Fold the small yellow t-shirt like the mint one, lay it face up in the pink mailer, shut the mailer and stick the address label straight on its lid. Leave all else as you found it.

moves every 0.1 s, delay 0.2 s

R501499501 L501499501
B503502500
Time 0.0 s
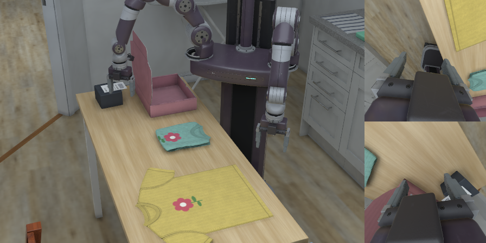C532 R431779766500600500405500531094e465662774 L587786665500600501405500531094e595667697

B509507500
B518514500
B527521500
B535526500
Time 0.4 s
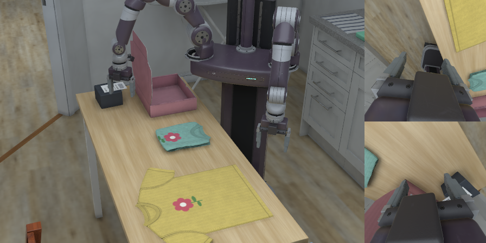C532 R432779763500600499405501531094e467662769 L588785662501600500405501531094e597667692

B542531501
B546535501
B549538500
L501500500 B551539500
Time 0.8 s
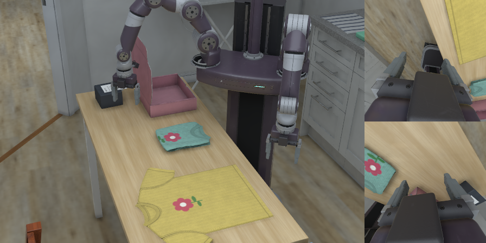C532 R439779744500600500405500531094e472662754 L595786643500600501405500531094e602667678

B551538501
B549537501
B546535500
B541531500
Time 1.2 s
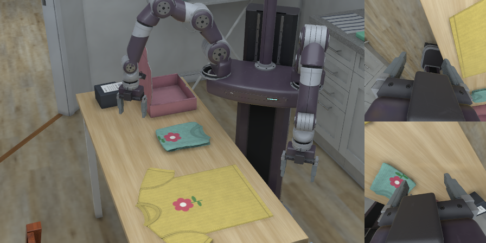C532 R450779713500600500405500531094e483662721 L606786613500600501405500530094e614667645

B535527501
B527521501
B519514500
B510507500
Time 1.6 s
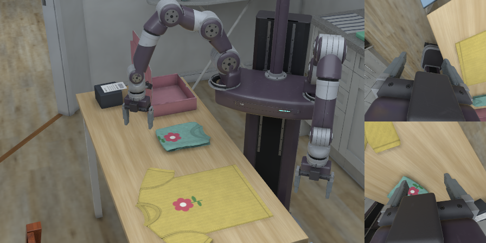C532 R457779694500600500405500530094e490662702 L613786594500600501405500530094e621667626

hold
hold
hold
hold
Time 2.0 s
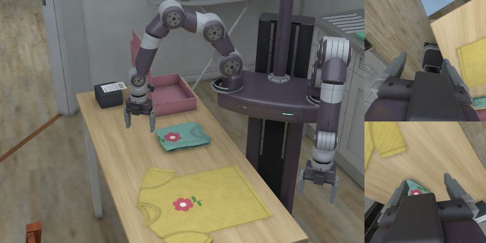C532 R458779692500600500405500530094e491662699 L614786591500600501405500530094e622666623

hold
hold
hold
hold
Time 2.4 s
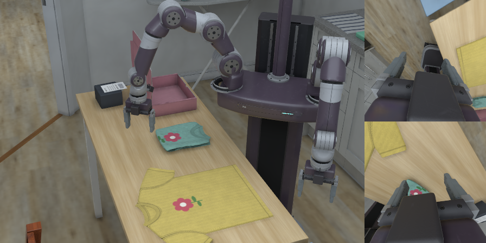C532 R457779691500600500405500530094e491662699 L613786591500600501405500530094e621667623

hold
hold
R502500497500501500500 L498501504500501500500
R502502492500503500496 L494502508500503500496
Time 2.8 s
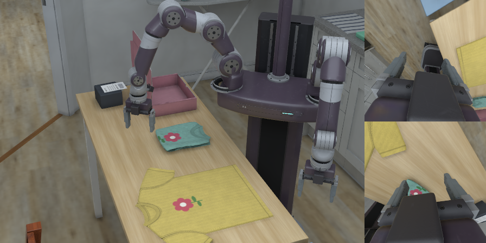C532 R457779692500600500405500530094e491662699 L613786591500600501405500530094e621667623

R503505486500506500500 L489503515500506500500
R503506481500508500496 L484504521500508500492
R504508477500510501500 L479506525500510501500
R505510473499511501496 L476507529500511501497
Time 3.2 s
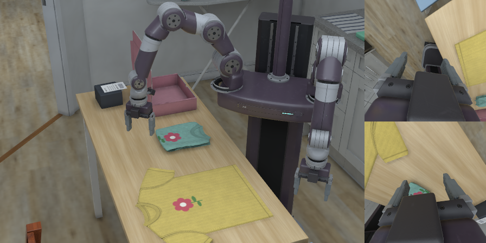C532 R458781686501600500408500538086e491664695 L608787597501600501408501538086e617666625

R505510472499511500500 L475507530500512500500
R505510471500512500497 L475507531500512500496
R505510471500512500500 L475507531500512501500
R505509471499512500496 L475508531500512501496
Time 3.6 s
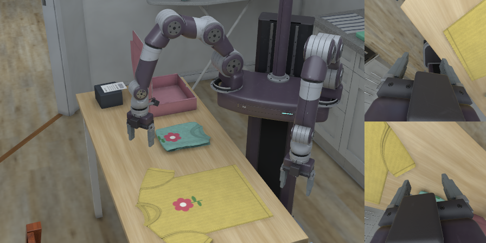C532 R460785675500600500415500552079e490667689 L599790608501600500415501552079e610667629

R505509472499512500500 L475508531501512501500
R505510472499511501496 L475508531501512501496
R505510471499511501500 L475507531500512501500
R505510471499512500496 L475507531500512501496
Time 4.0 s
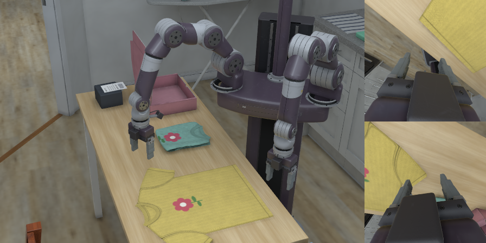C532 R461790662500600500426500567071e490672680 L587794622501600500426500567071e599668635

R506510472499512500500 L474507531500512500500
R505510472500512500496 L474507531501512500497
R505510471500512500500 L474507531501512501500
R505510471499511501496 L475508531500512501496
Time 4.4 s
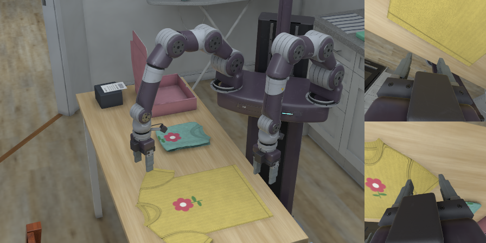C532 R463795649500600500439500580063e491678671 L576797635501600500439501579064e588671643

R506510471499511501500 L474507531500512501500
R505509472499511500500 L475507531500512501497
R504508475499511500500 L477506528500511501500
R504507479499509501497 L481505524501509500500
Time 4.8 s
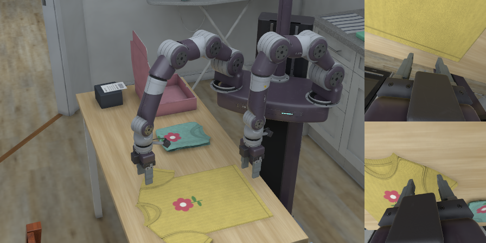C532 R465800635500600501455499589059e493685663 L564801648500600500455500589057e579675653

R503505485499506501500 L487503517501506500500
R502502491500504500500 L492502511500504501500
R502500496 L496500506
hold
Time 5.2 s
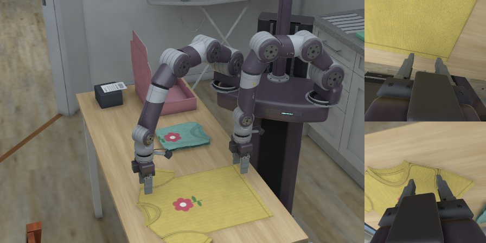C532 R466804627500600501467499594056e495691657 L557804658500600500467500594057e572678663

hold
hold
hold
hold
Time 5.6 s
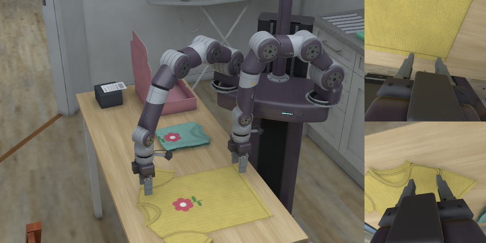C532 R466804626500600500467500594056e495691657 L556803658500600500467500594057e572678663

R502498501
L502499500
R502498501
hold
hold
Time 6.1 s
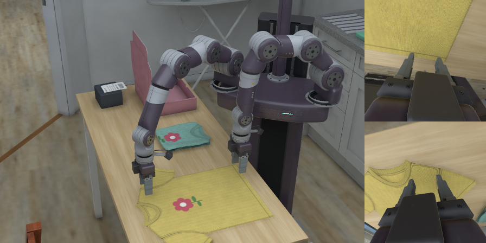C532 R467804626500600500467500594056e495691657 L556803658500600500467500594057e572678663

R501500500 L501500501
R501501500 L501502501
R500503500 L501504501
R500505499 L501506501
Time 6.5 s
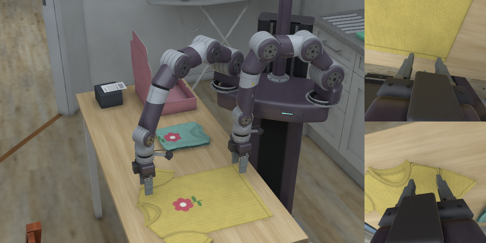C532 R467804626500600500467500594056e495691657 L556804658500600500467500594057e572678663

R501507498499500500500 L501508501
R501507498 L501509501
R501507499 L501509501
R501506499 L501507501
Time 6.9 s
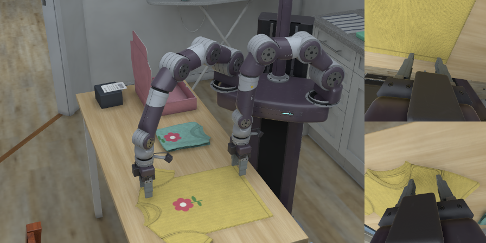C532 R466807625500600500467500594056e495694656 L556807658500600500467500594057e571680662

R501503499 L501504501
R501501499 L501503501
R501500500
hold
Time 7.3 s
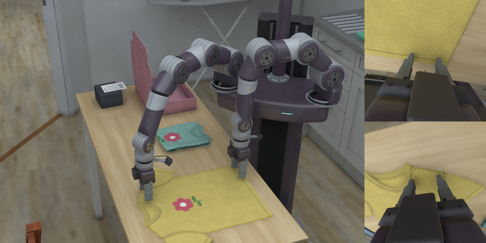C532 R466810625500600500467500594056e495697655 L556810658500600500467500594057e570684662

hold
R501499501
R501501500 L501501501
R501502500 L501502501
R501501501 L501502500
R501501501 L501501500
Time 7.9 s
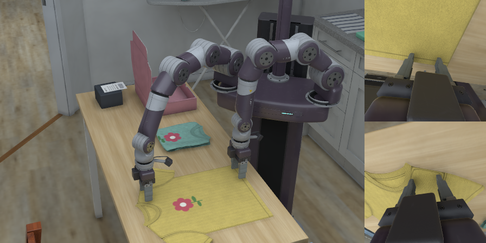C532 R466810625500600500467500594056e494697655 L556811658500600500467500594057e570684662

R501502501 L501501501
R501502500 L501501501
R501501500 L501502500
R502501501 L501502500
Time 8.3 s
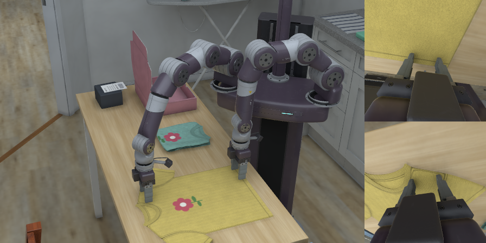C532 R466812625500600500467500594056e494699655 L556812658500600500467500594057e569685662

R501502501 L501502501
R501502501 L501502501
hold
L501501500500500500497
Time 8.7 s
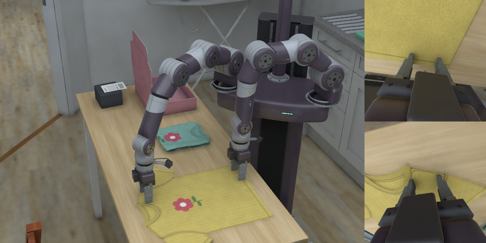C532 R466812625500600499467501594056e494699655 L556813658500600500467500594057e569686662

L501502500500500500496
hold
L501501500500500500503
hold
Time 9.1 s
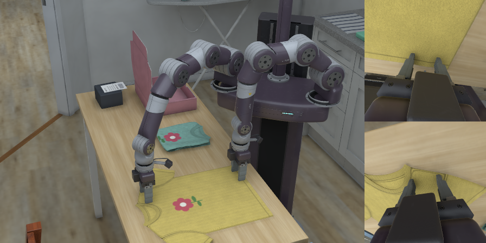C532 R466812625500600499467501594056e494699655 L556814658500600500467500594053e569687662

hold
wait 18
R501502501500500500493 L501501501500500500493
hold
R502501501500500501490 L501502500
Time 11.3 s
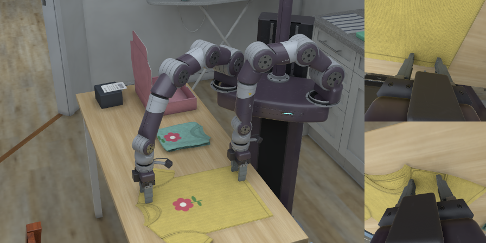C532 R466812625500600499467501594056e494699655 L556814658500600500467500594056e569687662

R502502501
R501502501501500500510
L501501500
R501502501500500500500
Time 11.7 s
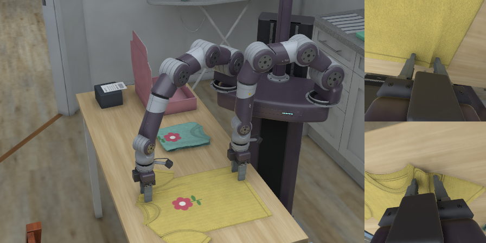C532 R466812625499600499467501594044e494699655 L556814658500600500467500594049e569687662

L501502500500500500503
R502502501500500500492 L501502500500500500496
hold
L501501501
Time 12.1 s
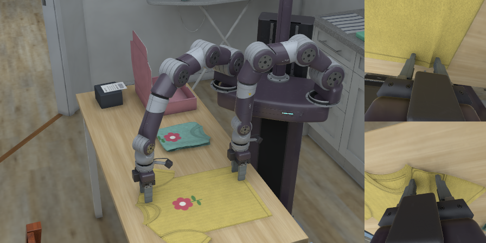C532 R466812625500600499467501594051e494699655 L556814658500600500467500594052e569687662

R501502501500500500503
R501501501500500500497 L501502501500500501496
hold
R501502501
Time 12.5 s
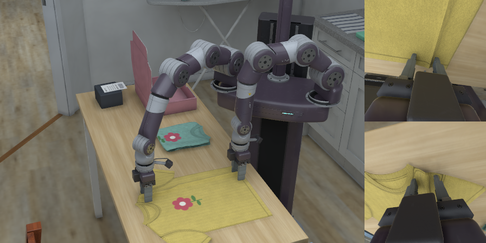C532 R466812625500600499467501594046e494699655 L556814658500600500467500594045e569687662

hold
R501502501501500500495 L501501500500500500495
hold
R502502501500500500496 L501502500500500500495
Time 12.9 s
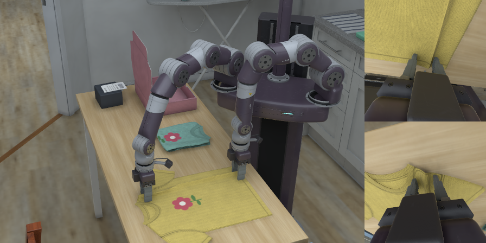C532 R466812625500600499467501594041e494699655 L556814658500600500467500594041e569687662

hold
R501502502500500500495 L501502501500500500496
hold
R501502501500501500495 L501501501500500500494
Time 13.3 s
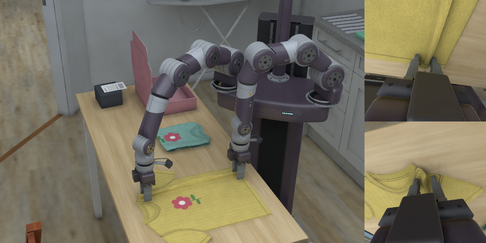C532 R466812624500600499467501594032e494699655 L556814658500600500467500594032e569687662

hold
R501501501501500500495 L501502500500500500496
hold
R502502501500500500496 L501502501500500500495
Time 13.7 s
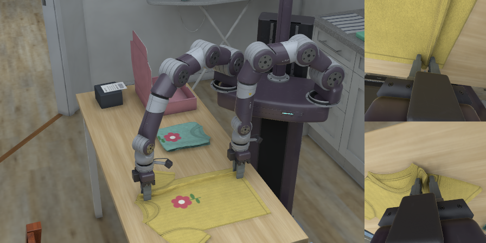C532 R466812625500600499467501594018e494699655 L556814658500600500467500594019e569687662

L501501501
R501502501500500500495 L501501500500500500496
L501502500
R502502501500500500497 L501502501500500501497
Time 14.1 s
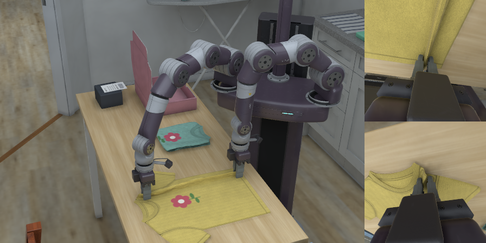C532 R466812624500600499467501594010e494699655 L556814658500600500467500594010e569687662

hold
L502502500500500500500
hold
hold
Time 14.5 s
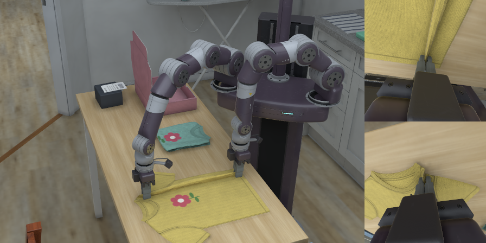C532 R466812624500600499467501594006e494699655 L556814658500600500467500594006e569687662

L501501500
hold
hold
L502502500
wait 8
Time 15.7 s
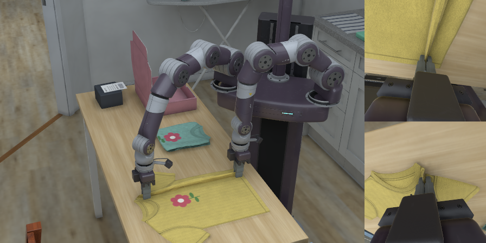C532 R466812624500600499467501594006e494699655 L556814658500600500467500594006e569687662

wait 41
R501499501 L502499500
R502497501501500500500 L502497500
R502492500 L502492499
R502487499 L502487498
R502484498 L502484498
R502482497 L502482498
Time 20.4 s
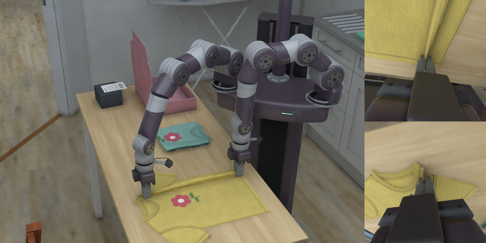C532 R467810624500600500467500594005e495696655 L556811658500600500467500594006e570684662

R502481497 L503482497
R502481497501500500500 L503482496
R502481496 L503482496
R503482495 L503482496
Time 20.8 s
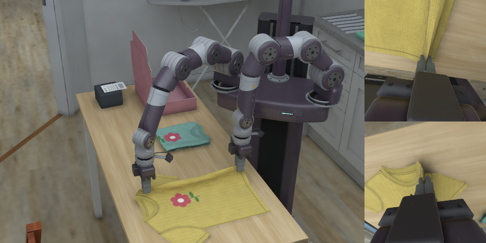C532 R467802623500600500467500594005e497690656 L557804656500600500467500594006e574677661

R503482495 L503483495
R503482495 L503482495
R503481495 L503482495
R503482495 L503482495
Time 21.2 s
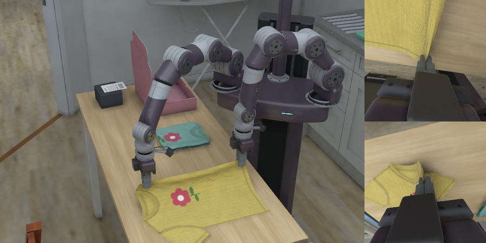C532 R468794621500600501467499594005e499685656 L558796654500600500467500594006e578670661

R502482495 L504483496
R503482495 L503483495
R503482495 L503482495
R503482495 L503482496
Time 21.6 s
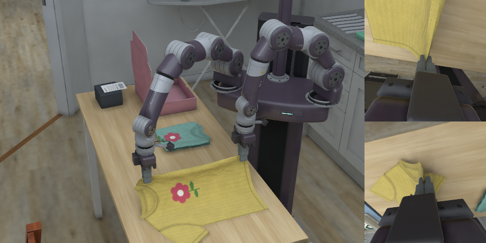C532 R469787618500600501467499594005e501681656 L558788652500600500467500594006e582664661

R503483496 L503484496
R502485497 L503487497
R501490498 L502491498
R501494499 L501494499
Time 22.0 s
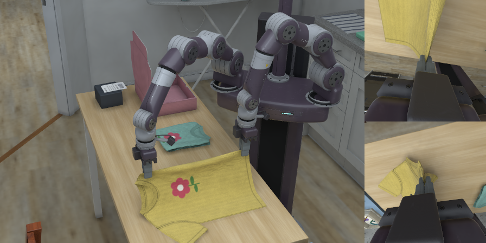C532 R470779616500600501467500594005e503677657 L559781649500600500467500594006e587659661

R501496499 L501497500
hold
hold
hold
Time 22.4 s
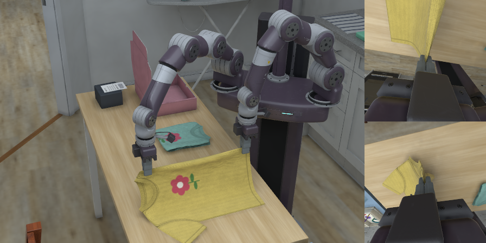C532 R470777615500600501467499594005e503676657 L559779649500600500467500594006e588658661

hold
hold
L502499501
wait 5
R501498501 L501498501
R501494501e500495499 L501494501e499495500
R502488501e500490499 L501489501e498490500
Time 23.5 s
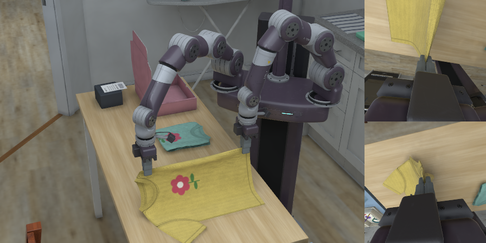C532 R470777615500600501467499594005e503676657 L559779649500600500467500594006e588658661

R502483501e500485499 L501484501e498485499
R501479501e500481499 L502480501e499481500
R501475500e500478500 L502476500e501477500
R501471500e501476501 L501472500e503475501
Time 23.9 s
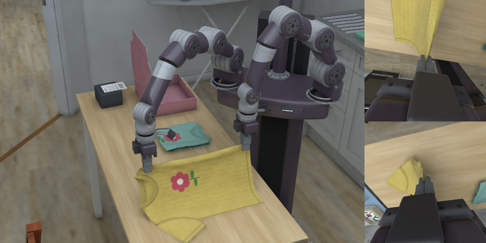C532 R470772615500600501467499594005e503669657 L559773649500600500467500594006e588651661

R501474501e501478500 L501475501e501477501
R501476501e500478500 L501476501e500478500
R501478501e500480499 L502478501e499479500
R501478500e500479499 L501478500e499479500
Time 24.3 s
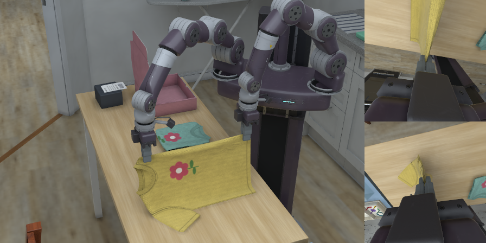C532 R470761615500600501467500594005e503661657 L559763649500600500467500594006e589643662

R501478501e500479499 L501479500e499480500
R502477501e500479500 L502478501e499479500
R502477501e500480500 L502478501e499479500
R501478500e500480499 L501478501e499479500
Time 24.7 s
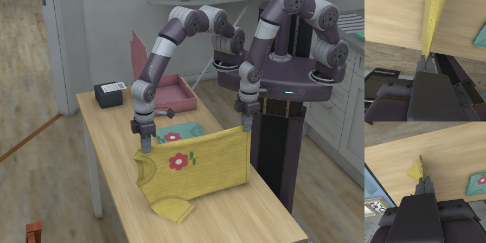C532 R470751615500600501467499594005e503649657 L559752649500600500467500594006e588631662

R501478501e500479499 L501478501e500479500
R501478501e500479500 L501478501e499479500
R501476501e500479500 L502477501e500478500
R501477501e500480500 L502478501e500479500
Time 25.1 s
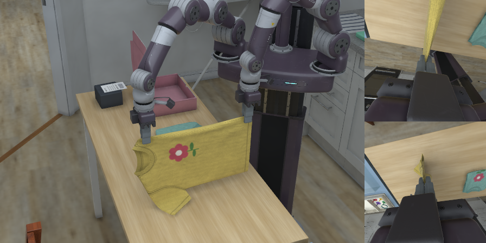C532 R470742615500600501467499594005e503642657 L559744649500600500467500594006e588624662

R502478501e500480499 L502479501e499480500
R502478500e500480499 L502479501e499480500
R501480500e499481499 L501480500e498481499
R501485501e498484498 L501485500e496484498
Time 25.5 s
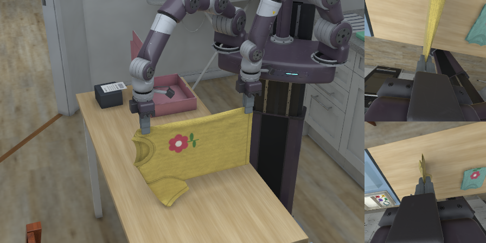C532 R470733615500600501467499594005e503632657 L559734649500600500467500594006e589614662

R501490501e499489498 L501490501e496490499
R501495501
hold
hold
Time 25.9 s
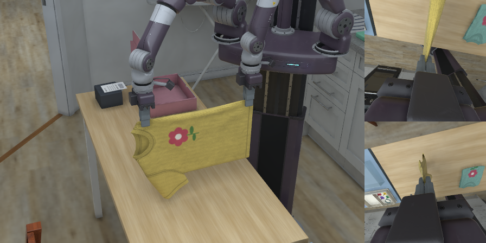C532 R470726615500600501467499594005e503625657 L559728649500600500467500594006e587607661

hold
hold
hold
R503498501 L503499499
R504498502500501501500 L506499498500501500500
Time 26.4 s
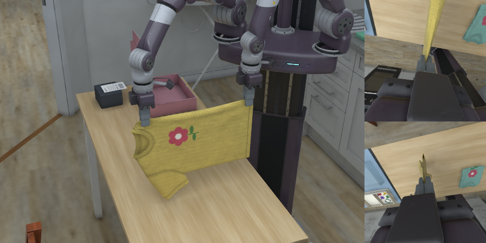C532 R470726615500600501467499594005e503625657 L559728649500600500467500594006e587607661

R506498503500502501500 L509499497
R508498504500502500500 L511498496499502500500
R510498505499503500500 L514498493499503500500
R513499507499504500500 L517499491500504500500
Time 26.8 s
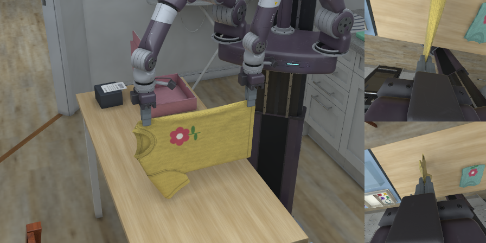C532 R472726616500600501469499595005e504624657 L562728647500600500469500595006e589606660

R514498508500504500500 L519499490500505500500
R515498508500505500500 L520499489499505499500
R516499508500506500500 L521499488499506499500
R516499509500506500500 L521499489500506500500
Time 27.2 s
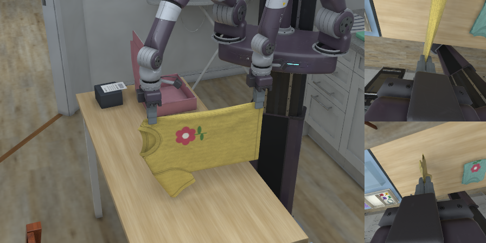C532 R476726619500600500474500597005e506621658 L569727643500600500474500597006e592605658

R517498509500506500500 L521499488500506500500
R517498509500506500500 L521499488499506499500
R517498509500507500500 L521499488499506499500
R518499509500507500500 L520499488500507500500
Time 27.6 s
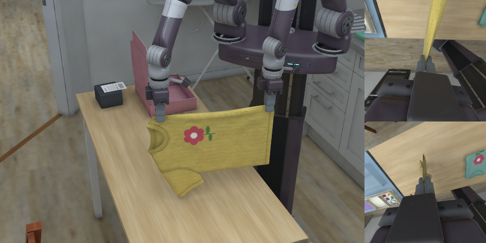C532 R483726622499600500484500599005e509617660 L577727638500600500484500599006e597604653

R518499509500506500500 L520499488500507500500
R518498509500506500500 L521499487499506500500
R519499510500507499500 L521499487499506499500
R520499510500507499500 L520499487500507499500
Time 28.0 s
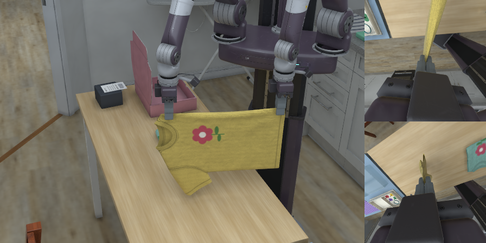C532 R491726626499600500495500600005e514613661 L587727631500600500495500600006e603604648

R519499510500506500500 L519499487500507500500
R520499510500506500500 L520498487499507500500
R521498509500507500500 L520498487499507499500
R521499510500507500500 L519499487499507499500
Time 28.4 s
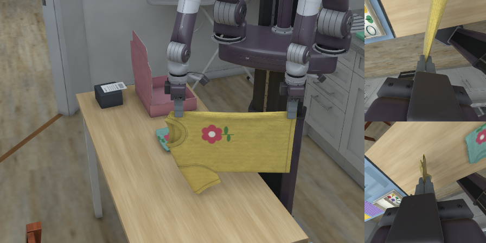C532 R499726630499600500504500600005e517611662 L594727626500600500504500600006e607603645

R521499510500507500500 L519499487500507500500
R521499509500507499500 L518499487500507500500
R521499510500507499500 L518499487499506499500
R521499510500507500500 L518499487499506499500
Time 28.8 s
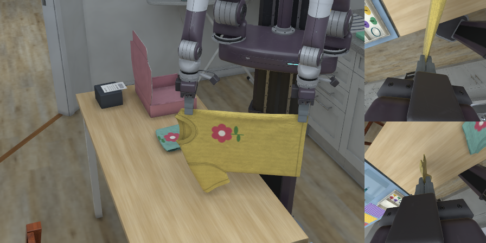C532 R508726634499600500515500599005e522609664 L602727620500600500515500599006e613603641

R520499509500506500500 L516498488500506499500
R518499508500505500500 L514499490500506499500
R514499507500505500500 L512499492499505500500
R511499506500504499500 L509499494499503500500
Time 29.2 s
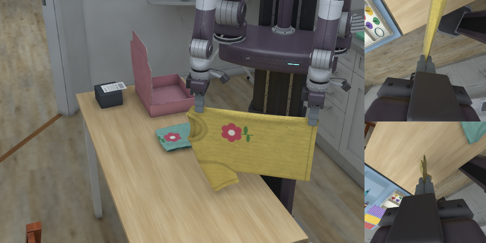C532 R517726638499600500525500597005e527607665 L609727614500600500525500597006e618604638

R508499504500502499500 L506499496499502499500
R505499503500501500500 L504499498
R502499502500501500500 L502499500500501500500
hold
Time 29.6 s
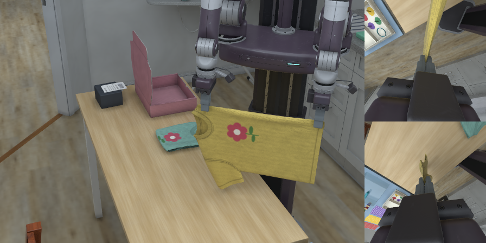C532 R521726639499600500530500595005e530605666 L613727611501600499530501596006e621604636

hold
hold
hold
hold
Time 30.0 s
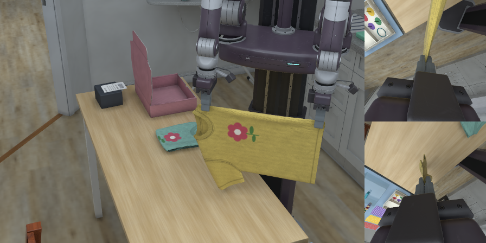C532 R521726639500600500530500595005e530605666 L613727611500600499530500595006e621604636

R500500502 L500499501
hold
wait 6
B500502496
B501505488
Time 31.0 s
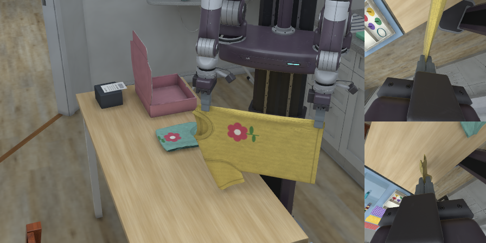C532 R521727640500600500530500595005e530606665 L613727611500600499530500595006e621604636

L501499501 B501509478
B502514468
B503518459
B504521450
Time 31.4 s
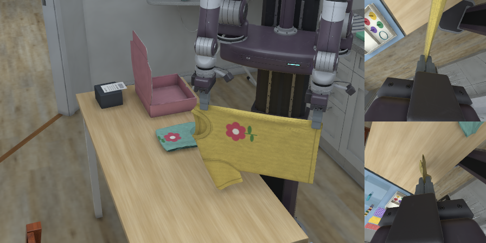C532 R520727643500600500536500593005e531606668 L609727608500600499536501593006e619604633

B504523443
B505526437
B505529430
B506531427
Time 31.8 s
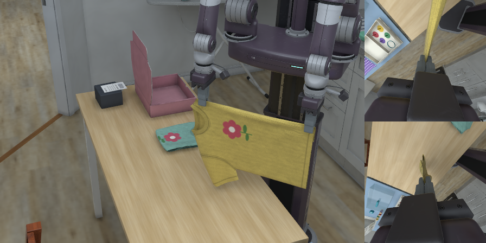C532 R519727650500600500549500587005e532606672 L602727603500600499549500587006e616604627

B506532424
B506532422
B506532422
B507532423
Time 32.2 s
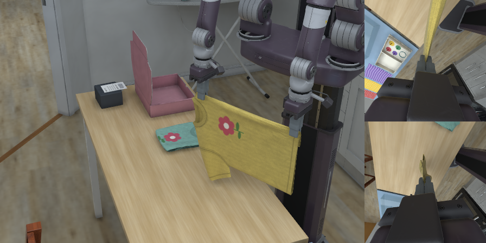C532 R519727663500600500570500571005e539606682 L588727596500600499570500571006e606604615

B506531425
R500500501500500500495 B506530428
B505528434
B505525439
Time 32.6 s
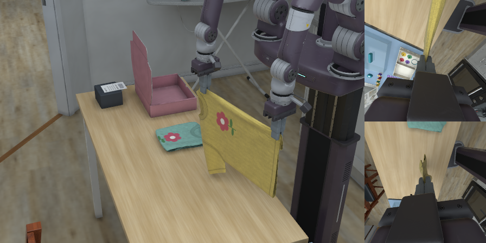C532 R522727674500600500585500553004e546606689 L573727593500600499585500553006e596604608

B504522447
B503519455
R500499502 B502516463
B502511473
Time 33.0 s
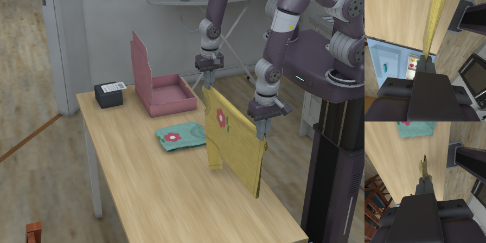C532 R526727681500600500592500540004e550606692 L564727593500600500592500540006e589604605

B501507483
B500503493
hold
hold
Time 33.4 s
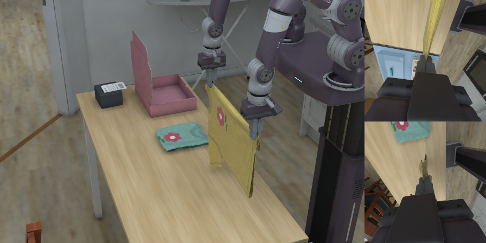C532 R528727684500600500594500533004e553606693 L559727594500600500594500533006e584604603

hold
L501499500
hold
hold
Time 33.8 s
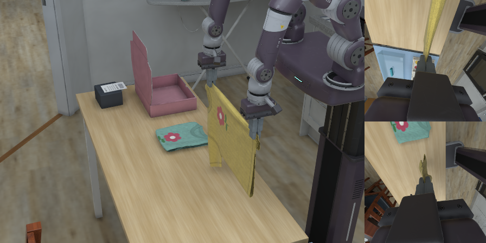C532 R528727685500600500594500533004e554606693 L559727595500600499594501533006e584604603

hold
hold
hold
hold
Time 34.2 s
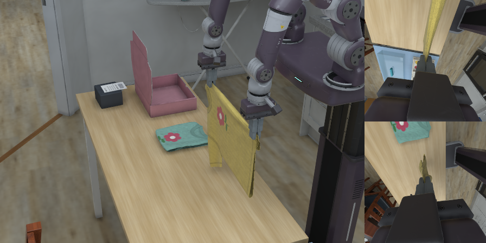C532 R528727685500600500594500533004e554606693 L559727594500600499594500533006e584604603

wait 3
R500501500 L500501500
R499503500 L499503500
R497505499 L498505499
R495507498 L496507498
R494509498 L494509498
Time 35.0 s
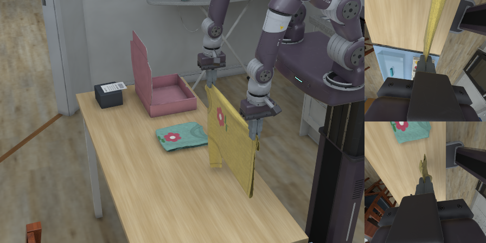C532 R527728684500600500594500533004e552607693 L559728594500600499594500533006e583606603

R493510497 L493510497
R491509497 L492509497500500500500
R490508497 L491508497
R489506497 L489507496
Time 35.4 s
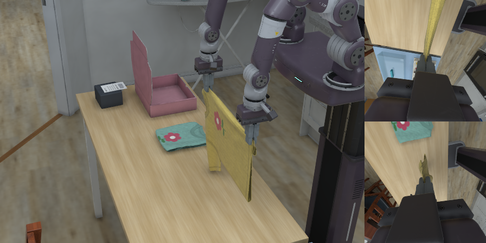C532 R524732683500600500594500533004e549610691 L556732593500600500594500533006e580609601

R489505496 L488506495
R489505496 L489505495
R488506496 L488505496
R488506496 L488505496
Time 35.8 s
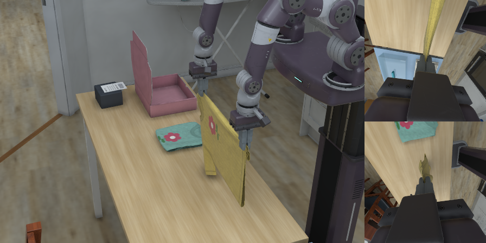C532 R518735681500600500594500533004e545615690 L550736591500600500594500533006e575614600

R489506496 L489506496
R489507496 L489507496
R490508497 L490507496
R490508497 L491508496
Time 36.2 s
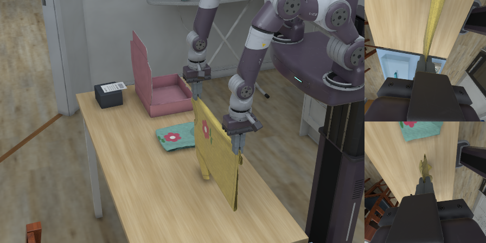C532 R513739679500600500594500533004e541620689 L544739589500600500594500533006e572618599

R490508497 L490508496
R490509497 L490509496
R490509497 L491509497
R491509496 L491508497
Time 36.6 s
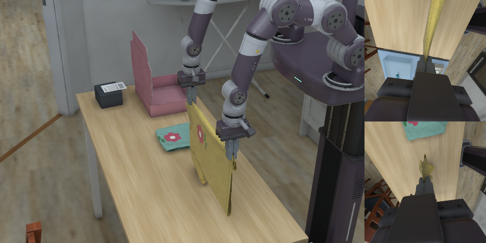C532 R508742678500600500594500533004e538623688 L540742588500600500594500533006e569622598

R491508496 L490508496
R490508497 L490508496
R490509497 L490509496
R490509497 L491509497
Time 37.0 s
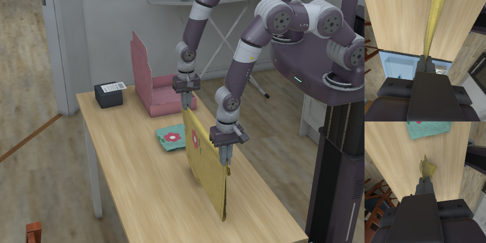C532 R503747676500600500594500533004e535629687 L535747586500600500594500533006e566627596

R491508497 L491508497
R491508497 L490508496
R490509497 L490508496
R490509497 L490509496
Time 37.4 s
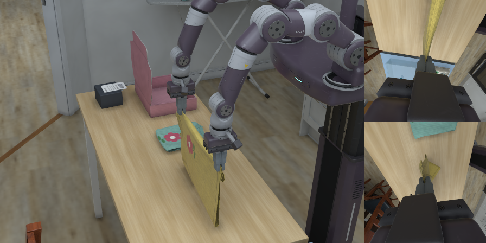C532 R498751674500600500594500533004e533634686 L530751584500600500594500533006e563632596

R491508497 L490509496
R490508496 L491508496
R490509496 L491508496
R491509497 L490508497
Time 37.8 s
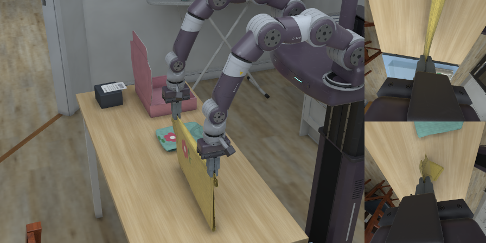C532 R494755673500600500594500533004e530640685 L525756582500600500594500533006e561639595

R490508497 L490508497
R490508497 L490508496
R491509497 L491509496
R490509497 L491509496
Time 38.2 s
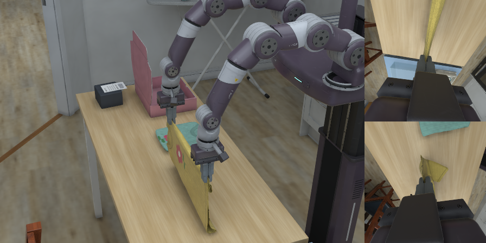C532 R488760671500600500594500533004e528648684 L520760581500600500594500533006e558646594

R491509497 L490508496
R491509497 L490508497
R490509497 L490508497
R490508497 L491508496
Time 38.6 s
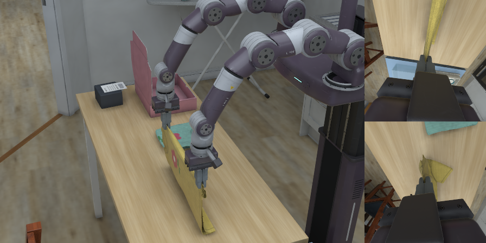C532 R483764669500600500594500533004e526655683 L515765579500600500594500533006e557654593

R491508497 L491508496
R492507497 L492507497
R493506498 L493506498
R495504499 L495504498
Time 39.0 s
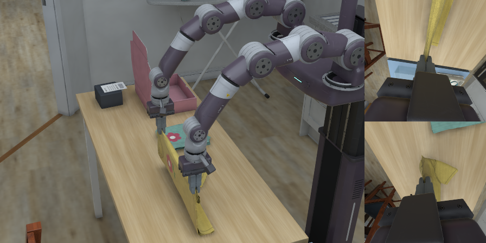C532 R479768667500600500594500533004e525661683 L511768577500600500594500533006e556659593

R498503500 L498502499
R500500500 L500500500
L501499500
hold
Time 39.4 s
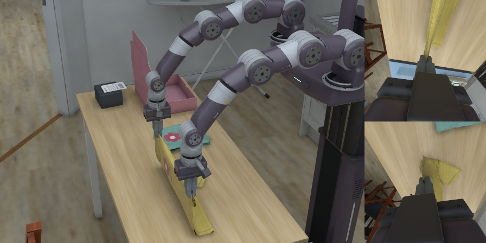C532 R476771666500600500594500533004e525666683 L508771576500600500594500533006e556664593

hold
hold
hold
hold
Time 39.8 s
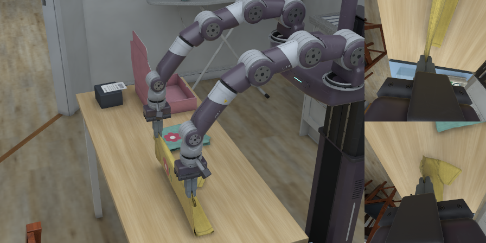C532 R476771666500600500594500533004e525666683 L508771576500600500594500533006e556664593

hold
R502499501500500501500
R504499502500500502500 L503499501500500501500
R507500502500500503500 L504500501499500503500
R509501503499500503500 L505501502499500504500
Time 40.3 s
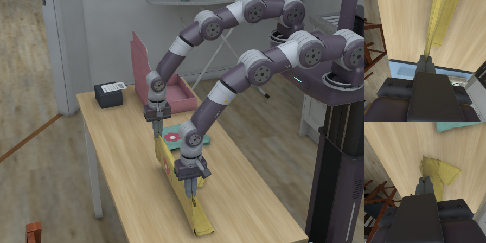C532 R477771667499600500594502533004e525665683 L508771576500600500594500533006e556664593

R510501504498500504500 L507502503499500504500
R511503504498501505500 L508503502498500505500
R511505504499501505500 L509506503498500505500
R510507503499500504500 L510507503498500504500
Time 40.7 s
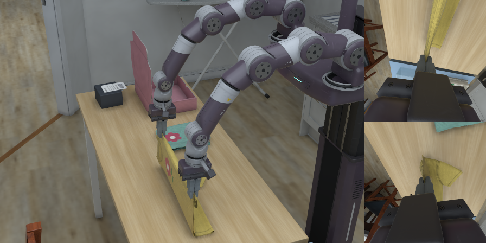C532 R481772668492600497594508533004e526661683 L511773577493600498594508533006e557660593

R510508503498500504500 L510507503498500504500
R510508504498500505500 L509508503498500505500
R510507504498500505500 L510509504499500505500
R510507503499500505500 L510507504499500505500
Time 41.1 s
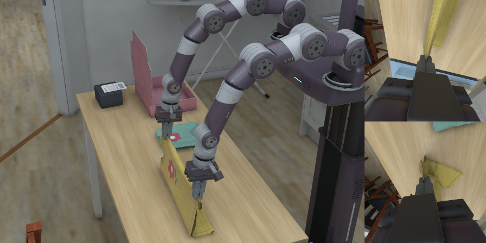C532 R485776669486599495593515533004e527660684 L514776579486599495593515533006e557659593

R511508504499501504500 L509507503498500505500
R510507503498501504500 L510508503498500504500
R510507503498500505500 L509508503498501504500e507508502
R510508504498500505500e501504501 L509508503498501504500e517513505
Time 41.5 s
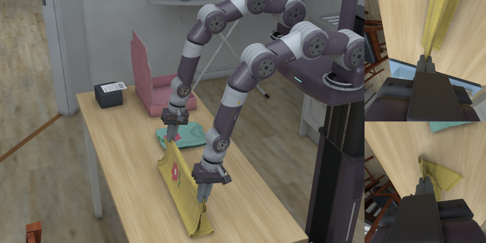C532 R488780671480598494593521532004e528661684 L518780580480598493592521532006e558660593

R510508504499500505500 L510508504499500505500
R510507504499501505500e506508501 L510507504499500505500
R510508503499501505500 L510508503499500504500
R509508503498500505500 L510509503499500505500
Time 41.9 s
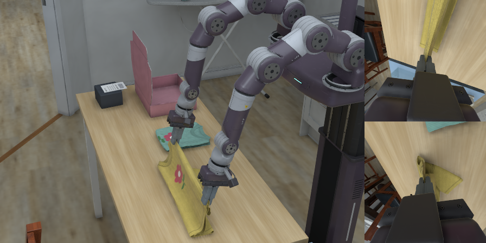C532 R493784672472596491591529531004e530663684 L522784582473596490591529531006e563664596

R510508503498500504500 L510509503498500505500
R510508503498500504500 L509507503498500504500
R510507504498500505500 L510507503499500504500
R510507504498500505500 L511508503498500505500
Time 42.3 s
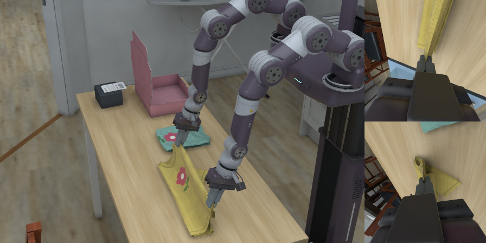C532 R496787673467594489589535530004e531666685 L525788583467594489589535531006e565666596

R510508503499500505500 L510507500497500505500
R509508503499501505500 L510508502498501504500
R510508503498501504500 L509508505499501505500
R510507503498500504500 L509508505499500505500
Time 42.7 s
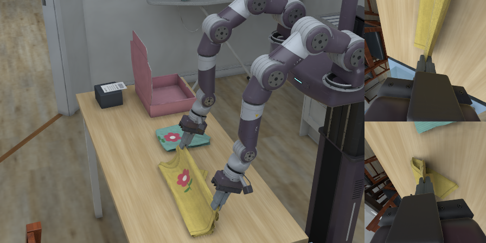C532 R500792675459590487586543529004e533671685 L530792584460591486586542529006e567671596

R509507504498500505500 L509508504499500505500e526516509
R510508504498500505500 L509508503498500504500
R510507503499500505500 L510507503498500504500
R510508503499500505500 L510508503499500505500
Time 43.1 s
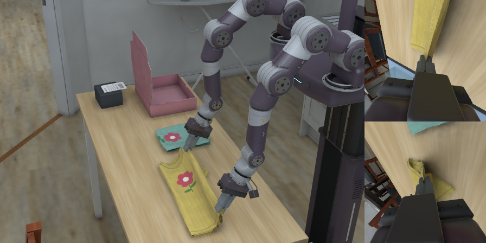C532 R504796676454587485583549527004e535677686 L533796585454587485583549528006e574677599

R509508503498500505500 L509508503499500505500
R510508503498501505500 L509508503498500504500
R510507504498501505500 L509508503498500504500e552524519
R509507504499500504500 L509508503498500505500
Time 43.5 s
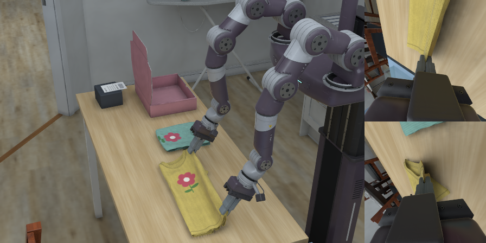C532 R508800678447583483579555526004e537683687 L537800587448584483579555526006e576682600

R510508504499500504500 L513505505498500506500
R511508503498500505500 L511506504498501505500
R509508503498500505500 L508508503499501504500
R509508503498500505500 L509509503499500504500
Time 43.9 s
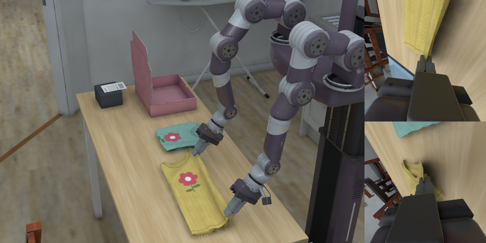C532 R512803679443580482576560525004e539688687 L541803588443580481576560525006e590689605

R508506503499500504500 L508507502498500504500
R508505503499500503500 L507505502498500504500
R506504502499500503500 L506503502499500503500
R505502502 L504502502500500502500
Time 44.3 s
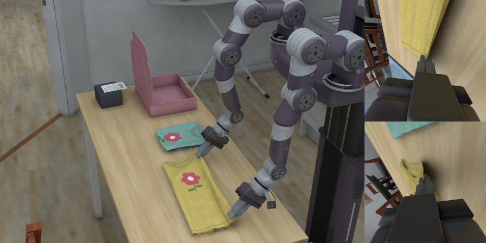C532 R515807680438576480572565524004e543694689 L544807589438576480572565523006e593694605

R502500501
hold
hold
hold
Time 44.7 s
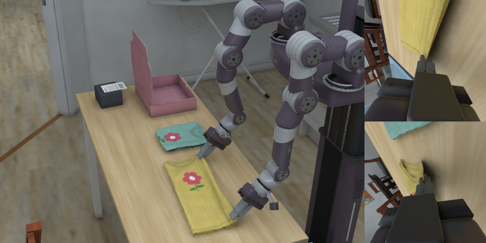C532 R516808681436575480571567523004e544697689 L545808590436574480571567523006e594697606

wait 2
R501498500500500501512 L501498500500500500510
R501497500500500501522 L501498500500500500520e496498498
L501497500e494497498
R500498501 Le495497498
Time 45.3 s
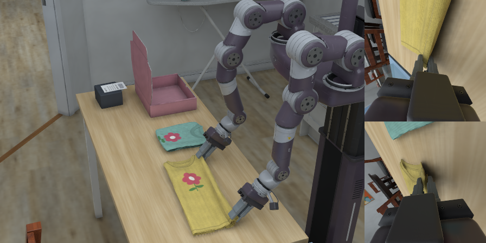C532 R516807681436574480570567523025e544697689 L545808590436574480571567523025e594696606

R500498501 L501498500
R501498500
R502498500 L502498501
R504498501 L504498502e497498499
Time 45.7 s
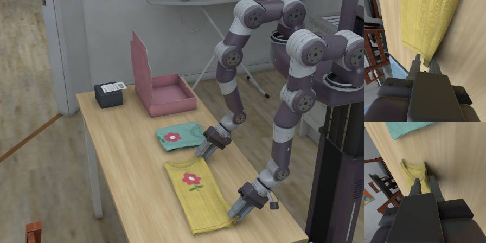C532 R516807681436574480570567523026e544696689 L545807590436574480571567523026e592695605

R506496502e500500500 L506497502e495496499
R508495503 L507495503
R509494503 L509494504
R510493504 L511493504
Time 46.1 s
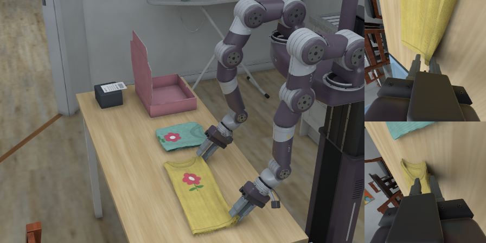C532 R518806681436574480570567523026e544696689 L547806590436574480571567523026e591694604

R511492504500500499500 L512493504
R511492504500500498500 L511493503500500498500
R510492503501501496500 L508491503501500496500
R507491503502501495500 L508491503502500495500
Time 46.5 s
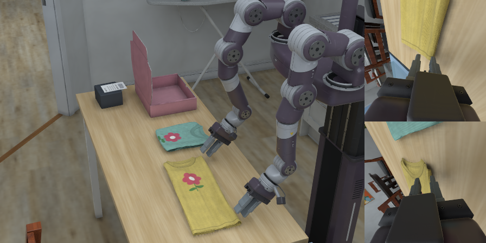C532 R522803683437575480571566523026e544694689 L551803592437575480571566523026e592691605

R507490502502500493500 L508490503503500493500
R507489502502500491500 L507489502503500491500
R506488502503500490500 L506488502503500490500
R506489503503500491500 L506489503503500490500
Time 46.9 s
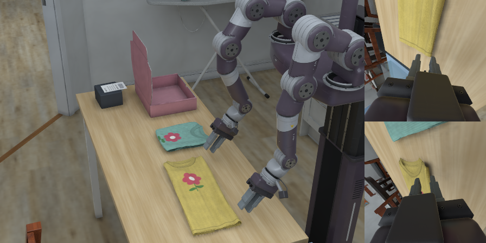C532 R526798684445582483578557525026e541685688 L555798593446582483578557525026e590682604

R506490502503500492500 L505490502502500492500
R505492502502500493500 L505491501502500493500
R503494501501500494500 L504494501502500495500
R502495501501500496500 L503496501501500496500
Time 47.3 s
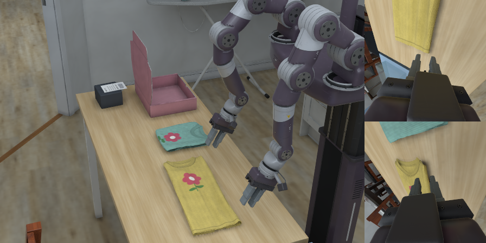C532 R528794685455588486584547527026e539678687 L557795594456588485584547527026e588675604

hold
hold
hold
B500502496
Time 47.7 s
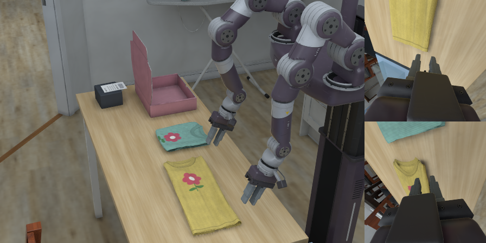C532 R529793685459590487586543527026e538674688 L558793594460591487586542528026e587672604

B500508483
L501499500 B500516467
B501523452
B501529441
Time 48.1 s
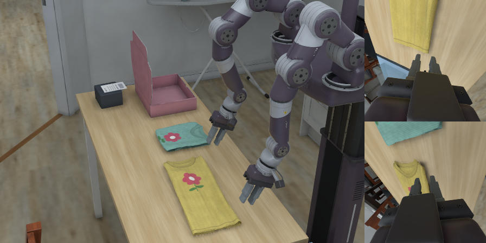C532 R530793688459590489588543522026e540674689 L555793595459591488588542523026e585672603

B501532435
B501531437
B502528442
B501522453
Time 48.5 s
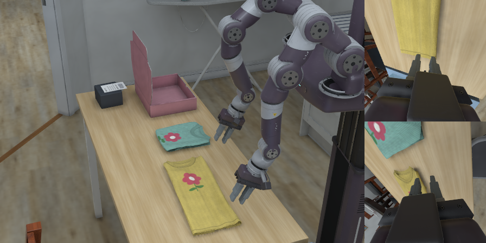C532 R538793691457590496590543508026e546674692 L547793596458591496590542508026e579672600

B500515468
B500507486
hold
hold
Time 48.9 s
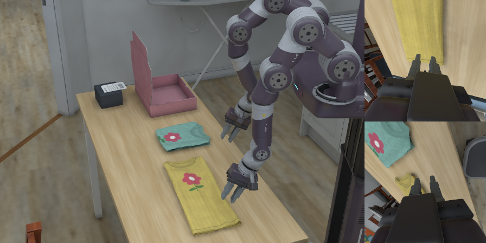C532 R544793694457590502590543496026e554674694 L541793599458591501591542497026e572672598

hold
hold
hold
R501499497501498500500 L499499499501498500500
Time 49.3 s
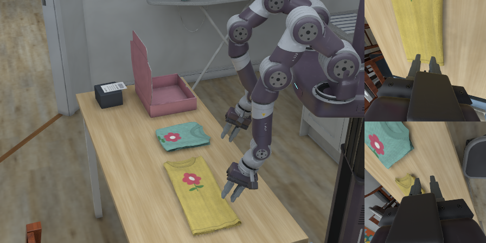C532 R544793695457590501590543496026e553674694 L541793599458591501591542497026e572672598

R500498496501496499503 L496498500502496499503e494498501
R499497493501494499500 L493497501503494498500e488497501
R498497490502491499500 L490496502504492498500e486496502
R498496488503488498500 L487496502505489497500e485495502
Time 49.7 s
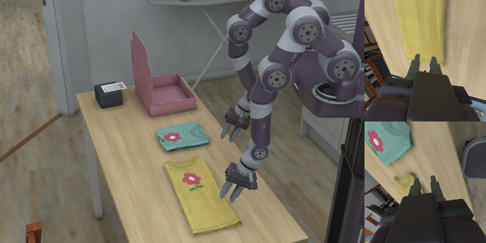C532 R544793693458591501591542501029e553674693 L539793599459591501591541502029e571671598

R498495486504486498504 L486495502505487497504
R498495485504486498500 L485495503505487497500
R498495485503487498500 L485495503506487497500
R497495485503487498500 L486495504506487496500
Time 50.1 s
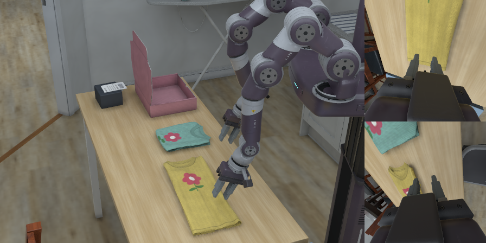C532 R542791686461592497590538522033e553670687 L532791600463593501590536523033e564669599

R497496485504486498504 L486494504505487496504
R498496485504486498500 L487494504505486497500
R498495486503486498500 L487495505505486497500
R498495486503486498500 L487495506505487497500
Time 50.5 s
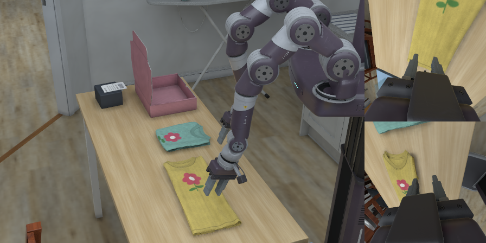C532 R541789680465593495585534540037e552668682 L526789602468595501586529541037e562667600

R498495486503486499504 L487495506505487497504
R498495485503486499500 L488495506504486496500e488497503
R497495485503486499500 L489495506504486496500e487496504
R497496485503486498500 L489494507504486497500e491497504
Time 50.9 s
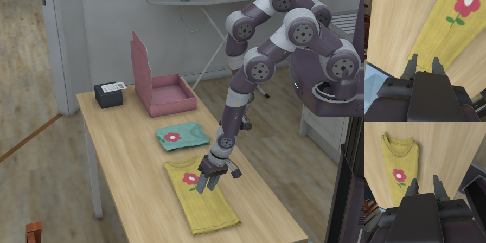C532 R540787674468595493575530559041e552665677 L520788604472596502577521561041e559666601

R498496486503486498504 L489495508504487497504e490497504
R498495486503486499500 L489495508504487496500e479494505
R498495486503486499500 L489495508503486496500
R497495486504486499500 L490495508503486497500
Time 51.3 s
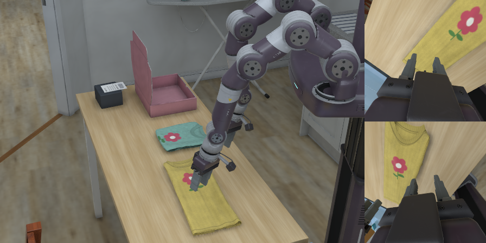C532 R538785666473596491559524577045e553661671 L514786607478598502561512579045e551664604

R498495486503487499505 L490495509503487497505
R499496488502489499500 L492495508502488497500
R499497491502490499500 L493495507502490498500
R498497491502491499500 L494495507502491498500
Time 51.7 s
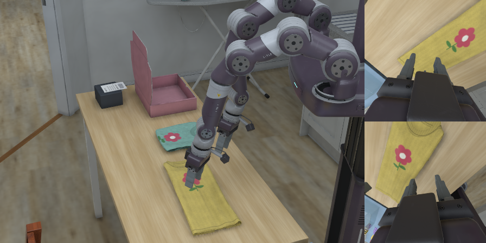C532 R537784661476597491544519588050e553659667 L510784610482598502546506589050e546662606

R498496489502489499500 L495496508501490497500
R498495487503487499504 L494496509501487497504
R498495486503486500500 L492494510502486497500
R498495486503486500500 L493494510502486497500
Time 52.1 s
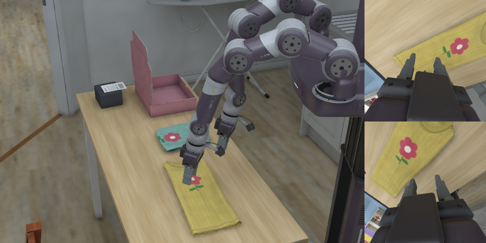C532 R536782655479597491527515595054e554657663 L507783614487599502528502596054e545662609

R498495486503486499500 L494495511501486496500
R497495486503486499504 L493494512501486496504
R497496486503486499500 L494495512501486497500e488498508
R498496486503486499500 L494495512501485497500e482494510
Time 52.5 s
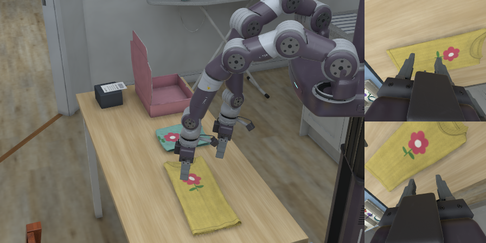C532 R535781649482598491508510599058e555656660 L504781618492600501509500600058e544663611

R497495486503486499500 L495495512501485497500e490498509
R497495486502486499504 L494493513501486497504
R498495487502487499500 L494493513500488498500
R499496489502489499500 L495494511500489498500
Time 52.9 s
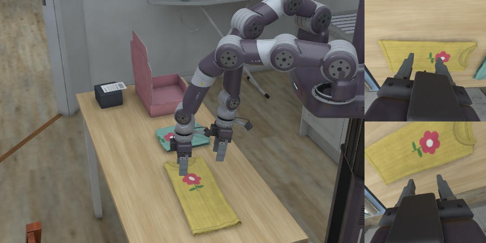C532 R533779643486599492486506599062e556655656 L501779623497600501486499599062e539662614

R500497492502492499500 L497496508500492498500
R500498494501494500500 L498497505500495499500
R500498497 L499498503500497500500
hold
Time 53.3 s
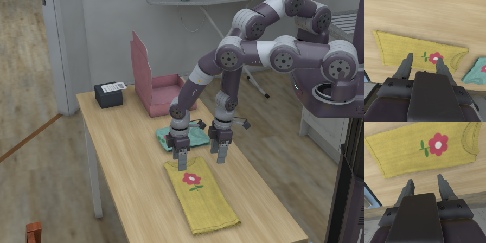C532 R532777639488599493471504596062e557655654 L499778627500600500472500596062e540664617

hold
hold
R501503500e500504500 L501502500e500505500
R501509500e500511500 L501509500e500511500
R502517500e500518500 L501517500e500519500
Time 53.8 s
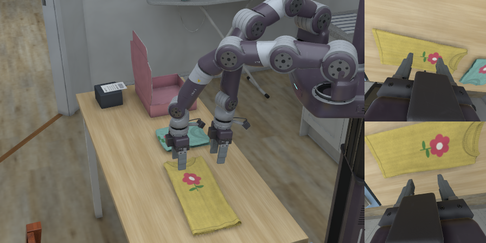C532 R532777638488599493470504595062e557654654 L499777628500600500470500595062e540664617

R501522500e499523500 L501522500e500524500
R501526500e499528500 L501526500e500528500
R501526500e499527500 L501525501e500528500
R502523500e500524500 L501522501e500525500
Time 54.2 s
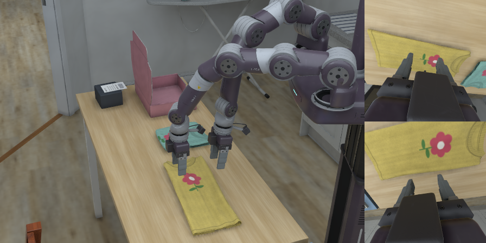C532 R532785638488599493470504595062e557662654 L499785628500600500470500595062e540671617

R501520500e500522500 L501520500e500523500
R501520500e499522500 L501520500e500523499
R501519501e499521500 L502519500e500522500
R501515501e500517500 L502515500e499517500
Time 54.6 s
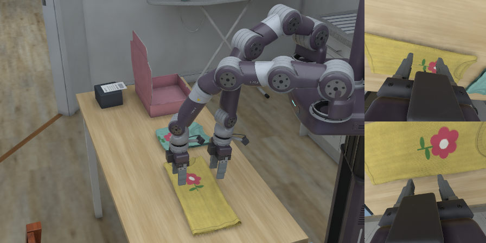C532 R532796638488599493470504595062e557673654 L499796628500600500470500595062e540682617

R501507500e501510501 L501507500e499509500
Re501503500 Le499503500
hold
hold
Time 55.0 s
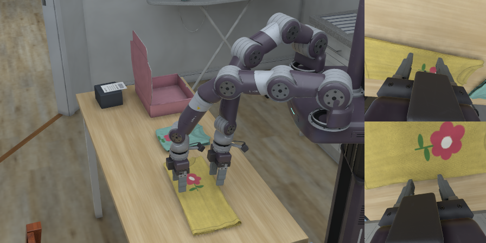C532 R532802638488599493470504595062e557680654 L499803628500600500470500595062e540689617

hold
R501501500 L501501501
R501502500 L501502501
R500504499 L501504500
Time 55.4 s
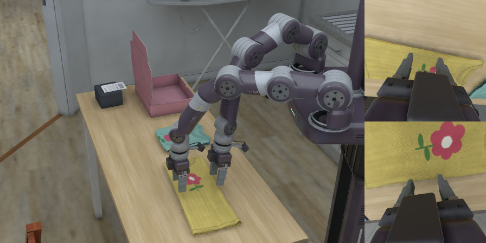C532 R532802638488599493470504595062e557680654 L499802628500600500470500595062e540689617

R500506499 L502505499
R500508499500500501500 L502507499
R500508499 L502508500
R501508499 L502508500
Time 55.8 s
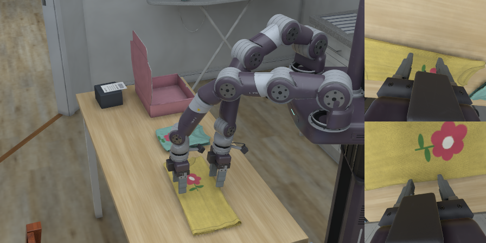C532 R531805638488599493470504595062e557683654 L499805628500600500470500595062e540692617

R501506499 L502506500
R500504499499500501500 L501503500
R501502499 L502502500
R501501500
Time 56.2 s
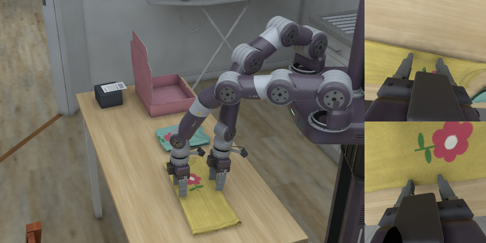C532 R531808637488599493470503595062e557685653 L499808628500600500470500595062e540694617

L501500500
hold
hold
hold
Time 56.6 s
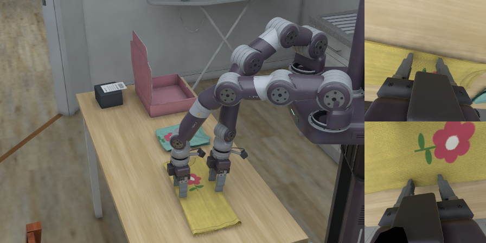C532 R531809637487599492470504595062e557686653 L499809627500600500470500595062e540695617

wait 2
R501501500 L501501500
L501502500
R501501500 L501502500
R501502500 L501502501
R501502500 L501502501
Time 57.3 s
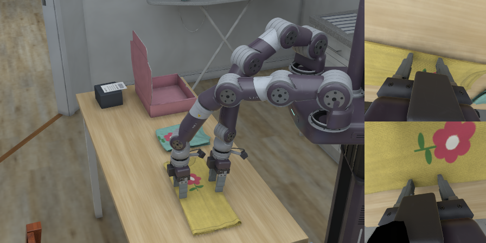C532 R531809637487599492470504595062e557687653 L499810627500600500470500595062e540696617

R501501500 L501502500
R501501500 L501502500
R501502500 L501502500
L501502500
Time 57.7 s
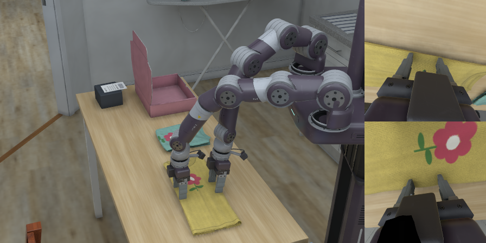C532 R531810637487599492470504595062e556688653 L499811627500600500470500595062e540698617

L501502500
L501501500
R500501500 L501502500
L501502500
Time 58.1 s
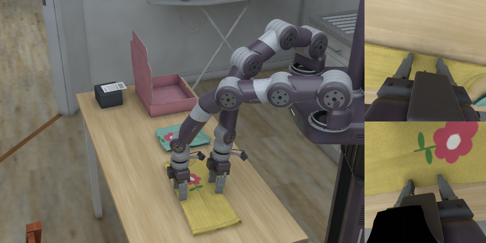C532 R531811637487599492470504595062e556688653 L499812627500600500470500595062e541699617

R501501500 L501502501
L501502501
L501501500
hold
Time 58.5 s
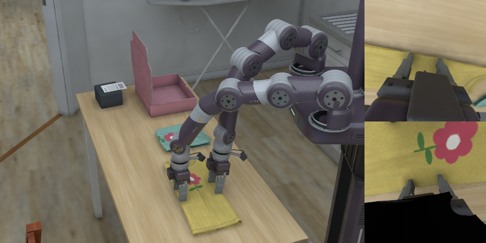C532 R531811637487599492470504595061e556688653 L499813627500600500470500595062e541700617

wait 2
L501501500
R501502499500500500490 L501502500500500500490
R501502499500500500490 L501502500500500500490
R502501499500500500495
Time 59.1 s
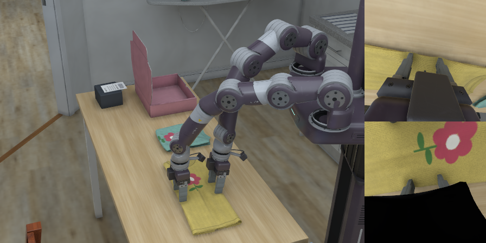C532 R530811637487599492470504595061e556688653 L499814627500600500470500595061e541701617

R502501499500500500504 L501502500500500500504
R502502499
hold
R502502500500500500491 L502502500500500500490
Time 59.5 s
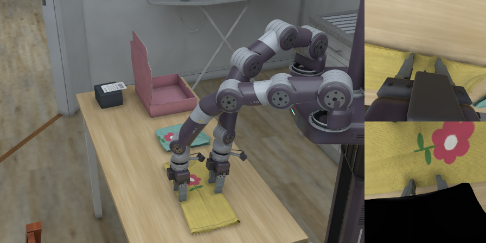C532 R530811637487599492470504595055e556689653 L499814627500600500470500595056e541701617

R502502500500500500490 L501502500500500500490
hold
R502502498500500501504 L501502500500500500504
hold
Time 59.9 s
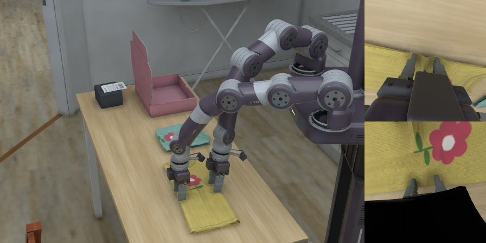C532 R530811637487599492470504595045e556689653 L499814627500600500470500595046e541701617

hold
R502502499500500500490 L502502500500500500490
R502501499500500500490 L502502500500500500490
L502502500500500500490
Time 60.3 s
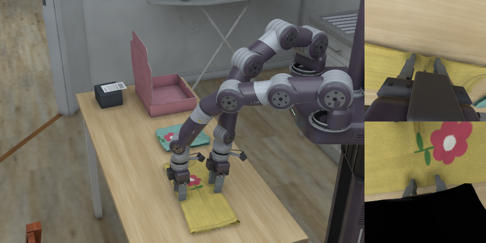C532 R530811637487599492470503595048e557689653 L499814627500600500470500595050e541701617

R503502499499500501504 L502502500500500500504
hold
hold
R502502500500500500490 L501502500500500500497
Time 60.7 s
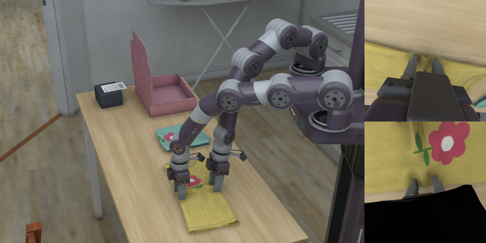C532 R530811637487599492470504595043e557689654 L499814628500600500470500595040e541701617

R502502500500500500490
L502503500
R503502499500500500504
L502502500
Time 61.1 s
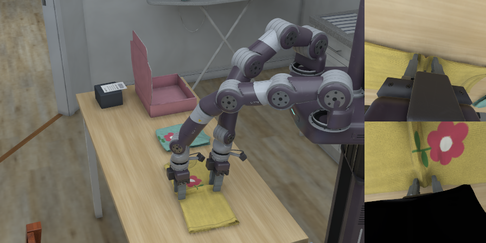C532 R530811637487599492470503595034e557689654 L499814628500600500470500595037e541701617

hold
R503502500499500500490 L502502500500500500492
R503502500499500500490
R502502500500500500494
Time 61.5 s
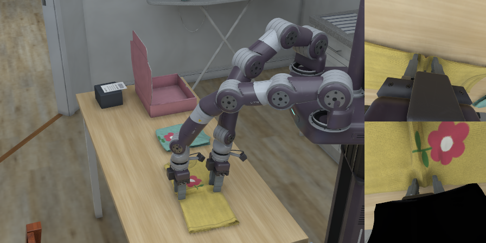C532 R530811637487599492470503595036e557689654 L499814628500600500470500595030e541701617

R502502499500500500504
hold
L501503500
R503502500499500500490 L501503500500500500495
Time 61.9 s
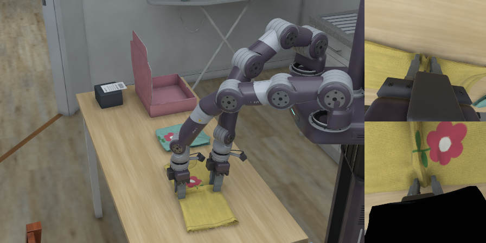C532 R530811637487599493470503595032e557689654 L499814628500600500470500595030e541701617

R503502500499500500490
R502502500500500500504 L502502499
hold
R503502499500500500490 L502502500500500500492
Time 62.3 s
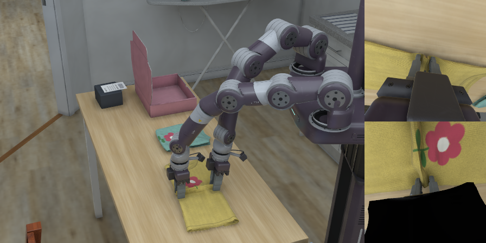C532 R530811637487599492470504595022e557689653 L499814628500600500470500595025e541701617

R502502500500500500490
R502501500499500500504 L501503500
hold
R502502500500500500490 L502502500500500500495
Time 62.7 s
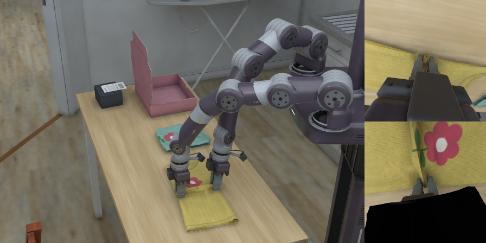C532 R530811637487599492470504595020e557689653 L499814627500600500470500596017e541701617

R502503500500500500490
R502502500500500500494
R502502500500500500503
R502502500500500500496 L502502500500500500494
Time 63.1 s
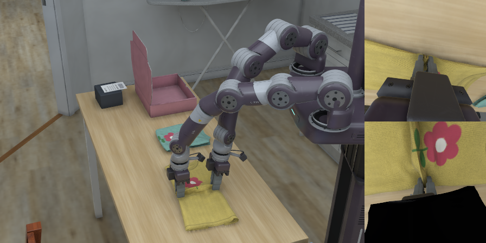C532 R530811637487599492470504595012e557689653 L499814628500600500470500596013e541701617

hold
hold
hold
hold
hold
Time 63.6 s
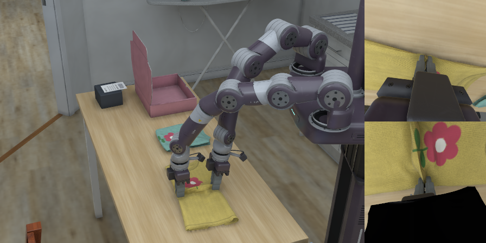C532 R530811637487599492470503595008e557689653 L499814627500600500471500596008e541701617

hold
L502503500
hold
L502502500
R502503500
hold
R502502501
hold
R502502500
hold
hold
hold
hold
hold
L502503500
hold
L502502500
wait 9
R502503500 L502503500
hold
R502502500 L502502500
hold
hold
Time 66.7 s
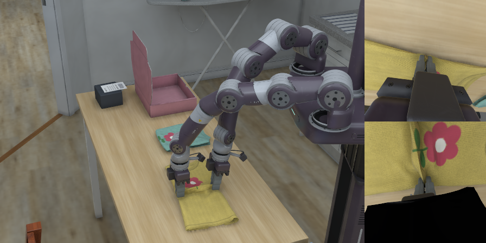C532 R530811637487599492470503595008e557689653 L499814627500600500470500596008e541701617

hold
hold
hold
hold
L502503500
hold
L502502500
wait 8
L502503500
hold
L502502500
hold
hold
hold
hold
hold
R502500500 L502501500
R502498500 L502499500
R502495500 L502496500499499500500
R502492500 L502492500
R502489501 L501489500
R502487501 L501487500
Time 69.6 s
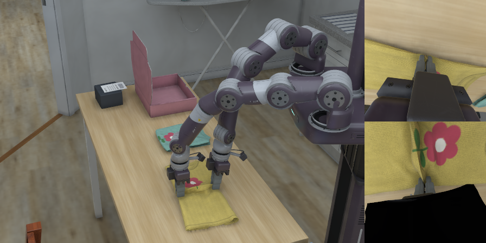C532 R530810637487599492470504595007e557687653 L499813627500600500470500595008e541699617

R501487500 L502487500
R501487500 L501486500
R501486500 L501485500
R501484500 L501484501
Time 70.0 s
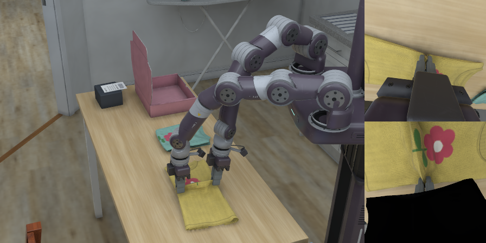C532 R531805637487599492470504595007e557683653 L500808627500600500470500595008e540694617

R501483500e504486504 L501483501
R502482500 L501482500
R501481500 L501481500
R501481500 L501480500
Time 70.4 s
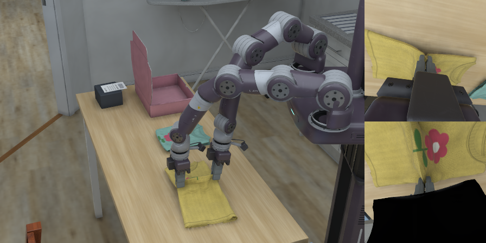C532 R530798637487599492470504595007e559675654 L499800627500600500470500595008e540685617

R501481500 L501480500
R501481500 L501480501
R501481500 L501480501
R501481500 L502481500
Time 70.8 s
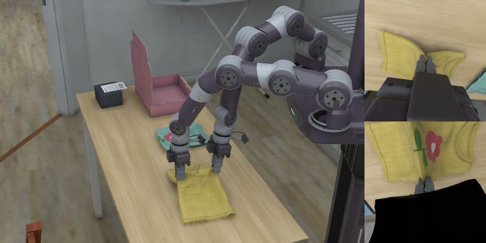C532 R531790637487599492470504595007e560669655 L499793627500600500470500595008e540679617

R500480500 L502481500
R500480500 L501480500
R501480500 L501480500
R501480501 L501480500
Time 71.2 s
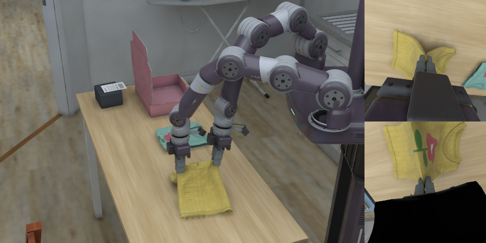C532 R530781637487599492470504595007e562660657 L499783627500600500470500595008e542670617

R500481500 L502480501
R501482500 L502481501
R501483500 L501483500
R501485501 L501485500
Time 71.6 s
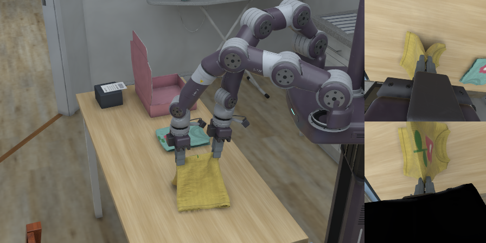C532 R531773637487599492470504595007e564654658 L500776628500600500470500595008e543664617

R501489501 L501489500
R501493500 L501493500
R501497500 L501496501
L501498501
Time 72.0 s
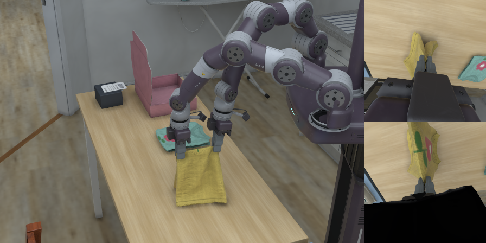C532 R531767637487599492469504595007e566649659 L500770627500600500470500595008e544659616

L501499500
hold
R501499500
hold
hold
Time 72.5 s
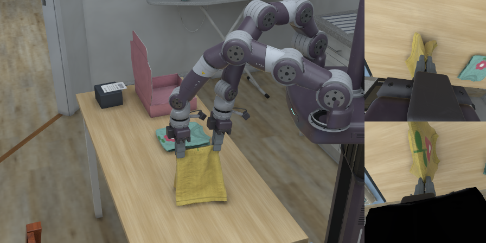C532 R531766637487599492470504595007e566649659 L499769628500600500470500595008e545659616

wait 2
R501498500 L501497500
R501492500e500494501 L501492500e500495500
R501485501e500486501 L501485501e500488500
R501478501e499480501 L501478501e500481500
R501473500e500476501 L502473500e500477500
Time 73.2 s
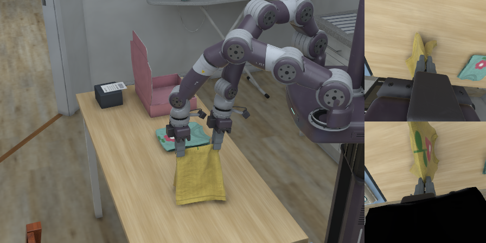C532 R531763637487599492469504595007e567646660 L499766628500600500470500595008e545656616

R502473500e500476501 L502473500e500477500
R502476500e500478501 L501476500e500479500
R501478500e499480501 L501478500e499480500
R501478500e499479501 L501477500e499480500
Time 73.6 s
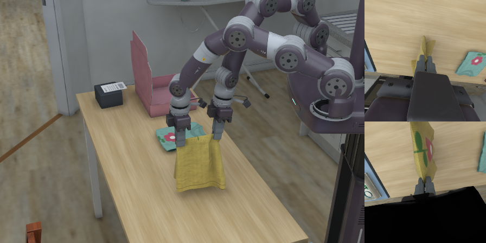C532 R531753637487599492469504595007e567637660 L500756628500600500470500595008e545647616

R501480501e498481500 L501479500e499482500
R501481501e498482500 L501480501e499483500
R501483500e498484500 L502483501e499484501
R501489500e497489499 L502489500e498489501
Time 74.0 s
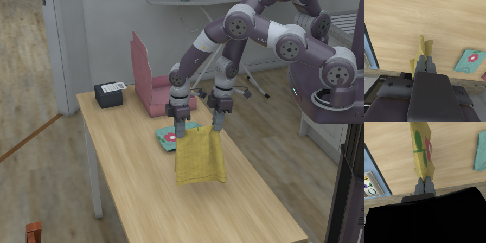C532 R531744637487599492470504595007e567628660 L499746627500600500470500595008e545638616

hold
hold
hold
hold
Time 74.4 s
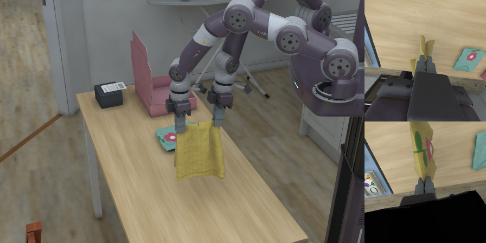C532 R530740637487599492470504595007e566623659 L500743627500600500470500595008e545633616

hold
hold
hold
hold
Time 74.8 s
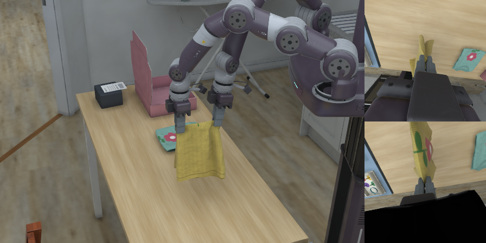C532 R530740637487599492470504595007e567623659 L499743627500600500470500595008e545633616

hold
hold
hold
hold
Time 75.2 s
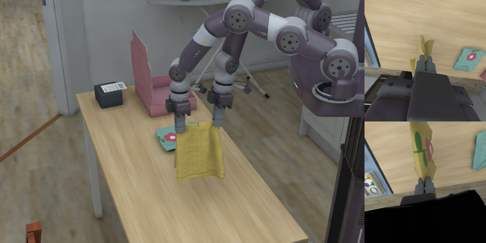C532 R530740637487599492470504595007e567623659 L499743627500600500470500595008e545633616

hold
hold
hold
hold
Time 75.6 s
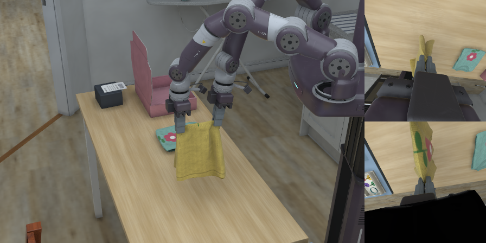C532 R530740637487599492470504595007e567623659 L499743627500600500470500595008e545633616

R503499500 L503499500
R505499500 L505499500500499500500
R508499501499499500500 L508499499
R510499501499498500500 L510499499500498500500
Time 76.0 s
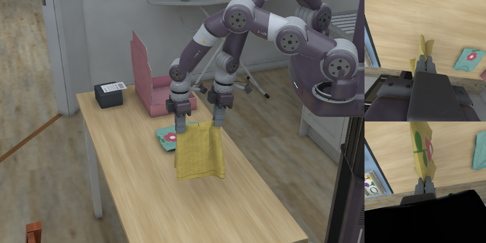C532 R531740637487599492470504595007e567623659 L500743627500600500469500595008e545632616

R512499501500497501500 L514499498500498500500
R515498500500497501500 L516499498500497500500
R518499500500497500500 L519499497500496500500
R519499501500497500500 L520498497500497500500
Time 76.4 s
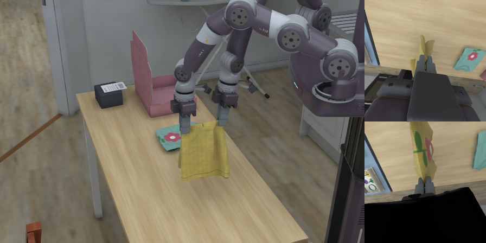C532 R536740637486599491466504594007e569621659 L506743626500600500466500594008e546629616

R519499501500496500500 L522499497500497500500
R520499501500496500500 L522500497500496500500
R519499501499496500500 L521499497500496500500
R519499501500496500500 L521499497500496499500
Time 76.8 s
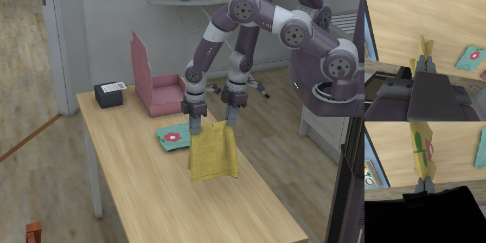C532 R543740637487599490461504592007e572620659 L513743625499600500461500592008e548625616

R520499500500496500500 L521499497500496499500
R519499500500496501500 L520499497500496500500
R518499500500497500500e512499502 L519499498500497500500e502497500
R516498500500497500500e512500503 L518499498500497500500
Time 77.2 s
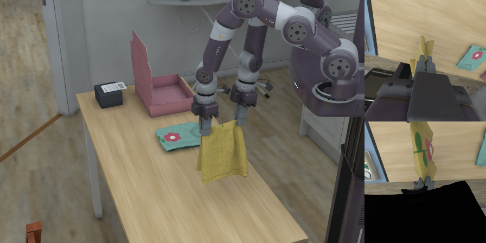C532 R551740638487599489456504590007e576618658 L522743624500600500456500590008e551622616

R513498500e511500503 L515499498500497500500e502497500
R510499500500498500500e508500502 L512499498
R508499500e505501501 L508499499500499500500
R506499500500499500500e504500501 L505500499
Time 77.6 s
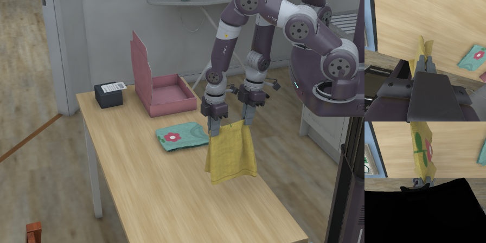C532 R558740638487598488452504588007e581618659 L529742622500600500452500588008e552619616

Re502500501 L503500500500499500500
hold
hold
hold
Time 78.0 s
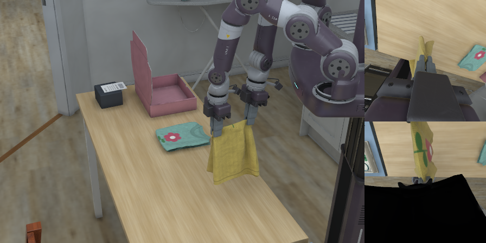C532 R559740638487598488451504587007e582618659 L531743622500600500451500587008e553619616

hold
hold
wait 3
B501497499
B504492499
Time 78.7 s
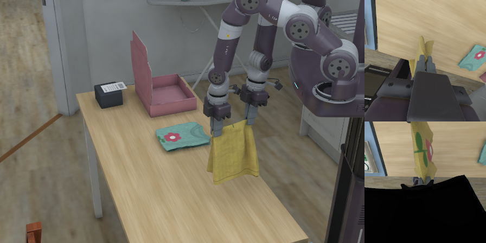C532 R559740638487599488451504587007e582618659 L531743622500600500451500587008e553619616

B506486498
B509481497
B511476496
B513471495
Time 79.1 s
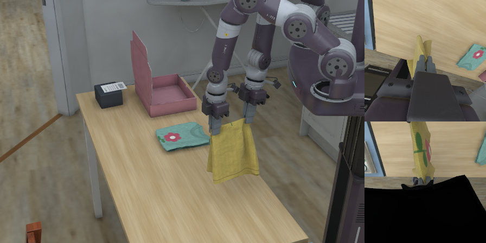C532 R557740642487599489452504587007e581618662 L529743626500600500451499587008e551619620

B515465494
B518461494
B520457493
B521453492
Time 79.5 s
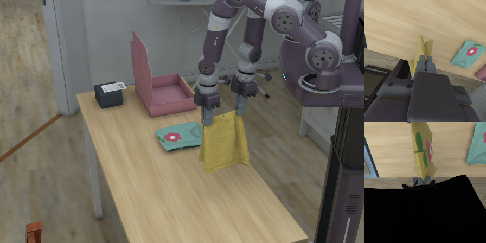C532 R550740660487599489453504588007e573618681 L521743645500600500453500588008e543619639

B523449492
B524446491
B526442490
B526440490
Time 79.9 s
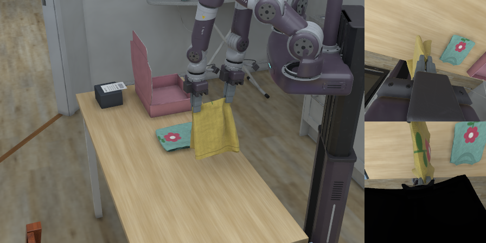C532 R540740685487599489455504589007e565618705 L511743670500600500455500589008e533619664

B527438490
B528437490
B529435489
B530434489
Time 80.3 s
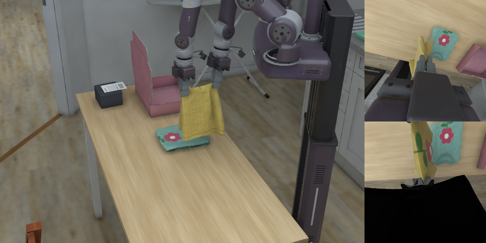C532 R531740712487599489458504591007e557618727 L502743698500600500458500591008e525619686

B529434489
B529434489
B529435490
L502498500 B529437490
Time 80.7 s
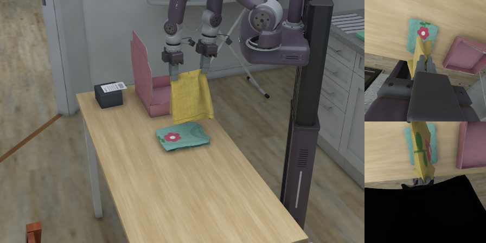C532 R521740745486599490461504592007e548618759 L491743732500600500461500592008e514619719

B527439490
B526441490
B525443491
B524446491
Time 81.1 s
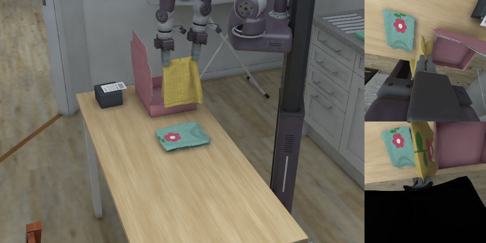C532 R511740780486598490464504593007e537618797 L481743769500600500464500593008e502619759

B523450491
B521453492
B519458493
B517462494
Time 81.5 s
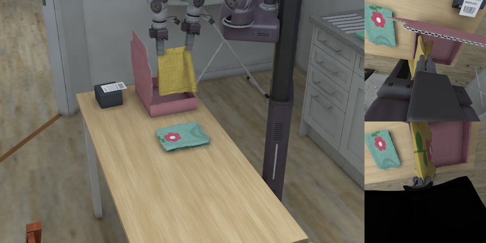C532 R505740806486598490467504594007e531618823 L474743796500600500467500594008e495619785

B515468495
B513472496
B510477496
B507482497
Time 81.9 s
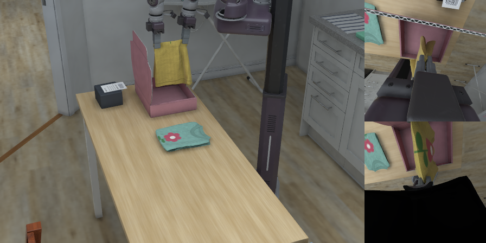C532 R502740822485598490468505595007e529617836 L471742812500600500468500595008e492619799

B505488498
B503494499
hold
hold
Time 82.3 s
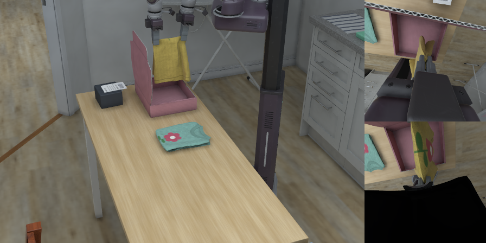C532 R500740830485598490469505595007e527617846 L469742821500600500469500595008e490619809

hold
hold
hold
hold
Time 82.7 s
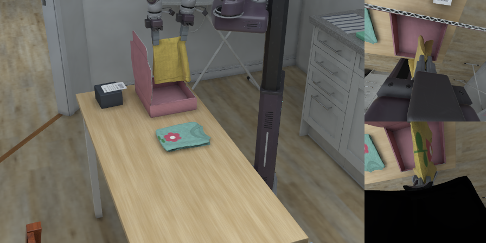C532 R500740829485599491469504595007e527618846 L469743819500600500469500595008e490619809

hold
hold
hold
hold
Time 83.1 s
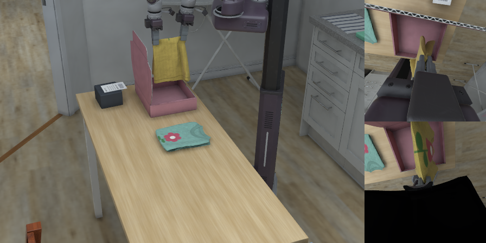C532 R500740830485598491469504595007e527618846 L469743820500600500469500595008e490619809

hold
hold
hold
hold
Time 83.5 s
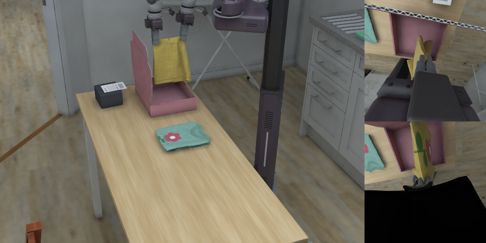C532 R500740830485599491469504595007e527618846 L469743820500600500469500595008e490619809

hold
hold
hold
hold
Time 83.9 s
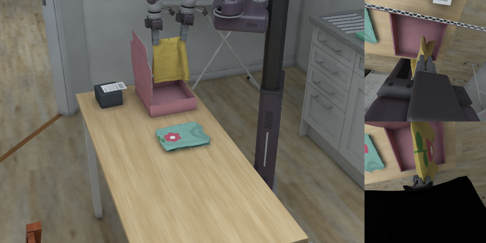C532 R500740830485599491469504595007e527618846 L469743820500600500469500595008e490619809

hold
hold
hold
hold
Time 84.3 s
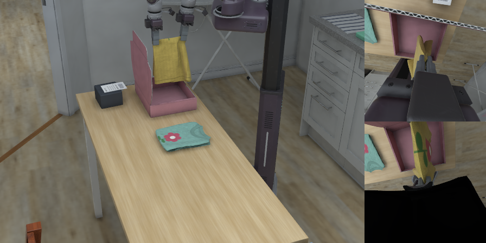C532 R500740830485599491469504595007e527618846 L469743820500600500469500595008e490619809

hold
hold
R500499501 L500499501
R499499502 L499499502
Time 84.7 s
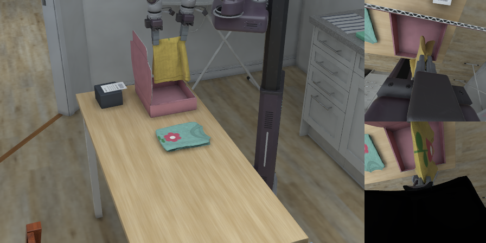C532 R500740830485599491469504595007e527618846 L469743820500600500469500595008e490619809

R498499504 L498499504
R496499506 L497499506
R494499509501499501500 L495499509
R493500511 L493499510
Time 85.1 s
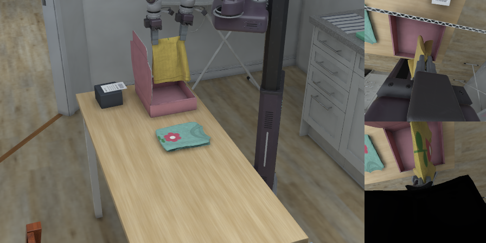C532 R498740831485599491469504595007e527618848 L468742821500600500469500595008e490619810

R491500513 L491499512500499500500
R489499515501500501500 L489499514
R488499517501500501500 L489499515
R488499518502499501500 L489499516
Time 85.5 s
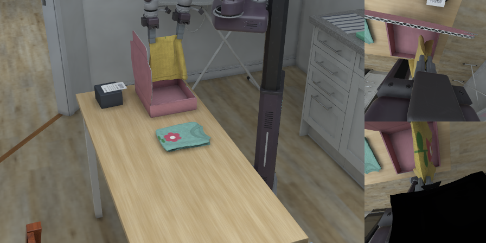C532 R494740837484598492468502595007e525618851 L463743827500600500468500595008e489621812

R488499519 L488499517
R489500519 L489498518500499500500
R490500519501500501500 L491499518
R491499520502500501500 L491499519
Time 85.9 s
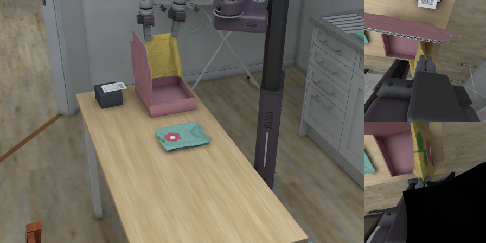C532 R488740844484599494467501594007e522619856 L458743834500600499467501594008e489625816

R492499521 L492499520
R492499522502500500500 L492498520
R492499521 L493499520
R493500521502500501500 L494499520
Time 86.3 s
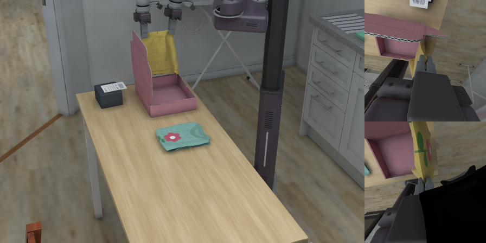C532 R485740852483599496467499594007e520619860 L454743842500600499467501594008e489628819

R494500521 L494499521
R494499521 L494499520
R494498520501500500500 L494499518
R495499518502500500500 L495498518
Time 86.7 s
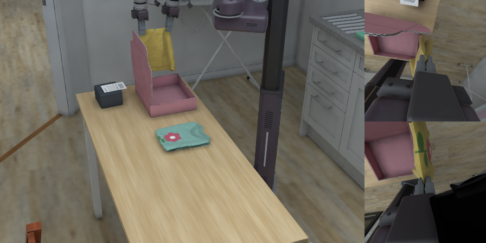C532 R480740863483598497467497594007e518620867 L450743852500600499467501594008e489634824

R496500515 L496499516
R497499513 L497499512
R497498511501501501500 L497499509
R498499508 L498499508
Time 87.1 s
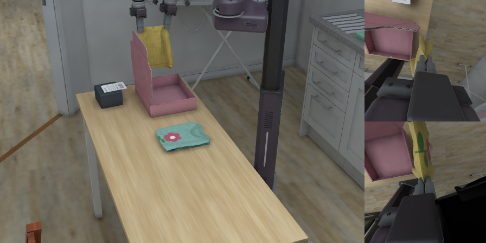C532 R478740869483599499467495594007e517620870 L448743859500600499467501594008e489638826

R499499505501500500500 L499499505
R499499503 L500499502
L500499501
hold
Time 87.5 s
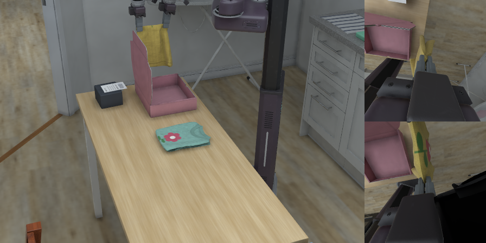C532 R477740873483598500467494594007e516620872 L447743862500600499467501594008e489641828

hold
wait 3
L501499498
R501499498
hold
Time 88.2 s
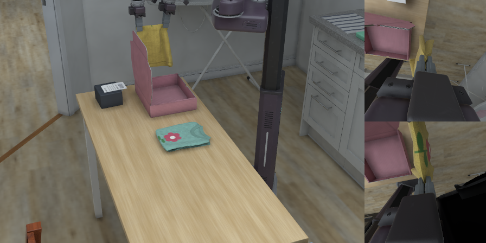C532 R477740873483598500467494594007e516620872 L446743863500600500467500594008e489642828

hold
hold
hold
hold
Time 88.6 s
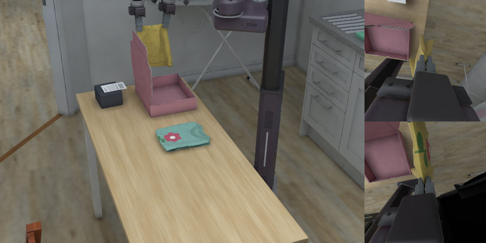C532 R477740873483598500467494594007e516620872 L446743862500600500467500594008e489642828

R501501499e501503500 L501501499
R501508499e502511500 L501508499e499510500
R501516499e500518501 L501516499e499517500
R500520500e497521501 L501521499e499521500
R501519500e498520501 L501519499e499520500
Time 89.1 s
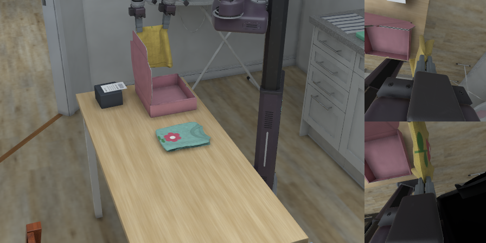C532 R477742873483599500467494594007e516623872 L446744862500600499467500594008e489643828

R501515499e499516500 L501514499e500516499
R501509499e503512500 L502509499e501513499
hold
hold
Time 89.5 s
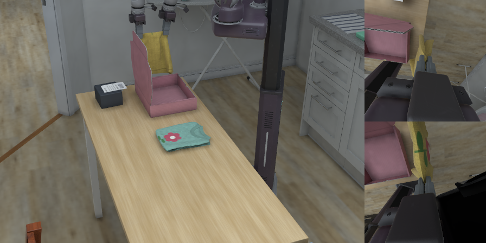C532 R477751873483598500467494594007e516631872 L446753862500600500467500594008e489652828

hold
hold
hold
hold
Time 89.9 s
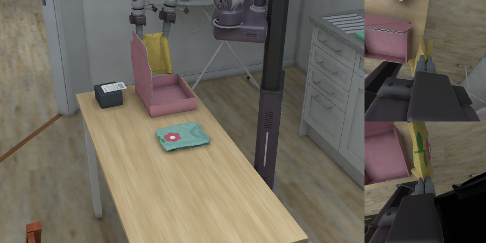C532 R477751873483598500467494594007e517632872 L447754862500600500467500594008e489653828

hold
hold
hold
hold
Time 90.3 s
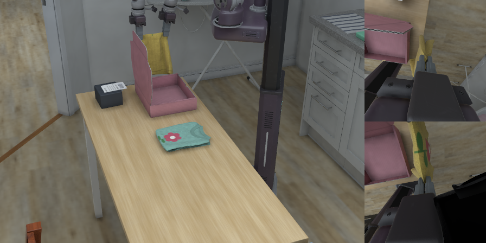C532 R477752873483598500467494594007e517632872 L447754862500600500467500594008e489653828

hold
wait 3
R501500497 L501499497
R502500495 L502500495
R503500493 L503500493
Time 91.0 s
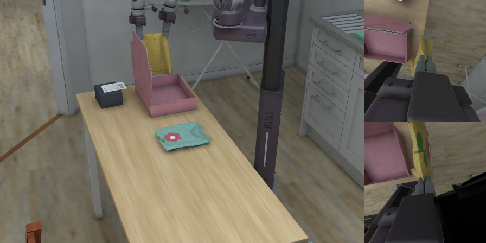C532 R477752873483598500467494594007e517632872 L447754862500600500467500594008e489653828

R504501491499500500500 L504501490
R505501488 L505501488
R505501486 L506502487
R505502486 L505501486
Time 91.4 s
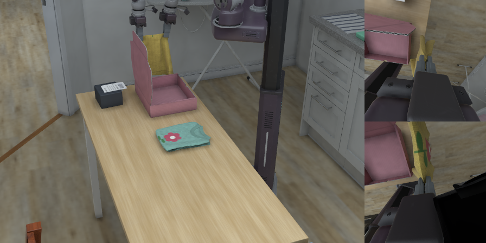C532 R478752870483599499467495594007e517633870 L448755859500600500467500594008e489650826

R505502486499499500500 L505502485
R505502486 L505502486
R506502486499500500500 L505502487
R506502486 L505502487
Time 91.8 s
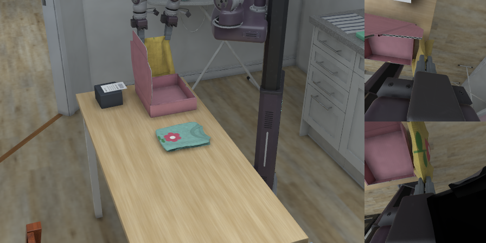C532 R480753865483599499467496594007e517633867 L449756854500600500467500594008e488648824

R505503486499500500500 L506503486
R505504486 L506504486501500500500
R505504487 L505504488
R506504487499500500500 L505504488
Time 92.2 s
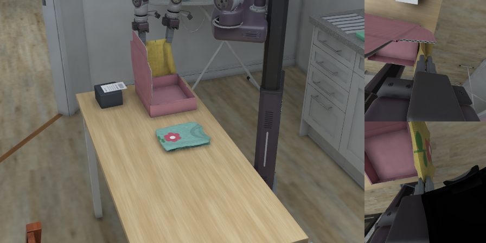C532 R482755859483599497467497594007e517634864 L451757848500600500467500594008e488646822

R506505487e504506493 L505504487501500500500e498500497
R506505487e504506493 L505505487
R505504487e504506493 L505505488501500501500e497501497
R505504487499500500500e503505493 L505505488
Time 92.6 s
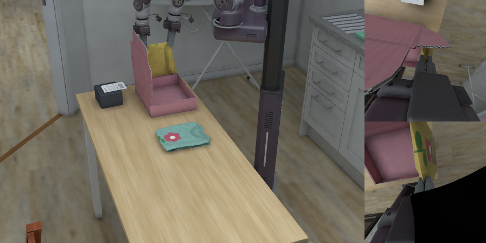C532 R484757854483599496467498594007e517636861 L453760843500600501467499594008e487645820

R506505487e503506493 L506505487e497501497
R506506487e502506493 L505505488501500500500
R505505487499500500500e503507493 L505505488e497501496
R505506487e502507493 L505506488
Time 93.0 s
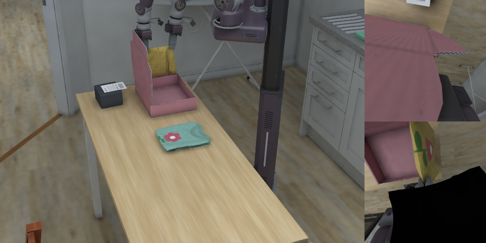C532 R486760848483599495467499594007e519639857 L455762837499600503467497594008e485644817

R506507489e502508494 L505507489501500501500e497502497
R505508489499500500500e503509494 L505508490e498501498
R505508489e502509494 L504508491501500500500e498501498
R505509490e501509493 L504509490501500500500
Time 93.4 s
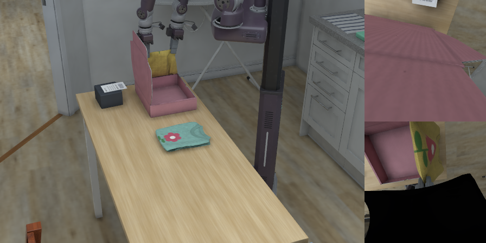C532 R487763843484599494467500594007e520642854 L457765832499600504467496594008e484645815

R504508490e502510494 L504509490e497504496
R505508489499499500500e503510495 L504508490501500500500e497503498
R505508489e502509494 L504508490e494505494
R505509490e501509494 L505509490501500501500e495507495
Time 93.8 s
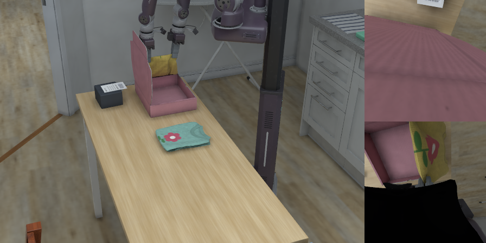C532 R489767839484599494467501594007e521646852 L458770828498600505467495594008e482647813

R505509490 L505509491501500501500e496507495
R505509490499500500500 L504509491
R505509490 L504509491501500500500
R504509490 L504510491
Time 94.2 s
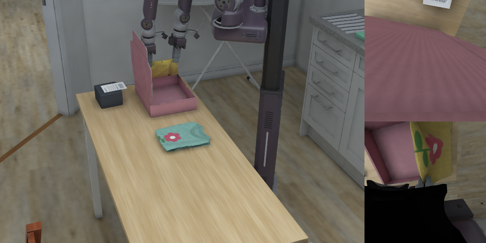C532 R490772834484598493466502594007e522651848 L460774823498600507467493594008e480650810

R504509491 L504510491501500501500
R504509491 L504509492
R505510491500500500500 L505509492501500501500
R506510491 L505510492502500501500
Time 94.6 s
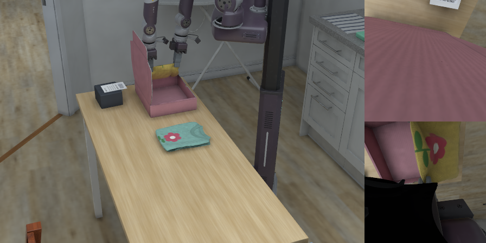C532 R492777830485598492466503594007e521655845 L461779819497600508467492594008e479654808

R505509491499500500500 L504510492
R504508492 L504508492
R503507493 L504506493
R503505495 L503505496501500500500
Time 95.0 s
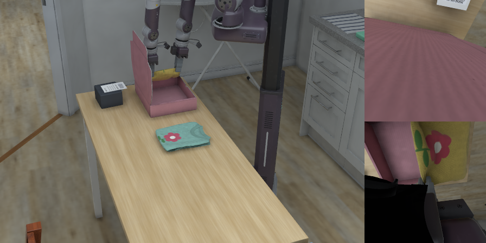C532 R493781827485598491466503594007e522659843 L462783816497600509467490594008e480658804

R503503497 L502503498
hold
hold
hold
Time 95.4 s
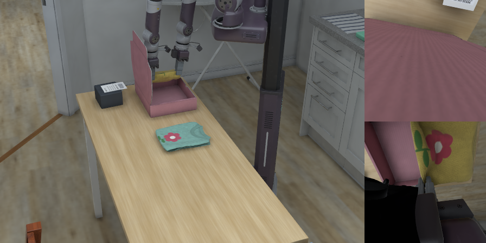C532 R494783825485598491466504594007e521661842 L463786814497599510466489594008e481661802

hold
hold
L501500501
R502499501
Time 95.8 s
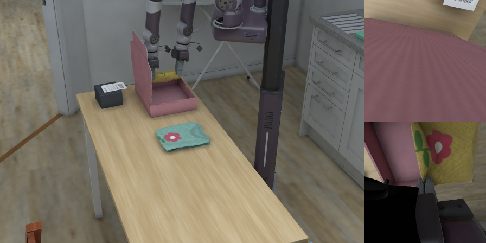C532 R494783825485598491466504594007e521661842 L463786814497599510467489594008e481661802

hold
hold
hold
hold
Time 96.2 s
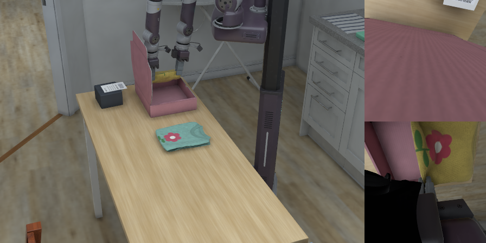C532 R494783825485598491466504594007e521661842 L463786814497599510467489594008e481661802

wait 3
R501500499 L502499499
R501501498500500501500e502504500 L502500498499500501500
R501503496499500502500e503505500 L501502496498500501500
R500504495498499502500e502505498 L501504495497499501500
R500505494498499502500e498505495 L501505494497499501500
R501506494498499503500e495505493 L501505492497499502500
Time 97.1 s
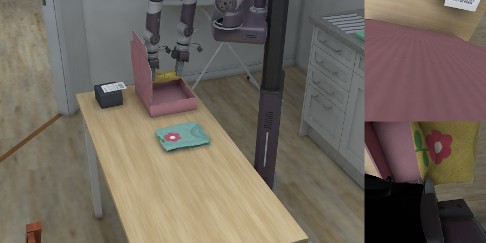C532 R494785824484598489466504594007e522663842 L463787813496600508466491594008e481662803

R501506493498499503500 L501506492497499502500
R501506493499499502500 L501506492497499502500
R501505494499499502500 L502505492498499501500
R502506494498499502500 L502505493499499501500
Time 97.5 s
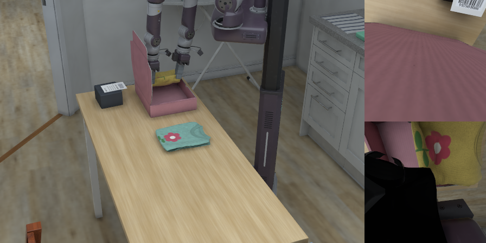C532 R493787821481597487464505593007e521665839 L463789810494600504465494594008e481663802

R503506493 L502506493500499502500
R503506494499499501500 L503506493
R502505494499499501500 L503505493
R502506494 L503506493500500501500
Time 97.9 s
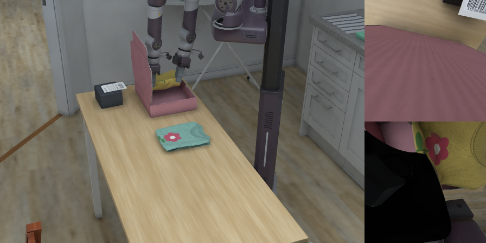C532 R493790818479597485463506593007e522668838 L463792806492600502464495593008e482666800

R502506494499500500500 L503506494500499502500
R503505494499500501500 L502505494
R503505493499499501500 L503505493
R503506494 L503505493
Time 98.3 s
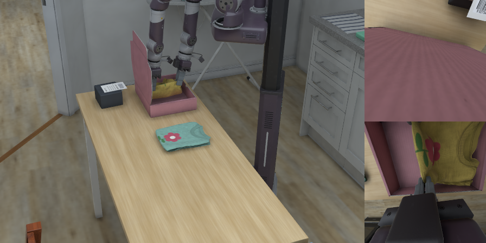C532 R494794815478596484462507592007e523672836 L464796803490599503463494593008e486671797

R503505493499500500500 L503505494
R504505493 L504505493
R504505493499500500500 L503505493
R504505494 L503505493
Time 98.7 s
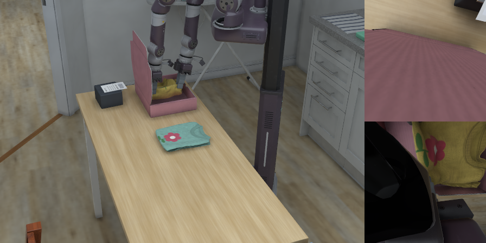C532 R495796812478596483462508592007e523674834 L465798800490599503463494593008e487673795

R503505494 L504506493499500501500
R504505493499500499500 L504505493
R504505493 L504504494
R504505494 L503504494
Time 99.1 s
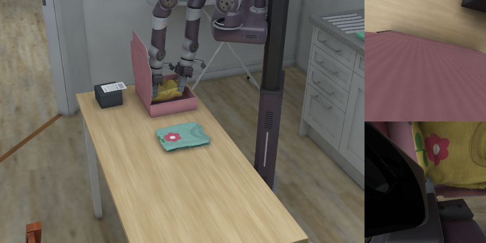C532 R496799809478596482462509592007e524678832 L466801796489599502463494593008e489676791

R503504492 L504505493
R504504492499500500500 L504504492
R504504492 L503503492
R504503492499500500500 L504503493499500500500
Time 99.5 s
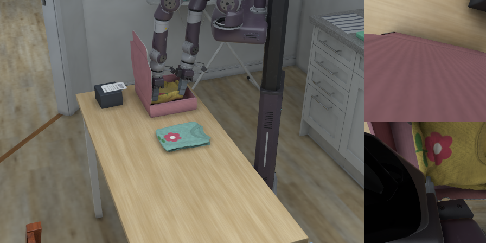C532 R497801806479596482462509592007e525680831 L467803794489599502463494593008e490678789

R504503493499500499500 L504504492
R504503493 L504504492
R504503493 L504503494
R504503494499500500500 L503502495
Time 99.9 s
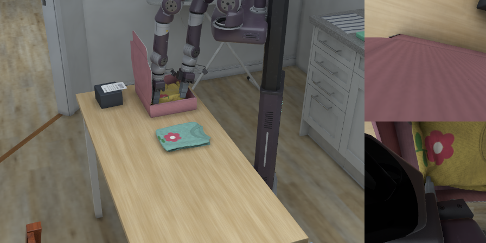C532 R498803802480596480462511592007e526683829 L468806789489599501463495593008e491681786

R503501496 L503501496
R502500498 L502500498
R501500499 L501500499
hold
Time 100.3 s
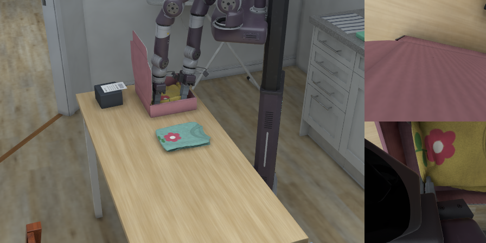C532 R499805799480596480462512592007e527684828 L469807787489599502463495593008e492682785

hold
hold
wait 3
R502499500500500500509 L501499501499500500508
hold
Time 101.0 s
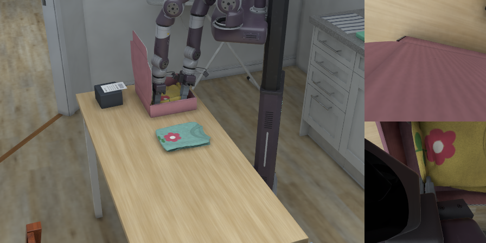C532 R499805799480596479462512592007e527685827 L469807787489599501463495593008e492682784

R501499501500500500506 L501499501500501500507
hold
hold
hold
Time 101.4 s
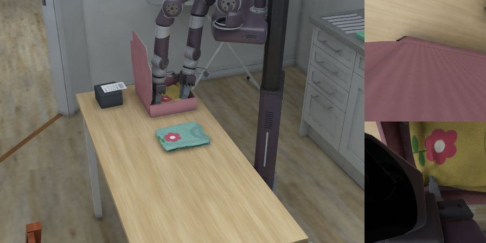C532 R500805799480596480462512592022e527685827 L469807787490599501464495593023e491682785

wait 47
R501499500 L501498500
R501498500
R501497499 L502497499
R502495499 L502495499
R502494498 L502493499
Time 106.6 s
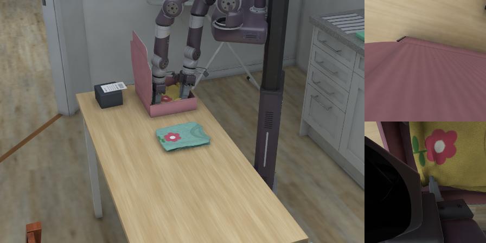C532 R499804799480596480462512592022e527684827 L469807787490599501464495593023e491681785

R502493498 L502493498
R502492498 L503492498
R503491498 L503491499
R503490499 L502490500
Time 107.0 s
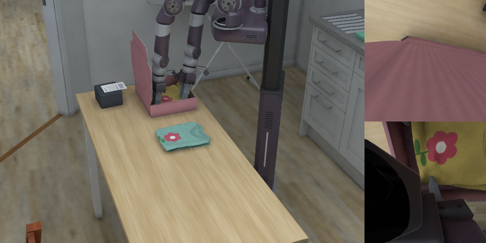C532 R500802797480596480462512592022e528681827 L470804786489599501464495593023e492678784

R503490500 L502489500
R503488500 L503488500
R503485502 L502486501
R502481503 L502482502
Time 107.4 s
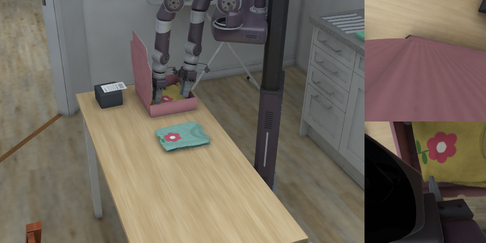C532 R501797797480596479462512592022e528677826 L470799785489599501464495593023e493674783

R502479505 L502478502
R502477506 L502476503
R502476506 L502476503
R502475506 L503475503
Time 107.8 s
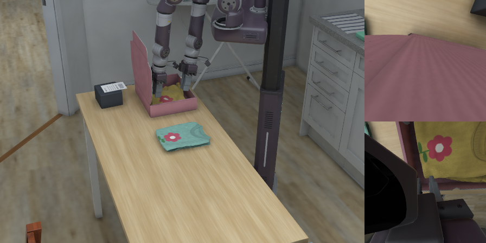C532 R502789798480596479462512592022e529670827 L471792786489599501464495593023e493668784

R502475507 L503475503
R502477506 L502477503
R502479506 L502479503
R501484504 L502484503
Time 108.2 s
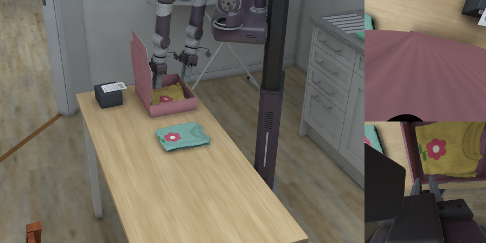C532 R502778801480596479462512592022e530660830 L471781787489599501464495593023e494657785

R501490503 L501489502
R501494502 L502494501
R501497501
hold
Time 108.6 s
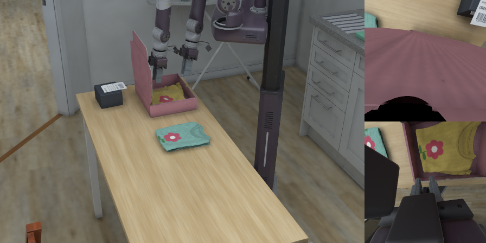C532 R502772802480596479462512592022e532653833 L471774788489599501464495593023e494649785

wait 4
R501499501
hold
hold
B500500501
B498497508
B494492521
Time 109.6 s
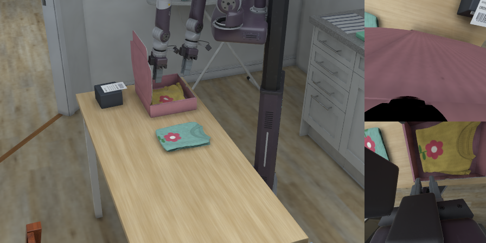C532 R502772802480596480462512592022e532653833 L471775788490599501464495593023e494649785

B490486535
L503498502 B486481548
B483477558
B482474564
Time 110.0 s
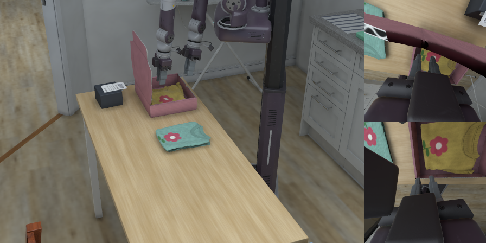C532 R508772800482596478455512589022e534653833 L478775783490599500457495590023e499649783

R501500501 B481472569
B480471573
B481471571
B482472568
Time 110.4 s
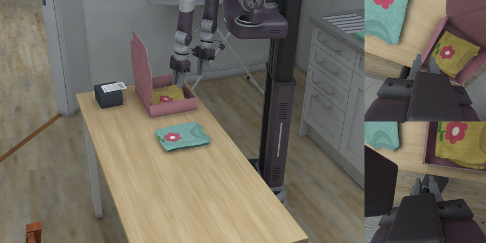C532 R524772798487596475438512578022e543653835 L498775775490599498439495579023e518649779

B483475561
R500499501 B485480552
B488484541
B492489528
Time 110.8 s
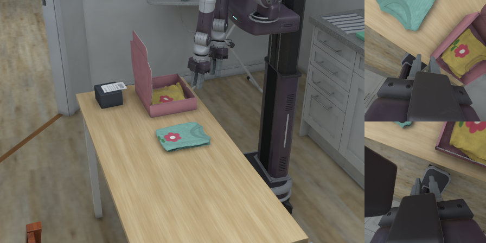C532 R541772799493596472423512562022e552653840 L521774771490599496424495564023e542649779

B496494514
hold
hold
hold
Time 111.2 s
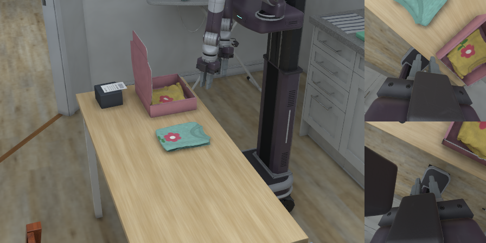C532 R545772800494596472419512558022e554653841 L527774771490599495420495560023e547649780

hold
hold
hold
hold
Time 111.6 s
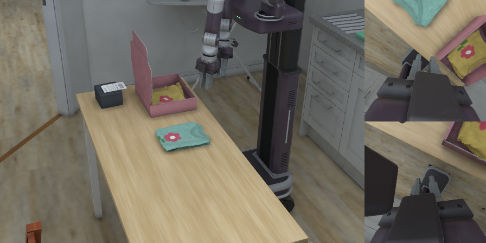C532 R545772800494596472420512558022e554653841 L526775771491599495420495560023e547649780

hold
R500498501 L500498501
R501493501e500494500 L501493501e500494500
R501485501e500486500 L501485501e500486500
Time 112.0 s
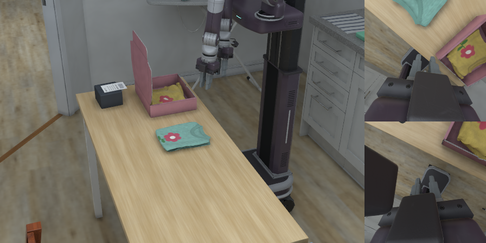C532 R545772800494596472420512558022e554653841 L526775771491599495420495560023e546649780

R501478501e500480501 L501478502e500479500
R501477502e500478501 L501476502e500477500
R501478502e500479499 L500477501e500479500
R501483502e499483498 L500482501e499483500
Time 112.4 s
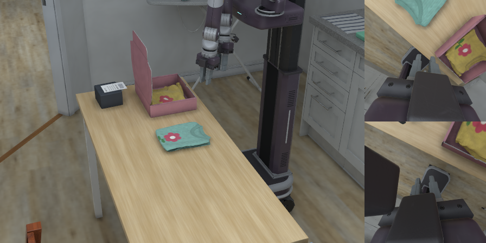C532 R545765800494596472419512558022e554647842 L526767771490599495420495560023e547643780

R500491501 L501491501
hold
hold
R501499501
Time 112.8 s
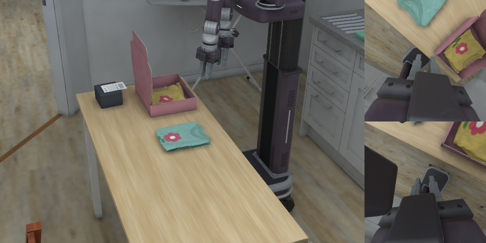C532 R545759800494596472419512558022e554640841 L526762771491599495420495560023e547636780

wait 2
R499499502 L499498501500501500500
R496499504501499501500 L498498501500503500500
R491499506502498501500 L496497501500507499500
R486499508502497502500 L493496500499509499500
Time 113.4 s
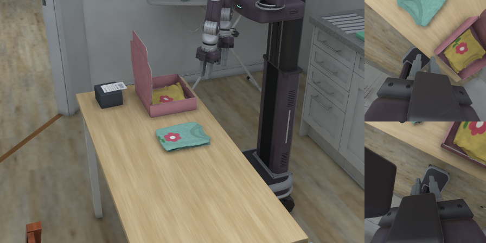C532 R545759800494596472419512558022e554640841 L526761771490599495421495561023e546636780

R481499510503496502500 L490495500499512499500
R478499511504495502500e484496497 L488494500499514499500e493497498
R477499511504495502500 L488494500499514499500
R477499512504495502503 L487493499499514498503
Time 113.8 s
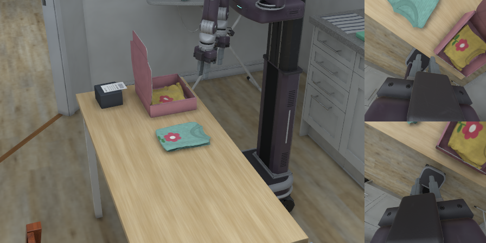C532 R539759803493597476417508555022e550640842 L523760770491600496430497571023e542635779

R477499512504495501500 L488494500499515498500
R477499511503495501500 L488493500499515499500
R480499510503496501500 L489494499499513499500
R484498508503497500500 L492495500500510499500
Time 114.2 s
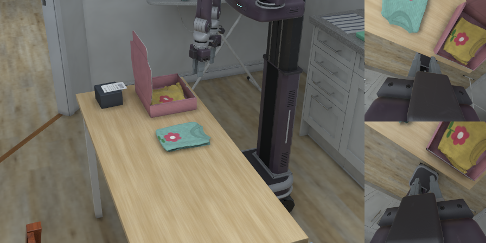C532 R529759807492598481412502548025e542638839 L517758770493600497447499585026e535632777

R486498507502497500500 L493495500500508499500
R485499508502497501500 L492495499499510499500
R481499510503496501500 L490495499499513499500
R479499510504495500500 L489494500499514498500
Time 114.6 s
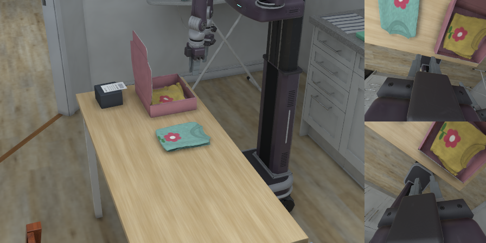C532 R521759811492599485410500543025e534636836 L513756769494600498463499593026e530630776

R478499511504495500500 L487493500498514498500
R479499510503495500503 L488494499499513499500
R484498507502496500500 L491495500500511500500
R486498505502497499500e482498495 L494495500500509500500e501500500
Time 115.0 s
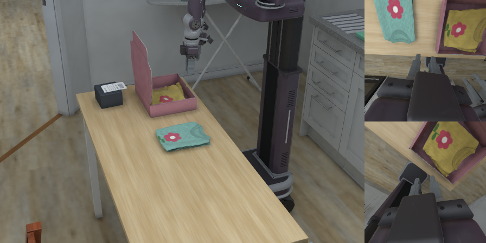C532 R510759816493599490407497535025e523635835 L507754768496600498485501599026e529629777

R489499506501498499500e484499497 L495495500500508499500e502500501
R494500505501499500500
hold
hold
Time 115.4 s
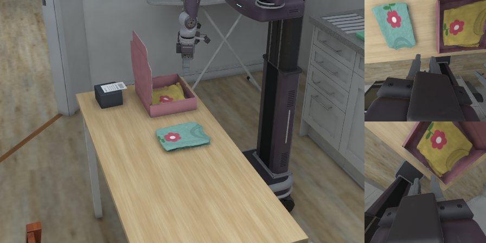C532 R505759818495600492405497531028e518634834 L504752768497600499498501600026e530629778

R500499501 L501499501
R495499504500499501500 L498498501500503500503
R487499508502497500500 L493496500500509500500
R481499511503495499500e487503510 L489494500499513499500
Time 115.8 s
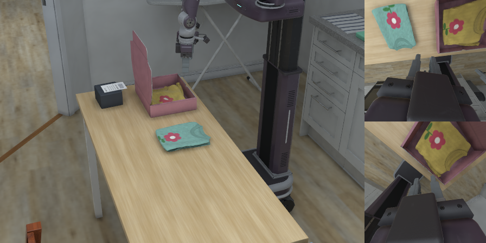C532 R504759818494600493405496531028e517634835 L504752768497600499499501600026e530629778

R478500511503494498500e486505514 L487494500499515499500
R477500511503494496500e486506515 L489495500500515499500
R478498510503495495500 L489493500500514499500
R480496509502494496500 L489493500500514499500
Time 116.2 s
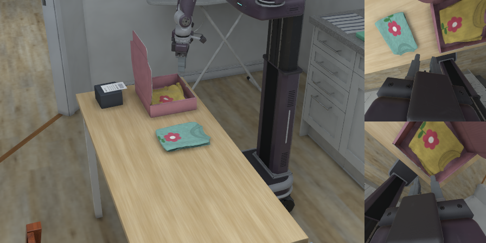C532 R496759822493600496403494525028e513635837 L500751768498600499517501599029e528629778

R481496508502495498500 L490493500500512499500
R486500508502497499500 L493496500500509499500
R491500505501498500500 L495497500500507500500
R495499503500498500500 L498498500500504500500
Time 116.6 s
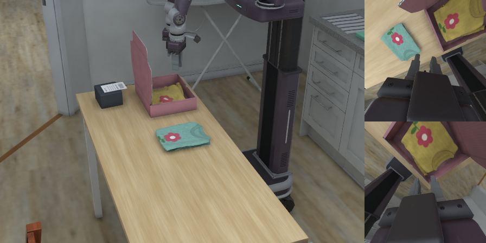C532 R487759826500600499402500517028e507637843 L494748767500600500537500593029e528630779

R499498502500499500500
R501499501
hold
hold
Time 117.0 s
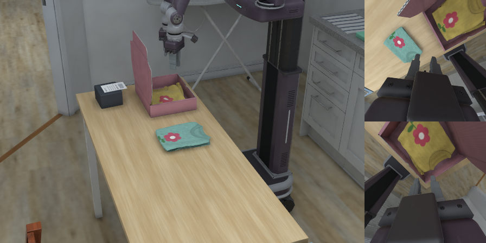C532 R484759827500600500401500515028e506638845 L493748767500600500543500590029e528630779

R503502500500499500503
R506506500500497500504
R510511499500495500500
R513515497500493500503
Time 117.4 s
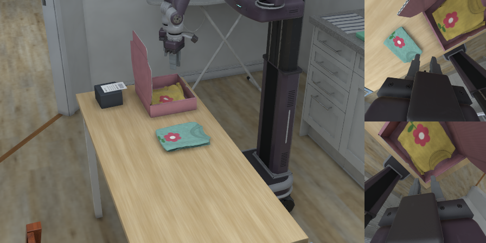C532 R485759827500600500401500514031e506638844 L493748767500600500543500590029e528630779

R516519496500491500500
R518522496499490501503
R519523496499489501500
R519523496500490500500
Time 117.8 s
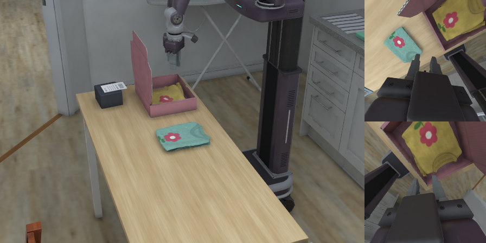C532 R491768825500600500400500502038e507646840 L493748767500600500543500590029e528630779

R519523496500490500500
R519524496499489500505
R519524496499490500500
R519523496500490500500
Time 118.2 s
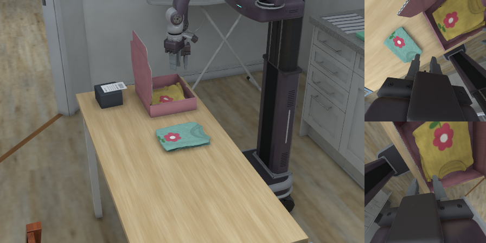C532 R499779823500600500401500486043e511655834 L493748767500600500543500590029e528630779

R517520497500491500500
R514516498500493500503
R511512498499494500500
R507507499499496500500
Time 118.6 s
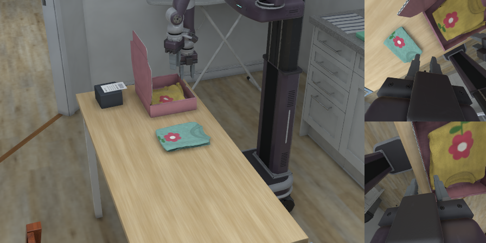C532 R505788821500600500404500473043e514662831 L493748767500600500543500590029e528630779

R503503500
hold
hold
hold
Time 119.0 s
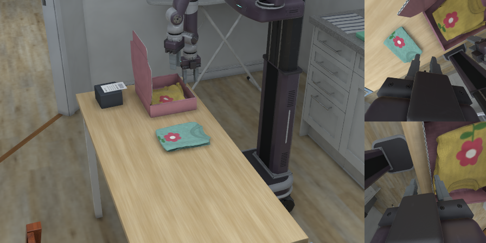C532 R509792820500600500406500467046e516666830 L493748767500600500543500590029e528630779

R502502500
R503505498
R504509496
R504512495500500501500
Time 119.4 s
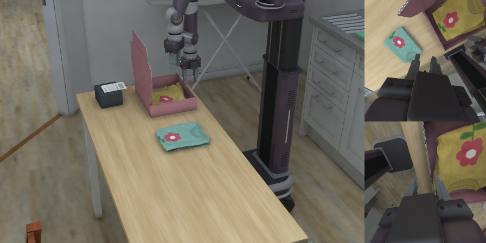C532 R509793820500600500406500467046e517668830 L493748767500600500543500590029e528630779

R503512496
R502512498
R501512500
R501513501
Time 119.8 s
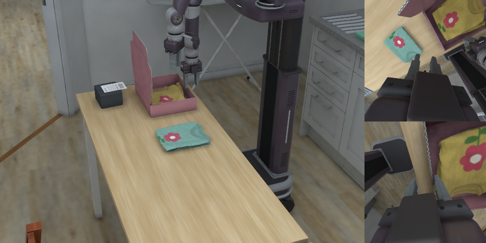C532 R510798818500600500406500467046e519674829 L493748767500600500543500590029e528630779

R501513501500500500500
R501512501
R501512501
R501512501
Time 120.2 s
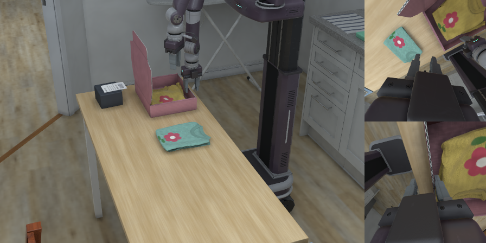C532 R510803818500600500406500467046e520679830 L493748767500600500543500590029e528630779

R501510501
R500508502
hold
R499501500
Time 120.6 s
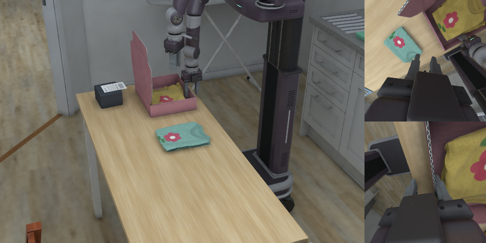C532 R510809817500600500406500467046e521684831 L493748767500600500543500590029e528630779

R498499500
R497499501
R497499501
R497499502
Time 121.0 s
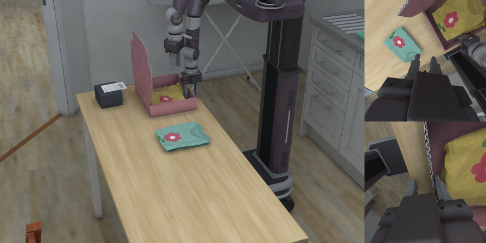C532 R509810817500600500406500467046e520686832 L493748767500600500543500590029e528630779

R497499502
R497499503
R497499503
R497499503
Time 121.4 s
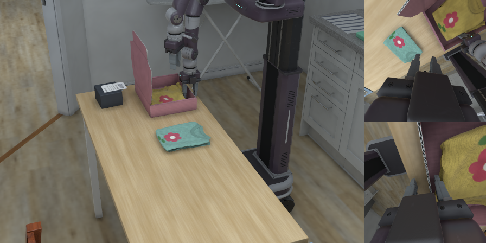C532 R508810818500600500406500467046e519686832 L493748767500600500543500590029e528630779

R497499503
R497499503
R498499503
R499499502
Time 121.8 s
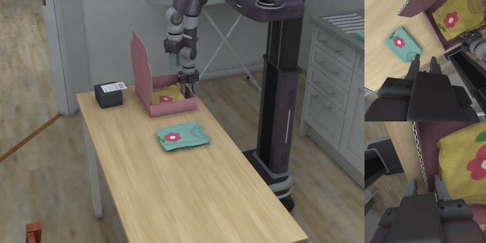C532 R506810819500600500406500467046e518686834 L493748767500600500543500590029e528630779

hold
R500499501
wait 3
R502499502
R503500503
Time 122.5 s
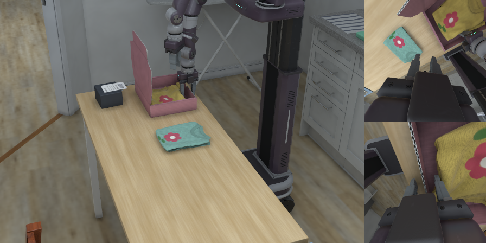C532 R505810819500600500406500467046e518686834 L493748767500600500543500590029e528630779

R504500503
R505499504
R506499504
R506499504
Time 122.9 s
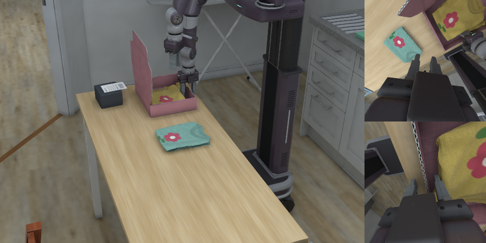C532 R506810820500600500406500467046e518686834 L493748767500600500543500590029e528630779

R505499503
R503499503
R502500502
hold
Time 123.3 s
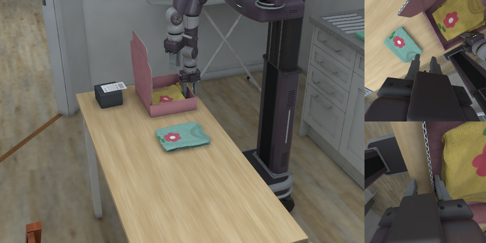C532 R508810821500600500406500467046e518685833 L493748767500600500543500590029e528630779

R501499501
hold
hold
R500499503
R500499504
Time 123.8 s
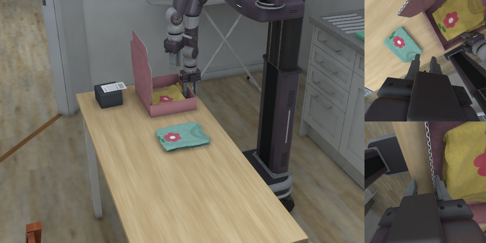C532 R509810822500600500406500467046e518685833 L493748767500600500543500590029e528630779

R499499506
R499499508
R498499508
R498499508
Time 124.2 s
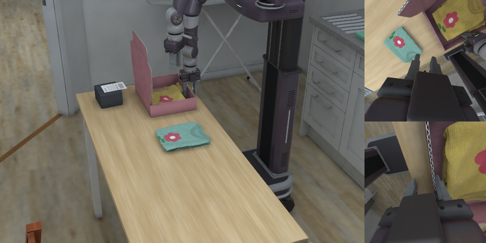C532 R508810823500600500406500467046e517685834 L493748767500600500543500590029e528630779

R499499508
R499499508
R498499507
R497500506
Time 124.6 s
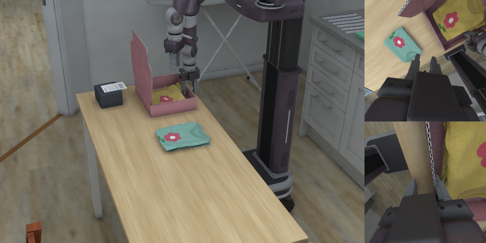C532 R507810827500600500406500467046e515685836 L493748767500600500543500590029e528630779

R497500504
R497499502
R495499500
R494499499
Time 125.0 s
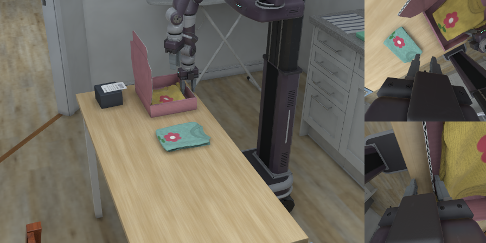C532 R505810828500600500406500467046e514685837 L493748767500600500543500590029e528630779

R495499499
R495499498
hold
hold
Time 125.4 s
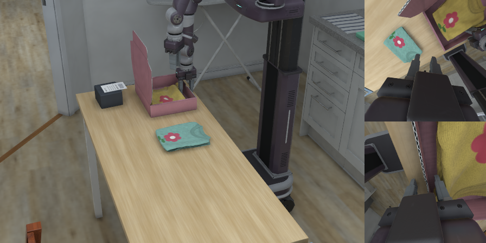C532 R503810827500600500406500467046e513685838 L493748767500600500543500590029e528630779

R502499502
R505499503
R507499504
R508499505
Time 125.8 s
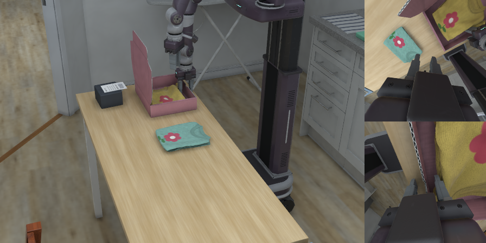C532 R503810828500600500406500467046e513685837 L493748767500600500543500590029e528630779

R507499505
R505500504500500500500
hold
R502499502
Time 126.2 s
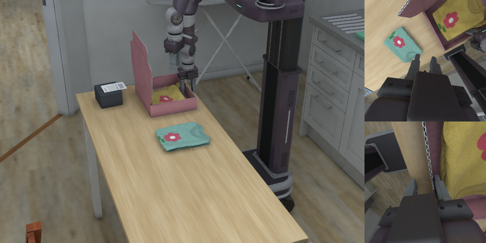C532 R506810829500600500406500467046e513685837 L493748767500600500543500590029e528630779

hold
hold
R500499503
R500499505
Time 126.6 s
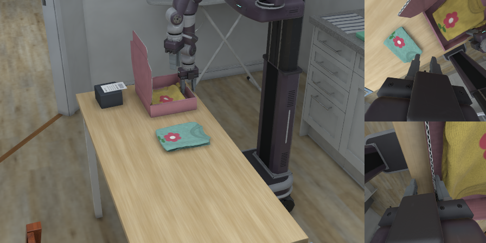C532 R506810829500600500406500467046e513685837 L493748767500600500543500590029e528630779

R499499507
R499499508
R499499508
R499499508
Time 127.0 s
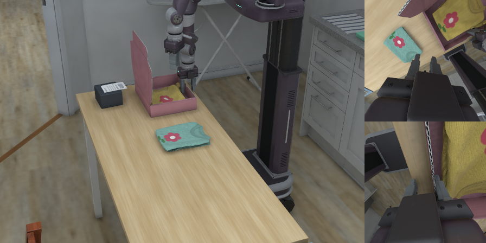C532 R505810832500600500406500467046e512684838 L493748767500600500543500590029e528630779

R499499508
R498500508
R498500507
R497499505
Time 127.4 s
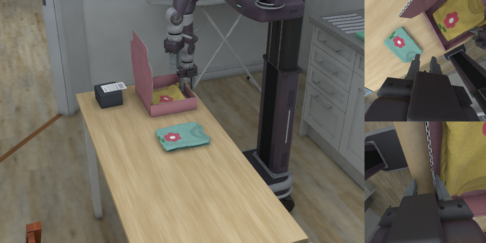C532 R504810835500600500406500467046e510684840 L493748767500600500543500590029e528630779

R496499502
R496499500
R495499499
R494499499
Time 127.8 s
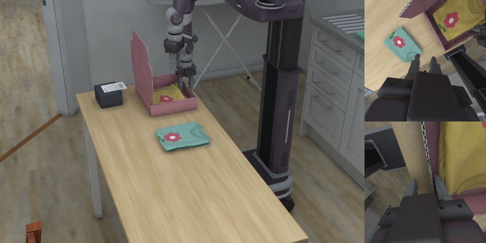C532 R503810836500600500406500467046e509684841 L493748767500600500543500590029e528630779

R494500499
R495500499
hold
hold
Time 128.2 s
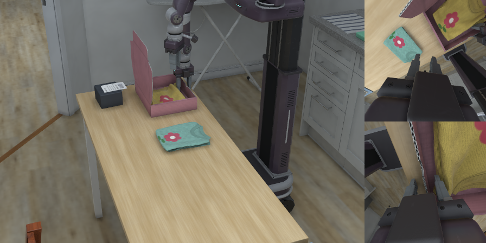C532 R500811835500600500406500467046e508685842 L493748767500600500543500590029e528630779

R503499501
R506499502
R507499503
R508499506
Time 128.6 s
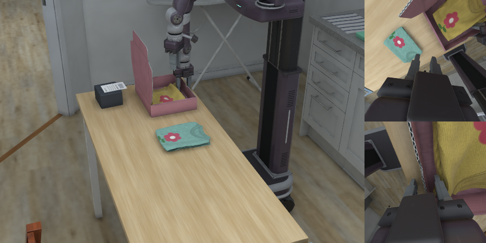C532 R501810835500600500406500467046e508685842 L493748767500600500543500590029e528630779

R507499507
R504499507
R501499507
R499499508
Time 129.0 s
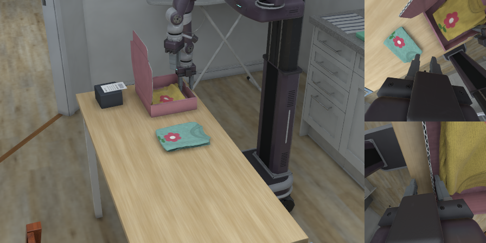C532 R503810838500600500406500467046e509684842 L493748767500600500543500590029e528630779

R498499508
R498499508
R499499508
R499500508
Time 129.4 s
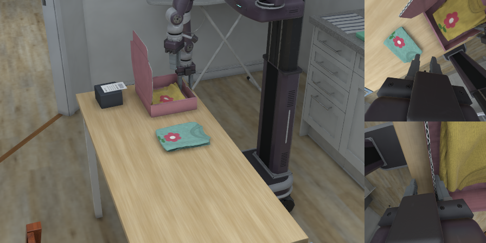C532 R502810841500600500406500467046e507684844 L493748767500600500543500590029e528630779

R498500507
R498499506
R497499503
R496499501
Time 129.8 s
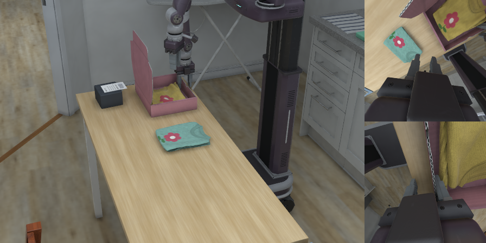C532 R501810844500600500406500467046e505684846 L493748767500600500543500590029e528630779

R495499500
R495499499
R495499498
R494499498
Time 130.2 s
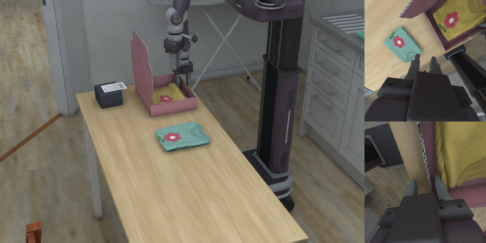C532 R499810844500600500406500467046e504684847 L493748767500600500543500590029e528630779

R495499499
R498499500
R501499500
R503499501
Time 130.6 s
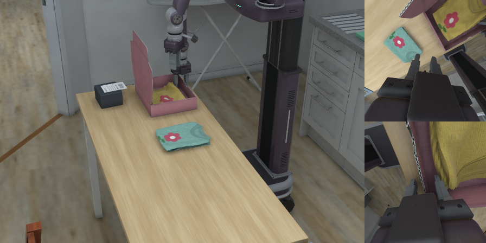C532 R497810843500600500406500467046e504684848 L493748767500600500543500590029e528630779

R505497502
R506494502
R505489502
R504485502
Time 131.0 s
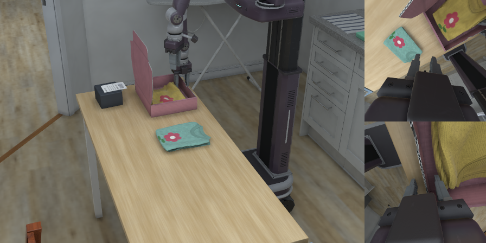C532 R498810843500600500406500467046e504684848 L493748767500600500543500590029e528630779

R502483501
R501482500
R501482500
R501482501
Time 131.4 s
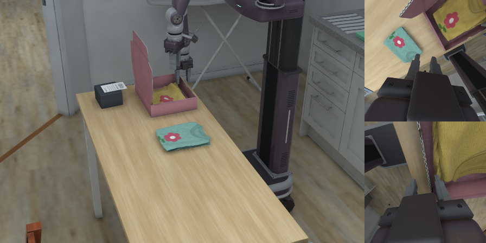C532 R499803844500600500406500467046e503678846 L493748767500600500543500590029e528630779

R499480502
R496479502e514482516 Le500501500
R492476502e511479516 Le501501500
R490471504e501474511 Le501502500
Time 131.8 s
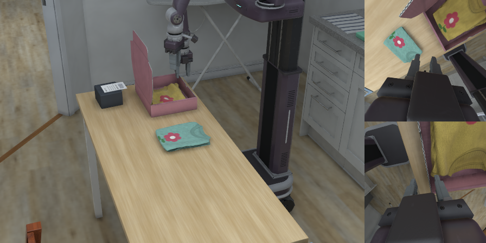C532 R498795844500600500406500467046e502669846 L493748767500600500543500590029e528630779

R490472504e490473503 Le501502500
R488473503e487474501 Le501501500
R490478503e488479501 Le501501500
R494485502e491486500 Le501501500
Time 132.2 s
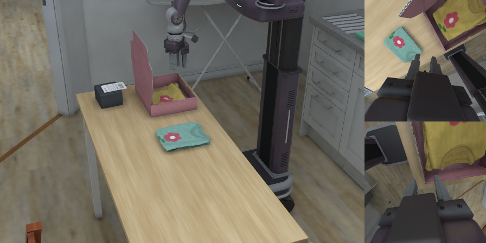C532 R493783845499600500406499467046e502658850 L493747767500600500543500590029e529631779

R498492502e494494499 Le501501500
Re497499499 Le501501500
Re499502500 Le497499499
hold
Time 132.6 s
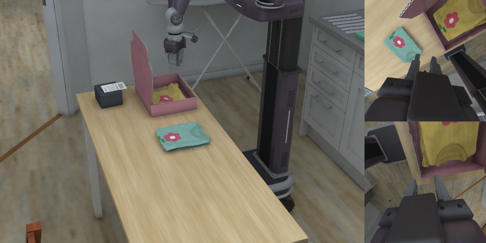C532 R490777845500600500406500467046e499651850 L493747767500600500543500590029e529631780

hold
hold
R499496501 L500498501500501500500
R496492501500500500495 L499497500500503500500
R491487502 L498496500500504500500
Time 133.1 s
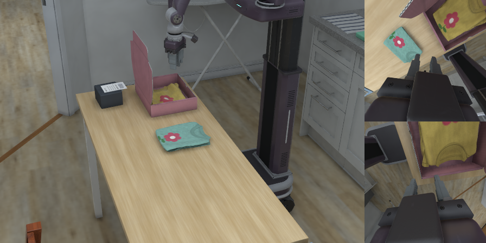C532 R490777845500600500406500467046e499651851 L493748767500600500543500590029e529631780

R487483503500500500495 L497496500500505500500
R484478503 L496495501500507500500
R482475503500500500496 L495495500500508500500
R481474503 L495494500500508500500
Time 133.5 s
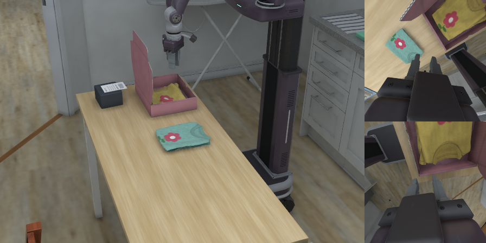C532 R486771846500600500406500467037e498644854 L491746766500600500549500587029e528630780

R480473503500500500496 L495494500500508500497
R480474503 L495494500500508501500
R480474503501500500497 L495494500500509501500
R480475502 L494494499500510500500
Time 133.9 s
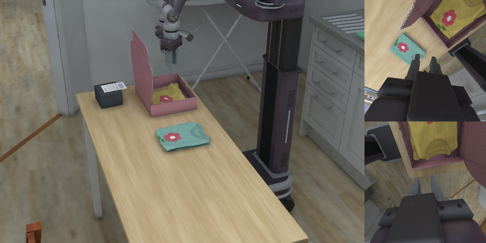C532 R478761847500600500406500467029e497638857 L489744766500600500559500581027e528630780

R480477502 L493494499500510500500
R478478502 L491494500500512500500
R478479502 L490494500500513500500
R477481501 L489495500500513500500
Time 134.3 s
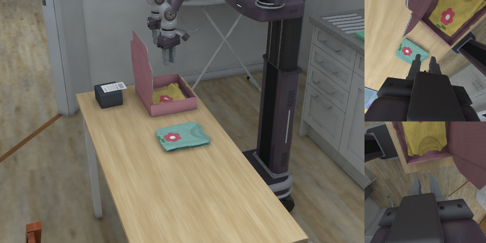C532 R469750848500600500406500467026e498631861 L486742766500600500570500572026e528630780

R477483500 L488494500499514500500
R476486498 L487495499499513500500
R474489497 L485497499500512501500
R472494496 L483499498500511501500
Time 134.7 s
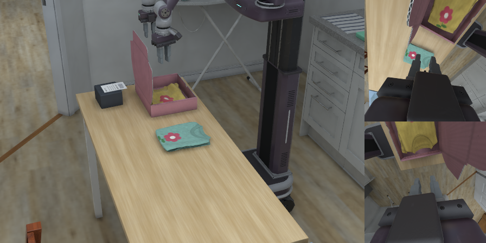C532 R457741848500600500406500466026e497630865 L479740765501600500585500553026e526633781

R471498494 L482500498500509500500
R474500494500501501500 L483501498500508500500
R477500494 L486501498500507501500
R484500496 L491500499500505501500
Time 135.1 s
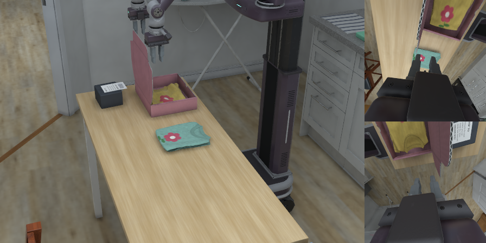C532 R444738845501600500406501467026e493638865 L471740764501600500592499539026e524640781

R491499498 L495499500500503500500
L499500500
R501499500 L501499500
hold
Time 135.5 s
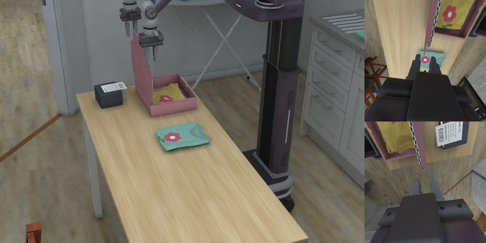C532 R437739844500600500406500467026e492644865 L467740764501600500595499533026e523644781

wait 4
R502499500
hold
hold
hold
R501500500 L501501501
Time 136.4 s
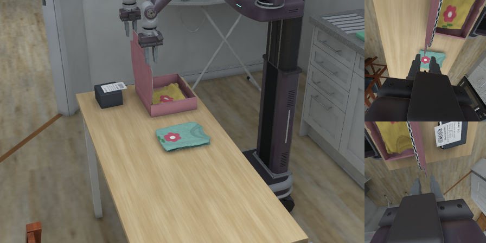C532 R437739843500600500406500467026e492644865 L467740764500600500594500533026e523644781

R501502500500500500497 L501502501
R501504500 L501504501
R502505500 L501506501500500500496
R502507499500499500500 L501509501
R502508499500499500497 L501510501
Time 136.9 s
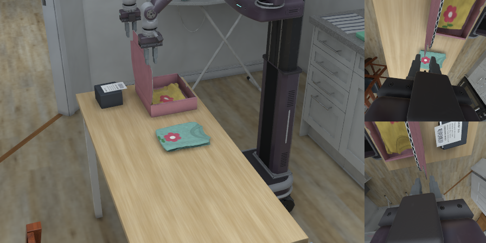C532 R437740843500600500406500467023e492646864 L467742764500600500594499533026e522646781

R502509500 L501510501
R501510500500500500500 L501510501500499500496
R501510501 L502510501
R502510501500500500496 L502510501
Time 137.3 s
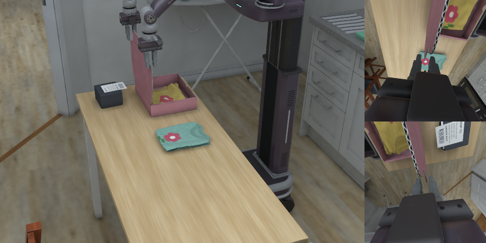C532 R437744843500600500406500466020e491649864 L466746764501600500594499533022e522650781

R502509501 L502509501
R502508500 L501507501
R501505500 L501504500
R501502500 L502503500
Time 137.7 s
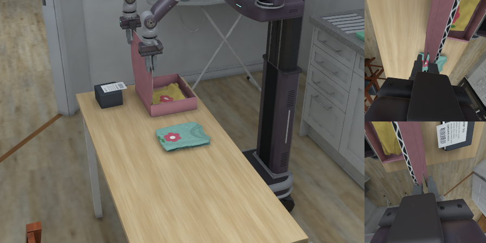C532 R437749843501600500406501466016e491654864 L466752764501600500594499534018e521655781

hold
R502499501
R502499501
hold
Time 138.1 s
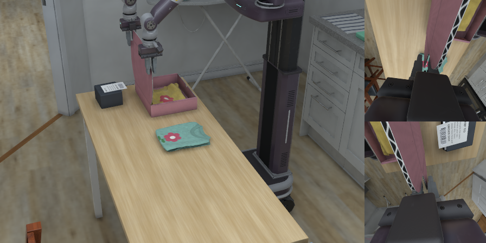C532 R437751843501600500406501466016e491655864 L466753764501600500594499534018e521656781

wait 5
R502499501500500500497 L502499500500500501497
hold
R501499500500500500497 L502499501500500500497
L502499501500500500497
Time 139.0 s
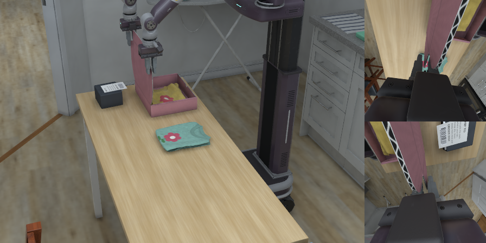C532 R437751843501600500406501466013e491655864 L466753764500600500594500534015e521655781

R502499501500500500497 L502499501500500500497
R502498501 L502499500500500500497
R502498501500500500497
R501499500 L502498501500500500497
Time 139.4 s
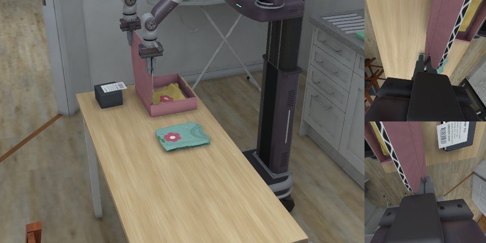C532 R437751843501600500406501466006e491655864 L466753764500600500594500534007e521655781

hold
R502499500500500501507
L501499501
R502498500500500500500
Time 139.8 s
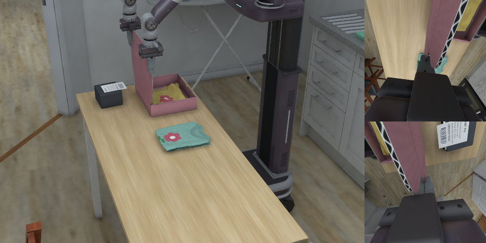C532 R437751843501600500406501466005e491655864 L467753764500600500594500534002e521655781

hold
hold
R502499500
R503499500500502500500 L502499501500498500500
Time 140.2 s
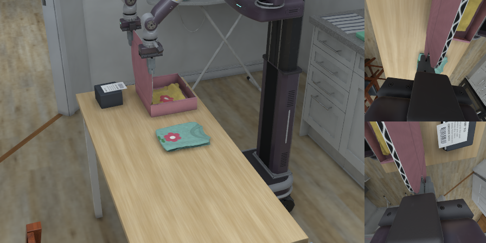C532 R437751843501600501406501466006e491655864 L466753764500600500594500534002e521655781

R503499501500505500500 L503498502500496500500
R504498501499507500500 L504498502499494500500
R505498501499508500500 L504499502500492500500
R505498501500509500500 L504499502500491500500
R505499500500510500500 L505498502500490500500
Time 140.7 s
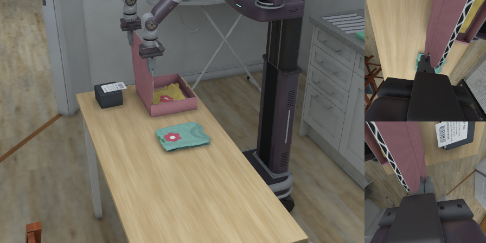C532 R438751843501600500404501473006e491654864 L467753764500600500592500539002e521654781

R506499500500510500500 L505499503500490499500
R506499501500510500500 L504499503500490499500
R505498500500509500500 L504499503500491500500
R505498500500509500500 L504499503500491500500
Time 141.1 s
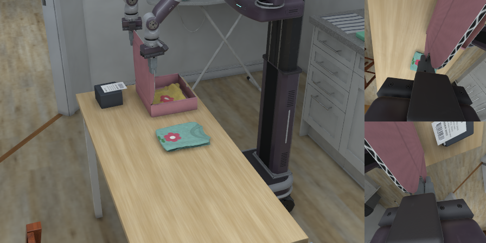C532 R439751843501600500401501489006e491651864 L468753765501600500585499553002e521653781

R505498500500510500500 L504499503500490500500
R505499500500510500500 L504499504500490500500
R505499499500510500500 L504499504500490500500
R505499499500510500500 L504499504500490500500
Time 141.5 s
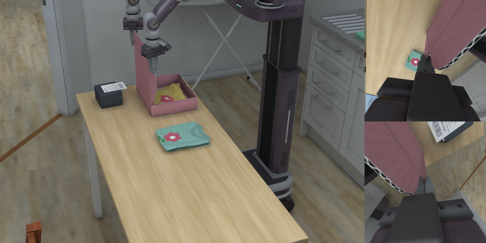C532 R440751844500600500400500501006e491650864 L470753766501600500578499563002e522651781

R506498499500510499500 L503499504500490500500
R506498499500510499500 L503499504500490500500
R505499499500510500500 L503499504500490500500
R505499498500510500500 L503499504500490500500
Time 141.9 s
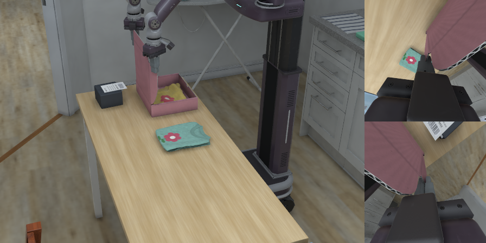C532 R442751843500600500402500517006e491649863 L471753767501600500566499575002e522650782

R505499498500509500500 L503499504500491500500
R505498498500509500500 L503499504500491500500
R505498498500510500500 L503499504500490500500
R505499498500510500500 L502499505500490500500
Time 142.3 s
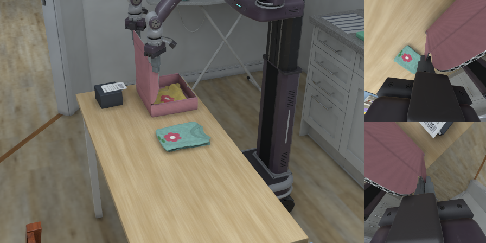C532 R443751843500600500404500530006e492648863 L472753768501600500556500583002e522649782

R505499498500510499500 L502499505500491500500
R505499498500509499500 L502499505500491501500
R504499498500507500500 L502499504500492501500
R504498498500505500500 L502499503500495500500
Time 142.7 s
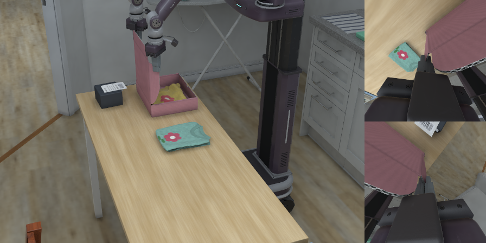C532 R445751843500600500411500545006e492647863 L472753769501600500542500591002e522648783

L501499502
R502499499500501500500
hold
hold
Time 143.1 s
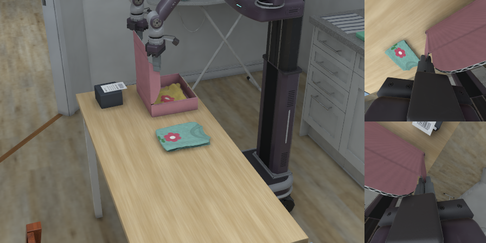C532 R445751842500600500414500551006e492646862 L473753770501600500536500593002e522647783

L501499502500499501500
R503498498500502499500 L501499502500498501500
R503498498501504499500 L500499503500496501500
R504499497501506500500 L500499504501493501500
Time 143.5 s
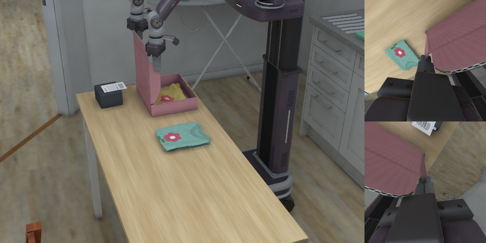C532 R446751842500600500415501552006e492646862 L473753770501600500534500594002e522647784

R505499497500508500500 L501499505501491501500
R505499497500509499500 L501499506500490501500
R505499497501510499500 L500499506500490501500
R505499496501510500500 L500499506500491501500
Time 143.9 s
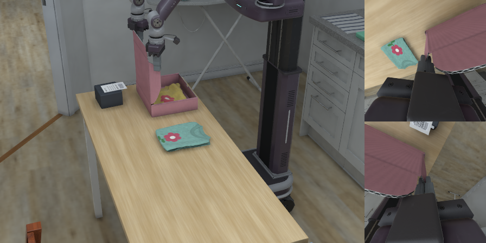C532 R447751841501600500422501562006e493646862 L473753771501600500521500598002e522647784

R505499496500509500500 L501499506500491501500
R505499496500509499500 L501499506501491500500
R504499496501510499500 L500499506501490500500
R504500497501510500507 L500499505500490501500
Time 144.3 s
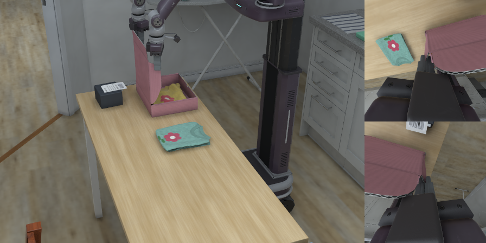C532 R448750840501600500432501573003e493645861 L473753773501600500506500600002e522646785

R504500497500509500500 L500499505500491501500
R504500497500510500500 L500499505500491501500
R504500496501510499500 L500499505500490501500
R504500496500509499500 L500499505501490500500
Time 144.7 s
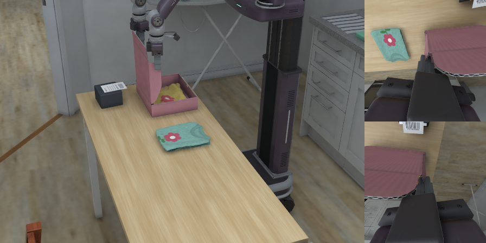C532 R449750839500600500445500583003e494645860 L473753774500600500491500600002e522646786

R504500497500510499500 L499499505501491500500
R504500497500510500500 L500499505500491501500
R504500497500510500500 L500499506500490501500
R503500496500510499500 L499499506500490500500
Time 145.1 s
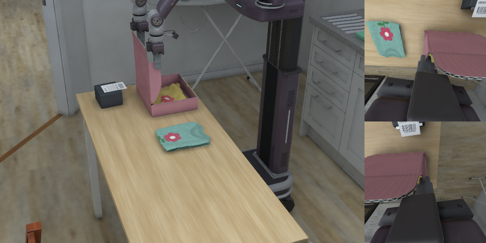C532 R449750838501600500456500590003e494645859 L473753776501600500477500597002e521646787

R503500496500509499500 L499499505501491500500
R503500497500507500500 L500499504501493501500
R503500498500505500500 L500499504500495501500
R502500499500503499500
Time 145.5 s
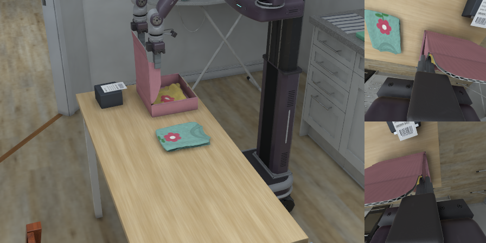C532 R450750836500600500471500596003e495645858 L473753777500600500462500592002e521646788

L500499502501500500500
hold
hold
R504500500500500500500 L502500502500500501500
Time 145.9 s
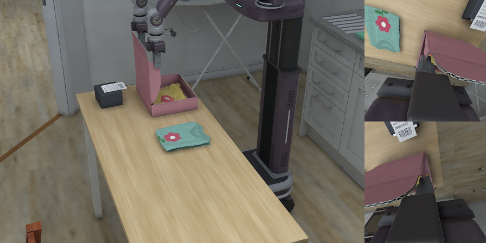C532 R450750836501600500473500596003e495645858 L472753778501600500460500592002e521646788

R505500500499500501500 L503500503500500502500
R507501501499499502500 L505501503500501504500
R508501501498499503500 L507501504499501504500
R510502502498499504500 L508502504499501505500
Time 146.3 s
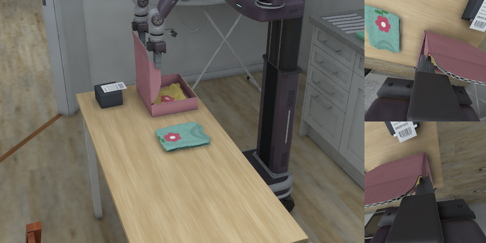C532 R451751836498600499474500596003e495643858 L473753778498600500460499591003e522644788

R511502502497500504500 L509502505499501506500
R512502502497500504500 L510503505499501506500
R512502502497499504500 L510503505500501506500
R512503502497499504500 L510504505500501506500
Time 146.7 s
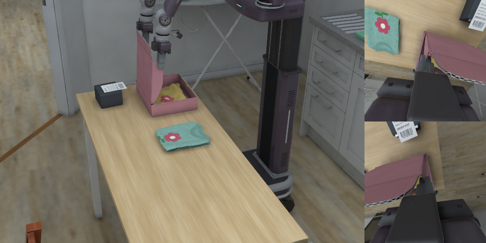C532 R455752838489599495474502597003e497638859 L477754779489599497460498592003e523639789

R511503502497499504500 L510504505499501506500
R511503502497499504500 L510504505500501506500
R511503502497499504500 L510505505500501506500
R512503502497499504500 L510505504499501505500
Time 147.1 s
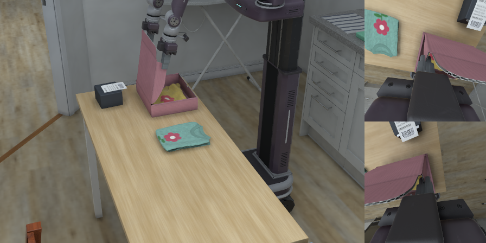C532 R459753839481598491473504596003e498635859 L481756781479598495461496592003e525637790

R512504502497500504500 L510505505499500505500
R512504501497501504500 L509506506500500505500
R512504500497501504500 L509506507500500506507
R511505501497500504500 L509507507500500506500
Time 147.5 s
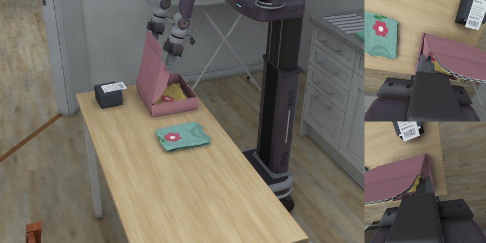C532 R463755841472595486471506596003e499635859 L485757782470595493462495593003e526636790

R511505501497500504500 L509507506500500506500
R510505501497500504500 L509508506499500505500
R510505501498499504500 L509508506499501505500
R510505501498499504500 L509508505499501505500
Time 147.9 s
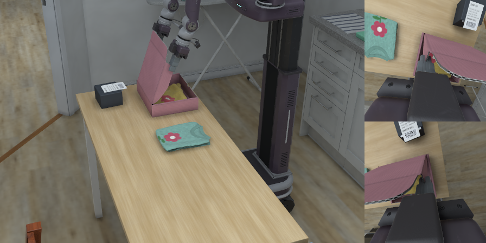C532 R466757842464592483472506596003e499636858 L488759783462592491462493592003e526637791

R510505501498499504500 L509508505498501505500
R509506501498500505500 L509509505498500505500
R509506501499500505500 L508509505498500505500
R509506501499500505500 L508509504498501505500
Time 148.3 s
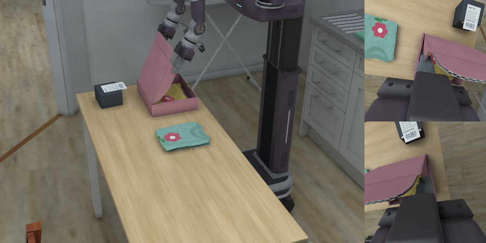C532 R469760843456588481472506596003e500640856 L492762784454588486462494592003e526641793

R509506500499500505500 L507509504497501504500
R509507500499499505500 L507509504497500505500
R508507500499499505500 L507510504497500505500
R508507500498499505500 L507510504498501504500
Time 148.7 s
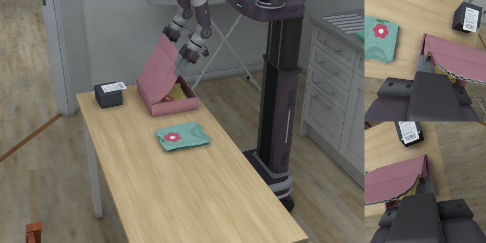C532 R473763844446582481473505596003e501648853 L495765786445582481461495592003e525648796

R508507500498499505500 L507510504498501504500
R507506500499499504500 L506509504498501504500
R507505500499499503500e496512494 L505508504498501503500
R505503499 L503506503499501502500
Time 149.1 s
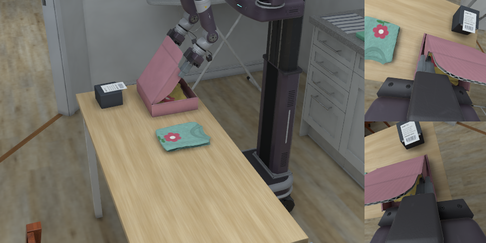C532 R476766845439577479473505596003e502654851 L498768786439577479461495592003e525654797

R504502499500498500500 L502505503499501501500
R503501498500498500500
hold
hold
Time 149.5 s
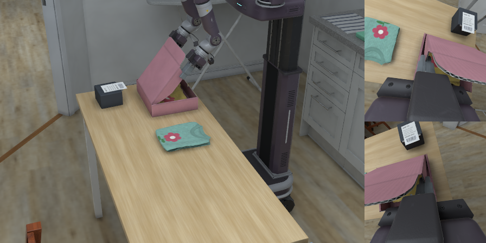C532 R477768846436574478472505596003e501659849 L499770787436574477461495592003e525659799

R502500498500499499500 L500502502
R503501498500499500500 L501503502499501500500
R503502498499499501500 L502504502499501501500
R504503499499499502500 L503505502499501502500
R505504500499498503500 L503506503499501503500
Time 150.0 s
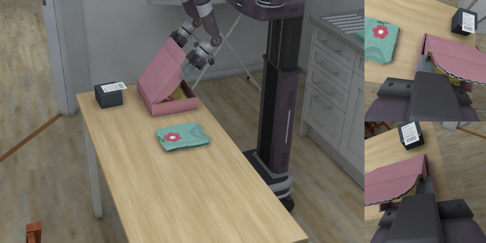C532 R477768846435573478473505596003e502660849 L500770787435573477461495592003e525660799

R505505500499498503500 L504507503498501503500
R505505500499499503500 L504507503498501503500
R506505499499499503500 L504507503498501503500
R506505499498499503500 L504507503498500503500
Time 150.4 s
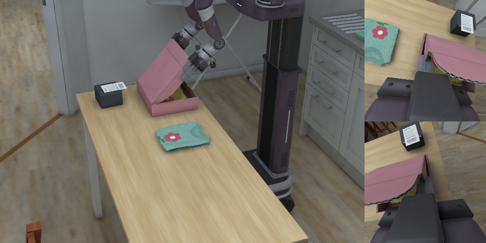C532 R479771847431569476472505596003e503665849 L501773787431568476462495592003e526665800

R505505499498499503500 L504507503499500503500
R505506499499499503500 L503508503499501503500
R505506499499499503500 L503508503498501504500
R505506499499498503500 L503508503498501503500
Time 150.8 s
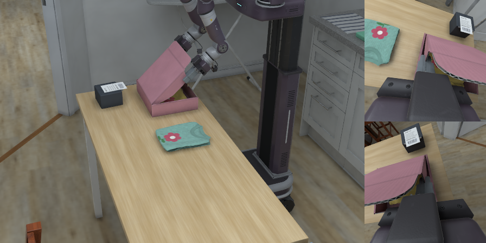C532 R480773847427563475472505596003e505672848 L503775788427563474462494592003e527671802

R505506499499498503500 L503507503498501503500
R505506499498499503500 L503508503498500503500
R505506499498499503500 L503508503498500503500
R505506499499499503500 L502508503498501503500
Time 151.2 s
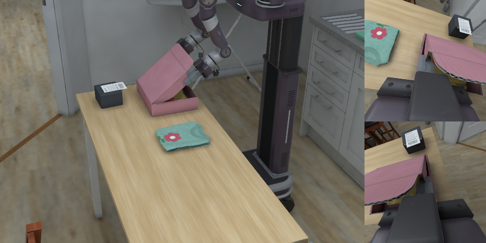C532 R482777848422557473471506596003e508681847 L504778789422557473463494593003e529680804

R504506499499499503500 L502507502498501503500
R504506499499498503500 L502507502498501503500
R504506499499498503500 L502508503499500504500
R504506499499499503500 L502508503499500504500
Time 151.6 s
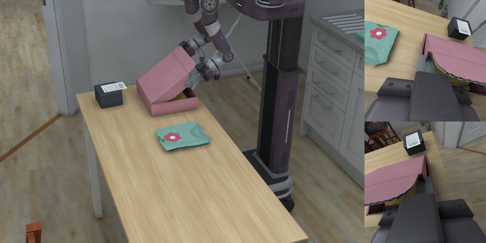C532 R483779848419552472471506596003e510686847 L505781789419552472463494593003e531684806

R504506499499499503500 L502508503498501503500
R504506499499499503500 L502508502498501503500
R504506498498499503500 L502508502498500503500
R504507498498499503500 L502507502498500503500
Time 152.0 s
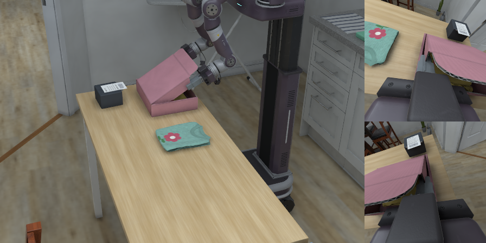C532 R484782848415545471471506595003e514694848 L506785789416545471464493593003e534693807

R504507499499498503500 L502507503498501503500
R504506499499498502500 L502507503498501503500
R503504499499499502500 L501506502499500502500
R503503498 L501504502499500501500
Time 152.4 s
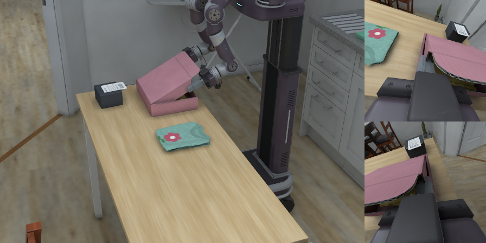C532 R484785849413540470470507595003e517698849 L507787790413540470464493593003e537698808

R502502498500498501500 L500503502499500501500
hold
hold
R502499497500499499500
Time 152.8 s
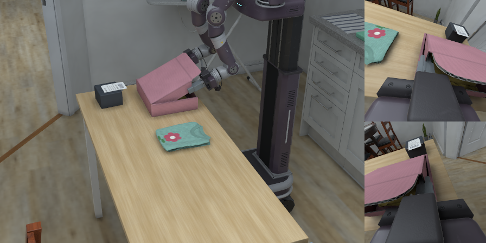C532 R485787849412537470470506595003e519702850 L507789790412537469464493593003e539701809

hold
hold
L500500501499501499510
hold
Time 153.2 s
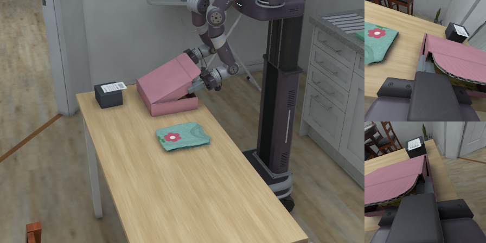C532 R485787849412537470470507595003e519702849 L507789790412537469464493593003e539701809

hold
R501499499500499500507 L500500501500500500500
hold
hold
hold
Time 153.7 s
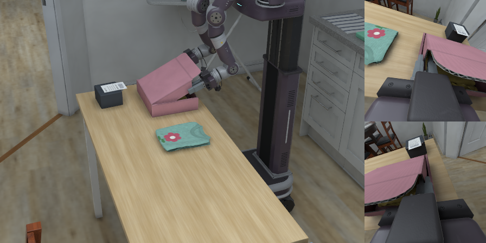C532 R485787848413538470470506595002e519701849 L507789790412537469465493593013e539701809

hold
hold
hold
R501500499499499500524 L500500500500500500513
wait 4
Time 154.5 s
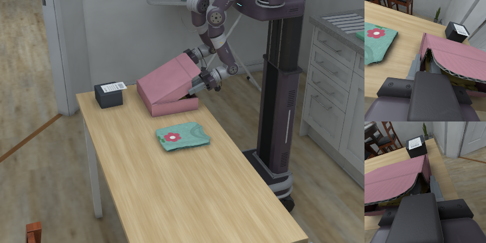C532 R485787848413538469469507595026e519702849 L507789790412537469465493593026e539701809

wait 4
L501499501
hold
hold
L501499500
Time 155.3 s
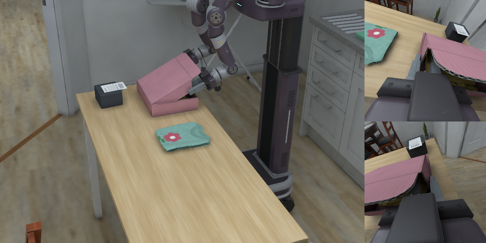C532 R485787848413538469469507595026e519702850 L507789790412537469465493593026e539701809

hold
R502498501 L502498501
R505497502 L505497502
R509496503 L509496503
R512494504 L512495504
R514493505 L514494505
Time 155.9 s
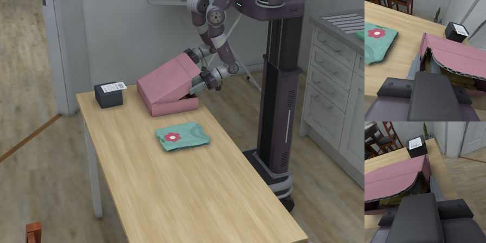C532 R487786849413538469469507595026e520701849 L509788791412537470465493593026e539701811

R514494505 L514494505
R511495508 L514494501
R506495512 L513495494
R500496517e480504517 L512497486
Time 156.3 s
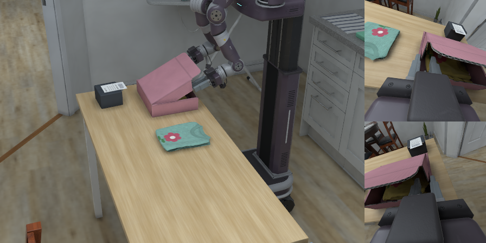C532 R492783852413538469469507595026e523701847 L515786792412537470465493593026e540700814

R495497522e469505532 L510498479
R493497525e466503545 L510497475
R493496525e469500553 L510497474499500500500
R493493521501500499506 L510495479497502499500
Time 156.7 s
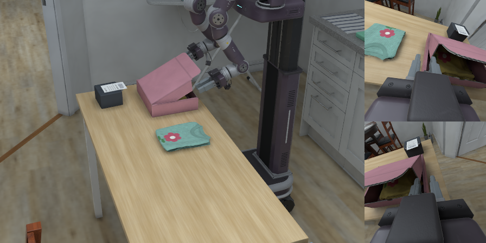C532 R491782859413538469469506595026e515703854 L519785785413538470465493593026e540701804

R493488514502500497500 L507490486494505498500
R492485508504500495511 L504487492491507497500
R491483503505500494500 L502485496489509496500
R490481501506500494508 L501484498488510495500
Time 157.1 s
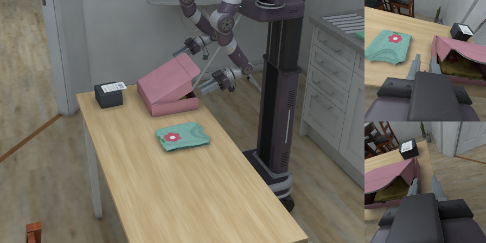C532 R487778868415543471469504595039e501696874 L522781777412538472470502596026e545698780

R491480501506500494500 L501484499488510495500
R491480501506500493508 L501484500487510495500
R491480501506500493500 L501484500487510495500
R490483500505501493506 L501485501488510495500
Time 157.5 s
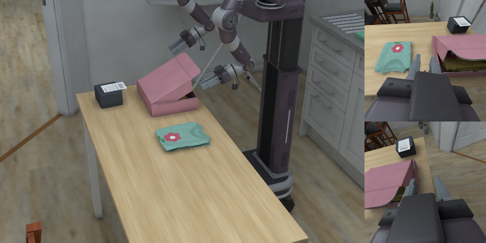C532 R483770868419553474469499595055e497685873 L522775777411540477484519597026e546692772

R489488499504502493500 L500487501488510496500
R486494498503503493503 L499490502488510496497
R484500496501504493500 L499492504488510495500
R482504495500505493504 L499493505488509495496
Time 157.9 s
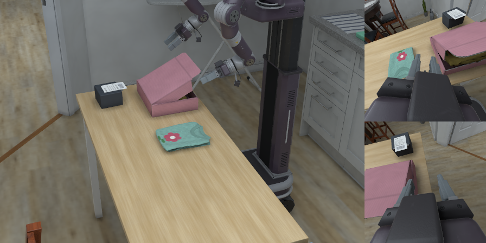C532 R478764868425563480471496596064e493668870 L522769777411543483501538592025e547685766

R482505495500505492500 L499493505488509495500
R482504495501505492503 L499493505488510495500
R482505494501505492500 L499494505488510495500
R483505494500505492504 L500494504488510495497
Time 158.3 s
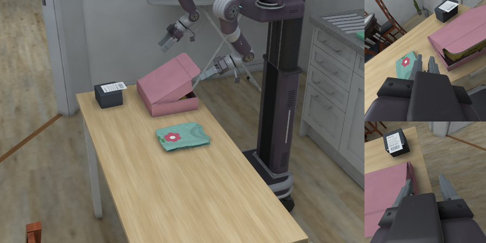C532 R470766865432572485478499598071e492660868 L521766779413547488518554582019e546679765

R482504495500505492500 L500493504488510495500
R482504495501505492503 L499493505488509495497
R482504495500505492500 L499493505488509495500
R483504496500505493504 L499494505488510495497
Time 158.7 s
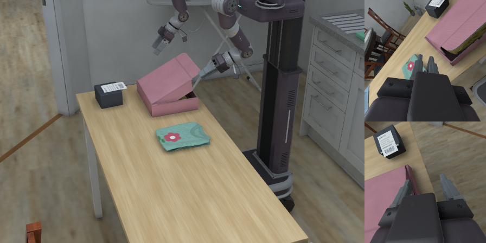C532 R462769862440579491486501599078e492655866 L521763780415552492534566567013e545673765

R483504496501505493500 L499494505488510495500
R483504495501505492503 L499493504488509495500
R483504494500505492500 L500493504488509495500
R483504495500505492503 L500493504488510495497
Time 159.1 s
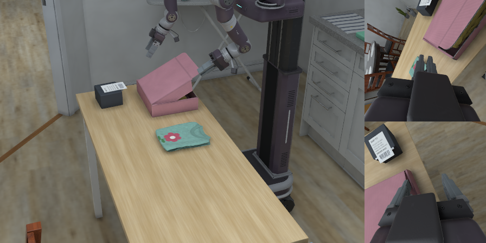C532 R452771859450587496495502600085e491653865 L520761783419558494550574545010e541665769

R483503496501505492500 L499493504488510495500
R488502497500504494500 L499495504491507496500
R495501498 L500498502496503498500
L501499501499501500500
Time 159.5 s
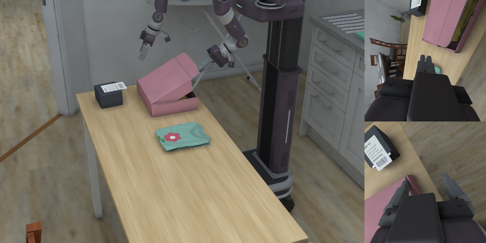C532 R446773857460591499501502600088e491654865 L519758784422563495560576526004e540660772

Re505502501 Le500501501
R501499501501500500504 L502498500499501500497
R497500500501502498500 L501497501497502499500
R493502500501503496500 L500497502495504498500
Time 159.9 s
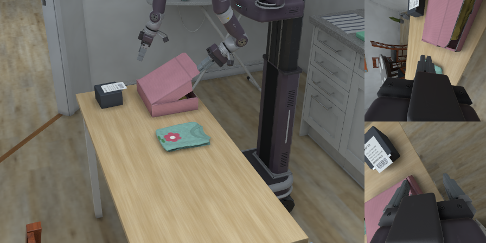C532 R445773856461592499502502600092e491656866 L519758784423563495561576522000e539659773

R492502499501503496500 L499497502494505497500
R495502498500502497500 L500497502494504498500
hold
hold
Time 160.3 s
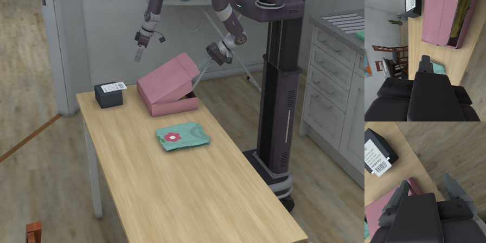C532 R441774855465594501506501600092e490657865 L519757785425565494564575513000e538657774

hold
R501499501500500499500 L501499500500501500500
R496500500500501498500 L500498501497502499500
R496501498500502496500 L500497502495503498500
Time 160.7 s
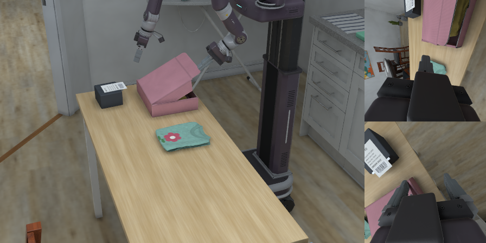C532 R441774855466594501506501600092e490658865 L519757785425565494565575511000e538656775

R499501498 L500498502497503498500
hold
hold
L502499500
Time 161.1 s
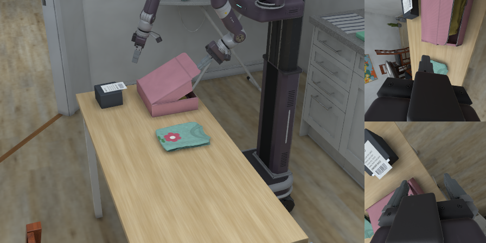C532 R439775854469595501508501600092e490660866 L519756785426567494567574505000e537654777

hold
hold
R501499501
L500499500
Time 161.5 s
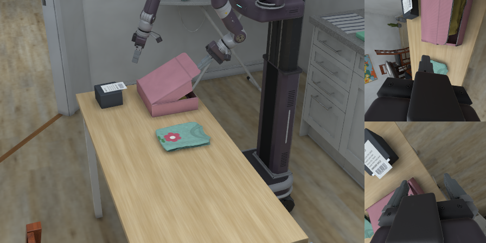C532 R439774854469595501508501600092e490660866 L519756785426567494567574505000e537654776

hold
hold
hold
B500499504
L501500501 B498497515
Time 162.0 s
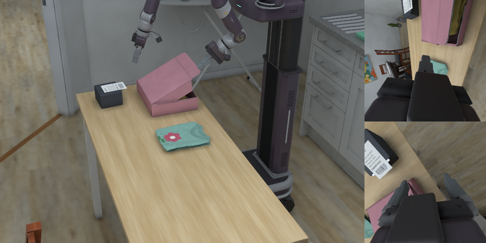C532 R439774854469595501508501600092e490660866 L519756785426567494567574505000e537654776

B496493531
B495490545
B494487556
B493486565
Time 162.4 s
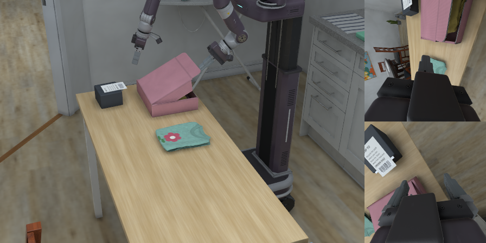C532 R439775846469595499501501600092e489660859 L524756782427567489566574510000e545654775

B493485568
B494485567
L500499500 B494486561
B494488553
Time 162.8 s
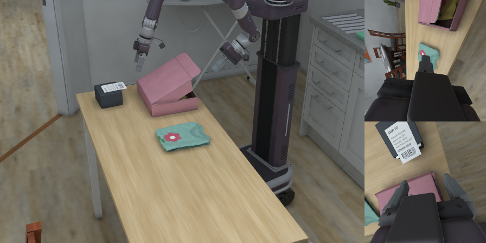C532 R445774823469595493481501598092e491660845 L540756777430567475563574523000e562654773

B495491540
B498495524
B499498510
hold
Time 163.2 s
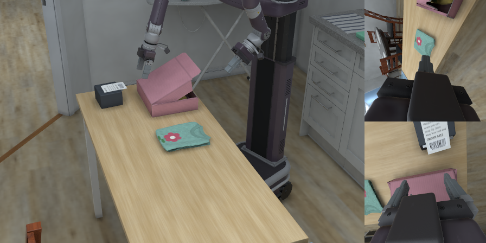C532 R451774807471595489468501595092e493660837 L551756775434567466559574531000e572654774

hold
hold
hold
R502500502 L501500501
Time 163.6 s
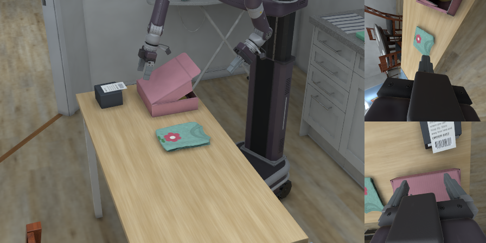C532 R451775805471595488466501594092e493660836 L553756774435567465559574532000e573654774

R501505501e500507500 L501505501e500506500
R501513501e500515500 L500513501e499514500
R501519501e500520500 L500519500e499519500
R501519501e500520500 L501519500e500519500
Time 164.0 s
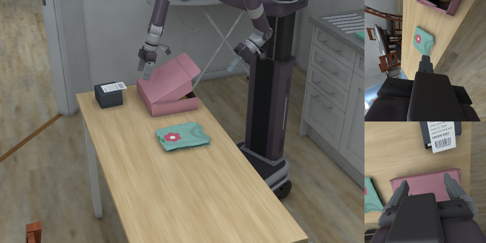C532 R452776805471595488466501594092e493661836 L553757775435567465559574532000e573655774

R501513501e500515500 L501514501e500515500
R501506501e500508500 L501507501e500507500
L501501501
hold
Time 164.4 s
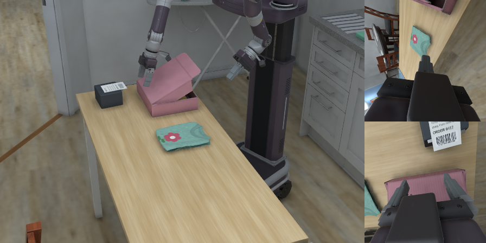C532 R451784805471595488466501594092e493670836 L553766775435567465559574532000e573664774

hold
hold
L498499504
R501500500 L495498510500501499500
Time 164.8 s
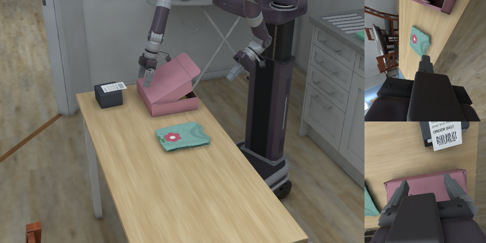C532 R451784805471595488466501594092e493670836 L553766775435567465559574532000e573664774

R500502499 L490497517501502498500
R499503499 L486496523501503498500
R498504498501501499500 L483496529501504498500
R497504497 L481496532502504497500
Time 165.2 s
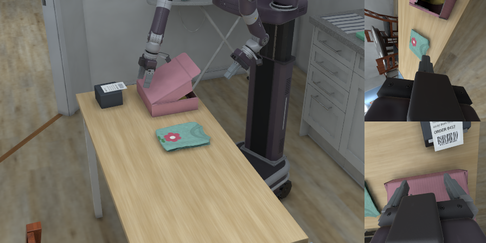C532 R451785804471595488466501594092e493671836 L548765781435569467561573531000e565662783

R497504497 L480496533502504497500
R497504497500501500500 L480496534501504497500
R497504496 L480495534501504497500
R498504496 L480495534502504497500
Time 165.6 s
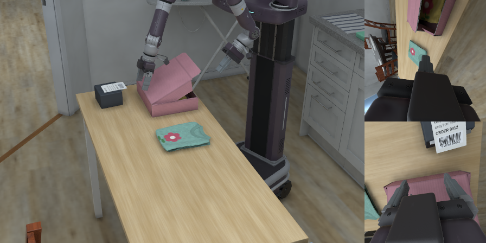C532 R449787802472595490468501595092e494676836 L540764795437572472567569528000e554657804

R498504496500500500500 L481496532502504497500
R499505497 L482497529502504497500
R500506498 L483497526502503497500
R500507499501501500500 L484497523501502498500
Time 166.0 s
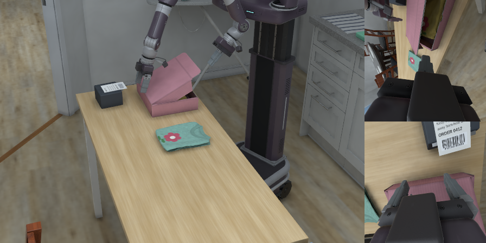C532 R448790801472596490468500595092e494679836 L532762808439576477571565526000e550652818

R501507500 L486499521501501498500
R502508500 L487500518501501499500
R502508500 L488499517501501499500
R502508500 L488499517501501498500
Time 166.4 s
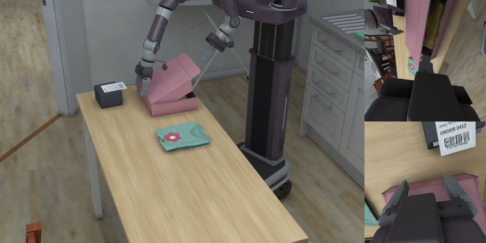C532 R447794800472596491469500595092e495685837 L524762818441578479574562525000e550648831

R502506500 L489499515
R502505500 L491500512501501499500
R501504500 L494500509
L497499505
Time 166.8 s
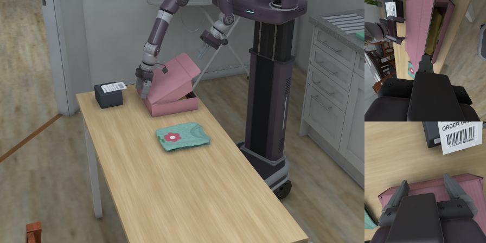C532 R448797800472596491469500595092e496690837 L518762825443580481576560525000e549647836

R502500500 L499499502500500500500
R502499500 L501499501
hold
hold
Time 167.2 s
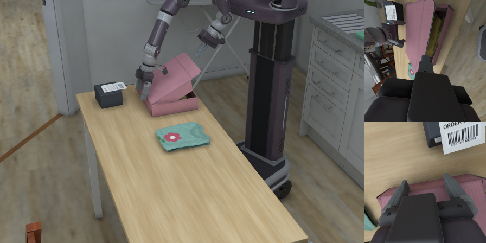C532 R448798800472596491469500595092e496691837 L517762826443580481576560525000e549646837

hold
hold
hold
L502499499
R502498500
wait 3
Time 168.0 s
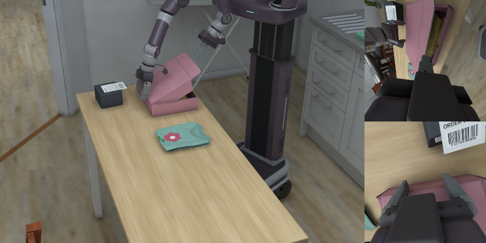C532 R448798800472596491469500595092e496691837 L517762826443580481576560525000e549646837

L501500500
L499502499
L497502499
L497502499
L498503498
L498503498
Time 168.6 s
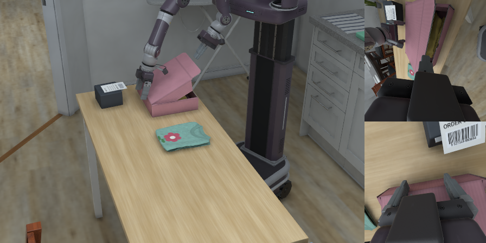C532 R448798800472596491469500595092e496690837 L516763826443580481576560525000e549647837

L497502499
L497502499
L497503499
L498503499
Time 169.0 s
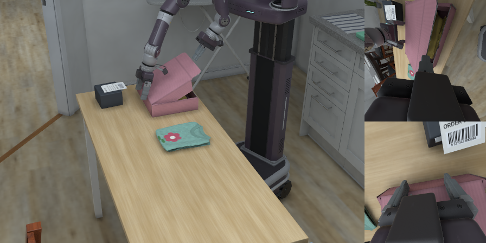C532 R448798800472596491469500595092e496690837 L515765825443580481576560525000e548649836

L499503499
L499503499
L499503499
L499503499
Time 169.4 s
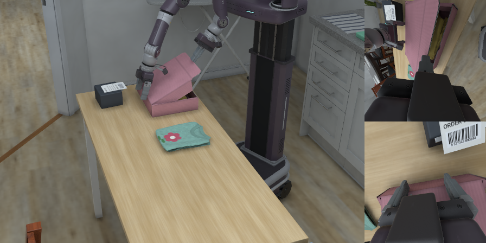C532 R448798800472596491469500595092e496690837 L513767825443580481576560525000e547651835

L499503499
L499504500
L499505500
L498505500
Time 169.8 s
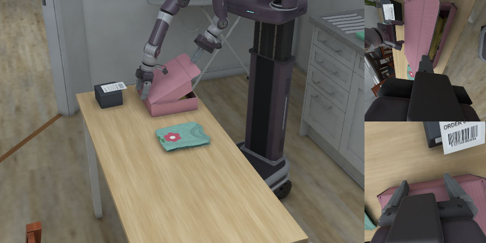C532 R448798800472595491469500595092e496691837 L513768824443580481576560525000e547652835

L498505500
L498504500
R503501501500500499500 L498505500
L498505500
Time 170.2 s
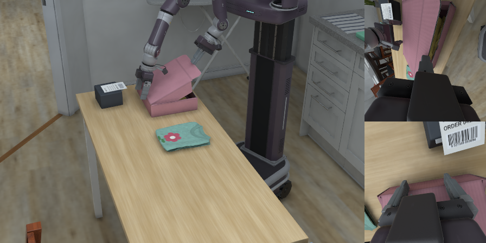C532 R447798800472595491469500595092e496691837 L513770825444580481576560525000e547654835

L498505499
L497505499
L496505499
L496505499
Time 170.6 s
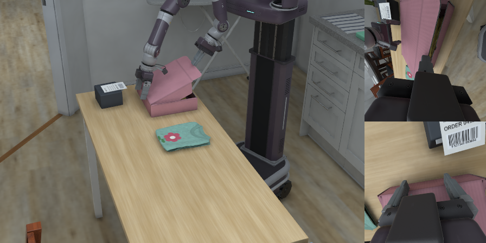C532 R447798800472595490468500595092e496691837 L514772825444580481576559525000e546656836

L495505499
L495504499
L494503499
hold
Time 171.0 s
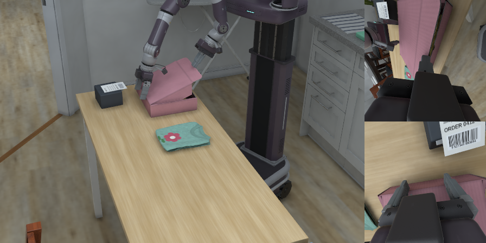C532 R447797799471595490469500595092e496691837 L514774825444581481577559525000e546658836

L495501499
hold
hold
hold
hold
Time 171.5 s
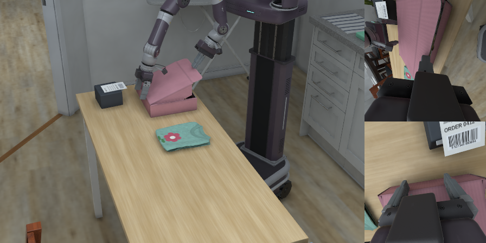C532 R447797799471595490469500595092e496691837 L514775825444581481577559525000e546659836

L494500499499500503500
L494500499499500504500
L494500499498500506500
L494499499498500507500
L494499499498500507500
L494499499497500508500
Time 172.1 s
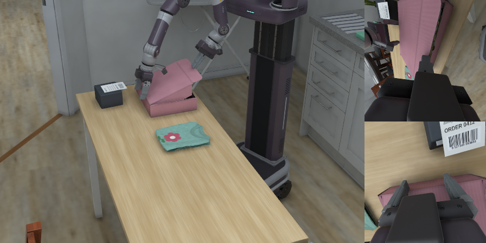C532 R447797799471595490468500595092e496691837 L514775825441579480575562524000e546660836

L494500499497500508500
L494500499498500508500
L494500499498500507500
R506502504 L493502499498500507500
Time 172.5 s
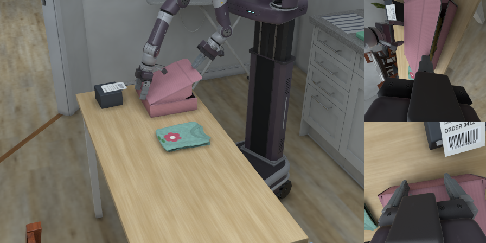C532 R447797799471595490468501595092e496691837 L514775824435572478569569522000e547664838

L493503499498500507500
L493502499498500506500
L493503499499500505500
L492504499499499504500
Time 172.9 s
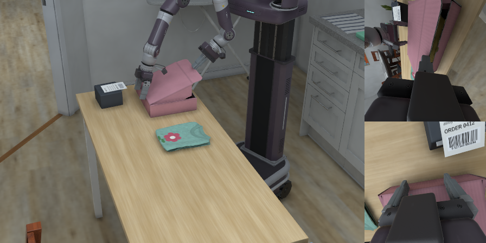C532 R447797799471595490468501595092e496691837 L514776824429566476563575520000e547669840

L492504499
L492504498500500503500
L492503498
L492503499499500503500
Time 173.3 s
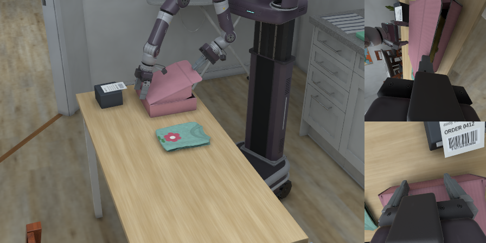C532 R446797799471595489468501595092e496691838 L514777825427564475561577519000e548672841

L501505500
L502503501
L502503500
L502503500
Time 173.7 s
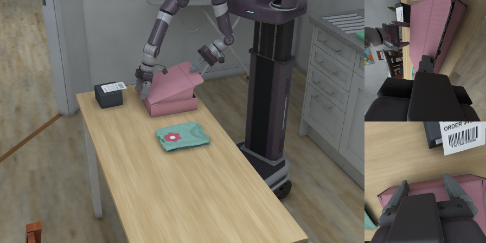C532 R447798800472596490469500595092e496690837 L512779824425562475559579519000e547675841

L502503500
L501502500
hold
hold
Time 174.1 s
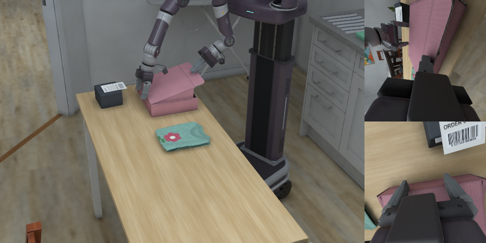C532 R448798800472596491469500595092e496690837 L512781824425562475559579519000e548676841

hold
Le496501500
Le492502501
Le490502502
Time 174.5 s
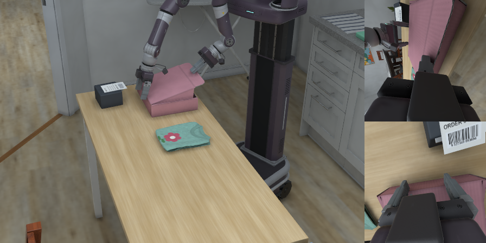C532 R448798800472596491469500595092e496690837 L512781824425562475559579519000e547677841

Le491503502
Le492503502
Re500501501 Le491503501
L503499500500500501500
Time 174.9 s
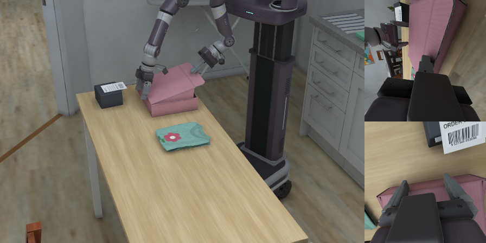C532 R448798800473596491469500595092e496690837 L512781824425562475559579519000e544677842

L504498499500501502500
L506496498499502503500
L508495497499503504500
L509495497499503504500
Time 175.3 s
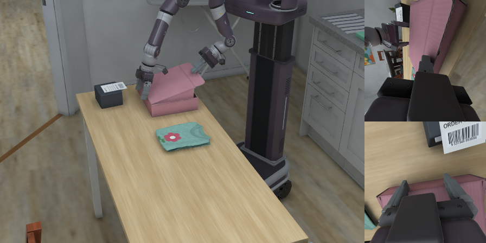C532 R448798800473596491469500595092e496690837 L513781824424560476558580518000e542678842

L508496498498503505500
L508498498498502506500
L508499498499502506500
L509500498499503506500
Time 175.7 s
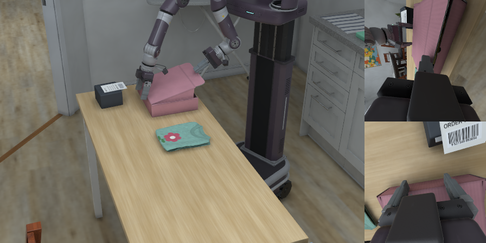C532 R448798800473596491469500595092e496690837 L516779823419555478553584514000e542681840

L510500498498503506500
L509500498498503506500
L508500499499503506500
L507503499499502506500
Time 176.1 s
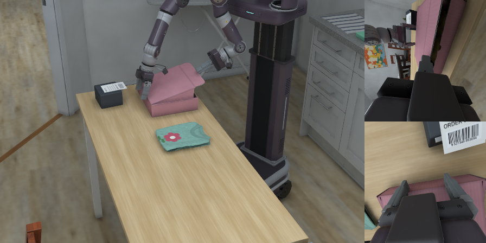C532 R448798800473596491469500595092e496690837 L519779822414547480546588510000e544687839

L505505500499500506500
L503504500499500504500
L503503500499500503500
hold
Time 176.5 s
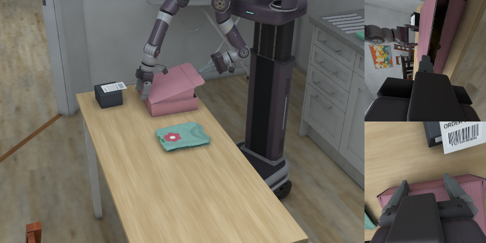C532 R448798800473596491469500595092e496690837 L522781822410539481538592508000e546695838

L501500501
hold
hold
hold
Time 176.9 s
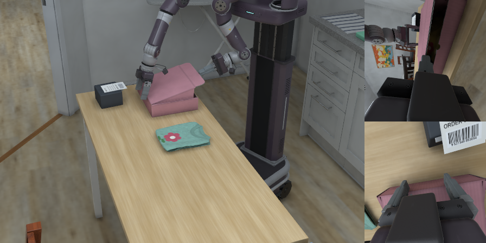C532 R448798800473596491469500595092e496690837 L522782822409538481537593507000e547697838

L501499500
L500500499
L498501499
L497501499
L497500498
L497501498
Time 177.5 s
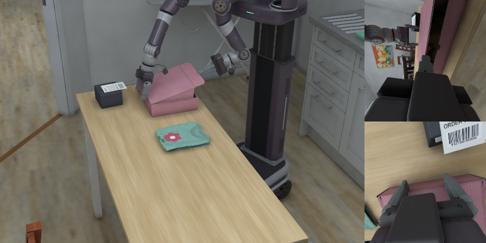C532 R448798800472596491469500595092e496690837 L521782821409538481537593507000e547697837

L496501499
L495501499
L495501499
L494501499
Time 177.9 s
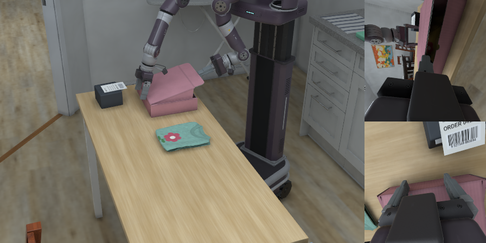C532 R447798800472595490469500595092e496690837 L520783821409538481537593507000e547697837

L494501499
L493501499
L493501498
L493501498
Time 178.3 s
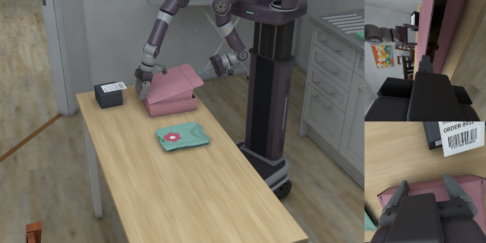C532 R446798800471595490469500595092e496691837 L520783821410538481537592507000e546698836

L492502499
L491502499
L491501498
L490500498
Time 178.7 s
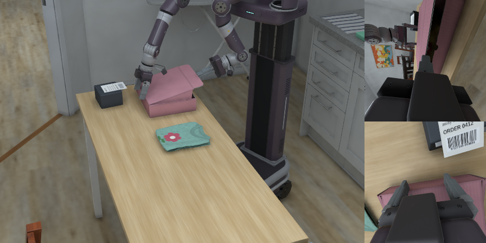C532 R446797799471595490470501595092e496691837 L519784820410538481538592507000e547698836

L490501499
L491501499
L492500499
L491500499
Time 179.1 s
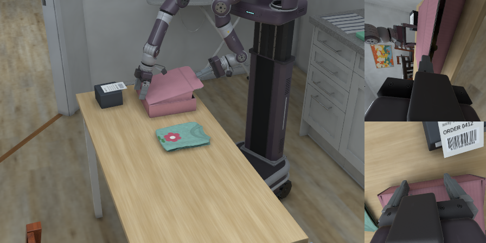C532 R446797799471595490470501595092e496691837 L518785820410539481538592507000e546698835

L491501499
L490500498
L498501498
L501500500
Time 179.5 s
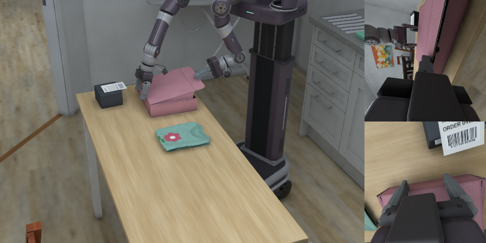C532 R447798800471595491469500595092e496691837 L516786820409538481537593507000e546699834

hold
hold
hold
L501500500
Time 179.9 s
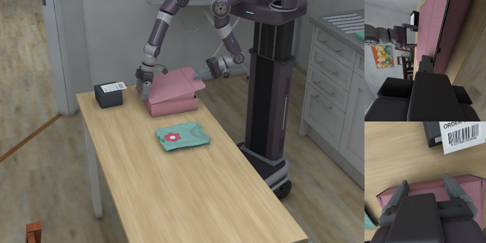C532 R448798800473596491469500595092e496690837 L515786819409538481537593507000e546699833

hold
L502496500
L503493499
L505489499500501500500
L506485498500503501507
L506484494500507501500
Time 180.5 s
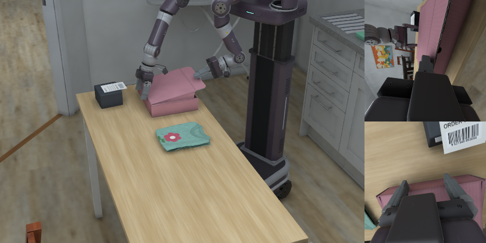C532 R448798800473596491469500595092e496690837 L516784819409538481537593507000e545697832

L506484491500511501506
L507484489500515502500
L508485488500517503504
L507484488500517503500
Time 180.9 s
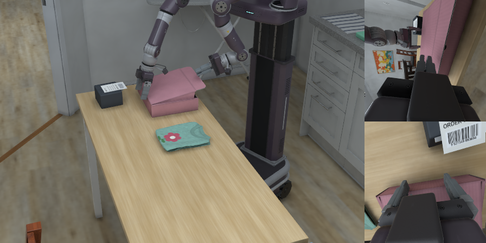C532 R448798800473596491469500595092e496690837 L518778817408537490537593504007e545693821

L508484489500517503503
L509484490500518503500
L508484489500518503503
L507486489501518502500
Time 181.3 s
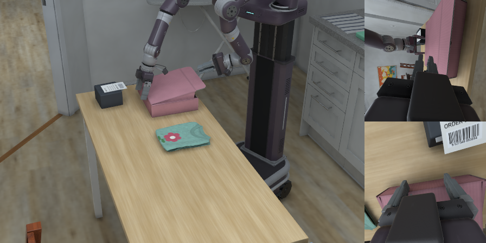C532 R448798800473596491469500595092e496690837 L521771812407534514534594496014e551688792

L506488489503517502500
L504490489504517502500
L502491489505517502504
L502492489506516502500
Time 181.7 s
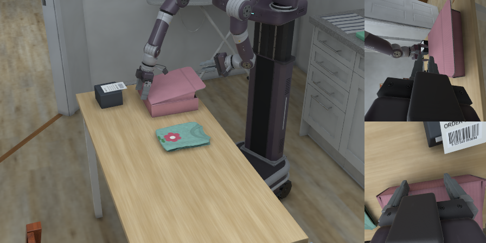C532 R448798800472596491469500595092e496690837 L523765807413529541527596490017e564681770

L503492489506516502500
L503491490506516502500
L503491490506516502504
L503491490505516502500
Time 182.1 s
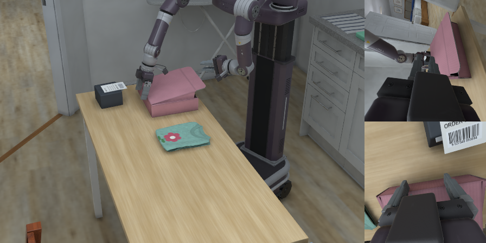C532 R448798800472596491469500595092e496690837 L524762803423522560522597493021e568680765

L503491490505516503500
L503491489506515503500
L503491489506515502505
L503491489506515502500
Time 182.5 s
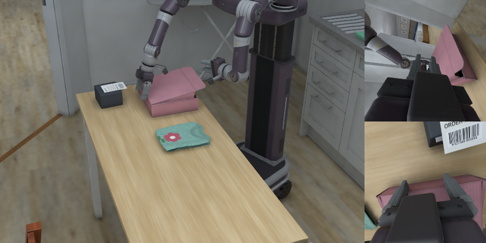C532 R448798800472596491469500595092e496690837 L525758797443512581517599497025e570684763

L504491490506515502500
L503492492505512502500
L503494495504509502500
L502496498502505501500
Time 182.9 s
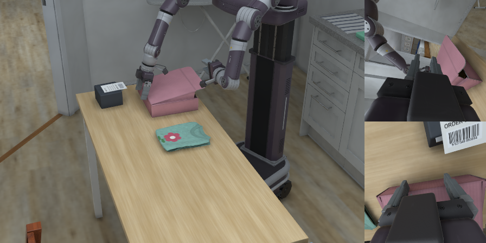C532 R448798800472596491469500595092e496690837 L526755792460504592514599502030e570691764

hold
hold
L501499501
hold
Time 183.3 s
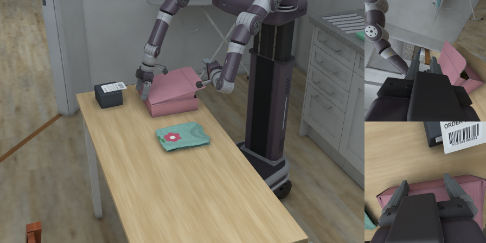C532 R448798800472596491469500595092e496690837 L527753790469500595513599504030e570696765

hold
hold
L500499502
hold
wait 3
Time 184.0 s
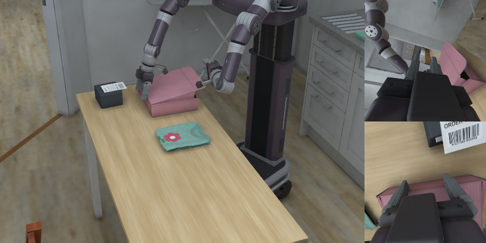C532 R448798800472596491469500595092e496690837 L527753791468500595513599504030e570696765

R501498501 L501501501
Re500500499 L501504501e500507500
Re499500498 L501507502e499509500
Re498499498 L501509502e500512500
R501498501e498499498 L501511501e500514500
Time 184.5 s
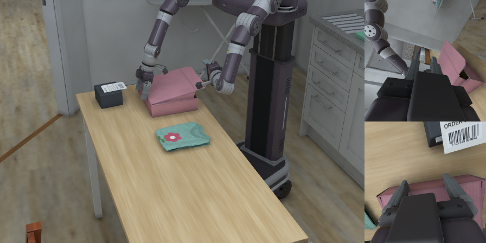C532 R448798800472596491468500595092e496690837 L527755791468500595513599504030e570697765

Re499499498 L501514501e500517500
Re499500498 L501516501e500519501
Re499500498 L501517501e500521501
Re499500499 L501518501e500522501
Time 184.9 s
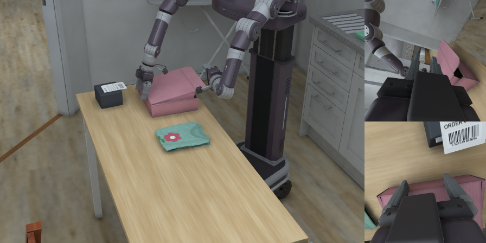C532 R448798800472596491468500595092e494688836 L527762791468500595513599504030e570704765

R500498501e499501499 L501519501e501523501
Re500502499 L501520501e501524502
R501499501e500502500 L501519501e501523501
Re501503500 L501517501e500521501
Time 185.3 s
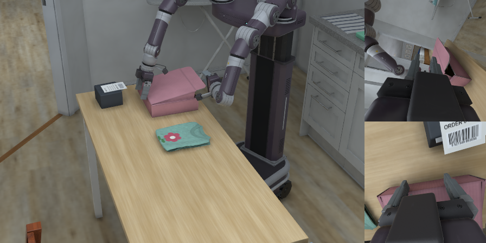C532 R448798800472596491469500595092e494688836 L527771791468500595513599504030e570714765

Re501503500 L501516501e500519501
Re501503500 L500516501e500518501
Re501504500 L501516501e500519500
R501500501e501504501 L501515502e500518500
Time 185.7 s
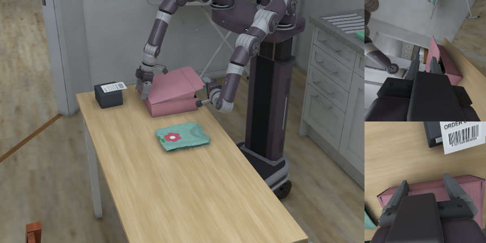C532 R448798800472596491469500595092e494688836 L527779790468500595513599504030e570722766

Re501504501 L501513501e499516500
Re501504501 L501512501e499514499
Re502504501 L501510501e498511499
Re501504501 L500506501e499508499
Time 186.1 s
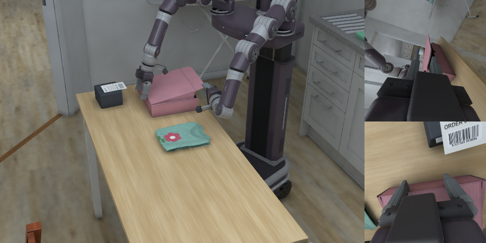C532 R448798800472596491469500595092e495689836 L527786791468500595513599504030e570728765

L500503501e500506499
L501501501
hold
hold
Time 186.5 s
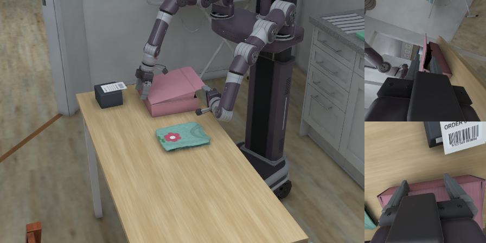C532 R448798800472596491469500595092e495689837 L527788791468500595513599504030e570730765

hold
L500499504500501500500
L500499506
L499499508500501500500
L498498510500501499500
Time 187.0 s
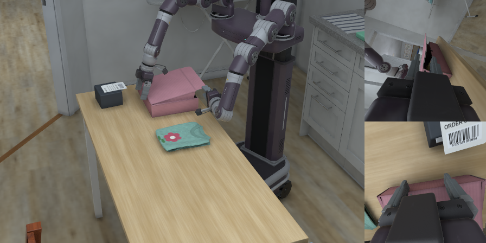C532 R448798800472596491469500595092e495689837 L527788791469500595513599504030e569730765

L498498511500501499500
L498499511500501500500
L498499510
L498499508
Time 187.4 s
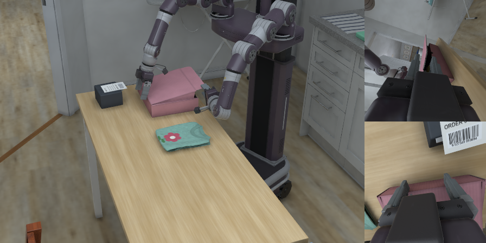C532 R448798800472596491469500595092e495689837 L526788795470500595514599504030e567728766

L498499508
L499499508
L499499507
L499499505
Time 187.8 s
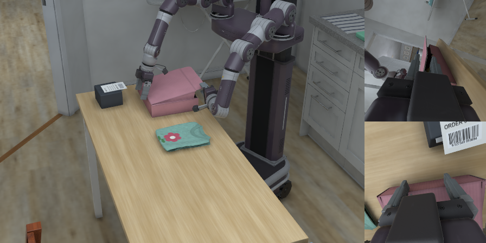C532 R448798800472596491469500595092e495689837 L524787799471500596514599504030e565727768

L500499503
hold
hold
L501499500500500500493
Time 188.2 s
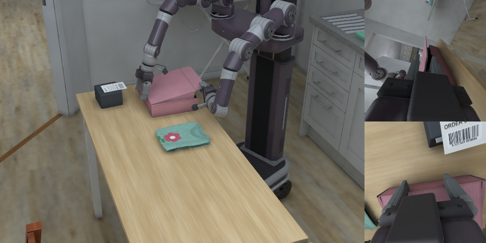C532 R448798800472596491469500595092e495689837 L524787801471500596514599504030e564726768

hold
L501499501500500500493
hold
L501499501500500500493
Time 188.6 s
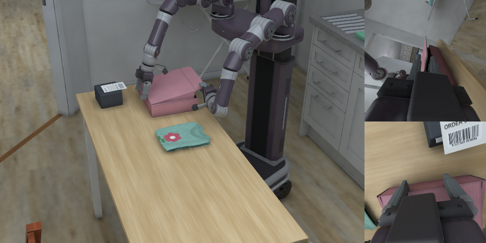C532 R448798800472596491469500595092e495689837 L524787800471500596514599504016e564727768

hold
L501499501500500500497
hold
L501499501500500500497
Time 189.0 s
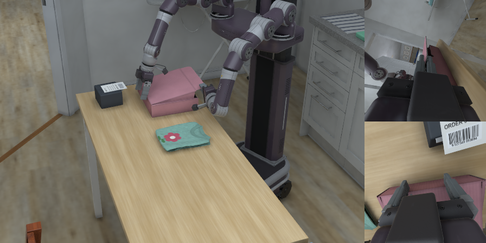C532 R448798800472596491469500595092e495689837 L524787801471500596514599504003e564727768

hold
hold
L501500501500500500504
hold
hold
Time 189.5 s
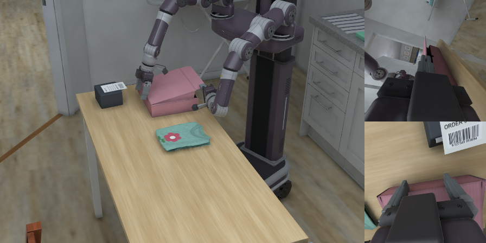C532 R448798800472596491469500595092e495690837 L524787801471500596514599504002e564727768

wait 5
L500498501500500501500
L500496501499500502500
L500495500498500504500
L500494500498500506500
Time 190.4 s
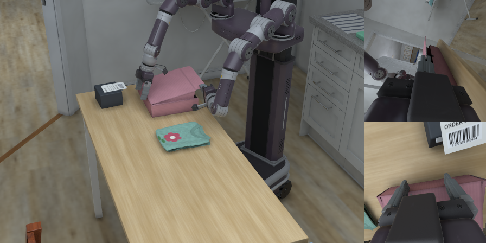C532 R448798800472596491469500595092e495690837 L524787801471500596514599504002e564727768

L500494500498500508500
L499494500498500509500
L499493500498500509500
L499494501497500509500
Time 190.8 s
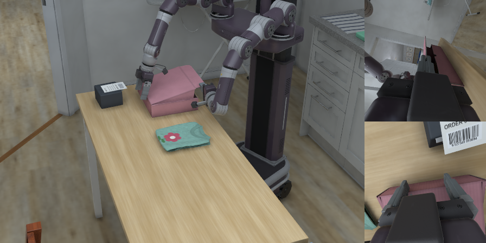C532 R448798800472596491469500595092e495689837 L523785800471500596505600501002e564724768

L499495501497500510500
L499495500498500510500
L499496500498501510500
L499497500498500510500
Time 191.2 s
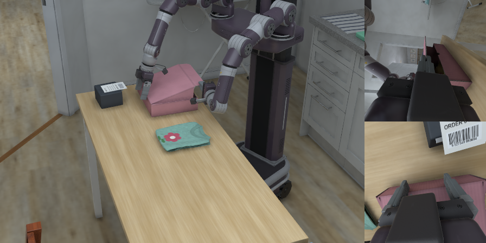C532 R448798800472596491469500595092e495689837 L523783800470500596492600497002e563722768

L499497501498500510500
L499496501497500510500
L499497501497500510500
L500498500498501510500
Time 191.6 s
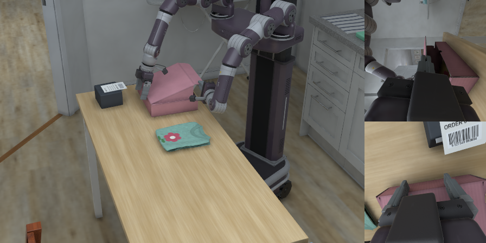C532 R448798800472596491469500595092e495689837 L522782800470500596480598494002e563722768

L500499500498501510500
L499499501498500509500
L499499501498500509500
L499499501498500508500
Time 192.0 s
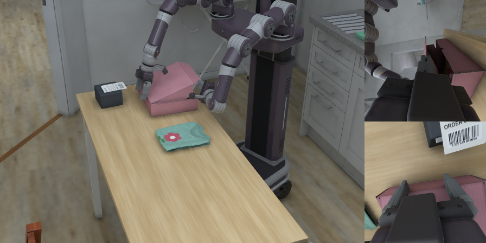C532 R448798800472596491469500595092e495689837 L521782800471500596467594490002e563722768

L500499501499500506500
hold
hold
L501498500500500502500
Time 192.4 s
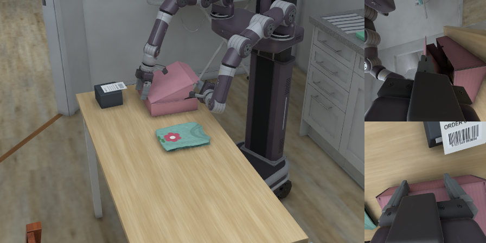C532 R448798800472596491469500595092e495689837 L521783800471500596460591488002e563723768

L500499500499500504500
L500500501499500507500
L499500501498500509500
L499500500497500510500
L499501500497500511500
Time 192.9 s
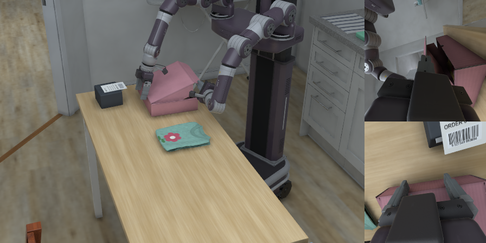C532 R448798800472596491469500595092e495689837 L521783800471500596454588486002e563723769

L499501501497500511500
L499501501498500511500
L499501500498500511500
L499500500497500511500
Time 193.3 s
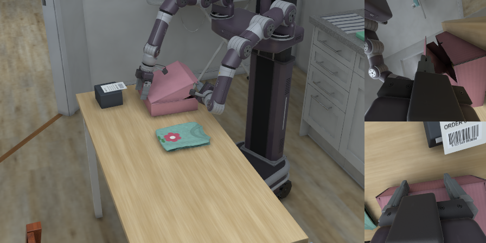C532 R448798800472596491469500595092e495689837 L520784799471500596444581483002e563725769

L499500501497500510500
L499500501498500510500
L499501500498500511500
L499500500497500511500
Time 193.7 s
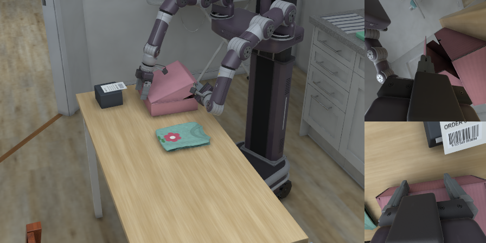C532 R448798800472596491469500595092e495689837 L519784799471500596432571479002e563726769

L499500500497500511500
L498500500498500511500
L498500500498500510500
L499500501498500510500
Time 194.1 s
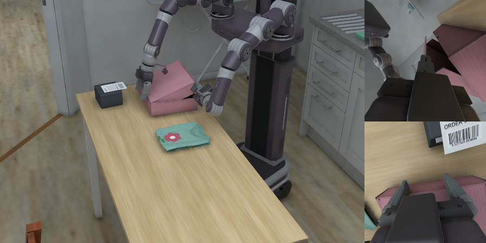C532 R448798800472596491469500595092e495689837 L518785799471500596423559476002e563728770

L499500501497500511500
L498500500498500511500
L498500500498500510500
L499500501498500508500
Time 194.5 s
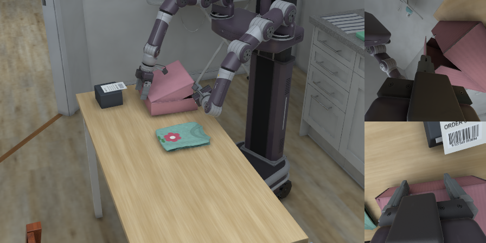C532 R448798800472596491469500595092e495689837 L517786798471500596415546474002e563730771

L500499501499500506500
hold
hold
L501498501501500500500
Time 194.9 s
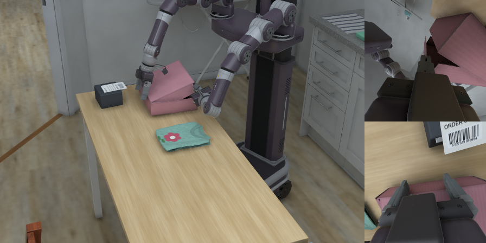C532 R448798800472596491469500595092e495690837 L516787798471500596410534473002e563732771

L502498501502500498500
L503498502502500496500
L503497502503500494500
L503497502503500494500
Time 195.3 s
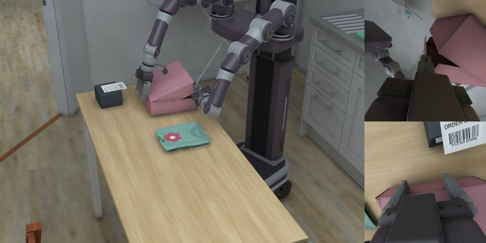C532 R448798800472596491469500595092e495689837 L516786798471500596411538473002e563732771

L503498502503500494500
L503498501503500493500
L503497501503500493500
L503497501503500494500
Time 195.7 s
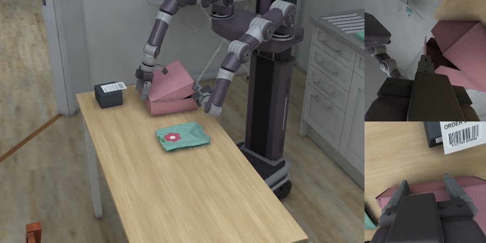C532 R448798800472596491469500595092e495690837 L517786798471500596417550475002e563730771

L503497501503500494500
L503498502502500495500
L502498502501500497500
L502498501501500499500
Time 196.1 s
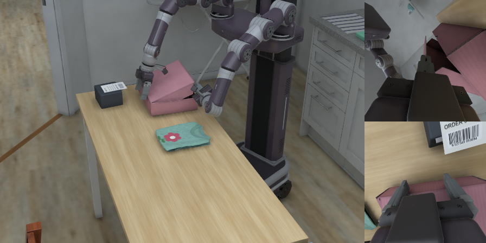C532 R448798800472596491469500595092e495690837 L518785799471500596422558477002e563729770

hold
hold
hold
L502499501501500497500
L503499501502500493510
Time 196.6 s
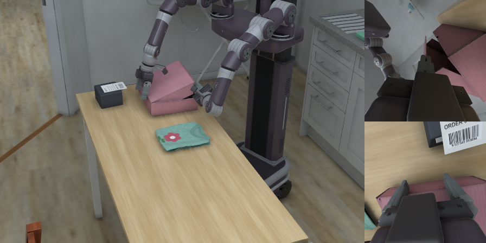C532 R448798800472596491469500595092e495689837 L518785799471500596423560477002e563728770

L503498501502500493506
L503498502502500494512
L503499502502500493500
L503499501502500493500
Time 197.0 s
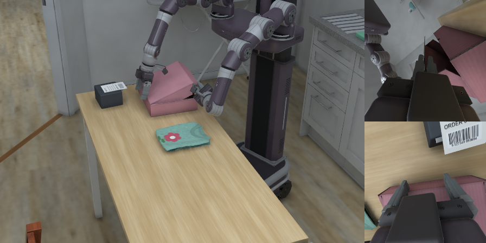C532 R448798800472596491469500595092e495690837 L519785799471500596429567478010e563727770

L502499501502500496500
hold
hold
hold
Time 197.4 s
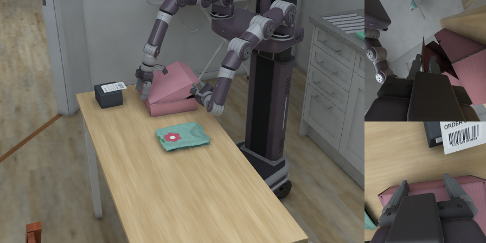C532 R448798800472596491469500595092e495690837 L519785799471500596435573481024e563727770

hold
L501499498
L502499495
L504499492
L505499489
L505499488
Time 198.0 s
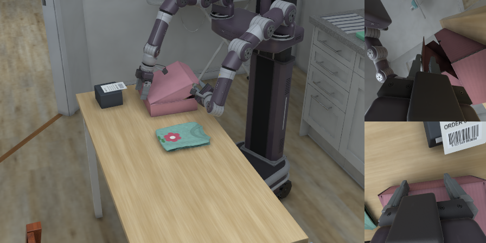C532 R448798800472596491469500595092e495689837 L520785798471499596435574481024e564728769

L505499489499499500500
L504498491500498498500
L504497493501497496500
L505497498501494493500
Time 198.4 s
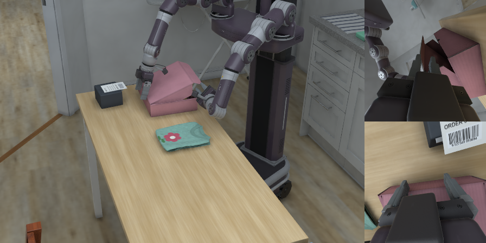C532 R448798800472596491469500595092e495689837 L522785793471500596435573480024e566729767

L505497502501491490500
L505496503501490488500
L505496503502489488500
L506496503502489488500
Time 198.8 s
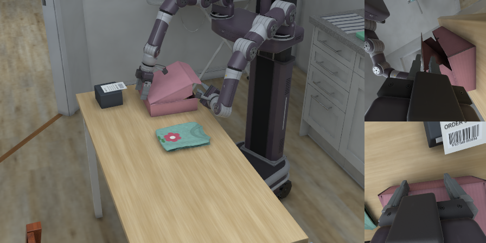C532 R448798800472596491469500595092e495690837 L523784791462502593445580476024e568723764

L506496503501490487500
L506496504501491487500
L506497503502490488503
L506497503502490488500
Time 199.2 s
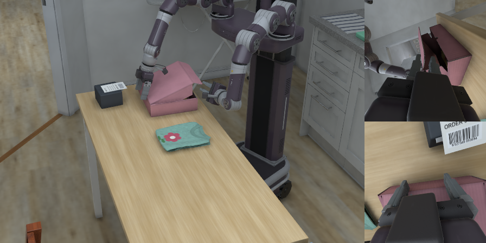C532 R448798800472596491469500595092e495690837 L525783792448509585467590471024e570713761

L506497503502490488500
L506497503501490488500
L506497503501490488500
L506497503502490488500
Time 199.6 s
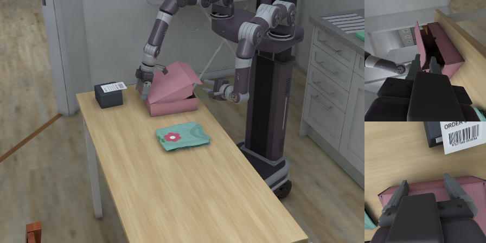C532 R448798800472596491469500595092e495690837 L528782793437518575492595470027e573702760

L506497503502490488500
L506497503502490488500
L506497503501490488500
L502497506501488489500
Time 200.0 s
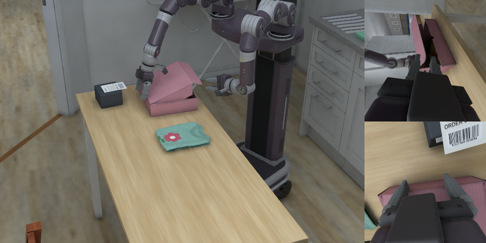C532 R448798800472596491469500595092e495690837 L530781794430529565515595473027e575693760

L498497511500487492503
L496497514499487494500
L494497516499485494500
L493497517498485495500
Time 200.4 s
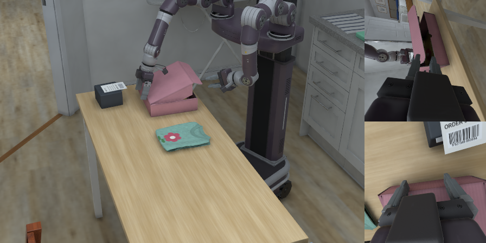C532 R448798800472596491469500595092e495690837 L531780797425539553532592478028e574688763

L493497517498485495500
Re501501500 L493497517498484495500e472495530
L493497516498485495500
L493497516498485495500
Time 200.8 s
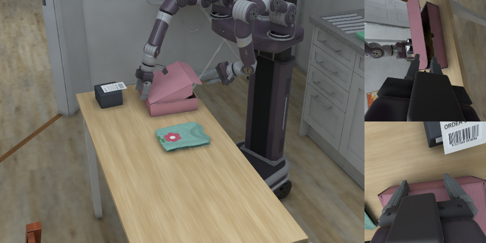C532 R448798800472596491469500595092e495690837 L528779804419547534544588484030e565684773

L494497516498484495503
L493498516498484496500
L491498517499485496500
L490500517500486496500
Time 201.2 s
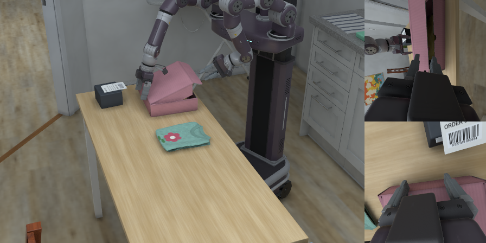C532 R448798800473596491469500595092e495690837 L524778811418556510556583494033e550680799

R501499500 L488500517500486496500
L487501517500485496500
L487501516501486497500
L490500513501489497500
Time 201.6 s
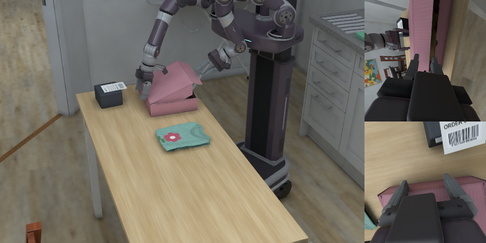C532 R448798800473596491469500595092e495690837 L519778818421561493561579506033e546676825

L493500510501492498500
L497499505500495499500
L500499501
hold
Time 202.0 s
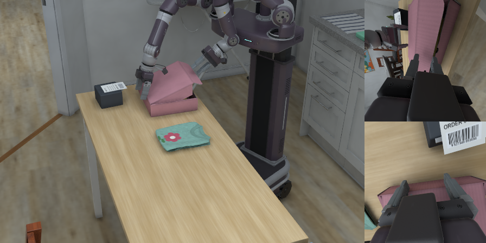C532 R448798800473596491469500595092e495690837 L515779823425564482562577515033e547674835

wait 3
L502499500
L502499499
hold
hold
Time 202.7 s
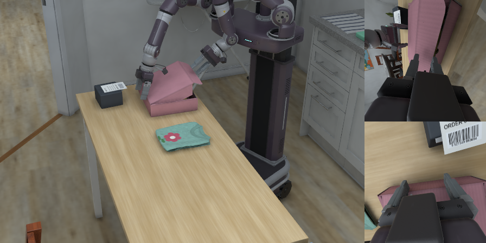C532 R448798800473596491469500595092e495690837 L515779824426564481562577516033e548673837

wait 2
L500498500
L499497500500499500500
L499496499
L499495499500499500500
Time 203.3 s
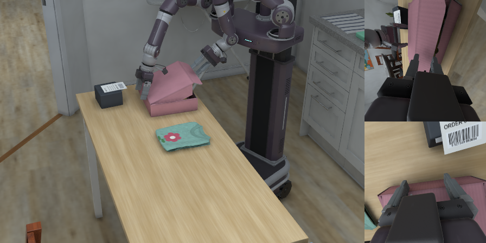C532 R448798800473596491469500595092e495690837 L515779823426564481562577516033e548673836

L499495499500498500500
L498496499
L497497498
R501499500 L497499498
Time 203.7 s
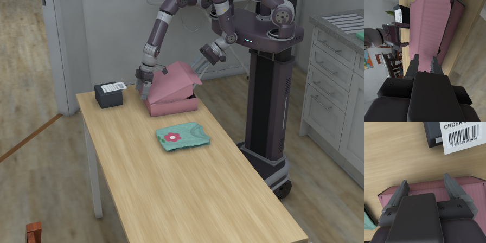C532 R448798800473596491469500595092e495690837 L514777823426564479562577517033e549671837

L497501499
L497501499
L496500498
L497501498
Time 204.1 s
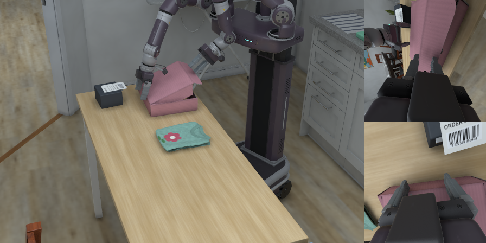C532 R448798800473596491469500595092e495690837 L512777822426564479562577517033e548671836

L497501498
L497501499
L496501499
L496502498
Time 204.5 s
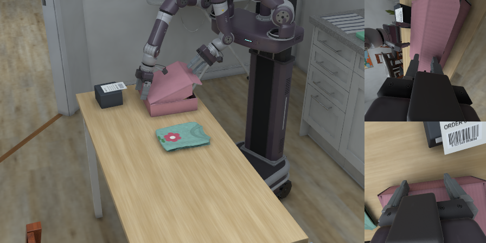C532 R448798800472596491469500595092e495690837 L510778821427564479562577517033e548671835

L496502498
L496501499
L496501499
L496502498
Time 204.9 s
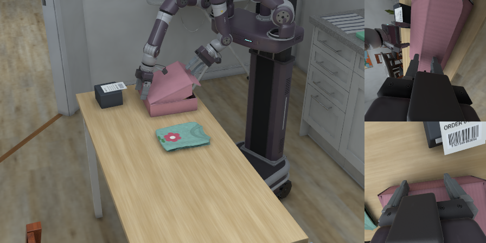C532 R448798800472596491469500595092e495690837 L508779821427565479562576518033e547672834

L495502498
L495502498
L496501498500499501500
L496501498
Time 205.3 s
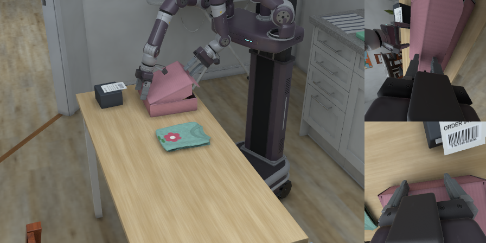C532 R447798800472596491469500595092e495690837 L506780820427565479562576518033e547673833

L495501498
L495501498
L495501498
L495502498
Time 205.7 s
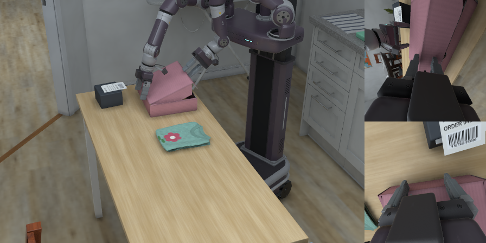C532 R447798800472596490469501595093e495690837 L505781820427565478562576518034e546674833

L495502497
L495502497
L495501498
L495501498
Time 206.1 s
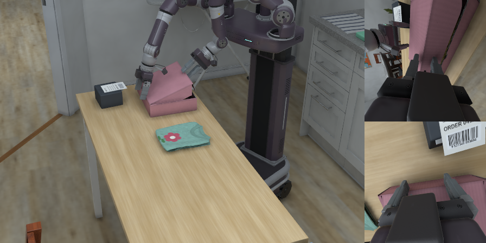C532 R447798800472595490469501595093e495690837 L503782819427565478562576518033e545675832

L495501498
hold
hold
L497499499
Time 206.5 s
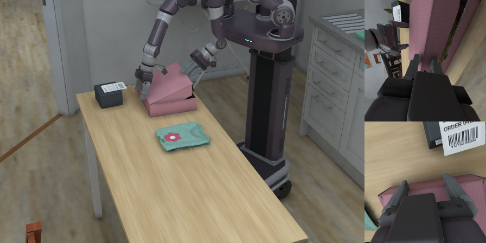C532 R447798800472595490470501595093e495690837 L502783819427565478563576518034e545675831

hold
hold
hold
hold
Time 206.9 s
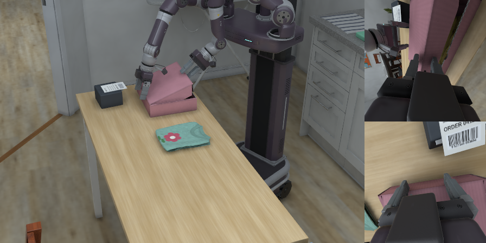C532 R447798800472595490470501595093e495690837 L502783819427565478563576518034e545676831

L497500499500501501500
L496501499
L496502499500500500500
L496503499
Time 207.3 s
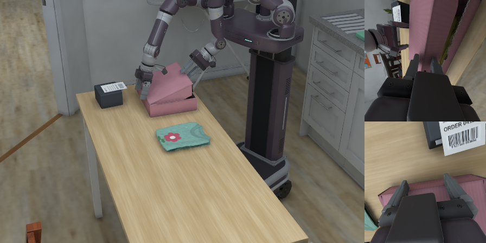C532 R447798800472595490470501595093e495690837 L502783819427565479563576518033e545676831

L496504499500500500500
L497504499
L498504499500500500500
L498504499
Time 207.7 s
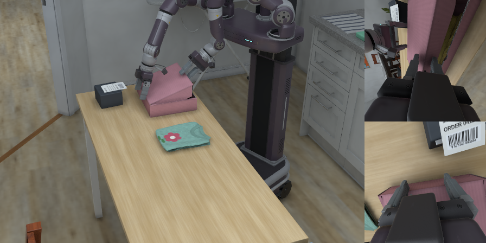C532 R447798800472595490469501595092e495690837 L501785818429567479564574519034e545676831

L498504499500501500500
L498504499
L498504499
L499504499500500500500
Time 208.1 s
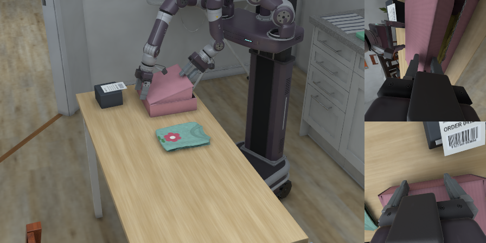C532 R447798800472595490469501595093e495690837 L501787818430568479565573519034e544677830

L499503499
hold
hold
hold
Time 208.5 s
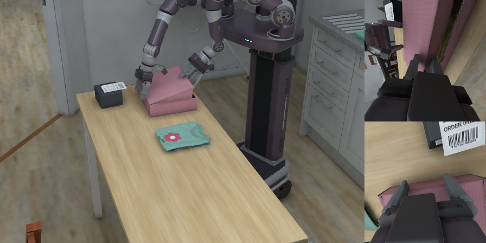C532 R447798800472595490469501595093e495690837 L501788818431569479566572519034e544679830

L498500499
L499501499
L499502500
L499503500
L499503500
L499503500
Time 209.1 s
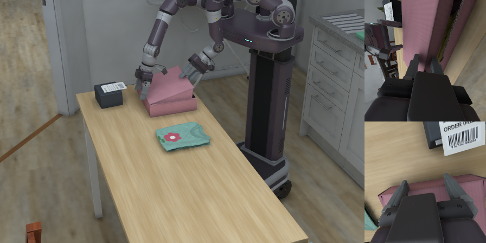C532 R447798800472595490469501595093e495690837 L502789818431569479566572519033e543680830

L499504500
L499504500
L500503500
L501501500
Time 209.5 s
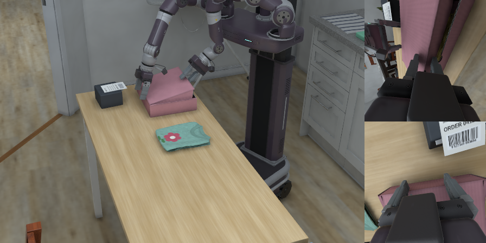C532 R447798800472595490469501595093e495690837 L502791819431569479566572519033e543681831

L502501501
L503500501
L503500501
L503499501
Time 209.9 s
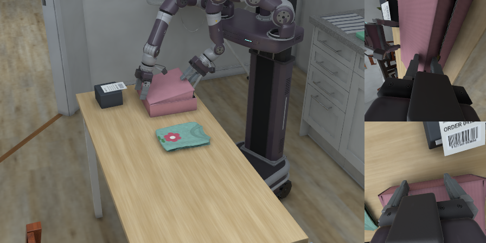C532 R447798800472595490469501595092e495690837 L503792819430569479566573519033e542683831

L504499501
L504500501
L504500501
L504500501500500500497
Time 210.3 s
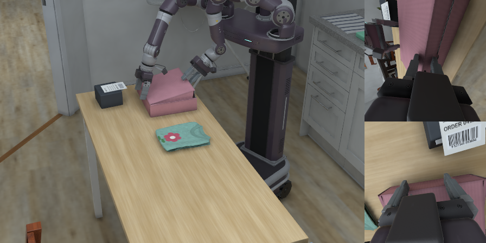C532 R447798800472596490469501595092e495690837 L504792819430568479566573519033e543683832

L504500501500500500496
L502499501
hold
L501499500500500500503
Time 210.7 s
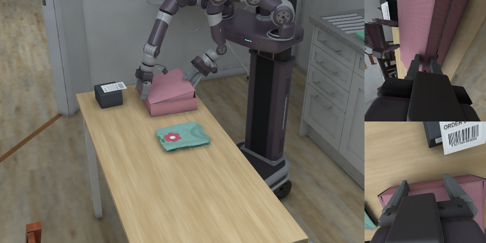C532 R448798800473596491469500595092e495690837 L505792820430568479565573519029e543683832

hold
hold
hold
hold
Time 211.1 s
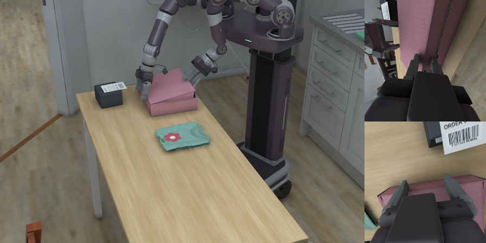C532 R448798800473596491469500595092e495690837 L505792820430568479566573519032e543683832

L502500500500500500503
hold
L502501501500500500507
L503502501
L504503501500500501507
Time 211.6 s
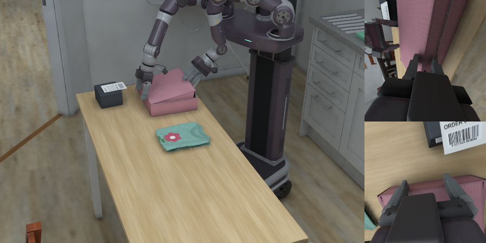C532 R448798800473596491469500595092e495690837 L505792820430568479566573519042e543683832

L504503501
L504503500500500500504
L503503500
L502503500
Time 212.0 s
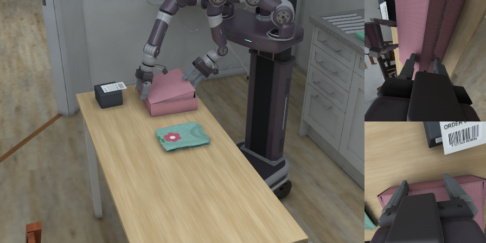C532 R448798800473596491469500595092e495690837 L506794820430568479565573519053e542685833

L502504500
L502505500
L501505500
L501505500
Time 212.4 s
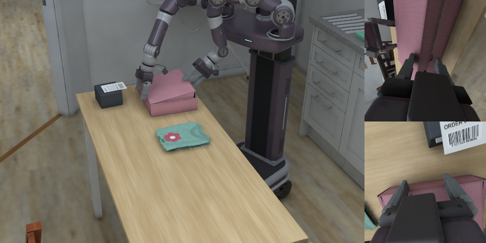C532 R448798800472596491469500595092e495690837 L507796820430568479565573519054e542687833

L501505500
L501505500
L501505500
L501504500
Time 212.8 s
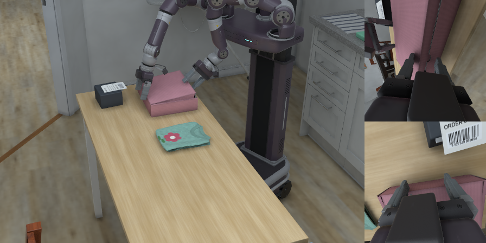C532 R448798800473596491469500595092e495690837 L507798820430568479565573519054e541690833

L501504500
L500505500
L500505500
L501504500
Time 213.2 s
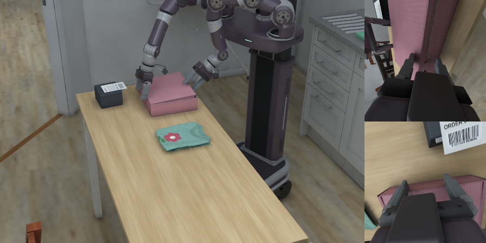C532 R448798800472596491469500595092e495690837 L507800820430568479565573519054e541691833

L501504500
L501504500
L501503500
L501502500
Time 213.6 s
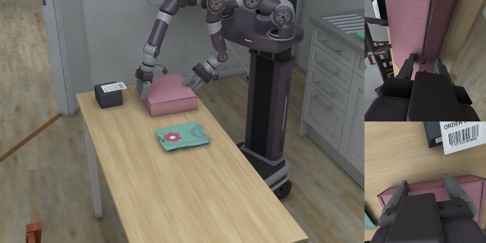C532 R448798800473596491469500595092e495690837 L507802820430568479565573519054e541693833

hold
hold
R501495500 L502496500
R500491500501499501497 L502491499
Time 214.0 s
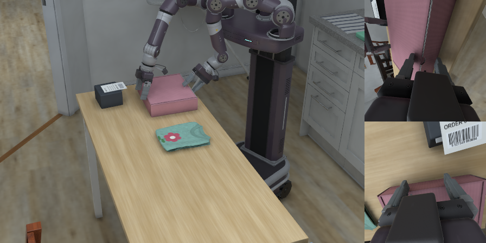C532 R448798800472596491469500595092e495690837 L507803820430568479565573519054e541694833

R500487500 L502485499
R500484500501498501496 L502481500500500500497
R500482501501498502500 L502479500
R500483501501498502496 L502480499500501500497
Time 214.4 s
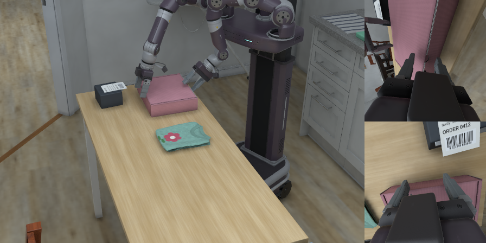C532 R447794800472596491467499595086e496687837 L507798820430568479566573519053e541691833

R499485502502496503500 L501483496500503500500
R498489504504493505496 L499487494500505499496
R497491504506491507500 L497490491500507499500
R496493506507490508495 L496492490500509499495
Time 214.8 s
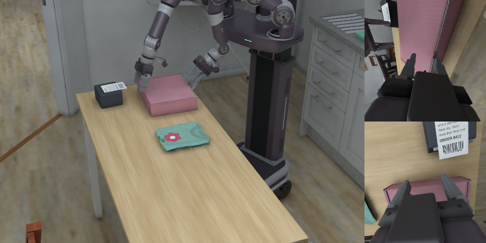C532 R446787801468594492462495592078e497682838 L507791819430569482567573517043e543682831

R496494507506489509500 L496493490500509499500
R496494507506488509496 L496492490500509498496
R497494506507488508500 L496492490500509498500
R497494506507489508496 L496492490500509499496
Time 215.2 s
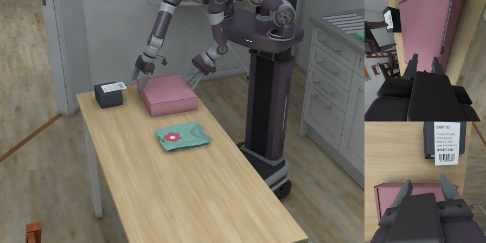C532 R444785804457590495448479583069e499679838 L505787814430571492570571507034e545676819

R496494506506489509500 L495493490500510499500
R496494506506489509496 L496493490500510498495
R497494506507489508500 L496492491500509498500
R497493506507488508496 L496492491500509499496
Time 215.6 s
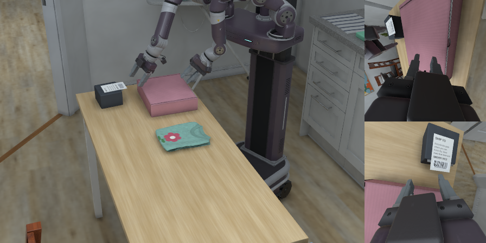C532 R442783807446584496438464570061e500677838 L502784810431572503572569496025e548673809

R496493505506488509500 L496492490500509499500
R497494505506489509496 L495492490500509498497
R497497506506489508500 L495494490500509498500
R497499506506488508496 L494496489500509499497
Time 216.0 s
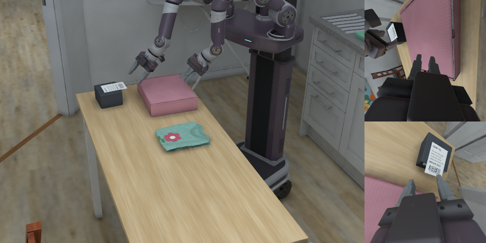C532 R440780809437577494433449554053e501676838 L500781806434574512573567486018e551669802

R497500506507488508500 L493498489499509498500
R497501506507489508497 L492498489499509498497
R497503507506489508500 L492499489499509499500
R497502506506489509497 L493499489499509499497
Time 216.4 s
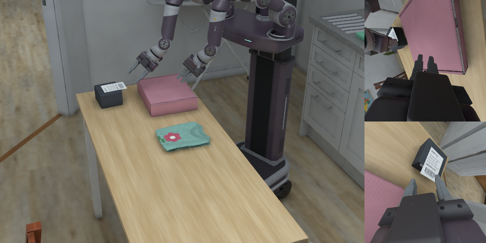C532 R439781812430570490432436536046e499678838 L496780801438576521572565475012e552669797

R498502506506489509500 L493499489499509498500
R498502506506489508497 L493499489499509498500
R498503506506489508500 L492499489499508499500
R497502506506488508496 L492499489499509499500
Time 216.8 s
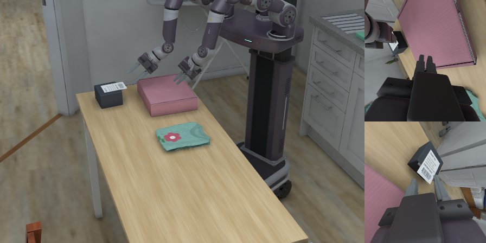C532 R437782815424563484435426520040e497680839 L493780796443577527570563466009e552671793

R498502505506488508500 L493499489499509498500
R499503506506489508497 L493499489499509498497
R498503506506489509500 L493499489499509499500
R497502505506489508500 L493498490499509499497
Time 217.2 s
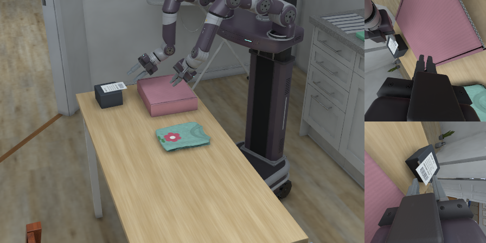C532 R435784817420554475444417499033e493686841 L488780790450580535565561455002e552676789

R497504503505491506500 L494499491499508499500
R496505501503494505500 L495500493499507499500
R494507500502496504500 L496500495499506499500
R493507498502497503500 L497501497499505499500
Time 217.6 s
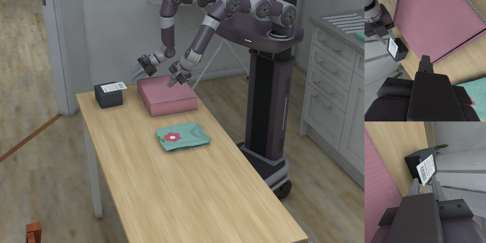C532 R433786819419549469453413486033e490689843 L486780787456581539561559447000e551680786

R495506498501498501500 L497500498499504500500
R496504498 L499500499499503500500
hold
R501499500500500501500 L501499500
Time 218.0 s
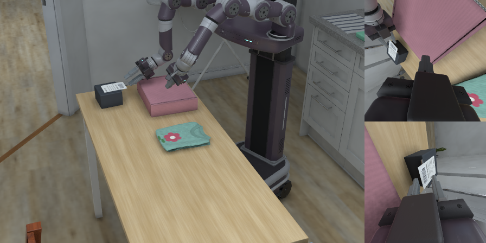C532 R430789818418547466456412482033e488694844 L484781785460582541558557442000e550683786

hold
hold
R500500500
R498501500
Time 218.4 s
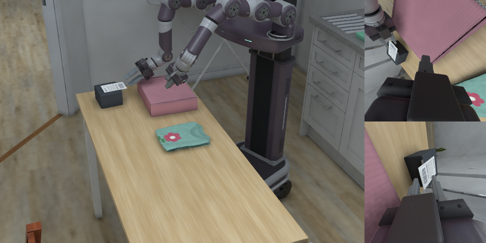C532 R430790818418546466457411482033e487695844 L484781785460582541557557441000e550684786

R497502500
R496503499500499500500
R495504499
R496504499500500500497
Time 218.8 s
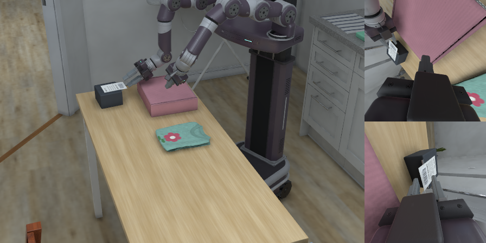C532 R429791817418547466457411482033e487696845 L484781785460582541557557441000e550684786

R496503499
R496501498
R496501498
R497501499500500500497
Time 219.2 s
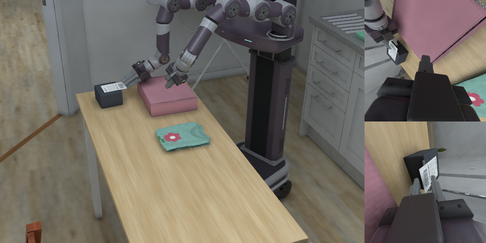C532 R426793816418547466457411482030e486699845 L484781785460582541557557441000e550684786

R496501498
R496501498
R497500499
R499500499
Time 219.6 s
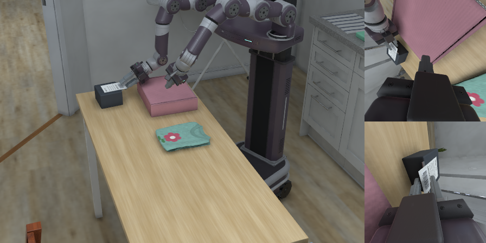C532 R424794816418547466457412482027e486700846 L484781785460582541557557441000e550684786

hold
R501499500
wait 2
R501498500500500500495
hold
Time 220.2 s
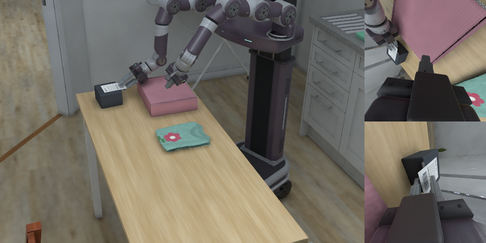C532 R423794815418547466457412482027e486701846 L484781785460582541557557441000e550684786

R501499501500500500496
R501499501
hold
R501498500500500500495
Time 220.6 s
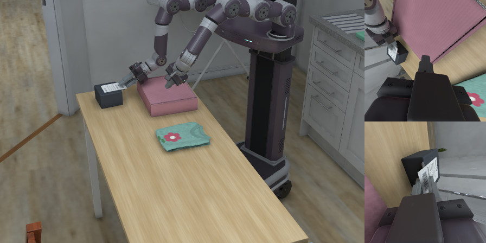C532 R423794815419547466457412482019e486701846 L484781785460582541557557441000e550684786

hold
hold
R502499500500500500496
hold
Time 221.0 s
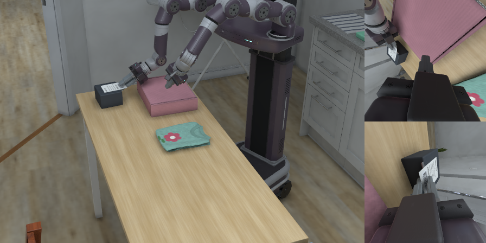C532 R423794815419547466457412482014e486701846 L484781785460582541557557441000e550684786

hold
hold
R500497500
R500496500
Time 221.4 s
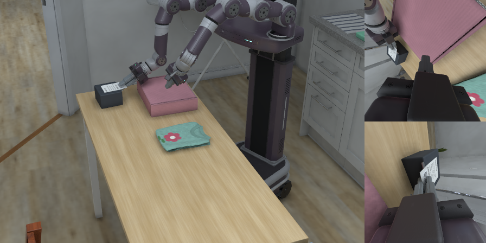C532 R423794815419547466456412482010e486701846 L484781785460582541557557441000e550684786

R500495500500500501503
R500495500500500501497
R500495499500500500496
R500496499
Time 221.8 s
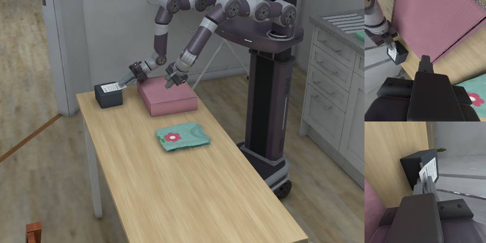C532 R422793815418547466457412482013e486700846 L484781785460582541557557441000e550684786

R500497500500500500497
hold
R501499501500500500497
hold
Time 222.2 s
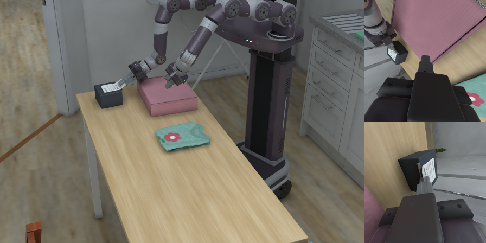C532 R422792815418547466457412482001e486699846 L484781785460582541557557441000e550684786

R501499500
hold
hold
hold
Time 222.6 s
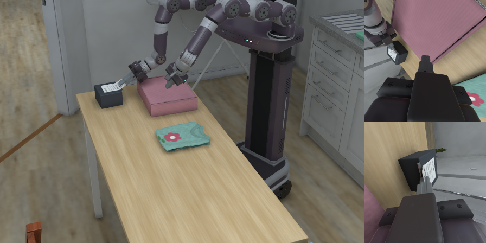C532 R422792815418547466457412482000e486699846 L484781785460582541557557441000e550684786

hold
R501498500
R500497500
R499496500
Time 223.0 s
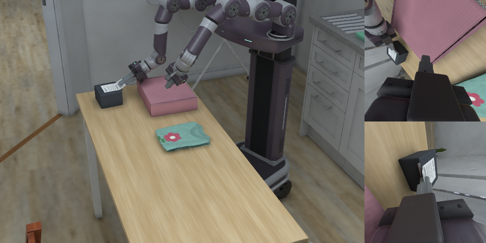C532 R422792815419547466457412482000e486699846 L484781785460582541557557441000e550684786

R498495499
R497494499
R501499500500500500500
R502502500
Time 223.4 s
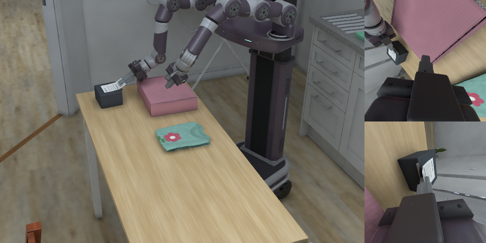C532 R422791815419547466456412482000e486698846 L484781785460582541557557441000e550684786

hold
hold
hold
R501499501
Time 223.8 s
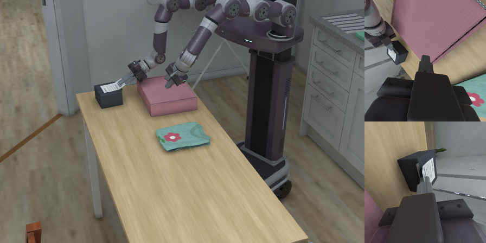C532 R422791815419547466456412482000e486698846 L484781785460582541557557441000e550684786

hold
R500498500500500501500
R499496500
R498494500
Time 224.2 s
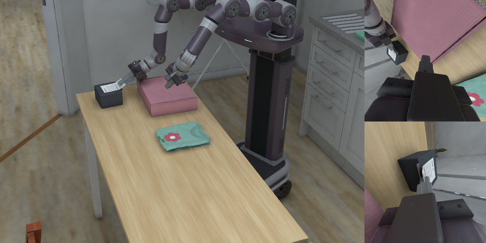C532 R422792815419547466456412481000e486699846 L484781785460582541557557441000e550684786

R498496499
R498495499
R498494499
R498494499
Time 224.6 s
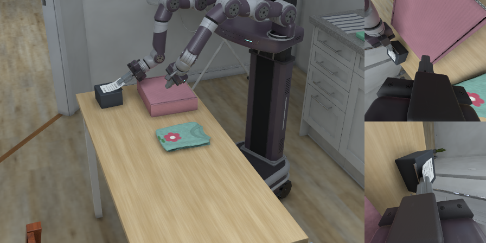C532 R420790814418547466457412482000e486698846 L484781785460582541557557441000e550684786

R498494499
R498495499
R498495499
R498495499
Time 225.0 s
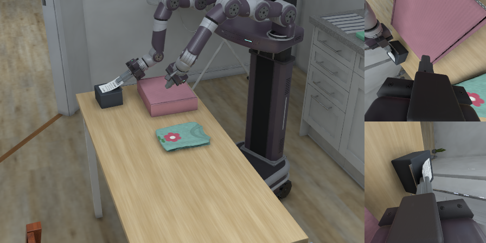C532 R419788814418547466457412482000e485696847 L484781785460582541557557441000e550684786

R498495499
R498494499500500499500
R498494499
R498495499
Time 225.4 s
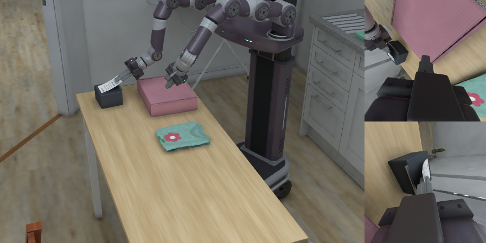C532 R418786813419547466457412482000e485695847 L484781785460582541557557441000e550684786

R498495499
R498495499
R498494499
R498494499501500499500
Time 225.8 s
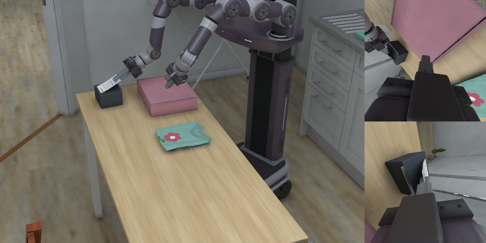C532 R416784813419548466456412482000e485694848 L484781785460582541557557441000e550684786

R498495499
R498495499
R498494499
R498494499
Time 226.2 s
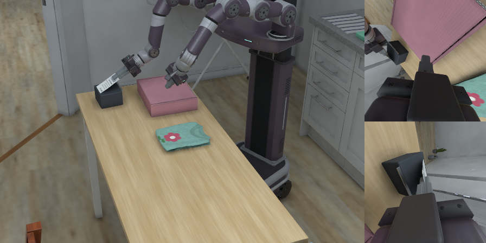C532 R415783812419549466455413481000e486692848 L484781785460582541557557441000e550684786

R498494499
R498494499
R498495499
R498495499500500499500
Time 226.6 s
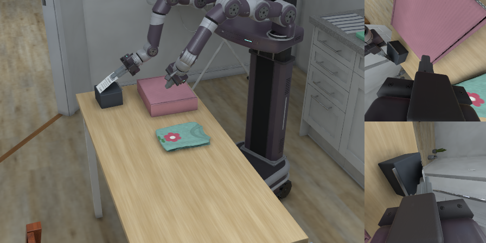C532 R413781812420549466455413481000e486691848 L484781785460582541557557441000e550684786

R498494499
R498494499
R499495499
R499494499
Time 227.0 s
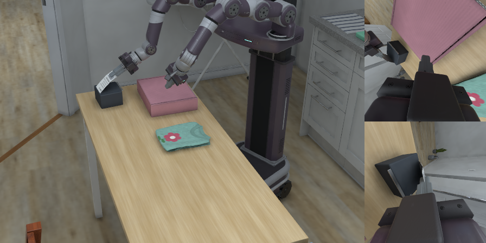C532 R412779811420549466454413481000e486689849 L484781785460582541557557441000e550684786

R498494499
R498494499
R499494499
R499494499
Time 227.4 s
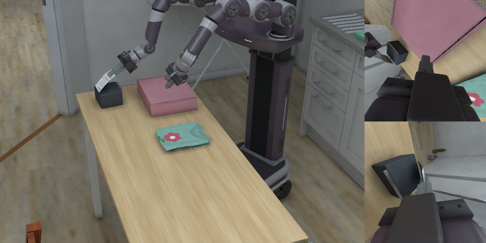C532 R411777810420550466454413481000e486689849 L484781785460582541557557441000e550684786

R498495499
R498495499
R498494499
R499494499
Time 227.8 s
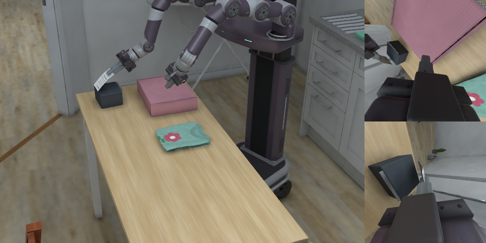C532 R409775810420550466454413481000e486688849 L484781785460582541557557441000e550684786

R499494499
R499494499
R499494500
R499494500
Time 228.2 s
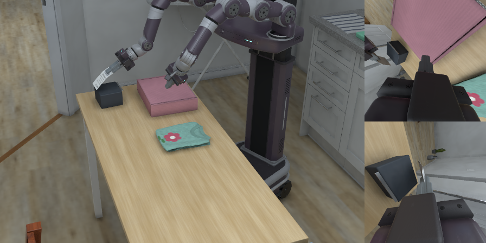C532 R408773809420550466454413481000e486686849 L484781785460582541557557441000e550684786

R499494499
R499493499
R500493499
R501493500
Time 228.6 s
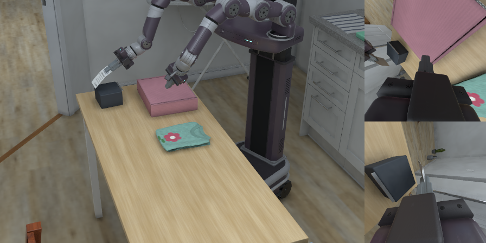C532 R407771809420550466454413481000e486685850 L484781785460582541557557441000e550684786

R501494500
R501494500
R501493500
R501494500
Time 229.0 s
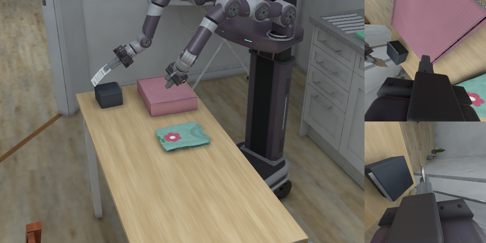C532 R407769809420550466454413481000e487684850 L484781785460582541557557441000e550684786

R501495501
R502496501
hold
hold
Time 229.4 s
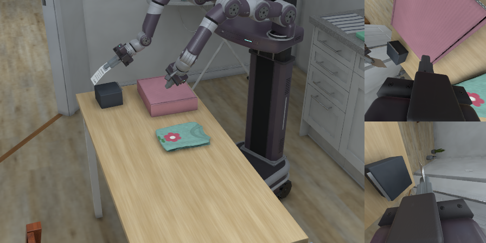C532 R407767809420550466454413481000e487682850 L484781785460582541557557441000e550684786

R504499500
R507499500
R511499501
R516499501
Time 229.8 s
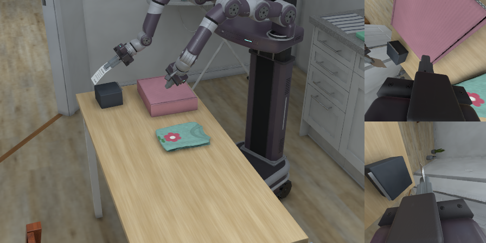C532 R408767809420550466454413481000e487681850 L484781785460582541557557441000e550684786

R521500501500501501500
R524501501
R528500501500501500500
R531500502
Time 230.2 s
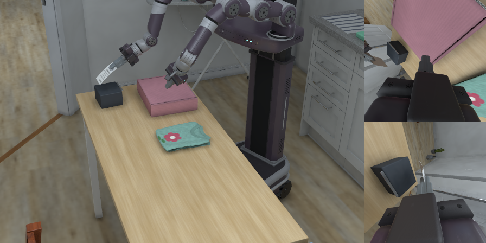C532 R417767809419549467455413481000e490678848 L484781785460582541557557441000e550684786

R532500502500501500500
R532501501
R531501501500501500500
R531501502
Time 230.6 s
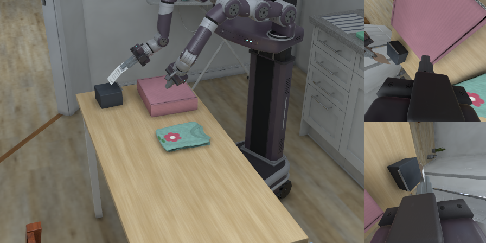C532 R428768810419549468454413482000e494675845 L484781785460582541557557441000e550684786

R532501501500501500500
R531501501
R529501502500501500500
R528502502
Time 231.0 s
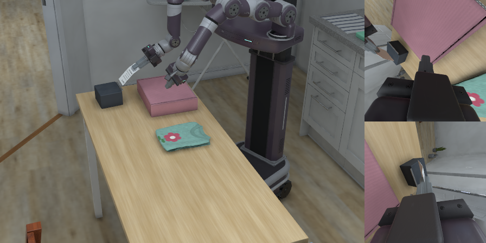C532 R442769811419549469454413483000e499673840 L484781785460582541557557441000e550684786

R526502502500501500500
R524503502
R521503502500501500500
R519503502
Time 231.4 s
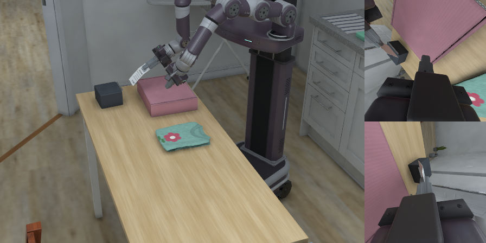C532 R454770811418550470453413483000e505673835 L484781785460582541557557441000e550684786

R519504502
R518504502500501500500
R517504502
R517504502
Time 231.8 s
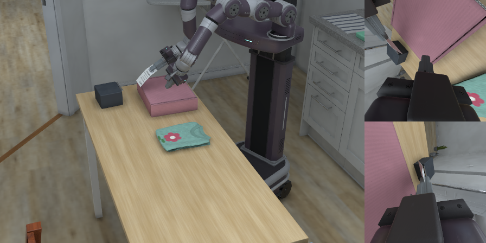C532 R464772812418550471453413484000e512675829 L484781785460582541557557441000e550684786

R518504502
R518504502
R517504502500501500500
R517504502
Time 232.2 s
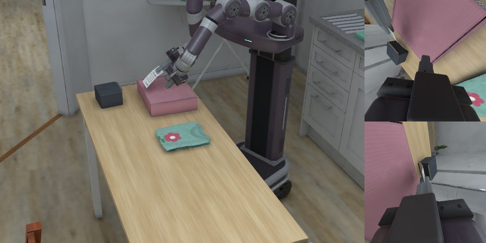C532 R471774813418550471453413484000e517678825 L484781785460582541557557441000e550684785

R516503502
R515503502
R512502502
R509501501
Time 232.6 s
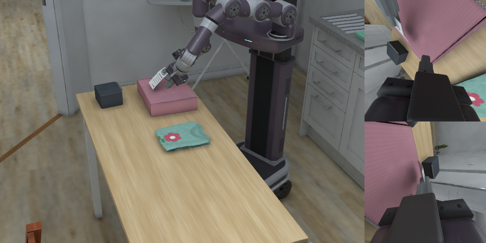C532 R478776813418550472453413484000e524680821 L484781785460582541557557441000e550684785

R507501501
R505501501
hold
hold
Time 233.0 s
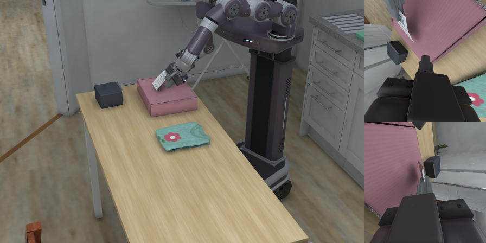C532 R481777814418550472453413484000e526681820 L484781785460582541557557441000e550684785

hold
hold
hold
R500499501
R500500501
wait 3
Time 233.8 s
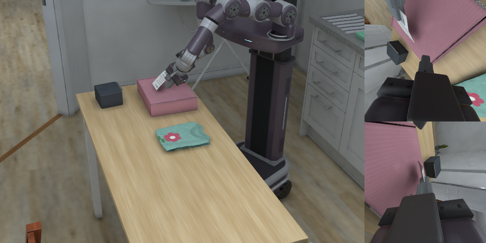C532 R481777814418550472453413484000e526681820 L484781785460582541557557441000e550684785

R501499500500501501500
R501500500
R501502500500501500500
R500503500
R500503499500501500500
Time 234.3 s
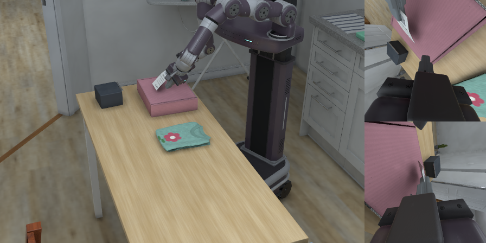C532 R481778813417549473453413485000e527682820 L484781785460582541557557441000e550684785

R501503499
R501503500
R501503501
R501503501
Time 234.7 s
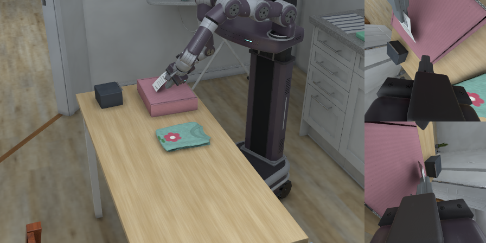C532 R481779813417549474453413485000e527683819 L484781785460582541557557441000e550684785

R502503501
R503502502
R504502502
R505503502
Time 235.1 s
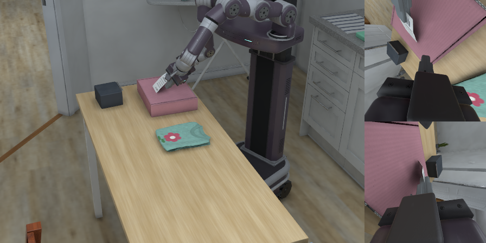C532 R481781813417549474453413485000e527685819 L484781785460582541557557441000e550684785

R505503502
R504503501
R503503501
R503504502
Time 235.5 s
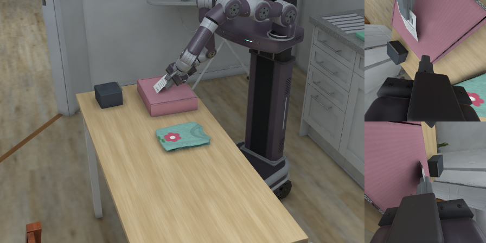C532 R483783814417549474453413485000e529687818 L484781785460582541557557441000e550684785

R504504502
R504504502
R503504502500500501500
R503504501
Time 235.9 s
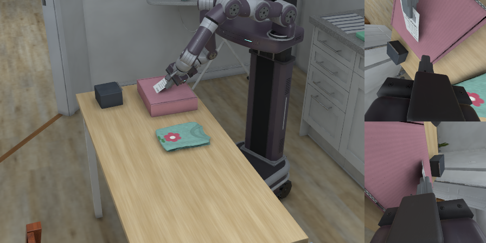C532 R484785814417549474453413485000e530690817 L484781785460582541557557441000e550684785

R503503501499500501500
R503504502499500502500
R502504502
R502504501499500501500
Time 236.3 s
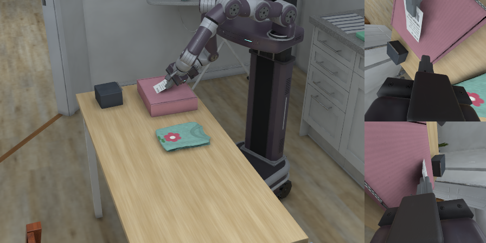C532 R485787814416548474454412486000e531692816 L484781785460582541557557441000e550684785

R502504501499500502500
R502504501
R502504501500500502500
R502504501499500502500
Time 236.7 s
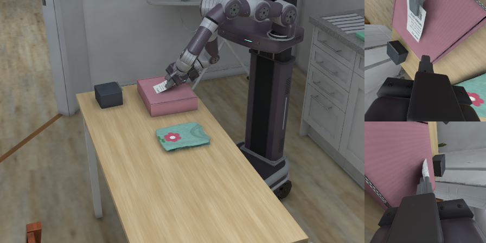C532 R486789814415545473457411487000e533697815 L484781785460582541557557441000e550684785

R502504501499500502500
R501504501
R501504501499500502500
R501503501499500502500
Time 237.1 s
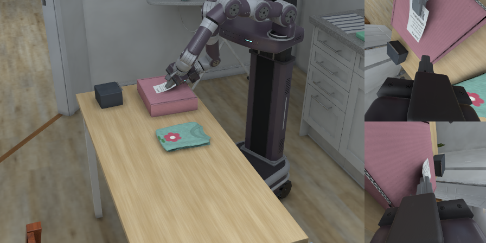C532 R486791815414543473459410487000e534700814 L484781785460582541557557441000e550684785

R501502501
R501501501500500501500
R501500501
hold
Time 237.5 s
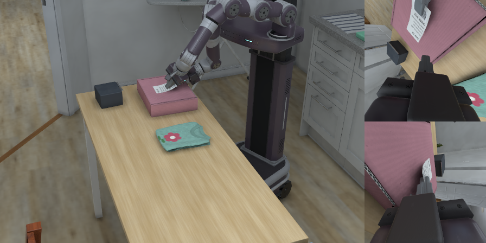C532 R487793815413541473461409488000e535703814 L484781785460582541557557441000e550684785

hold
L498501506
L495503512
L493505517
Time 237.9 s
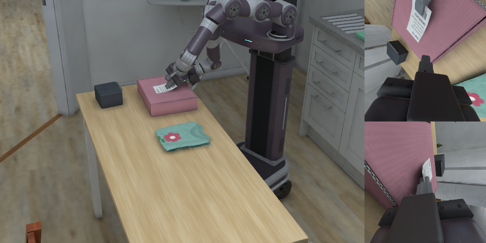C532 R487793815412540473462408488000e535704814 L484781785460582541557557441000e550684786

L491506520
L493504515
L497501507
hold
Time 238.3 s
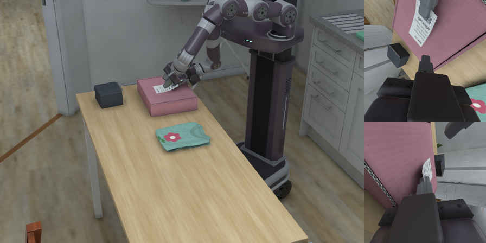C532 R487793815412540473462408488000e535704814 L480783791460582541557557441000e547686789

hold
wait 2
L501500501
L501501501
hold
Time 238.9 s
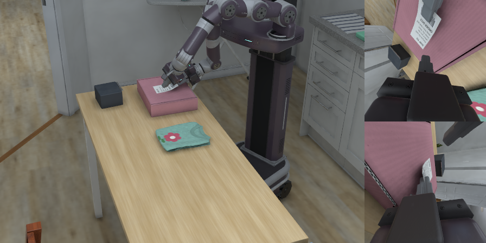C532 R487793815412540473462408488000e535704814 L480784793460582541557557441000e547687790

hold
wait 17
L502501499500501500500
L505502497
L508504494500502500500
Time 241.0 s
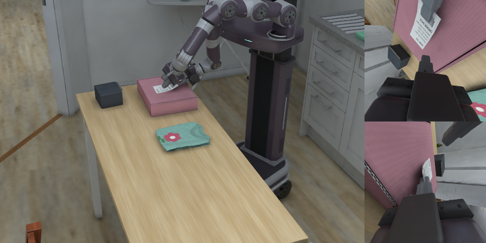C532 R487793815412540473462408488000e535704814 L480785793460582541557557441000e547687790

L509506492500503500500
L510507491500504500500
L510506491500504500500
L509506492500503500500
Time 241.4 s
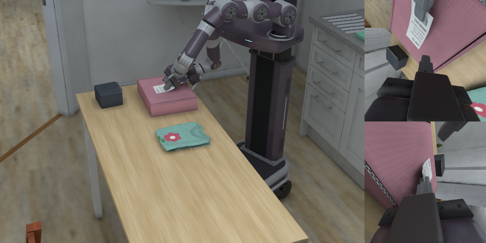C532 R487793815412540473462408488000e535704814 L483787790462582543555557439000e548689787

L509507493
L507507494500501500500
L505507496
L505507497
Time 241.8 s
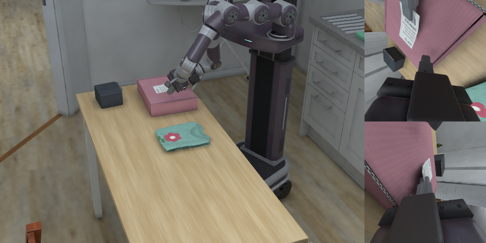C532 R487793815412540473462408488000e535704814 L486790786463582544553558437000e549691784

L505507497
L504505498
L502503499
hold
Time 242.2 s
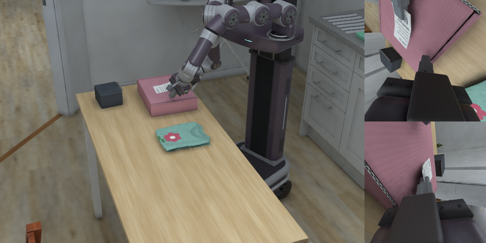C532 R487793815412540473462408488000e535704814 L488793784464582545552558437000e549694783

L501499500
hold
L501499501
hold
L501502501
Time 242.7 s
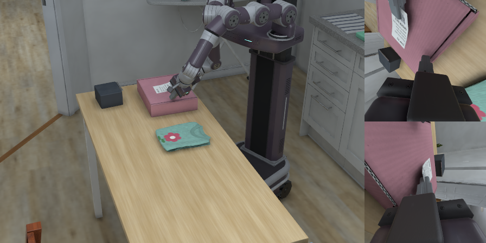C532 R487793815412540473462408488000e535704814 L489794784464582545552558437000e549695782

L501504501
L500505501
L500505501
L501504501
L501504501
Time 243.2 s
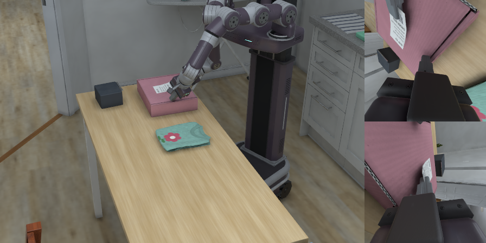C532 R487793815412540473462408488000e535704814 L488797784464582545552558437000e549697782

hold
L501503501499500500500
hold
hold
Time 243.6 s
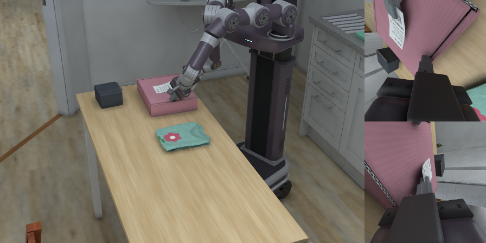C532 R487793815412540473462408488000e535704814 L488797784463582545552558437000e549698782

hold
R500498500500500500510
R500497500500500500516
R499496500
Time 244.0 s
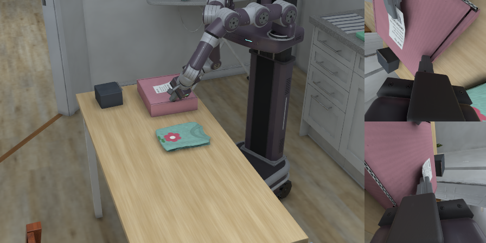C532 R487793815412540473462408488001e535704814 L488797784463582544552558437000e549698782

hold
R500498501
R502498501
R504499502
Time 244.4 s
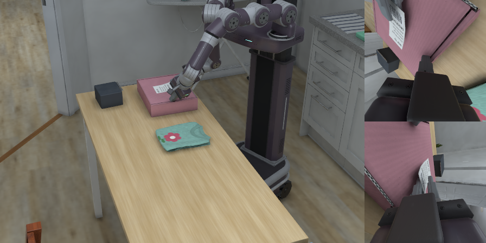C532 R486792815412540473462408488016e535703814 L488797784463582544552558437000e549698782

R504500502
R504499502
R504499502
hold
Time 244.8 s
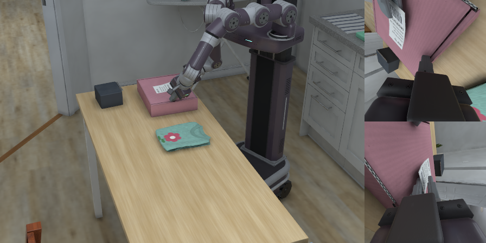C532 R488792815412540473462408488016e536703814 L488797784463582544552558437000e549698782

hold
hold
R502500501
R504499501
R505499502
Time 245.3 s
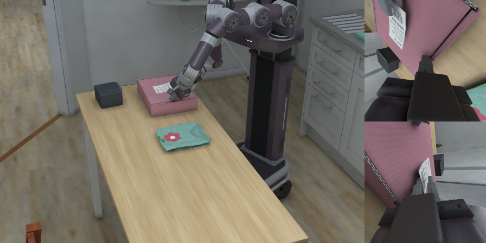C532 R489792815412540473462408488016e537703814 L488797784463582544552558437000e549698782

R505500502
R506500502
R506499502
R506499503
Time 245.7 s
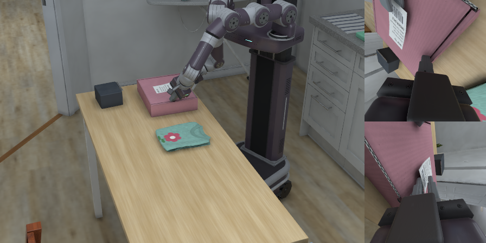C532 R491792816412540473462408488016e540703813 L488797784463582544552558437000e549698782

R506499502500500500497
R505497502501500497500
R504494502502500494496
R503492502503500491500
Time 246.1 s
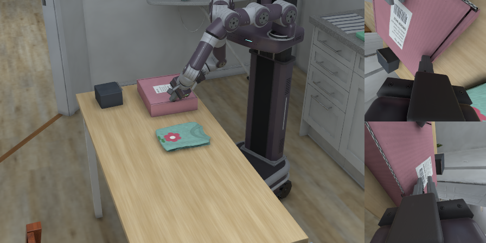C532 R494792817413541473461409488013e543703813 L488797784463582544552558437000e549698782

R501491502503499489500
R495493499503499490500
R487496497503500491500
R481498495503501492500
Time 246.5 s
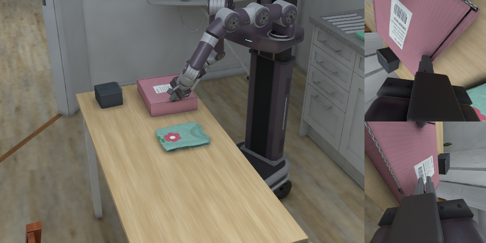C532 R494788817421555474448416483008e538690815 L488797784463582544552558437000e549698782

R479500494503500493497
R478500493502500493500
R478500494502500493500
R478500494502500493500
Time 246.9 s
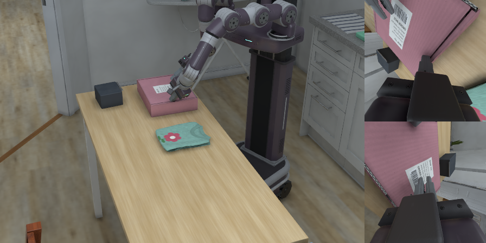C532 R484788814427565477438424480001e525683820 L488797784463582544552558437000e549698782

R478500494502500493500
R480501494502500494500
R483502494502500495500
R485504495501500496500
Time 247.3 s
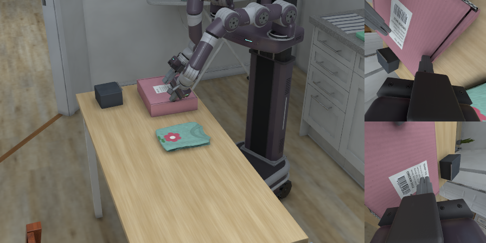C532 R476788811434572479431431478001e517679825 L488797784463582544552558437000e549698782

R486506496501500497500
R486506497501500497500
R487505496501500497500
R490504497
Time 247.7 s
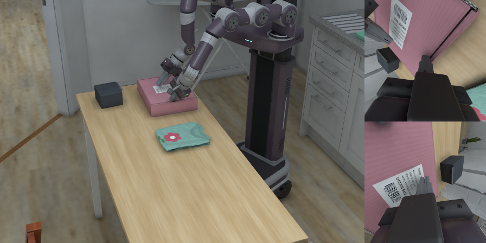C532 R468791809439577480427436476001e510679829 L488797784463582544552558437000e549697782

R493503498500500499500
R496501499500500499500
hold
hold
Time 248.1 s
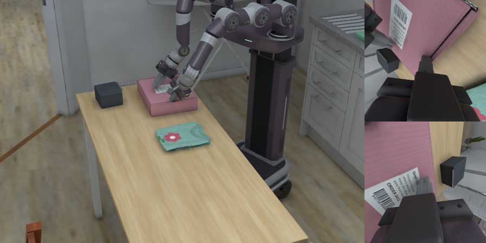C532 R464793808440578481426437476001e507680830 L488797784463582544552558437000e549697782

R501500500
R501502500
R501504500
R501505499
R501505499
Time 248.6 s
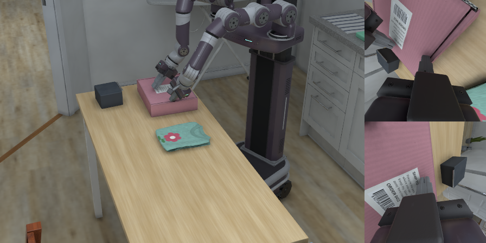C532 R464793808441578481425438476001e507681830 L488797784463582544552558437000e549698782

R501503500
hold
hold
R500500500
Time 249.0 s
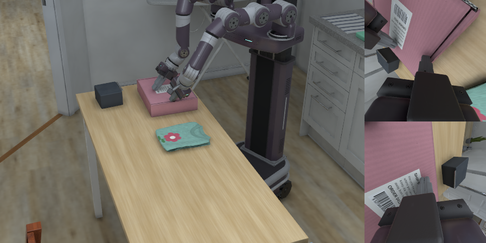C532 R464795807441578481426438476001e507682829 L488797784463582544552558437000e549698782

hold
R501501500
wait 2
R502501501
R504501501
R508501502
R511501504
R511501504
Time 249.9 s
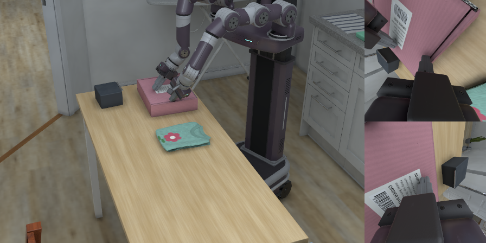C532 R465795807440578481426437476000e507682829 L488797784463582544552558437000e549698782

R511501504
R511501504
R511501504
R511501504
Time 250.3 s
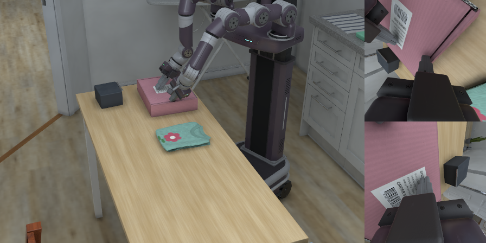C532 R469795808440578481426437476000e509682828 L488797784463582544552558437000e549698782

R511501504
R510501504
R510501504
R511501504
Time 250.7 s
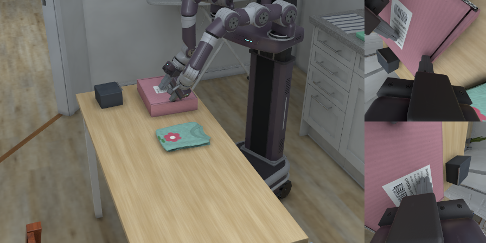C532 R473795810440578481426437476000e511682827 L488797784463582544552558437000e549698782

R511501504
R511501504
R510501504
R510501504
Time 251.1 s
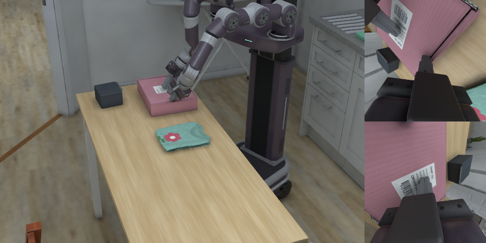C532 R477795811440578481426437476000e514682825 L488797784463582544552558437000e549698782

R511501504
R511501504
R510501504
R510500504
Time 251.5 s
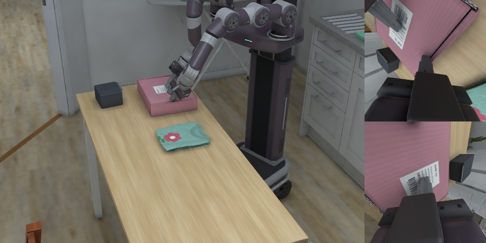C532 R481795812440578481426437476000e516682824 L488797784463582544552558437000e549698782

R510501504
R510501504
R510501504
R510500503
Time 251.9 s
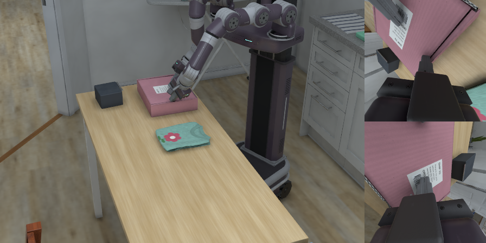C532 R485795813440578481426437476001e519682823 L488797784463582544552558437000e549698782

R510500503
R509501503
R509501503
R507500503 L501503501
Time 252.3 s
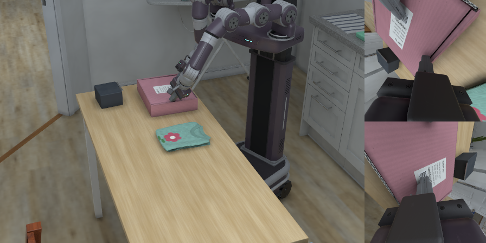C532 R489796814440578481426437476001e522682822 L488797784463582544552558437000e549698782

R505501502
R502501501
hold
hold
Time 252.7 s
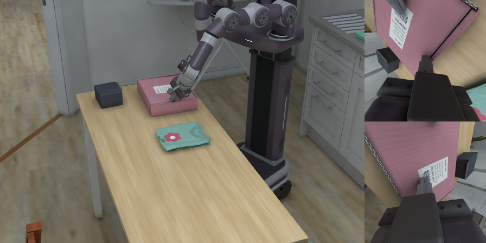C532 R491796815440578481426437476000e524683821 L488797784463582544552558437000e549698782

R501500499
R502500495
R503501491
R502501488
R502500487
R501500487
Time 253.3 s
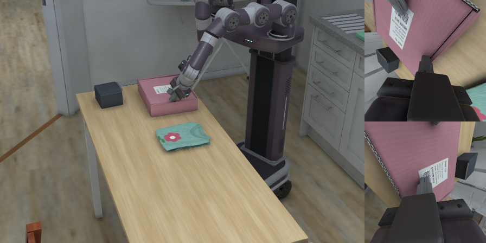C532 R492796813440578482425438476001e526682820 L488797784463582544552557436000e549698782

R498500489 L502504502
R493500492
R489500495
R488501497
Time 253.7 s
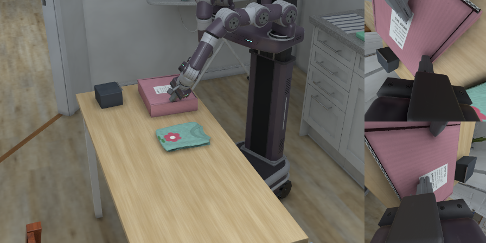C532 R491795809441578481425438476001e526682820 L488797783463582544552558437000e549698782

R488501497
R488500497500500500497
R487500496
R488501497
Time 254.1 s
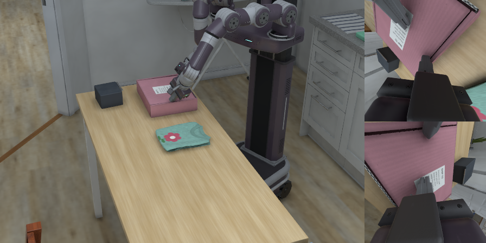C532 R486795807441579481425438476000e522682821 L488797783462582544551558437000e549698782

R489500497
R488500497 L503503503
R488500497
R489500497
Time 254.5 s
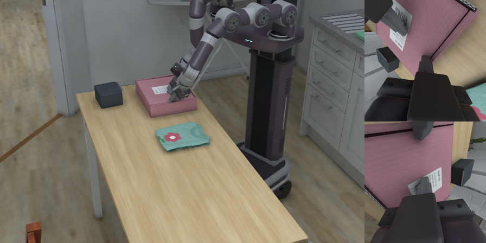C532 R481796805441579481425438476000e519682823 L488797783462582544552558437000e549698782

R489500497 L502504502
R489500497
R489500497
R488501497
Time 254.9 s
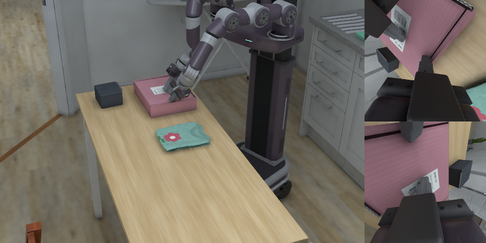C532 R477795804441579481425438476000e516682824 L488797783462582544551558437000e549698782

R488501497
R488500497 L504504503
R488500497500501501500
R488501497
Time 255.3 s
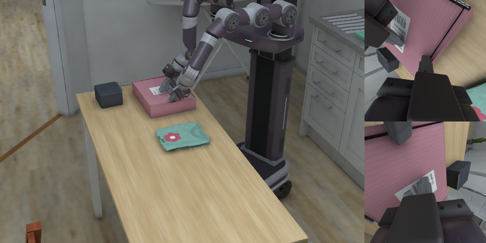C532 R472795802441579481425438476000e513683825 L488797784462582544551558437000e549698782

R488501497
R489500497
R490501500
R493501506
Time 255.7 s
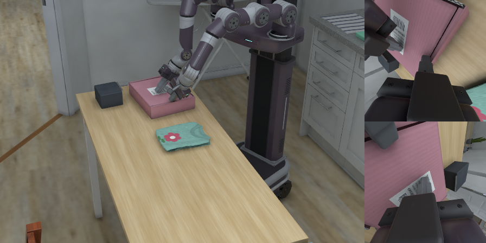C532 R468795801441578481425438476000e511683826 L488797784462582544551558437000e549698782

R495501511
R496501513500500500500
R497500513
R497501513
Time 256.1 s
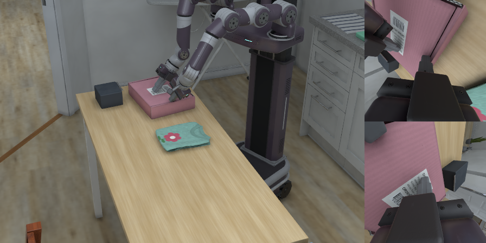C532 R465795803441578481425438476000e509683828 L488797784462581544551558437000e549698782

R497501513
R498501513
R497501512
R496501513
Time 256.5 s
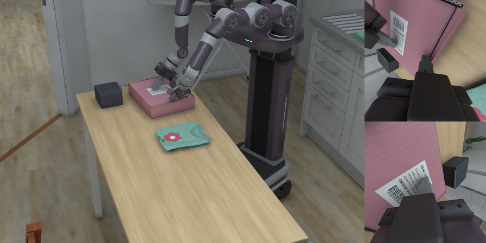C532 R463795808441578480425438476000e506683830 L488797784462581544551558437000e549698782

R500500511
R506500507
R510500505
R512500504
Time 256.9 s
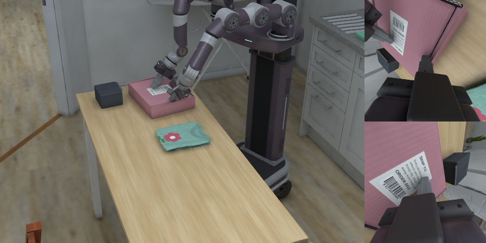C532 R462795813441578480426438477000e504682832 L488797784463582544551558437000e549698782

R513501504
R513501504
R513501504
R513500504
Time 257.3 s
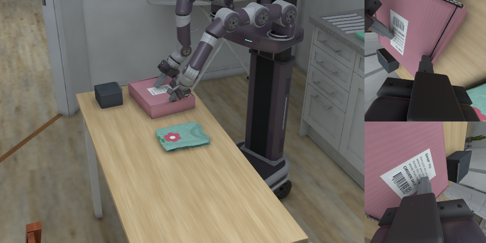C532 R467795815440578481426437477000e506682831 L488797784463582544551558437000e549698782

R513501504 L502503501
R512501503
R513500504
R513500504
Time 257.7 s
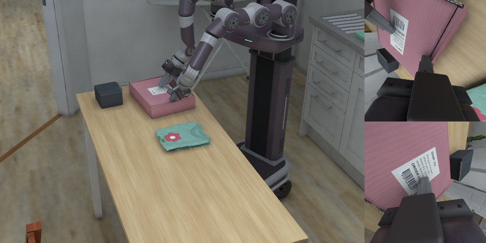C532 R472796816440578481426437477000e509682828 L488797784463582544552558437000e549698782

R512500503
R512500503
R512501504
R511500504
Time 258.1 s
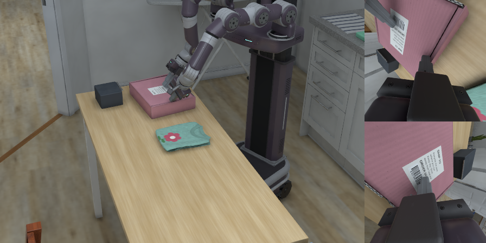C532 R477796818440578481426437476000e511682827 L488797784463582544552558437000e549698782

R512500504
R512501504
R512501503
R512501504
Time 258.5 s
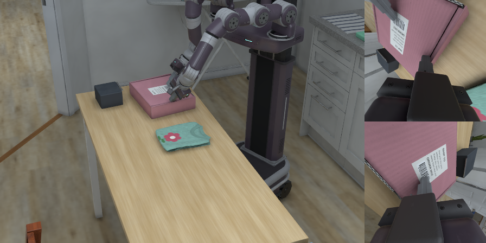C532 R482796819440578481426437477000e514683825 L488797784463582544552558437000e549698782

R512500504
R512500504
R509500503
hold
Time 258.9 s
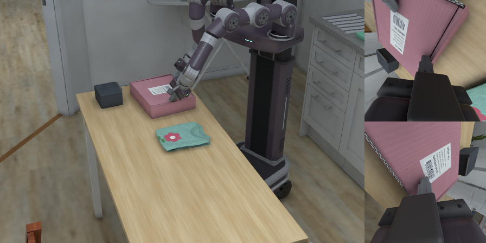C532 R488796821440578481426437476000e519683823 L488797784463582544552558437000e549698782

R501501501
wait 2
R500498500
R499496500
R498494499
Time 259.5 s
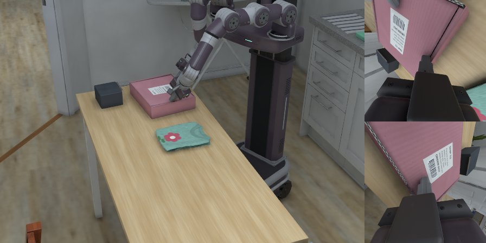C532 R489796821440578481426438476000e520683823 L488797784463582544552558437000e549698782

R497494497
R492495493500498500500
R487496488500497500500
R483497485500497500500
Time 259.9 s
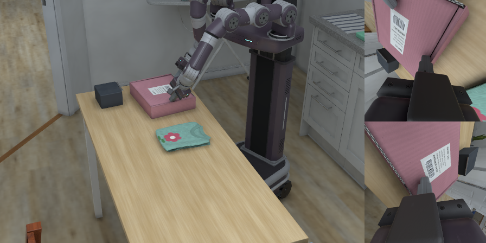C532 R488794821441578481425438476000e519681824 L488797784463582544552558437000e549698782

R481498483500497500500
R480499484500497499500
R480499483500496499500
R481499482500496500500
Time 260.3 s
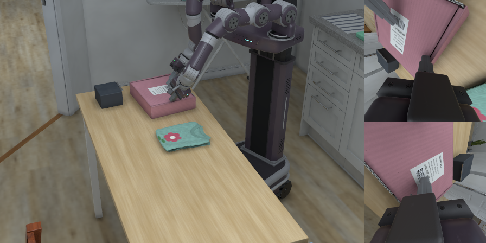C532 R480793814442578479426438473000e515679826 L488797784463582544552558437000e549698782

R481499483500497500500
R481499483500497500500
R481499483500497500500
R484500486499497500500
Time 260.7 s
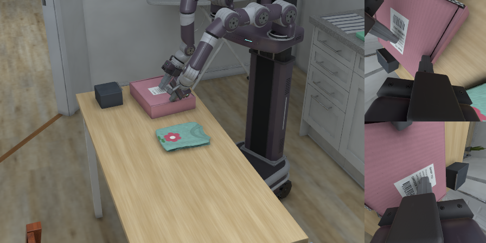C532 R471793806444579476428439469000e510680829 L488797784463582544552558437000e549698782

R488501490
R491501493500499500500
R494501496
R497502498
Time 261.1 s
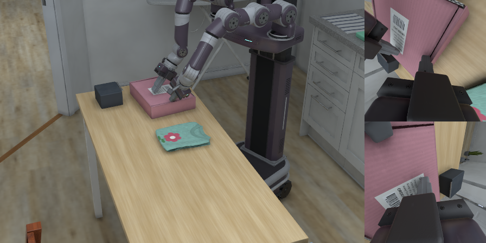C532 R464793800445579473429439466000e507682830 L488797784463582544552558437000e549698782

R498501499
R499500499
hold
hold
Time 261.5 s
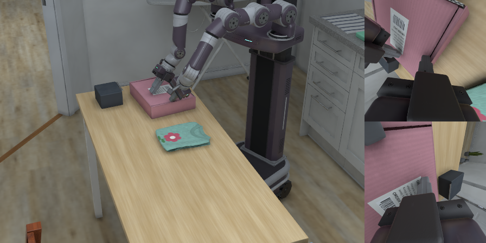C532 R462794798445579473429439465000e506683830 L488797784463582544552558437000e549698782

hold
R500500501
R500502501
R500502500
R501502500
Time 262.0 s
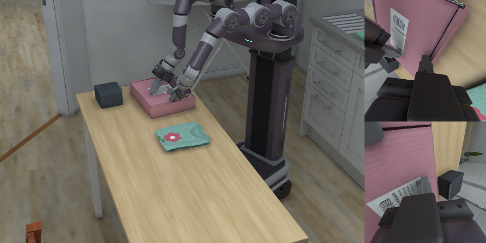C532 R462795798445579473429439465000e506683830 L488797784463582544552558437000e549698782

hold
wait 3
R502501501
R505501502
R507502503
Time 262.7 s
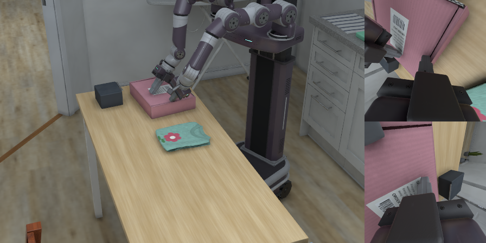C532 R462795798445579473429438466000e506684830 L488797784463582544552558437000e549698782

R508502504
R509502505
R510502505
R509502505
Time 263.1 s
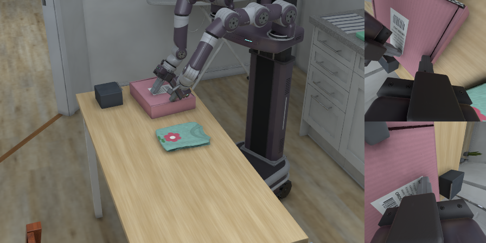C532 R464795799444578473429438466000e507683829 L488797784463582544552558437000e549698782

R509502505
R509502505
R509502505
R507502504
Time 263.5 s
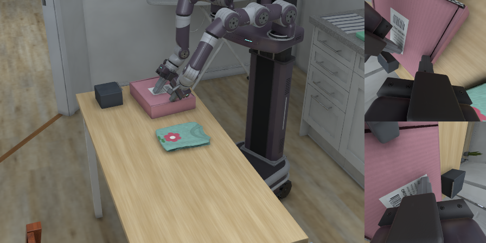C532 R466795800444578473429438466000e508683829 L488797784463582544552558437000e549698782

hold
R503501502
hold
hold
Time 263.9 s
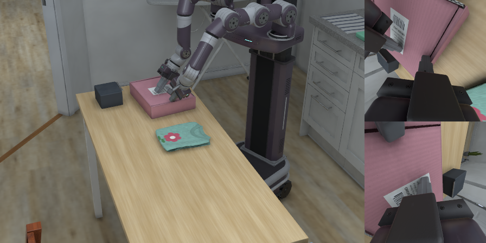C532 R468795801444579473429438466000e508683828 L488797784463582544552558437000e549698782

hold
R501499501
R501498502
R499496502
R496495503
R492496506
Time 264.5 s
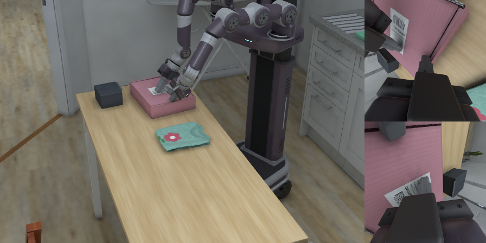C532 R468795802445579473429439466000e508682829 L488797784463582544552558437000e549698782

R489498510
R488499511
R487499511
R487499510
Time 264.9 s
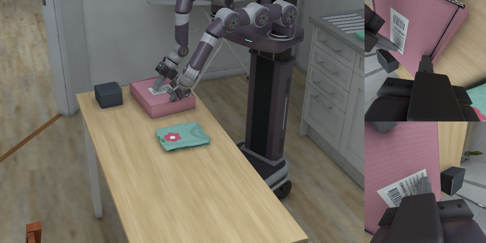C532 R465794804445579473429439465000e506681831 L488797784463582544552558437000e549698782

R488500510
R491501507
R494502504
R496501503500500500500
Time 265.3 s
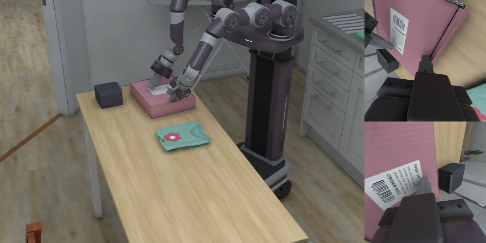C532 R458794809445579473429439465000e500681835 L488797784463582544552558437000e549698782

R497501502
hold
hold
hold
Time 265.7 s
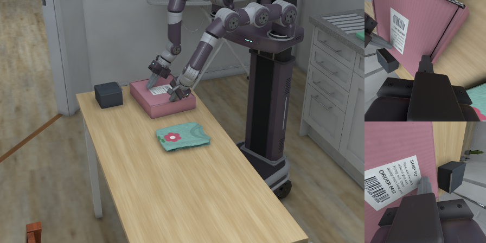C532 R456795810445579473429439465000e499682836 L488797784463582544552558437000e549698782

hold
R501502500
R500503500
R500502501
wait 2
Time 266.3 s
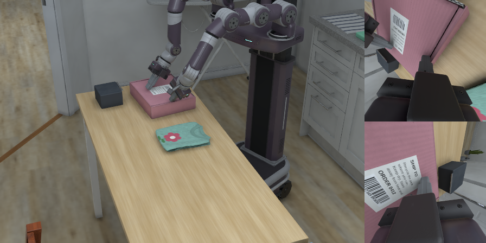C532 R456795810445579473429439465000e499683836 L488797784463582544552558437000e549698782

R500501501
hold
R502501501
R504501502
R507501504500500499500
R509502505
R509502504
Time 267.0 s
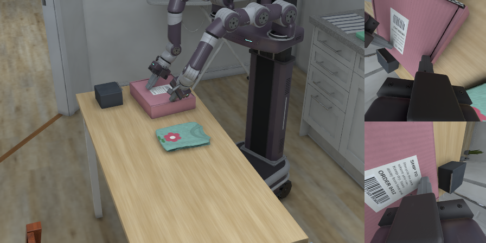C532 R457795810444579473429438466000e499683836 L488797784463582544552558437000e549698782

R509502504
R509502505
R509502505
R509502505
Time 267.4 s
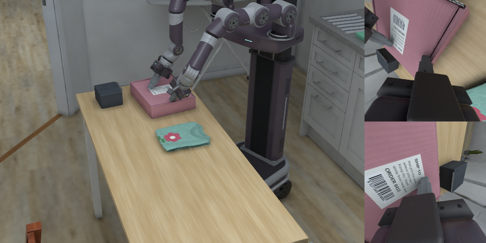C532 R460795811444579473429438466000e500682835 L488797784463582544552558437000e549698782

R509502505
R509502505
R509502504
R507501504 L501502501
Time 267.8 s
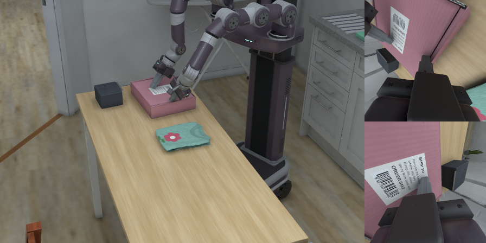C532 R462795813444578473429438466000e501682835 L488797784463582544552558437000e549698782

R505501503
L501503501
hold
hold
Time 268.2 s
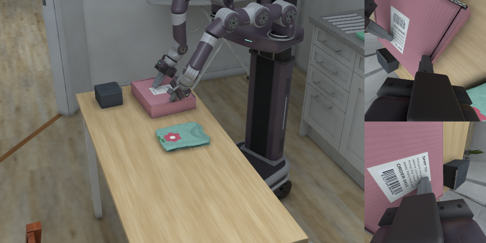C532 R464795814445579473429438466000e501682835 L488797784463582544552558437000e549698782

hold
R502500501 L501502501
R502498501 L501500500
R503495501 L502497500
R503491501500500500510 L502493499500500500510
R504488503500500500507 L504488498500500500507
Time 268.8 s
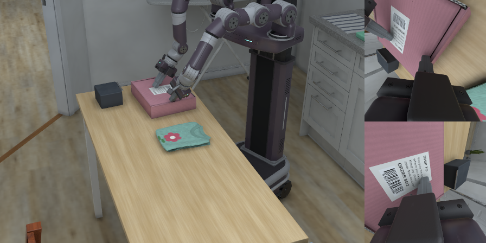C532 R465795814445579473429439465000e502680835 L489797784463582544552557437000e549697782

R506486505500500500508 L506485498500500500505
R507483507 L509483497
R508482510500500500516 L512481496500500500518
R509480512 L515479496
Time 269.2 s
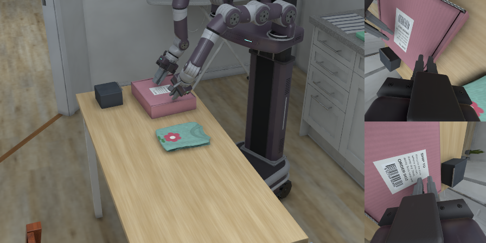C532 R467789816445579473429439465014e503674836 L491791782463582544552558437015e551691781

R509479514500500500516 L517478496500500500516
R510478515 L517477496
R511479515500500500516 L517477496500501499515
R510478515 L518477495
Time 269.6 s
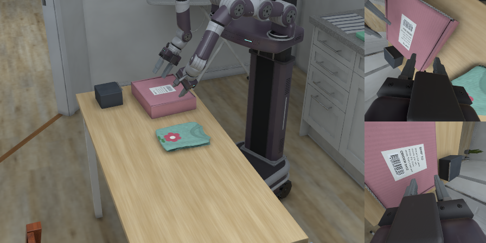C532 R471780822445579473429439465046e506665841 L497782780463582544552558437046e555680780

R510478515500500500516 L518477495500500500517
R510479515 L517477496
R510479515500500500512 L517477495500500500511
R509481514e513482516 L515480496e507489499
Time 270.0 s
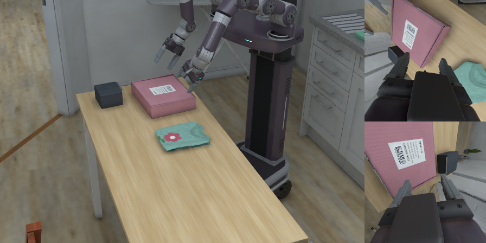C532 R475771828446579473429439465078e508658845 L504773778463582544552558437078e559672780

R508484512501500500504e512486514 L513483497500501499505
R505488508e509490510 L510487498
R503492505500501500500e505494506 L506492499
Re503497503 L503497500
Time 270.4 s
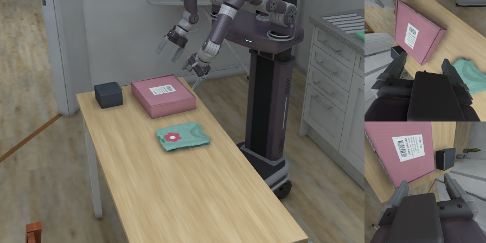C532 R478764833446579473429439465094e513650852 L510764776463582544552557436094e565664780

R501499501
hold
hold
hold
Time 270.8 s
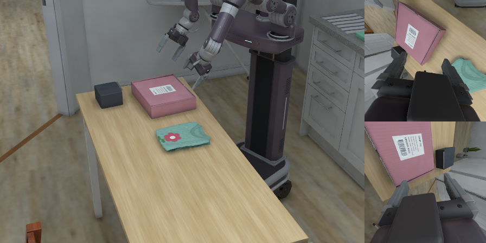C532 R479763834445579473428439466094e515648854 L510763776464582544552557436094e566663780

hold
hold
hold
hold
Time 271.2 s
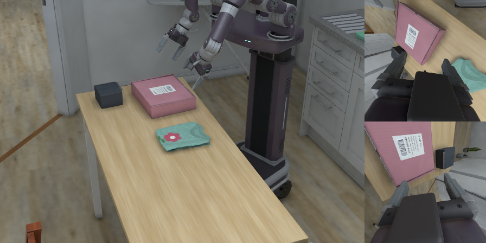C532 R479763834445579473428439466094e515648854 L511763776464582544552557436094e566663780

hold
hold
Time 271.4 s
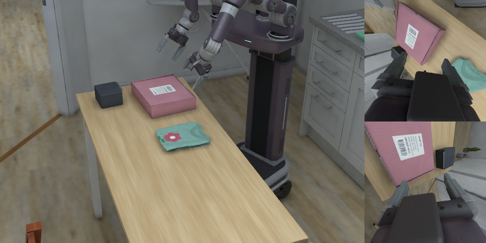C532 R479763834445579473428439466094e515648854 L510763776464582544552557436094e566663780

hold
hold
hold
hold
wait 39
done
